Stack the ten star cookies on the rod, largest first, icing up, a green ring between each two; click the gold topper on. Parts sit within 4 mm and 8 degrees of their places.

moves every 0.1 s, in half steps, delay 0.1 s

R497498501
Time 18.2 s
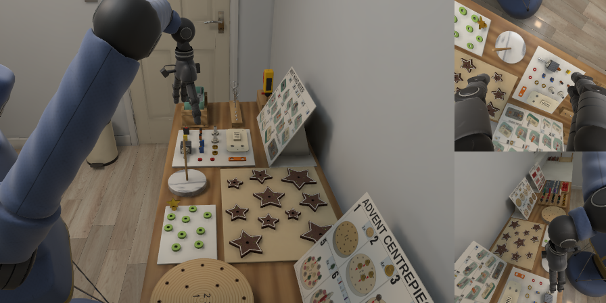C533 R466636527500600500458500591152t500408677i515590678m485590678e453541414

R497494501
R497486501e501490503
R496474501e503478503
R496462501e503466503
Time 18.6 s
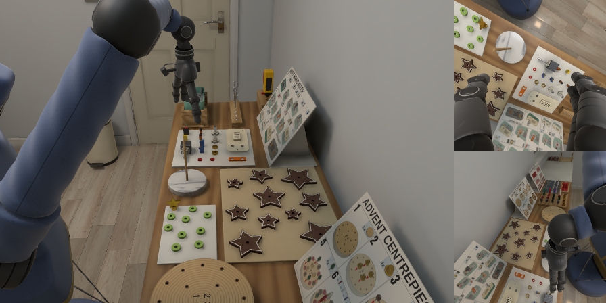C533 R466635527500600500458500591152t500408677i515590678m485590678e453540414

R497454501e501460504
R497444501e497454503
R497444501e497456503
R497454501e501460503
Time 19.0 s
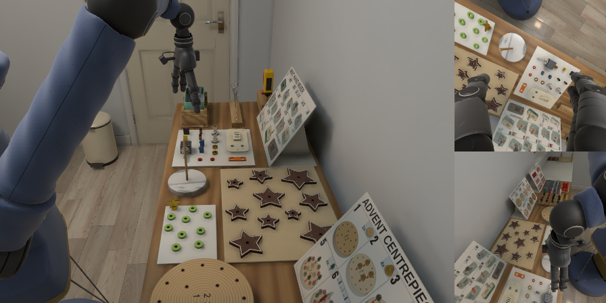C533 R466624527500600500458500591152t500408677i515590678m485590678e452531414

R497460501e505462504
R497458501e505460504
R497454501e503458503
R497450501e501458503
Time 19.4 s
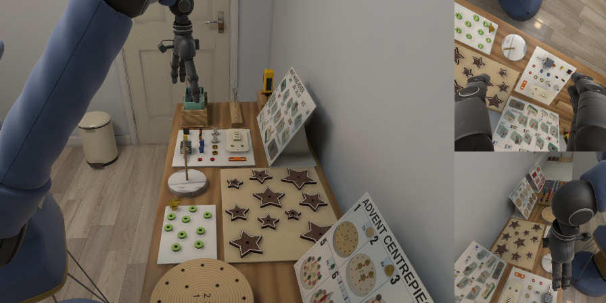C533 R466616528500600500458500591152t500408677i515590678m485590678e452522414

R496454501e501460503
R496456501e501462503
R497458501e503462505
R497458501e503462503
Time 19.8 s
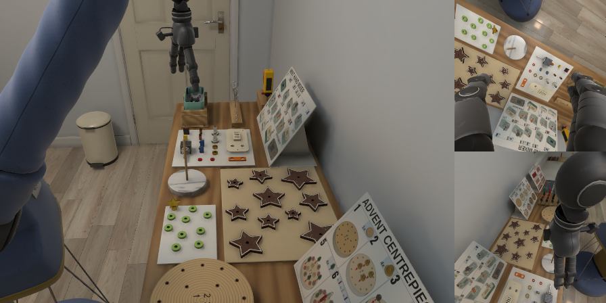C533 R466607527500600500458500591152t500408677i515590678m485590678e452513414

R497458501e503462503
R497458501e503462503
R496456501e503460503
R496458501e503460503
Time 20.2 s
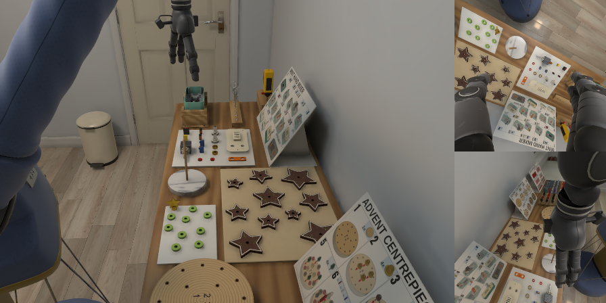C533 R466597527500600500458500591152t500408677i515590678m485590678e452504414

R497466501e507464504
R497476501e509474505
hold
hold
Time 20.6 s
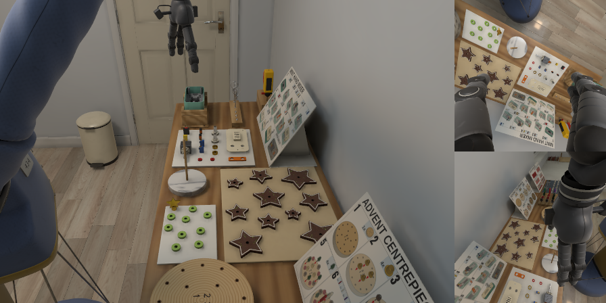C533 R466591528500600500458500591152t500408677i515590678m485590678e453496414

hold
hold
hold
hold
B499502492
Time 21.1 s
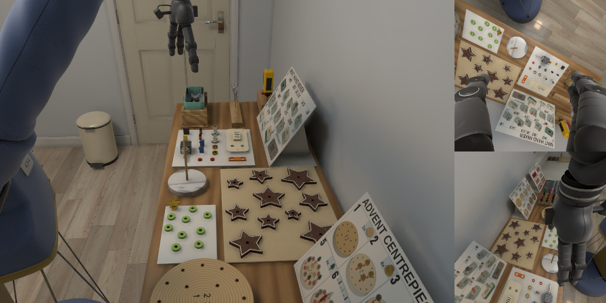C533 R466591527500600500458500591152t500408677i515590678m485590678e453496414

B498507477
B498512460
B497516446
B497518437
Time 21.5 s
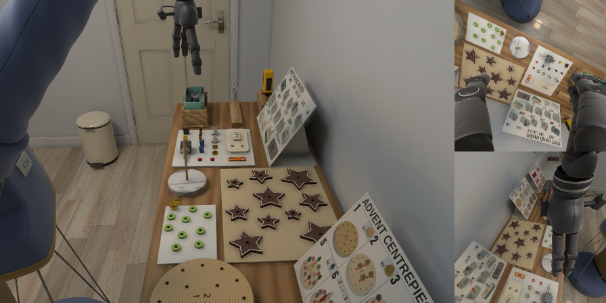C533 R471591521500600500464500593152t500408677i515590678m485590678e451496409

B496519434
B496519435
B497517443
B498513456
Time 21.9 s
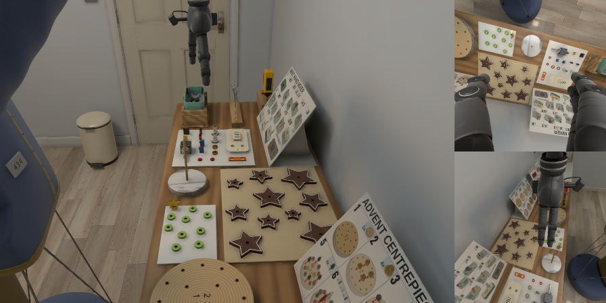C533 R482591501500600500482500598152t500408677i515590678m485590678e442496394

B498508474
hold
hold
hold
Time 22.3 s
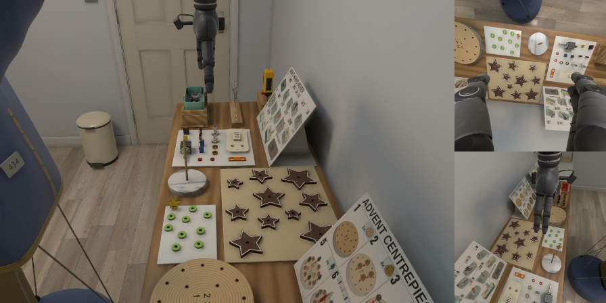C533 R486591491500600501491499600152t500408677i515590678m485590678e437496387

hold
hold
R508508500500498500500t500507500i500494500m500494500
R524522498500494500500t500512500i500488500m500488500
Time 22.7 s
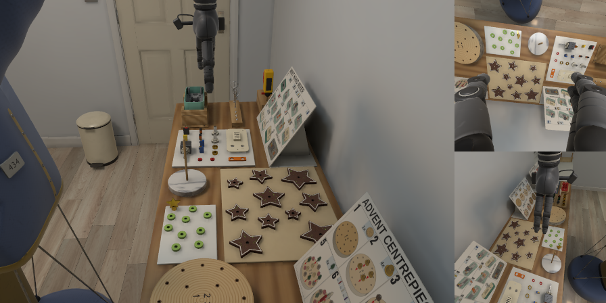C533 R486591491500600500491500600152t500408677i515590678m485590678e437496388

R548540495500488500500t500511500i500489500m500489500
R564554495500484500500t500509499i500490499m500490499
R576562493500480500500t500507499i500489499m500489499e534532520
R580566495500474498500t500506500i500489500m500489500
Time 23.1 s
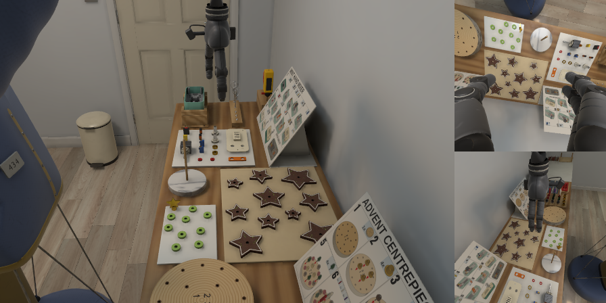C533 R494598490500600500484500599136t500420677i515578679m485578679e442500390

R580568495500472498500t500506500i500488500m500488500
R580568497500470498500t500507500i500487500m500487500
R582570499500470498500t500508500i500488500m500488500
R582570501500470498500t500508500i500488500m500488500e535544538
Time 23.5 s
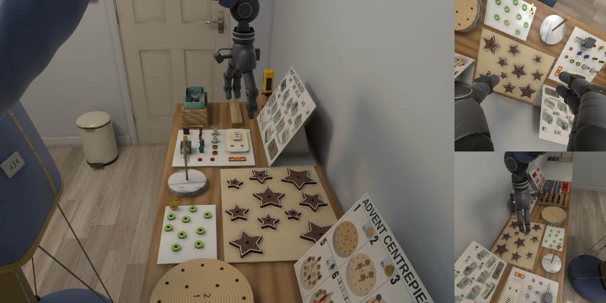C533 R513614488499600500463500593111t500429677i515563678m485563678e449508395

R582570503500470496500t500508500i500488500m500488500e533546544
R582568507502470496500t500509500i500488500m500488500e535552546
R582568511502470498500t500509500i500495500m500495500e545568545
R582568515500474498500t500510500i500495500m500495500e555588543
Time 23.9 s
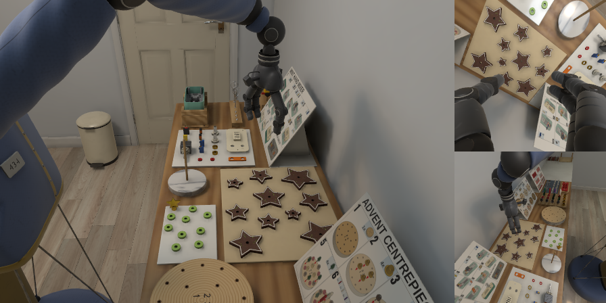C533 R531630489499600500444500583087t500439677i515549678m485549678e456517405

R580570519500476496500t500510500i500496500m500496500e563606543
R578574521500480496500t500511500e561618547
R570580521500488498500t500503500i500496500m500496500e551616551
R560586519t500513498i500488498m500488498e537606555
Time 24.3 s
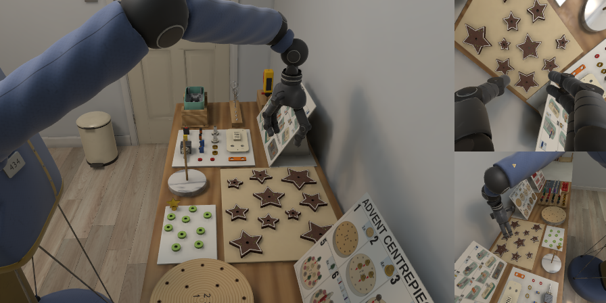C533 R549645492499600500430500571070t500451677i515544678m485544678e467537414

R546590515t500502500i500498500m500498500e529594548
R534590514500500496500t500513498i500493499m500493499e528594534
R520582508t500498501i500506501m500506501e528586518
R510570502
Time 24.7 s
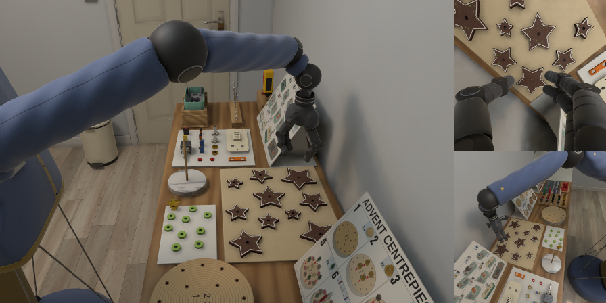C533 R560664495499600500429499570057t500458676i515537677m485537677e474557423

R502546500
R496528500
R496514502
R498508500
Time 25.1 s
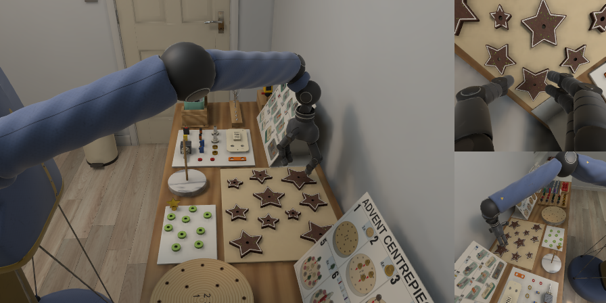C533 R561675495500600500429500570063t500457677i515542678m485542678e477565422

hold
hold
hold
hold
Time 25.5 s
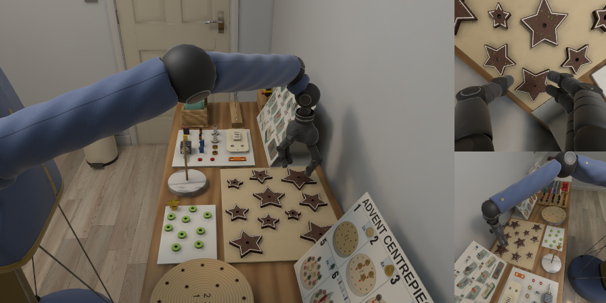C533 R562677495500600500429500570063t500457677i515542678m485542678e478566422

hold
R496496500
hold
R496496500
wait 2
R494508504
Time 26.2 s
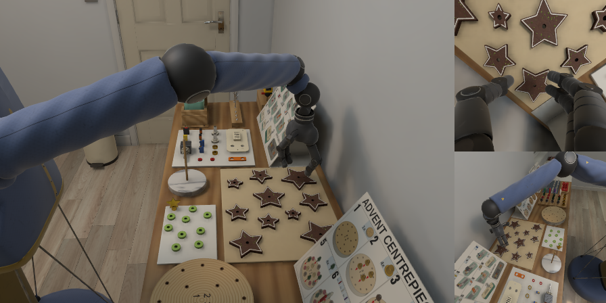C533 R561676495500600500429500570063t500457677i515542678m485542678e478565422

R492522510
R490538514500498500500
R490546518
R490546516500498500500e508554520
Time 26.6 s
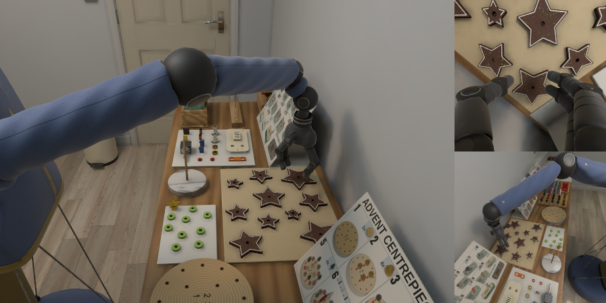C533 R560681497500600500428500570063t500457677i515542678m485542678e478568423

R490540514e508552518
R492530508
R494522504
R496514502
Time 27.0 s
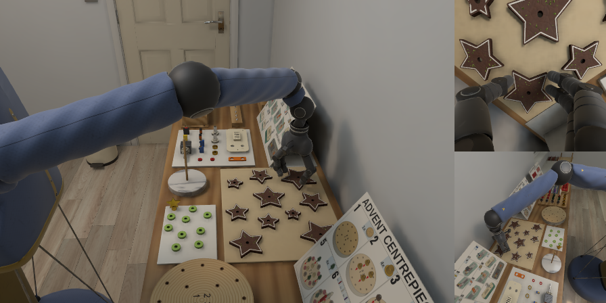C533 R559690500500600500428500569063t500457677i515542678m485542678e480576424

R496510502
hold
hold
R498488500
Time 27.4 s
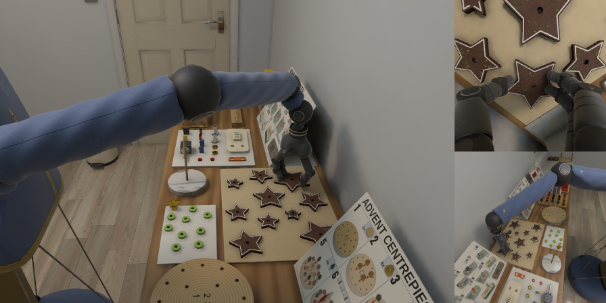C533 R559692500500600500428500569063t500457677i515542678m485542678e480577424

R498476500
R498464500
R496460500
R498466500
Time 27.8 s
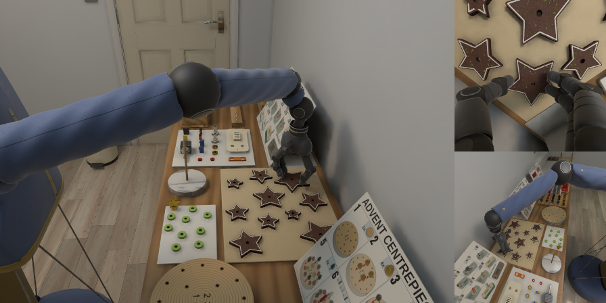C533 R559690500500600500428500569063t500457677i515542678m485542678e480575424

R498480500
R498492500498500500500
hold
hold
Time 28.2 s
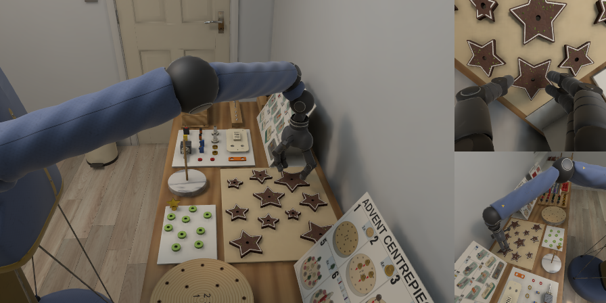C533 R559684500500600500428500569063t500457677i515542678m485542678e479573424

R488498496
R478498492
R470500488
R470504486
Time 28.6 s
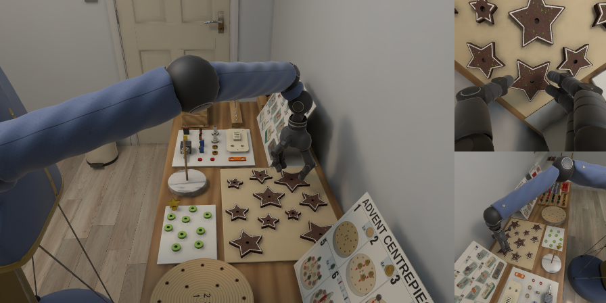C533 R558684499500600500428500569063t500457677i515542678m485542678e479571422

R476504490
R484504494
hold
R496498500
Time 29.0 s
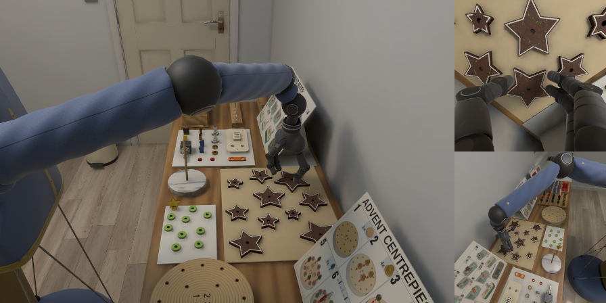C533 R552686497500600500428500569063t500457677i515542678m485542678e481570416

hold
hold
R498510500
R498524500
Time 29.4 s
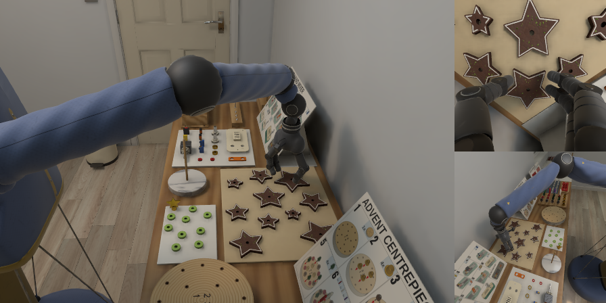C533 R552686497500600500428500569063t500457677i515542678m485542678e481570416

R498530502
R498526502
R498518500
R498510500
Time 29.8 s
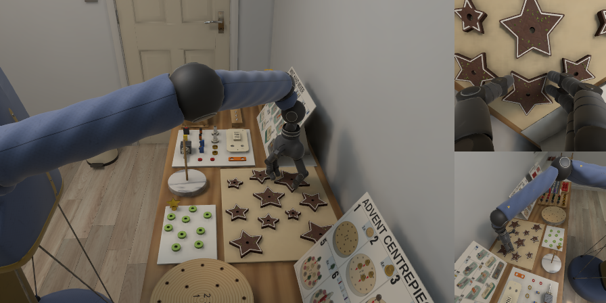C533 R552691497500600500428500569063t500457677i515542678m485542678e482573416

hold
R498500502
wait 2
Rt500504500i500496500m500496500
R496498500t500512500i500488500m500488500
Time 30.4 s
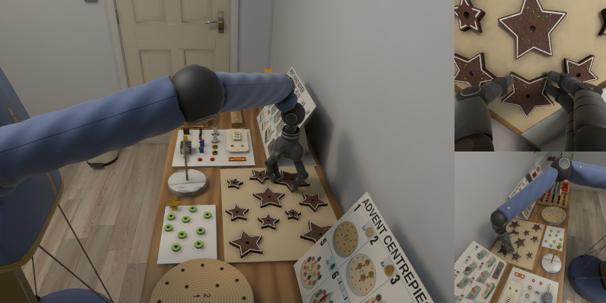C533 R552693497500600500428500569063t500457677i515542678m485542678e482575416

Rt500512500i500488500m500488500
Rt500504499i500497499m500498499
R498500500500502500500t500509497i500493498m500495498
Rt500517495i500487497m500490497
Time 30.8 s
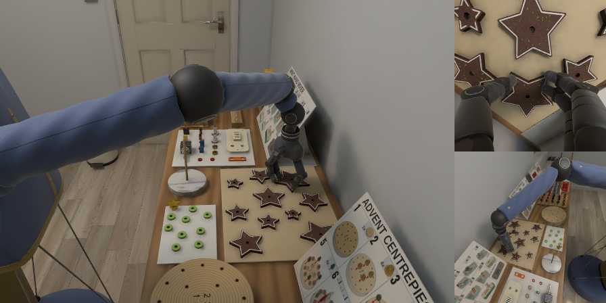C533 R552693497500600500428500569052t500462677i515537678m485535678e482574416

Rt500520494i500485496m500487497
hold
hold
R498498502
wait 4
R498496500
R498492500
R498486502
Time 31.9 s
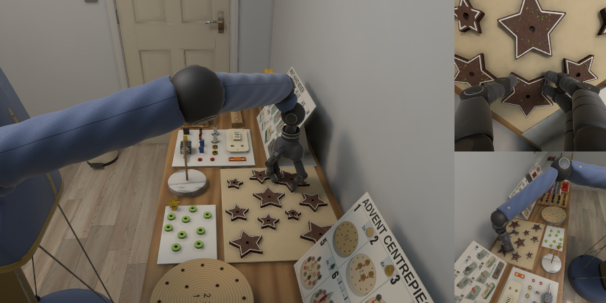C533 R552693497500600500428500570050t500463676i515537678m485535678e482575416

R494474502
R488464502500498500500
R464452501500494500500
R438444501500490500500e494452472
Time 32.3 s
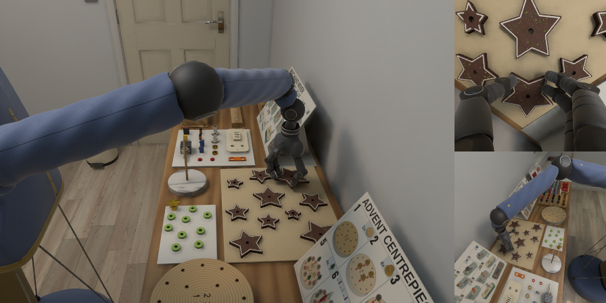C533 R552689497500600500428500569050t500463676i515537678m485535678e482572415

R418438503500484500500e490440466
R406440505500478500500e488440466
R402440505500474502500e486442468
R402440505500472502500
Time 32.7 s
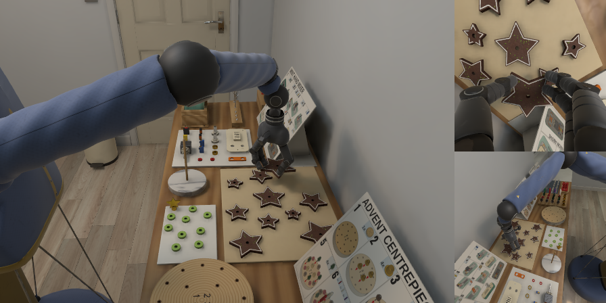C533 R536677497501600500421501561050t500463676i515537678m485535678e479558406

R402440507500472502500
R400442505498472502500
R400440505498472504500e478450484
R400440505500474504500e476450484
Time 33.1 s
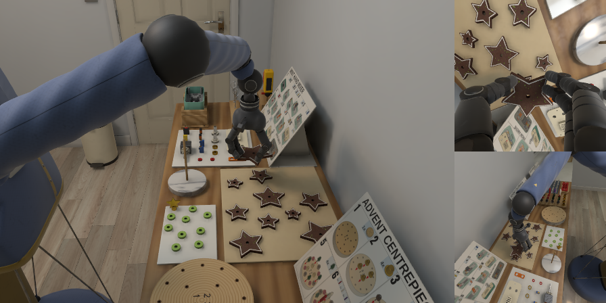C533 R516665498502600500410501544050t500463676i515537678m485535678e475546399

R402440507500478502500e476452484
R402442505500484502500e478458486
R402440505498490502500
R400440507
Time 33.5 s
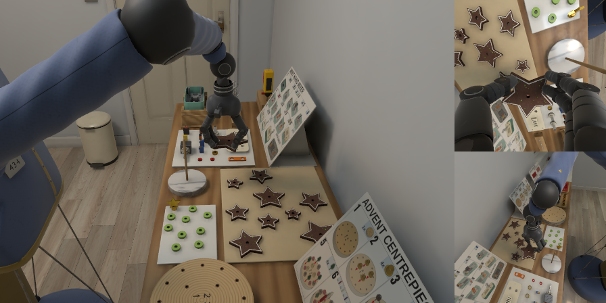C533 R498654499501600500405501530050t500463676i515537678m485535678e470534395

R402442507
R408446505
R420454505e482472494
R434460505e484476496
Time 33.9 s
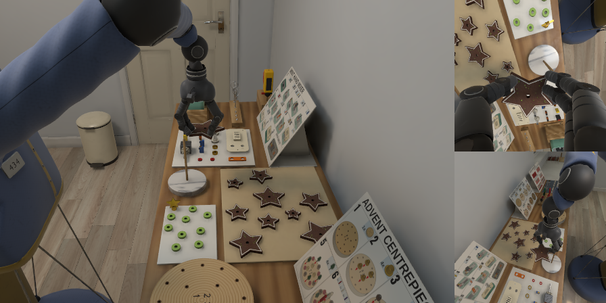C533 R476641499501600500404501527050t500463676i515537678m485535678e465527393

R452472505e490486498
R468482504e496494498
R482488504500500502500e500498498
Re502500498
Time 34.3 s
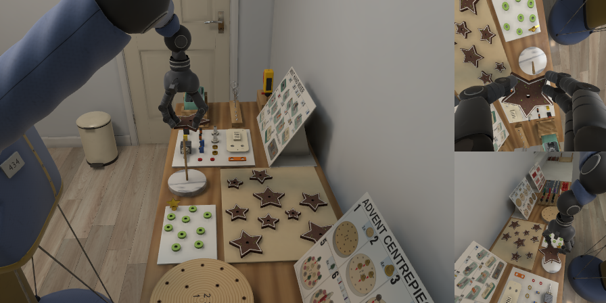C533 R465635500501600500404501527050t500463676i515537678m485535678e462522392

R496496502
R496498502
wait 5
R498500504
hold
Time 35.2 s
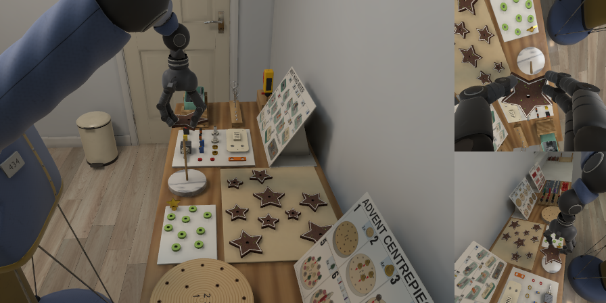C533 R464634500500600500404500527050t500463676i515537678m485535678e462522392

hold
hold
R494506500
R490516498
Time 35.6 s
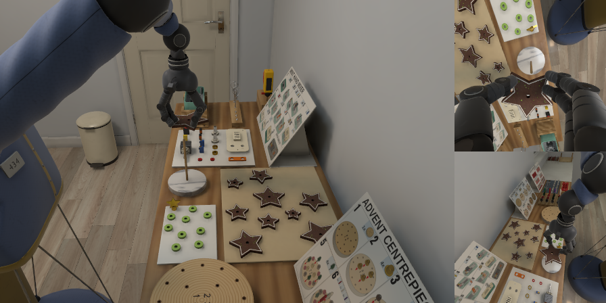C533 R464634500500600500404500527050t500463676i515537678m485535678e462522393

R490518498
R492514500
R494508500
R494506500
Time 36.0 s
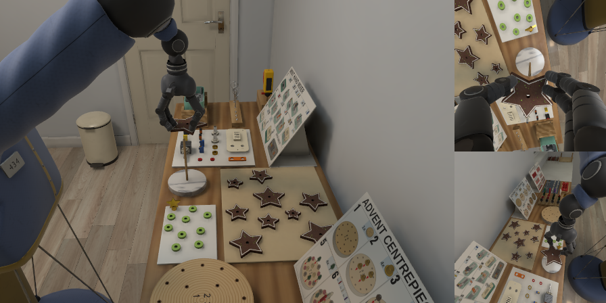C533 R463638500500600500404500527050t500463676i515537678m485535678e463524393

hold
hold
hold
R494504492
R490510480
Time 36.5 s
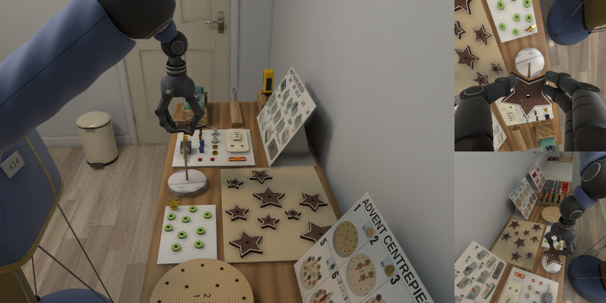C533 R463639499500600500404500527050t500463676i515537678m485535678e464525393

R488516470
R488518466
R490518472
R492516484
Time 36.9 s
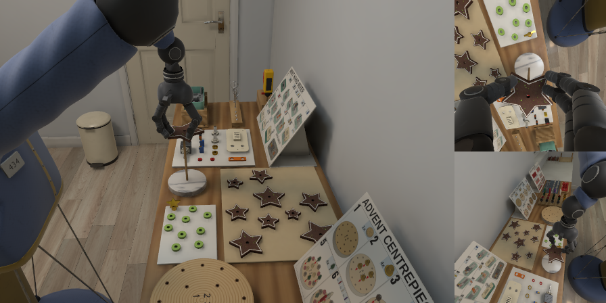C533 R461642494500600500404500527050t500463676i515537678m485535678e466526387

R494516494
R496514500e504506500
R498510502
R498506502
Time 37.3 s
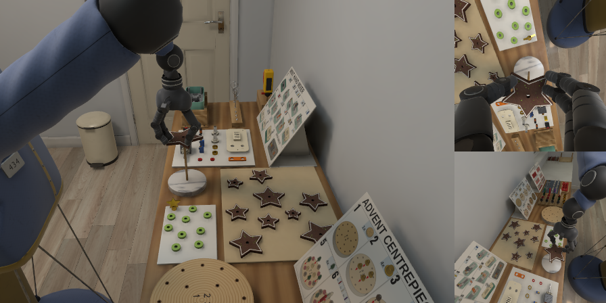C533 R460646491500600500404500527050t500463676i515537678m485535678e467528386

hold
hold
R496498502
hold
hold
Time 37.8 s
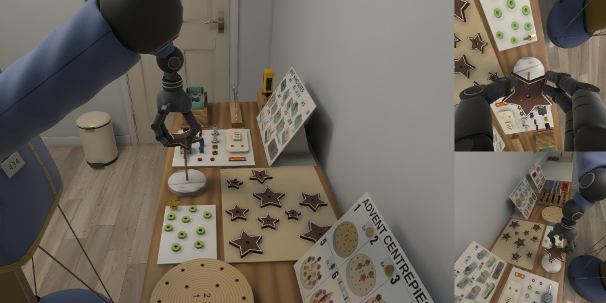C533 R460647491500600500404500527050t500463676i515537678m485535678e467528386

hold
R498510502
R498524502
R498540502
R498550502
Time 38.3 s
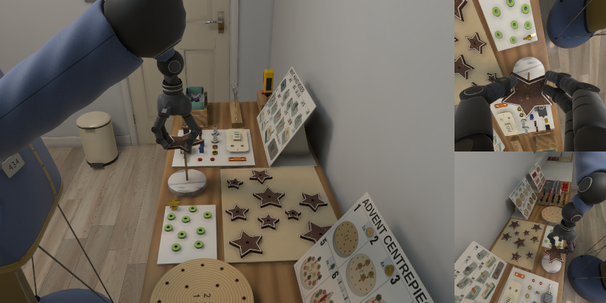C533 R460651491500600500404500527050t500463676i515537678m485535678e468530387

R498556502
R498558502e518534512
R498556502
R496558500
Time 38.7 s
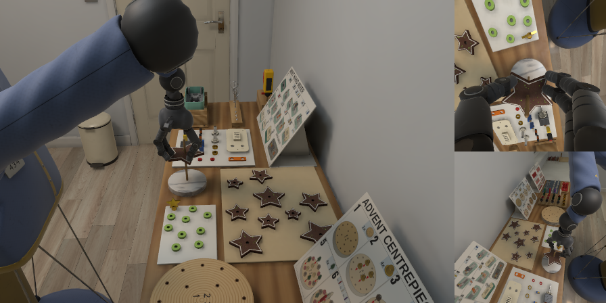C533 R460662491500600500404500527050t500463676i515537678m485535678e472537389

R498560500506500498500
R498562498510500496500
R496560496510500496500e524546482
R496560498510500498500e522544484
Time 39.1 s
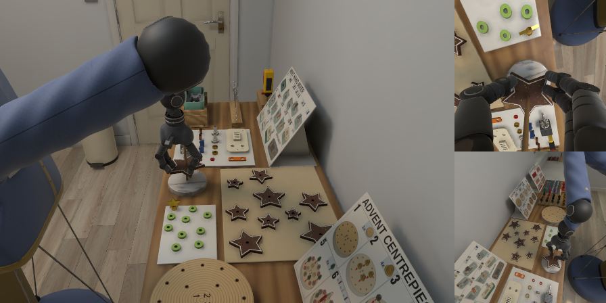C533 R460677491501600504404500528050t500463676i515537678m485535678e477546389

R496550500508500498500
R498542500
R498528502
R498516502
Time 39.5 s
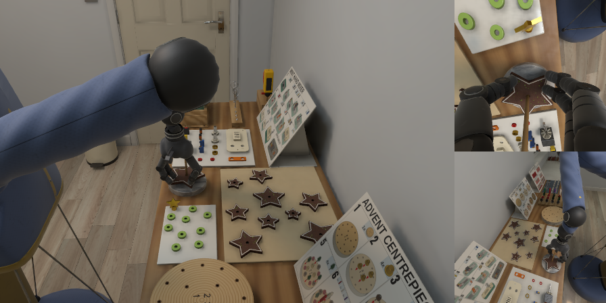C533 R460687491502600508404500528050t500463676i515537678m485535678e480554388

R498506502
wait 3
Rt500516495i500487497m500489497
R498500500t500506498i500495499m500497499
Rt500495500i500504500m500506500
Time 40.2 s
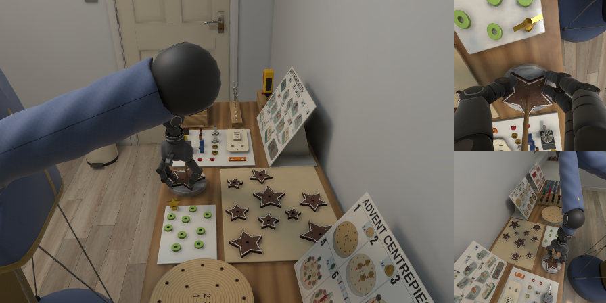C533 R460689491502600508404500528050t500463676i515537678m485535678e481556389

R498498502t500491500i500507500m500509500
R498492502t500490501i500508500m500510501
R498484502i500506500m500506500
R498474502t500498500i500502500m500502500
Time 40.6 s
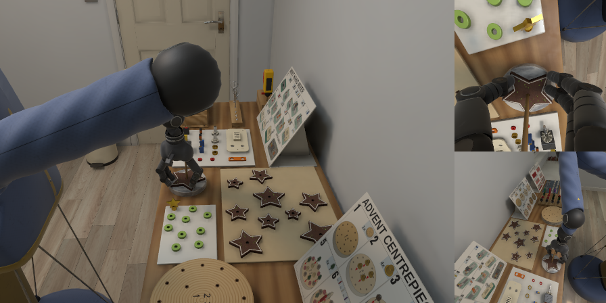C533 R460689491502600508404500528060t500458676i515541678m485541678e481556388

R498468502
R498470502
R498478502
R498488502
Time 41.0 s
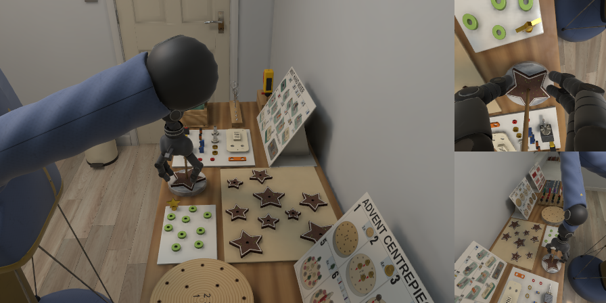C533 R460684491503600508404500528068t500454676i515545678m485544678e480552387

hold
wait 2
Rt500498501i500502501m500502501
Rt500486504i500513503m500513503
Rt500474504i500529503m500527503
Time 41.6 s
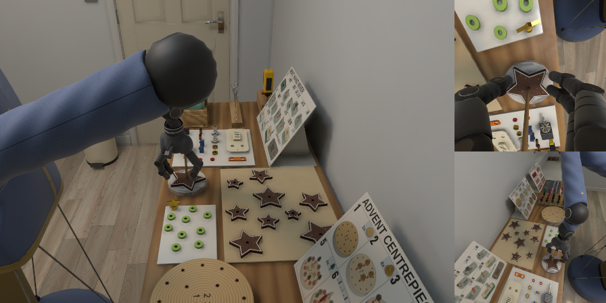C533 R460682491502600508404500528068t500454676i515545678m485545678e479551387

Rt500463501i500534501m500539500
Rt500469498i500533497m500530498
Rt500481497m500521497
Rt500488497
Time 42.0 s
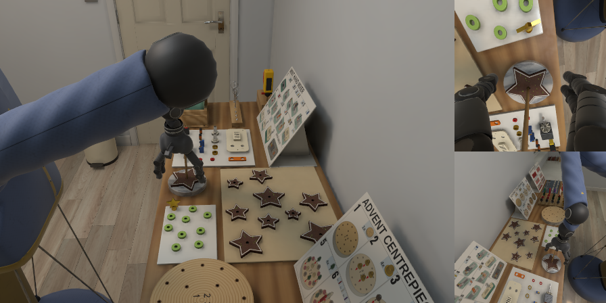C533 R460682491502600508404500528140t500418680i515580681m485581680e479551387

Ri500504499m500505499
Rt500497499
R498488500t500509500i500492500m500492500
R498472500t500513500i500488500m500488500
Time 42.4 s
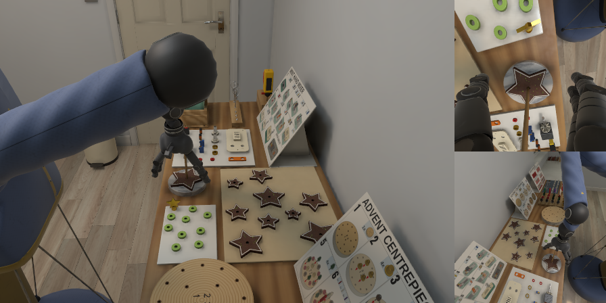C533 R460682491502600508404500528152t500407677i515591678m485590678e479551387

R498446502i500489499e484462486
R498420502t500509499i500490499m500490499
R496400502t500507500i500489500m500490500
R498390502t500507499i500487500m500489499
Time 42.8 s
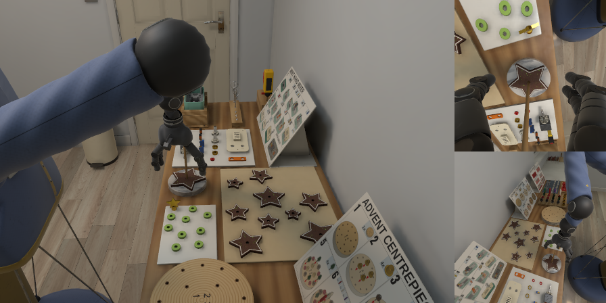C533 R460674491503600508404500528136t500419677i515578678m485578679e476544384

R498392502t500506500i500487501m500489500e466440476
R498402502t500507500i500488500m500489500e468444480
R502418498500504500500t500507500i500488500m500488500e474458476
R510438488502510500500t500508500i500489500m500488500e483474464
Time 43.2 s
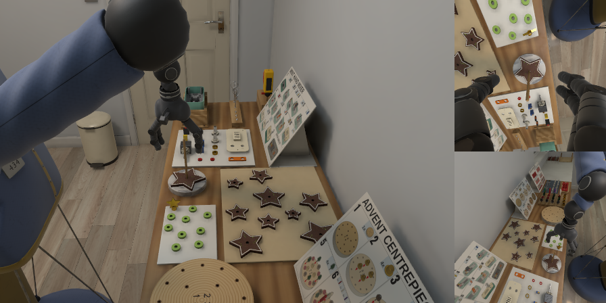C533 R460649490503600508404500528111t500429677i515562678m485564678e469531379

R524464470506518498500t500509500i500488500m500488500
R539486451510526496500t500509500i500488495m500488497
R543508443512532494500t500509500i500488490m500488492
R539528449512536494500t500509500i500487483m500488487
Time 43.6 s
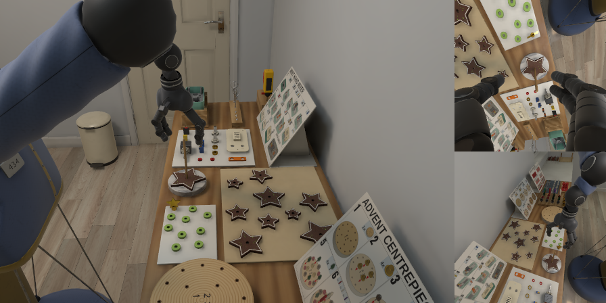C533 R465641484506599512408500539087t500439677i515548677m485550678e467529367

R529544460512536494500t500510500i500489486m500488485e515540442
R526552468512536494500t500511495i500490491m500489489e515542450
R522556472512536494500t500512490i500490497m500490494e517546456
R518556474512534494500t500512485i500495499m500491498e517548464
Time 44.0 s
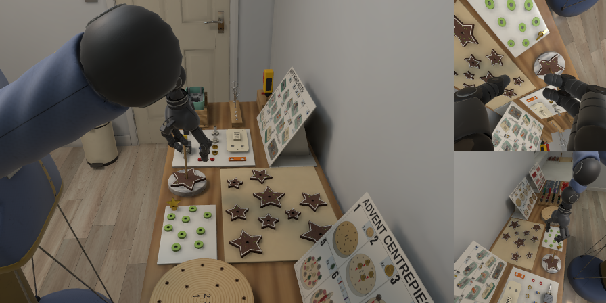C533 R473649475513597519422499562059t500451676i515532660m485533662e470537354

R516558474512536492500t500512486i500495500m500495500e520546466
R516558476514536492500t500510491m500496500e518548474
R516558478514536494500t500508496e518548476
R518562476512536494500t500506499m500499500e520552480
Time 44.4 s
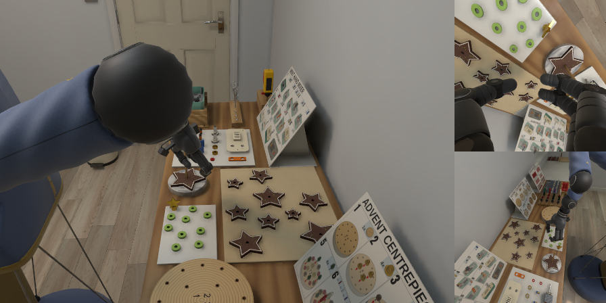C533 R477662469523594523440495580037t500466659i515526660m485526660e473546348

R518566474512534492500t500505500e520554484
R520572472512534492500e520558484
R520572472512532494500t500502500e520562484
R518568476508524496500e518558488
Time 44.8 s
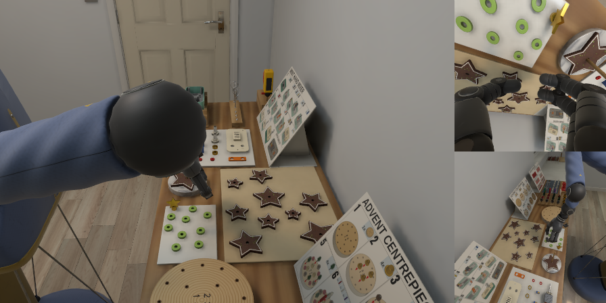C533 R482676463533591525463489592029t500473658i515525660m485524660e477556346

R512556484506516496500e514548490
R506540492
R500522496
R500510498
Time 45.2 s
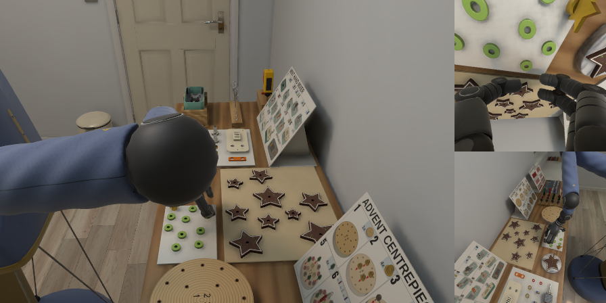C533 R486688459538589524475485596028t500474658i515525660m485524660e480566344

hold
R498500502
hold
hold
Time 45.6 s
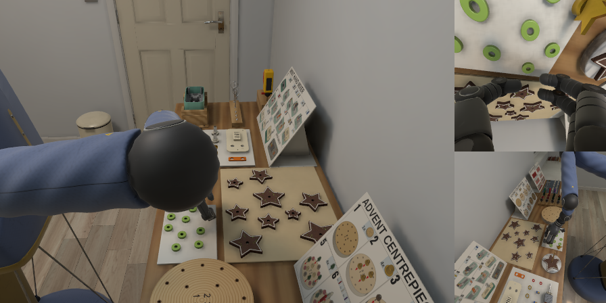C533 R486690459538589524474485595028t500474658i515525660m485524660e481568344

hold
R498510502500508500500
R496524500500516500500
R496530502498514500500
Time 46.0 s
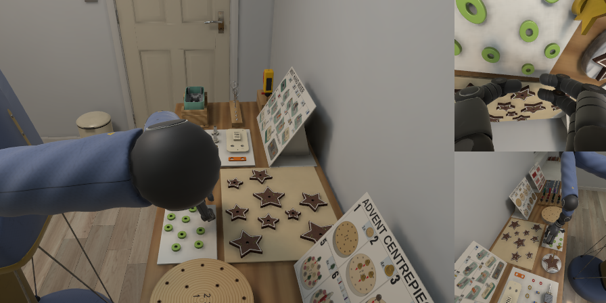C533 R486692459539589523478485596028t500474658i515525660m485524660e481568345

R496526502
R496518500
R498512498
R498506500
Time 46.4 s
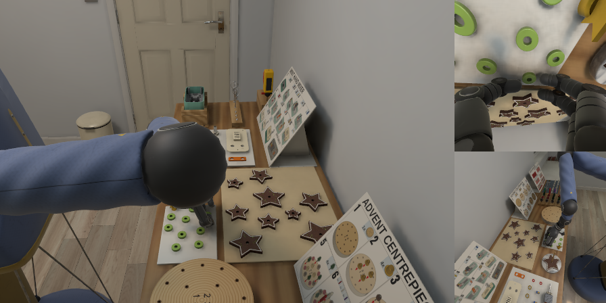C533 R485697459540589521482486597028t500474658i515525660m485524660e483572350

hold
hold
hold
Rt500505500i500495500m500495500
R500498502
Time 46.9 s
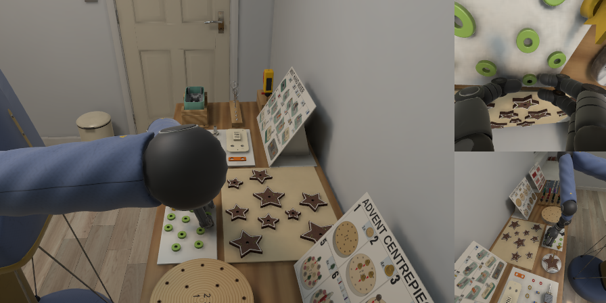C533 R485698459540589521482486597028t500474658i515525660m485524660e483572350

Rm500495500
Rt500503500i500495500m500495500
Rt500503500i500496500m500495500
Rt500498500i500500501m500495500
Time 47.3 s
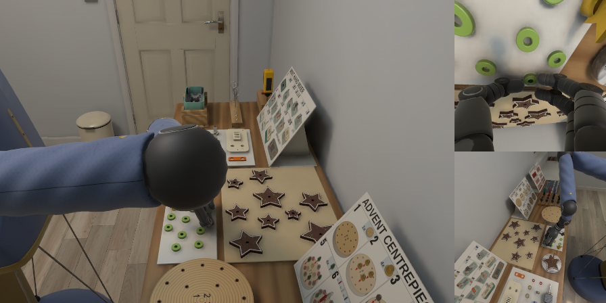C533 R486698459540589521482485597018t500478659i515520660m485518660e483573350

Ri500501500m500495500
Rm500495500
Rm500495500
Rm500495500
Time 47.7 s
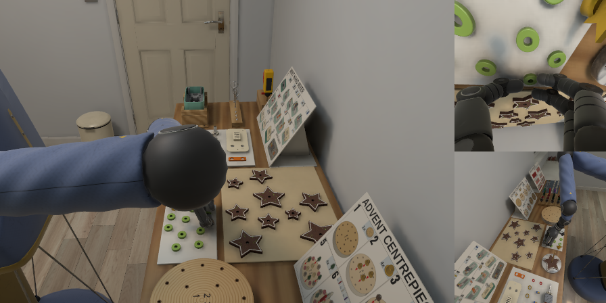C533 R486698459540589521482485597017t500476659i515520660m485512660e483573350

R498498502m500495500
Rt500503499i500499500m500500499
Rt500505499i500498500m500500499
hold
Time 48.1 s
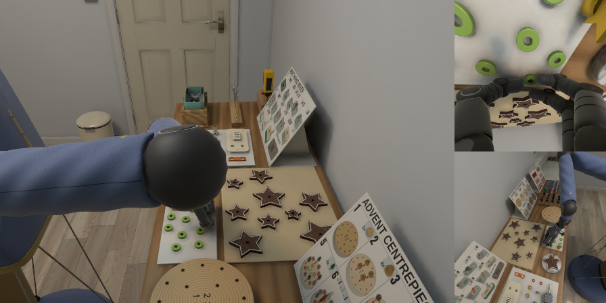C533 R486698459540589521482485597014t500477658i515520660m485509660e483573350

Ri500498500
hold
Rm500499500
Ri500497499
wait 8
R498498502
R498496502
R498492502e498494494
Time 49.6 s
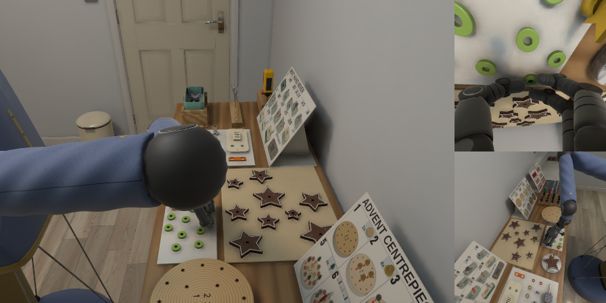C533 R486698459540589521482486597012t500480658i515520660m485508659e483572350

R498486502e496488496
R498474504
R494458508
R488434522
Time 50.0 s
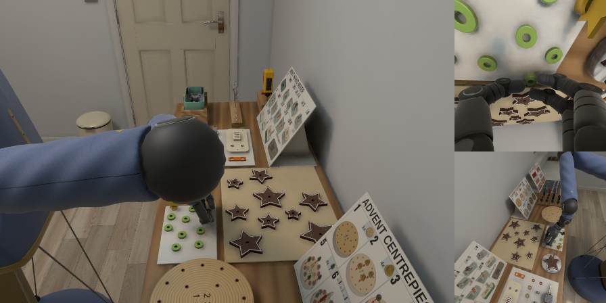C533 R486695459540589521482486597012t500480659i515520660m485508659e483570350

R481416536e486438526
R477404550e483426540
R473402556500502500500e479424544
R471402558e477428544
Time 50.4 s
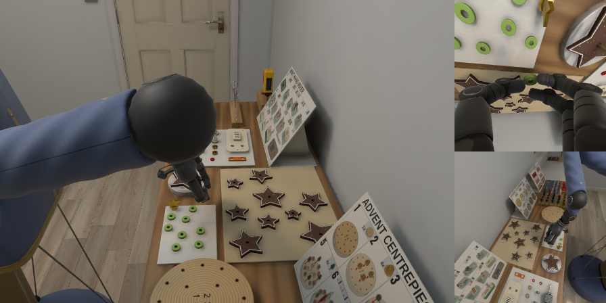C533 R482677467540589521482485597012t500480659i515520660m485508659e480557356

R471400558500500500500e473430540
R471402558e473434540
R471406562e471438544
R467418572
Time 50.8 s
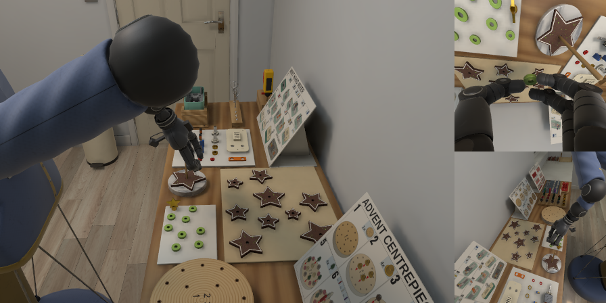C533 R476659477540589521483485597012t500480659i515520660m485508659e474541366

R461434579t500503499
R461458579e475458576
R467478568e463446575
R475492550t500502499e469460554
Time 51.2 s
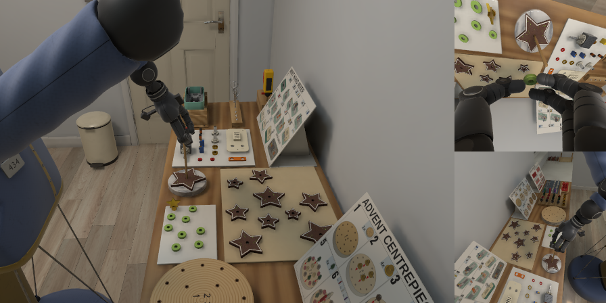C533 R468645495540589520483485597011t500480659i515520660m485508659e468529381

R482498532e486486532
R490500518
R496498508
hold
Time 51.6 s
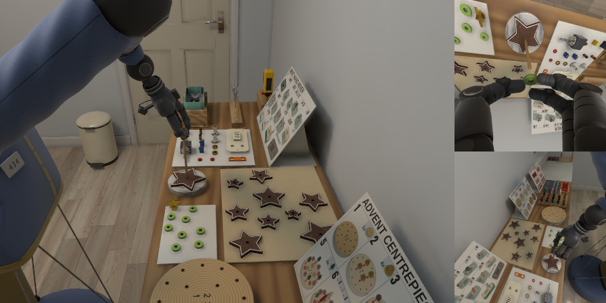C533 R465644501540589521483485597011t500480659i515520660m485508659e463523390

hold
R496508504
R496520504
R498524502
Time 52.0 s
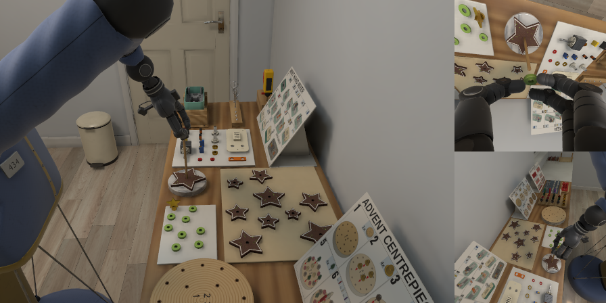C533 R465646501540589521483485597011t500480659i515520660m485508659e463524390

R498522502
R498518500
R498512500
R498508502
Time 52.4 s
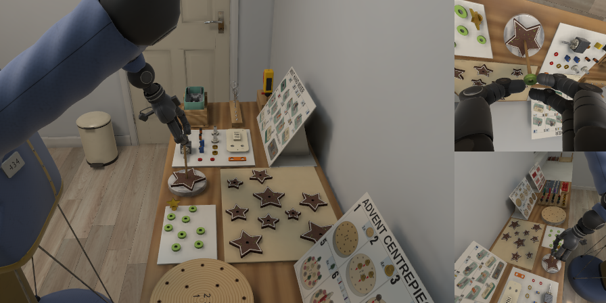C533 R465651501540589521483485597011t500480659i515520660m485508659e465527392

R498506502
R498504502
hold
hold
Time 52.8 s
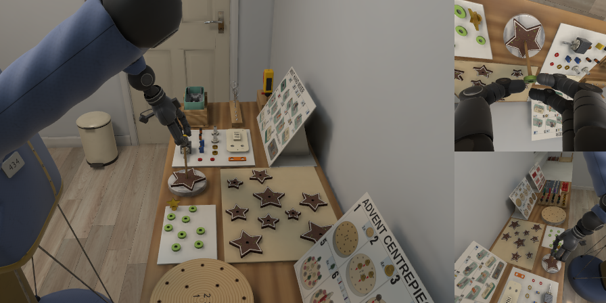C533 R465652501540589521483485597011t500480659i515520660m485508659e466528393

hold
R498508502
R498522502
R498542500e512524516
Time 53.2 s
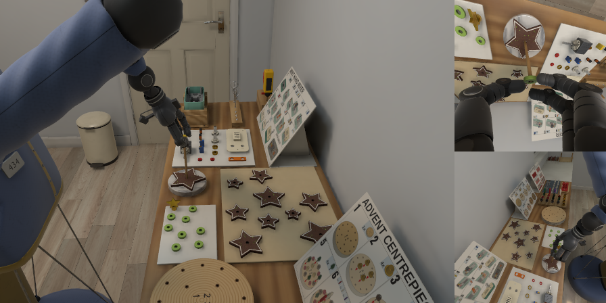C533 R465653501540589521483485597011t500480659i515520660m485508659e466529393

R498558500
R498570502
R498578502
R498580502e524554530
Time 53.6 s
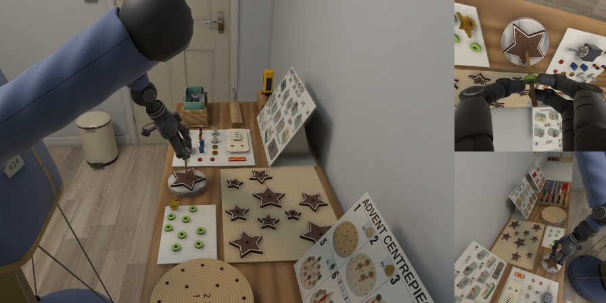C533 R465666501540589521483485597011t500480658i515520660m485508659e470535397

R496580500e522552530
R496572500
R498564500
R498552500
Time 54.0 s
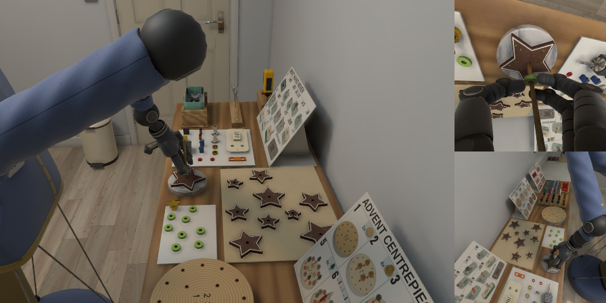C533 R465683501540589521483485597011t500480658i515520660m485508659e475546404

R498540502
R498526502
R498514502
R498506500
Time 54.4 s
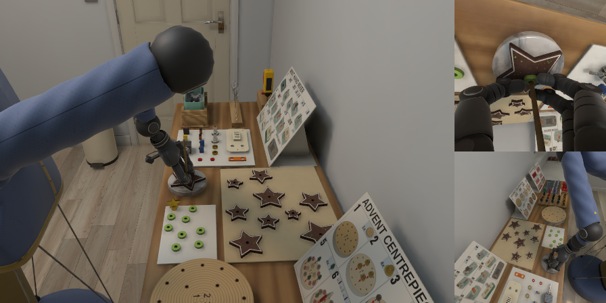C533 R465690501540589521483485597011t500480658i515520660m485508659e478554406

hold
hold
hold
Ri500498499
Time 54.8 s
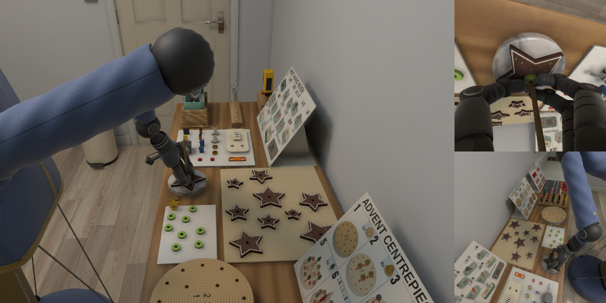C533 R465691501540589521483485597011t500480658i515520660m485508659e478554407

R498500502t500501500i500499500
Rt500498500i500502500m500502500
R498498502t500497500i500503500m500503500
R500492502t500495500i500505500m500505500e496492498
R500484502t500494500i500506500m500511500e494486496
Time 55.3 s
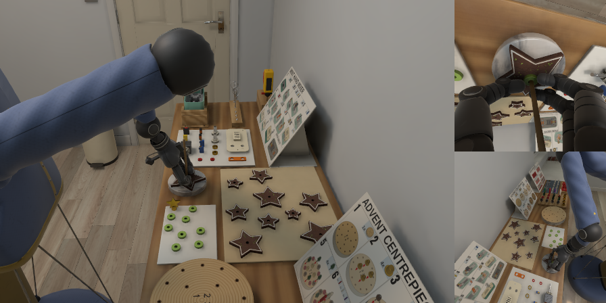C533 R465692501540589521483485597014t500479659i515521660m485509659e478555407

R498472502t500496500i500503500m500513501
R496464500i500499500
R498456500i500498500
R498452502
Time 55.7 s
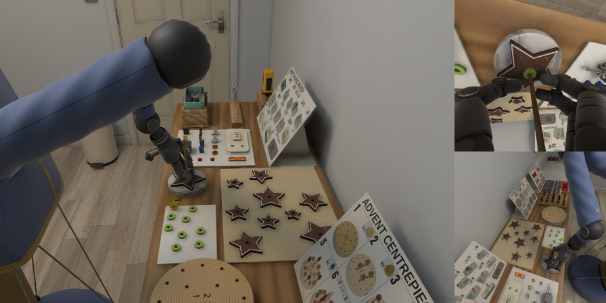C533 R465687501540589521483485597027t500474658i515526660m485521660e476550405

R496458502t500501500m500501500
R498470502
R498484502
hold
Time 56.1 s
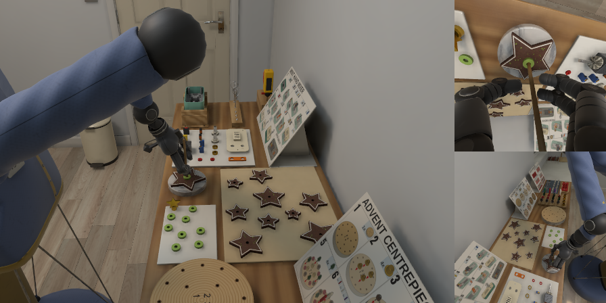C533 R465678501540589521483485597027t500474658i515524660m485524660e474545402

hold
Rm500501500
Rt500492508i500508507m500508507
Rt500474518i500528518m500528518
Rt500449520i500551519m500551519
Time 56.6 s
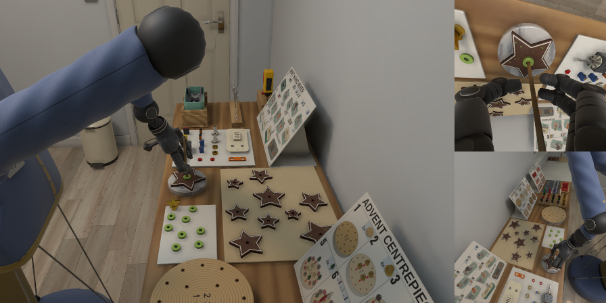C533 R465678501540589521483485597034t500471663i515528664m485528664e474545402

Rt500444510i500557510m500557510
hold
Rt500479496i500520497m500520497
Rt500492498
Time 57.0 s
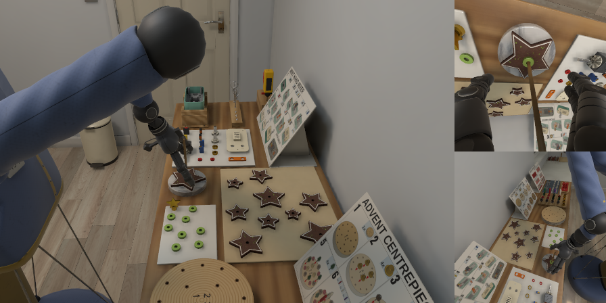C533 R465678501540589521483485597146t500416678i515584680m485584680e474545402

hold
R498496502t500505500i500496500m500496500
R498482502t500513500i500489500m500488500
R498464502i500489500m500488500e490474486
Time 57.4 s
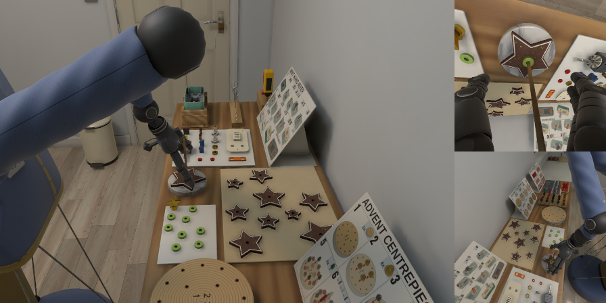C533 R465678501540589521483485597152t500411677i515587679m485587678e474545402

R498436502t500510499i500490499m500489499
R498412502t500507500i500490500m500489500
R498398502t500506500i500489500m500489500e469440462
R498394502t500506500i500489500m500488500
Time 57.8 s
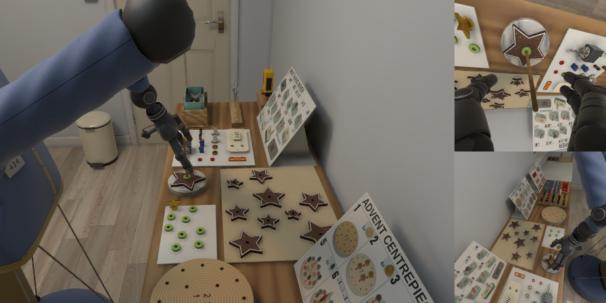C533 R465666501540589521483485597128t500424676i515575678m485574678e471536398

R498402502t500506500i500489500m500488500
R498414502t500507500i500489500m500488500
R504434500500502500500t500508500i500489500m500488500
R514456494500504502500t500509500i500489500m500488500e488480474
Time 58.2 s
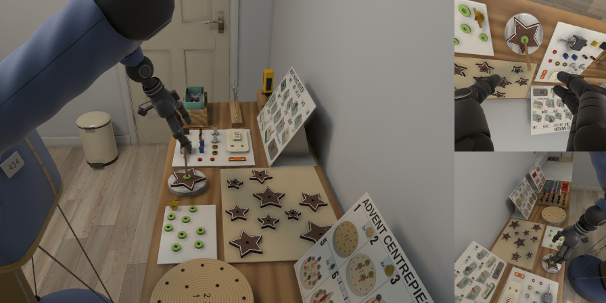C533 R465643501540589521483485597104t500432677i515560678m485558678e464525390

R534482482498506504500t500509500i500489500m500488500
R554504467498508506500t500509500i500488500m500488500
R571524457498512508500t500509500i500488500m500495500
R583534451498516510500t500509500i500495500m500495500
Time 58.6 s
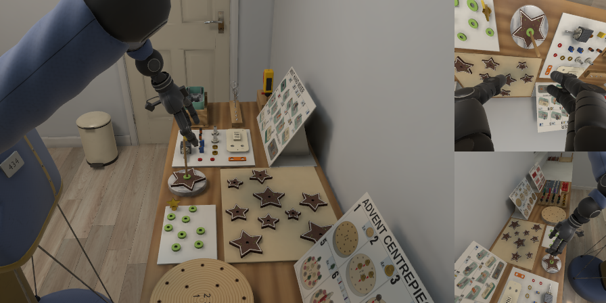C533 R474641496538591518488485598080t500443677i515547678m485544678e464523383

R585538449498516512500t500510500i500495500m500497500e529546448
R585538449498518512500t500512500e525542450
R585536449498520512500t500502500i500496500m500497500e523544456
R585536449498520512500t500502500i500499500m500499500e523546460
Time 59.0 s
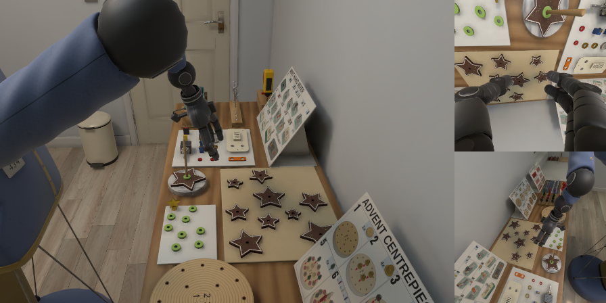C533 R490649486532594514500486599065t500453677i515541678m485541678e470532372

R585536449498522512500t500502500i500498500m500499500e521544464
R585536449498522512500t500505499i500497499m500497499e522544472
R587538447498522514500t500501500i500500499m500499500e522546476
R585536449498520514500t500502500i500501500m500501500e520544482
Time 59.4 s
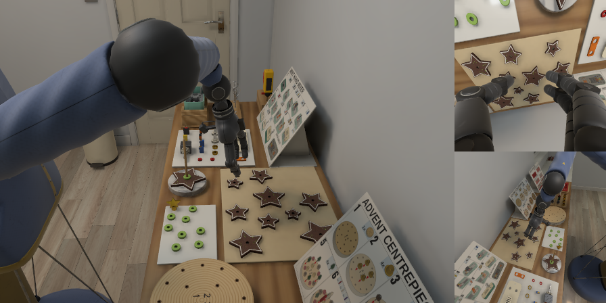C533 R509657474524597508516488598060t500457677i515539678m485539678e474541365

R585536449498520512500e518544488
R585534449498522512500e518544494
R587536449498522512500e520544502
R587536449498520512500e520542508
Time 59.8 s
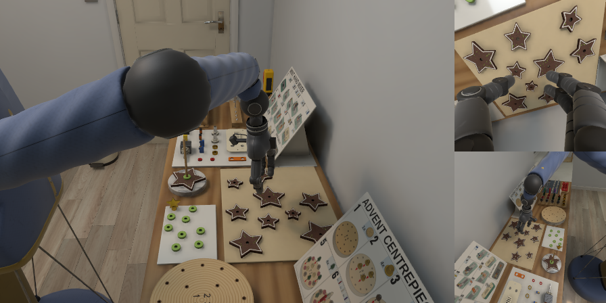C533 R530666461513599504535492594059t500458677i515540678m485540678e478550361

R585538449496518512500
R585536449498516510500
R583536451498516508500
R577534453498514506500
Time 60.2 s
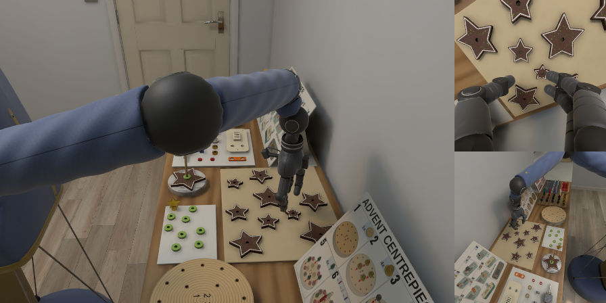C533 R549675450504600501547497588059t500458677i515540678m485540678e482559363

R563532461498510504500e514536528
R550530471498506502500
R530524482
R514520490
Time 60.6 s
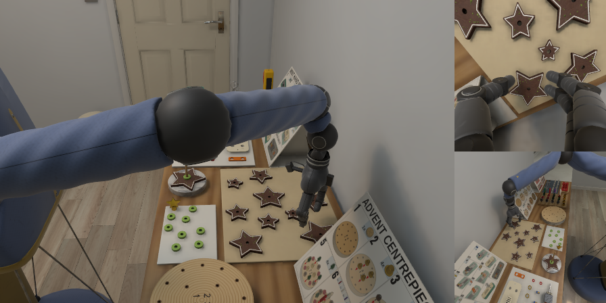C533 R561682443499600500552500585059t500459677i515540678m485540678e484566368

R504512496
R500506500
hold
hold
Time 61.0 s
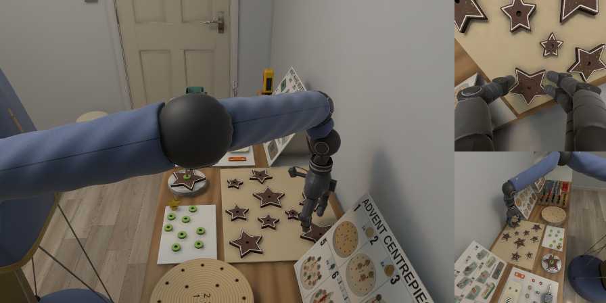C533 R563685441500600500552500585059t500459677i515540678m485540678e485568368

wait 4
R496496502
hold
hold
hold
R498512500
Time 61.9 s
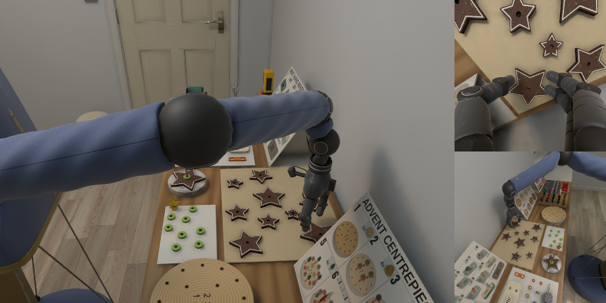C533 R563685441500600500552500585059t500459677i515540678m485540678e485568368

R498526502
R498532502
R500526502
R498518502
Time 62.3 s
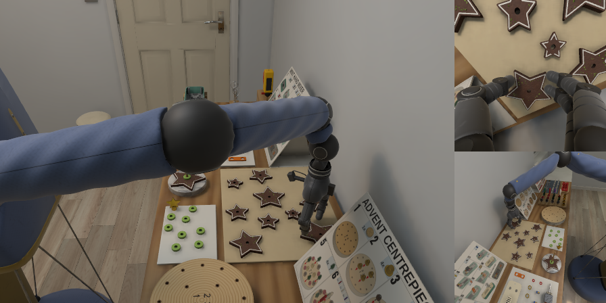C533 R563689441500600500552500585059t500459677i515540678m485540678e486571368

R498512502
hold
hold
hold
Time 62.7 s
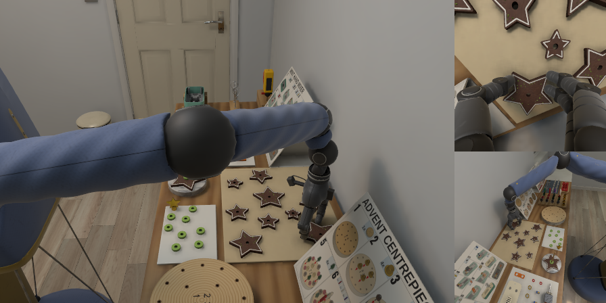C533 R563693441500600500552500585059t500459677i515540678m485540678e487574368

Rt500508500i500491500m500492500
R500498502t500512500i500488500m500488500
Rt500512500i500488500m500488500
Rt500503499i500498499m500498499
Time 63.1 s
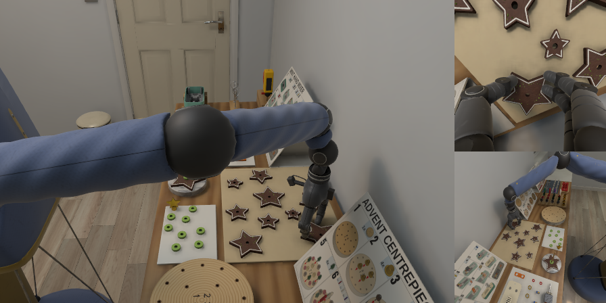C533 R564693441500600500552500585047t500464677i515534679m485532678e487574368

Rt500511496i500492497m500495498
Rt500518493i500487495m500489496
Rt500520494i500485496m500488497
hold
hold
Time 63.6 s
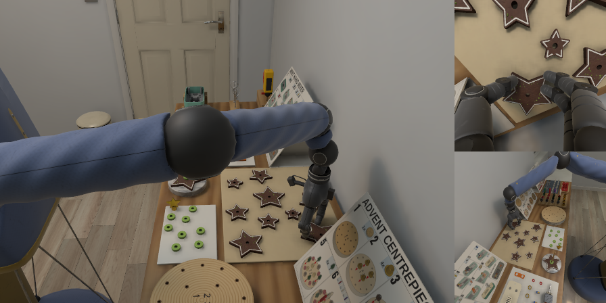C533 R564693441500600500552500585046t500465676i515534678m485532678e487574368

R498496502
R498494502
R498490500
R498486500
R496476502e498490508
R488466508e496482508
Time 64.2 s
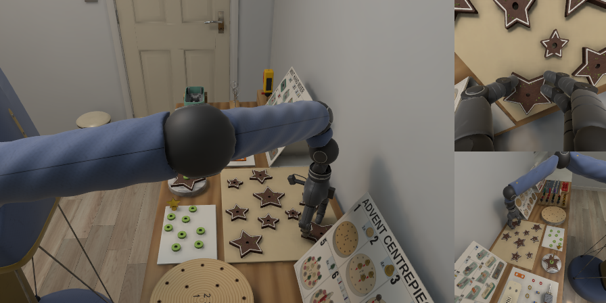C533 R564691441500600500552500585046t500465676i515535678m485532678e486573368

R468454520500494500500e494476502
R444450533500488500500e490468496
R425448543500480500500e488460496
R413448549500474502500e488462498
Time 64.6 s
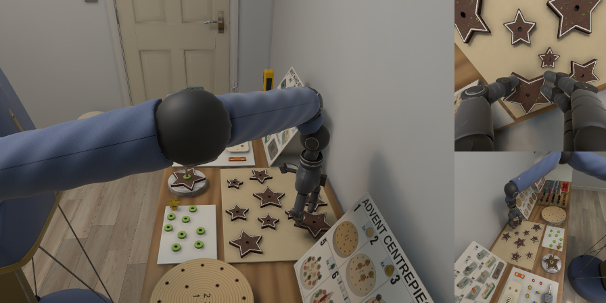C533 R558684445501600500549500587046t500465676i515535678m485532678e484566367

R411448551500470502500e486460502
R411450551500468502500e486460508
R409450553500466502500e486460512
R409450553500466502500e486460514
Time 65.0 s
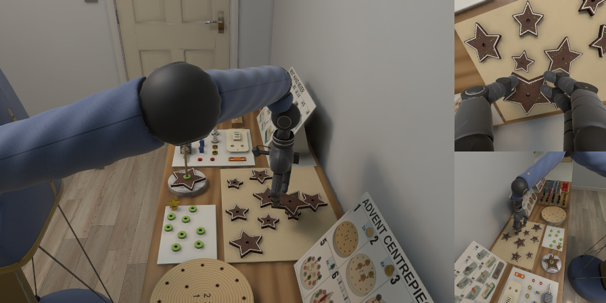C533 R537672456501600500527500596046t500465676i515535678m485532678e481556366

R409450553500464502500
R411448553500462502500
R411452553500462502500
R411450553500460502500e480460526
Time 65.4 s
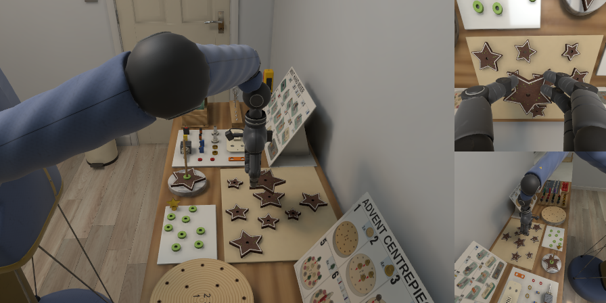C533 R518662467501600500500500600046t500465676i515535678m485532678e477547369

R411452553500462502500e478458530
R411448553500462502500
R411448553500462502500
R409450553500464502500
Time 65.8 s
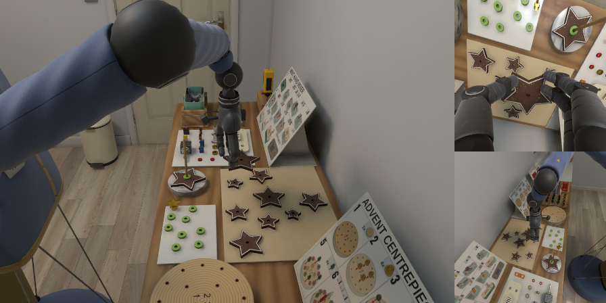C533 R502653476501600500476500597046t500465676i515535678m485532678e472537374

R409452553500466502500e479462536
R409452553500468502500
R411456553500470500500
R413464553500474500500
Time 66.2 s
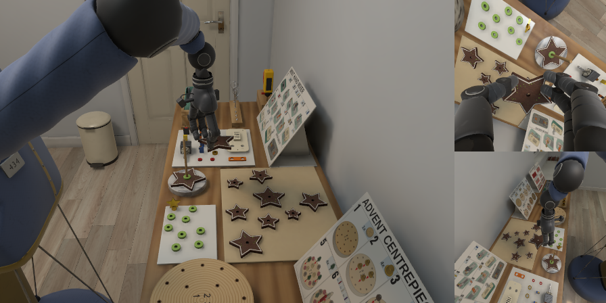C533 R481642488501600500450500586046t500465676i515535678m485532678e467528381

R423476547500480502500
R435488537500486502500e488490534
R454496527
R468498518
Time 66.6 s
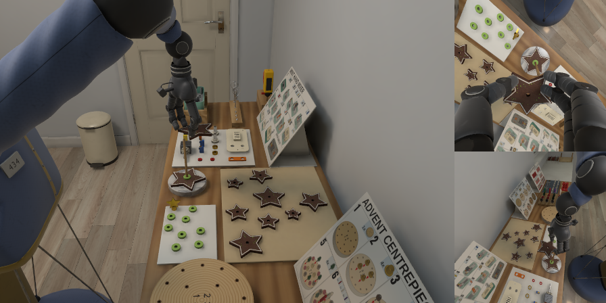C533 R465638497501600500438501579046t500465676i515535678m485532678e463524390

R482500510
R490500506
hold
hold
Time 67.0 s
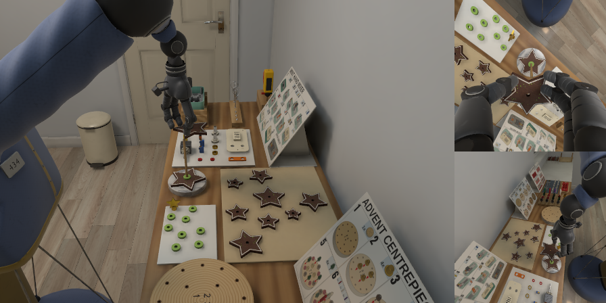C533 R462639499500600500438500579046t500465676i515535678m485532678e463524392

hold
hold
hold
R498500504
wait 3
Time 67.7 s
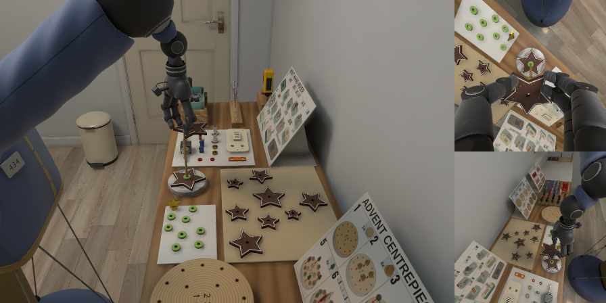C533 R462639499500600500438500579046t500465676i515535678m485532678e463524392

R488502496
R478508490
R472516488
R470520488
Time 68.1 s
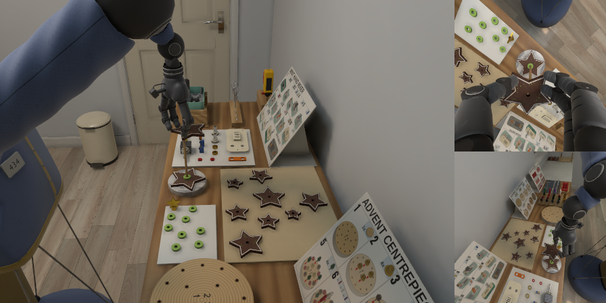C533 R460640498500600500438500579046t500465676i515535678m485532678e464524391

R474520490
R482518494
R490514498
R496512502
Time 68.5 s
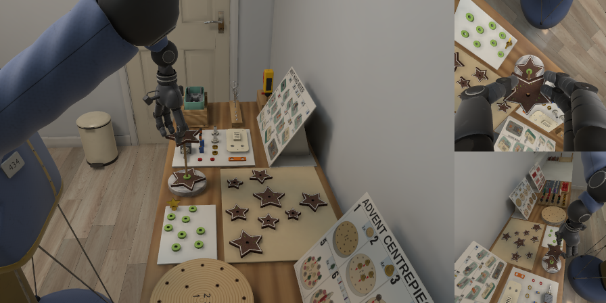C533 R456644496500600500439500579046t500465676i515535678m485532678e465527390

R498510502e502504504
R498508502
hold
hold
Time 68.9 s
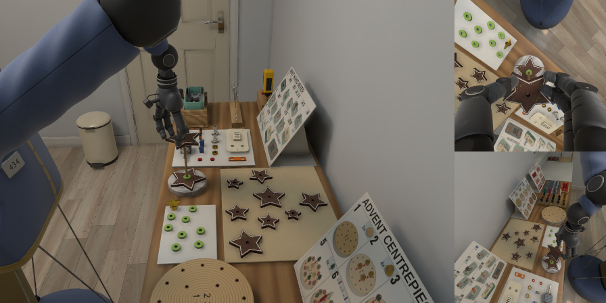C533 R455647496500600500438500579046t500465676i515535678m485532678e466527391

hold
R498512502
R498528502
R498550502
R496568500
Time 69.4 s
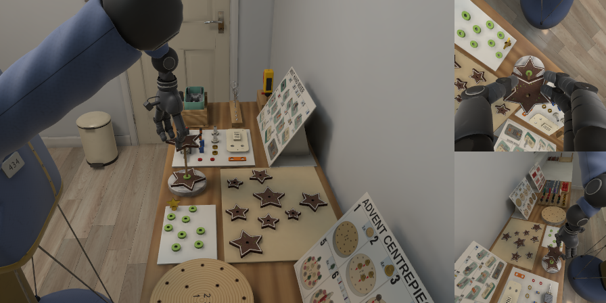C533 R455650496500600500438500579046t500465676i515535678m485532678e467529391

R496582500e528550518
R498588502502500498500e526550520
R498586502
R496580500
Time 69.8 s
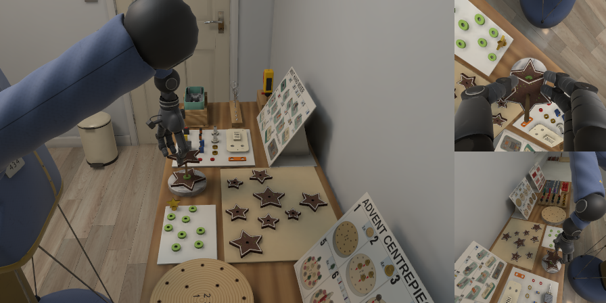C533 R455667496500600500439500579046t500465676i515535678m485532678e472539395

R496566500502500498500
R498552500
R498532500
R498520502e504512506
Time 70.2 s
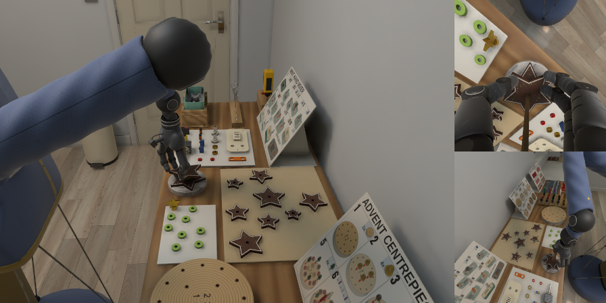C533 R455682496501600501439500579046t500465676i515535678m485532678e477549398

R498508502
hold
hold
R498498500
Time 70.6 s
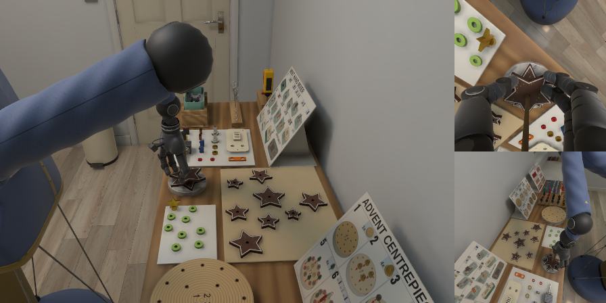C533 R455685496501600501439500579046t500465676i515535678m485532678e477550399

R498500502t500512497i500490498m500493498
R498500502t500501499i500500499m500502499
R498498502t500492500i500506500m500509500
R498492502t500491500i500508500m500510500
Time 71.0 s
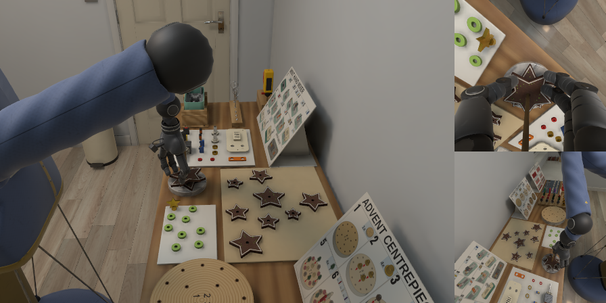C533 R455685496501600501439500579046t500465676i515535678m485533678e478550399

R498484502t500490501
R498474502t500496500i500504500m500503500
R498468500t500499500i500501500
R498472500
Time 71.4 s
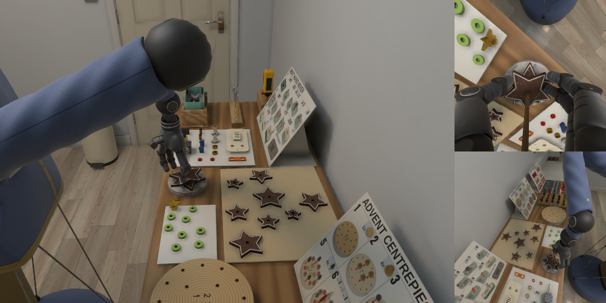C533 R455681496501600502438500579063t500456677i515542678m485542678e477549398

R498478502
R498486502
hold
hold
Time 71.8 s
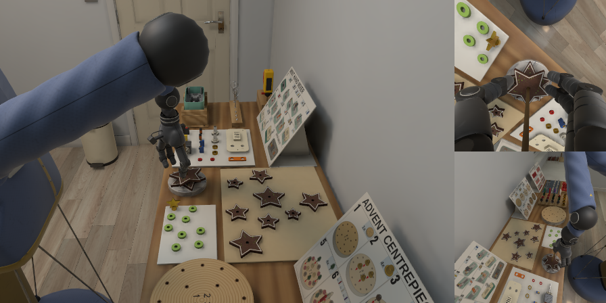C533 R455677495501600502439500579063t500456676i515542678m485542678e476546397

hold
Rt500498501i500502501m500503501
Rt500486504i500514503m500514503
Rt500472505i500525504m500529504
Rt500460500i500540500m500541500
R498498502t500466497i500536497m500531498
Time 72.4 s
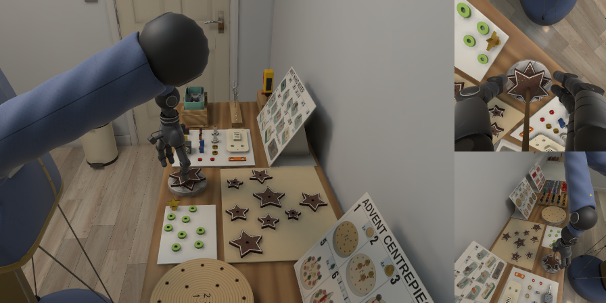C533 R455678495501600501439500579101t500437681i515560682m485561682e476546397

Rm500522496
Rt500490497
hold
hold
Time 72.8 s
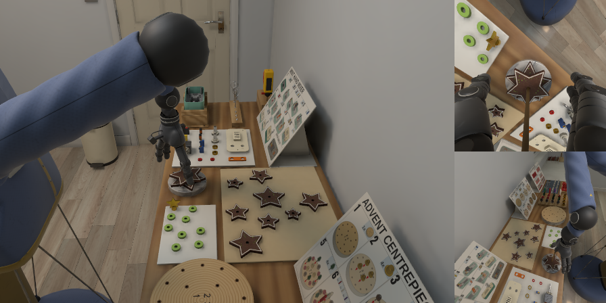C533 R455677496501600501439500579152t500409677i515590678m485589678e476546397

R498482502t500508500i500492500m500492500
R498460502t500512500i500489500m500488500
R498432502t500512500i500489500m500489500e480456486
R496412502t500509499i500490499m500490499e472444482
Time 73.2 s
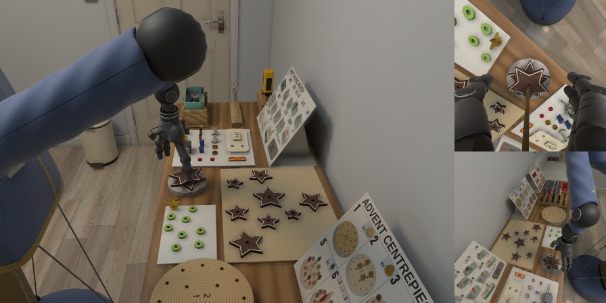C533 R455672495501600502439500579140t500418677i515581679m485580679e475544396

R496396502t500507499i500490499m500489499e468440478
R498396502t500506500i500490500m500489500e468444476
R500406502t500506500i500489500m500488500
R500424498t500507500i500488500m500487500
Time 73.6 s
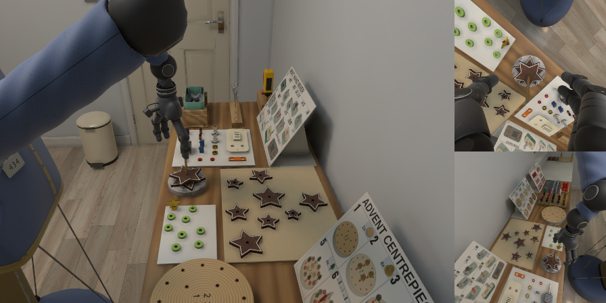C533 R455651496502600502439500579119t500426677i515569678m485568678e468531391

R508446482502496500500t500508500i500489500m500488500
R519462458504494498500t500508500i500488500m500488500
R531478430510490496500t500508500i500488500m500488499e498496396
R539492409514486496500t500509500i500488498m500488495e502510366
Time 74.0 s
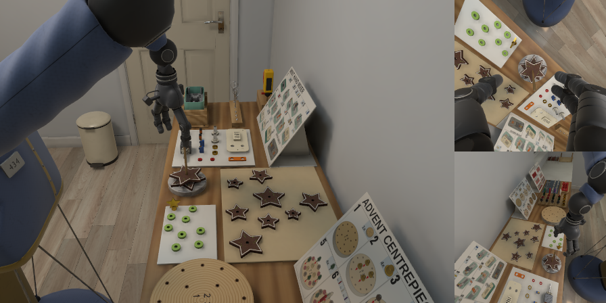C533 R457641491502600503437499577099t500434677i515557678m485555678e465525382

R542502397516484494500t500509500i500488492m500488489e502526348
R545514399516482494500t500510500i500488486m500486483e500542344
R541534407518482494500t500509500i500488484m500489487e500558350
R537554415518480494500t500511493i500489489m500489492e502574356
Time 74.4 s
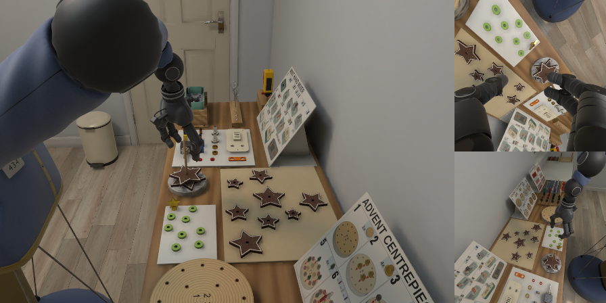C533 R468642468505598517427492568068t500446677i515538668m485536664e464529352

R529574430520480492500t500512489i500489495m500491498e504588372
R523590444520480492500t500512485i500491499m500495500e506600386
R519600454518482494500t500513487i500495499m500496500e507606400
R515604460518482494500t500510492i500497500e503610408
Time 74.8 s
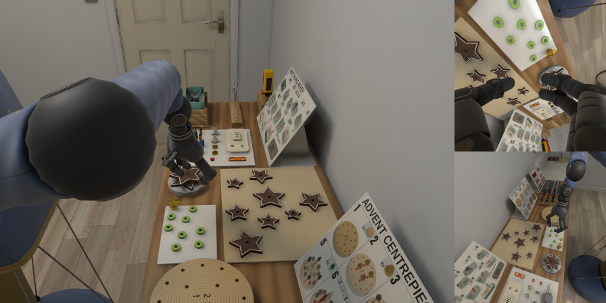C533 R475659454507595532417488555042t500462664i515526660m485527660e465546325

R515600464518484494500t500507497e497608414
R513594464516486494500t500505500m500499500e491602422
R512584470510490496500t500505500e491584438
R508568478506494496500e493568458
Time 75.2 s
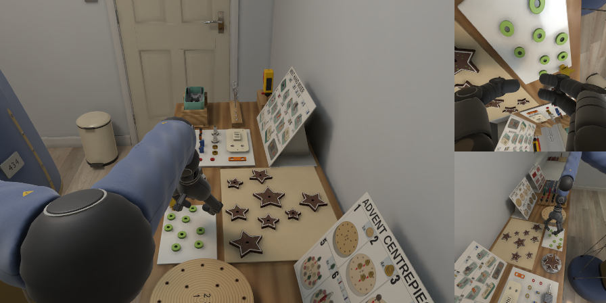C533 R478680446506590543411485543031t500471659i515525660m485525660e465567308

R504546490504498498500e498548478
R500530496e500530488
R498516500e500516494
R498508500
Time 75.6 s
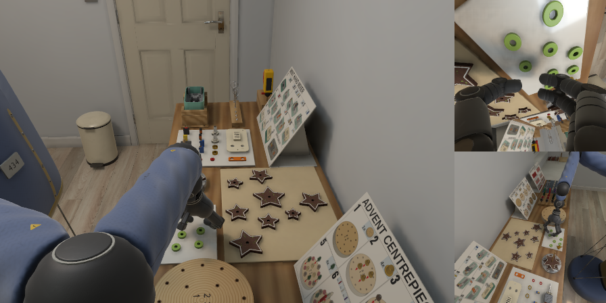C533 R480690444506589545410485542028t500474658i515525660m485525660e465577303

hold
hold
hold
R500510500
R502522496
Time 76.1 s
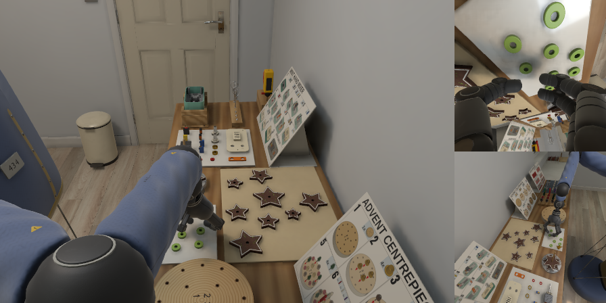C533 R480691444506589545410485542028t500474658i515525660m485525660e465578303

R502528496
R502524498
R500518500
R498512500
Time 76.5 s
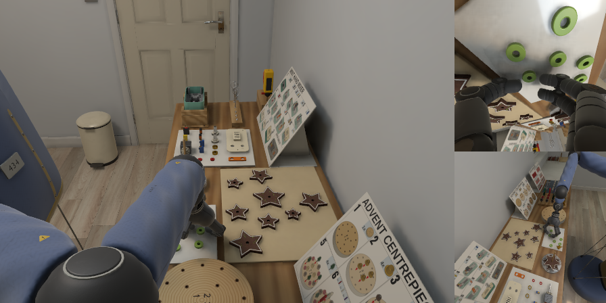C533 R480696443506589545410485542028t500474658i515525660m485525660e466582303

hold
hold
R498498502t500503500i500496500m500496500
R498496502t500504500i500495500m500495500
Rm500495500
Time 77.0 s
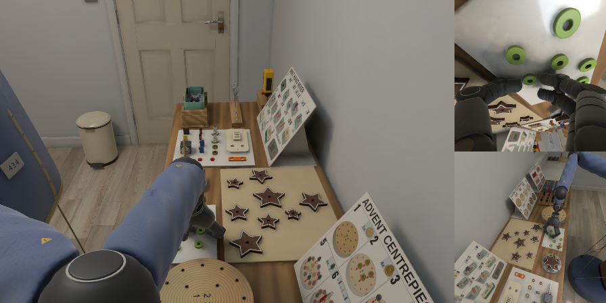C533 R480698443506589545410485542027t500474659i515524660m485524660e466583302

Rt500503500i500495500m500495500
Rt500503500i500495500m500495500
Rt500499500i500499500m500495500
Rm500495500
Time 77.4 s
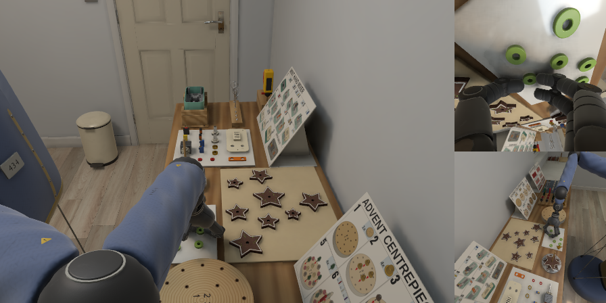C533 R480698443506589545410485542017t500478659i515519660m485517660e466583302

R498498502i500501499m500495500
Ri500501500m500495500
Rm500495500
Rm500495500
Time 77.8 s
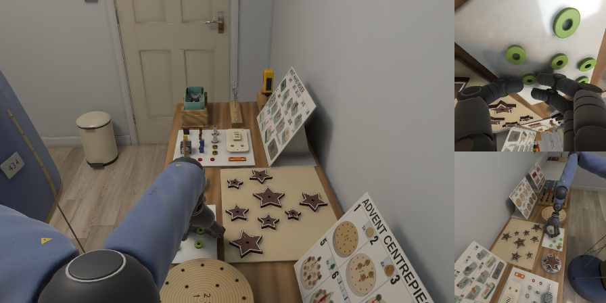C533 R480698443506589545410485542016t500477659i515519660m485512660e466583302

Rt500503500i500499500m500500499
Rt500504499i500498499m500500499
Rt500507500i500495500m500498500
Rt500502500i500499500m500500501
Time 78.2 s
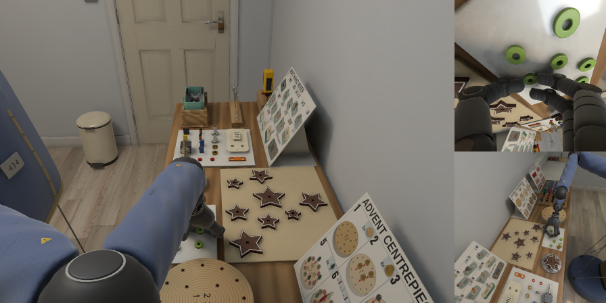C533 R480698443506589545410485542013t500479659i515519660m485510659e466583302

Rt500502499i500498499m500499500
hold
Rt500504498i500496498m500498499
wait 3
R498496502
R498492502
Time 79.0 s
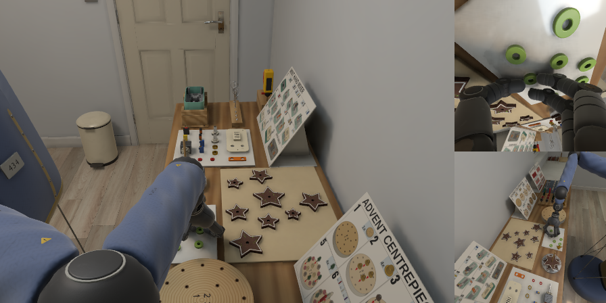C533 R480698443506589545410485542011t500480659i515520660m485507659e466583302

R498486502
R496474504e494480496
R496462510
R490444530500502500500
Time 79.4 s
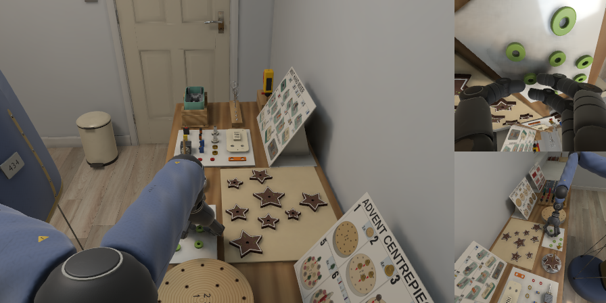C533 R480695443506589545410485542011t500480659i515520660m485507659e465581302

R485432552500504500500
R481422570498506500500e521444556
R479420578498506500500e523442570
R477420580500508500500e519442572
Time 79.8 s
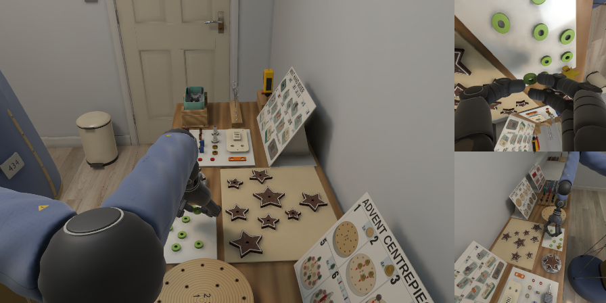C533 R478684450507589545411485543011t500480659i515520660m485507659e468572311

R477422580500508500500e515442570
R477420580500508500500e511440574
R477422580500508500500e507442574
R477422580500508498500e505444574
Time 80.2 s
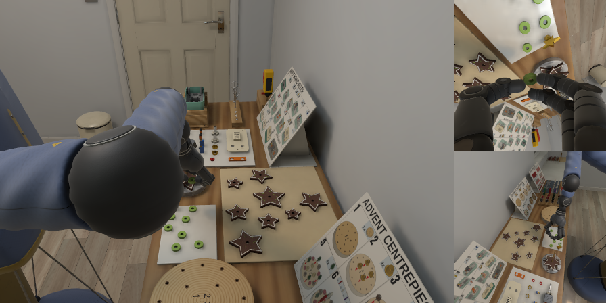C533 R473665469510589544414485549011t500480659i515520660m485507659e472558327

R477424580500508498500e501444576
R477428582500508500500e499446578
R475438584502506500500e497454580
R477456578502504500500
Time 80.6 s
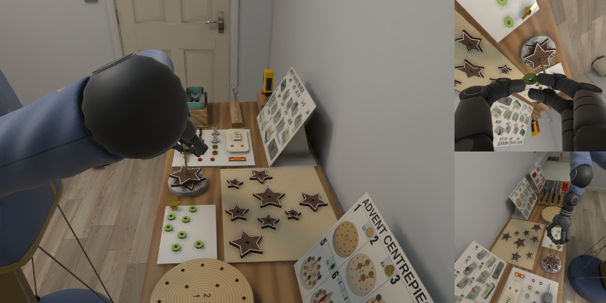C533 R469650486513589543417486554011t500480659i515520660m485507659e472545345

R481476566500504500500
R487490548
R488498534
R494500518
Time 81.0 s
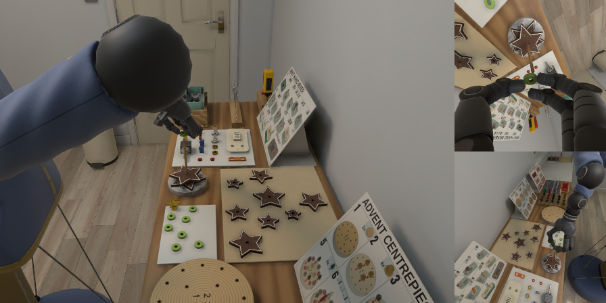C533 R465644500514589543419485557011t500480659i515520660m485507659e472539360

R496498510
hold
hold
hold
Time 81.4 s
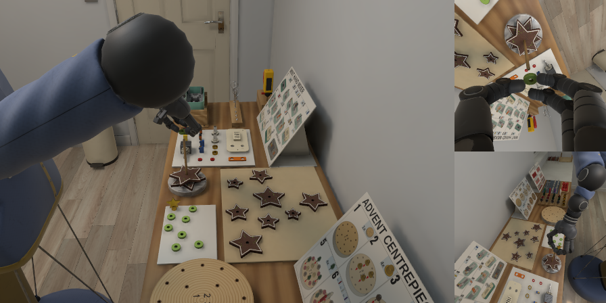C533 R464644502514589543419485557011t500480659i515520660m485507659e473539362

R498510502
R498520502
R498524502e508514502
R498520502
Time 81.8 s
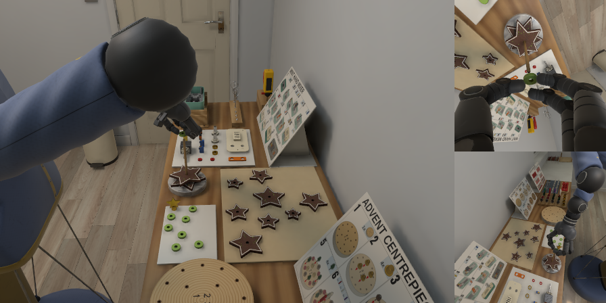C533 R464646502514589543419485557011t500480659i515520660m485507659e473541363

R498516502
R498512502
R498508500
R496506500
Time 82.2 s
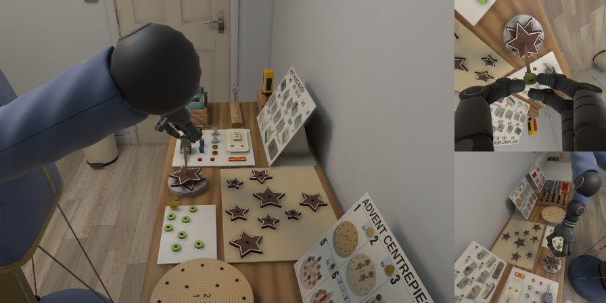C533 R465650502514589543419485557011t500480659i515520660m485507659e475543363

R496504502
hold
hold
hold
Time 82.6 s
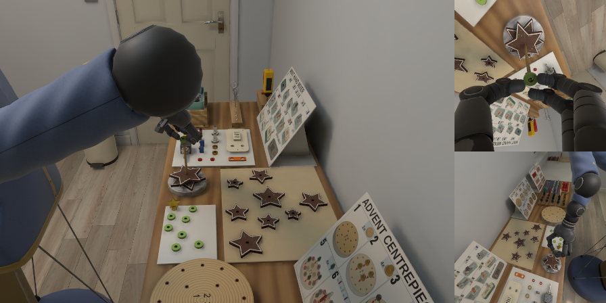C533 R464651502514589543419485557011t500480659i515520660m485507659e475543364

R498510502
R498526502
R498550502
R498566500e520544510
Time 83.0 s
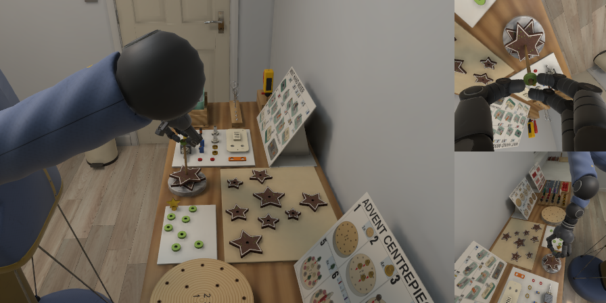C533 R465655502514589543419485557011t500480659i515520660m485507659e476545364

R498578502e522548514
R496584502
R496582500
R498576500
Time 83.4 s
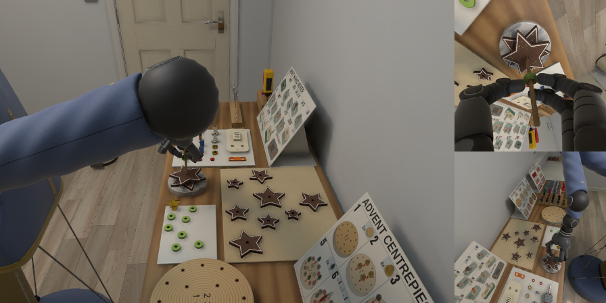C533 R465672502514589543419485557011t500480659i515520660m485507659e481555368

R498560502e516546508
R496548502e512534506
R496530502
R498518500
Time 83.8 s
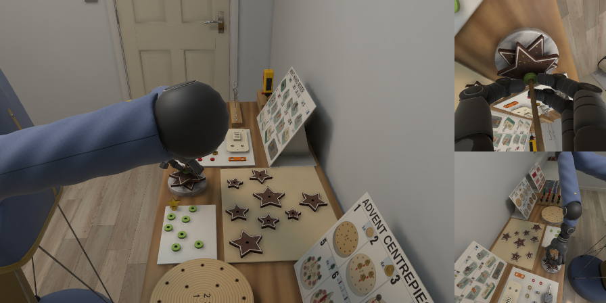C533 R465685502514589543419485557010t500480659i515520660m485507659e484565370

R498508500
Ri500497499
R498498502
hold
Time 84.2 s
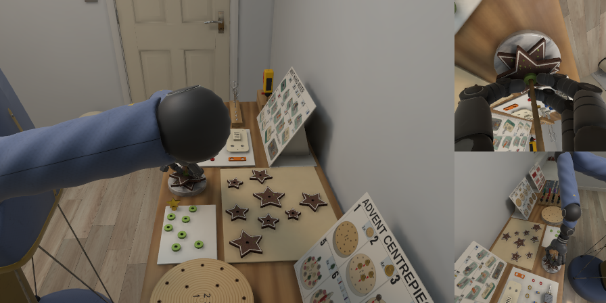C533 R465687502514589543419485557010t500480659i515520661m485507659e485567370

Rt500502498i500497499
Rt500501500i500499500
R498500502t500499500i500501500m500501500
Rt500497500i500502500m500503500
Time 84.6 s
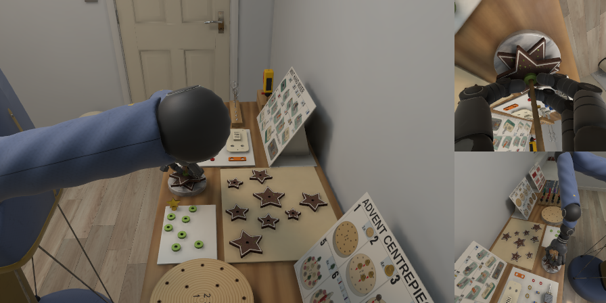C533 R465687502514589543419485557010t500480659i515520661m485507659e485567370

R498498502t500496500i500504500m500504500
R498490502t500492500i500508500m500514501
R498482502t500496500i500505500m500515501
R498474502i500501499
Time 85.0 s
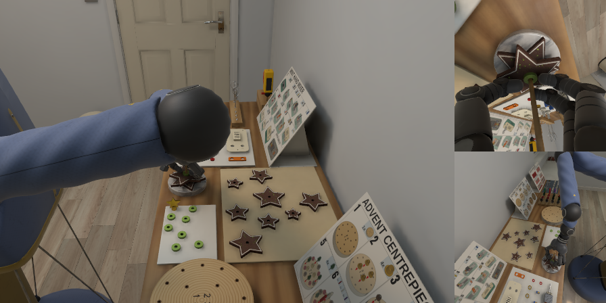C533 R465686502514589543419485557023t500475659i515525661m485515660e485567370

R498466500
R498456500
R498450502e488466488
R498458502i500499500e488470492
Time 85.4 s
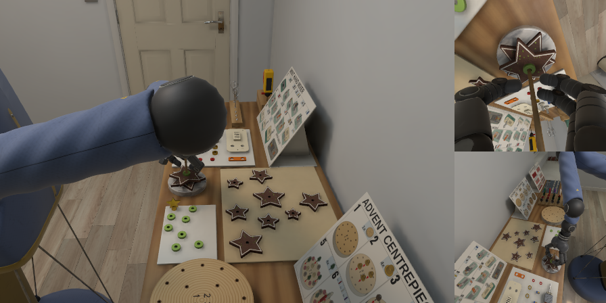C533 R465678502514589543419485557028t500474659i515525660m485524660e483562369

R498472502
R498484502
hold
hold
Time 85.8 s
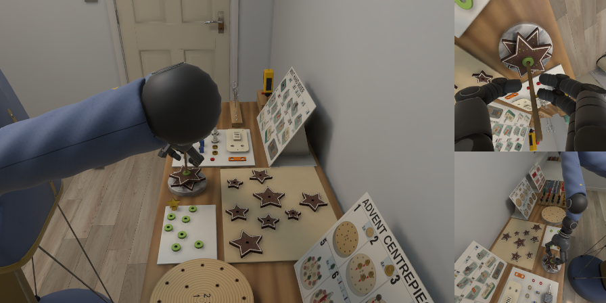C533 R465673502514589543419485557027t500474659i515524660m485524660e481557368

hold
Rt500498503i500503503m500503503
Rt500486512i500516513m500517513
Rt500462520i500540520m500541520
Rt500446516i500551516m500552516
Rt500453506i500546506m500545506
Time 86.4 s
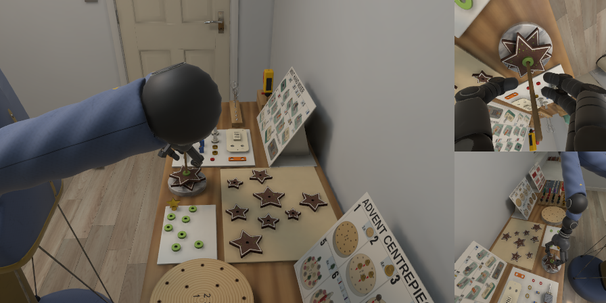C533 R464673502514589543419485557058t500460671i515540673m485540673e481557368

Rt500472499
Rt500485497i500516497m500516497
hold
hold
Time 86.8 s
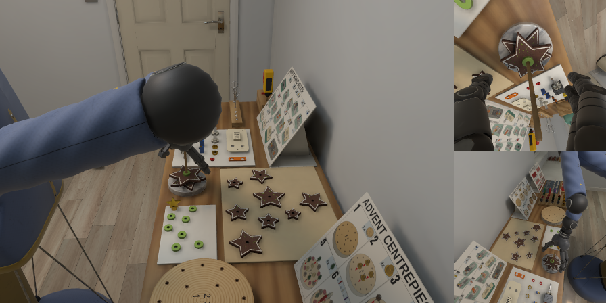C533 R464673502514589543419485557151t500412678i515586679m485585679e481557368

R498482502t500508500i500491500m500491500
R498462502t500512500i500488500m500488500
R498434502i500489499m500489499e482458486
R498412500t500509499i500490499m500490499e474444482
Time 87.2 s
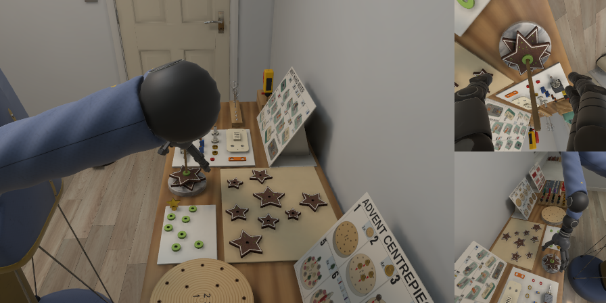C533 R464670502514589543419485557143t500416678i515581679m485582679e481555367

R498396502t500507499i500489499m500489499e472442474
R498394502t500506499i500488500m500488500e470444474
R500404502t500506499i500487500m500488500e470448480
R506422500498502502500t500507500i500487500m500487500e474458484
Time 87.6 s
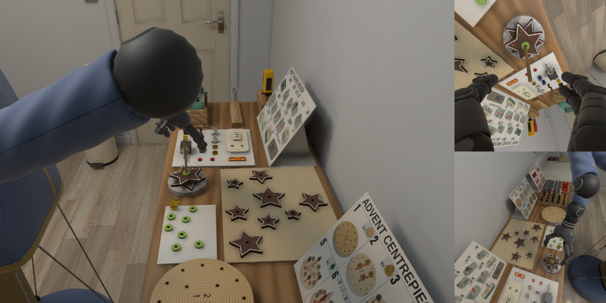C533 R464650502514589543419485557120t500426677i515568678m485569678e474542363

R522448496496506502500t500508500i500487500m500487500
R540472487494510504500t500509500i500487500m500487500
R560502479490514506500t500509500i500487500m500487500
R576530473488518508500t500509500i500488500m500488500
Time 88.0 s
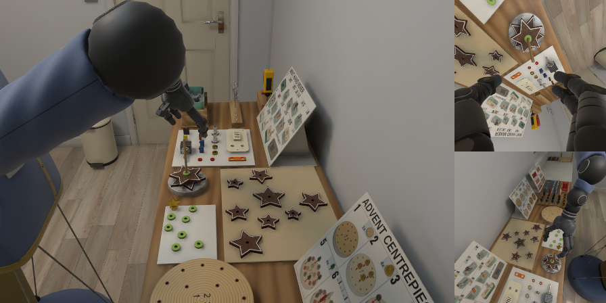C533 R469638500514590541421485560097t500434676i515553678m485554678e470535360

R582550471486522510500t500510500i500488500m500488500e516526512
R582558471484524510500t500510500i500495500m500495500e516524522
R582562473482526510500t500510500i500495500m500495500e518526534
R580564471480528510500t500512500m500497500e521530540
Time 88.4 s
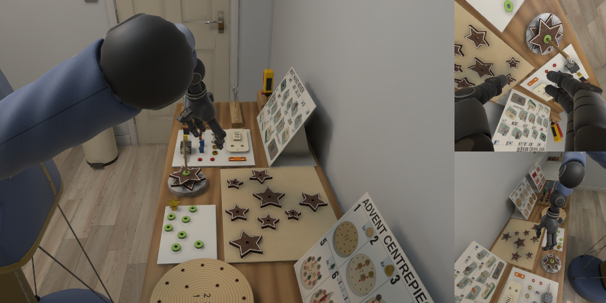C533 R486647494512595530432486572072t500446676i515540678m485541678e473540362

R580564471480528510500t500512500e521532544
R580564471482526510500t500502500i500498500m500498500e521536546
R582564471482526510500t500501500i500497500m500496500e521540548
R582564473482526510500t500501500i500500501m500499500e521542552
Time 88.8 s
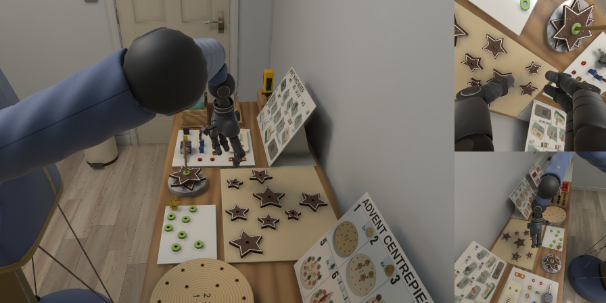C533 R504661487507599515449491586058t500458676i515538678m485538678e477546370

R580562473484524508500t500505500i500498500m500498500e521544550
R574562473486520506500t500503500i500501500m500501500e519544546
R560556477490514504500i500499500m500499500
R546548483492508502500t500501500i500501500m500501500
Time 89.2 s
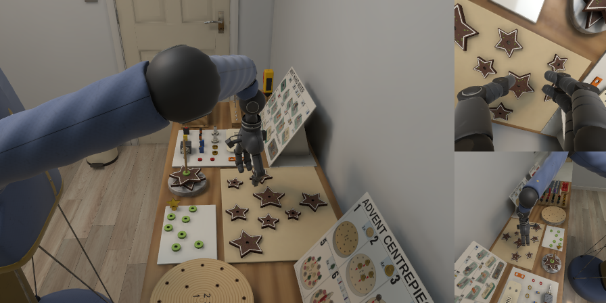C533 R521675480501600503465497594054t500460677i515536678m485536678e481555380

R528534490
R512524496
R504512500m500501500
R498506502
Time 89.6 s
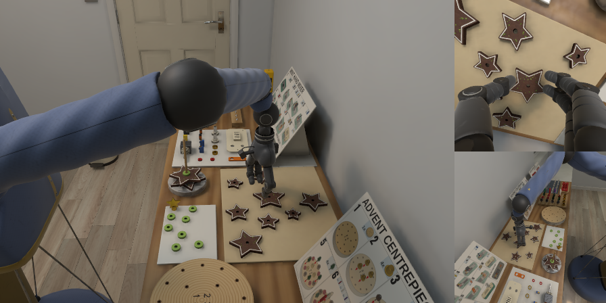C533 R528684477499600500468500595054t500460677i515537678m485537678e483561384

R498502502
hold
hold
hold
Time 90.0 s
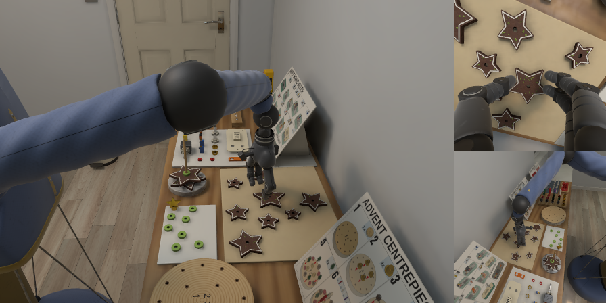C533 R529685478500600500468500595054t500461677i515537678m485537678e483562384

R496512502
R496526502
R498532502
R500528502
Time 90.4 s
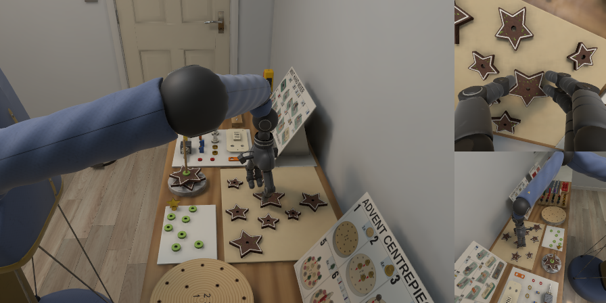C533 R528689478500600500468500595054t500461677i515537678m485537678e484564384

R498520502
R496512502
hold
hold
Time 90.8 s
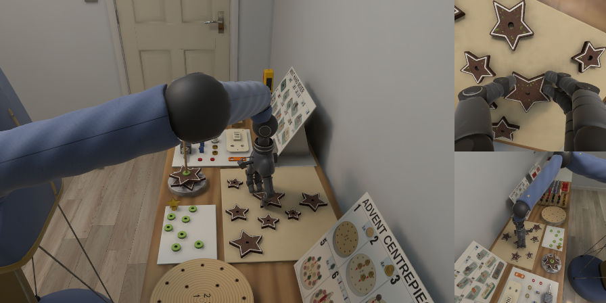C533 R528693478500600500468500595054t500461677i515537678m485537678e485567385

hold
Rt500508500i500492500m500492500
Rt500512500i500488500m500488500
Rt500512500i500488500m500488500
R500500500t500504499i500496499m500497499
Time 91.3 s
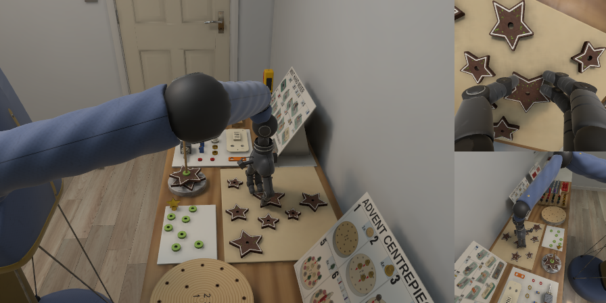C533 R528693478500600500468500595042t500467677i515533679m485530678e485567385

Rt500511496i500491497m500494498e500502504
Rt500518493i500486495m500488496
Rt500520493i500484495m500486496
hold
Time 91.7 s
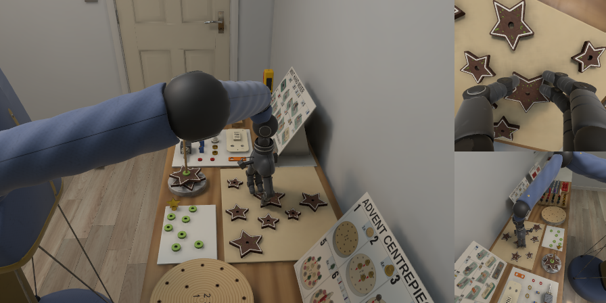C533 R528693478500600500468500595041t500468676i515532678m485530678e485566385

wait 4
R498498502
hold
R498494502
R496486502
R494474502
R490464504
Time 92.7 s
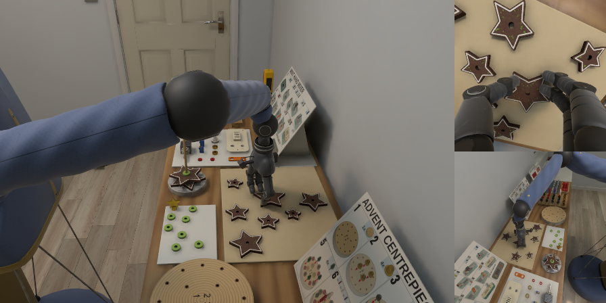C533 R529693478500600500468500595041t500468676i515532678m485530678e485566385

R472448510500502500500
R450436519500506500500e488464498
R432430525500508500500e486460500
R422430529500510500500e486462504
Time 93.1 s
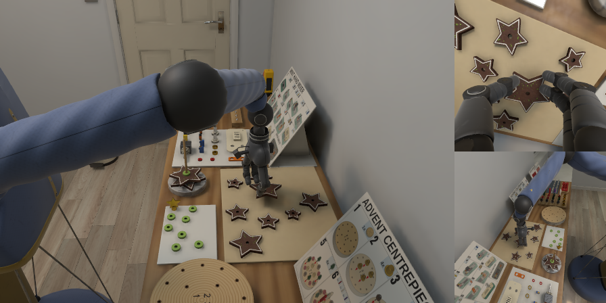C533 R523682480500600500470500595041t500468676i515532678m485530678e483560383

R418430531500510500500
R418428531498512500500e476444514
R418430531498512502500e468432522
R418428533500512502500e470440518
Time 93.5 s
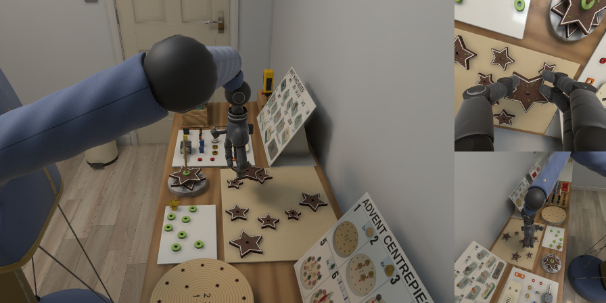C533 R507668485501600500477500597041t500468676i515532678m485530678e479549383

R420428531500512502500e476458510
R420428529500514502500e476458512
R420430531500514502500e462436521
R416430533500512502500e458434525
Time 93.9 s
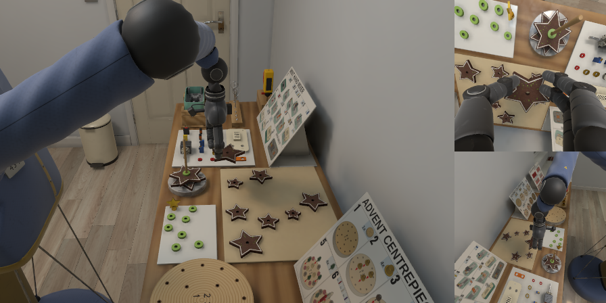C533 R492655491501600500485500599041t500468676i515532678m485530678e472537386

R414438533498510502500e468454522
R416450531500508502500e480474520
R428466527500506502500
R440482523500504502500
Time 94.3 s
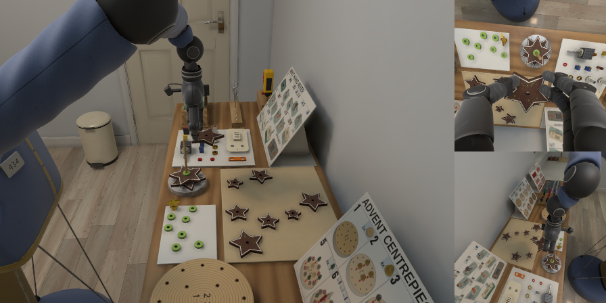C533 R472641498501600500494500600041t500468676i515532678m485530678e465525391

R454494519
R468498512
R482500508500500500500
hold
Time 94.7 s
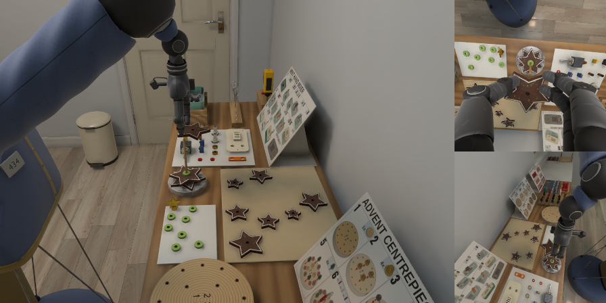C533 R463638501500600500496500600041t500468676i515532678m485530678e464524394

R496498504
R496498502
hold
hold
R486506502
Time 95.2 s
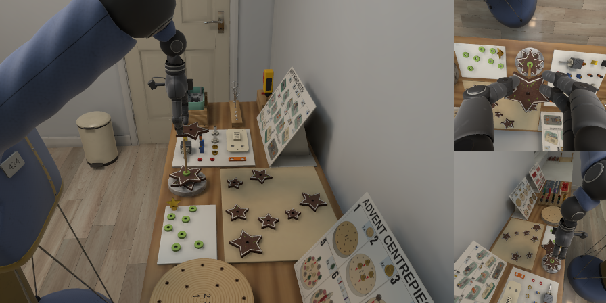C533 R461639502500600500496500600041t500468676i515532678m485530678e464525394

R472516502
R466524502
R468524502e506512510
R480522502e504510508
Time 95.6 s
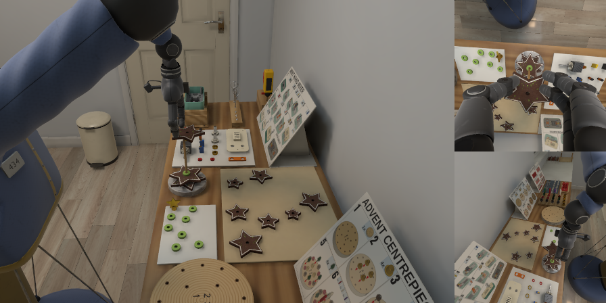C533 R457642502500600500496500600041t500468676i515532678m485530678e465526395

R490518502
R496512502
R498510502
hold
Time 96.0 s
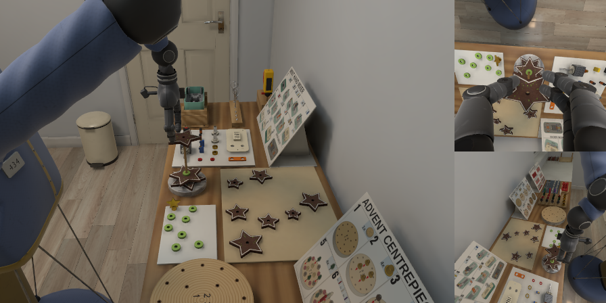C533 R455646502500600500496500600041t500468676i515532678m485530678e465528396

hold
hold
R498510500
R498522500
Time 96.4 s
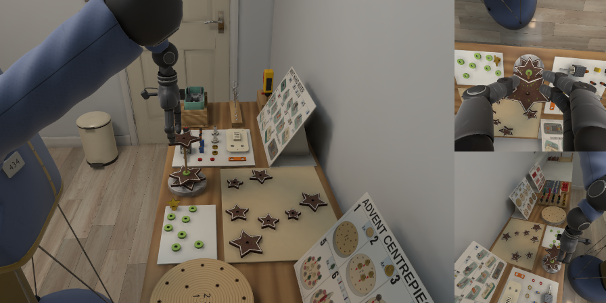C533 R455647502500600500496500600041t500468676i515532678m485530678e466529397

R498538502
R498548502
R498556500e518532514
R498558500500500498500e516532516
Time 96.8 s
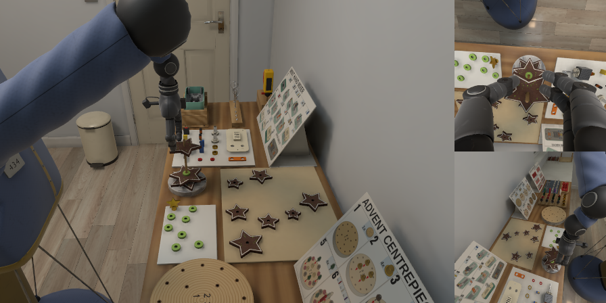C533 R455655502500600500496500600041t500468676i515532678m485530678e469533398

R496556502500500496500e514532518
R494558502500500494500e514534520
R496558502502500492500e514532520
R496556502502500492500e514532520
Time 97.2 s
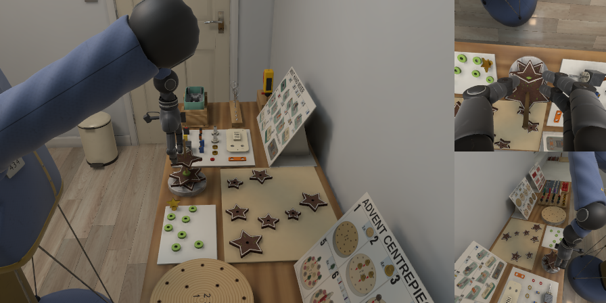C533 R455669502503600500496500600041t500468676i515532678m485530678e472540402

R496550500e512530516
R496540502500500498500
R498526500
R498514502
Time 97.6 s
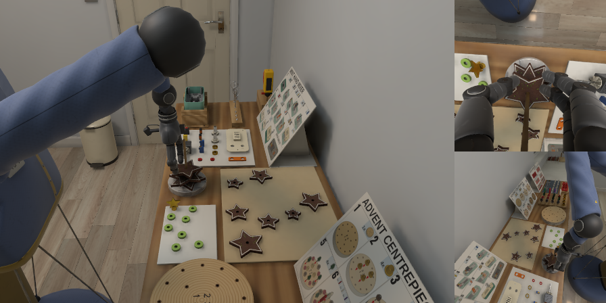C533 R454679502505600500496500600041t500468676i515532678m485530678e474545406

R498504500
hold
hold
R498498502
Rt500519494m500487496
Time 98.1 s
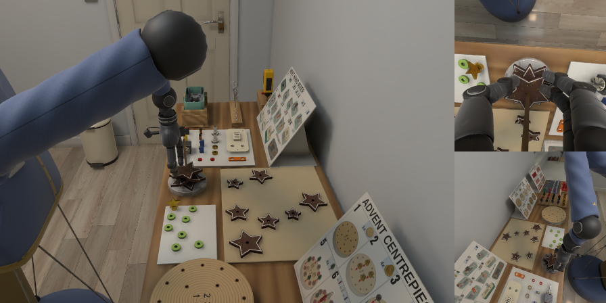C533 R454681502505600500496500600041t500468676i515532678m485530678e475547406

R498500502t500512496i500489497m500492497
Rt500501499i500499499m500502499
R498500502t500492500i500506500m500509500
R498498502t500491501i500508500m500510501
R498492500t500491501
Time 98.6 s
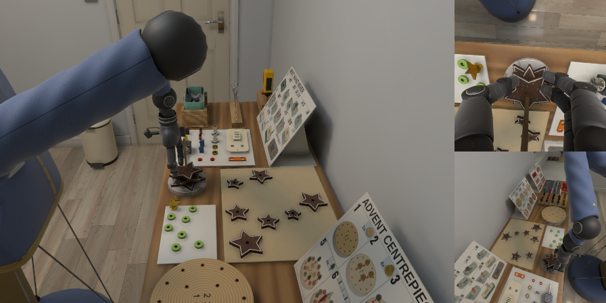C533 R454681502505600500496500600047t500465676i515534678m485534677e475547406

R498484500t500496500i500504500
R498474502i500501500m500501500
R498468502
R498470502
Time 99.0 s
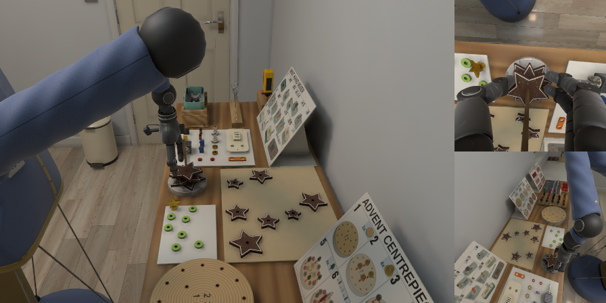C533 R454677502505600500496500600058t500459676i515540678m485539678e474546406

R498478502
R498488502
hold
hold
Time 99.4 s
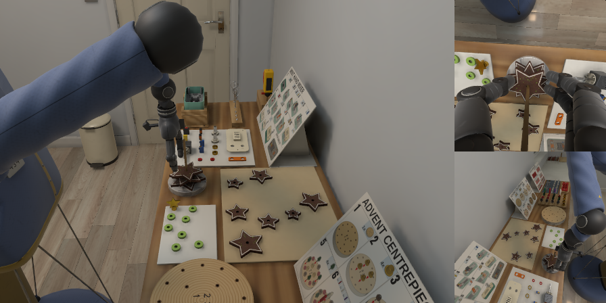C533 R454674502505600500496500600058t500459676i515540678m485539678e473543404

hold
Rt500493503i500507502m500507502
Rt500479505i500522504m500522504
Rt500459503i500540502m500540502
Rt500460499i500541498m500541498
Rt500470496i500527497m500527497
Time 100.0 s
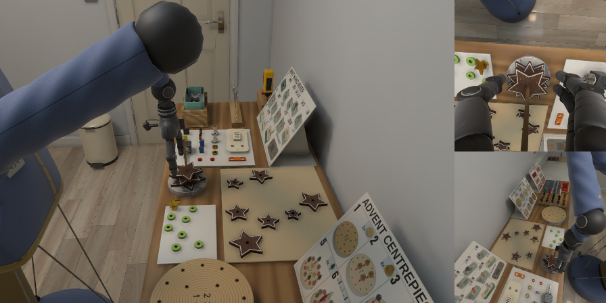C533 R454674502505600500496500600098t500439682i515560682m485560682e473543404

Rt500485495i500516496m500516496
Ri500507498
hold
R498494502t500503500i500496500m500497500
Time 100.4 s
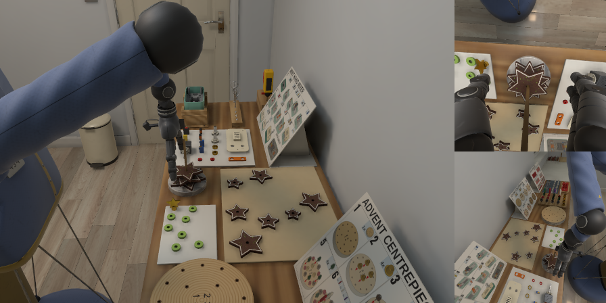C533 R454674502505600500496500600152t500409677i515590678m485589678e473543404

R498482502t500512500i500488500m500488500
R498464500t500513500i500488500e488476492
R498438500t500511499i500490499m500490499
R498414502t500507499i500490499m500490499
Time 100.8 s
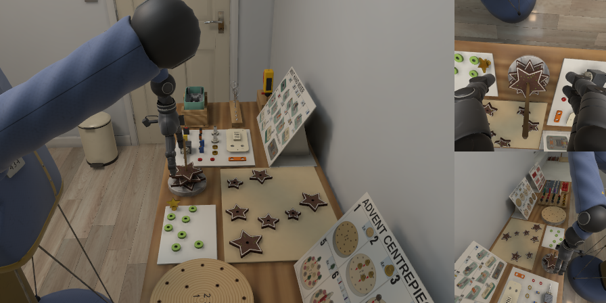C533 R454670502505600500496500600138t500419677i515579679m485579679e472540404

R498402502t500506500i500489500m500489500
R498404502t500506500i500488500m500488500e470446478
R498418500t500507500i500487500m500487500e472452482
R500434494t500507500i500488500m500488500e478464480
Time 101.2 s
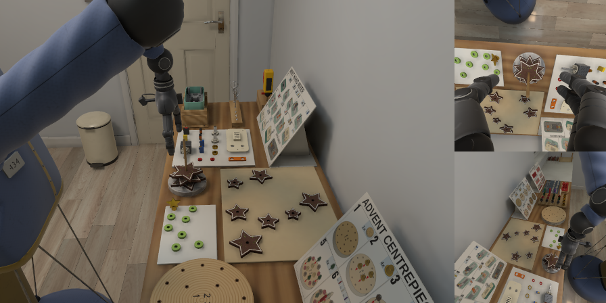C533 R454651502506600501496499600118t500427677i515567678m485567678e466529398

R508454472500504496500t500508500i500488500m500488500
R517470446500506494500t500508500i500488500m500488500
R525486420502510492500t500509500i500488496m500488497
R531500406502512488500t500509500i500488491m500488492e501494410
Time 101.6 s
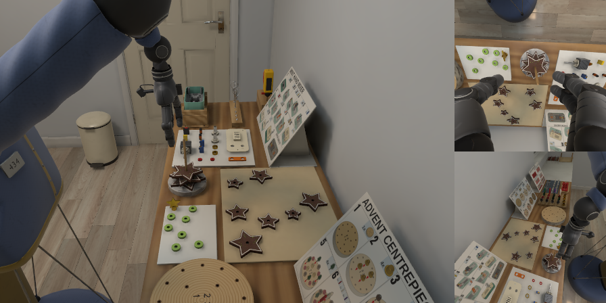C533 R456641496508600501498499600094t500436677i515553678m485553678e463523390

R531514400502514486500t500510500i500487484m500487485e499498412
R529526404502514486500t500510500i500488486m500488485e503506420
R529542410502514484500t500511495i500489491m500489490e509518430
R527554416502516484500t500512489i500490496m500490495e511524442
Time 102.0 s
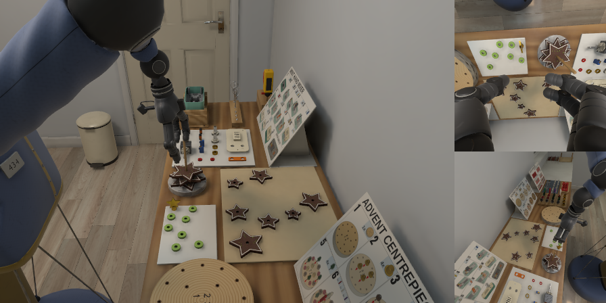C533 R464645472518598502509496600062t500449676i515534662m485534662e463523371

R523564420502516482500t500512485i500494499m500492499
R521570424502516482500t500512487i500495500
R521574428502516484500t500510492i500497500m500497500
R521574428502516484500t500508496e522542474
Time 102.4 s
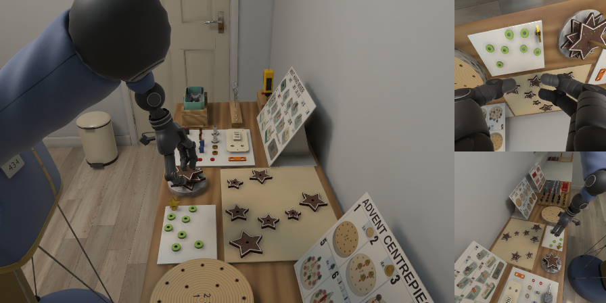C533 R470659455530595501520492598038t500465661i515526660m485526660e466529360

R521574428502514484500t500506499e520542478
R521574428502514484500t500505500
R521572430500512486500
R519570436500512488500
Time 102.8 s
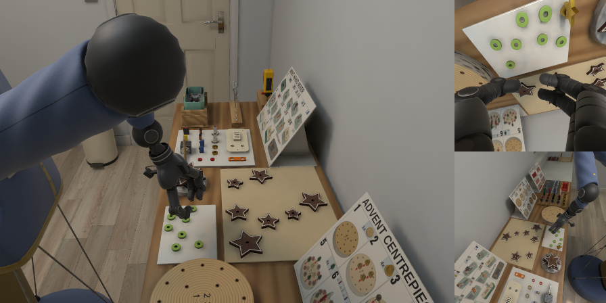C533 R476675439540592500530487595030t500473659i515525660m485525660e471538354

R515562448500508490500
R511550460500504494500e516544478
R506536476500502496500
R502526490
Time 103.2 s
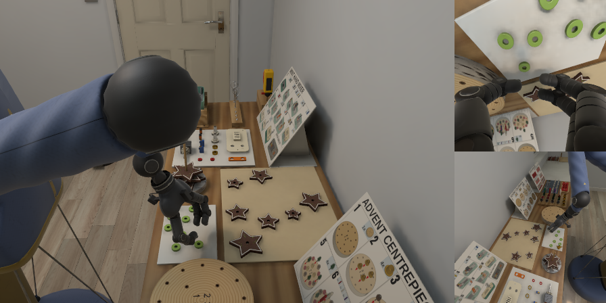C533 R480687429545589498533485593028t500474659i515525660m485525660e475549350

R498516498
hold
R498498502
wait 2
R500510500500508500500
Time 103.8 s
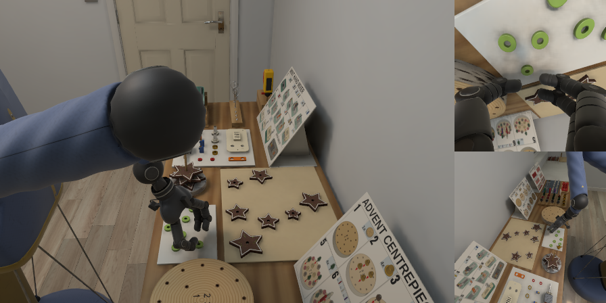C533 R480691428546589498534485593028t500474659i515525660m485525660e477552350

R502524496500516500500
R502528496500514500500
R502524498
R500518498
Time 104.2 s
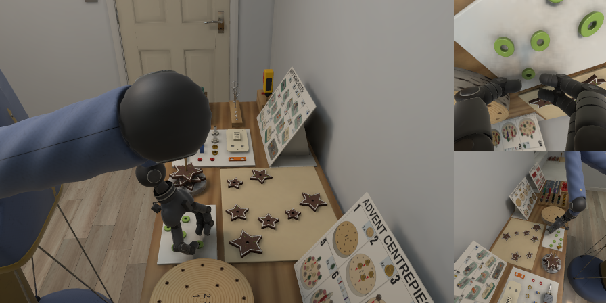C533 R480695427545589495541485590028t500474659i515525660m485525660e479555353

R498512500
hold
hold
R498498502
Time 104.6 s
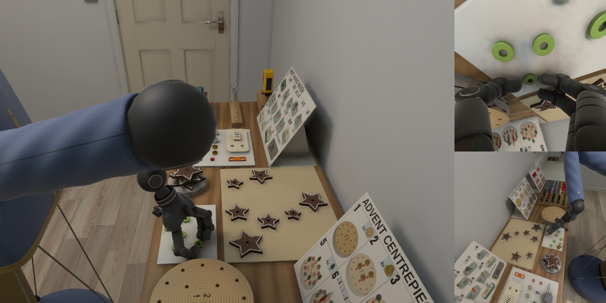C533 R481698427545589494541485590028t500474659i515525660m485525660e480558353

R498498502500502500500
hold
hold
Rt500503500i500496500m500496500
Rt500504500i500495500m500495500
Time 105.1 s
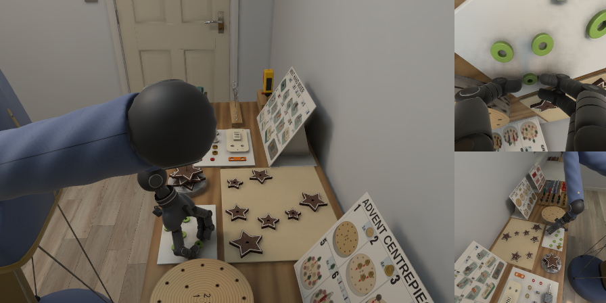C533 R481698427545589494542485589028t500474659i515525660m485525660e480558354

R500498502i500495500m500495500
Rt500504500i500495500m500495500
Rt500503500i500495500m500495500
R498498500t500499500i500499500m500495500
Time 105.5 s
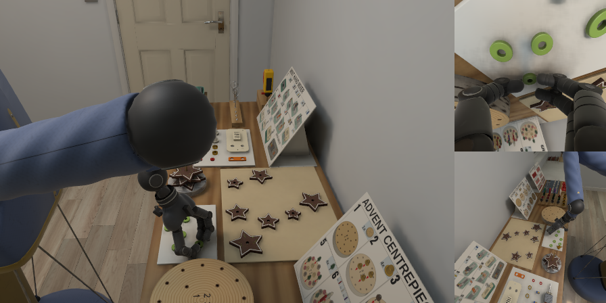C533 R481698427545589494542485589019t500478659i515520660m485520660e480558354

Ri500501500m500495500
Rt500498499i500501500m500495500
Rm500495500
Rm500495500
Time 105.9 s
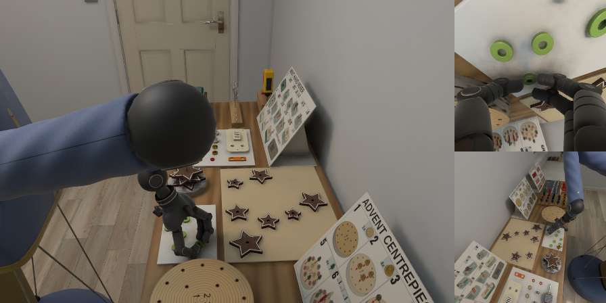C533 R481698427545589494542485589017t500476659i515519660m485513660e480558353

Rm500495500
Rt500503500i500499500m500500499
Rt500505499i500498499m500500499
Rm500500499
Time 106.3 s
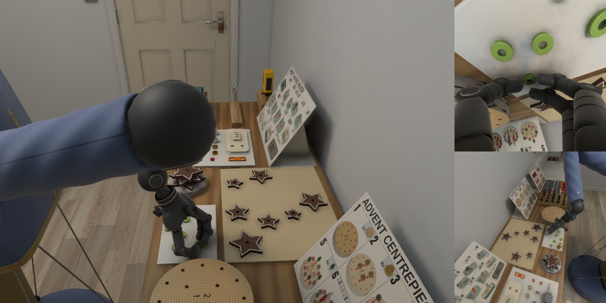C533 R481698427545589494542485589014t500477658i515519660m485509660e480558353

Ri500498500
hold
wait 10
R498496502
hold
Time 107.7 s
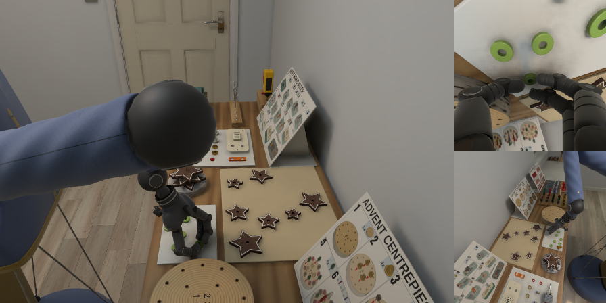C533 R481698427545589494542485589013t500479659i515519660m485509659e480558353

R498492502i500496499
R498486502m500499500e494488498
R498474504
R496464510
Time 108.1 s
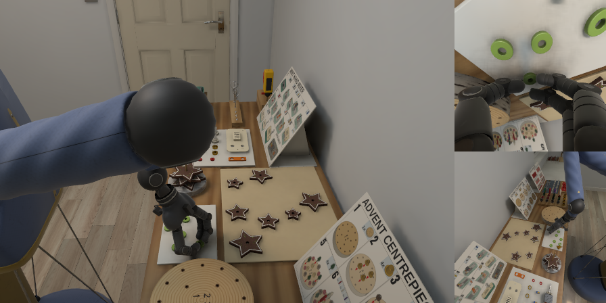C533 R481697427545589494542485589012t500479658i515519661m485509659e479556354

R492450532498498500500
R487440556498496500500
R481432578500496500500
R481430586500496500500e481446562
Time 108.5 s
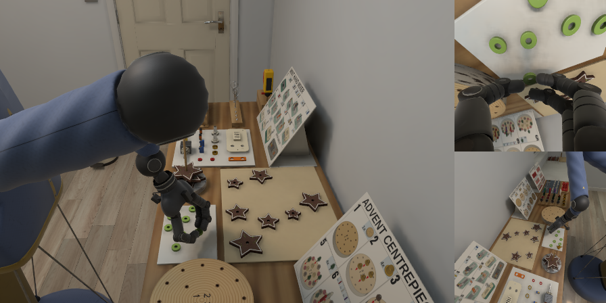C533 R480687433545589494540485590012t500479658i515519661m485508659e477548358

R481432588500494500500e479448562
R479432588500492500500e479454556
R479432586500492500500e477456554
R481432586500492500500
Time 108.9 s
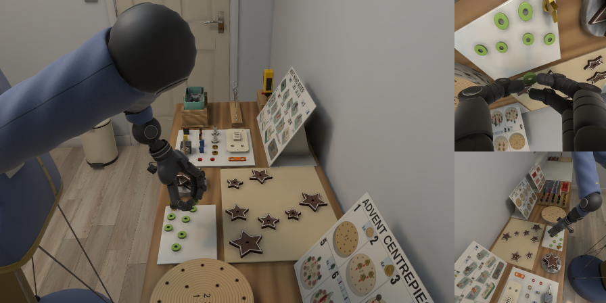C533 R476673451545589496537485592012t500479658i515519661m485508659e472537373

R481432588500492500500
R481432590500492500500
R479432590500492500500e473464550
R479434588502494500500e465456551
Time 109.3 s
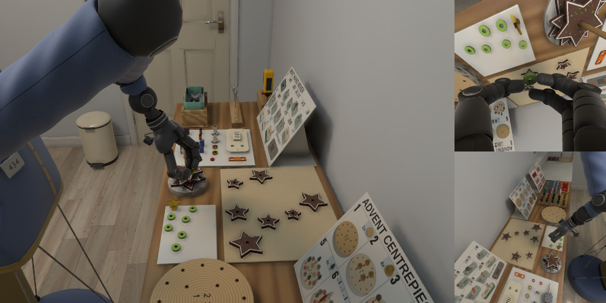C533 R472659470545589498531486594012t500479658i515519661m485508659e467528385

R479440590502494500500e439430563
R479448590500494500500e415412573
R481464582500494500500e433438567
R483480568e469480550
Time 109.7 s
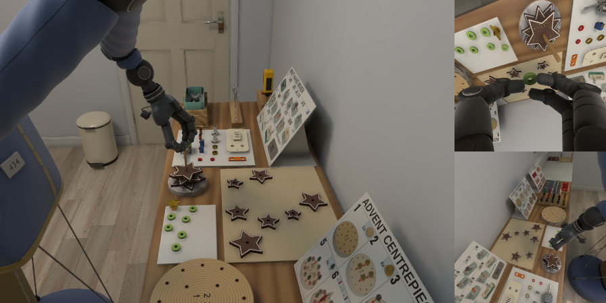C533 R468647488545589500527486595012t500479658i515519661m485508659e453513400

R491494546
R494500530
R494500518
R494498510
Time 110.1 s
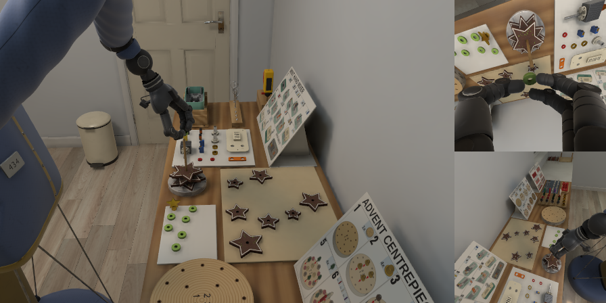C533 R466645499545589501526486596012t500479658i515519661m485508659e448510409

hold
hold
hold
R500508500502500504500
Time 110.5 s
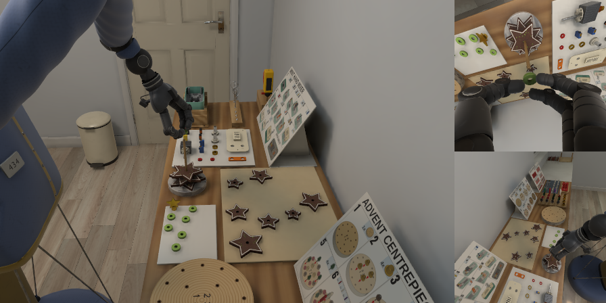C533 R465645500545589501526485596012t500479658i515519661m485508659e448511410

R500518500502500508500
R500524500
R498522500
R496518502
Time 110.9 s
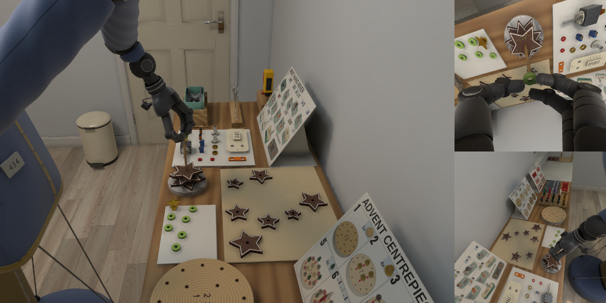C533 R466649500542591502526485595012t500479658i515519661m485508659e452514408

R498512502500500500500
R498508500e506506502
R500506500e504504500
R498504500e504504500
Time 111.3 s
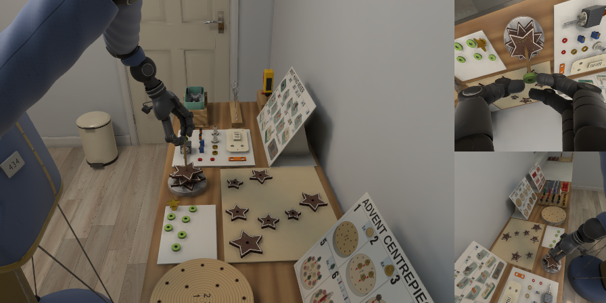C533 R465651500542591502526485595012t500479658i515519661m485508659e453515409

Re504504500
hold
hold
R498492500
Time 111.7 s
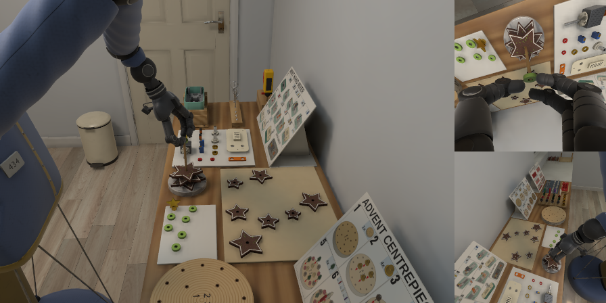C533 R465652500542591502526485595012t500479658i515519661m485508659e453515410

R498486500
R498484502
R498486502
hold
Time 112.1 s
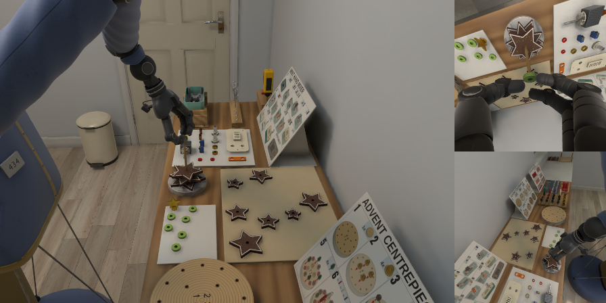C533 R465650500542591502526485595011t500479658i515519661m485508659e452515409

hold
hold
R498500502498500486500
R498500502496500472500
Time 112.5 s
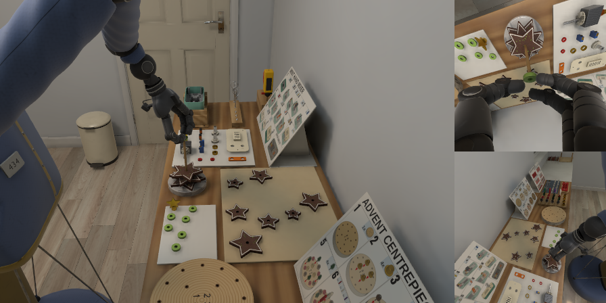C533 R465649500542591502526485595011t500479658i515519661m485508659e452514409

R494502504494500468500t500502500i500495497e453482579
R496504504496500472500
R498508502498500484500t500503499i500498499m500499500
R500508500498500494500i500500501
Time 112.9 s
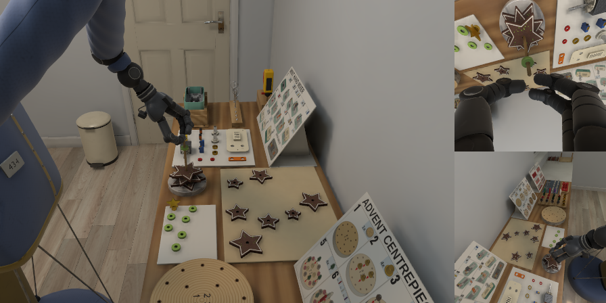C533 R466650500558581500523484596008t500481658i515515658m485508659e444511422

Rt500505501i500497502m500499501
Rt500505501m500499501
Ri500496501
Rt500494500i500506500m500512500
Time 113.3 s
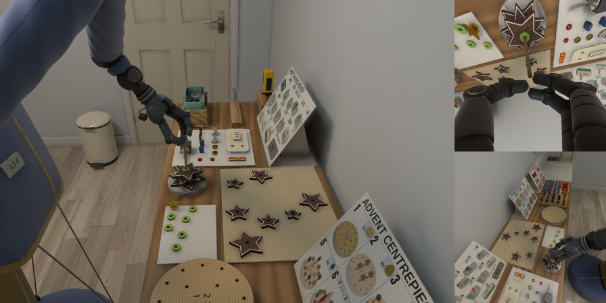C533 R466651500560580499523484596001t500486658i515513660m485507660e443511425

R498492500t500488500i500512500m500517500
R498484500
R498476500
R498474502
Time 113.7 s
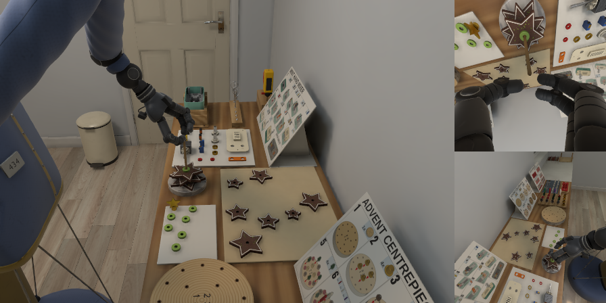C533 R466649500560580499523484596024t500476659i515522660m485522660e443511424

R498476502
R498482502
R498490500
hold
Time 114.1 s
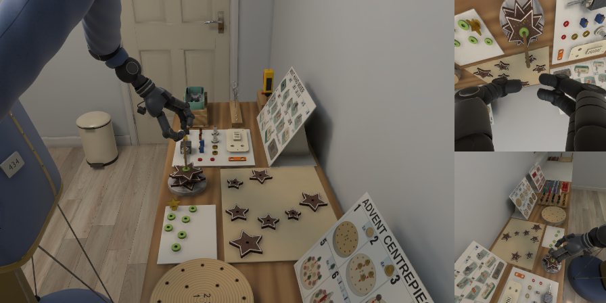C533 R466645500560580499523484596027t500475658i515524660m485524660e441509422

hold
R498498502
Rt500496505i500504504m500505504
Rt500482515i500521515m500521515
Rt500456521i500545520m500546520
Rt500442513i500558513m500558513
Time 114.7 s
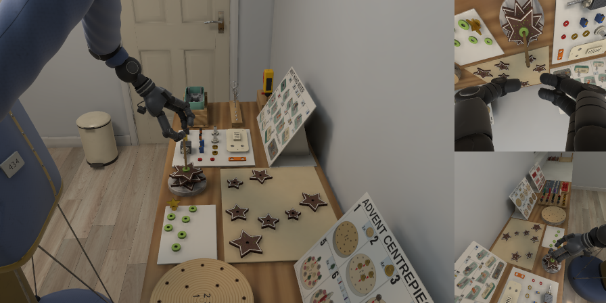C533 R466645500560580499523484596037t500469664i515529666m485530665e441508422

Rt500452503i500542504m500542504
hold
Rt500490498i500510498m500510498
Rt500497499
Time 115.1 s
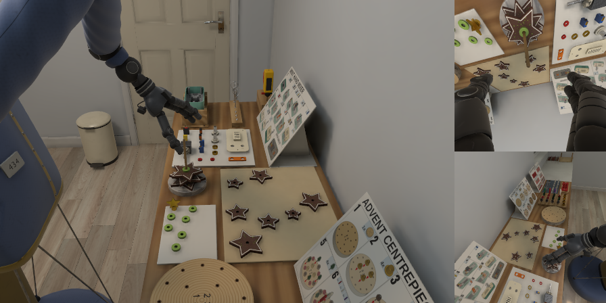C533 R466645500560580499523484596147t500414678i515583680m485583680e441508422

Rt500502500i500501499m500500499
R498488500t500511500i500489500m500488500e482482498
R498474500t500512500e472470492
R502468492t500511500i500489500m500489500e484476476
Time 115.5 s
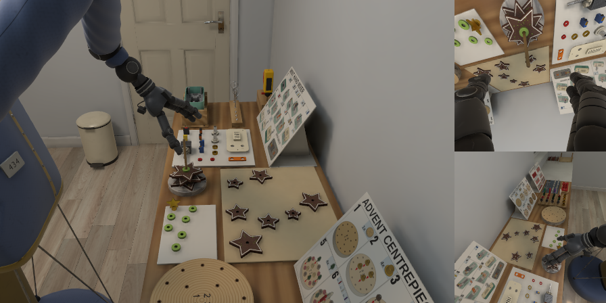C533 R466645500560580499523484596152t500410677i515588678m485588678e440507422

R510476480500502502500t500508499i500490499m500489499e505490462
R525500460502504508500t500506500i500489500m500489500e529506446
R537524441502508512500t500506500i500489500m500489500e551520429
R547540427504510516500t500507500i500488500m500488500e565534415
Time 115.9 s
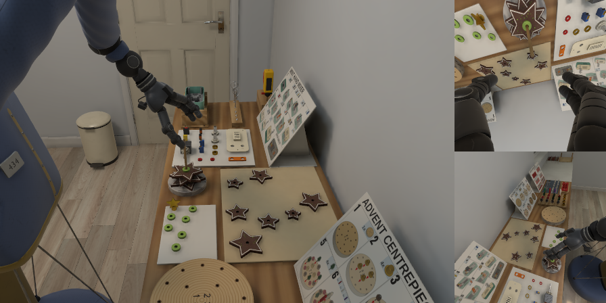C533 R469641496559581499524484596123t500425677i515571678m485570678e439504415

R549546423504512520500t500507500i500489500m500488500e569542401
R551550419506516524500t500508500i500489500m500488500e568548393
R551550419506518526500t500508500i500488500m500488500e564554391
R551550421506516528500t500509500i500488500m500488500e560558387
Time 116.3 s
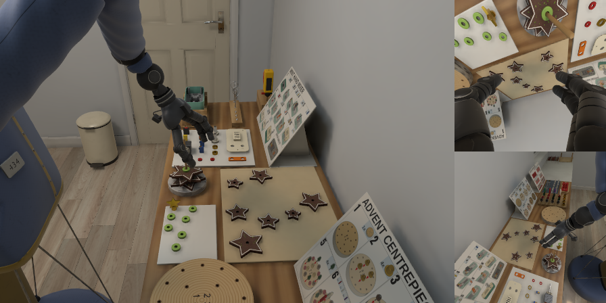C533 R479651480546589497535485592101t500433677i515558678m485556678e453512395

R551550421504516528500t500509500i500488500m500488500e552562389
R551550421506518528500t500510500i500488500m500488500e546564393
R551550421506518528500t500509500i500488500m500490500e541566395
R553550421506516526500t500509500i500495500m500495500e535566401
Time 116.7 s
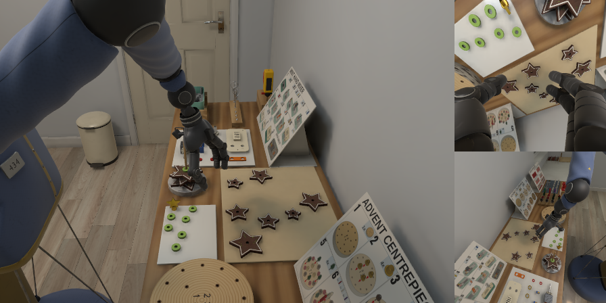C533 R490662463527596496549490586077t500444677i515544678m485542678e464524372

R551552419504516524500t500511500i500495500m500496500e527564410
R549548421504516522500t500512500e521560420
R547548425504514520500t500507500i500499500m500499500e517556430
R541544437504510514500t500502499i500496499m500497499
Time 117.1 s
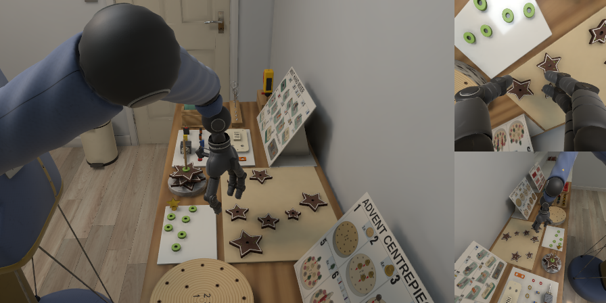C533 R501673445508600498561496580058t500456677i515536678m485536678e469537353

R531542450502506510500t500504500i500499500m500499500
R520532468t500504499i500498499m500498499
R510524484t500501500i500501500m500501500
R504514496t500502500
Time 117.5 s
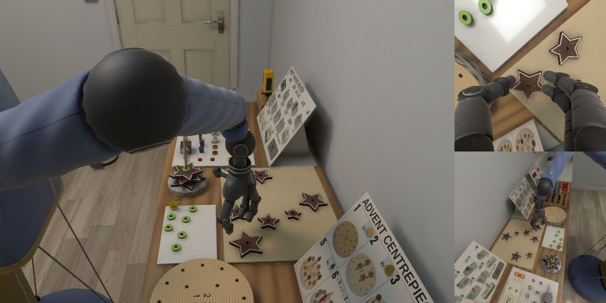C533 R508682435500600500565500576051t500460677i515534678m485535678e472545344

R500506500
hold
hold
R498514502
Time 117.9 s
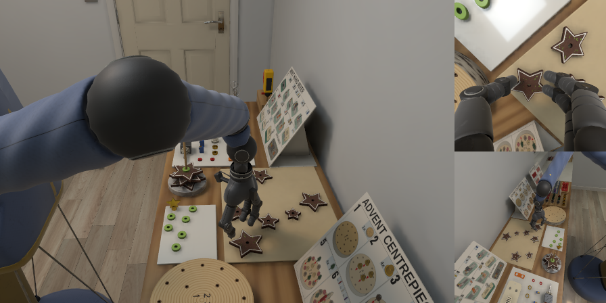C533 R509685433500600500565500576049t500463677i515535678m485535678e472547343

R498528502e512520506
R498534502e512522508
R500528502500500500500e510520504
R498520502
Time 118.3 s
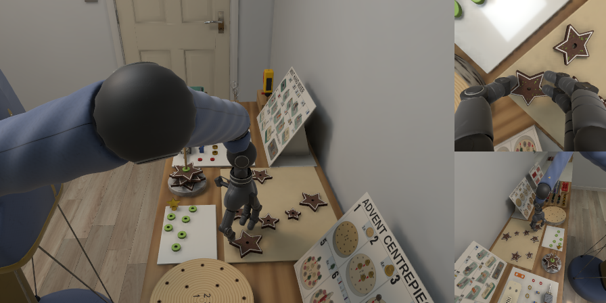C533 R509690433500600500565500576049t500463677i515535678m485535678e474549345

R498512502
hold
hold
hold
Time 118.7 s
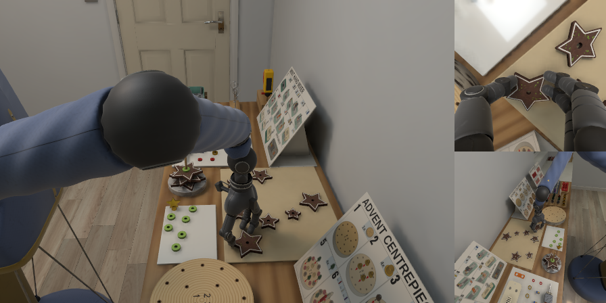C533 R509693433500600500565500576049t500463677i515535678m485535678e475552345

hold
Rt500508500i500492500m500492500
R500498504t500512500i500489500m500489500
Rt500512500i500488500m500489500
R498500502t500503499i500498499m500499500
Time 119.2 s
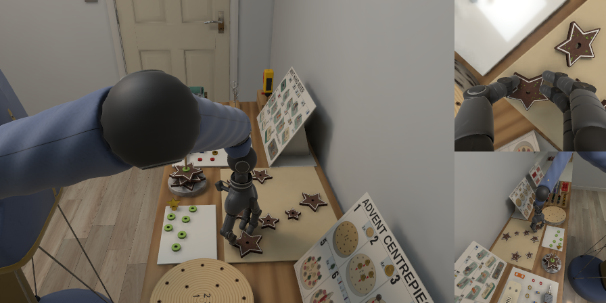C533 R510693434500600500565500576037t500469677i515530678m485528678e475551345

Rt500509497i500494498m500496499
Rt500514495i500490497m500491497
Rt500516495i500488497m500489497
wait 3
R498498502
R498494502
R498488502t500513496i500490498m500491498
R496476502t500511497i500492498m500493498
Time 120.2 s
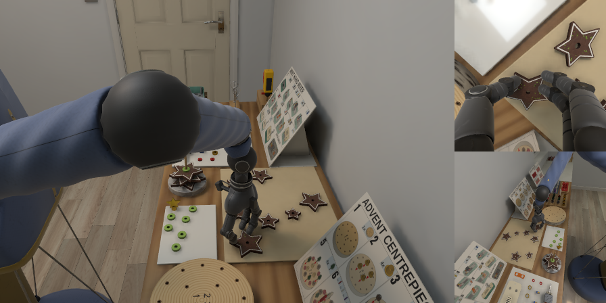C533 R510693434500600500565500576036t500470677i515530678m485528678e475551345

R492464508500498500500
R480450526500492500500e490470514
R469442544500482500500e488460530
R459438561500472500500
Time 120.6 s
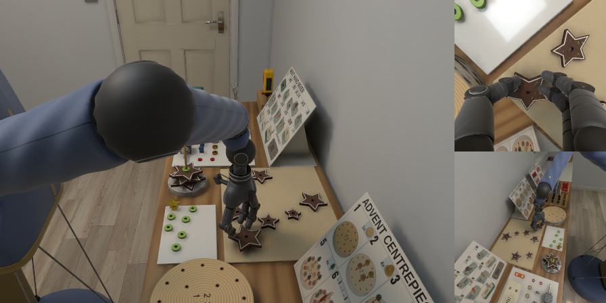C533 R508686436500600500563500578036t500470677i515530678m485528678e473547345

R453442565500466500500
R457446561500464500500
R459450557500464500500e487462544
R461452555500464502500t500512496i500490497m500492497
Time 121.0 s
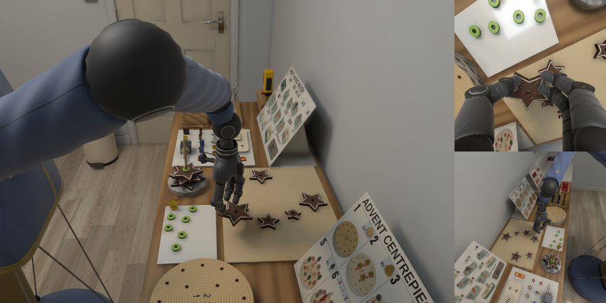C533 R499674448500600500543500590036t500470677i515530678m485528678e470538354

R461454555500462502500i500491498m500492498
R465456551500462500500t500513496i500490497m500491497
R465456549500462500500t500514495i500488497m500490497
R465456549500464500500t500515495m500489497e483466540
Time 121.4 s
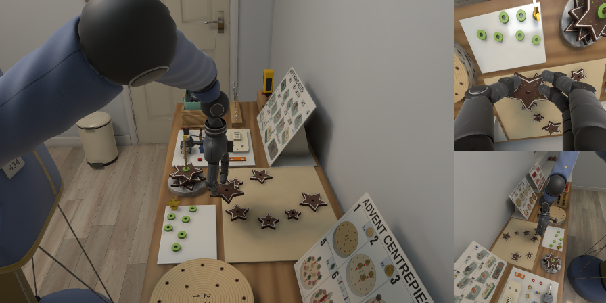C533 R491665459500600500517500599036t500470677i515530678m485528678e467530363

R465458551500464502500e481466542
R465458551500464500500
R465456551500464500500t500513496i500489497m500490497
R465454551500464500500t500515495i500488496
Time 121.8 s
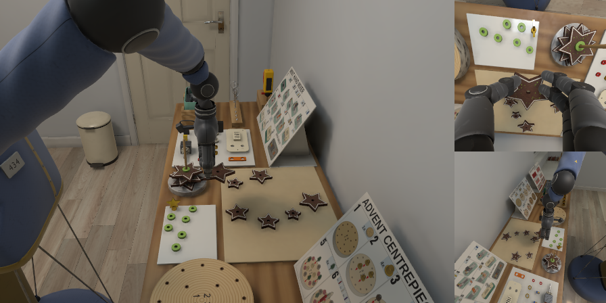C533 R484657469500600500490500599036t500470677i515530678m485528678e462522371

R463454553500462502500
R461454555500462500500e475470542
R457452559500464500500m500489497e471466544
R453456565500464500500e473470548
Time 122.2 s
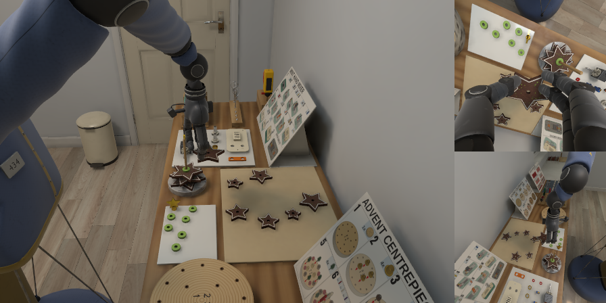C533 R477647480500600500463500593036t500470676i515531678m485528678e457515380

R451460569500466502500t500513496i500489497m500491497e477476552
R455472565500474502500t500514496i500488497m500490497e483486550
R463484555500482500500t500513496i500489497m500491497e487492542
R471494540500490500500t500511497i500491498m500492498e494500532
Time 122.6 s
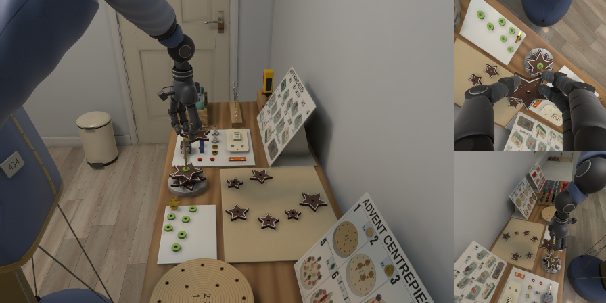C533 R467639494500600500442500581036t500470677i515530678m485528678e451509391

R478498526t500510497m500493498e500504520
R488500514e504506508
R494500508502500500500e504504502
Re504502500
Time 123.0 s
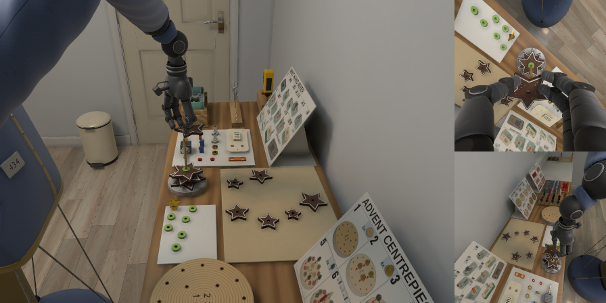C533 R463639500500600499438500579036t500470677i515531678m485528678e450509396

hold
hold
hold
R486506496
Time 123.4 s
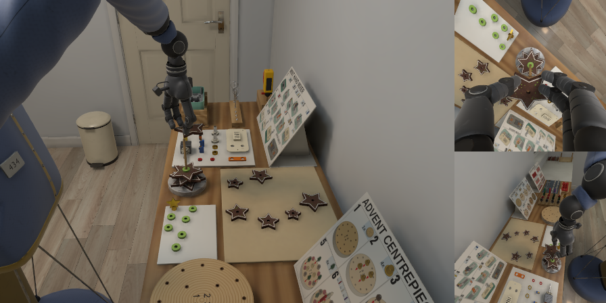C533 R462639500500600500438500579036t500470677i515531678m485528678e450509396

R474516488502500498500
R470522486502500496500
R474522488
R484520494
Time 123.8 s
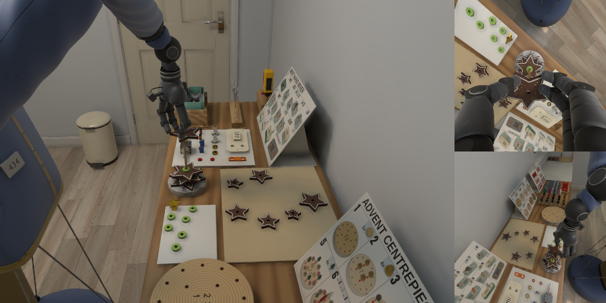C533 R459642498501600501438500579036t500470677i515531678m485528678e451510394

R492518498
R496514500
R498510502
R498504502
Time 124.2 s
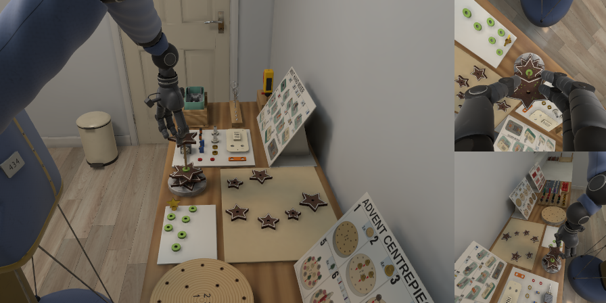C533 R457647497501600501438500579036t500470677i515530678m485528678e453512395

hold
hold
R498510502
R498522502
R498538502e514520514
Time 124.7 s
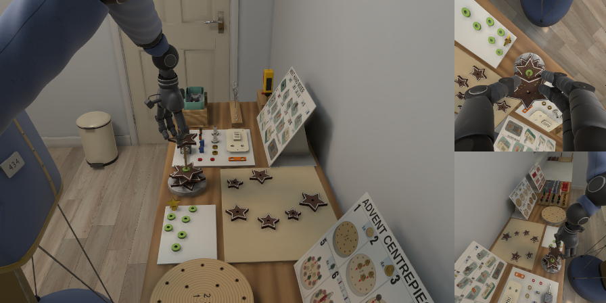C533 R457648497502600501438500579036t500470677i515531678m485528678e454513395

R498550502e518526518
R498564502e526536520
R498574500e532544522
R496570500
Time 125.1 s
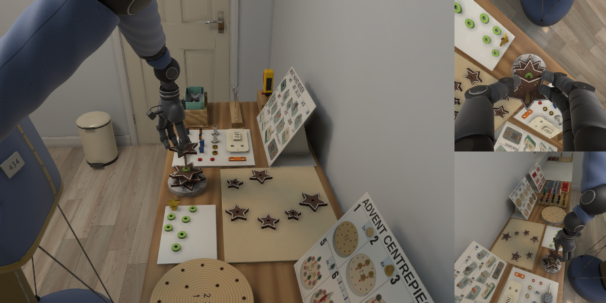C533 R457657497501600501438500579036t500470677i515530678m485528678e458518399

R496560502t500512496i500490497m500492497
R498548502t500513496i500489497m500490497
R498538500t500515495i500488497m500489497
R498524500t500510497i500491498m500493498
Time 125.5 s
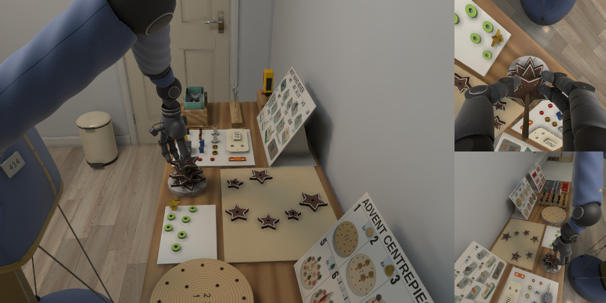C533 R457672497501600501438500579036t500470677i515530678m485528678e463526403

R496514502
R498504502
hold
hold
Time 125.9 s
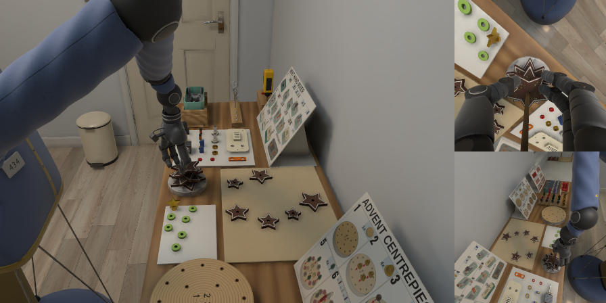C533 R457676497501600501438500579036t500470677i515530678m485528678e465529404

R498500502t500509497i500493498m500494498e498498504
Rt500502499i500498499m500500499
R498500502t500494500i500504500m500507500
R498498502t500491500i500506500m500509500
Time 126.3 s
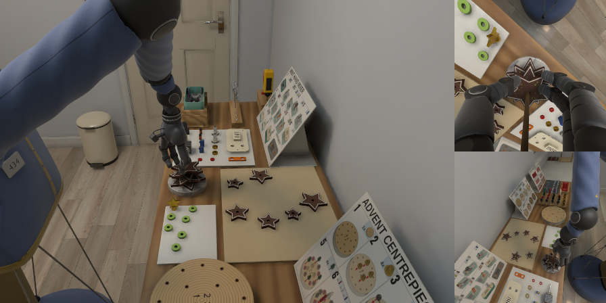C533 R457677497501600501438500579037t500470676i515531678m485528678e464528404

R498492500t500490500i500507500
R498484500t500495500
R498474502i500502500
R498470502
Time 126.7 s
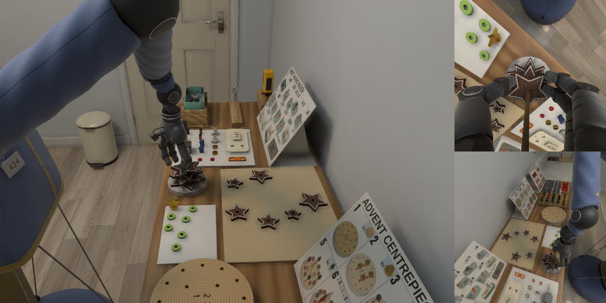C533 R457675497501600501438500579053t500461676i515537678m485537678e464528404

R498470502
R496476502
R498486502
hold
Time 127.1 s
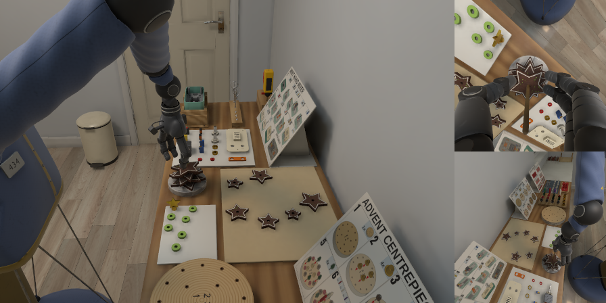C533 R457669497501600501438500579053t500461676i515537678m485537678e462525402

hold
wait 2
Rt500493503i500508502m500508502
Rt500478505i500525504m500525504
Rt500457503i500537503m500537503
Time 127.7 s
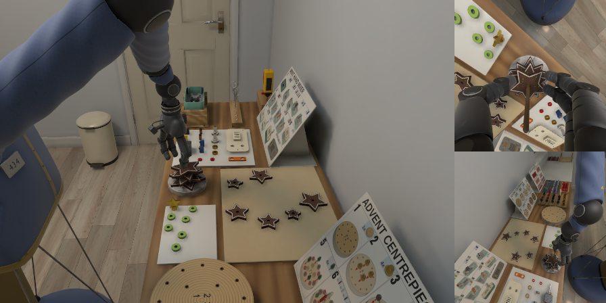C533 R457669497501600501438500579056t500460677i515538678m485538678e462524402

Rt500458499i500544498m500545498
Rt500469495i500531496
Rt500485496i500518496m500518496
Rt500493497
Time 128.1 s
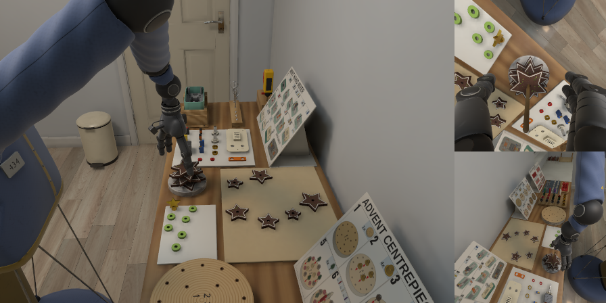C533 R457669497501600501438500579138t500418680i515579681m485579681e462524402

hold
R498496502t500503500i500496500m500496500
R498482502t500512500i500488500m500488500
R498464502t500512500m500488500e486478492
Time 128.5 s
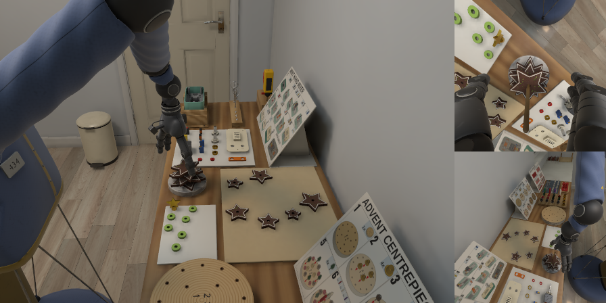C533 R457669497501600501438500579152t500409677i515589678m485589678e462524401

R496438502t500510499i500490499m500489499e476464482
R496420500t500507499i500490499m500489499e470458476
R498412500t500506500i500489500m500489500e470458472
R498420502t500506500i500488500m500488500e472462476
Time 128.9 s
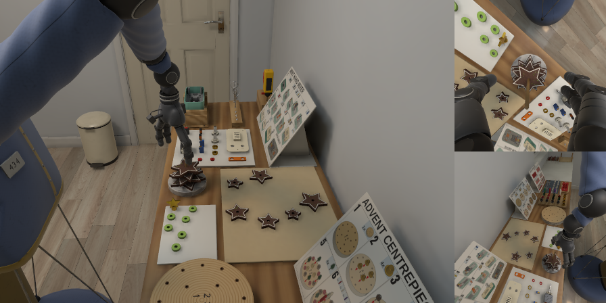C533 R457658497502600502438500579128t500423677i515574678m485573678e457517398

R498438498500500500500t500507500i500488500m500487500
R500456492500498500500t500508500i500488500m500488500
R502484474502496500500t500508500i500488500m500488500
R501510454506492498500t500508500i500488500m500488500
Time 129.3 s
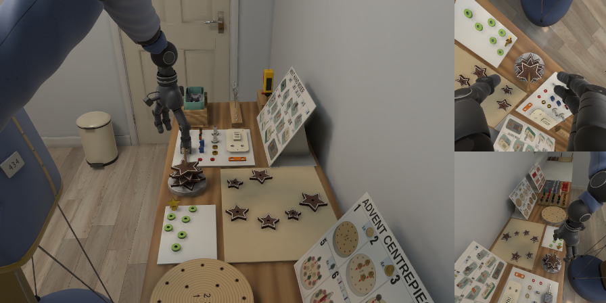C533 R457644496502600502438500578105t500431677i515560678m485559678e452510392

R503534432510488496500t500509500i500488497m500488495e521516416
R503550418514484496500t500509500i500488492m500488490e525526398
R503558412516480496500t500510500i500488486m500487483e528538384
R503560410518478494500t500510500i500488485m500488487e528548374
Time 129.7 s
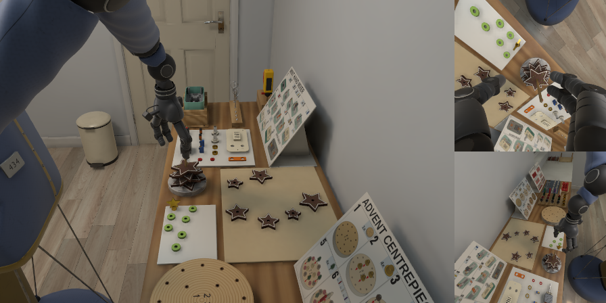C533 R458650483504600509432496573080t500441677i515545675m485543673e455513376

R503560410520476494500t500511496i500489490m500489492e524556366
R503560410520476494500t500512489i500489495m500490497e520566360
R503560410520476494500t500512485i500491499m500494499e514578354
R503560412520478494500t500512486m500495500e506586350
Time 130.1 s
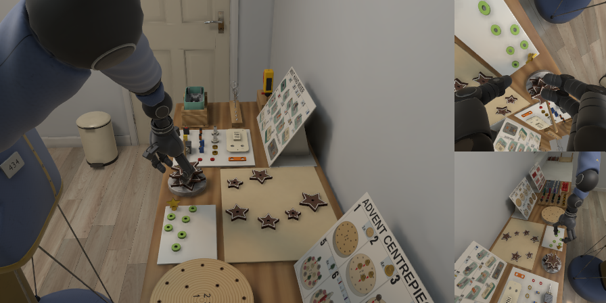C533 R459663463505597524420490559052t500455673i515530661m485529660e460524349

R503558412518480496500t500510491e494590350
R503558414516480496500t500508496e484594352
R503558418514480496500t500506499e476596358
R503556422514484496500t500505500e466596366
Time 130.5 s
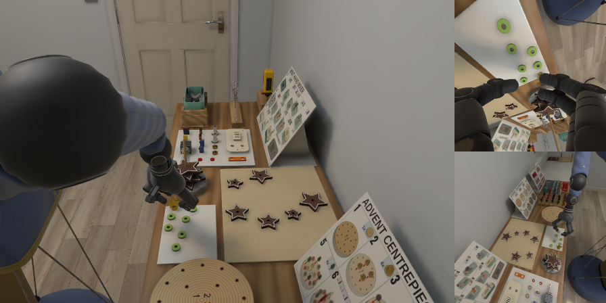C533 R460674447504593536412486546034t500468659i515525661m485525660e459542318

R503550434510488496500e468606380
R501542450506492498500e475612400
R500534470e485590434
R500526486e494558464
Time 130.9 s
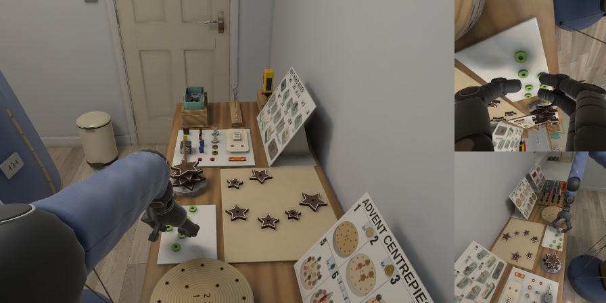C533 R462687430502589545407485534028t500473658i515524661m485524660e453563293

R498514496
R498504502
R498500502
hold
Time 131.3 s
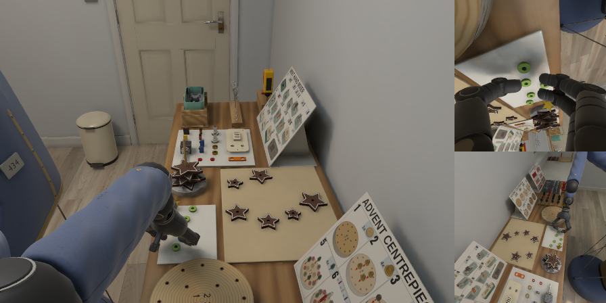C533 R462691428502589545407485534028t500474658i515524661m485524660e453571290

hold
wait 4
R498496502
hold
hold
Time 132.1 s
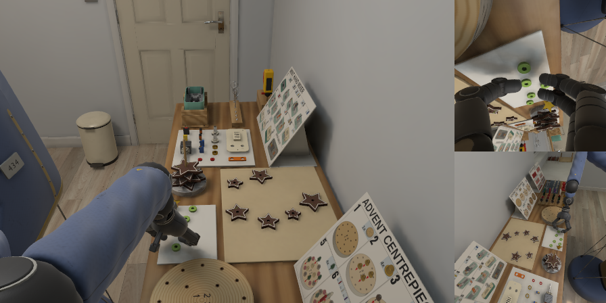C533 R462691428502589545407485534028t500474658i515524661m485524660e453571290

hold
R502510498500508500500
R506522496500516500500
R506526496500514498500
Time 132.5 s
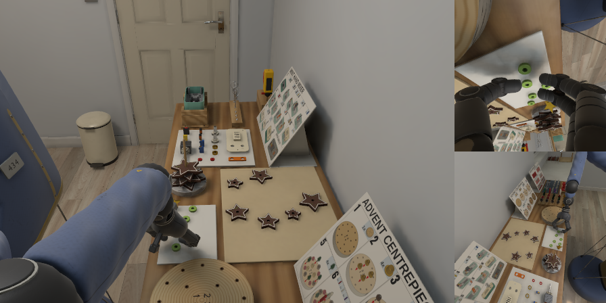C533 R462692428504589545408485537028t500474658i515524661m485524660e453571290

R504522496500508498500
R500518498
R498512500
hold
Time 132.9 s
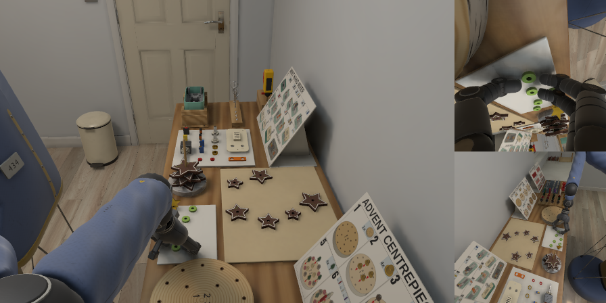C533 R463697427506589545410485542028t500474658i515524661m485524660e454576289

R498500502
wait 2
R498496500t500503500i500496500m500495500
Rt500504500i500495500
Rt500504500i500495500m500495500
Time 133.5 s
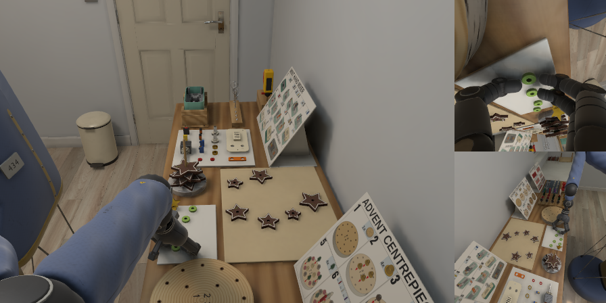C533 R463698427506589545410485542025t500475658i515523660m485523660e454576289

Rt500504500i500495500m500495500
Rt500503500i500495500m500495500
Rt500498500i500499500m500495500
R500498502m500494500
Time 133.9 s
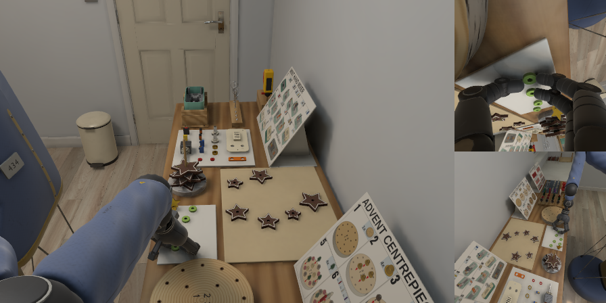C533 R463697427506589545410485542017t500478659i515519661m485517660e454576289

R500498502m500495499
Rm500494500
Ri500501500m500495500
Rt500503500i500499500m500500499
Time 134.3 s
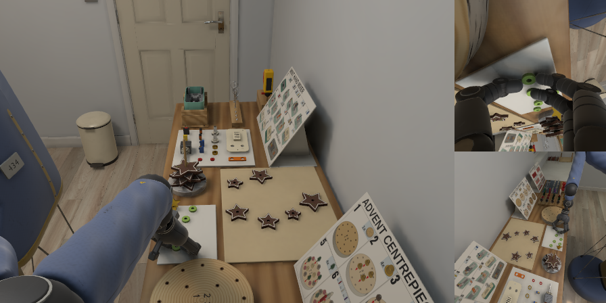C533 R464698427506589545410485542016t500476659i515518660m485510660e454576289

Rt500505499i500497499m500500499
Rt500505500i500496500m500498500
Rt500502500i500499500m500500501
Rt500503499i500498499m500499500
R498498502i500497498
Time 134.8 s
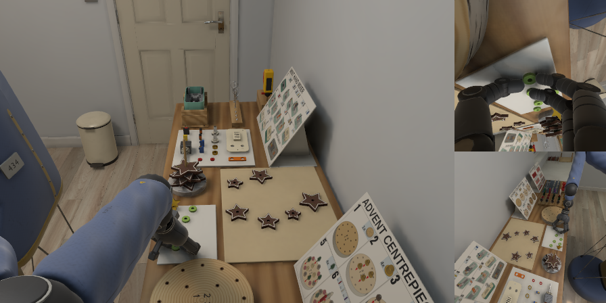C533 R464697427507589545410485542012t500478659i515518661m485509660e454576289

R498496502t500504498i500496498m500498499
R498492502
R498486502
R498474504
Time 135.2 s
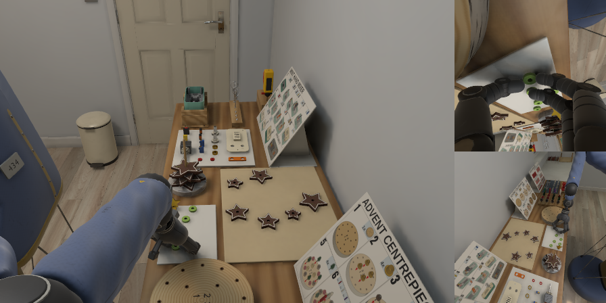C533 R463697427506589545410485542012t500479659i515518661m485507659e454576289

R498464512e494476500
R498450534e508460524
R499438558500502500500e521448548
R499434578500504500500
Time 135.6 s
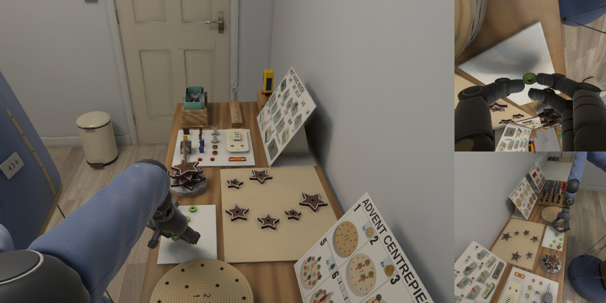C533 R464690430507589545410485542011t500479659i515518661m485507659e454570292

R499432588500506500500
R499432592500506500500e533442586
R499432592500506500500e527438588
R499432592500508500500e521442588
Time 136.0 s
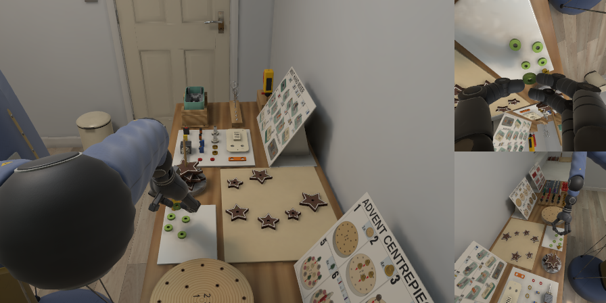C533 R464676447508589545412485545011t500479659i515518661m485507659e462557309

R497432592500508500500e517448584
R497432590500508500500e511448582
R499430592502508498500e505446582
R499432592502508498500e503450580
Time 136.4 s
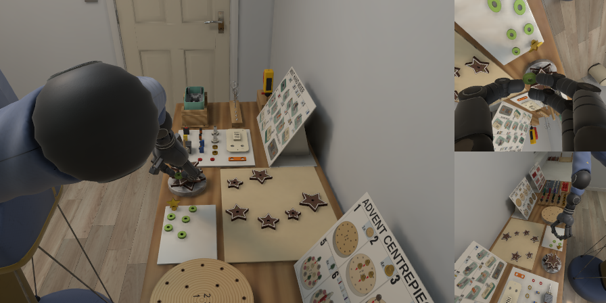C533 R464660469511589544415485551011t500479659i515518661m485507659e466543329

R499434592502506500500e499456582
R499442592500506500500
R499448592500506500500
R497464584
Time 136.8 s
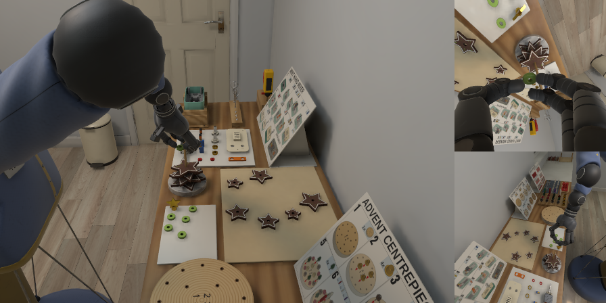C533 R464648488513589543418485555011t500479659i515518661m485507659e466532348

R497480572502502498500e505488564
R499492552
R498496534
R498500518
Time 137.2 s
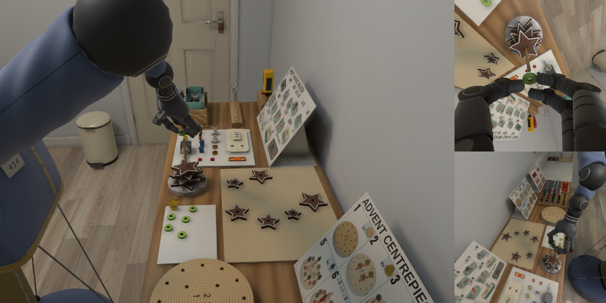C533 R464644502514589543419486557011t500479659i515518661m485507659e466528363

R498500510
hold
hold
hold
R498508502
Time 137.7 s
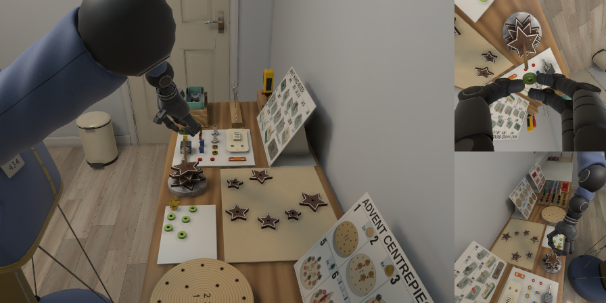C533 R464644503514589544419485556011t500479659i515518661m485507659e467529365

R500518500
R500522500
R500520500
R498516502
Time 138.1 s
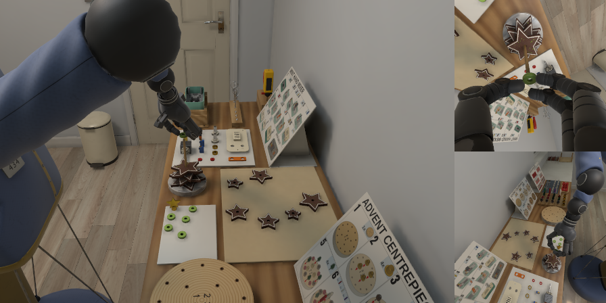C533 R464648503514589544419485556011t500479659i515518661m485507659e468531365

R498512502
R498510502e502504502
R498508502e502504502
hold
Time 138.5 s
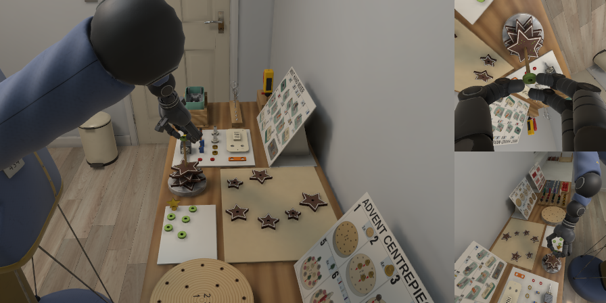C533 R464651503514589544419485556011t500479659i515518661m485507659e469533366

hold
hold
R498512502
R498528502
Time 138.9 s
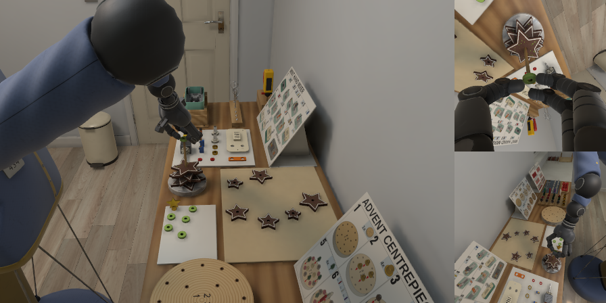C533 R464651503514589544419485556012t500479659i515518661m485507659e469533366

R498550502
R498566502e526544516
R496576502e526548520
R496576502e526552518
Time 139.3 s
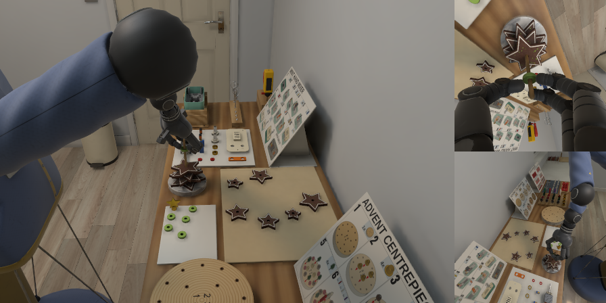C533 R465663503514589543419485556011t500479659i515518661m485507659e473539369

R496564500500500500500e524550514
R498550500e518538512
R498534502e514528506
R498520502
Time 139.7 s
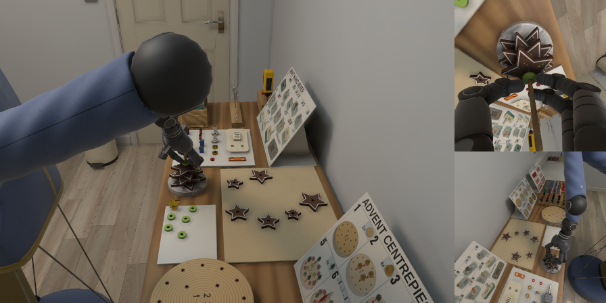C533 R465676503514589543419485556011t500479659i515518661m485507659e478548373

hold
hold
R498498502
R498500502
hold
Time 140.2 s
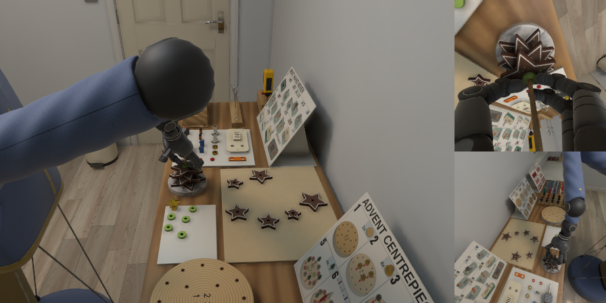C533 R464678503514589544419485556011t500479659i515518661m485507659e479550373

hold
Rt500502499i500498500
R498500502t500499500i500499500
Rt500498500i500502500m500502500
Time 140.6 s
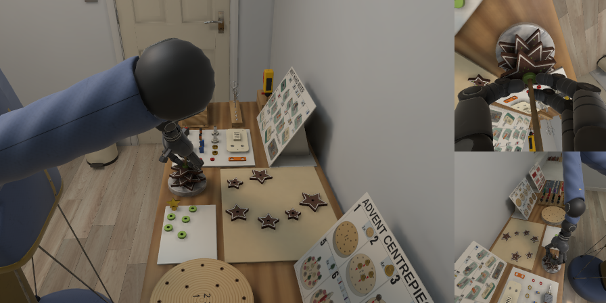C533 R465678503514589544419485556011t500479659i515518661m485507659e479550373

R498498502t500497500i500503500m500503500
R498490502t500496500i500505500m500505500
R498482500t500494500i500507500m500514501
R496474500t500498499i500503499m500514500
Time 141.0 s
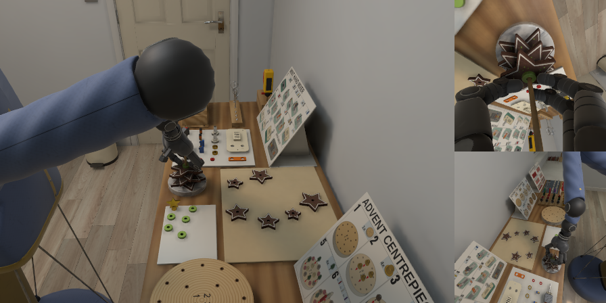C533 R465678503514589544419485556017t500476659i515521661m485510659e479550373

R496466500m500511500
R498456502m500506500
R500450502t500501500e482466488
R498458502t500501500e484470490
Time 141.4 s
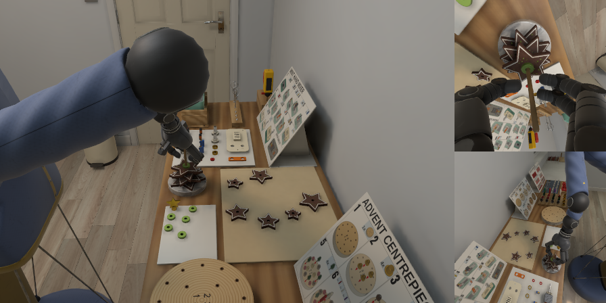C533 R464670503514589544419485556028t500474658i515524660m485523660e477546371

R498470502e492486492
hold
R500494502
R498498502
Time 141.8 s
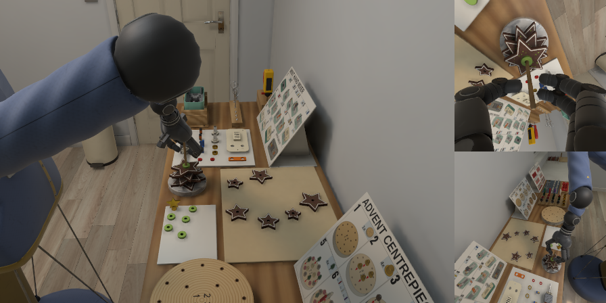C533 R464665503514589543419485557027t500474658i515524660m485524660e474541370

hold
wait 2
Rt500498503i500503503m500503503
Rt500484514i500516513m500516513
Rt500461520i500541520m500541520
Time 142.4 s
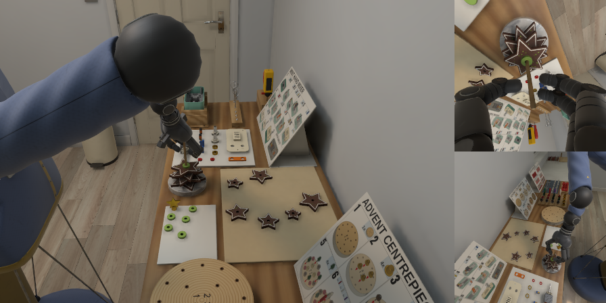C533 R464665503514589544419485556030t500473660i515525662m485526661e474541370

Rt500445516i500552516m500551516
Rt500454506i500545506m500545506
Ri500526499
Rt500486497i500516497m500516498
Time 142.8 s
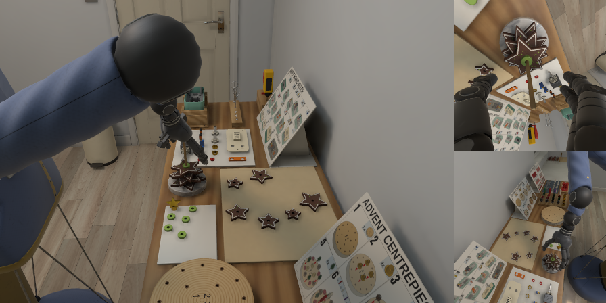C533 R464665503514589544419485556139t500418679i515579680m485579680e474541370

hold
Ri500505499
hold
R498490502t500508500i500491500m500491500
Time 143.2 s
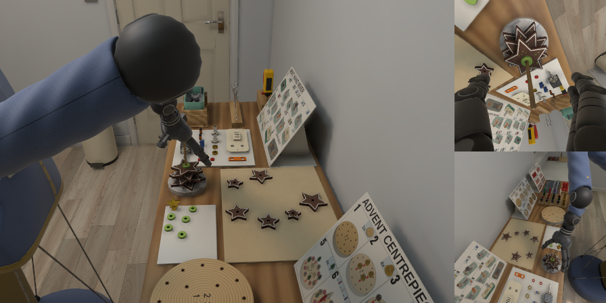C533 R464665503514589544419485556152t500408677i515591678m485590678e474541370

R498472502t500512500i500488500m500488500
R498448502t500511499i500489499
R496422502t500509499i500490499m500490499e472456478
R498410502t500507500i500489500m500490500e466448476
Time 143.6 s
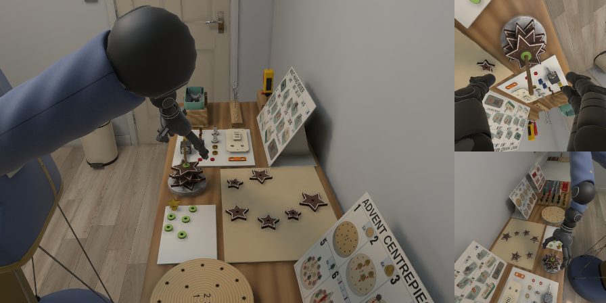C533 R464657503514589544419485556135t500420677i515578678m485578679e473538368

R498412502t500507500i500488500m500489500e470454476
R506432500t500506500i500487500m500489500e478470478
R516454498498500502500t500506500i500488500m500489500
R536480491496500502500t500507500i500488500m500489500
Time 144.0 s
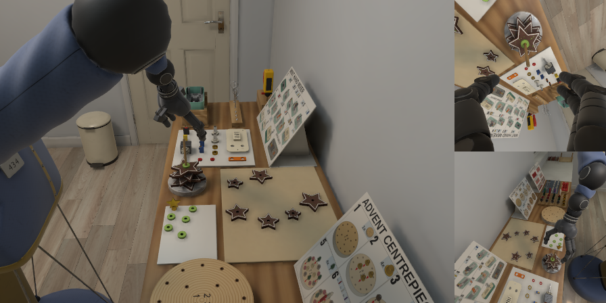C533 R465642503514589544419485556116t500428677i515566678m485567678e466528364

R562506483494498502500t500508500i500488500m500489500
R582526477490498502500t500509500i500488500m500489500e516524488
R594536473488498502500t500509500i500488500m500489500e516522498
R598538473488498502500t500509500i500488500m500488500e516524506
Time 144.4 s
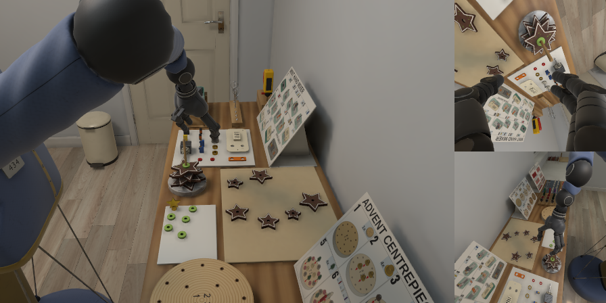C533 R477642499512591540418486556094t500437677i515551678m485554678e467530361

R598540473486498502500t500509500i500488500m500488500e516524512
R598540471486498502500t500509500i500489500m500488500e516522522
R598538473486498502500t500510500i500495500m500495500e516520530
R598538473484498502500t500511500i500496500m500494500e517520538
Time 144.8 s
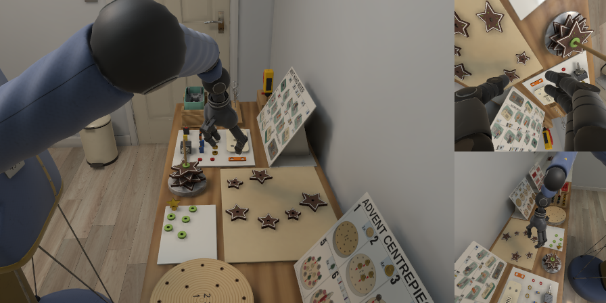C533 R501652492508595530417490555066t500449677i515536678m485539678e470534363

R598540473484498502500t500512500m500496500e517522548
R600540473484498502500t500507500i500499500m500499500e515522552
R600540473484496502500t500503499i500497499m500496499e515524560
R598540473484496502500t500504500i500499500m500499500e517528566
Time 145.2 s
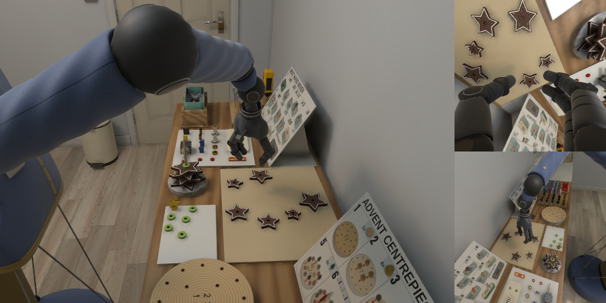C533 R523662485504598520416493554052t500460677i515534678m485535678e473538372

R598538473484498500500t500503500i500499500m500498500e517532570
R598538473484498500500t500504499i500499500m500498499e515536576
R598540473486498500500t500501500i500500501m500499500e521554572
R598540475488498500500t500501500i500501500m500501500e529574568
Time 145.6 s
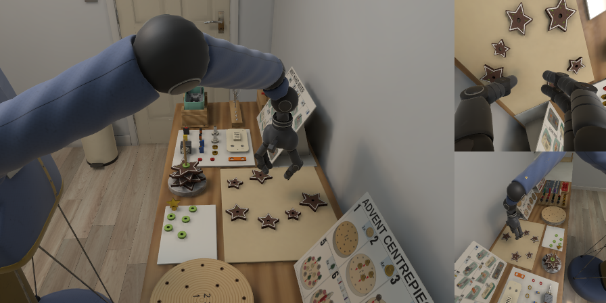C533 R541669479502599510415496553047t500463677i515533678m485534678e476544386

R596540473488498500500m500501500e533592568
R586538475488498500500t500501500e529598562
R568538481e521584558
R548532487494500498500e511562550
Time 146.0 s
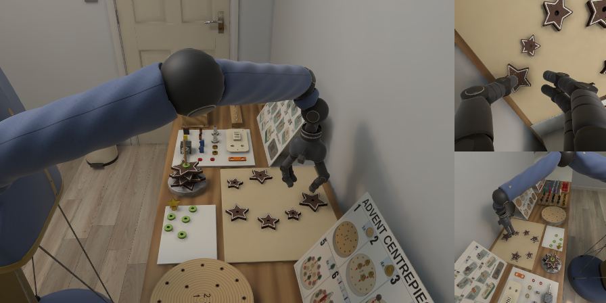C533 R562678473499600502414498551047t500464677i515534678m485534678e482561398

R526524494e504538534
R510516498e504526520
R500510500
R498506500
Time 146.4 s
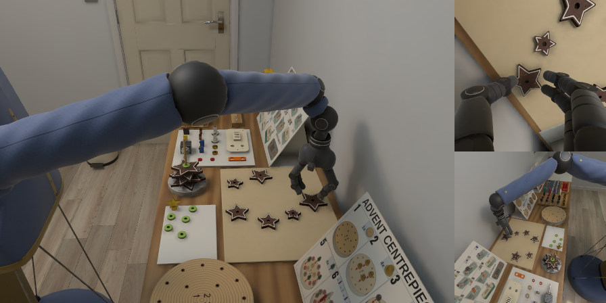C533 R569684471499600500414499551047t500465676i515534678m485534678e483568404

hold
R498498502
hold
hold
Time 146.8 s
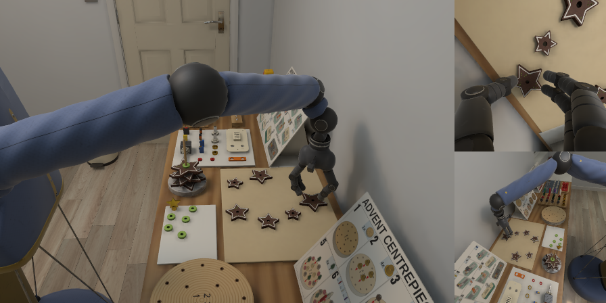C533 R569685471500600500414500551047t500465676i515534678m485534678e483569404

R498512502
R498526502
R498534504500498500500
R498528504
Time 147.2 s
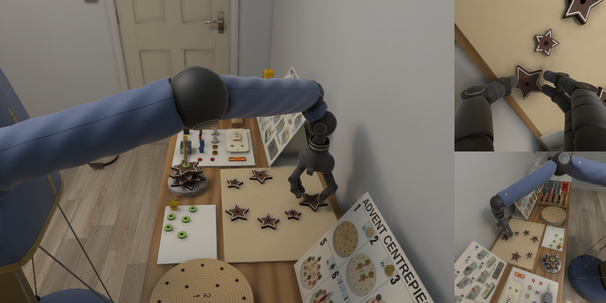C533 R569688471500600500414500551047t500465676i515534678m485534678e484571404

R496520502e508536502
R496512500e508536500
hold
hold
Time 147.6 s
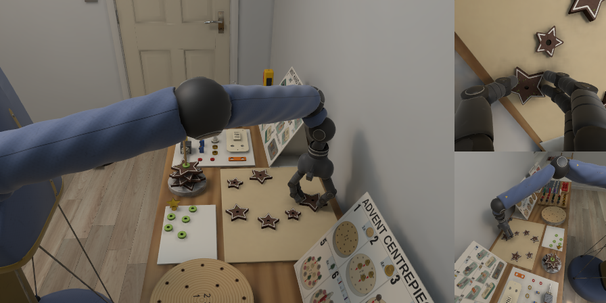C533 R569693471500600500414500551047t500465676i515534678m485534678e485576403

hold
hold
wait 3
R496498500
hold
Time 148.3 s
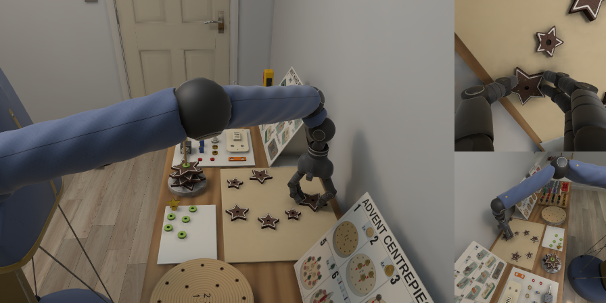C533 R569693471500600500414500551047t500465676i515534678m485534678e485576403

hold
hold
Rt500508500i500492500m500492500
R498498500t500512500i500488500m500489500
R500498500t500512500m500489500
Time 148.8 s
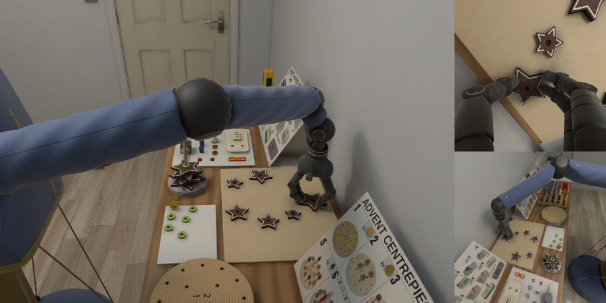C533 R569693471500600500414500551041t500468677i515532678m485531678e485576403

Rt500501500i500499500m500500501
Rt500504498i500496498m500499499
Rt500510496i500491497m500494498
Rt500513495i500488496m500491496
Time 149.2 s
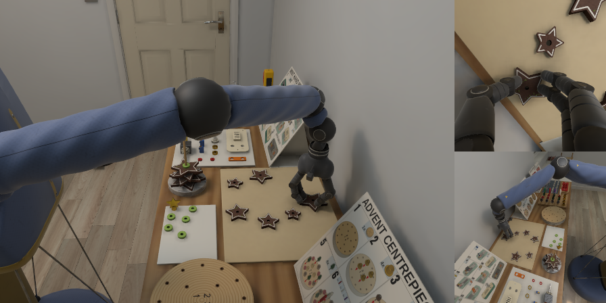C533 R570693471500600500414500551032t500473676i515530678m485526678e485576403

Ri500488497m500491497
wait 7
R496498502
R496494502
R496488502t500510497i500490498m500493498
R496476502t500508497i500492498m500495498
R490464502
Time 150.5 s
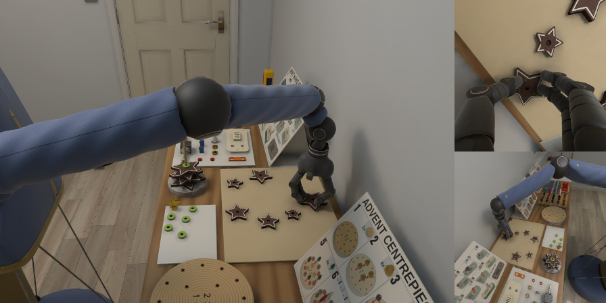C533 R569692471500600500414500551032t500473676i515529678m485526678e485576403

R468454508
R444450517500496500500
R422450523500494500500
R410448527500492500500t500510497i500491497m500494498
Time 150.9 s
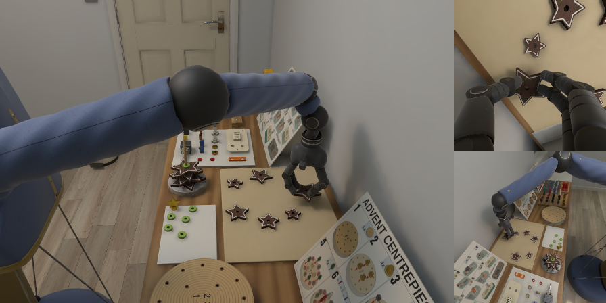C533 R561683474500600500413500549032t500473676i515529678m485526677e484569399

R406448527500490502500t500511497i500490497m500492498
R404448529500490502500t500513496i500489497m500491498e488456484
R404450529500488502500e486456488
R404450529500488502500e486460490
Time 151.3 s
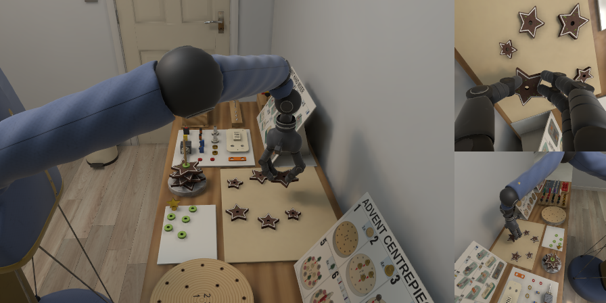C533 R544674478501600500410501544032t500473676i515529678m485525677e481558391

R406450529500488502500
R406450527498488502500
R404450529500486504500
R404450531500486504500
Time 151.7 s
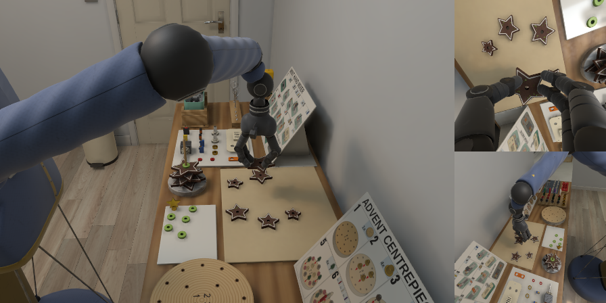C533 R522662485501600500406501535032t500473676i515529678m485525678e478548387

R406448529500488502500e478458508
R404448531498488502500e464434519
R404448531500488502500e462436519
R404450529500488502500e470452514
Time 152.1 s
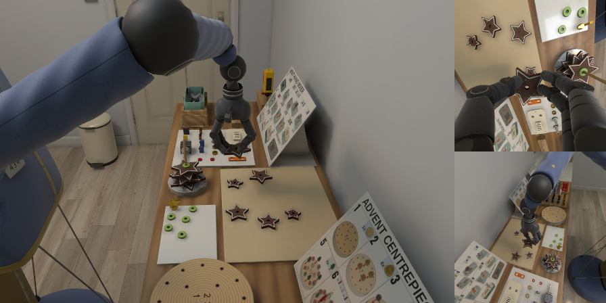C533 R505653490501600500404501527032t500473676i515529678m485525678e472537388

R406452527500488502500e478466510
R406452529500490502500e480470514
R404460531500492502500e482476516
R408466531500492502500e484482518
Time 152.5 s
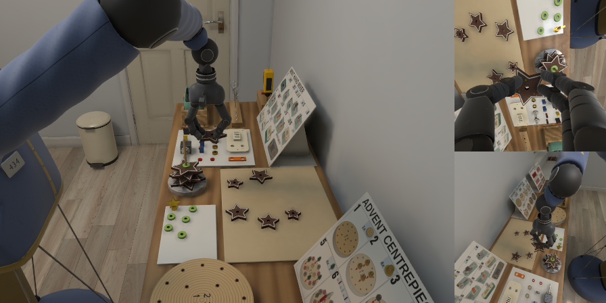C533 R483642496501600500402501518032t500473676i515529678m485525678e466527390

R420478527500494502500e488488518
R436488521500496502500
R454496515
R470500510t500508497i500492498m500495498
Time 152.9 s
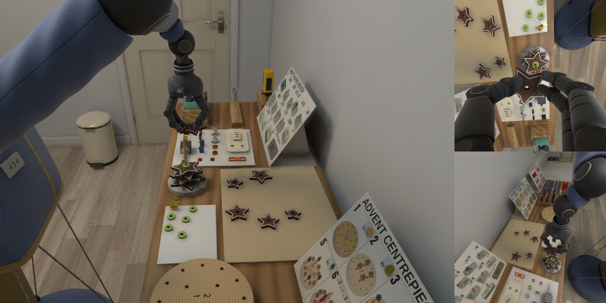C533 R467638501501600500401501514032t500473676i515529678m485525678e463523393

R482502506
R490500504
hold
hold
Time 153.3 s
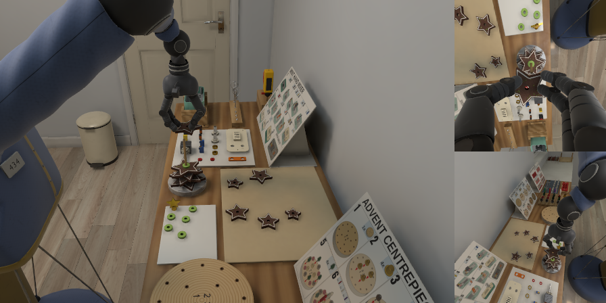C533 R464639502501600500401501514032t500473676i515529678m485525678e463524394

hold
R490508492
R484518480
R484524474
R486524476
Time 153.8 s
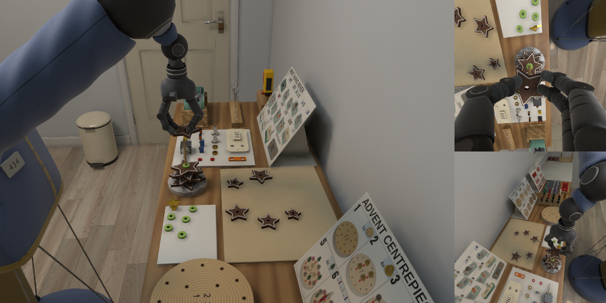C533 R462641499501600500401500514032t500473676i515529678m485525677e464525393

R490522486
R494518496
R496514502
R496510502
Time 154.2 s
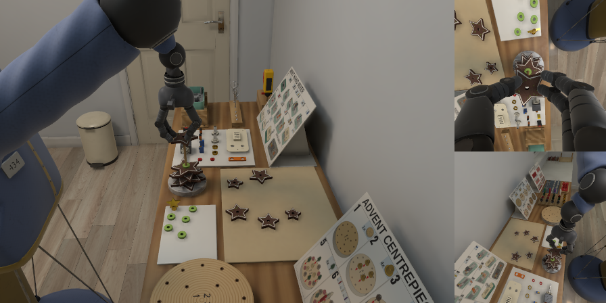C533 R461646496500600501401500514032t500473676i515529678m485525677e466527390

Rt500509497m500494498
Rm500495499
R498500502
hold
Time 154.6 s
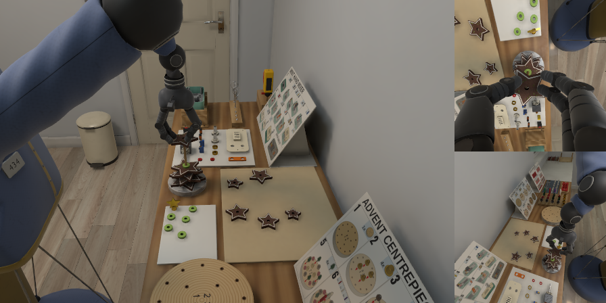C533 R461647496500600501401500514032t500472676i515529678m485525677e466528391

hold
hold
R498510502
R498526502
R498546502e514524512
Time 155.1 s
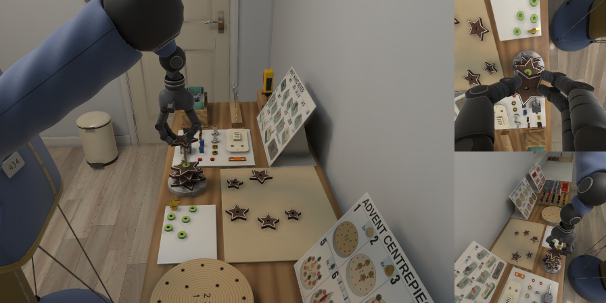C533 R461648496500600500401500514032t500472676i515529678m485525678e467529391

R496560502
R496568502
R498570500500498500500t500510497i500491497m500494498
R498560500t500512496i500490497m500493497
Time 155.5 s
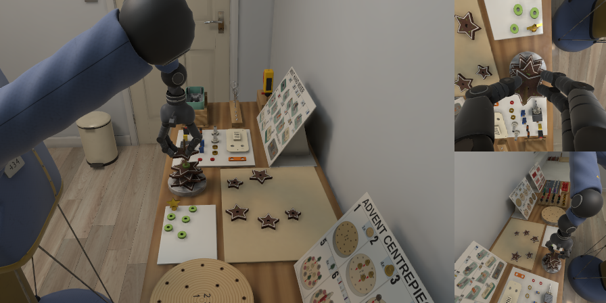C533 R461662496500600500401500514032t500472676i515529678m485525678e471535394

R496546502500500500500t500513496i500489497m500492497
R496530502
R498518502t500509498i500493498m500495499e504510504
Rm500496499
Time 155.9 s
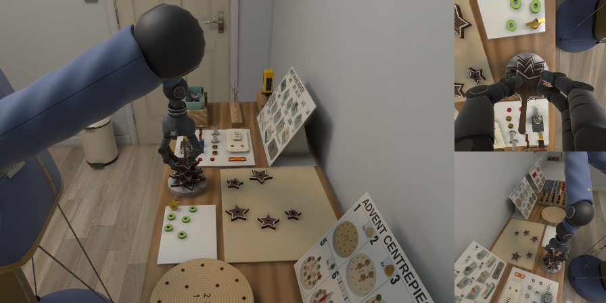C533 R461672496500600500401500514032t500472676i515529678m485525677e474543396

hold
hold
hold
R498500502t500507497i500494498m500497499
Rt500501499i500499499m500502500
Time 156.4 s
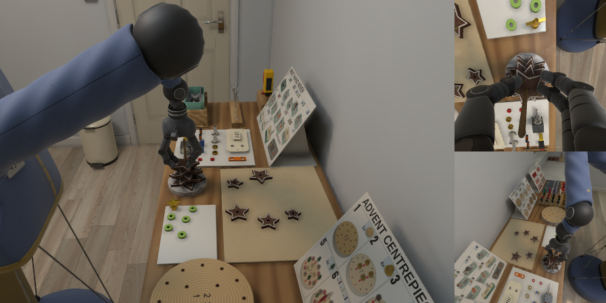C533 R461672496500600500401500514032t500472676i515529678m485525677e474542396

Rt500493500i500504500m500508501
Rt500491501i500506500m500510501
R498492502t500490501i500507501m500509501
R498484500t500495500i500504500m500505500
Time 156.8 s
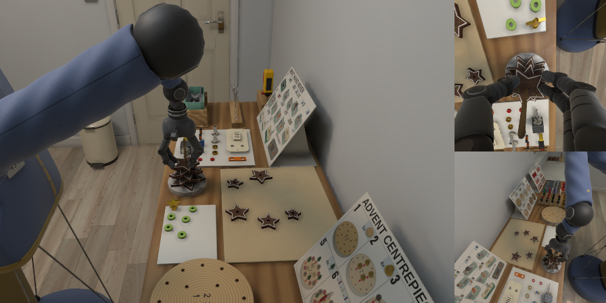C533 R461672496500600500401500514043t500466677i515532678m485532678e474543396

R498474500
R498470502
R498472502
R498478502
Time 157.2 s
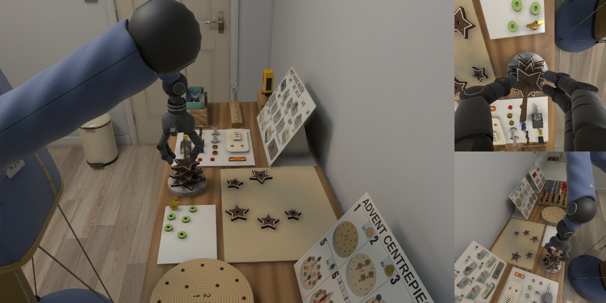C533 R461667496500600500401500514050t500463676i515535678m485535678e473540395

R498486502
hold
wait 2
Rt500498501i500503501m500503501
Rt500484505i500516504m500516504
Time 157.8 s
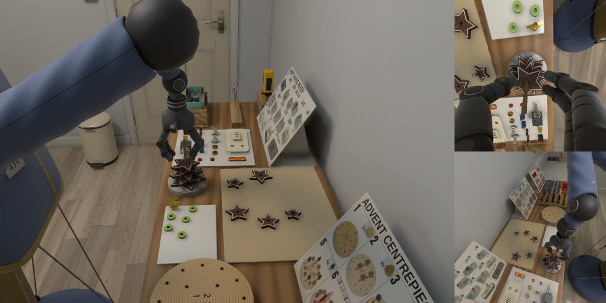C533 R461665496500600500401500514050t500463676i515535678m485535678e472538394

Rt500464505i500533504m500533504
Rt500455501i500547500m500547500
Rt500463496
Ri500526495m500525495
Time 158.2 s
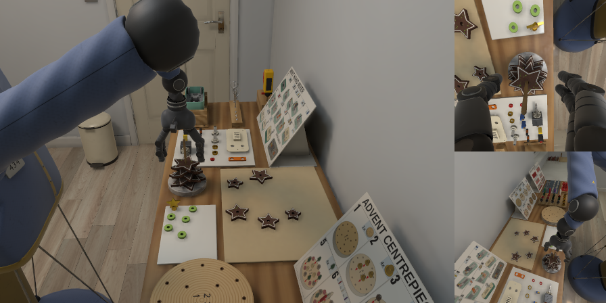C533 R461665496500600500401500514126t500424681i515573682m485573682e472538395

Rt500487496m500511497
hold
Rt500496499
Rt500501500
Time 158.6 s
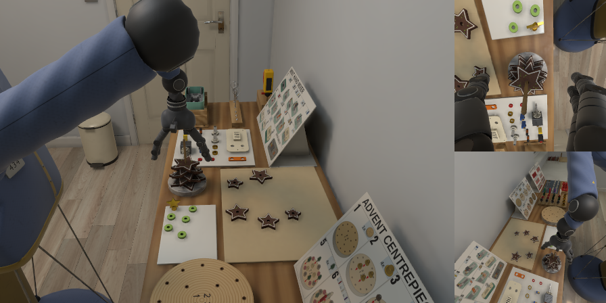C533 R461665496500600500401500514152t500407676i515590678m485590678e472538395

R498490502t500510500i500491500m500492500
R498474502t500513500i500488500m500488500
R496452502t500512500i500488500m500489500
R496430500t500509500i500489500m500490500e478460486
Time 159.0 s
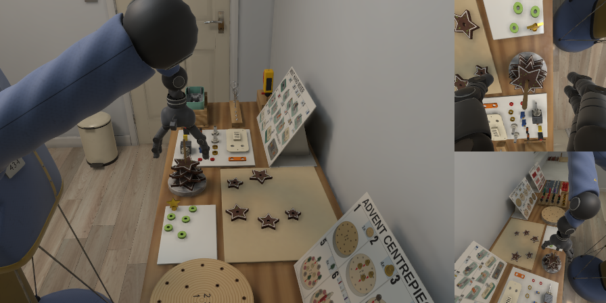C533 R461663496500600500401500514145t500416677i515583678m485583679e472537394

R498422500t500507500i500489500m500490500e474454486
R498424502t500506500i500489500m500490500e476460486
R498444498t500506500i500489500m500490500e482472486
R500466488500498500500t500506500i500488500m500490500
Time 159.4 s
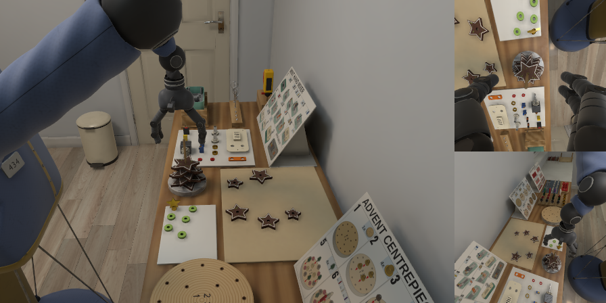C533 R461648496500600500401500514121t500426677i515569678m485570679e466528391

R502492470500494500500t500507500i500488500m500489500
R501520450498492500500t500508500i500488500m500489500
R503544434498488500500t500508500i500488500m500489500
R505558424500484500500t500509500i500488496m500489500
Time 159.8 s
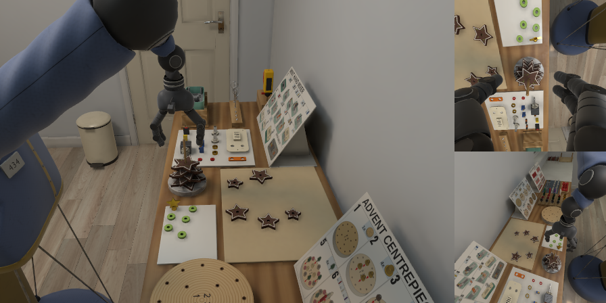C533 R462647488500600500400500509098t500435677i515554678m485557679e466527384

R505562420500482500500t500509499i500488490m500489495e519530432
R503564418500480500500t500509499i500488484m500488490e517530434
R503564418498478500500t500509500i500489486m500488485e515530436
R505566416498478500500t500511495i500489491m500488486
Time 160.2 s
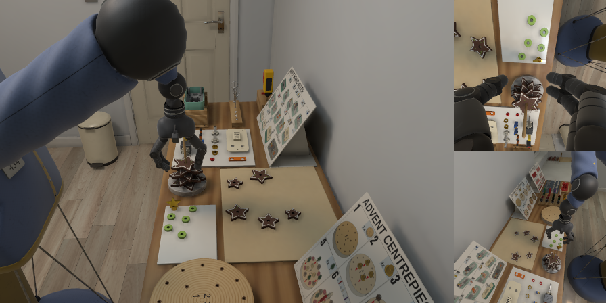C533 R463661470500600500400500495071t500446676i515537666m485542672e470533370

R505566416498478500500t500512490i500489497m500489491
R505564416500480500500t500512486i500491499m500490496
R503562420500480500500t500512487e509540432
R503562422500482500500t500510491m500494499e505538436
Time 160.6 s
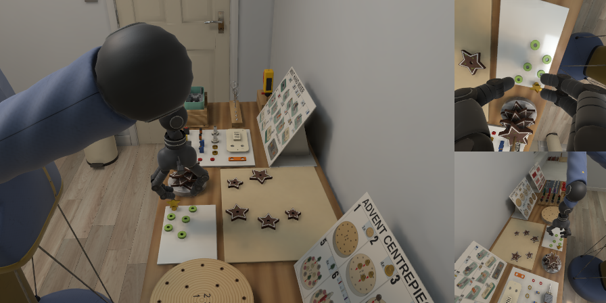C533 R465675452500600500402500480043t500461665i515526660m485528661e472541356

R503556432498486500500t500508496e505536444
R501550446498492500500t500506499m500498500e505536458
R501540464t500505500
R500528480t500505500
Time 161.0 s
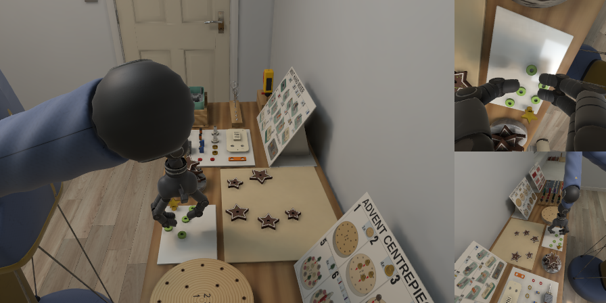C533 R466687439500600500404500471031t500471659i515524660m485524660e473548345

R500518494t500505499i500498499m500499499
R498508500t500501500i500500499m500499500
R498502502i500501500m500499500
Ri500501500m500500501
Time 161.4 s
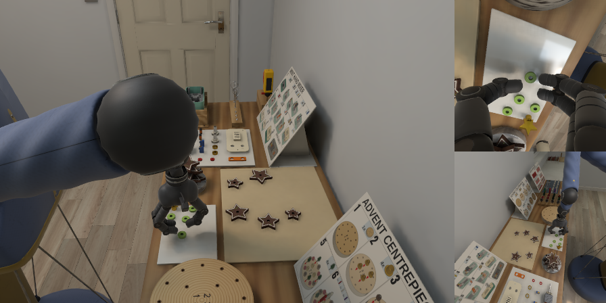C533 R466691437500600500404500471026t500475658i515523659m485524660e475552343

hold
R498498502500498500500m500501500
hold
hold
R496510502
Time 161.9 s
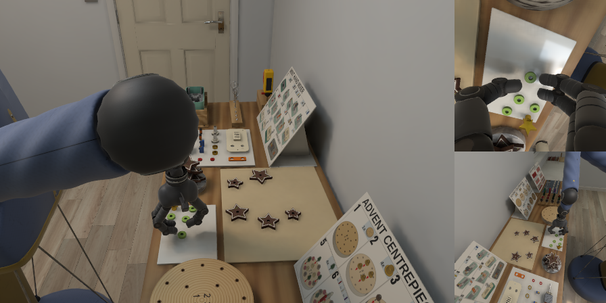C533 R466691437500600500405500470027t500474659i515524660m485524660e475552343

R496524502
R496530504
R496526504
R496518502
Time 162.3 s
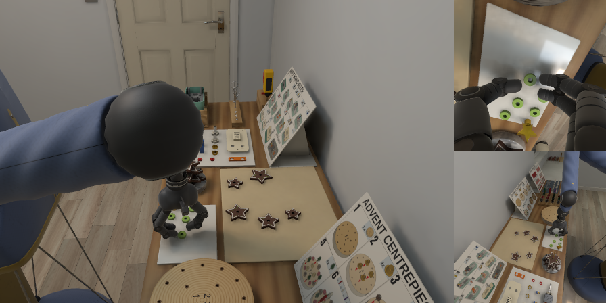C533 R466696437500600500405500470028t500474659i515524660m485524660e476555344

R498512502
hold
R498500502
hold
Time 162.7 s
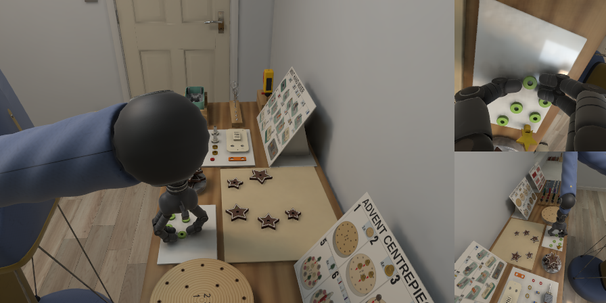C533 R465699437500600500405500470028t500474659i515524660m485524660e478558345

hold
R498498500t500505500i500496501m500495500
R500498500
R500498500t500505500i500495500m500495500
Rt500503500i500495500m500495500
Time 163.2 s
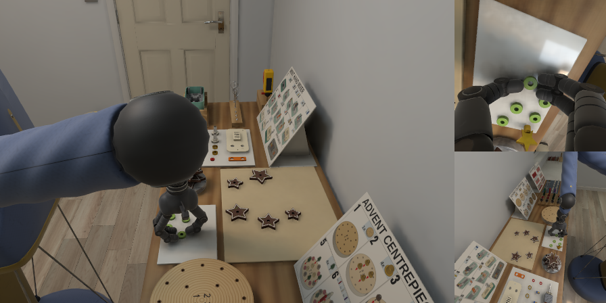C533 R465699437500600500405500470022t500477659i515522660m485521660e478558345

Rt500503500i500495500m500495500
Rt500499500i500499500m500495500
Rt500498500i500500499m500495500
Rt500501499i500498499m500499499
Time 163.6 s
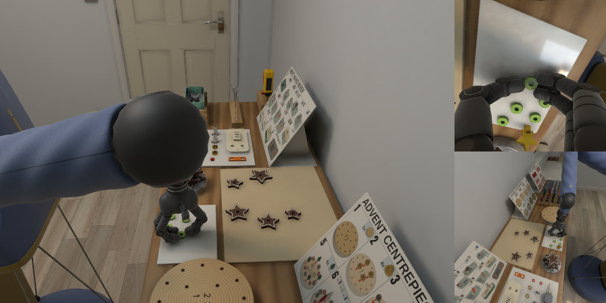C533 R466699437500600500405500470016t500479659i515519661m485517661e478558344

Rt500504498i500496498m500499498
Rt500504498i500497499m500501499
Rt500502499
Rt500503499
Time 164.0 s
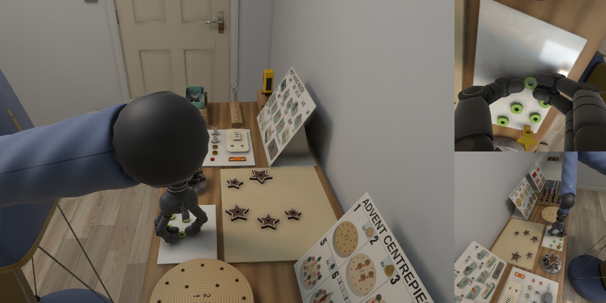C533 R466699437500600500405500470015t500479659i515518660m485515659e478558344

Rt500502499m500499500
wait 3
Rt500503498m500499499
Ri500496498
Rt500504498m500498499
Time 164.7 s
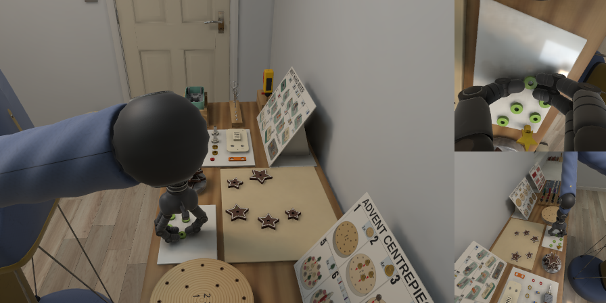C533 R466699437500600500405500470015t500479659i515518660m485515660e478558344

Rt500504499i500495498
hold
hold
R498496502
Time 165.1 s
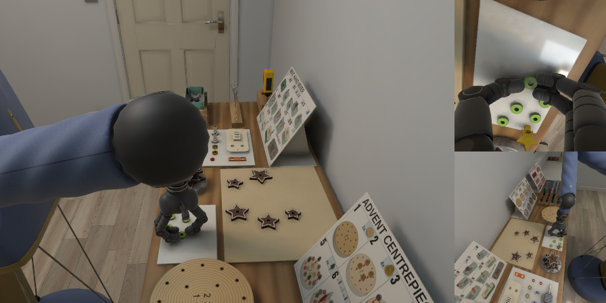C533 R466699437500600500404500470015t500479659i515518660m485515660e478558344

hold
R498492502e498496496
R498486502e494486496
R498474504e492482494
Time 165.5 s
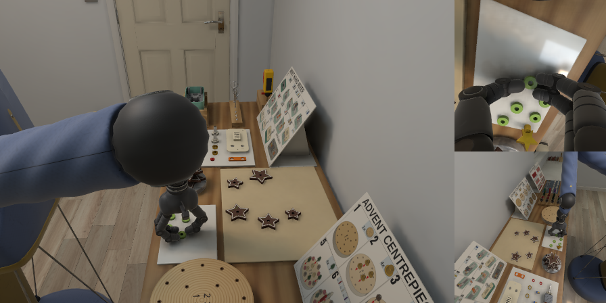C533 R466698437500600500404500470015t500479659i515518661m485515660e477557345

R496462510e490478496
R496444534e490466516
R495432560t500504498e493458540
R493424580e493454556
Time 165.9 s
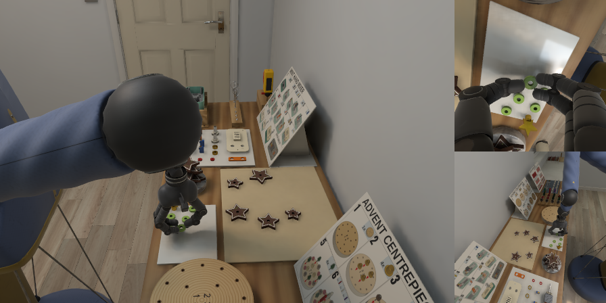C533 R465691440500600500405500470015t500479659i515518661m485515660e475551346

R491424586e491454564
R491424588t500505498i500494498m500497499
R493422588i500494497
R493422588
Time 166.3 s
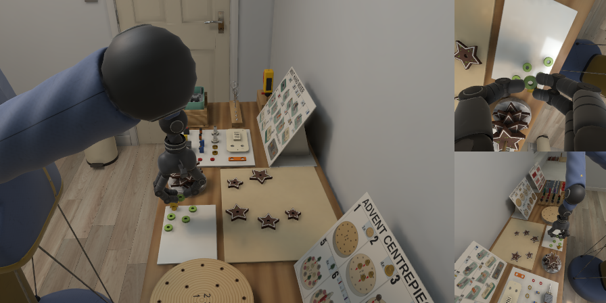C533 R464675457500600500405500470015t500479659i515518661m485515660e473541360

R491422588e481458564
R491424588t500505497e479458566
R491424590e479462566
R491430592e479468568
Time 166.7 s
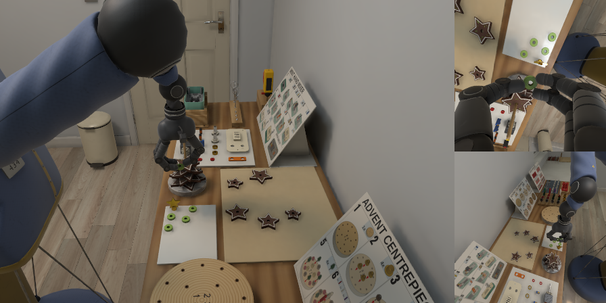C533 R463661473500600500405500470015t500479659i515518661m485515660e469531374

R491440592e479474570
R493458584
R493474572
R495488554
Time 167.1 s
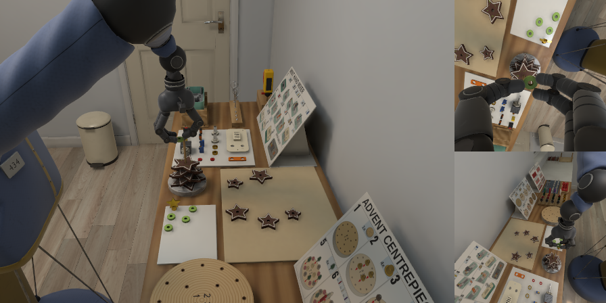C533 R461646494500600499405499470015t500479659i515518661m485515660e464525390

R495496538
R496500522
R498500510
R498500504502502498500
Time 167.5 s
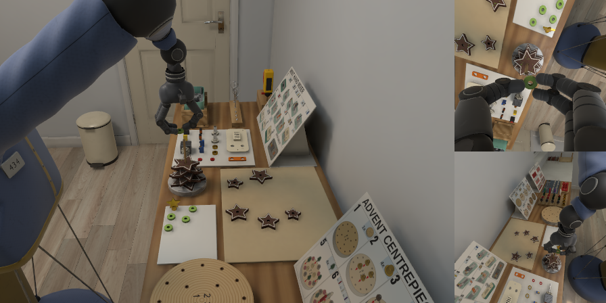C533 R461645503499600499405499470015t500479659i515518661m485515660e463525398

hold
hold
hold
R504508498
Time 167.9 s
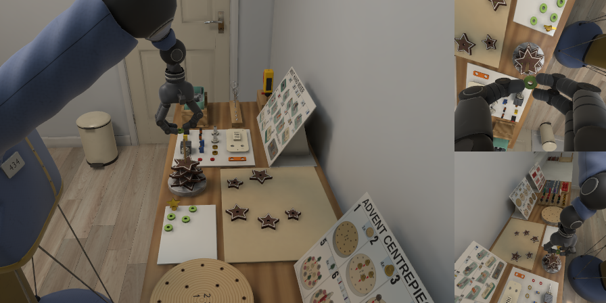C533 R461646503500600500404500471015t500479659i515518661m485515660e464526398

R510516494
R510522494
R508520496
R502518498
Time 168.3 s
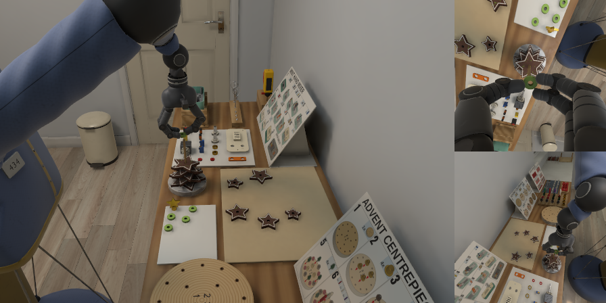C533 R463649502500600500404500471015t500479659i515518661m485515660e465528397

R498514500
R498510502
R498508502
hold
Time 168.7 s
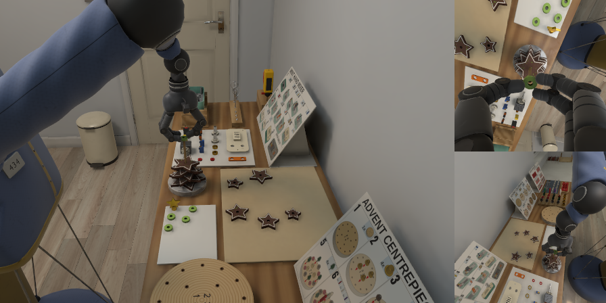C533 R463652502500600500404500471015t500479659i515518660m485515660e466530397

hold
hold
R496510502e502502506
R496524502
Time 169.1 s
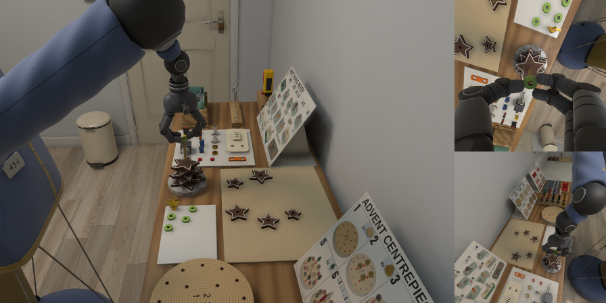C533 R463653502500600500404500471015t500479659i515518660m485515660e467530397

R498542502
R498556502
R498564502
R496564502
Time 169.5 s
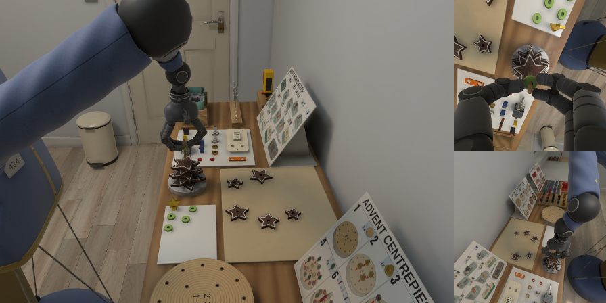C533 R463663502500600500404500471015t500479659i515518660m485515660e469534399

R496554502
R498542502e510524512
R498526502e506516508
R496514502
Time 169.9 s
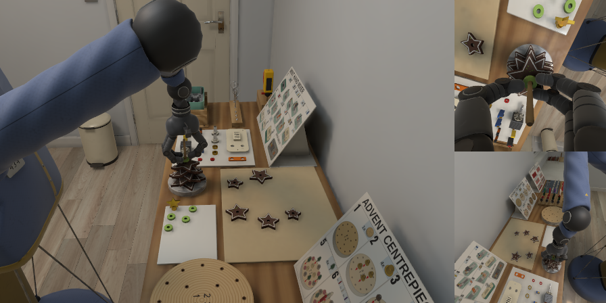C533 R463674502500600500404500471015t500479659i515518660m485515660e473541402

R496506502
hold
R498498502
hold
Rt500504498i500496498m500498499
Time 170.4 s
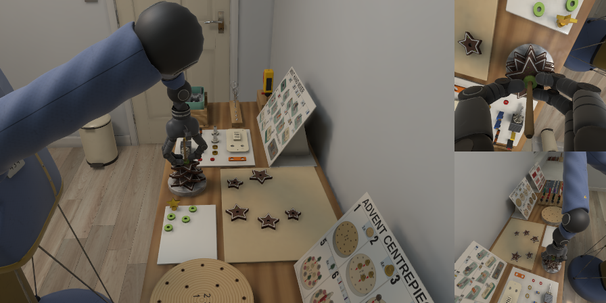C533 R463675502500600500404500471015t500479659i515518660m485515660e473543402

R498498502t500501500i500498500m500499500
R498500502t500499500i500501500m500501500
Rt500497500i500502500m500503500
Rt500496500i500504500m500504500
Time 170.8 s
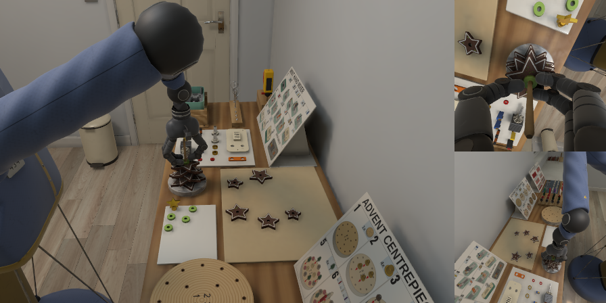C533 R463676502500600500404500471015t500478659i515518661m485515660e473543402

R498492500t500496500i500505500m500506500
R498486500t500498500i500503500m500506501
R498480502t500500499m500505500
R496482502m500503500
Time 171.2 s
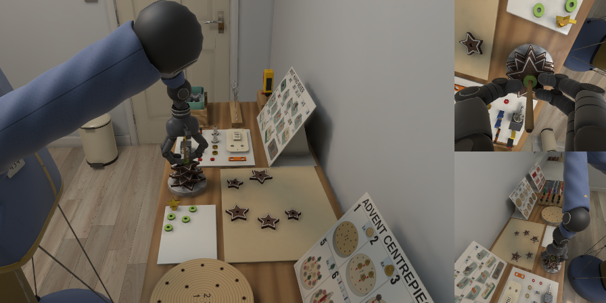C533 R463674502500600500404500471025t500475659i515523661m485521660e473542402

R498488502t500501500
hold
hold
hold
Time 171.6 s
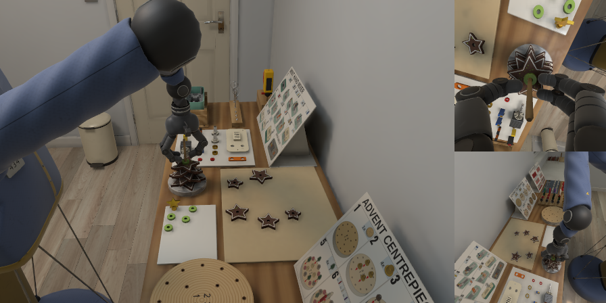C533 R463672502500600500404500471025t500475659i515523661m485523660e473541401

R496482502t500496500i500504500m500504500
R496462502t500488501i500513501m500512501
R498434500t500487503i500513503m500513503
R498416502i500510502e474452486
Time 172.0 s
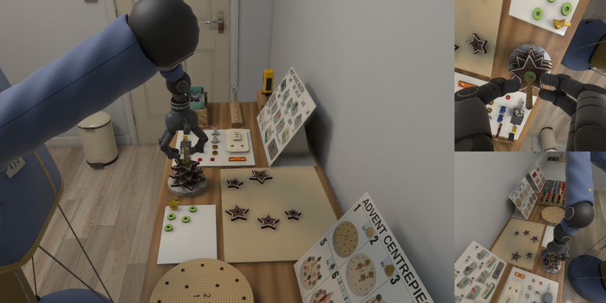C533 R463669502500600500404500471032t500472659i515526661m485526660e472539401

R498412502e470448486
R500420502
R514436504498504500500
R532454508498510502500
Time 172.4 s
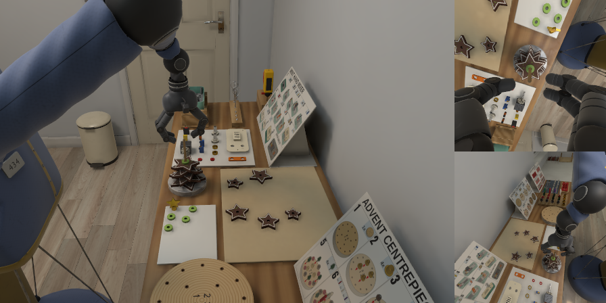C533 R463650502501600501404501471052t500462662i515536663m485536663e466529397

R560476511498520502500
R582492513500530500500
R586508513500536498500e514524516
R582520513500536498500e516530520
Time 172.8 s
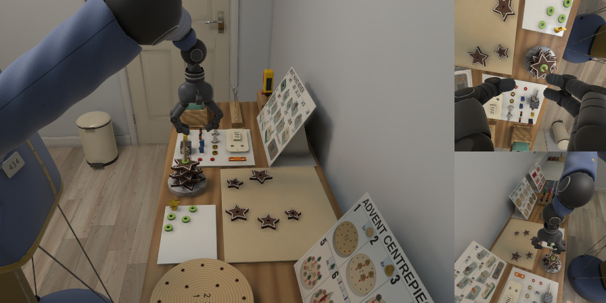C533 R478646504499600500401499488052t500462662i515536663m485536663e466528397

R574532511500536498500e520538522
R566540511500538498500
R560544509500538498500
R556548509500538498500
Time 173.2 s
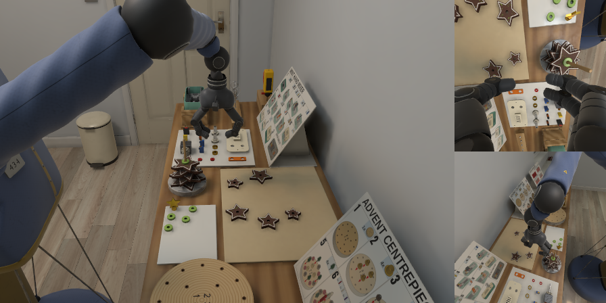C533 R494653506499600500401499515052t500462662i515536663m485536663e469535401

R554548509500538498500
R552550509500538496500
R552550509500538496500
R554552509500538498500
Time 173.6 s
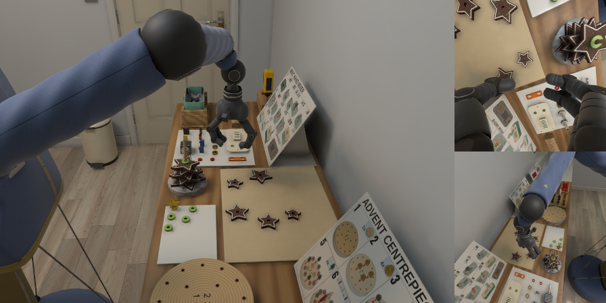C533 R506664507499600500409500542052t500462662i515536663m485536663e475546405

R558554509500536498500
R560558509500536498500e516558530
R562560509500536498500e514560534
R564560511500534498500e513564536
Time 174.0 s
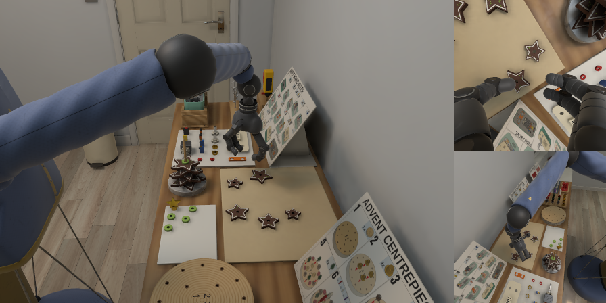C533 R519676509499600500424499565052t500462662i515536663m485536663e478558410

R556558509500526498500e510562534
R542552507500518498500e506550528
R526538504e506540516
R512524502e504528510
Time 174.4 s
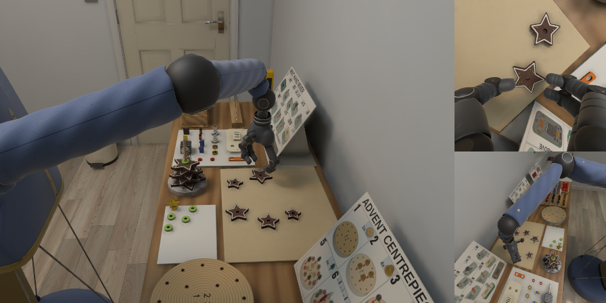C533 R530688510499600500437500578052t500462662i515536663m485536663e480569417

R502512504e502518506
R500506502e500510506
R498502502500500498500
hold
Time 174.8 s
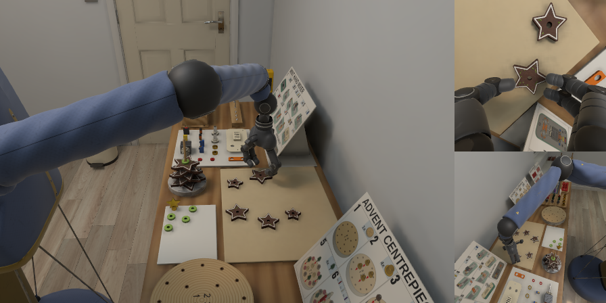C533 R531691511499600500437500577052t500462662i515536663m485536663e481573418

hold
R498496500
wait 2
R498510502
R496522502
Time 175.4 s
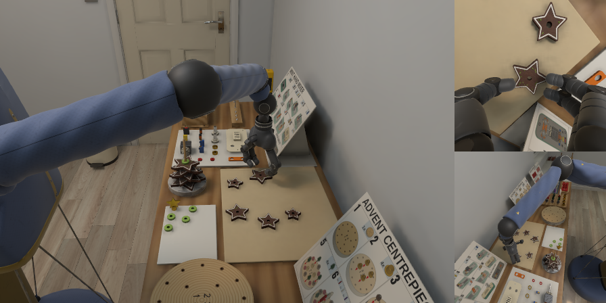C533 R531691511500600500437500577052t500462662i515536663m485536663e481572418

R496528502
R498524500
R498518500
R498512500
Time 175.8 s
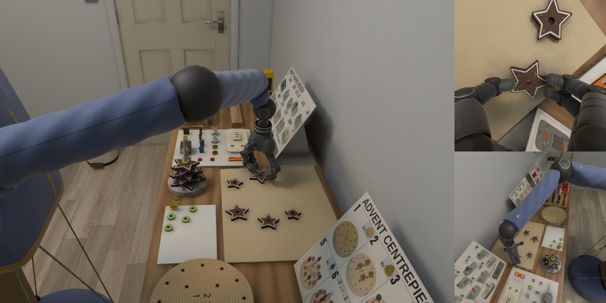C533 R531696511500600500437500577052t500462662i515536663m485536663e482576418

hold
hold
Rt500500499
hold
Rt500505497i500496497m500496497
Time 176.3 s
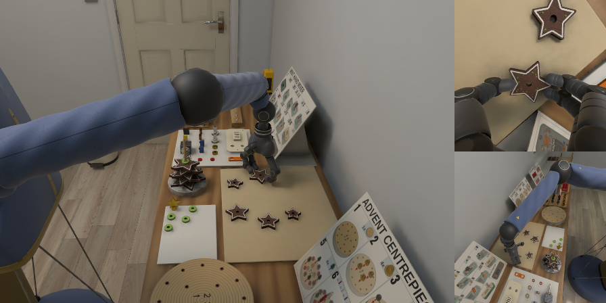C533 R531698511500600500437500577052t500462661i515536663m485536663e482577418

R498502500i500495497m500495497
R496504500
Rt500498501i500496499m500496499
hold
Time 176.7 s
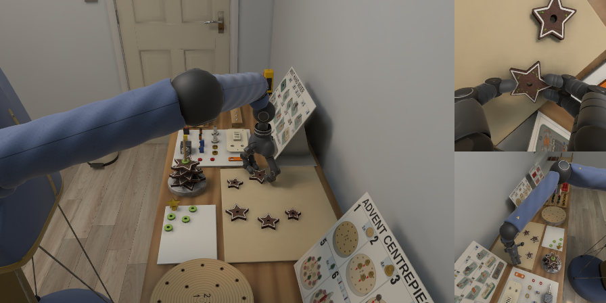C533 R531698511500600500437500577047t500464660i515534661m485534661e482577418

Rt500499501i500494500m500494500
hold
Rt500502499i500499500m500499500
R500502500t500505498i500498499m500498499
Rt500508497i500497498m500497498
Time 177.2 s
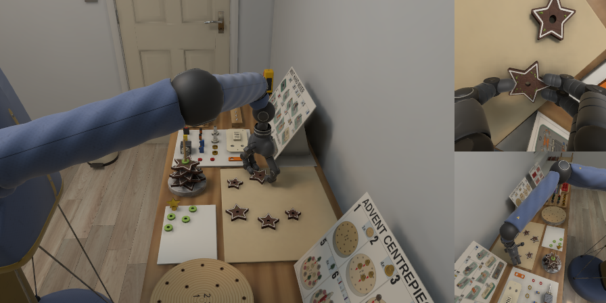C533 R531698511500600500437500577047t500461661i515531661m485531661e482577418

Rt500508497i500495498m500495498
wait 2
R498498502
hold
R498494500
R496486500
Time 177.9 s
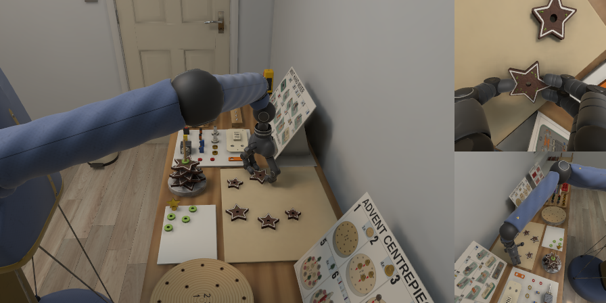C533 R531699511500600500437500577047t500462660i515532660m485532660e482578418

R494474500
R488460500
R470444498500502500500
R446430497500506500500e496456476
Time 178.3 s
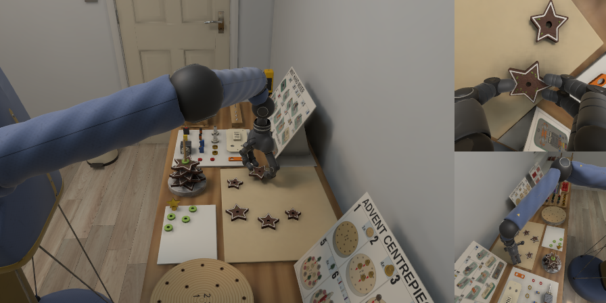C533 R530694511500600500437500577047t500462660i515532660m485532660e482575417

R430420493500510500500e492442470
R420418493500514500500e482422474
R418420493500516502500e480426478
R416418495500516502500e482438478
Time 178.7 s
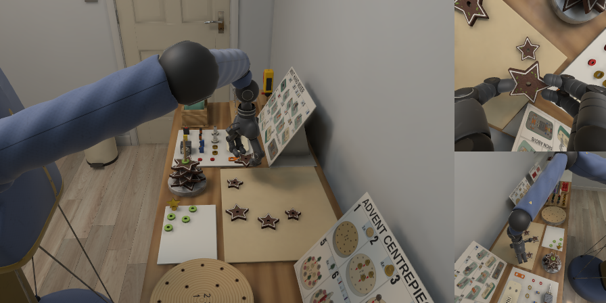C533 R515677509501600500443500582047t500462660i515532660m485532660e479561410

R418420495498516502500e474430482
R418420495498518502500e470428486
R416418495500518502500e476442480
R416420493500516504500e472440480
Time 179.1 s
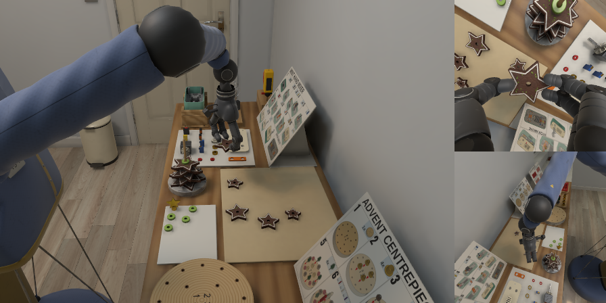C533 R498660508502600500454500589047t500462660i515532660m485532660e474545405

R414426493500514504500e464430487
R414438493498514502500e468444488
R418456495498510502500e482470488
R430474497498508502500e494488492
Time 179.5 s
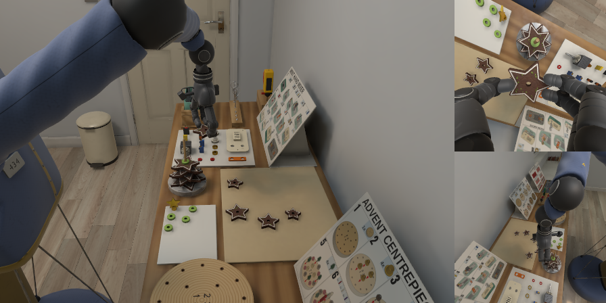C533 R482647506501600500462500593047t500462660i515532660m485532660e467531400

R448488499e500496496
R464498499e502502498
R480502500e502504498
R488500502500500502500
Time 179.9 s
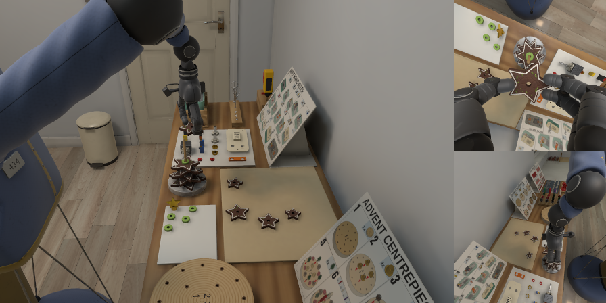C533 R470644505501600500466500594047t500462660i515532660m485532660e466529399

R494498502
hold
hold
R486508494
R472516488
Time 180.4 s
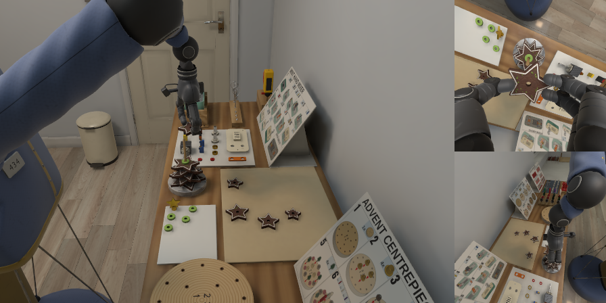C533 R470644505500600500466500594047t500462660i515532660m485532660e466529399

R468522484
R472522486
R482522490
R490518498
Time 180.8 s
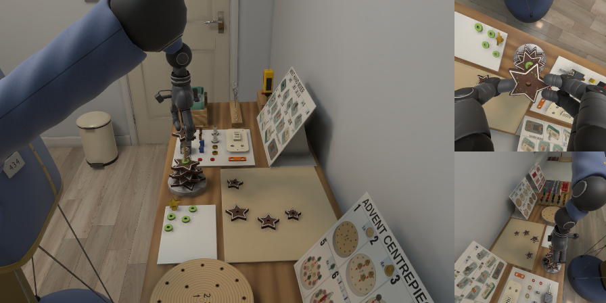C533 R464649502500600500466500594047t500462660i515532660m485532660e468531396

R496514502
R496510502
R498506502
hold
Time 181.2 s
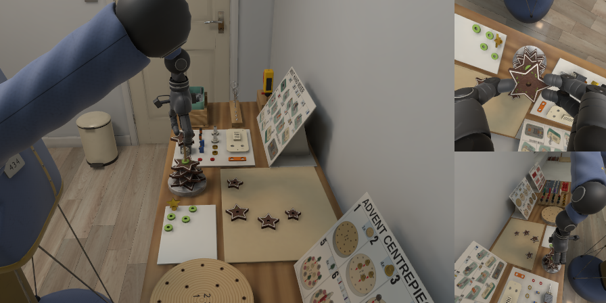C533 R463652502500600500466500594047t500462660i515532660m485532660e469533397

hold
hold
R496508500
R498520500
R498538502e510520510
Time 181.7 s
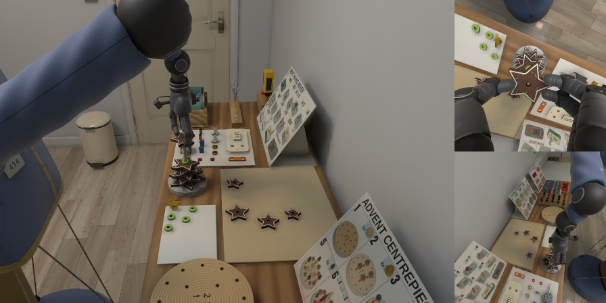C533 R463653502500600500466500594047t500462660i515532660m485532660e469534397

R498552502
R498558502
R498556500
R498548500
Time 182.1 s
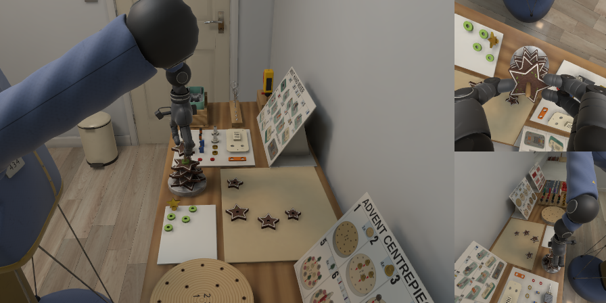C533 R463664502500600500466500594047t500462660i515532660m485532660e472540399

R496538502
R496524502
R498514502
hold
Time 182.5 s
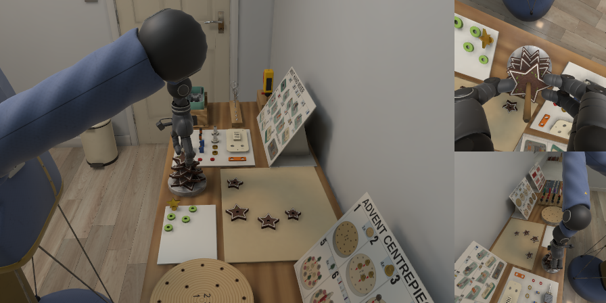C533 R463672502500600500466500594047t500462660i515532660m485532660e475546400

hold
hold
R498500502t500507498i500496499m500496499
R498502502t500505499i500499501m500500501
Rt500501502i500504503m500504503
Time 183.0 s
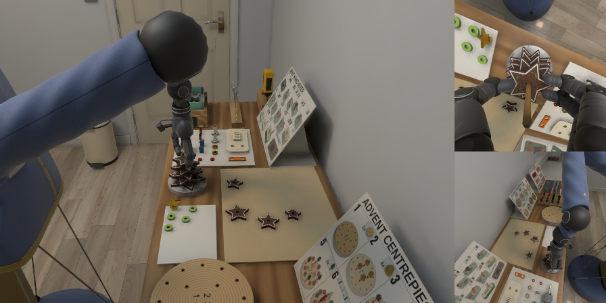C533 R463673502500600500466500594047t500462660i515532660m485532660e475546401

R498496500t500499503i500505504m500505504e496494504
R498492502i500505504m500506504e496492502
R498488502t500498502i500505503
R498484502i500502501m500502501
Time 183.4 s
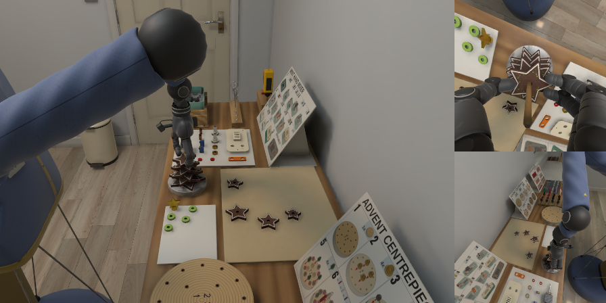C533 R463673502500600500466500594051t500462662i515536664m485536664e475545401

R498482500i500500499m500500499
Ri500499499m500499499
R498494502
hold
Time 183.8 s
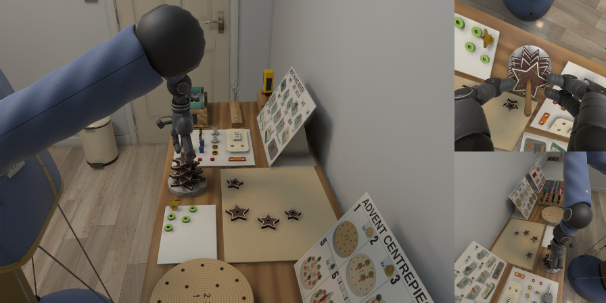C533 R463670502500600500466500594054t500461664i515538665m485538665e474544400

hold
R496482502t500502497i500496496m500496496
R496462502t500512495i500488496m500488496
R498436502i500488496m500488496
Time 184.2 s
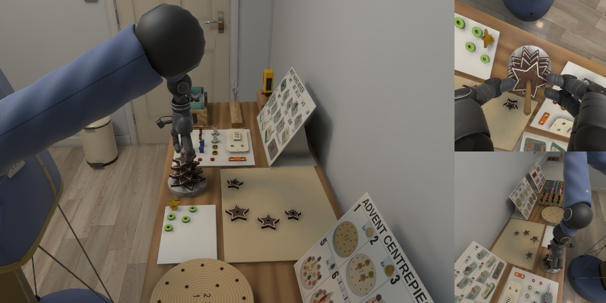C533 R463669502500600500466500594053t500461663i515537664m485537664e474543400

R498418502i500490498m500491498e476454486
R498414500i500495499m500495499e474450484
R496424496500498500500t500502500m500498500e476458484
R494444478500494500500t500502500
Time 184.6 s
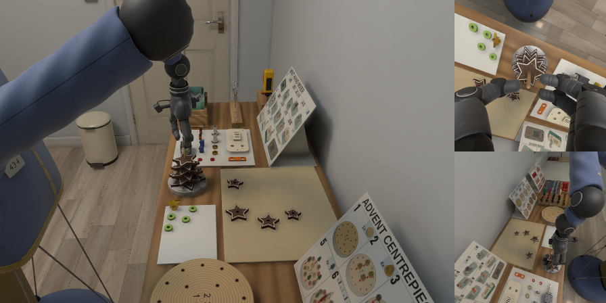C533 R463654502500600500466500594030t500472658i515525660m485525660e469534397

R491466456498486500500
R487490432498478500500t500501500
R481514416500470502500
R483536414500466502500e509510426
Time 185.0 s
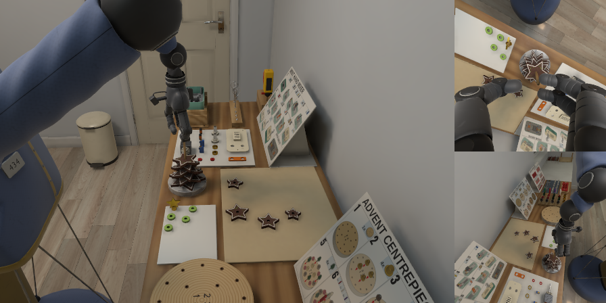C533 R462646493501600500457500590027t500474658i515524660m485524660e467528387

R485548422498464500500
R485558434498462500500
R485560440498462500500
R487562440498462500500
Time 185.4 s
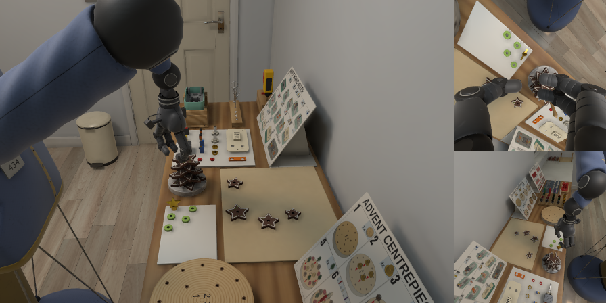C533 R459656476500600500435500576027t500474659i515524660m485524660e469531373

R487562440500462500500e513528458
R487564438500462502500
R485566436500462500500
R485570434500464500500
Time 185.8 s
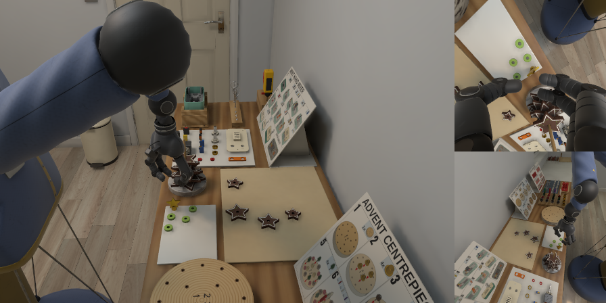C533 R456670463500600500416500554027t500474659i515524660m485524660e472537365

R485570434498468500500e515542458
R487562444498476500500e514538466
R489552458500486500500e512536472
R494540476500494500500
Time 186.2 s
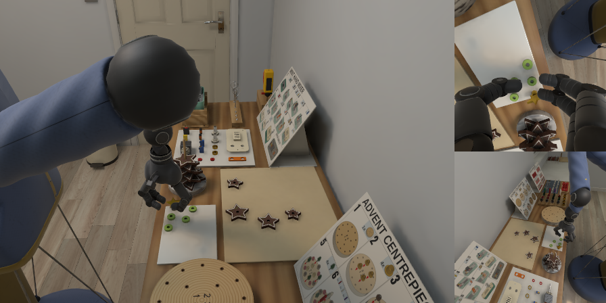C533 R454684449500600500406500534027t500474659i515524660m485524660e475546356

R496528488
R496514498
R498504500
R498500502
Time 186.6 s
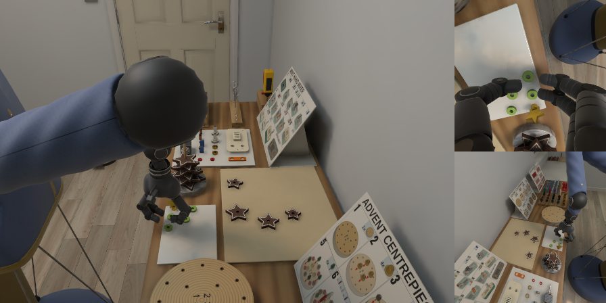C533 R453691445500600500405500531027t500474659i515524660m485524660e477551355

hold
hold
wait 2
R500510500
R502522498
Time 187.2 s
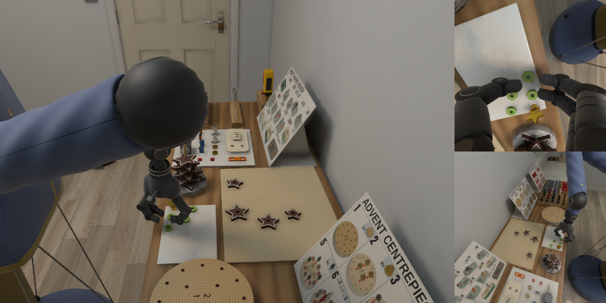C533 R453692445500600500405500531027t500474659i515524660m485524660e477551355

R502528498
R502526498
R500518500
R498510502
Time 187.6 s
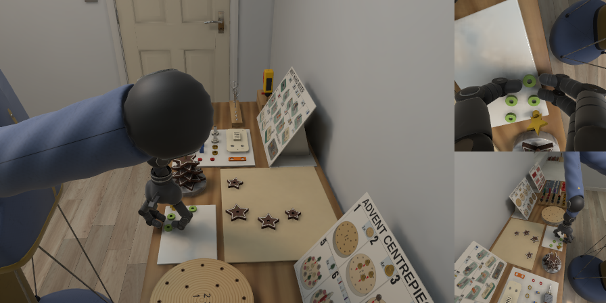C533 R454697445500600500405500531027t500474659i515524660m485524660e479555355

R498504502
hold
hold
hold
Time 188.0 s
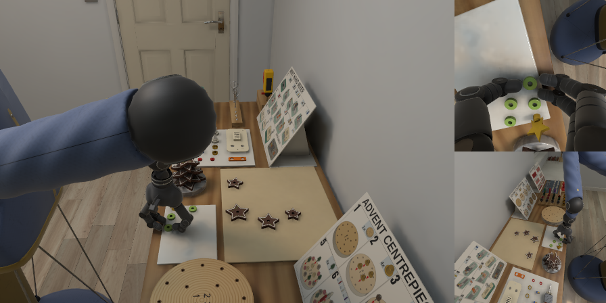C533 R454699445500600500405500531027t500474659i515524660m485524660e480557355

Rt500505500i500495500m500495500
hold
R498498500i500495500m500495500
Rt500503500i500495500m500495500
Rt500503500i500495500m500495500
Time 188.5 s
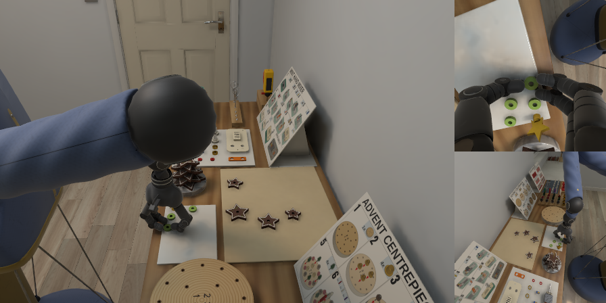C533 R454699444500600500405500531018t500479659i515519660m485519660e480557355

Rt500498500i500499500m500495500
Rt500499499i500499499m500499499
Rt500502498i500498498m500499498
Rt500504498i500498498m500499498
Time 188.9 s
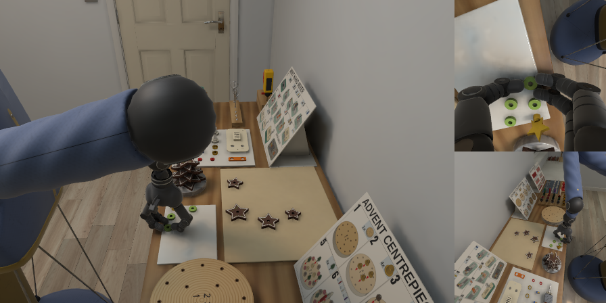C533 R454699444500600500405500531016t500478659i515518660m485516661e480557355

Rt500503499i500498499m500499499
hold
hold
Rt500503499i500496499m500497499
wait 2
Rt500504499
hold
Ri500496498
hold
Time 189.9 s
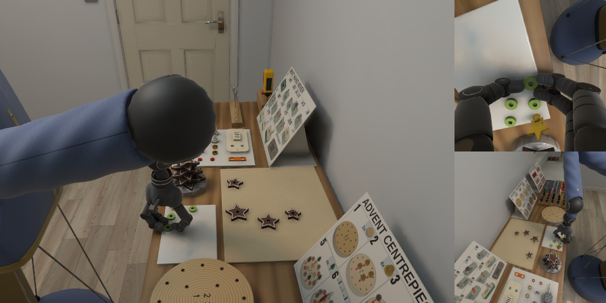C533 R454699444500600500405500531016t500479658i515518660m485517660e480557355

hold
R498498502
R498496502t500504498m500496499
R498492502
R498486502t500505498i500495498
R498476504m500496498e492480494
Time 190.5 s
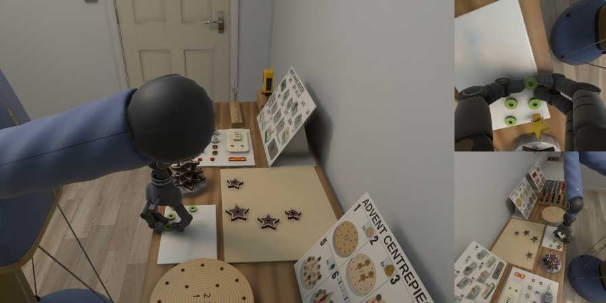C533 R454698444500600500405500531016t500479659i515518660m485517660e479556355

R500464510
R504446530
R509430550
R511422568e483450540
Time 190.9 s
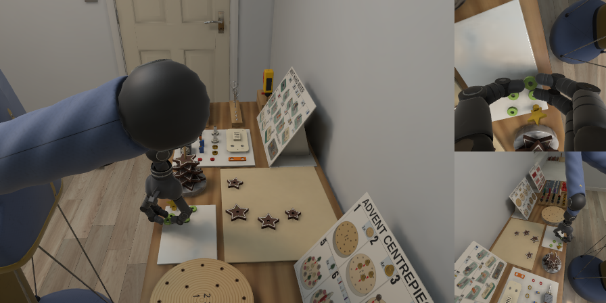C533 R455691447500600500405500531015t500479659i515518660m485516660e477551356

R513422576e481450548
R513422580e481454550
R515420580
R515420578
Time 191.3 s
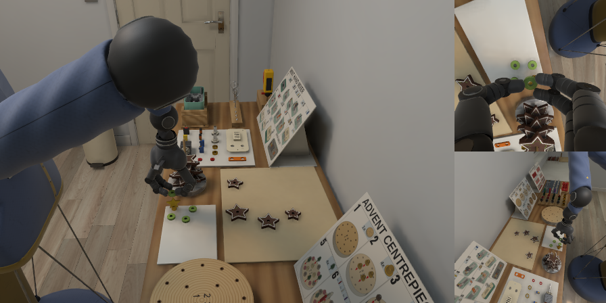C533 R458675462500600500405500531015t500479659i515518660m485516660e473540366

R513422580
R513422580e479460552
R513424580e477462556
R513430582e477468558
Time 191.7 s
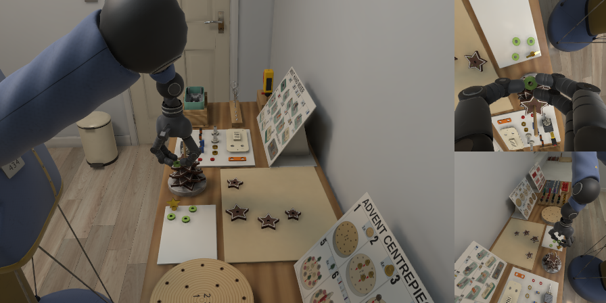C533 R461658478500600500405500531015t500479659i515518660m485516660e469531377

R513442582e481478562
R513458578e487486562
R511476568e493496556
R509492548
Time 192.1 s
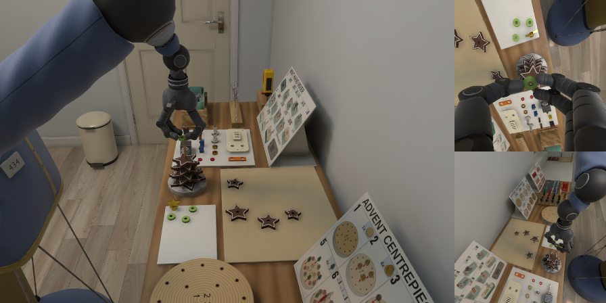C533 R464646495500600500405500531015t500479659i515518660m485516660e464525390

R504498532
R500500518
R498498508
R498498502
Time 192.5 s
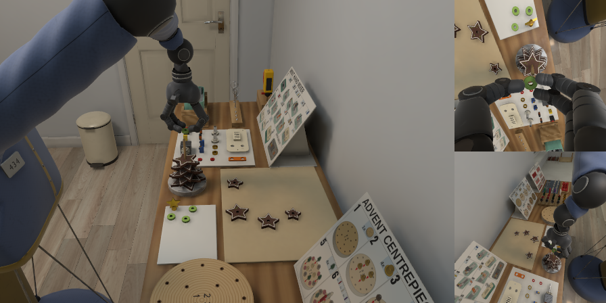C533 R466645503500600500405500531015t500479659i515517660m485516660e463525397

hold
R498500502
hold
hold
hold
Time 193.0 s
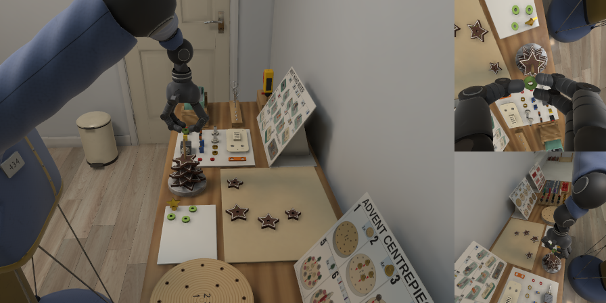C533 R466645503500600500405500531015t500479659i515517660m485516660e463525397

R492506498
R488516494
R488522492
R490520494
R494518498
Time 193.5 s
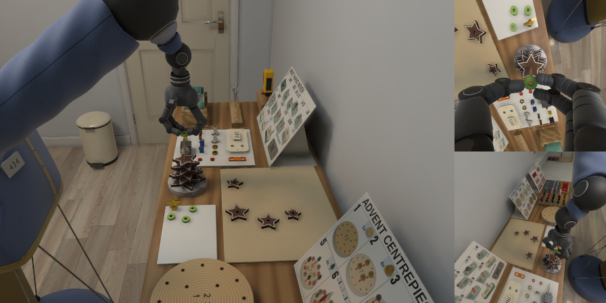C533 R464648502500600500405500531015t500479659i515517660m485516660e465527397

R496514500
R496510502
R496506502
R498504502
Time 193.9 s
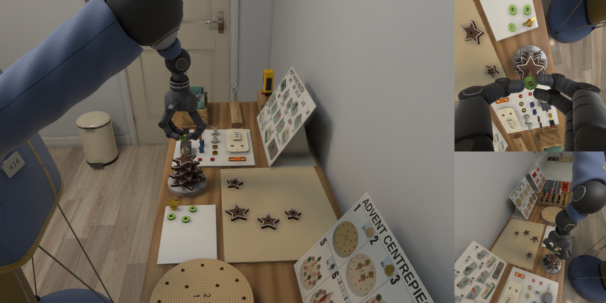C533 R464652501500600500405500531015t500479659i515517660m485516660e466529397

hold
hold
hold
R498506502
R498518502
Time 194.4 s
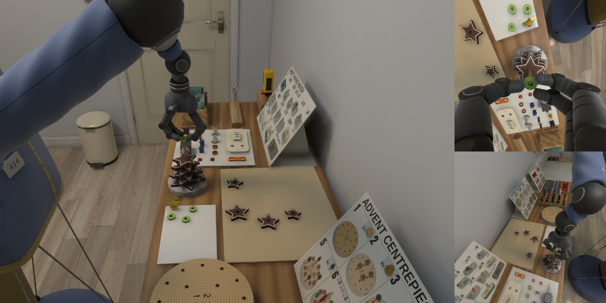C533 R464653501500600500405500531015t500479659i515517660m485516660e466529397

R498534502e510518510
R498546502
R496552502
R498552502
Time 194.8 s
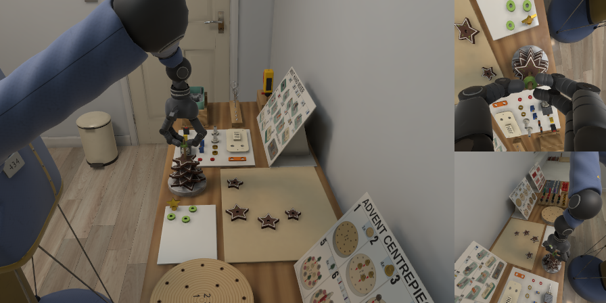C533 R464659501500600500405500531015t500479659i515517660m485516660e468533399

R498542502
R498532502
R496520500
R498512500
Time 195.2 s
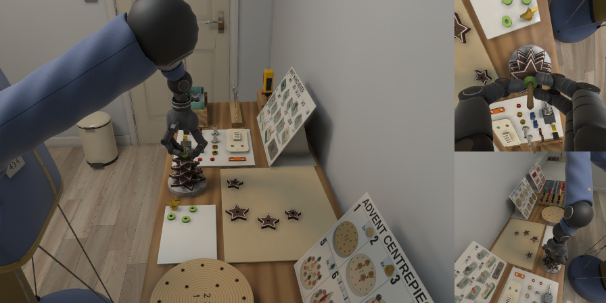C533 R464668501500600500405500531015t500479659i515517660m485516660e472539401

R498504502
hold
hold
hold
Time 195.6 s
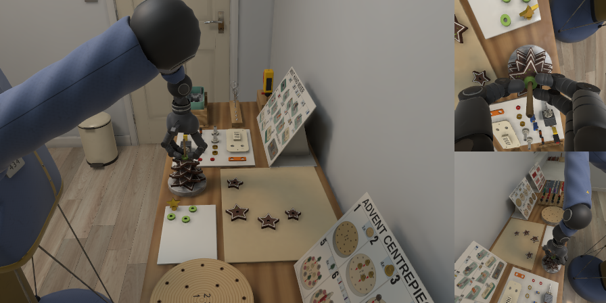C533 R464671501500600500405500531015t500479659i515517660m485516660e472540401

R498500502t500503499i500497499m500498500
Rt500500499i500499500m500499500
Rt500498500i500502500m500502500
Rt500497500i500503500m500503500
R498492500t500496500i500506500m500506500
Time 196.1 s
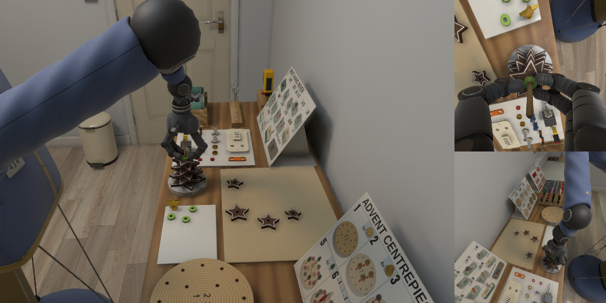C533 R464671502500600500405500531017t500478659i515518660m485517660e472540401

R498486500m500506500
R498482502t500499500
R498484502e492488500
R498488502t500501500e494490500
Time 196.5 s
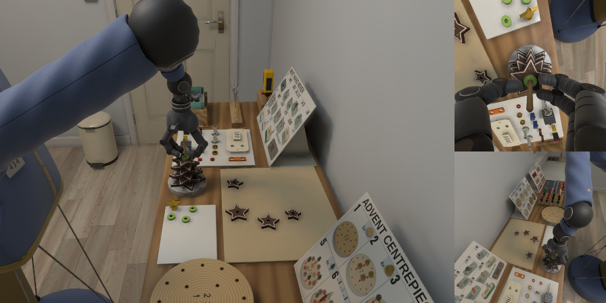C533 R464669501500600500405500531025t500475659i515523661m485523660e472539401

hold
hold
hold
hold
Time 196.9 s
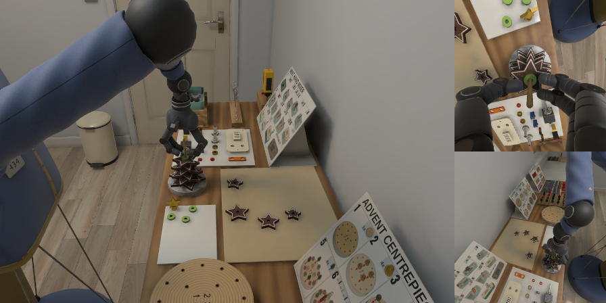C533 R464668501500600500405500531025t500476659i515523661m485523660e471537400

R498482502t500496500i500504500m500504500
R496460502t500488501i500512501m500512501
R496434502
R498420502
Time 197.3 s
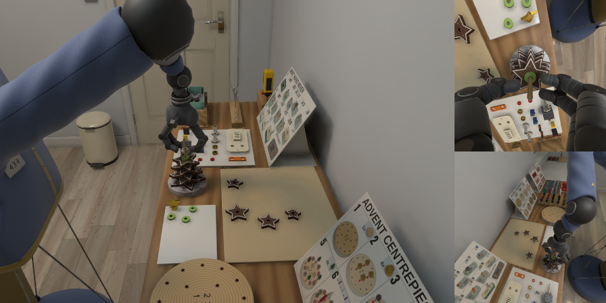C533 R464664501500600500405500531032t500472659i515527661m485527660e470535400

R500420500e474456484
R506434494500502500500
R526454478500512500500
R547472459498522500500
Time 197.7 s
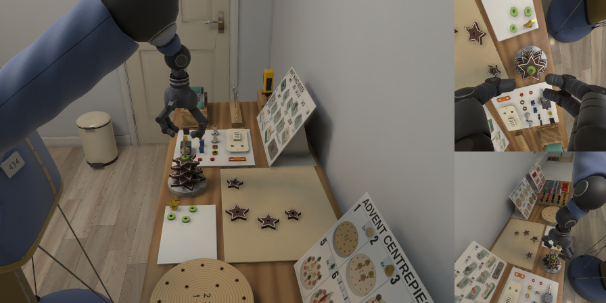C533 R465647500500600501405500532049t500464660i515535662m485535661e465527395

R559494445498530500500
R561508443500536500500
R557524447500538500500e519526452
R551534453498538500500
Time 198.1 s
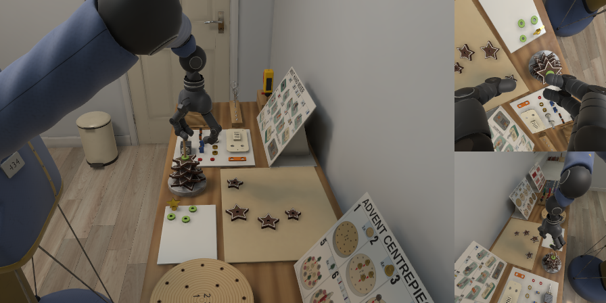C533 R478647489500600501415499553049t500464660i515535662m485535661e467528384

R543542459498540498500
R539546463500540498500
R538550465500538498500
R536552467500538498500
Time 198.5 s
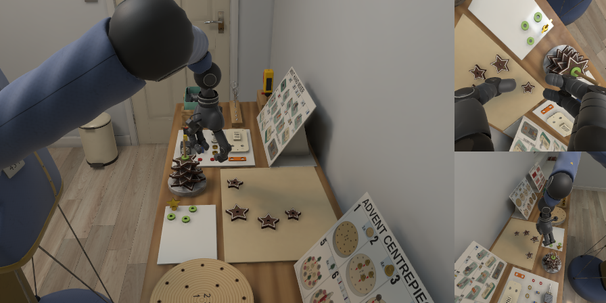C533 R486655481500600500432500573049t500464660i515535662m485535661e471535377

R534554470498538498500
R534554470498538500500e522544480
R534558468500538500500e522546478
R538558465500538498500e522550472
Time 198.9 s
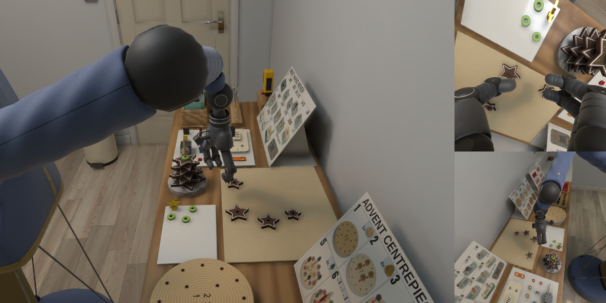C533 R495669473499600500458500591049t500464660i515535662m485535661e476545372

R539564461500538498500e522556472
R539568463500536498500e520556474
R536564467500530498500
R530558472500520498500
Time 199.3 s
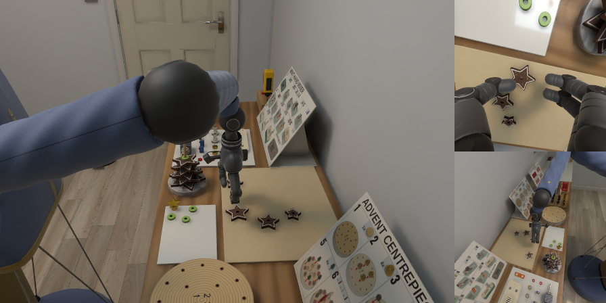C533 R504683465500600500484500599049t500464660i515535662m485535661e481556366

R518542484500510498500
R508528492
R502514498
R500506500
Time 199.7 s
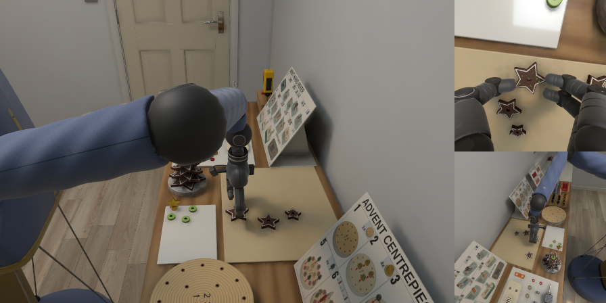C533 R508691461500600500491500600049t500464660i515535662m485535661e483563364

R498502502
hold
hold
hold
R498508500
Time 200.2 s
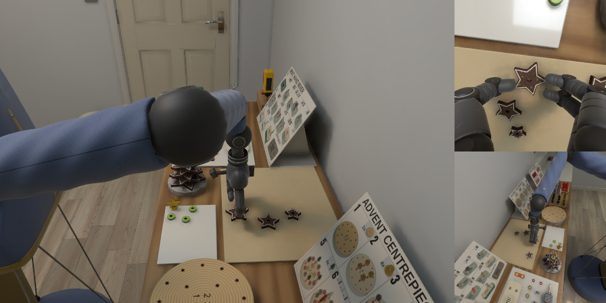C533 R508692461500600500491500600049t500464660i515535662m485535661e483564363

R500520500
R500526500
R500522500e504512504
R498514500
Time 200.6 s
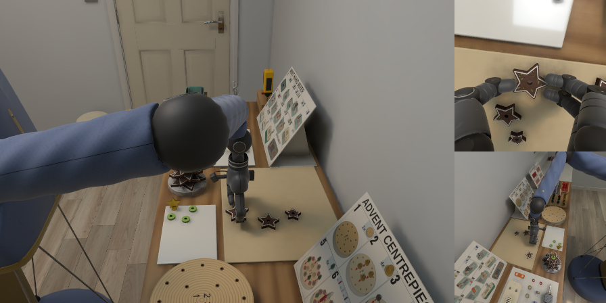C533 R508697461500600500491500600049t500464660i515535662m485535661e484567364

R498508502
hold
hold
hold
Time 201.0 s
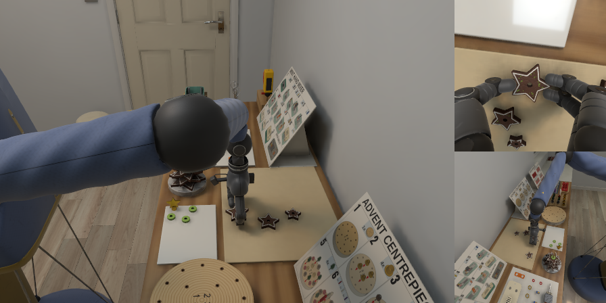C533 R509699461500600500491500600049t500464660i515535662m485535661e484567364

Rt500508499i500492499m500492499
Rt500501499i500499500m500499500
Rt500502499i500499500m500499500
Ri500501499m500500499
Rt500506498i500495498m500495498
Rt500506498
Rt500506498i500495498m500495498
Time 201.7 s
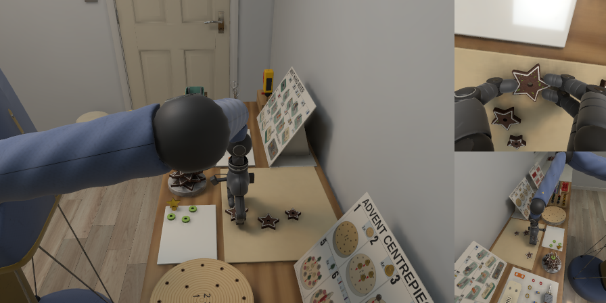C533 R509699461500600500491500600043t500466659i515533661m485532661e484567364

Rt500507498i500495498m500495499
Rm500494498
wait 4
R498496502
R498492502
R498486502
R496476502
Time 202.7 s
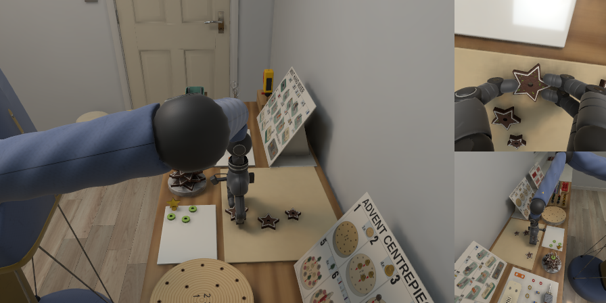C533 R508698461500600500491500600041t500467659i515531660m485531660e484567364

R494464504
R482444518500504500500
R468428532500508500500
R457422545498512500500e488458526
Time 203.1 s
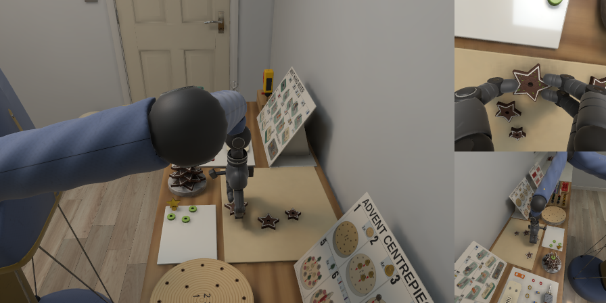C533 R507691462500600500492500600041t500467659i515531660m485531660e483563364

R451418549498514500500e486454532
R449418553500516502500e486458532
R449418551500518502500e479442536
R449418551500518500500e469426544
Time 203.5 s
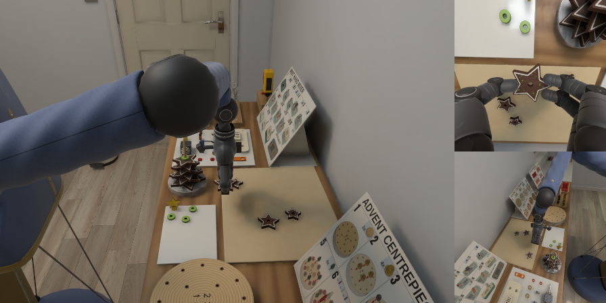C533 R497674472501600500502500600041t500467659i515531660m485531660e480553370

R449416551500520500500e471434540
R447418553500520502500e477454536
R449422553500518502500e477458538
R447430555500516500500e463440547
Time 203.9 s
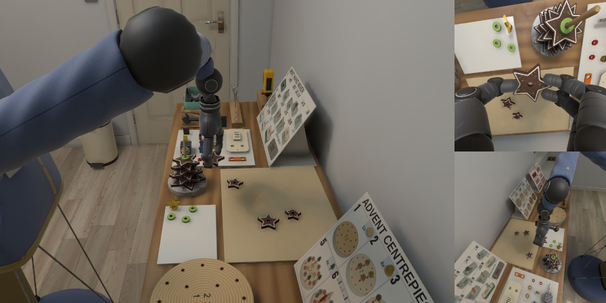C533 R487657483501600500516500599041t500467659i515531660m485531660e474539378

R445440555500514500500e463442549
R447458551500510502500e479470544
R457478543500506502500e492492534
R470492532
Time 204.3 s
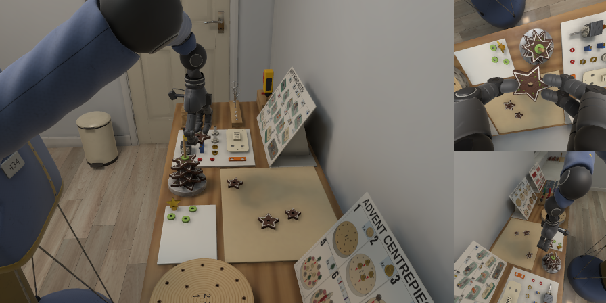C533 R477646492501600500526500597041t500467659i515531660m485531660e467528388

R478498522
R486500512
R492500506
R496498504
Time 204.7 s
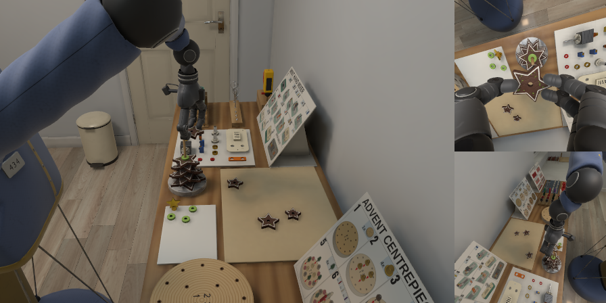C533 R471645498500600500527500596041t500467659i515531660m485531660e466528392

hold
hold
hold
R484506506
R470514510
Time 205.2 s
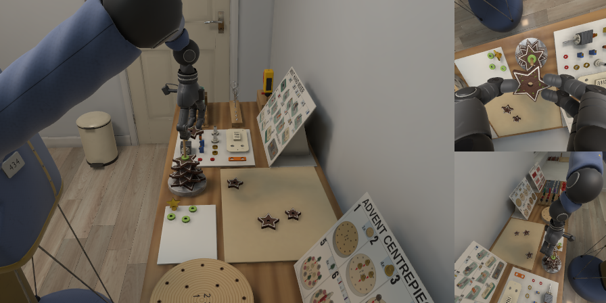C533 R471645499500600500527500596041t500467659i515531660m485531660e466528392

R464520513
R466522510
R478522508
R490520504
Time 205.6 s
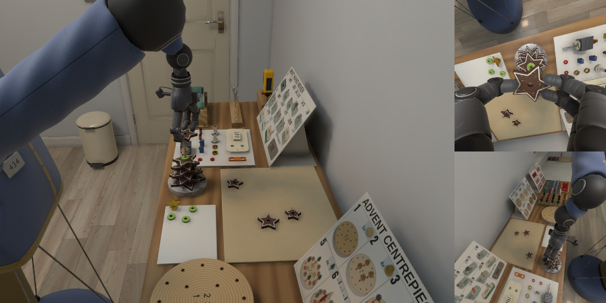C533 R465648500500600500527500596041t500467659i515531660m485531660e467530395

R496514502
R498510500
R498506502
hold
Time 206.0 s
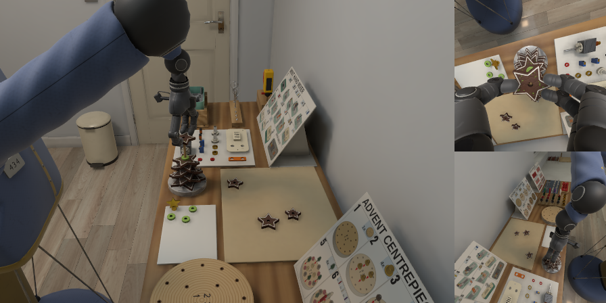C533 R463652501500600500527500596041t500467659i515531660m485531660e469533396

R496498502
hold
R498500500
R498510502e502504504
R498524502
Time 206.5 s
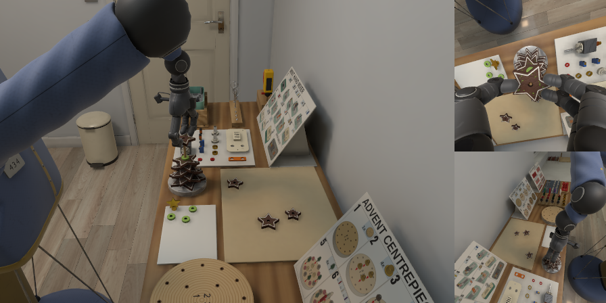C533 R463653501500600500527500596041t500467659i515531660m485531660e469533396

R498542502
R498554502
R498552502
R498544500e512526510
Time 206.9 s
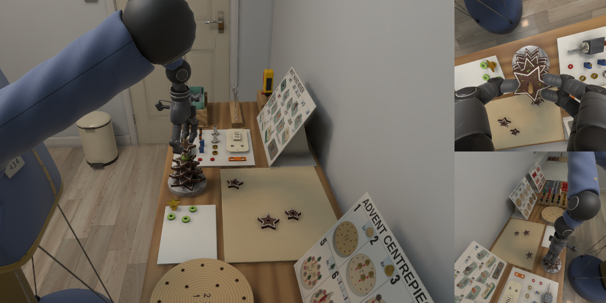C533 R463660501500600500527500596041t500467659i515531660m485531660e471538398

R496530500
R496518502
R498508502
hold
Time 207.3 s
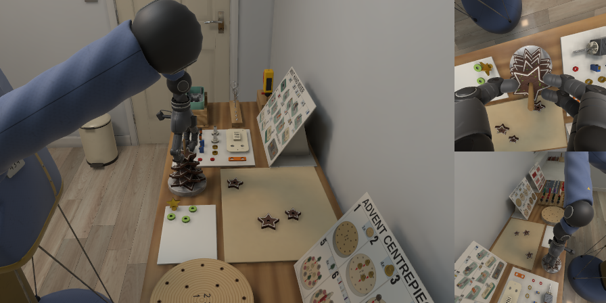C533 R463668501500600500527500596041t500467659i515531660m485531660e473542399

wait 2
Rt500506498m500495499
R498500502t500502499i500499500m500499500
Rt500498500i500503501m500503501
Rt500496500i500504501m500504501
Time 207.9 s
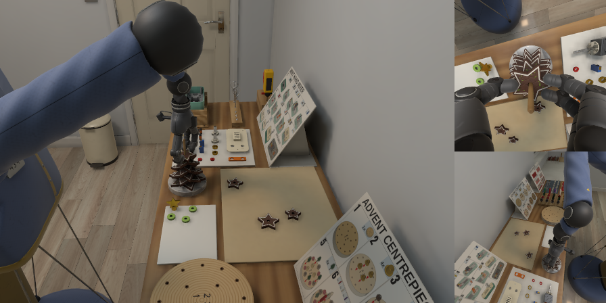C533 R463669501500600500527500596041t500467659i515531660m485531660e473542399

R498492500i500504501m500504501
R498486500
R498482502i500501500
R498482502
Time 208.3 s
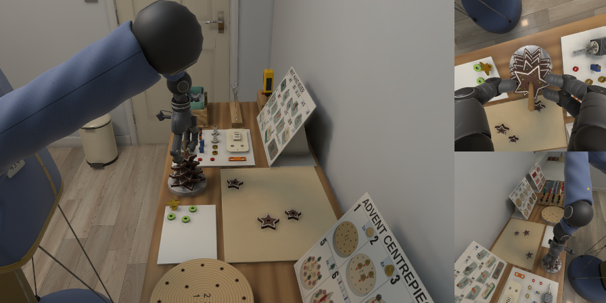C533 R463668501500600500527500596048t500464659i515535661m485535661e473541399

R498488502
hold
hold
hold
hold
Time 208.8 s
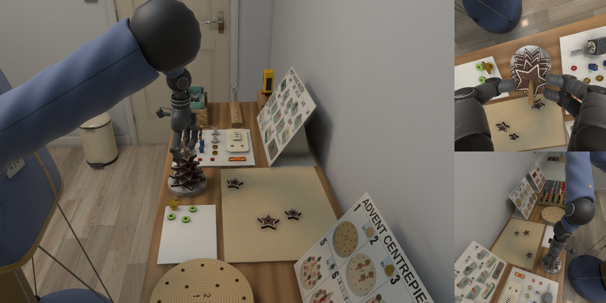C533 R463666501500600500527500596049t500463659i515535661m485535661e473540398

R498482502t500508499i500492499m500492499
R498462502t500501500i500499500m500499500
R496438502t500502499i500499499m500499499e482464488
R496424500t500503499i500496499m500496499e476456486
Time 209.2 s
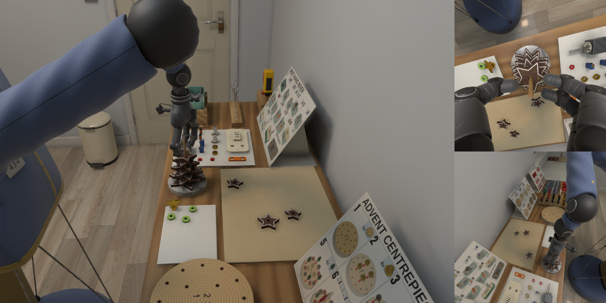C533 R464662501500600500527500596041t500468659i515531661m485531661e472538398

R496426496t500507499i500494499m500494499e478460484
R496440490500496500500t500506500
R492460472500482500500t500504500i500495500m500495500
R489476452498470500500i500496500
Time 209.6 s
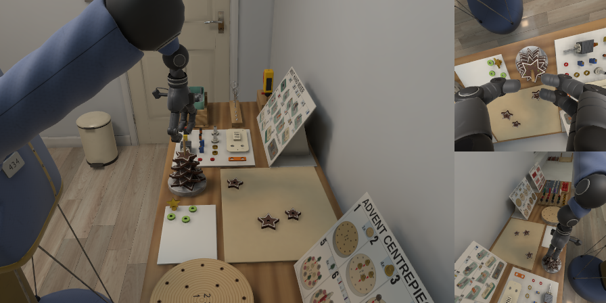C533 R463647499500600501525499597032t500472658i515527660m485527660e467530394

R487488444498464500500t500502500
R487494448500462500500t500500499m500498499e491484452
R487498454500462502500t500501500m500499500
R487498456498462502500i500498499m500498499
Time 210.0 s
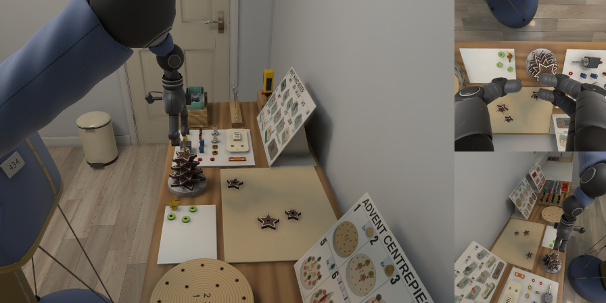C533 R461645489501600501502499600028t500474658i515524660m485525660e465525383

R487500458498462500500t500499500i500499500m500500501
R489500458498462500500t500501500i500501500m500500501
R487502460498462500500i500501500m500501500e493492464
R489504462500462500500t500501500e491492464
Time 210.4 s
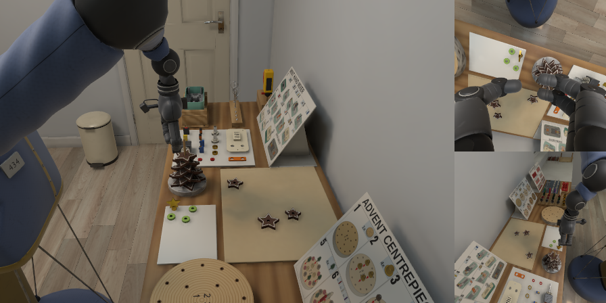C533 R459645478500600500470500595027t500474658i515523660m485524661e463523375

R489508464500464500500
R490512466498464502500
R492516468498462500500
R492520470500462500500
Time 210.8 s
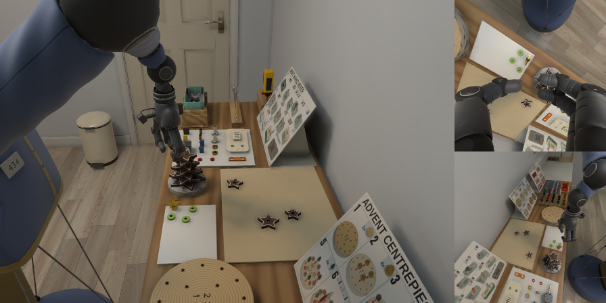C533 R457648470500600500445500584027t500475658i515524660m485524660e462522368

R492524474500462500500e504508478
R492528476500462500500e504508486
R494530482500462500500e506510492
R494532484498464500500
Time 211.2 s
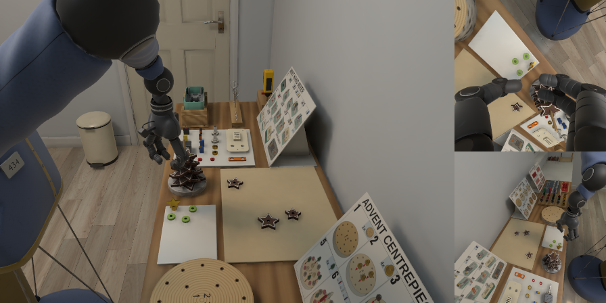C533 R456653465500600500426500568027t500475658i515524660m485524660e462523364

R494536488498464500500
R496538492500462500500
R496538492500462500500
R496538492500462500500e512518502
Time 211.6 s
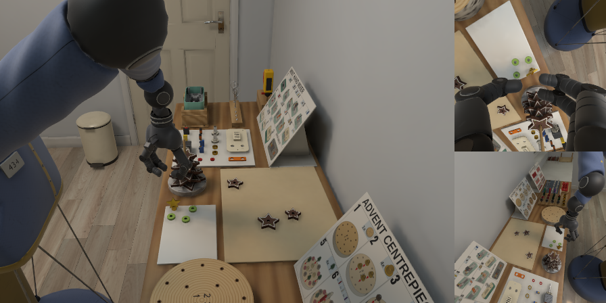C533 R455662462500600500409500542027t500475658i515524660m485524660e465526364

R496540494500462500500e512518506
R496542496500462500500
R496542496500462500500
R498544494500464500500
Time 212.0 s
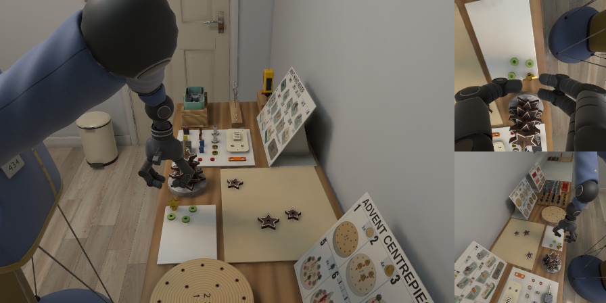C533 R455670460500600500402500518027t500475658i515524660m485524660e467530366

R496550492500464500500
R496552492500464500500e518530510
R496556494500468500500e520532512
R496556494500474498500e522536510
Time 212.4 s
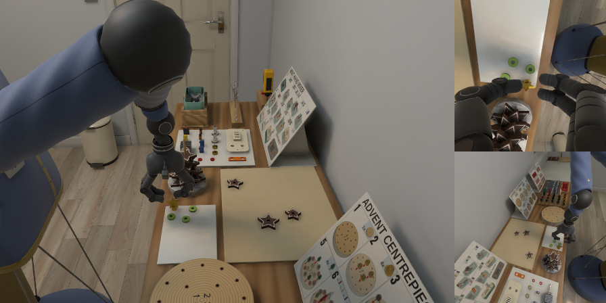C533 R455680458500600500400500491027t500475658i515524660m485524660e471536368

R498546496500486498500e520532506
R498530498e514524502
R498514500e508514498
R496506502e506510496
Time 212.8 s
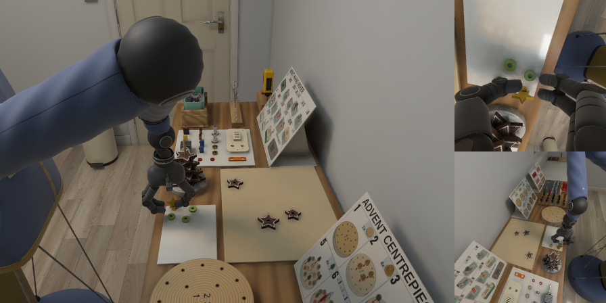C533 R454691457500600500402500479027t500475658i515524660m485524660e475542371

R496502502500500500500e504506496
Re502502496
hold
hold
R498510500
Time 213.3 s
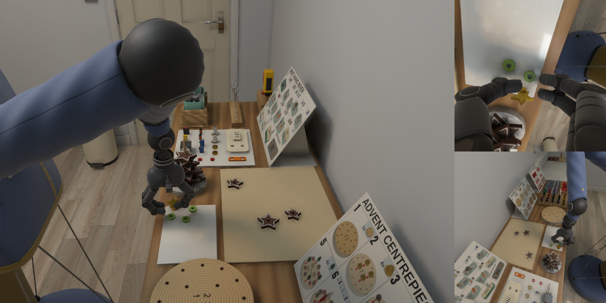C533 R454692457500600500402500479027t500475658i515524660m485524660e475543371

R500522498
R500528500
R500524500
R498518500
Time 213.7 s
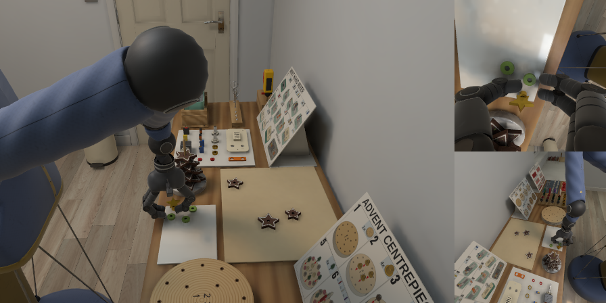C533 R454696457500600500402500479027t500475658i515524660m485524660e477546372

R496512500
R498504502
R498500502
hold
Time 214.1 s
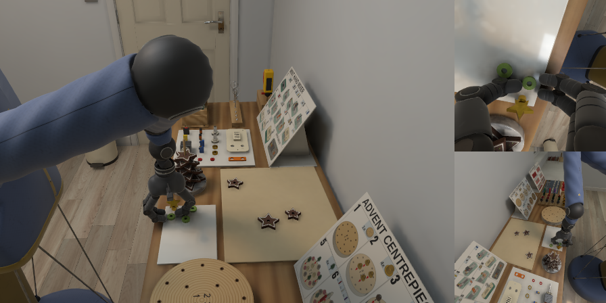C533 R454699457500600500402500479027t500475658i515524660m485524660e478549372

hold
R500498502t500505500i500495500m500495500
hold
R500498500
Rt500503500i500495500m500495500
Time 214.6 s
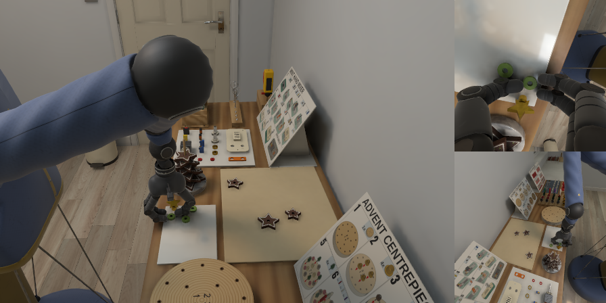C533 R455699457500600500402500479021t500478658i515521660m485521660e478549372

Ri500496500m500495500
Rt500503500i500495500m500495500
Rt500499500i500500501m500500501
Rt500501499i500499499m500499499
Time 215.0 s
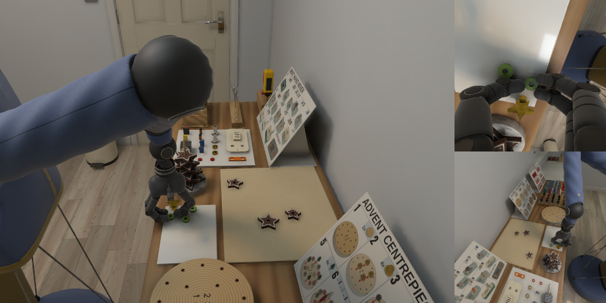C533 R455699457500600500402500479015t500480659i515517660m485517660e478549372

Rt500502498i500498498m500498498
Rt500504498i500497498m500497498
R498498502
Rt500505498i500496499m500495498
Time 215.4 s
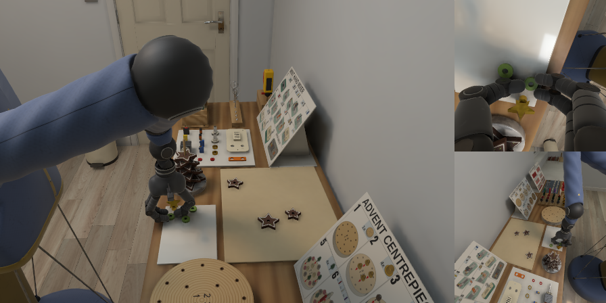C533 R455699457500600500402500479014t500480658i515517660m485517660e478549372

hold
R498496502
hold
R498492502
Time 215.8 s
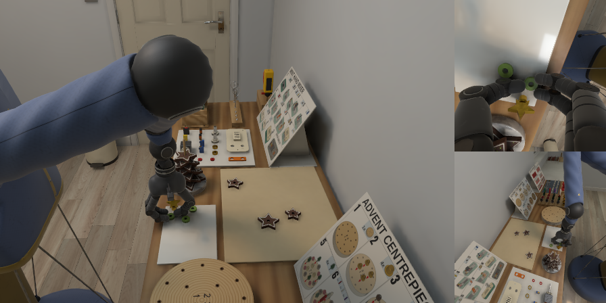C533 R455699457500600500402500479014t500480658i515517660m485517660e478549372

R498486502
R498476502e492482490
R498464502e488474486
R498446502e482462478
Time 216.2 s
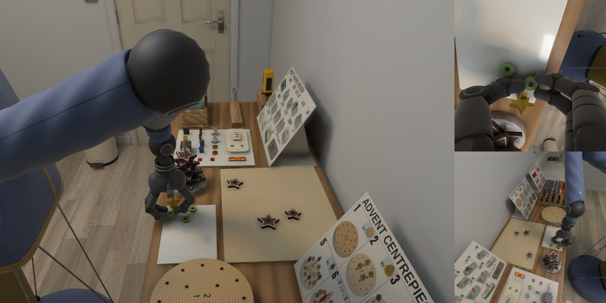C533 R455696457500600500402500479014t500480658i515517660m485517660e477546371

R498430504e476454476
R500426516e474454486
R502428534e476458504
R507424556e476458522
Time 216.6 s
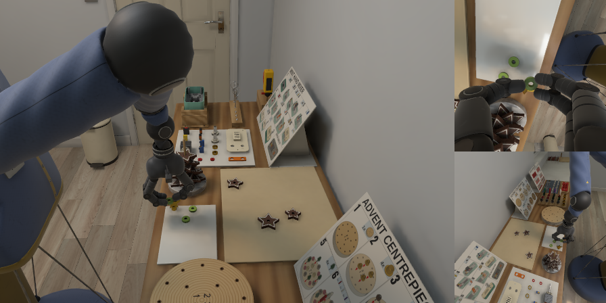C533 R455681459500600500402500479014t500480658i515517660m485517660e472537368

R509420570e476458534
R509420574e475458540
R507420576e475460540
R507420576e475464542
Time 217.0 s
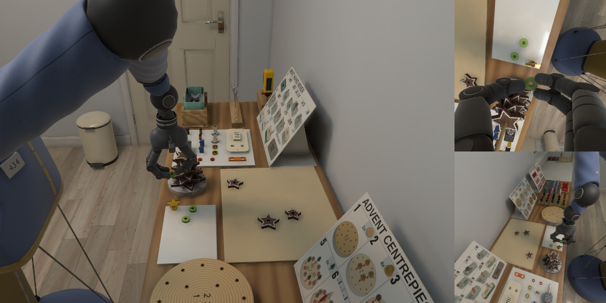C533 R457665473500600500402500479014t500480658i515516660m485517660e466527375

R507422576e477466544
R509428580e479472550
R509440580e481478554
R507460576e485488554
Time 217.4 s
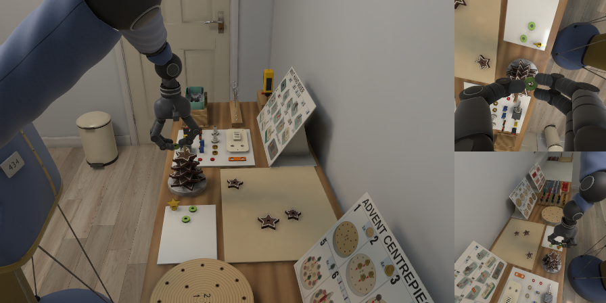C533 R459649489500600499402500479014t500480658i515516660m485517660e461519386

R507478564e491498550
R505490548e499504536
R502496532e502506524
R500500516e504506512
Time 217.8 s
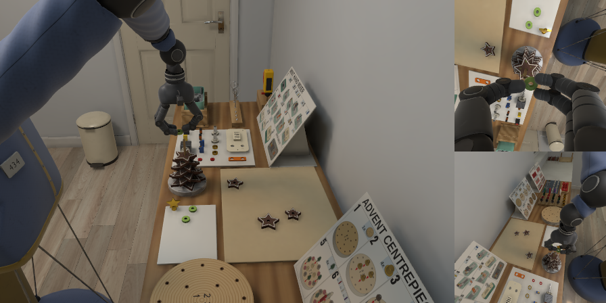C533 R461645501500600499402500479014t500480658i515516660m485517660e458518397

R498500508e502504504
R498500504e502502500
hold
hold
R498498502
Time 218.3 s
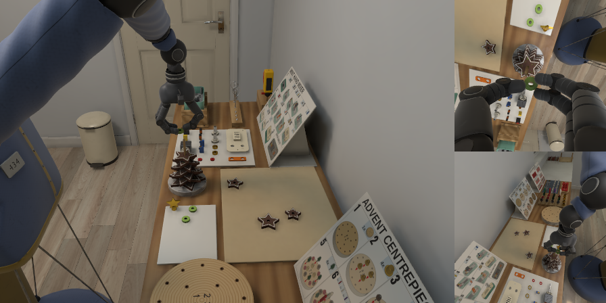C533 R461646503500600500402500479014t500480658i515516660m485517660e458518399

R498500502
R504506498
R510516496
R510520496
R508522496
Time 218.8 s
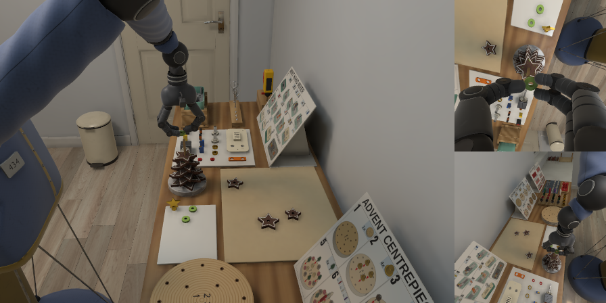C533 R462647502500600500402500479014t500480658i515516660m485517660e459519399

R504518498
R500514502
R496510504
R496508502
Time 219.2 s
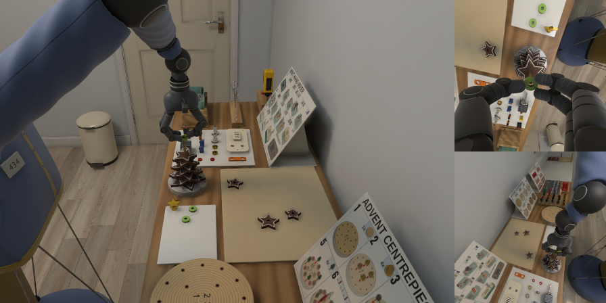C533 R464652501500600500402500479014t500480658i515516660m485517660e461522399

hold
hold
hold
R498508502
R498522502
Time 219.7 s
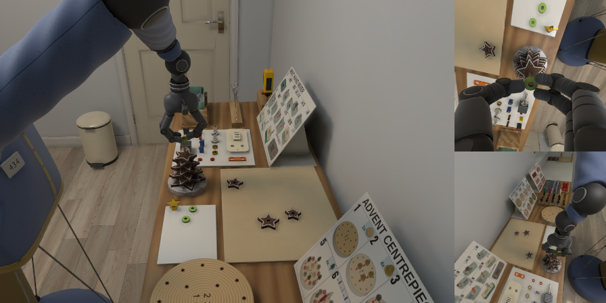C533 R464653501500600500402500479014t500480658i515516660m485517660e461522399

R498538502
R498546502e518528510
R498546502e516526510
R496538500e514522508
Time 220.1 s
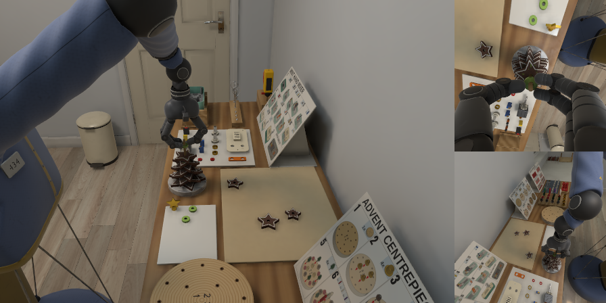C533 R464659501500600500402500479014t500480658i515516660m485517660e464527401

R496526500
R498514502
R498506502
hold
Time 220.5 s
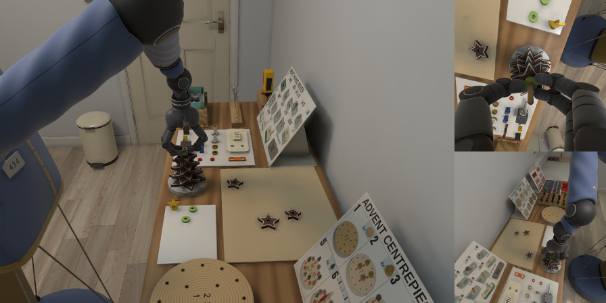C533 R464666501500600500402500479014t500480658i515516660m485517660e466530403

hold
hold
R498500502t500502499i500499499m500497498
R498502502t500500499i500499500m500499500
Rt500498500i500502500m500502500
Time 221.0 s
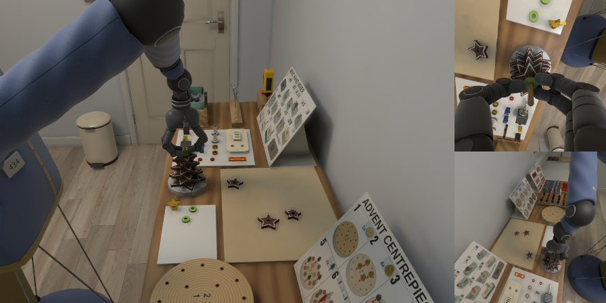C533 R464667501500600500402500479014t500480658i515516660m485517660e466530403

R498498502t500497500i500503500m500503500
R498492500t500496500i500506500m500506500
R496486500i500506500
R496482502t500498500i500504500
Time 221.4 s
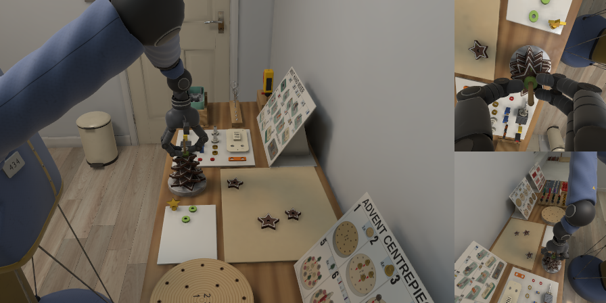C533 R464666501500600500402500479021t500477658i515520660m485520660e466530403

R498482502
R500488502
R498494502
hold
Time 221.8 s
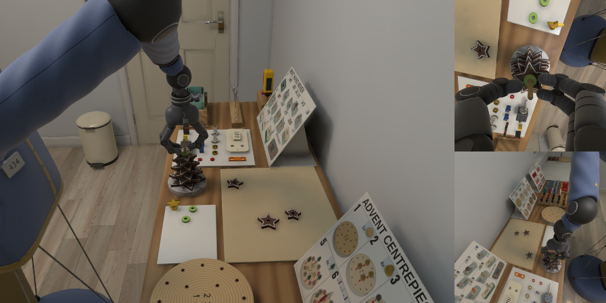C533 R464664501500600500402500479025t500476658i515523660m485523660e465529402

hold
R498482502t500497501i500503500m500503500
R498464502t500488502i500511500m500512500
R498440502
R498428500e476462482
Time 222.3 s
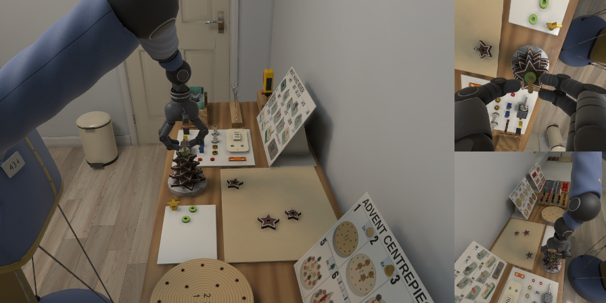C533 R464659501500600500402500479037t500469660i515528661m485529660e464527401

R504430496500502500500t500497499e476462480
R512444492500504500500e484474478
R534470478500506500500e498492472
R553496463500510500500e509506464
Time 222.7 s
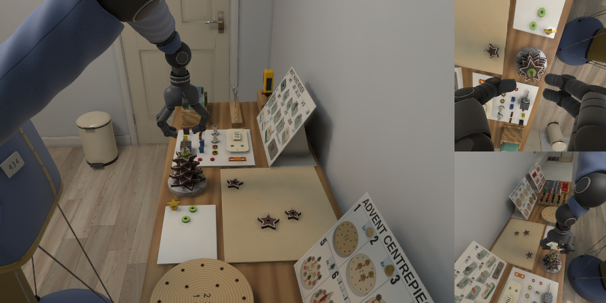C533 R466646500500600500402500481048t500464659i515534661m485535660e459519396

R565522451500514500500e521522460
R571538445500518500500e529532460
R573546445500520500500e531538462
R575550445498522500500
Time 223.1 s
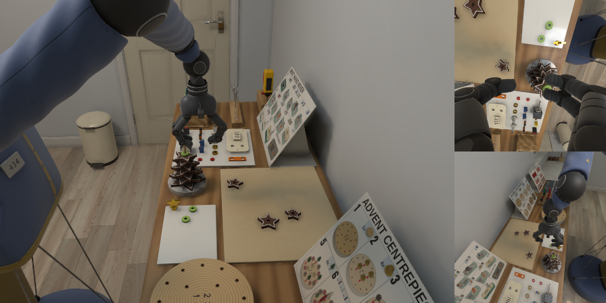C533 R481651489500600500400500492048t500464659i515534661m485535660e463522388

R573552445498524498500
R573550445500526498500
R571550445500526498500
R571552445500524498500e526542470
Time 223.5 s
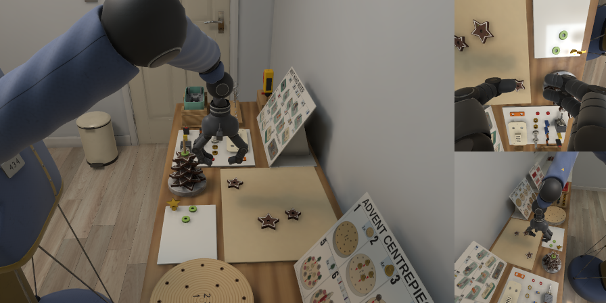C533 R497662477499600500400499510048t500464659i515534661m485535660e469531379

R573552447500524498500e522540474
R573552447498524498500
R573550445500522498500
R571550447500520498500
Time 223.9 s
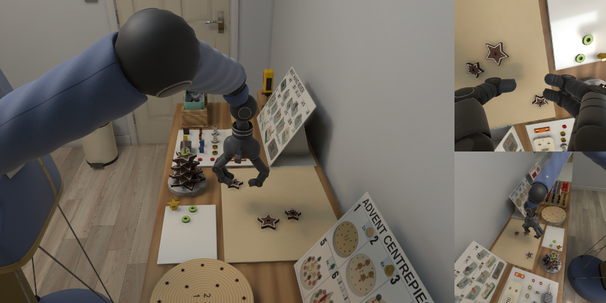C533 R513674465499600500404499527048t500464659i515534661m485535660e474540373

R569550447500518498500
R565548453500516498500
R553542461500512498500
R540536471498508498500e512530498
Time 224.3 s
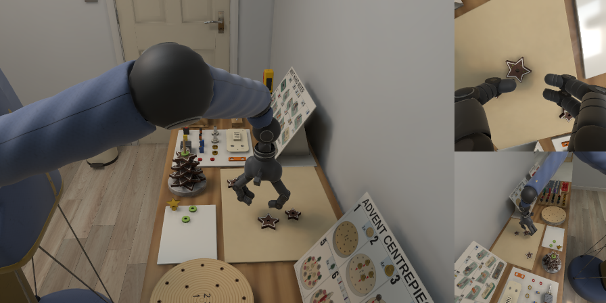C533 R528685454499600500408499539048t500464659i515534661m485535660e478550367

R524528482e508520502
R510522492e508518502
R502512498500500498500e506514500
hold
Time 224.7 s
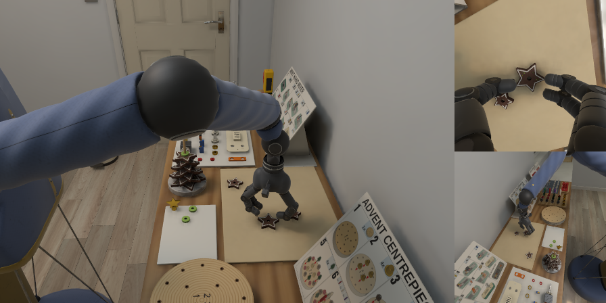C533 R532691451499600500409500541048t500464659i515534661m485535660e480554367

R498498502
R498498502
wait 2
R498510502
R498520502
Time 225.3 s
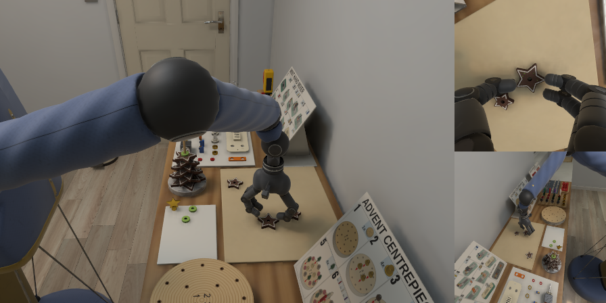C533 R533692450500600500409500541048t500464659i515534661m485535660e480555366

R498526502
R498524502
R498518502
R498510502e508524494
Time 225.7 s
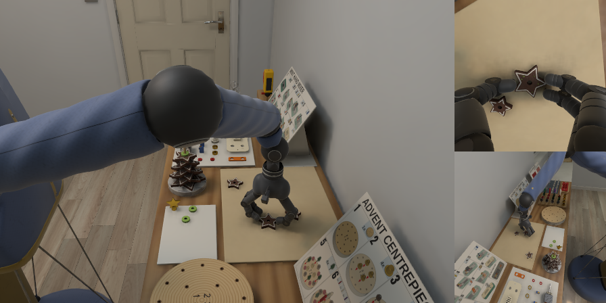C533 R533697451500600500409500541048t500464659i515534661m485535660e482558367

Re508522494
R498500500
hold
hold
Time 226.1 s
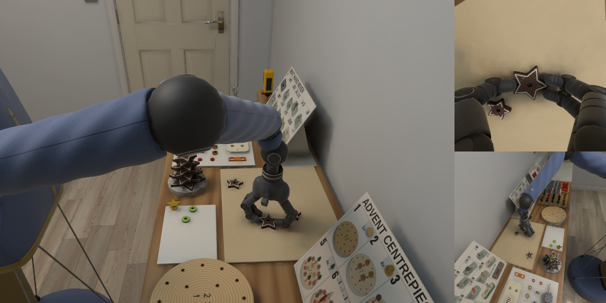C533 R533699451500600500409500541048t500464659i515534661m485535660e483561366

Rt500504500i500497500m500496500
Rt500512500i500489500m500488500
Ri500488500
R498496500t500507500i500493500m500493500
R498498500t500501498i500500498m500500498
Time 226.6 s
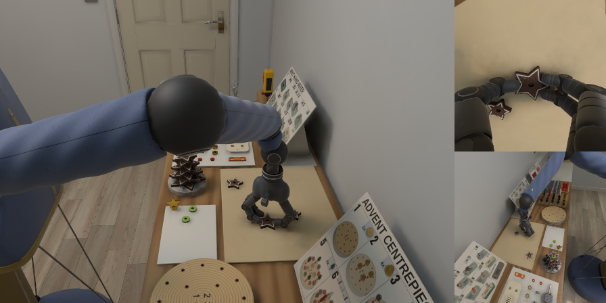C533 R533699451500600500409500541035t500470660i515528661m485528661e483561366

Rt500504496i500498497m500498497
Rt500505496i500497497m500497497
hold
Rt500506498i500495499m500495499
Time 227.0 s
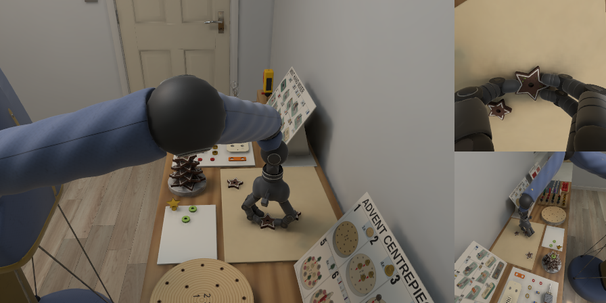C533 R533699450500600500409500541035t500470659i515528660m485529660e483561366

hold
hold
Ri500495498
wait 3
R498494500
R498490500
R498486502
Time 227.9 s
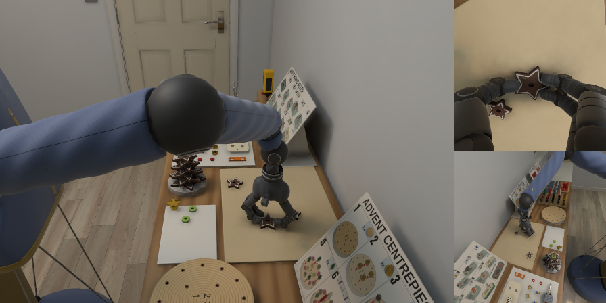C533 R533698450500600500409500541035t500470659i515528660m485528660e483561366

R496476504
R490464508
R472448520500506500500
R450436535500512500500
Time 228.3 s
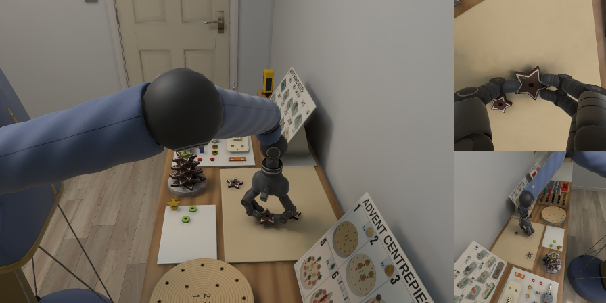C533 R532693451500600500409500542035t500470659i515528660m485528660e482558365

R435430547500520500500e486464512
R427430555500526500500
R425430555498530502500
R425432555498532502500
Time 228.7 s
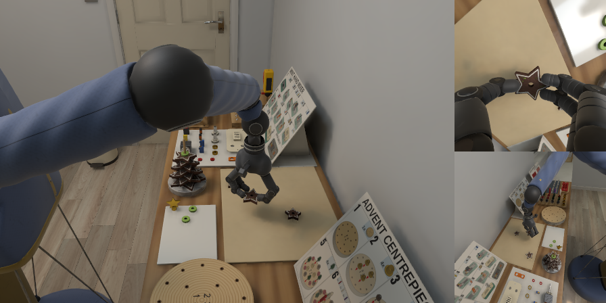C533 R518679461501600500417501556035t500470659i515528660m485528660e478550366

R425432555500534502500
R423430555500534502500e488472524
R425430555500534502500e486470528
R425430557500534500500
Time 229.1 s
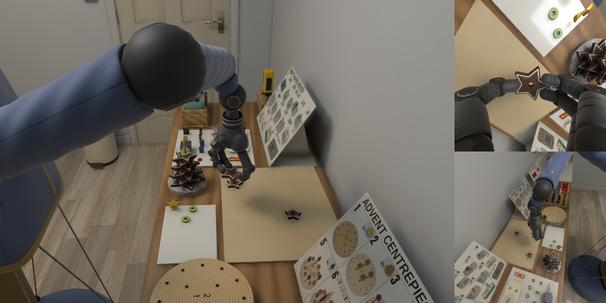C533 R504666471500600500431500572035t500470659i515528660m485528660e476544370

R423432555500534500500
R425434555500532502500e477454540
R423440557500530502500e467440548
R423446557500526502500e471454548
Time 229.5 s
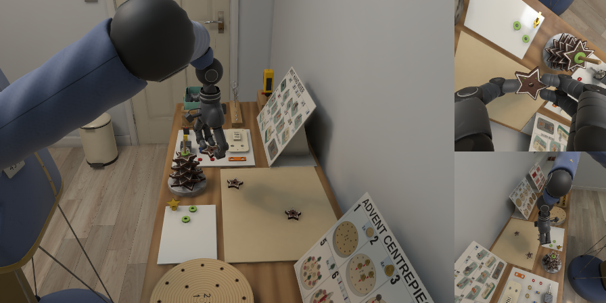C533 R488652482501600500451500587035t500470659i515528660m485528660e472536377

R429464551500520502500
R443480543500512502500
R458492531500506502500
R472498520
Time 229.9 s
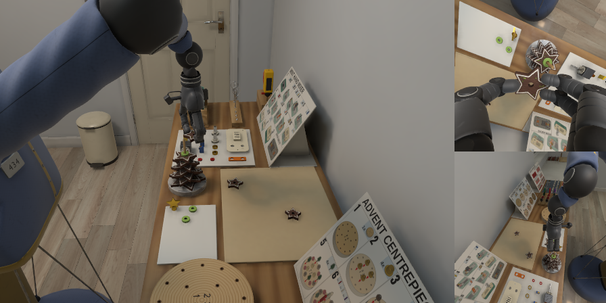C533 R473644493500600500465500594035t500470659i515528660m485528660e467529386

R482500512
R490498508
hold
hold
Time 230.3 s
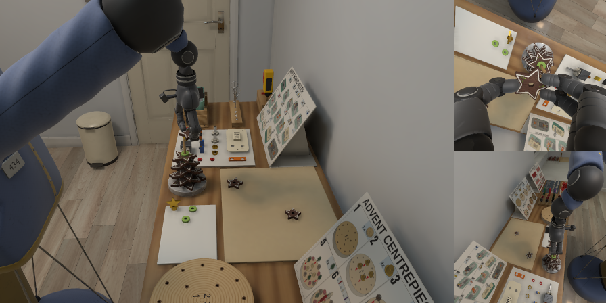C533 R470644495500600500465500594035t500470659i515528660m485528660e467529389

hold
R490504508
R480510516
R474516522
R472520524
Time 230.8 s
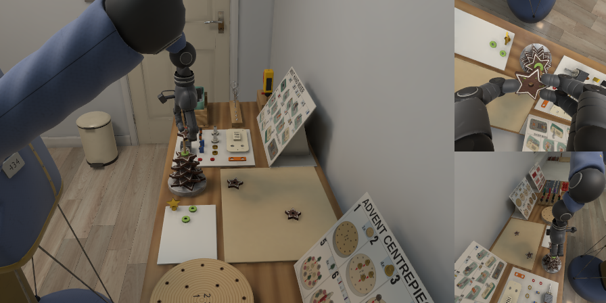C533 R468646497500600500465500594035t500470659i515528660m485528660e467530390

R476520520
R484518512
R490514506
R494512504
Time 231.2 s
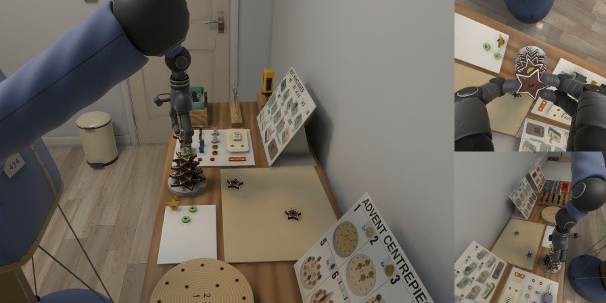C533 R464650501500600500465500594035t500470659i515528660m485528660e469532395

R498510502e502504504
R498508502
hold
hold
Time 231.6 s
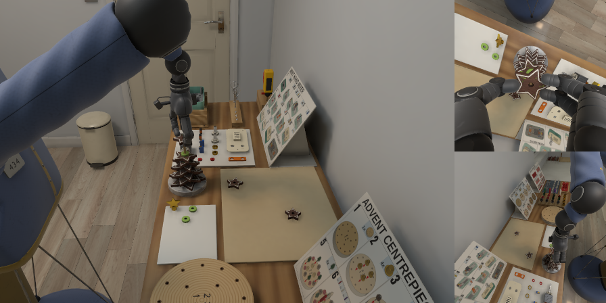C533 R464653501500600500465500594035t500470659i515528660m485528660e469533396

hold
R498508502
R498520502
R498534500
R498540500
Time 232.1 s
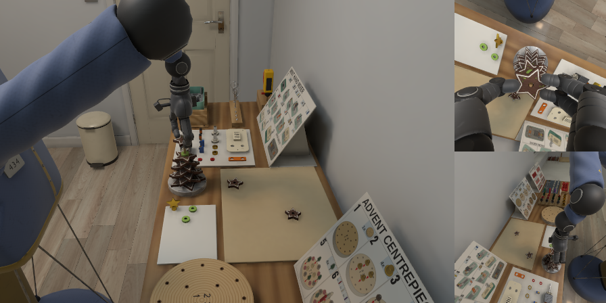C533 R463655501499600500465500594035t500470659i515528660m485528660e470535396

R498538502
R498532502
R498522502500500498500
R498512500
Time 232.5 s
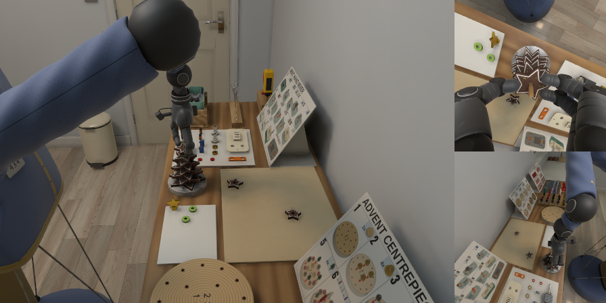C533 R464663501500600500465500594035t500470659i515528660m485528660e473540397

R498504502
R498500502
hold
hold
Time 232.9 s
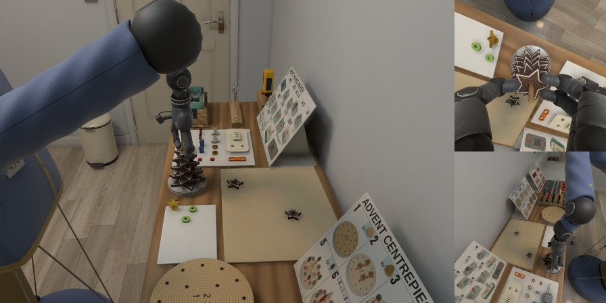C533 R464665501500600500465500594035t500470659i515528660m485528660e473541398

R498500502t500505497i500496498m500496498
Rt500501498i500500499m500500499
Rt500497500i500504500m500504500
Rt500495500i500505500m500505500
R498492502t500494500i500505500m500505500
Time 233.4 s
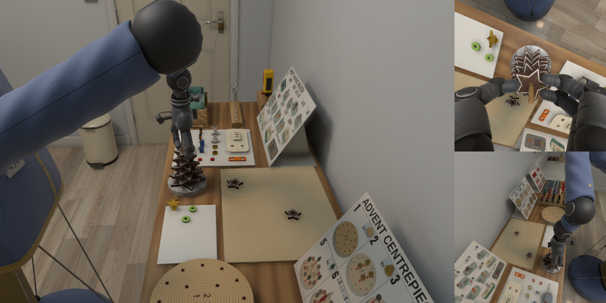C533 R464665501500600500465500594038t500469658i515530660m485530660e473541398

R498486502t500497500m500503500e494490498
R498482500i500501500m500501500
R496482500
hold
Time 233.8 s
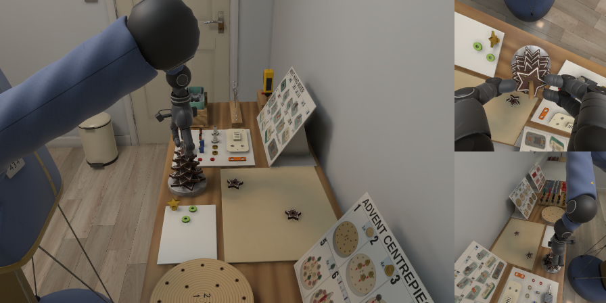C533 R464663501500600500465500594046t500465659i515533660m485534660e472539398

R498494502
hold
R498498502
R498496502t500503500i500496500m500496500
R498482502t500509500i500495500m500495500
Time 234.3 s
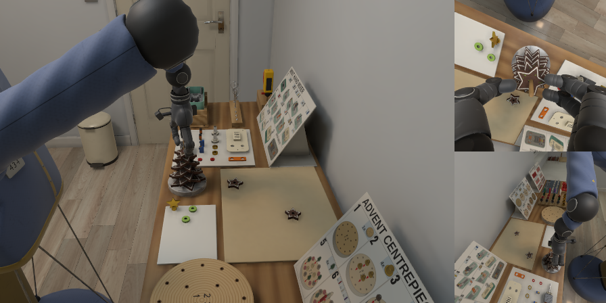C533 R464662501500600500465500594046t500465659i515533660m485534660e472538397

R498464502t500507500i500495500m500495500
R498444502i500495500m500495500
R498434498t500502500i500495500m500495500
R498440486500496500500t500502500e482464476
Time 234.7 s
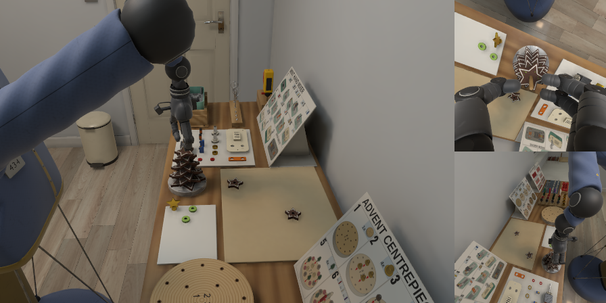C533 R464657501500600500465500594034t500472659i515529660m485529660e470535396

R498454470500488500500t500498500i500499500m500499500
R501472448500478500500t500500499i500498499m500498499
R503488432498468502500t500501500i500499500m500499500
R503496430498464502500t500501500
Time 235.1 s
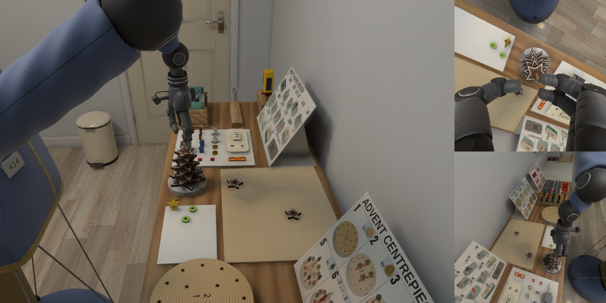C533 R464646496501600501460500592030t500473659i515525660m485525660e467528387

R501498436498462500500t500503499i500497499m500497499e491486440
R499500440498462500500t500501500i500500501m500500501e489486444
R499502444498462500500e493492446
R501508446500462500500i500501501m500501501e495498448
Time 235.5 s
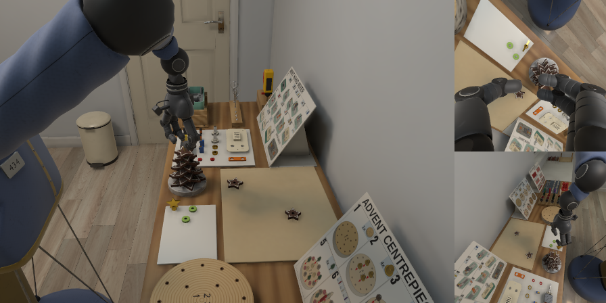C533 R465645480500600500434500575026t500475658i515523659m485523659e465525374

R501514450500462500500
R501520454498462500500
R499528458498462500500
R499534464498464500500
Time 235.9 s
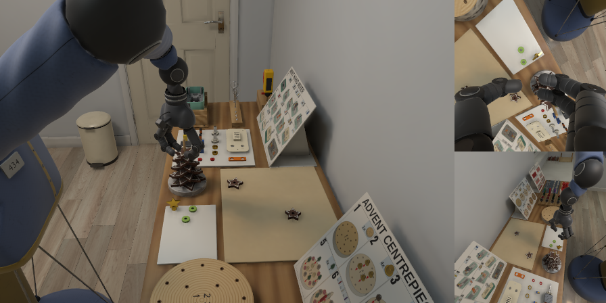C533 R465648468500600500416500554027t500474658i515524660m485524661e464525364

R500538470500464500500
R500544476500462500500e510520486
R498548480500462500500e512520494
R498552486500462500500e516524500
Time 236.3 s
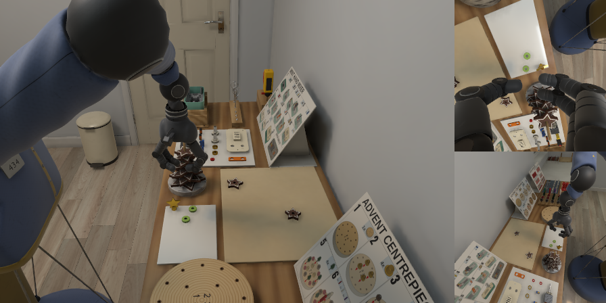C533 R466657461500600500404500529027t500474658i515524660m485524661e466529360

R500552490500462500500
R500556490500462500500
R498558490500462500500
R498564488500464500500e520534506
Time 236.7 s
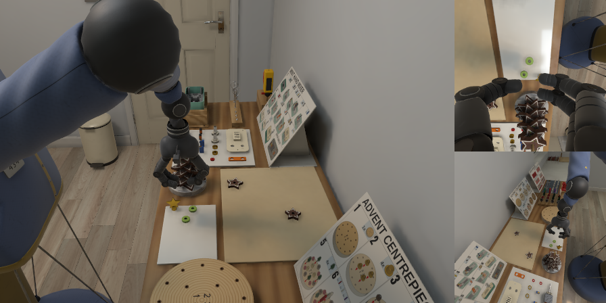C533 R466669458500600500400500501027t500474658i515524660m485524660e469534360

R498568486500464500500
R498568488500470498500
R498562490500478498500
R498548494
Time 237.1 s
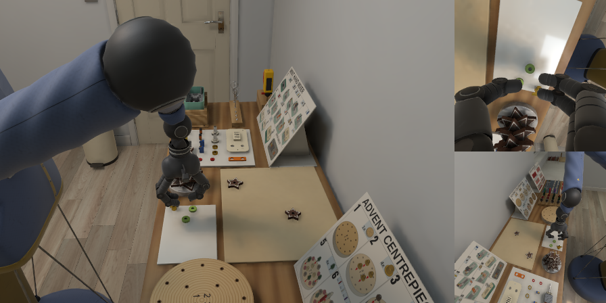C533 R466681456499600500403499478027t500475658i515524660m485524661e474541362

R498530498500496500500
R498514500
R498506500
hold
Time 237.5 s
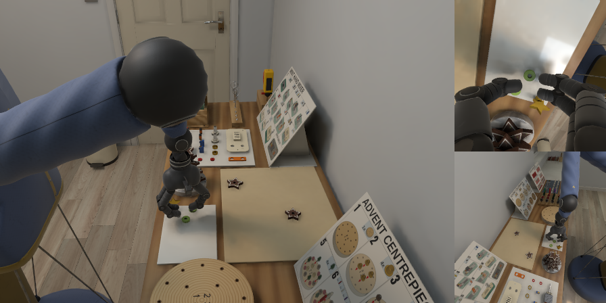C533 R466691455500600500405500470027t500475658i515524660m485524661e477547363

hold
hold
R500510500e502506500
R500522498
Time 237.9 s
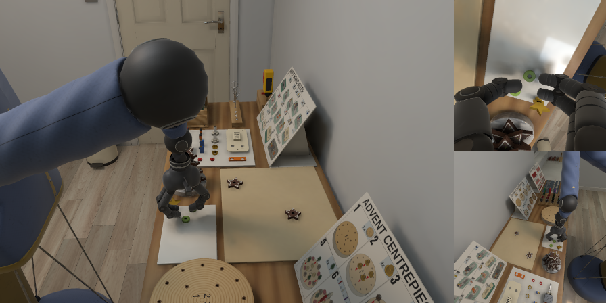C533 R466692454500600500404500470027t500475658i515524660m485524661e477547363

R500528498
R500524500
R498518500
R498512500
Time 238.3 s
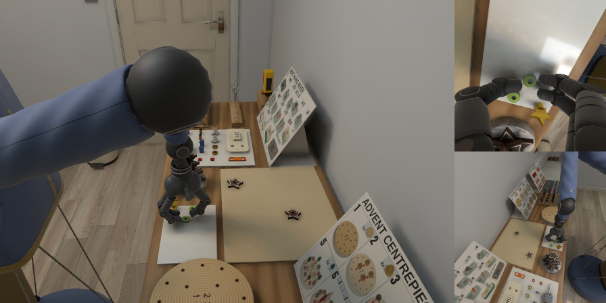C533 R467697454500600500404500470027t500475658i515524660m485524661e478551364

hold
R498500502
hold
hold
Rt500504500i500495500m500495500
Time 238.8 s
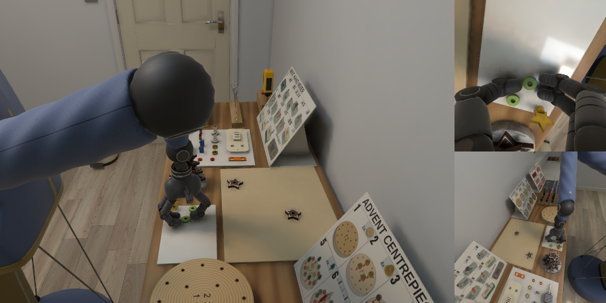C533 R467699454500600500404500470027t500475658i515524660m485524661e479552364

Rt500505500
Rt500505500i500495500m500494500
Rt500504500i500495499m500494499
Ri500495499m500494499
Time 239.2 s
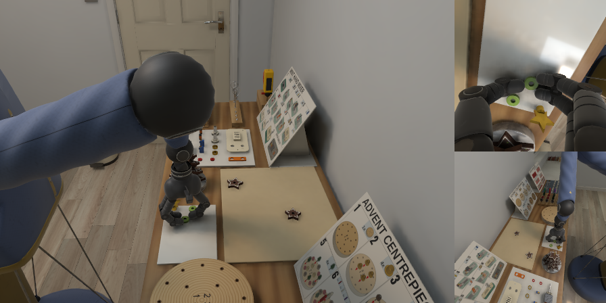C533 R467699454500600500404500470017t500479658i515519660m485519660e479552364

Rt500498500i500499500m500499500
Rt500500499i500498499m500498499
Rt500502498i500497498m500497498
Rt500504498i500496498
hold
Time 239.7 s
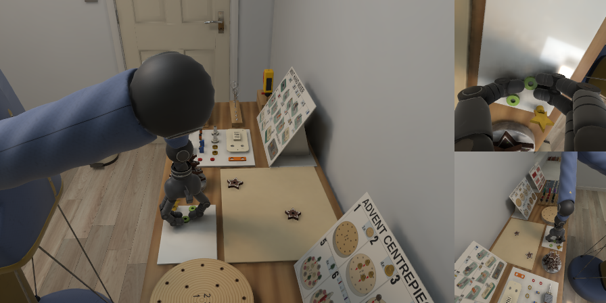C533 R467699454500600500404500470016t500479658i515518660m485517660e479552364

Rt500505498i500495498m500496498
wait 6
R498496502
R498492502
R498486502
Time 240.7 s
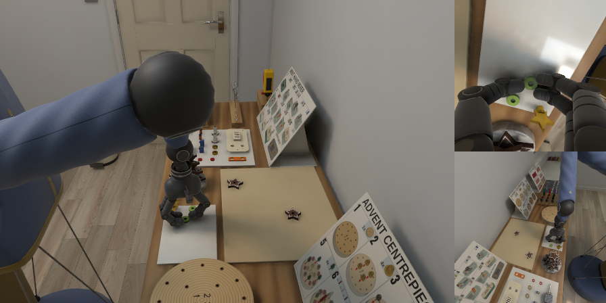C533 R467699454500600500404500470016t500479658i515518660m485517660e479552364

R498474500
R498462500e488474488
R498444502e482462484
R498430506e478458484
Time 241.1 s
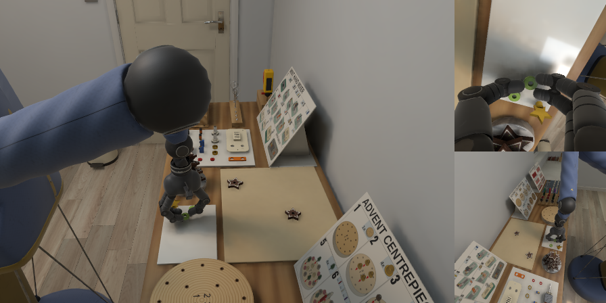C533 R467694454500600500404500470016t500479658i515518660m485517660e477548363

R496426522e478456496
R495426540e478456516
R493424560e481456536
R491422572e481458548
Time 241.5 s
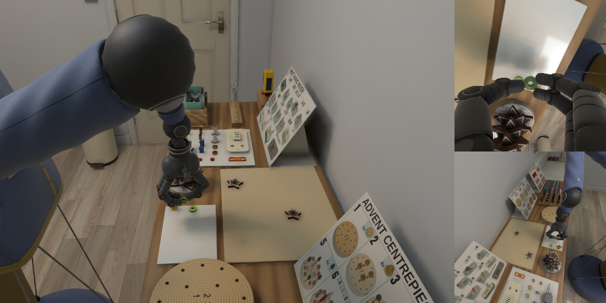C533 R466679458500600500405500470016t500479658i515518660m485517660e472538363

R489420580500500500500e481460552
R489422582e479462554
R489422582e477462554
R489424582e475464556
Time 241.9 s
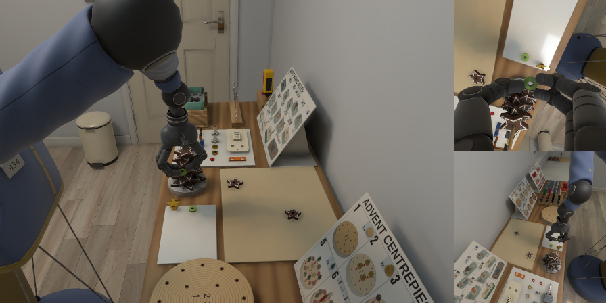C533 R464663474500600500404500470016t500479658i515518660m485517660e467529374

R487428584
R487438584
R489458578
R491476568
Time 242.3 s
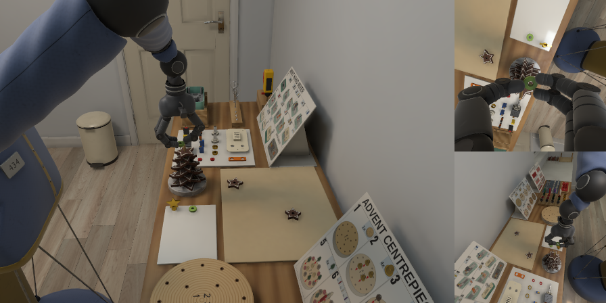C533 R462648491500600500404500470016t500479658i515518660m485517660e462522387

R493490550
R494498534e496500530
R496500520
hold
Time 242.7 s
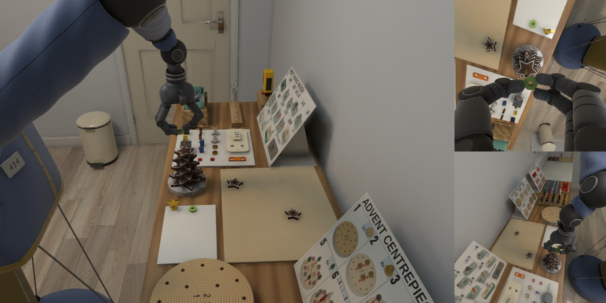C533 R461645502500600500405500470016t500479658i515518660m485517660e460521397

hold
R496498502
hold
hold
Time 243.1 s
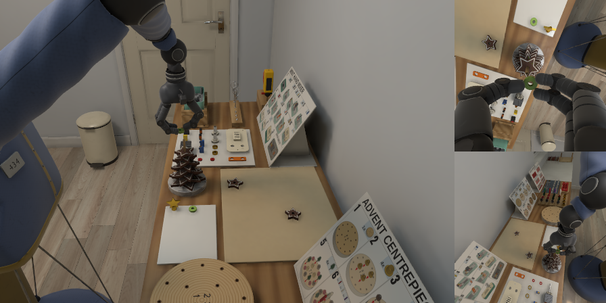C533 R461645503500600500404500470016t500479658i515518660m485517660e460521398

R504508498
R510518494
R512522494
R508522496
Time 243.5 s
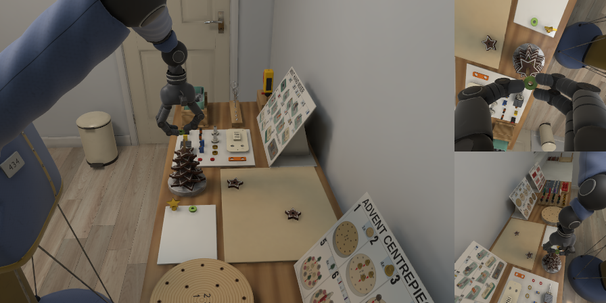C533 R462647502500600500405500470016t500479658i515518660m485517660e461522398

R502518498
R498514500
R498508502
R498506502
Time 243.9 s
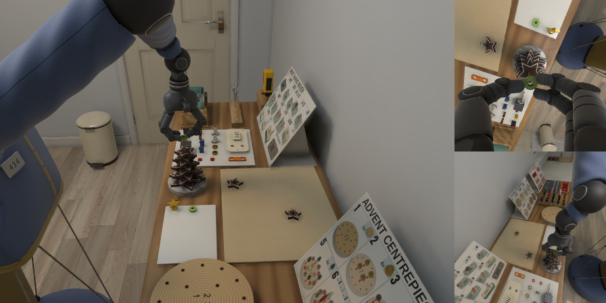C533 R463652501500600500405500470016t500479658i515518660m485516660e463524398

hold
R496502502
hold
hold
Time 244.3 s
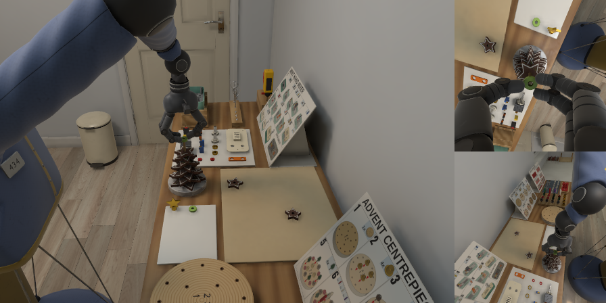C533 R463653501500600500404500470016t500479658i515518660m485516660e463525398

R498512502
R498526502
R498536502
R498538502
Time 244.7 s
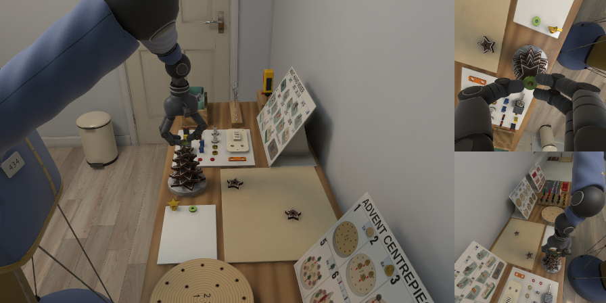C533 R463656501500600500405500470016t500479658i515518660m485516660e464527399

R498532502
R498520502e506510506
hold
hold
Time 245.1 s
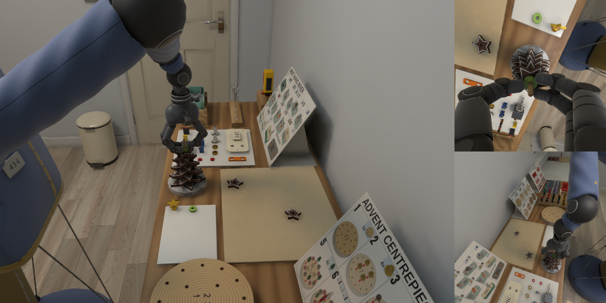C533 R464662502500600500404500470016t500479658i515518660m485516660e467531400

R496498500
hold
Rt500504498i500496498m500497499
R498500502t500501500i500499500m500499500
Rt500499500i500501500m500501500
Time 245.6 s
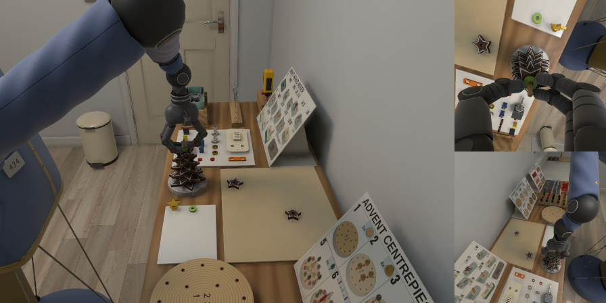C533 R463662501500600500404500470016t500479658i515517660m485516660e466530400

R498500502t500498500i500502500m500503500
Rt500496500i500504500m500504500
R498492502t500497500i500505500m500506500
R498486502
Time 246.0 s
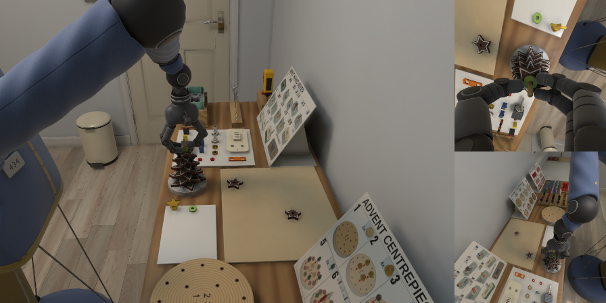C533 R463663501500600500405500470018t500478659i515519661m485518660e467531401

R498482502
R498482500
R498488502
hold
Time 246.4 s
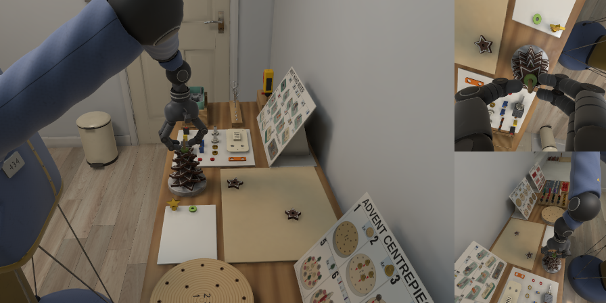C533 R464660501500600500404500470025t500475659i515523661m485523660e466529400

hold
hold
R498482500t500493500i500507499m500508499
R498466500t500492501i500508500m500508500
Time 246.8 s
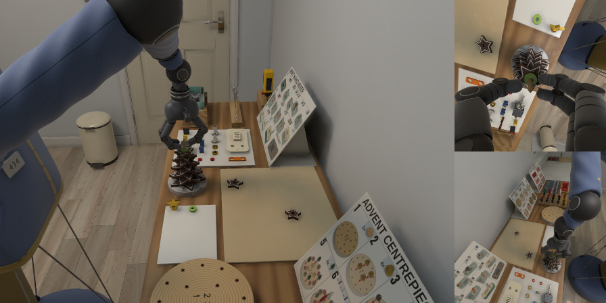C533 R464659502500600500405500470025t500475659i515523661m485523660e466529400

R498448502t500493500i500507500
R500442502t500497500
R518448502500504500500
R540462499500510500500e490486492
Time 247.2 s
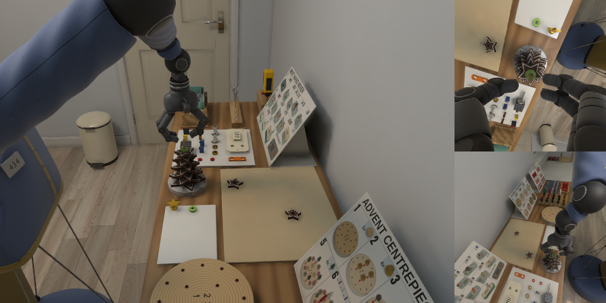C533 R464650501500600500405500470040t500468659i515530660m485530660e463524397

R568480499500520500500
R588494499500528500500
R594510497498532500500
R588522499498534498500
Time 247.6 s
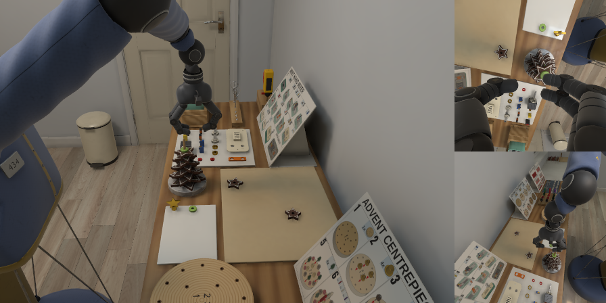C533 R477645501500600500401500483041t500467659i515531660m485531660e463524396

R574540499500536498500e526540512
R560554499500536498500
R546566499500536496500
R536576501500536496500
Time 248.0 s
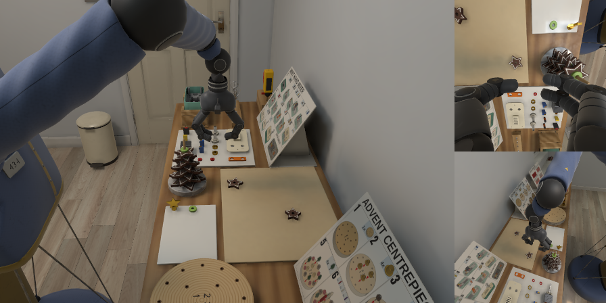C533 R494653500499600500400499509041t500467659i515531660m485531660e468532398

R530582502500536498500
R526586500500536498500
R526590500500534498500e532572512
R524588500500528498500e528568512
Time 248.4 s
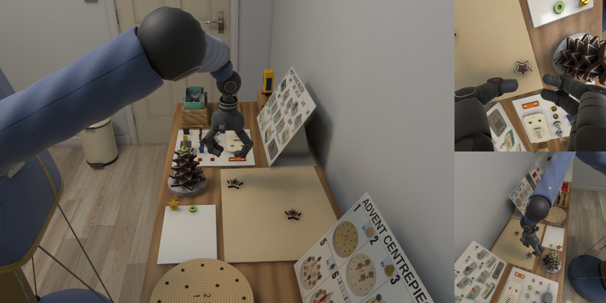C533 R502671500499600500406500535041t500467659i515531660m485531660e476546399

R518576502500520498500e522560510
R514560502500512498500e516548508
R506540500
R502524500
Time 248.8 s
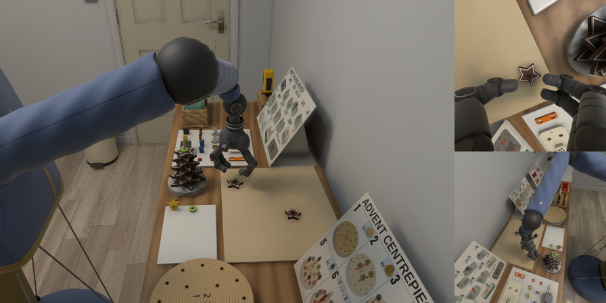C533 R506687500499600500413500550041t500467659i515531660m485531660e480558402

R500512502
R498506502
hold
hold
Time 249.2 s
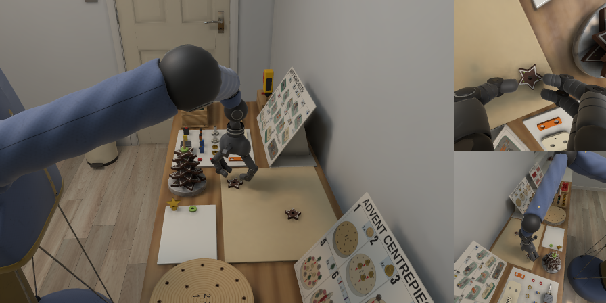C533 R507691500500600500413500550041t500467659i515531660m485531660e481561402

hold
R500510500
R500524500
R498530500
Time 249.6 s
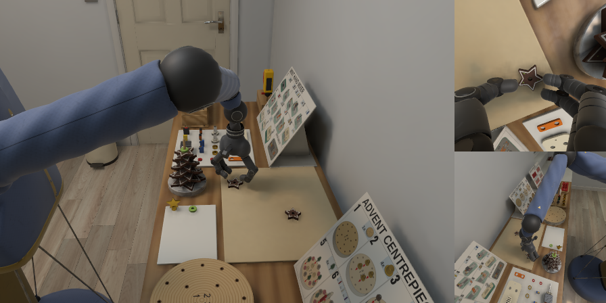C533 R507693500500600500413500550041t500467659i515531660m485531660e481561402

R498526500
R498518500
R498510500
R498504502
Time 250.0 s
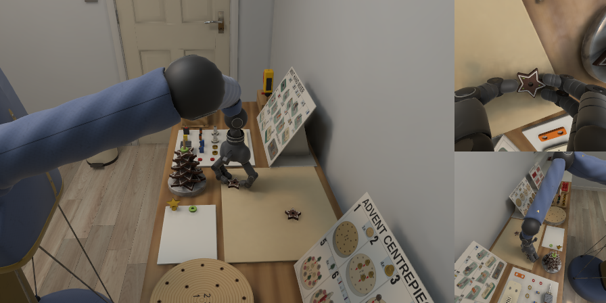C533 R507698499500600500413500550041t500467659i515531660m485531660e482565403

hold
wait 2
Rt500511500i500491500m500491500
Rt500514500i500488500m500488500
Ri500488500m500488500
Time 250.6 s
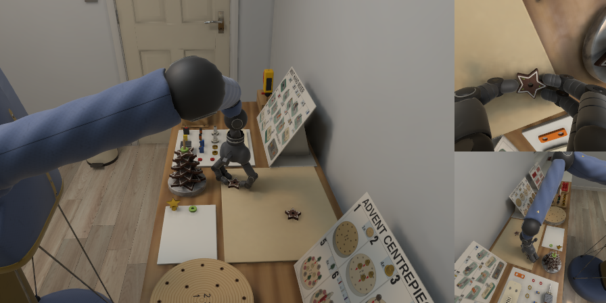C533 R507699500500600500413500550038t500469659i515530660m485529660e483566403

Rt500499499i500500499m500500499
Rt500501497i500499497m500499497
Rt500504495i500498496m500498496
hold
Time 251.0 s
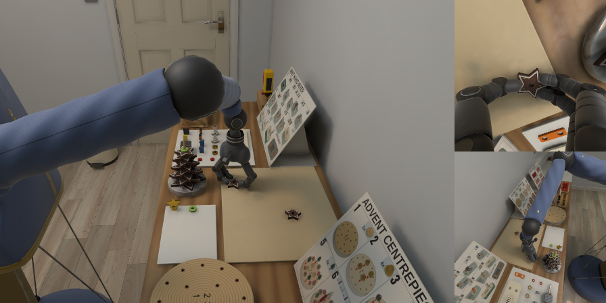C533 R507699500500600500413500550029t500473659i515525661m485525661e483566403

Rt500506498i500496499m500496499
Ri500495499
Rm500495499
hold
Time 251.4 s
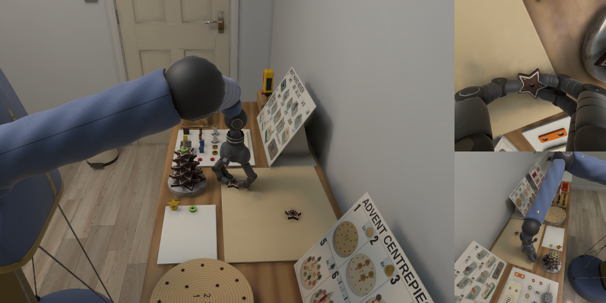C533 R507699500500600500413500550029t500474659i515526660m485526660e483566403

hold
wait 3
R498494500
R498490500
R498486502
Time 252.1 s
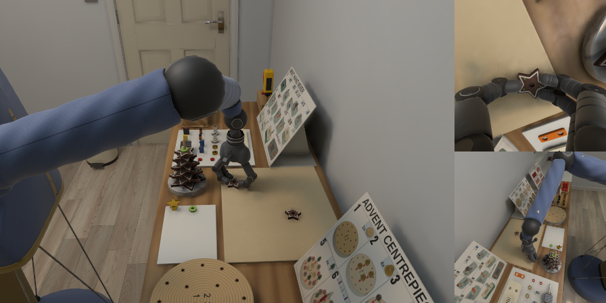C533 R507699499500600500413500550029t500474659i515525660m485525660e483566403

R496476502
R494462502e494478498
R486438502500502500500e488460494
R476418502
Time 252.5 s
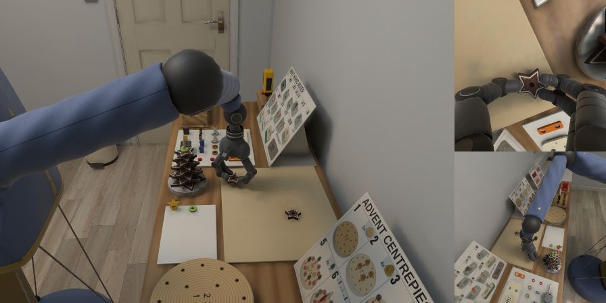C533 R507694499500600500413500550029t500474659i515525660m485525660e482562402

R466404504500502500500
R460398505500504500500
R460396505e476440490
R460396505498504502500e472438492
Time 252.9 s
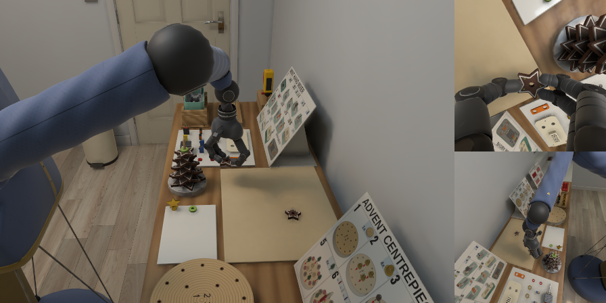C533 R500672500501600501415500552029t500474659i515525660m485525660e478551398

R456398507498504502500e472442494
R450402505498504502500e472448492
R436416505498504502500e476456490
R426434507500504500500e480464494
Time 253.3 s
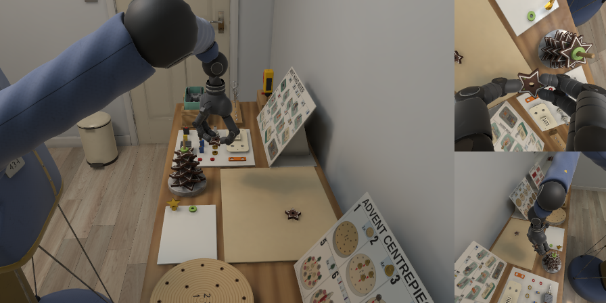C533 R490652500501600500416500554029t500474659i515525660m485525660e472537395

R426460507e486478500
R434482507e494492504
R450496507e500502506
R466498504e500502504
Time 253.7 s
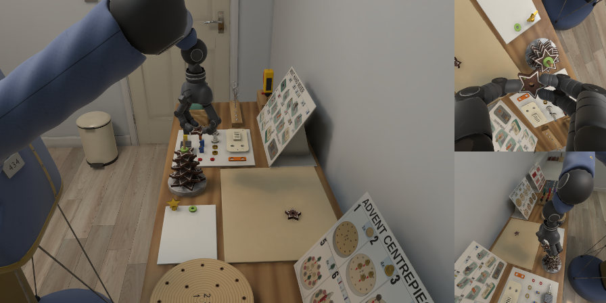C533 R477645501501600501417501556029t500474659i515525660m485525660e468531394

R480500502
R490500502
R494498502
hold
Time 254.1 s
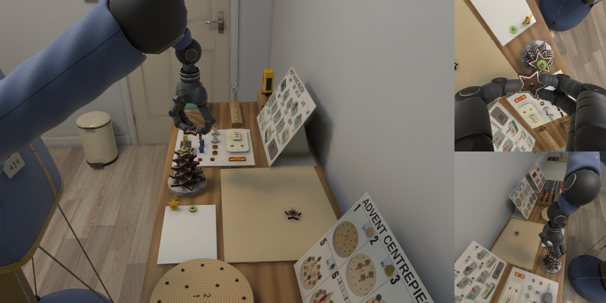C533 R472645502501600500417500556029t500474659i515525660m485525660e468531394

R498498502
hold
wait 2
R486504500
R476510500
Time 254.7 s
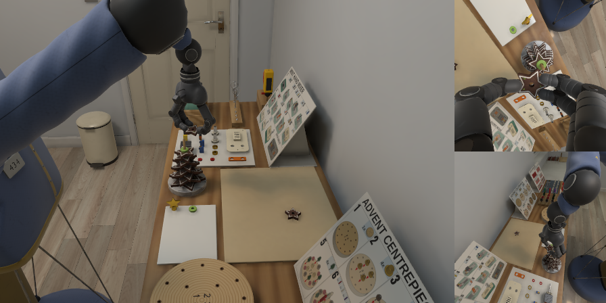C533 R472645502500600500417500556029t500474659i515525660m485525660e468531394

R466516498
R464518499
R470518500
R480518500
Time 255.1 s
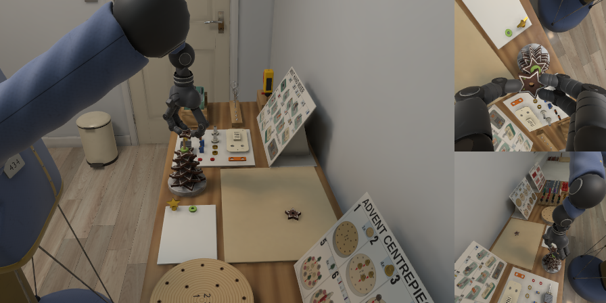C533 R467648501500600500417500556029t500474659i515525660m485525660e469533394

R490516500
R496512502
R496510502
R496508502
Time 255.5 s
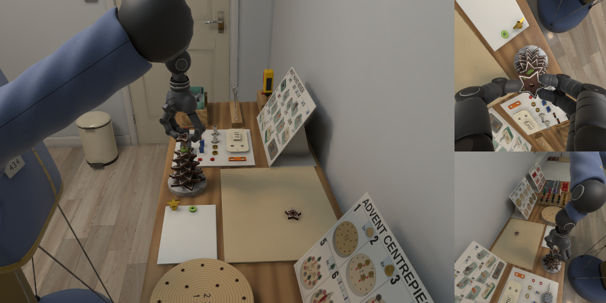C533 R464652501500600500417500556029t500474659i515525660m485525660e470535395

hold
hold
hold
R498508502
R498520502
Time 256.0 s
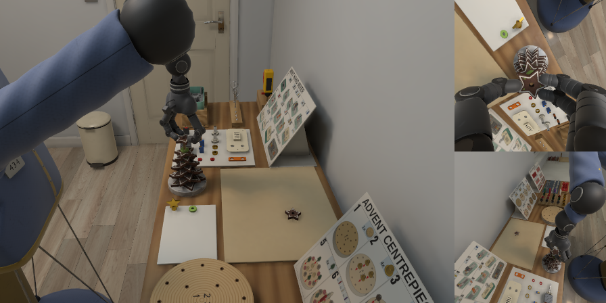C533 R464653501500600500417500556029t500474659i515525660m485525660e471536395

R498530502e508516508
R498532500
R498524500
R498514502
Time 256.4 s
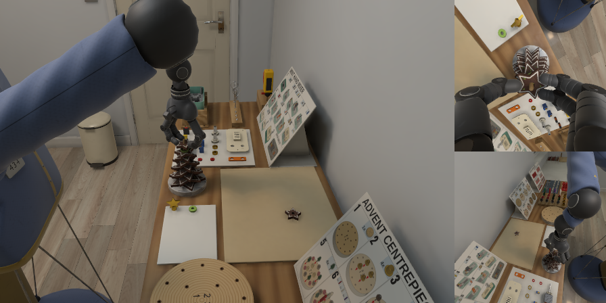C533 R464659501500600500417500556029t500474659i515525660m485525660e472539396

R498504502
hold
hold
R498500502t500503498i500498499m500498499
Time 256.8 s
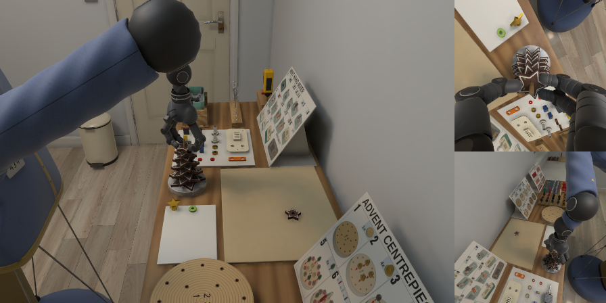C533 R464661501500600500417500556029t500474659i515525660m485525660e473540397

Rt500501500i500499500m500499500
R498500502t500498500i500502500m500502500
R498498502t500497500i500503500m500503500
R498492502t500495500i500505500m500505500
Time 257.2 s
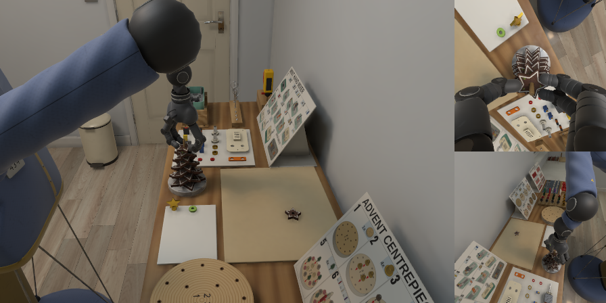C533 R464661501500600500417500556029t500473659i515525660m485525660e473540397

R498486502
R498482502
R498482502
R498488502
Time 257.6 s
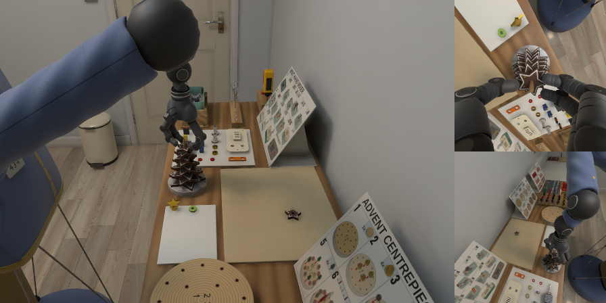C533 R464659501500600501417500556038t500469659i515530660m485530660e472539396

hold
R498498500
hold
R498494502t500506500i500495500m500496500
R498482502m500495500
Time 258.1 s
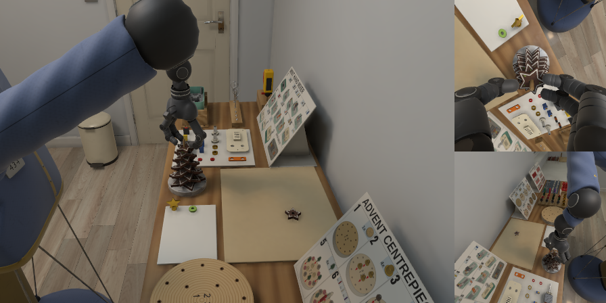C533 R464658501500600501417500556039t500469659i515530660m485530660e472538396

R496464502i500495500m500495500
R496438502t500501499i500500499m500500499e480464492
R496420502t500502498i500499499m500499499e470448490
R498420500t500498500m500499500e456430493
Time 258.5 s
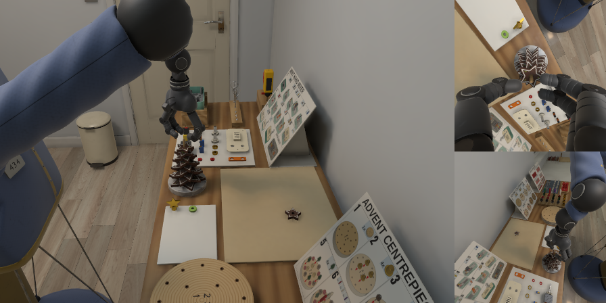C533 R464648501500600501417500556029t500474659i515526660m485526660e470534395

R500434492498504500500t500500499i500497499m500497499e458436489
R504452472498516500500t500502499i500495499m500495499e478464468
R509470452500528502500t500501500i500500501m500500501e497490448
R511486442500534502500t500502500i500499500m500499500
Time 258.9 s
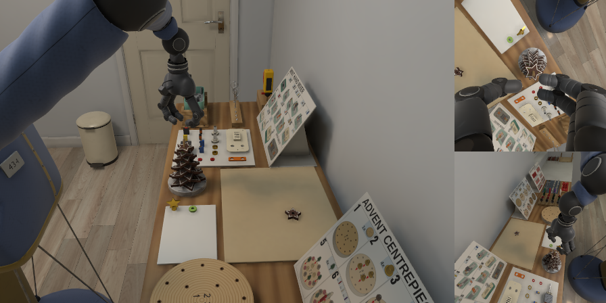C533 R465636497501600500421501562025t500475657i515523659m485523659e462522391

R509496442500538500500t500499501i500501501m500501501
R507502448500538500500
R505504452498538500500e507510454
R505508456498538500500e489488462
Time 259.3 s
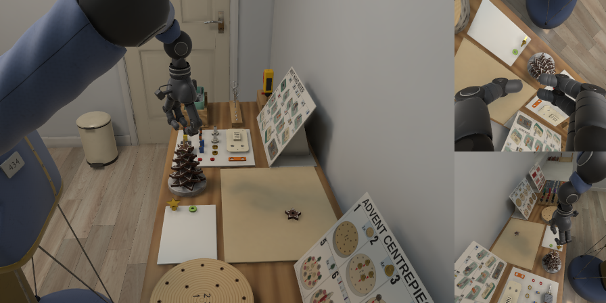C533 R467635486500600501438499579026t500475658i515524660m485524660e464523378

R505514458498538500500e488486466
R505520462500538500500e500504466
R504526466500538500500
R506532470500538500500
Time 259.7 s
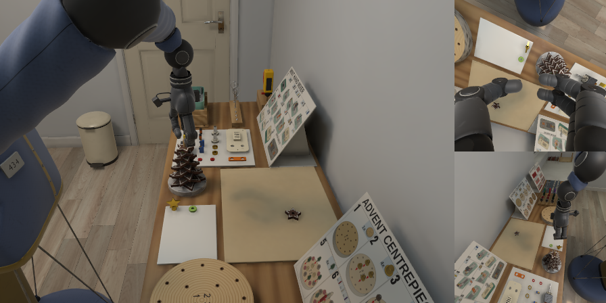C533 R469639476500600501466500594026t500475658i515524660m485524660e462522370

R504536476498538500500
R502538484498538500500
R498538488500538500500
R498542490500538498500e520532492
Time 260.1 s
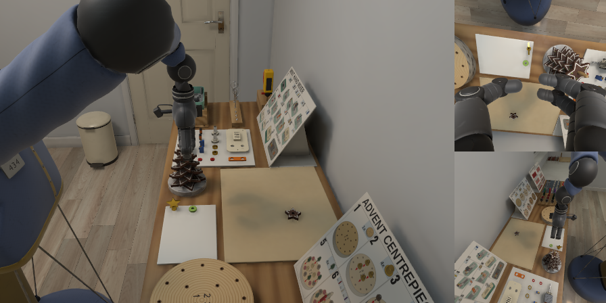C533 R470647471500600500494500600026t500475658i515524660m485524660e466528366

R498544492500538498500
R500544496500538500500
R500546496500538500500
R500548496500538500500
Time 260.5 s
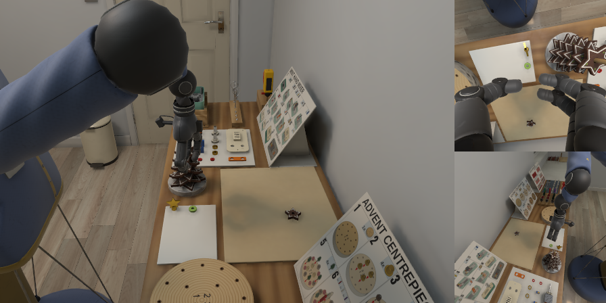C533 R470656469500600500519500598026t500475658i515524660m485524660e471535364

R498550496500538498500e520538502
R498554494500538498500e520538502
R498558494500536500500
R498568494500532500500
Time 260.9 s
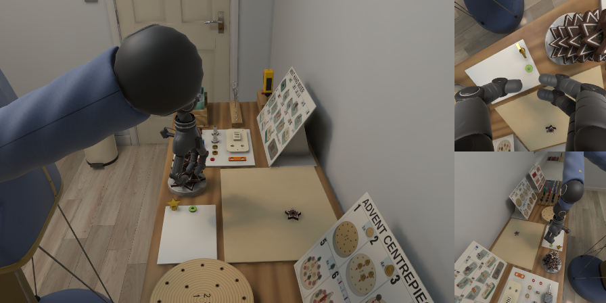C533 R470669467500600500549500587026t500475658i515524660m485524660e475543365

R500576494500526500500
R500576498500514498500e522554510
R498568500e518544512
R496550502e514536508
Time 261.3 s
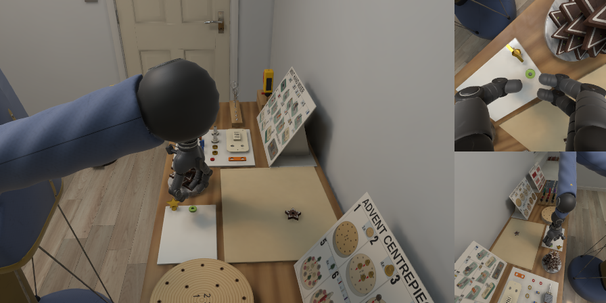C533 R471685466500600500562500579026t500475658i515524660m485524660e480555366

R498530502e510526502
R498516500500500500500e506516500
R498506500
R498502502
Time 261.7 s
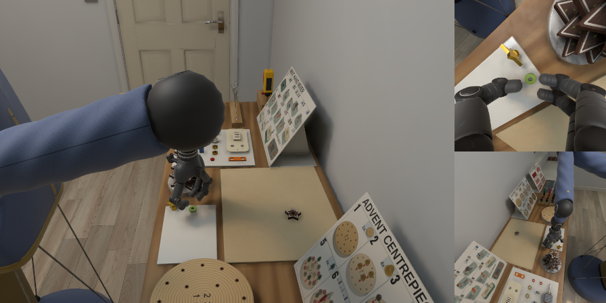C533 R471691466500600500562500579026t500475658i515524660m485524660e483560368

hold
hold
hold
R498510500
R500522498
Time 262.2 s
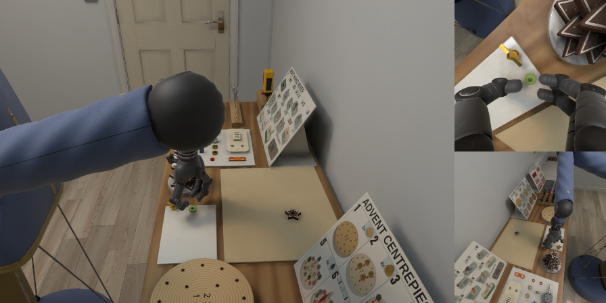C533 R471692466500600500561500579026t500475658i515524660m485524660e483560368

R500528498
R500526500
R498518502
R498510502
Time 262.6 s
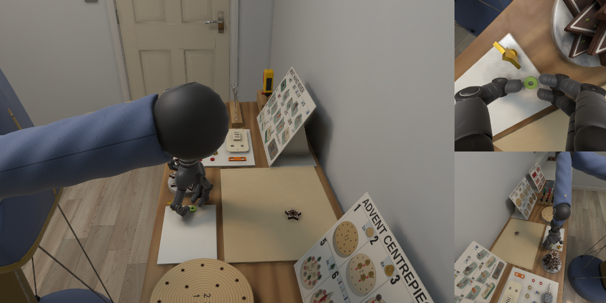C533 R471698466500600500561500579026t500475658i515524660m485524660e484565369

hold
R498500500
hold
hold
R498498502t500505500i500496500m500496500
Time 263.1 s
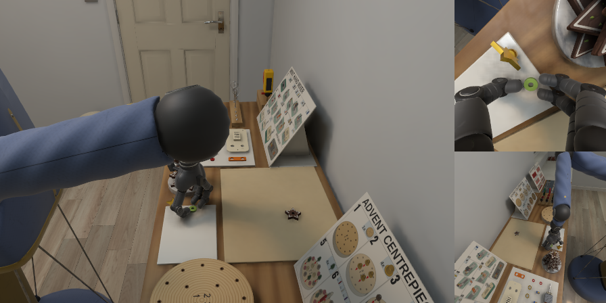C533 R471699466500600500561500579026t500475658i515524660m485524660e484566369

Ri500495500m500495500
R500498502t500505500i500495500m500495500
Rt500503500i500495500m500495500
Rt500503500i500495500m500495500
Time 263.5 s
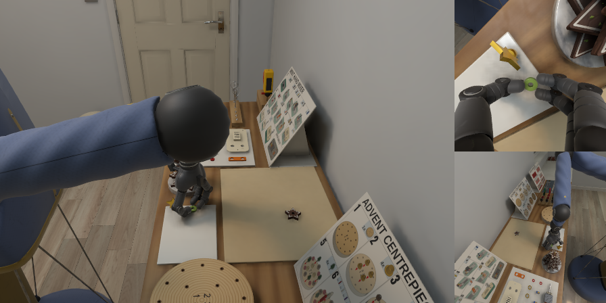C533 R471699466500600500561500579017t500480658i515519660m485519660e485566369

Ri500495500m500495500
Rt500499500i500499500m500499500
Rt500501499i500499499m500499499
Rt500503498i500498498m500497498
Rt500504498i500497498m500497498
hold
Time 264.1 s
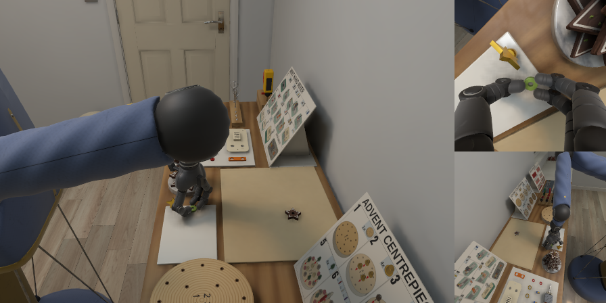C533 R471699466500600500561500579014t500480658i515517660m485517660e485566369

Rt500505498i500495498m500495498
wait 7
R498496502
R498492502
R498486502
R498476502e494484494
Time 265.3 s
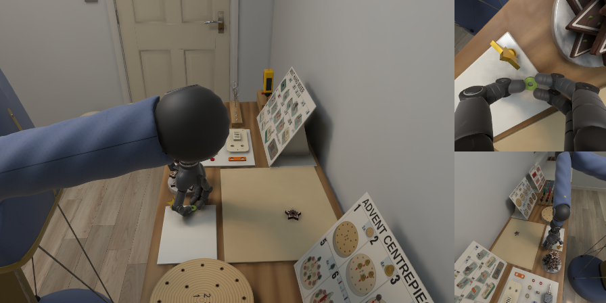C533 R471699466500600500561500579014t500480658i515516660m485516661e484566369

R498462502e490472494
R498438504e486460488
R496418504e482452484
R496404506e476442484
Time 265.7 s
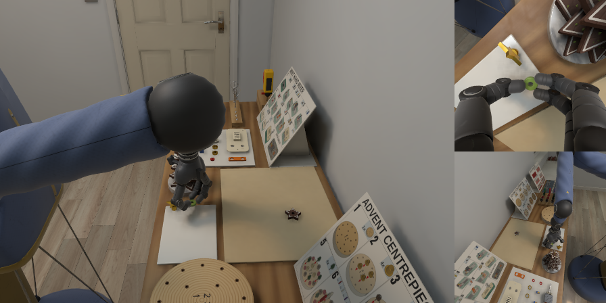C533 R471690466500600500561500579014t500480658i515516660m485516661e482560368

R496396508e474438486
R498392510e472438486
R498392512e470438490
R494394520e470442498
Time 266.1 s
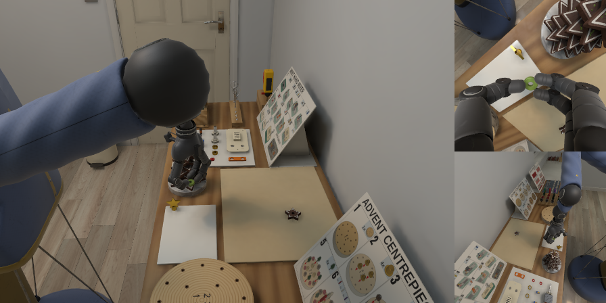C533 R471669467500600500561500579014t500480658i515516660m485516661e476546365

R492400530e472446512
R489420552e479456536
R485440572e473448562
R483468586e471448582
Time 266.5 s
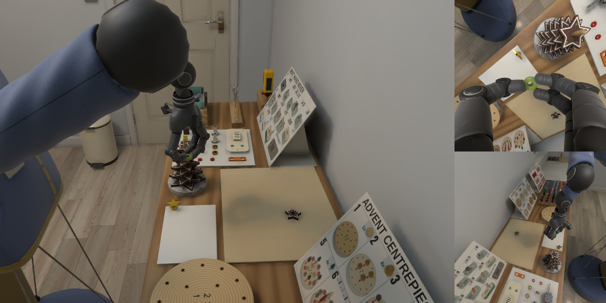C533 R470651472500600500561500579014t500480658i515516660m485516661e470534368

R481486590e481470586
R481498580e497496574
R487500564e503506556
R491500544e503506536
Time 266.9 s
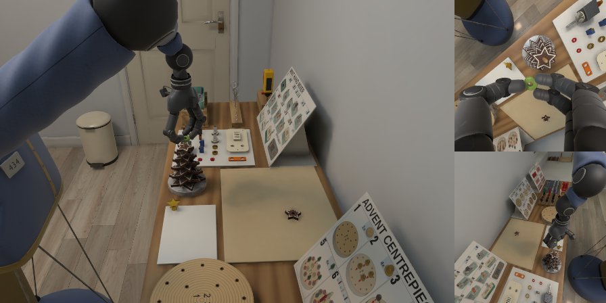C533 R466645491500600499561501579014t500480659i515516660m485516660e466527386

R492500528
R494498518
R496498510
hold
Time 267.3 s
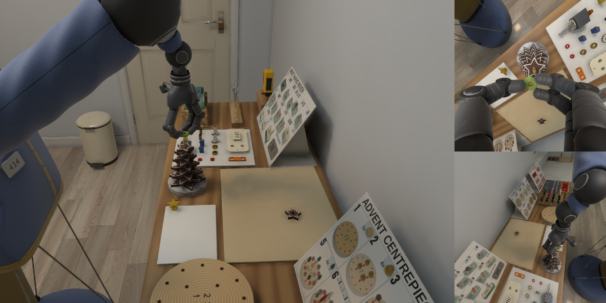C533 R465645497500600499561501579014t500480659i515516660m485516660e466527392

hold
hold
R494508508
R490516514
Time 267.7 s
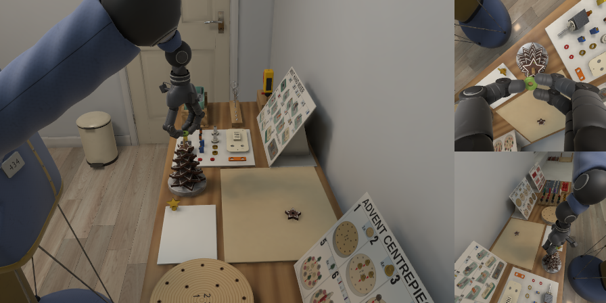C533 R465646498500600500561500579014t500480659i515516660m485516660e466527392

R490522516
R492522512
R494518506
R496512502
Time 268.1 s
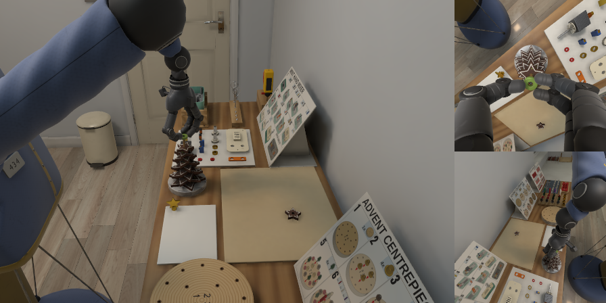C533 R464650501500600500561500579014t500480659i515516660m485516660e467530396

R496510502
R498508502
R498504502
hold
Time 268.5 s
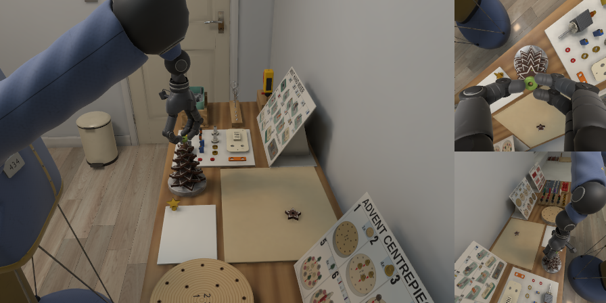C533 R463653501500600500561500579014t500480659i515516660m485516660e468532396

hold
R498506502
R498514502
R498520500e506510504
R498522500
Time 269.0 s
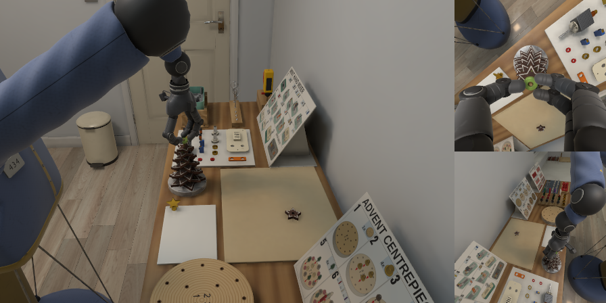C533 R463654501500600500561500579014t500480659i515516660m485516660e469533397

R496516502
R498510502
hold
R498500500
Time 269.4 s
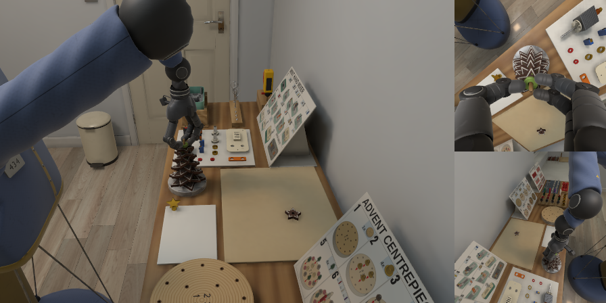C533 R463658501500600500561500579014t500480659i515516660m485516661e470535397

hold
hold
Rt500502499i500498498m500498498
R498500502t500499500i500499500m500499500
Rt500498500i500502500m500502500
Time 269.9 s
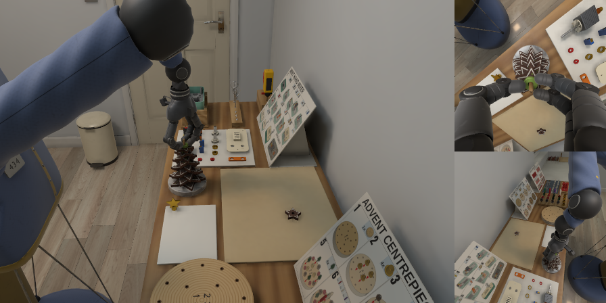C533 R463658501500600500561500579014t500480659i515516660m485517661e470535397

Rt500497500i500503500m500503500
R498492500t500496500i500505500m500505500
R498486502i500506500m500506500
R496482502i500504500m500504500
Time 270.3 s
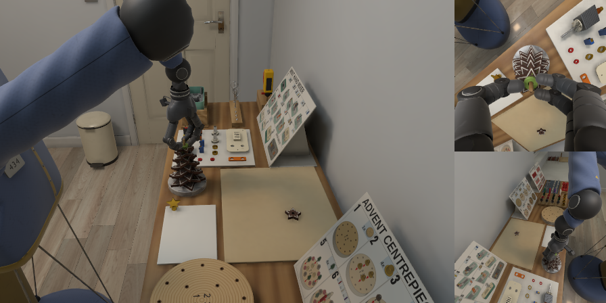C533 R463658501500600500561500579019t500478659i515519660m485519660e470535397

R496482502
R498488502
hold
hold
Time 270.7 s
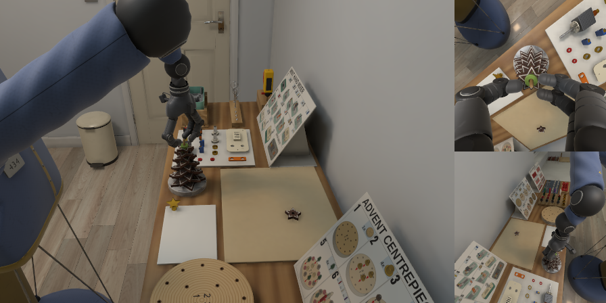C533 R463655501500600500561500579024t500476658i515523660m485523661e469533397

hold
R498482502t500497500i500503499m500503499
R498466500t500495500i500505499m500505499
R502460498i500504500e488478488
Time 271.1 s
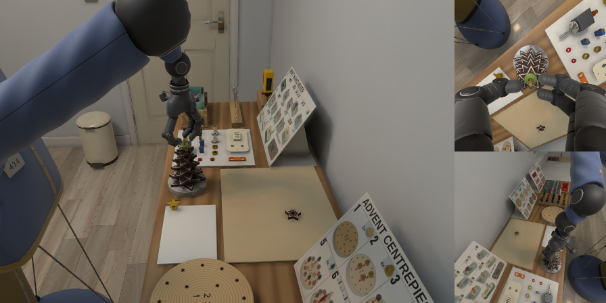C533 R464653501500600500561500579027t500475658i515524660m485524660e469533396

R512466494m500503500e488480488
R534484486500498500500
R554506475500494500500i500501500
R574526467500490500500
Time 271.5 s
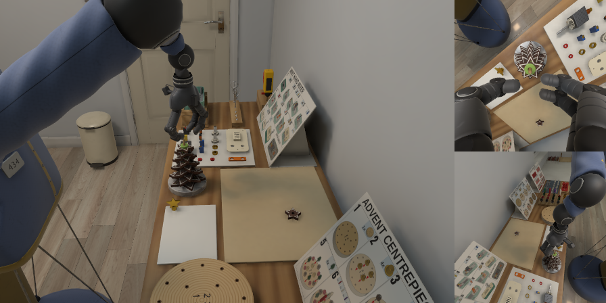C533 R468648498500600500560500580034t500471658i515527660m485528660e467529393

R583536461500488500500e516522472
R585540459500486500500e516522474
R585538459500484498500e516524476
R585540459500484498500e518526480
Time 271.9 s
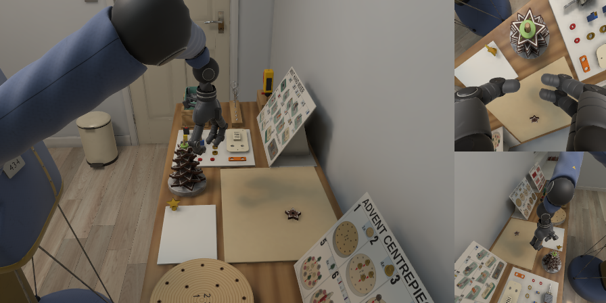C533 R487656490499600500553500585034t500471658i515528660m485528660e470533387

R587540461500482498500e516526484
R589540461500482498500e516526486
R587540459500482498500e516528488
R587540459500482498500e516528490
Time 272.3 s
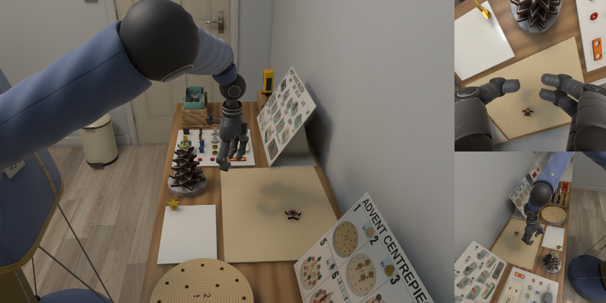C533 R506665481499600500541500591034t500471658i515528660m485528660e473538383

R587540459500482498500e516530494
R587540459500482498500e516532498
R585540459500484498500e516532500
R585540459500484498500e516534504
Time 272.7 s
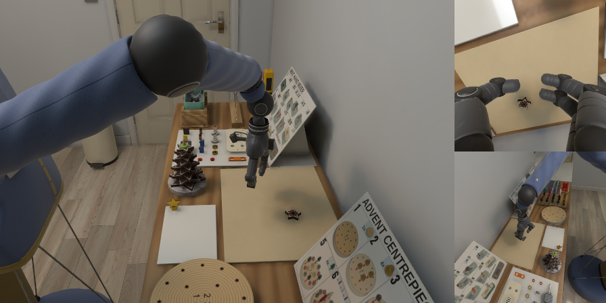C533 R523673473499600500530500595034t500471658i515528660m485528660e476544381

R587538461500484498500e518540506
R585538463500486498500e526562498
R577538463500490496500e526562498
R564536469500492496500e522556500
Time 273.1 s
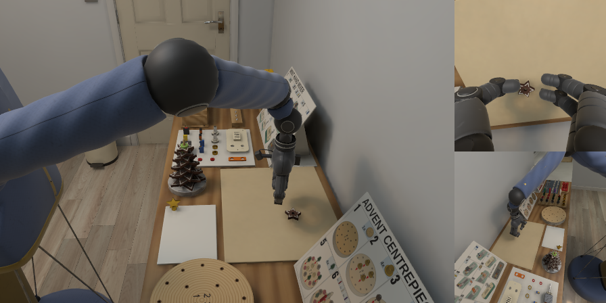C533 R544683463499600500518500598034t500471658i515528660m485528660e480552381

R548530479e522558500
R528526488500498498500e518552500
R514520494
R504510500
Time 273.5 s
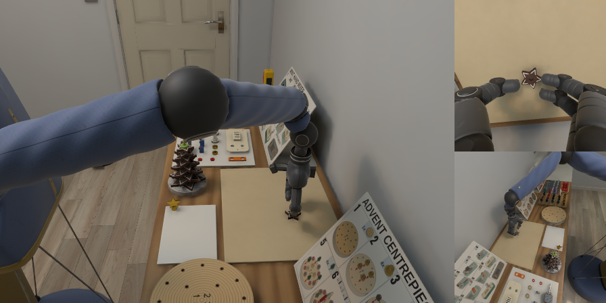C533 R553690458499600500515500599034t500471658i515528660m485528660e484563380

R498504502
hold
hold
hold
R498510500
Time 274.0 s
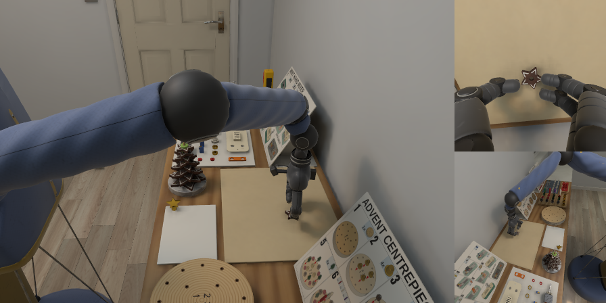C533 R554691458500600500515500599034t500471658i515528660m485528660e484564380

R498524502
R498530502
R498524502
R498518500
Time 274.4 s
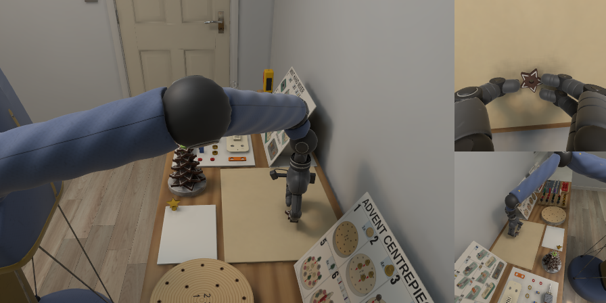C533 R554696458500600500515500599034t500471658i515528660m485528660e485567380

R498512500
hold
hold
hold
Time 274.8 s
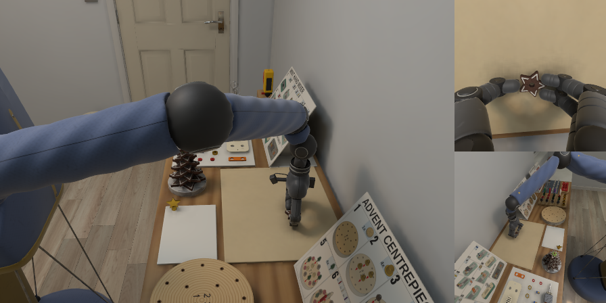C533 R554699458500600500515500599034t500471658i515528660m485528660e486569380

hold
Rt500505500i500496500m500496500
R496498504t500512500i500488500m500488500
Rt500512500i500488500
Rt500509500i500489500m500489500
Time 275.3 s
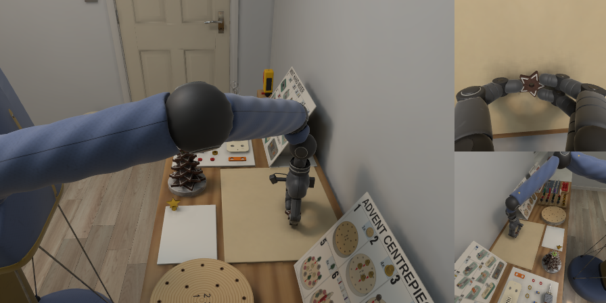C533 R554699459500600500515500599023t500477659i515522661m485523660e486569380

Rt500498498i500500498m500500498
Rt500500497i500498497m500498497
Rt500503495i500497496m500497496
Rm500498498
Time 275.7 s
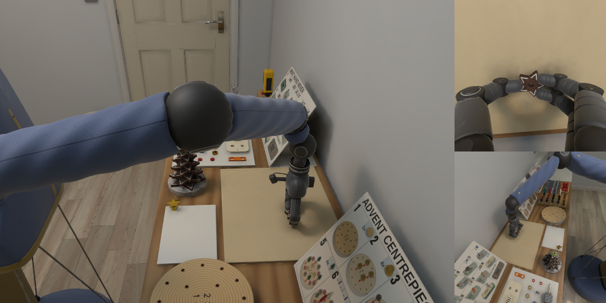C533 R554699459500600500515500599023t500475659i515521660m485521660e486569381

Rt500506498i500496499m500496499
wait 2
R498496502
R498494502
R498490500
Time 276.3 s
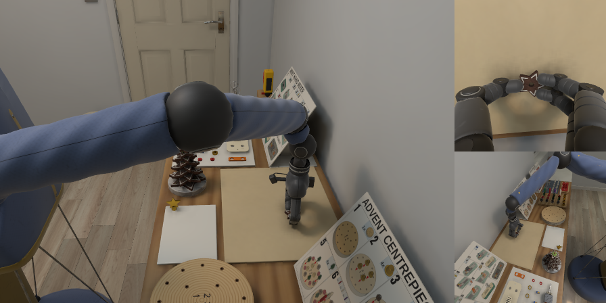C533 R554699459500600500515500599023t500476659i515521660m485521660e486569381

R498486500
R496476502
R488464506500498500500
R466454518500494500500e490466504
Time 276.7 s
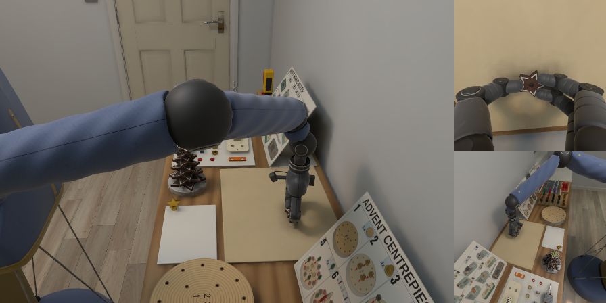C533 R553696459500600500515500599023t500476659i515521660m485521660e485568380

R440446533498490500500e486458504
R419444543498484500500e486458506
R411446547500478502500e484458504
R409448547500474502500e482456508
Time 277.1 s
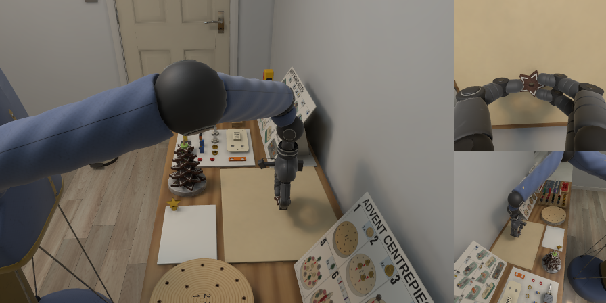C533 R542686464501600500508500600023t500476659i515521660m485521660e482558379

R407446549500472502500e482456512
R407446549500472502500e482458514
R405446551500472502500e480458518
R405448549500474502500
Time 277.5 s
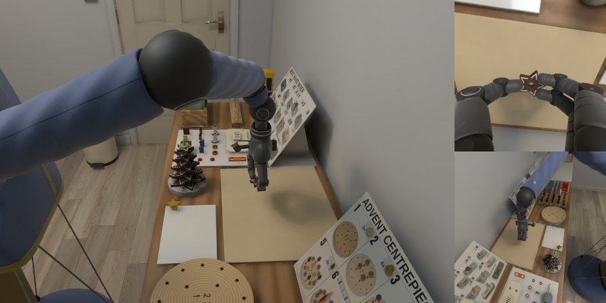C533 R523675474501600500488500599023t500476659i515521660m485521660e478548381

R405446549500474502500
R407446549500478502500
R407448549500482502500e478462530
R407448551
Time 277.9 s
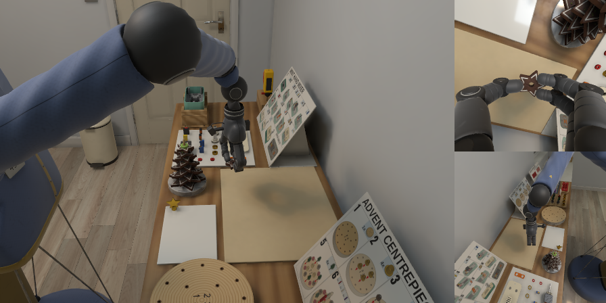C533 R503664484501600500470500595023t500476659i515521660m485521660e473539384

R407446549
R407448549
R413450547e478472532
R423456541
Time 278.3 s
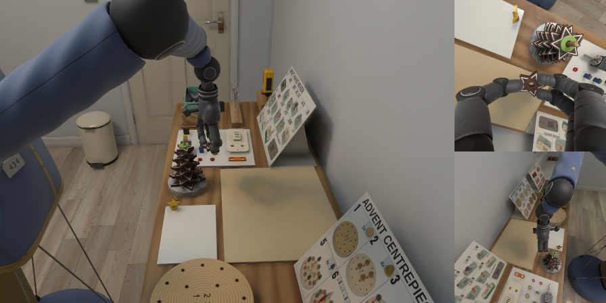C533 R484654494501600500466500594023t500476659i515521660m485521660e468531390

R434462535
R452474525
R470482516
R484490510
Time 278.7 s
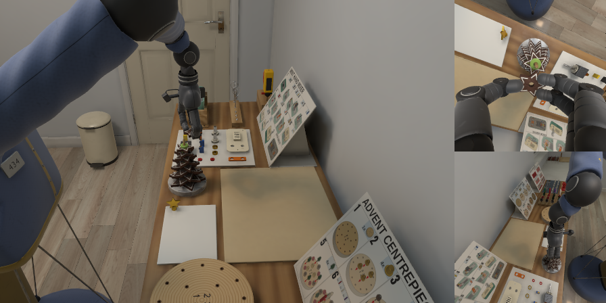C533 R470646501500600500466500594023t500476659i515521660m485521660e464526395

R490494506
hold
hold
hold
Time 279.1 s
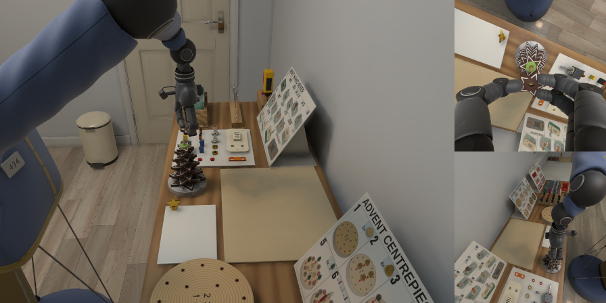C533 R468645502500600500466500594023t500476659i515521660m485521660e464525396

R488508498
R480518496
R478524494
R482524494
R488520498
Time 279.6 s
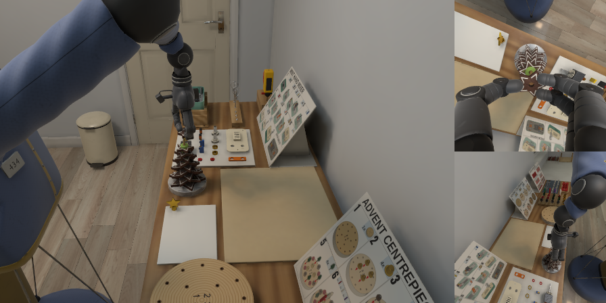C533 R465648501500600500466499594023t500476659i515521660m485521660e465527396

R494516500e502506508
R496512502e500504508
R496508502e502506504
R498504502e504508502
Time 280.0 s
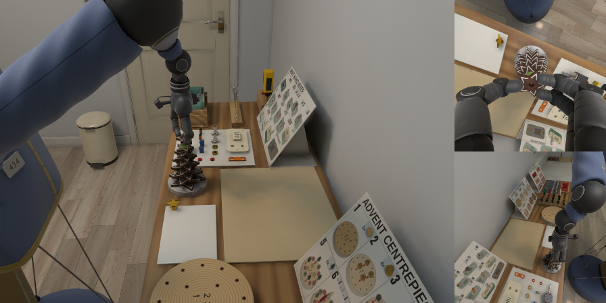C533 R464652501500600500466500594023t500476659i515521660m485521660e466529396

Re504506502
hold
R498498502500498498500
hold
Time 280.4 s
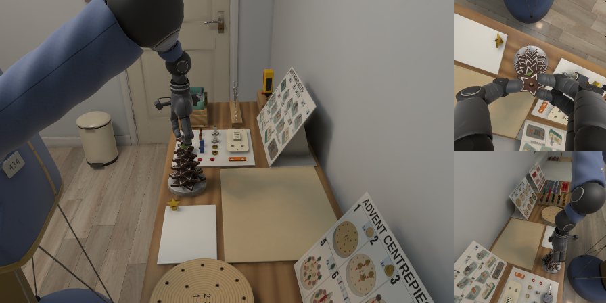C533 R464653501500600500466500594023t500476659i515521660m485521660e466529396

hold
R498506500
R498516500
R498518502
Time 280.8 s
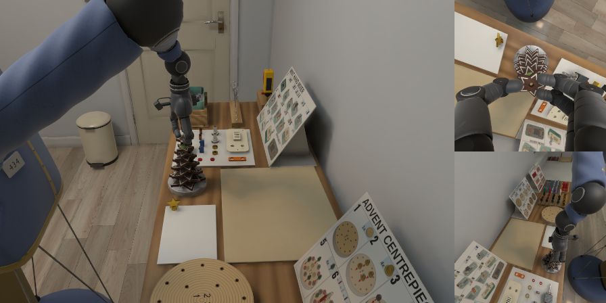C533 R464654501500600500465500594023t500476659i515521660m485521660e466529396

R498512502
hold
hold
hold
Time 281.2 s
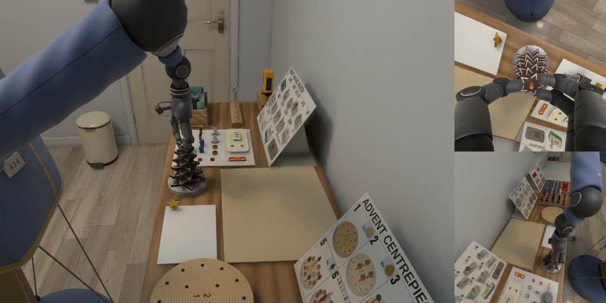C533 R464657501500600500465500594023t500476659i515521660m485521660e467531397

R498500502t500503498i500498499m500498499
Rt500500501i500499500m500499500
R498500502t500498500i500502500m500502500
Rt500497500i500503500m500503500
R498492502t500496499i500505500m500505500
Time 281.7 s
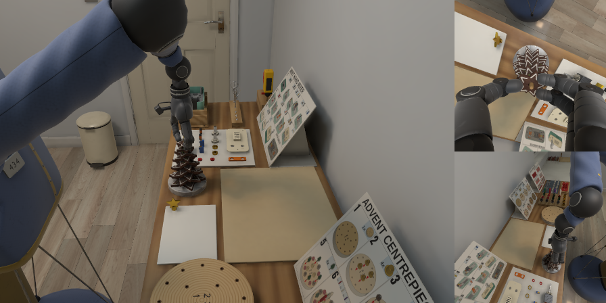C533 R464657501500600500465500594023t500475659i515521660m485521660e468531397

R498486502i500505500
R496482502i500503500m500503500
R496482502
R498488502
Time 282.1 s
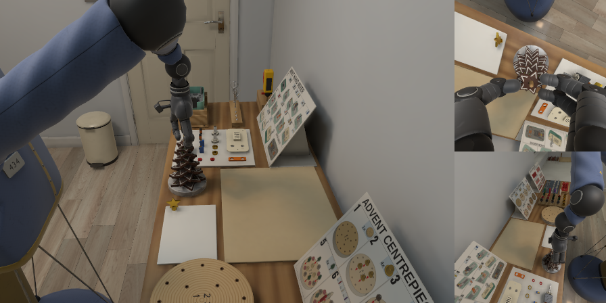C533 R464655501500600500465500594032t500472658i515526660m485526660e467530397

R498494502
hold
hold
R498482502t500502500i500499500m500499500
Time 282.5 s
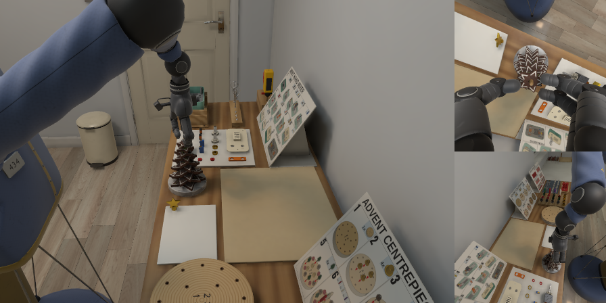C533 R464653501500600500465500594032t500471658i515526660m485527660e467529396

R496466498t500504499i500497499m500498499
R492460484500502500500t500502500i500499500m500499500
R487464462502502502500t500503499i500498499m500498499e493482452
R481476432506506502500t500504499i500497499m500497499e501492412
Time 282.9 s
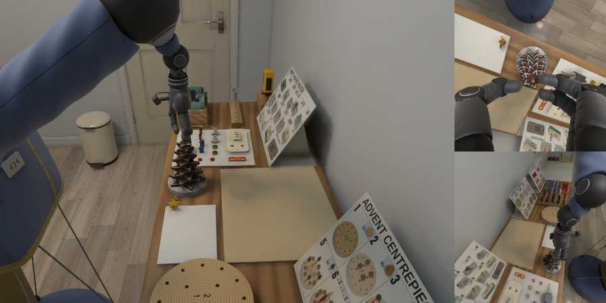C533 R463647498500600501466499594028t500474658i515525660m485525660e465527394

R475492406510508502500t500505498i500496498m500496498e508508380
R470516398512510504500e518530366
R473538404512512506500t500498501i500500501m500501501e522548372
R479568426512514506500t500499501i500499501m500500501e530568394
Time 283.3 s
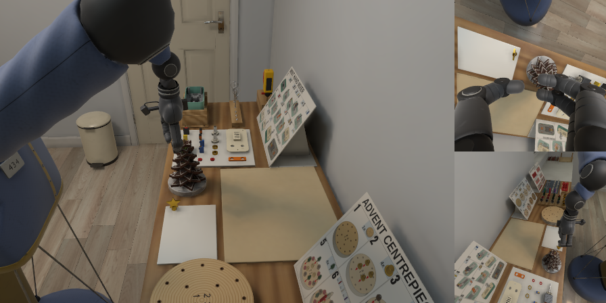C533 R459646482499600507471493595021t500478656i515522658m485522658e466527371

R485590450514512504500t500498501i500501501m500501501e535582418
R490602472514512504500t500499501i500500501m500500501e539590441
R492602484512510504500t500499501e537590459
R494588490508508502500e532578476
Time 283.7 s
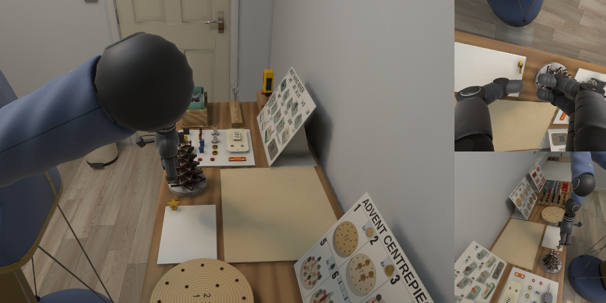C533 R456667470497598519482481596023t500476658i515522660m485523660e473543353

R496572494506504502500e524564484
R496550498
R498532498
R498516500
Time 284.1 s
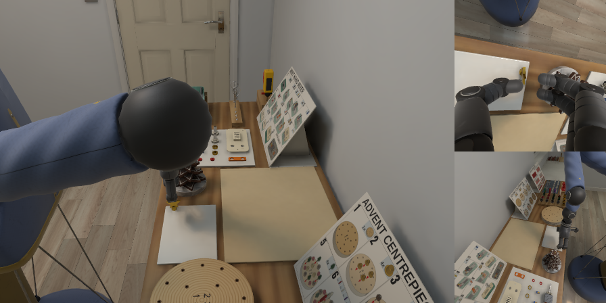C533 R455681468496597522484477596024t500476658i515522660m485523660e478556350

R498506502
hold
hold
hold
R498510502
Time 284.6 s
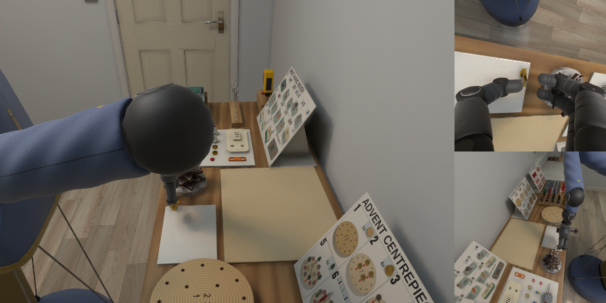C533 R455683468496597522484477596024t500476658i515522660m485523660e479558350

R498524500
R498534500
R498534502
R498530502
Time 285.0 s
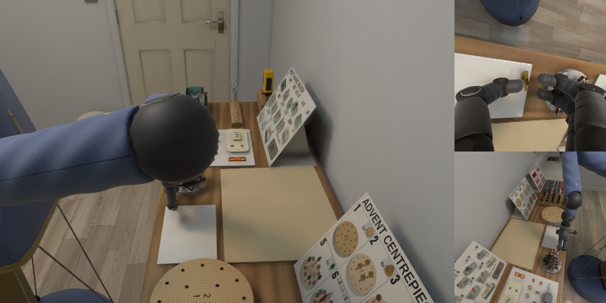C533 R455689468496597522484477596024t500476658i515522660m485523660e481562351

R498524502e506518502
R498516502e502508502
R498508502e502506500
R498502500e502508494
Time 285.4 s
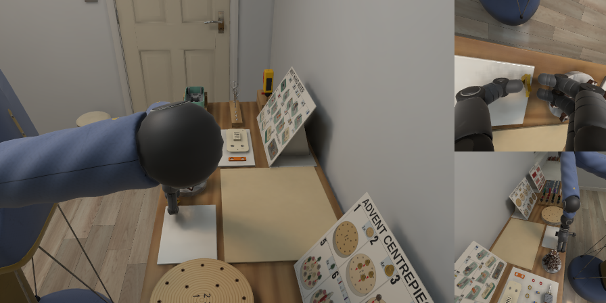C533 R455693468496597522484477596024t500476658i515522660m485523660e482565353

hold
hold
hold
R500498500t500504500i500495500m500496500
Rt500505500m500495500
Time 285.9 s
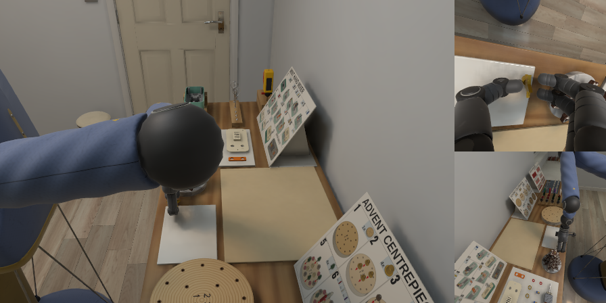C533 R455694468496597522484477596024t500476658i515522660m485523660e482566352

Ri500495500m500495500
Rt500503500i500495500m500495500
Rt500503500i500495500m500495500
Rt500503500i500495500m500495500
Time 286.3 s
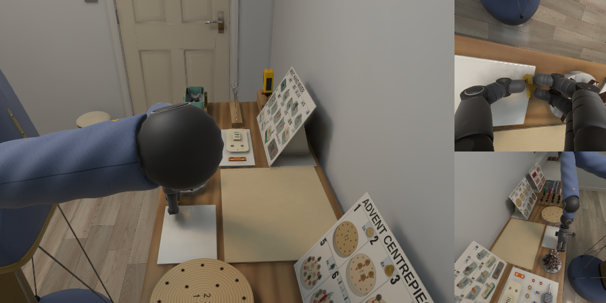C533 R456694468496597522484477596013t500481658i515516660m485517660e482566352

Rt500503500i500495500m500495500
Rt500504500i500495500m500495500
Rt500504500i500495500m500495500
Rt500499500i500495500m500495500
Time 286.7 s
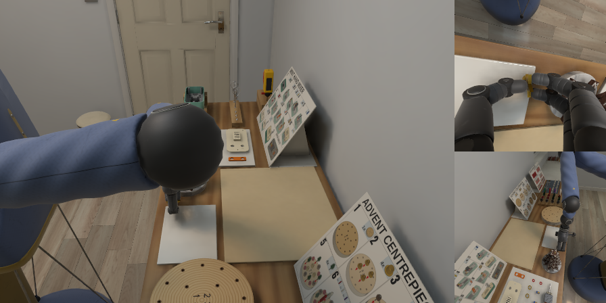C533 R456694468496597522484477596004t500485659i515511661m485512660e482566352

Rt500505496i500495496m500496497
Rt500512492i500490493m500491494
Rt500512493i500492494
Rt500503499i500498500m500498500
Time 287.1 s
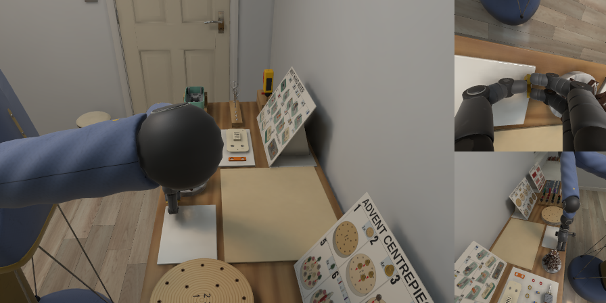C533 R456694468496597522484477596001t500485658i515508659m485509659e482565352

Rt500498501i500502502m500502502
Rt500496501i500503502m500503502
Rt500495501i500504501m500504501
Rt500494500i500505500m500505500
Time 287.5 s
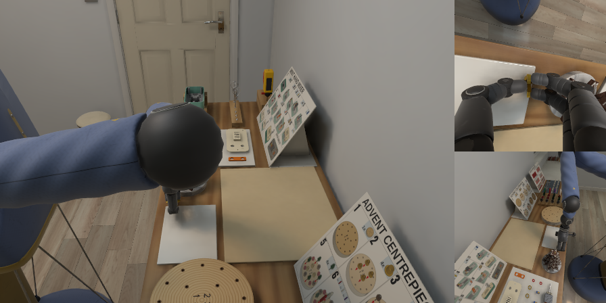C533 R456694468496597522484477596005t500483659i515510661m485511661e482565352

Rt500491500i500513499m500511499
Rt500496499i500511499
Rt500498500
Ri500503500
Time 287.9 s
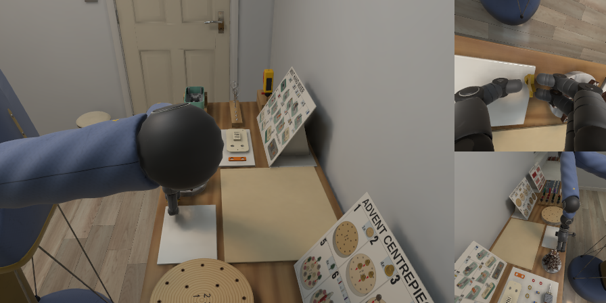C533 R456694468496597522484477596023t500475659i515521660m485521660e482566352

hold
hold
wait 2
R498484502
R498468502
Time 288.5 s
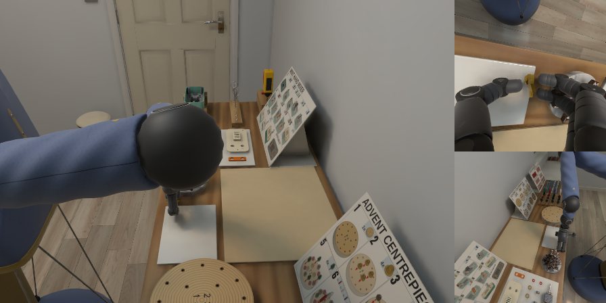C533 R456694468496597522484477596024t500476659i515523660m485522660e482566352

R498454502
R498450502
R498460502e488472490
R500474502
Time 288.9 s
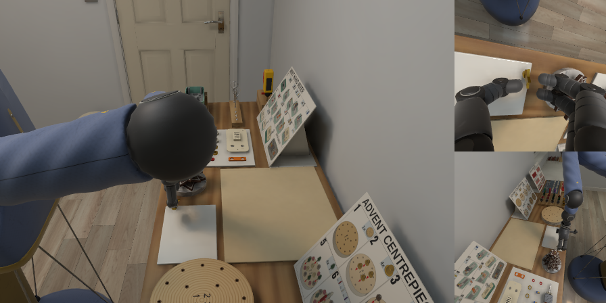C533 R456684468496597523484477596024t500476659i515523660m485522660e480560350

R498488502
hold
hold
R498510504
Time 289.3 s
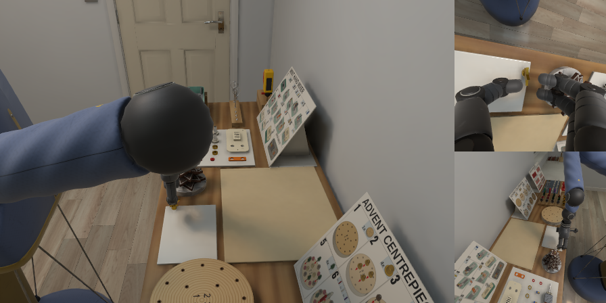C533 R456683468496597522484477596024t500476659i515523660m485522660e479557350

R496524506
R496536506500498500500
R496540506
R496534504500498498500
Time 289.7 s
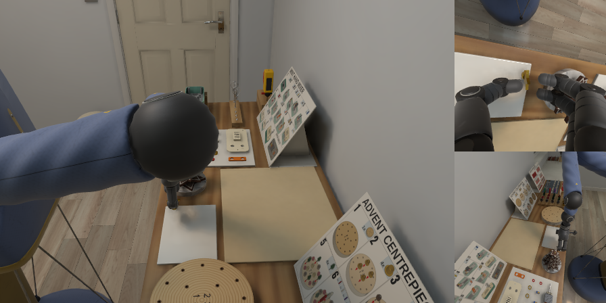C533 R455688469496597522484477596024t500476659i515523660m485522660e480561352

R496524504
R498516502
R498510502e502508500
hold
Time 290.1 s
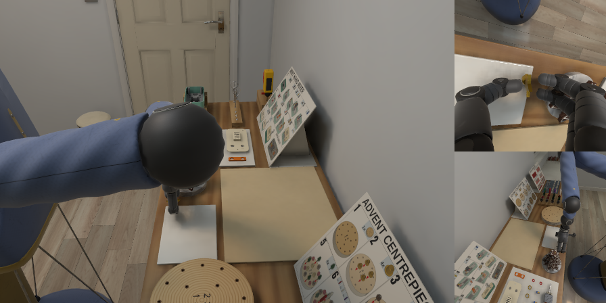C533 R455694469496597522483477596024t500476659i515523660m485522660e482566353

hold
hold
Rt500506500i500495500m500495500
hold
Rt500506500i500495500
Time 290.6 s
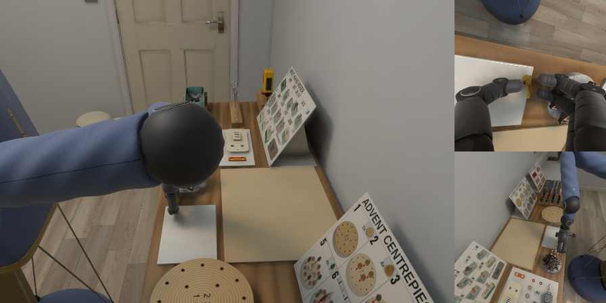C533 R455694469496597522483477596023t500476659i515522660m485522660e482566354

Rt500504500i500495500m500495500
Ri500495500m500495500
Rt500503500i500495500m500495500
Rt500504499i500495500m500495500
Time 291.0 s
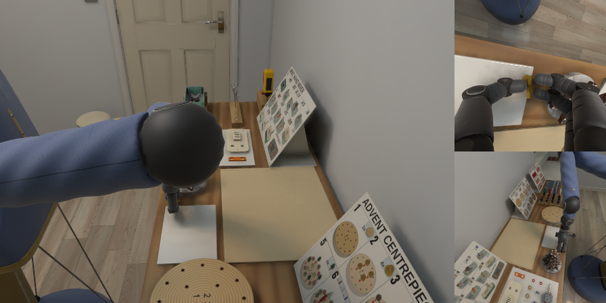C533 R455694469496597522483477596011t500482659i515517660m485517660e482566354

Rt500504499i500495500m500495500
Rt500504500i500495500m500495500
Rt500502498i500498499m500498499
Rt500508494i500493496m500494496
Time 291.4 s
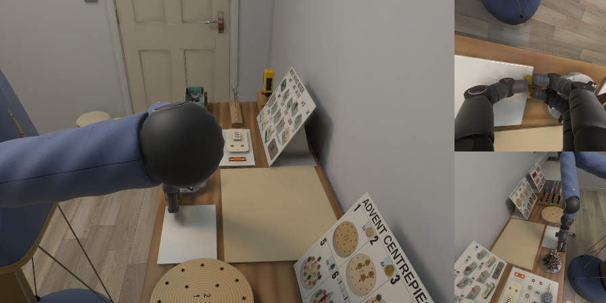C533 R455694469496597522483477596003t500486659i515511661m485511661e482566354

Rt500514489i500489492m500489492
Rt500516489i500487492m500488492
Rt500516490i500487493m500487493
Rm500488494
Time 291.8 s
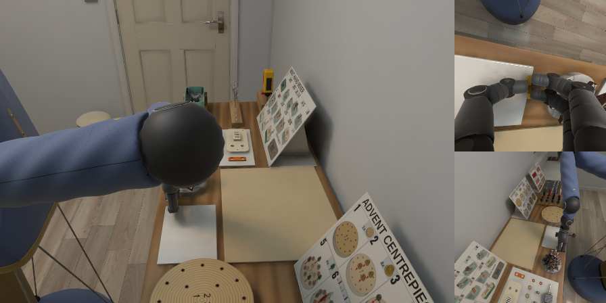C533 R455694469496597522483477596000t500487657i515510658m485510658e482566354

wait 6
R500496502
R500492502
R498486502
R496474502
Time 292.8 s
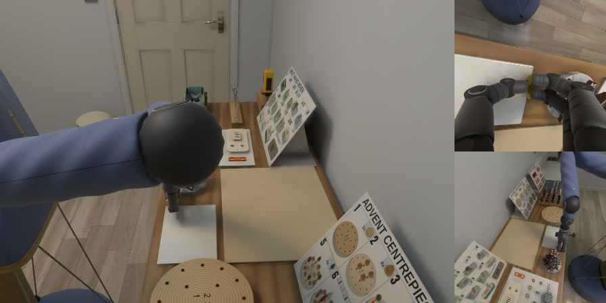C533 R455693469496597522483477596000t500487658i515509659m485510658e482565354

R498460502498498500500
R500440504498488500500e484458490
R498428506498476498500e478444496
R498426508496466496500e478442500
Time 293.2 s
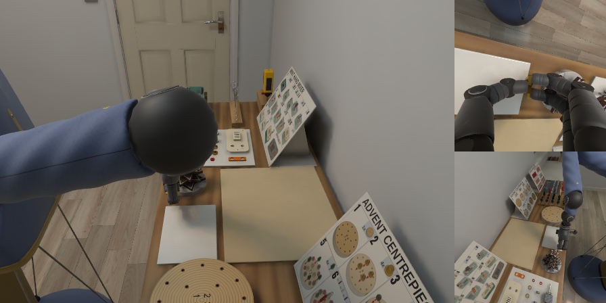C533 R455686469496598522479478595000t500487658i515509659m485510658e480560353

R498432508496462496500e478448506
R500440508496462496500e480452506
R500444506496462496500
R500446506496462496500
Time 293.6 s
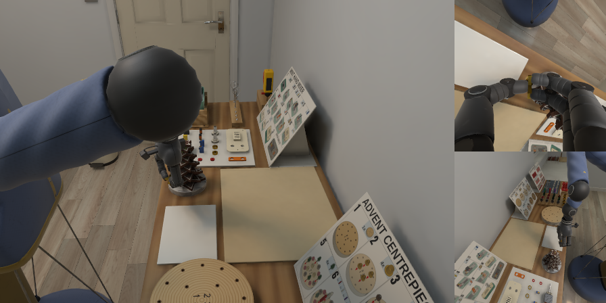C533 R455670470494598518452482586000t500487658i515509659m485510658e475547354

R500446508496462496500
R498448508496462496500
R498450506494462496500e476454518
R500452508494462496500e476454520
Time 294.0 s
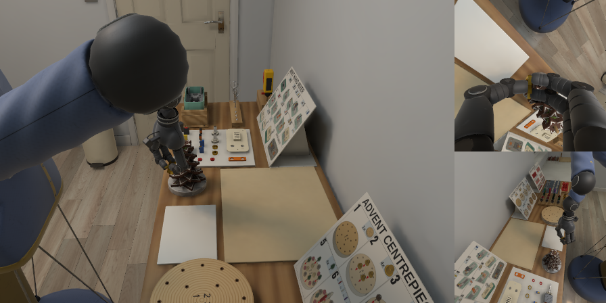C533 R456659471492599513429485569000t500487658i515509659m485510658e471538356

R500450512496462496500e476456520
R500452514496462496500
R502454520496460496500
R504456528496462496500
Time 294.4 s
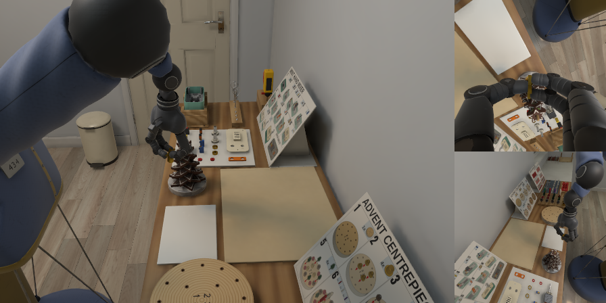C533 R456650473493599508414489550000t500487658i515509659m485510658e466528361

R505460536496462496500
R507466546496462494500e477464560
R507476554496462494500e479468568
R509484562496462496500e483476578
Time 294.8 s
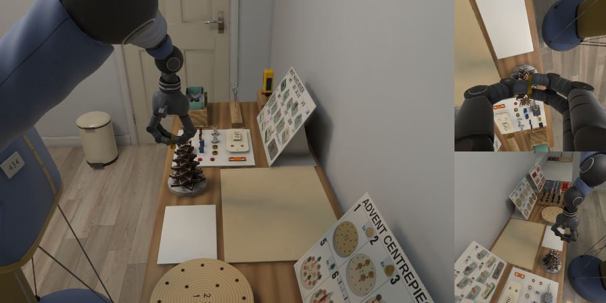C533 R458642481494600503402494520000t500487658i515509659m485510658e461520371

R513492568496464496500e487484582
R513498572498474496500e491494580
R511502570500486496500e495504570
R509502554e499508552
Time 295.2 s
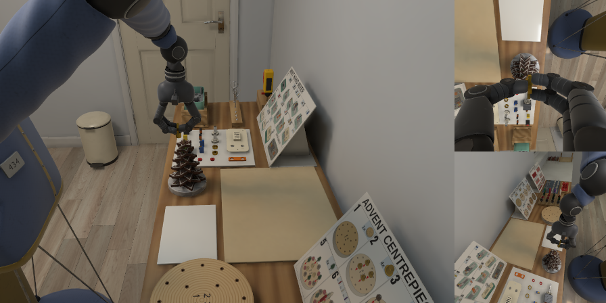C533 R461641495496600500400496498000t500487658i515509659m485510658e458516388

R507500536
R502498520
R498498510
R498498504
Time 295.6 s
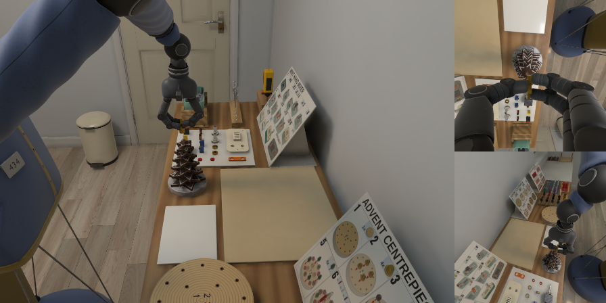C533 R462641502497600500400497497000t500487658i515509659m485510658e457517396

hold
hold
R500506500
R502516498
R504520496
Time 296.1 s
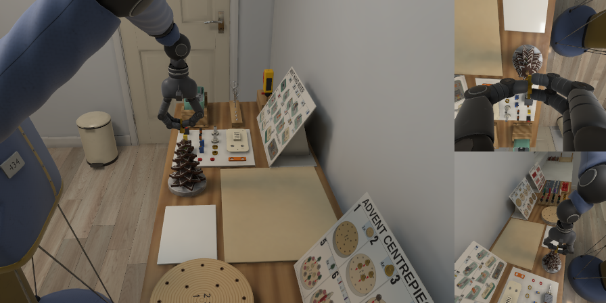C533 R462642502497600500400497497000t500487658i515509659m485510658e457517396

R502520498
R500516498
R498512500
R498508502
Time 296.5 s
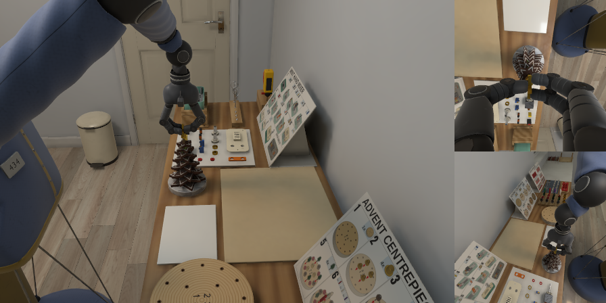C533 R463646501497600500400497497000t500487658i515509659m485510658e460520396

R496506502
hold
R498500502
hold
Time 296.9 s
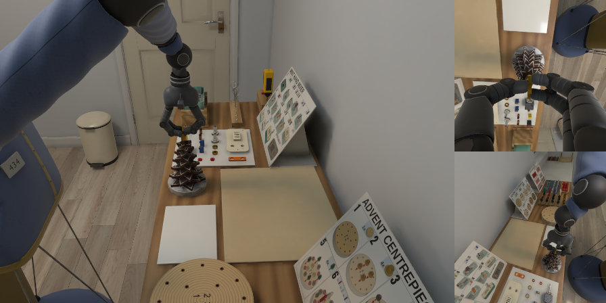C533 R463648501497600500400497497000t500487658i515509659m485510658e460521397

hold
R498504502
R498510502
R498514502
R496512502
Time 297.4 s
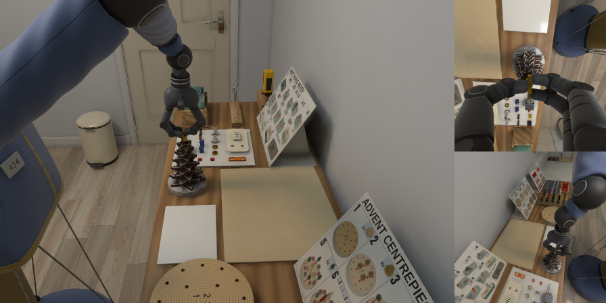C533 R463649501497600500400497497000t500487658i515509659m485510658e461522397

R496512502
R496516502
R498516502
R498518504
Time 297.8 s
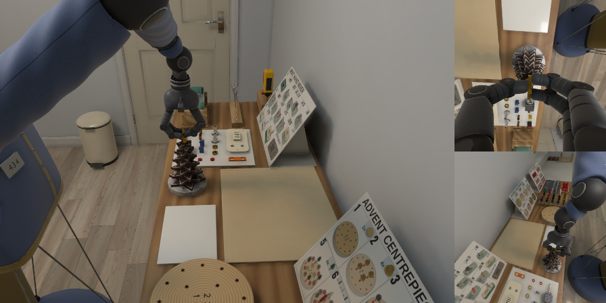C533 R463650501497600500400497497000t500487657i515509658m485510658e461522397

hold
hold
R496510504
R496504502
R496500502e498496504
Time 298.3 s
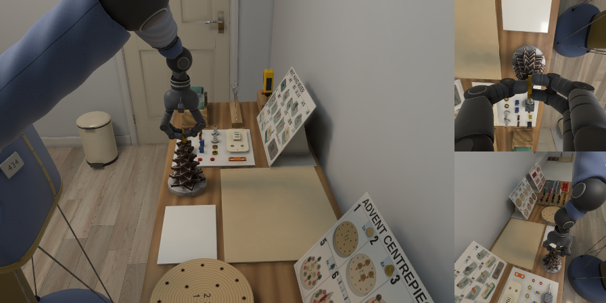C533 R463650501497600500400497497000t500487657i515510658m485510658e462523397

R496496502
R496494502
R496492502
hold
hold
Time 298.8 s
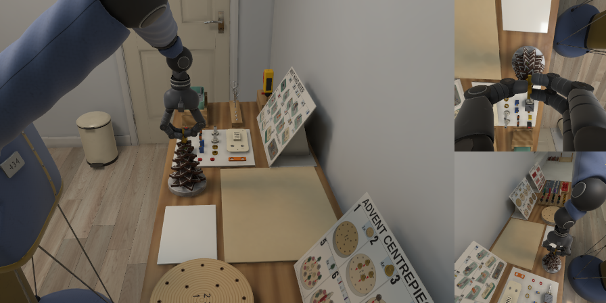C533 R463650501497600500400497497000t500487658i515509659m485509659e461521397

R498496502t500512492i500490495m500490495
R498500502t500504497i500496498m500497498
Rt500499500i500501500m500501500
Rt500498500i500502500m500502500
R498498502t500497500i500503500m500503500
R498496502t500496500i500504500m500504500
R498488502t500488500i500514500m500513500
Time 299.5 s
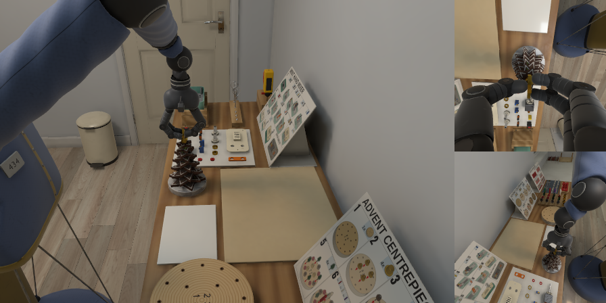C533 R463650501497600500400497497006t500484658i515512659m485512659e461521397

R496476502t500481502i500521501m500520501
R496460500m500518501
R498446500
R498438496t500497500
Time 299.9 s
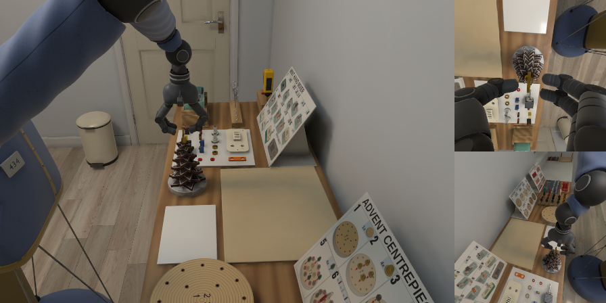C533 R463644501497600500400497497042t500466660i515531660m485530660e459519396

R496436488e472466482
R492442474t500501499
R489450458
R485462434
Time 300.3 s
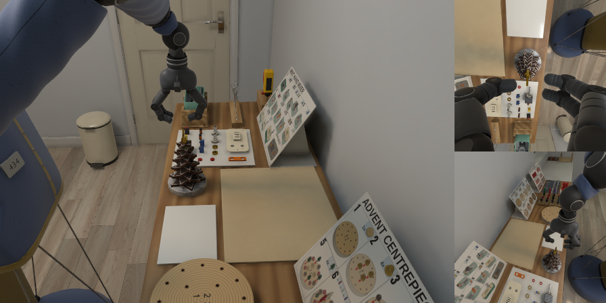C533 R462631496497600500400497497046t500465659i515533660m485533660e454512390

R483470418
R481474408e483484410
R481476408e481486412
R483482420e483492424
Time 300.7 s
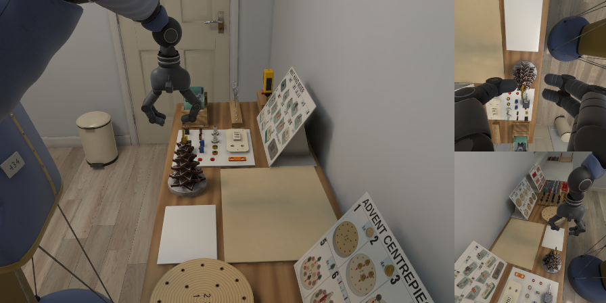C533 R459625479498600501400498497045t500465659i515533660m485533660e450508373

R487486438e487496440
R491490460e491498462
R494492478e494498478
R496496492
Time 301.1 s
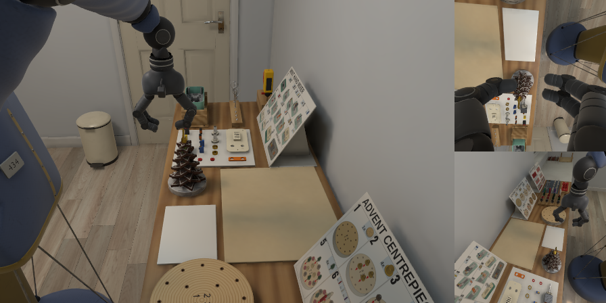C533 R457623467498600501400498497045t500465659i515533660m485533660e447506359

R496498498
hold
hold
hold
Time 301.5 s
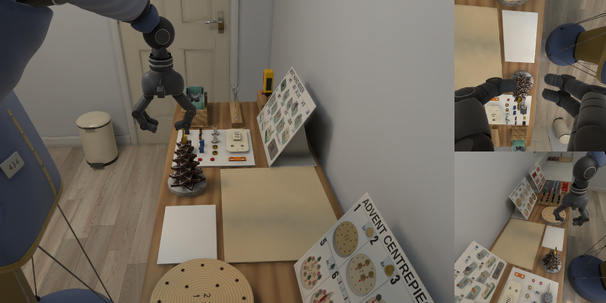C533 R457622465497600500400497497045t500465659i515533660m485533660e446506358

hold
hold
hold
hold
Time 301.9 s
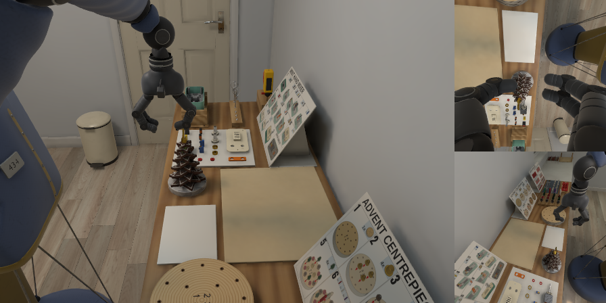C533 R457623465497600500400497497045t500465659i515533660m485533660e446506358

done
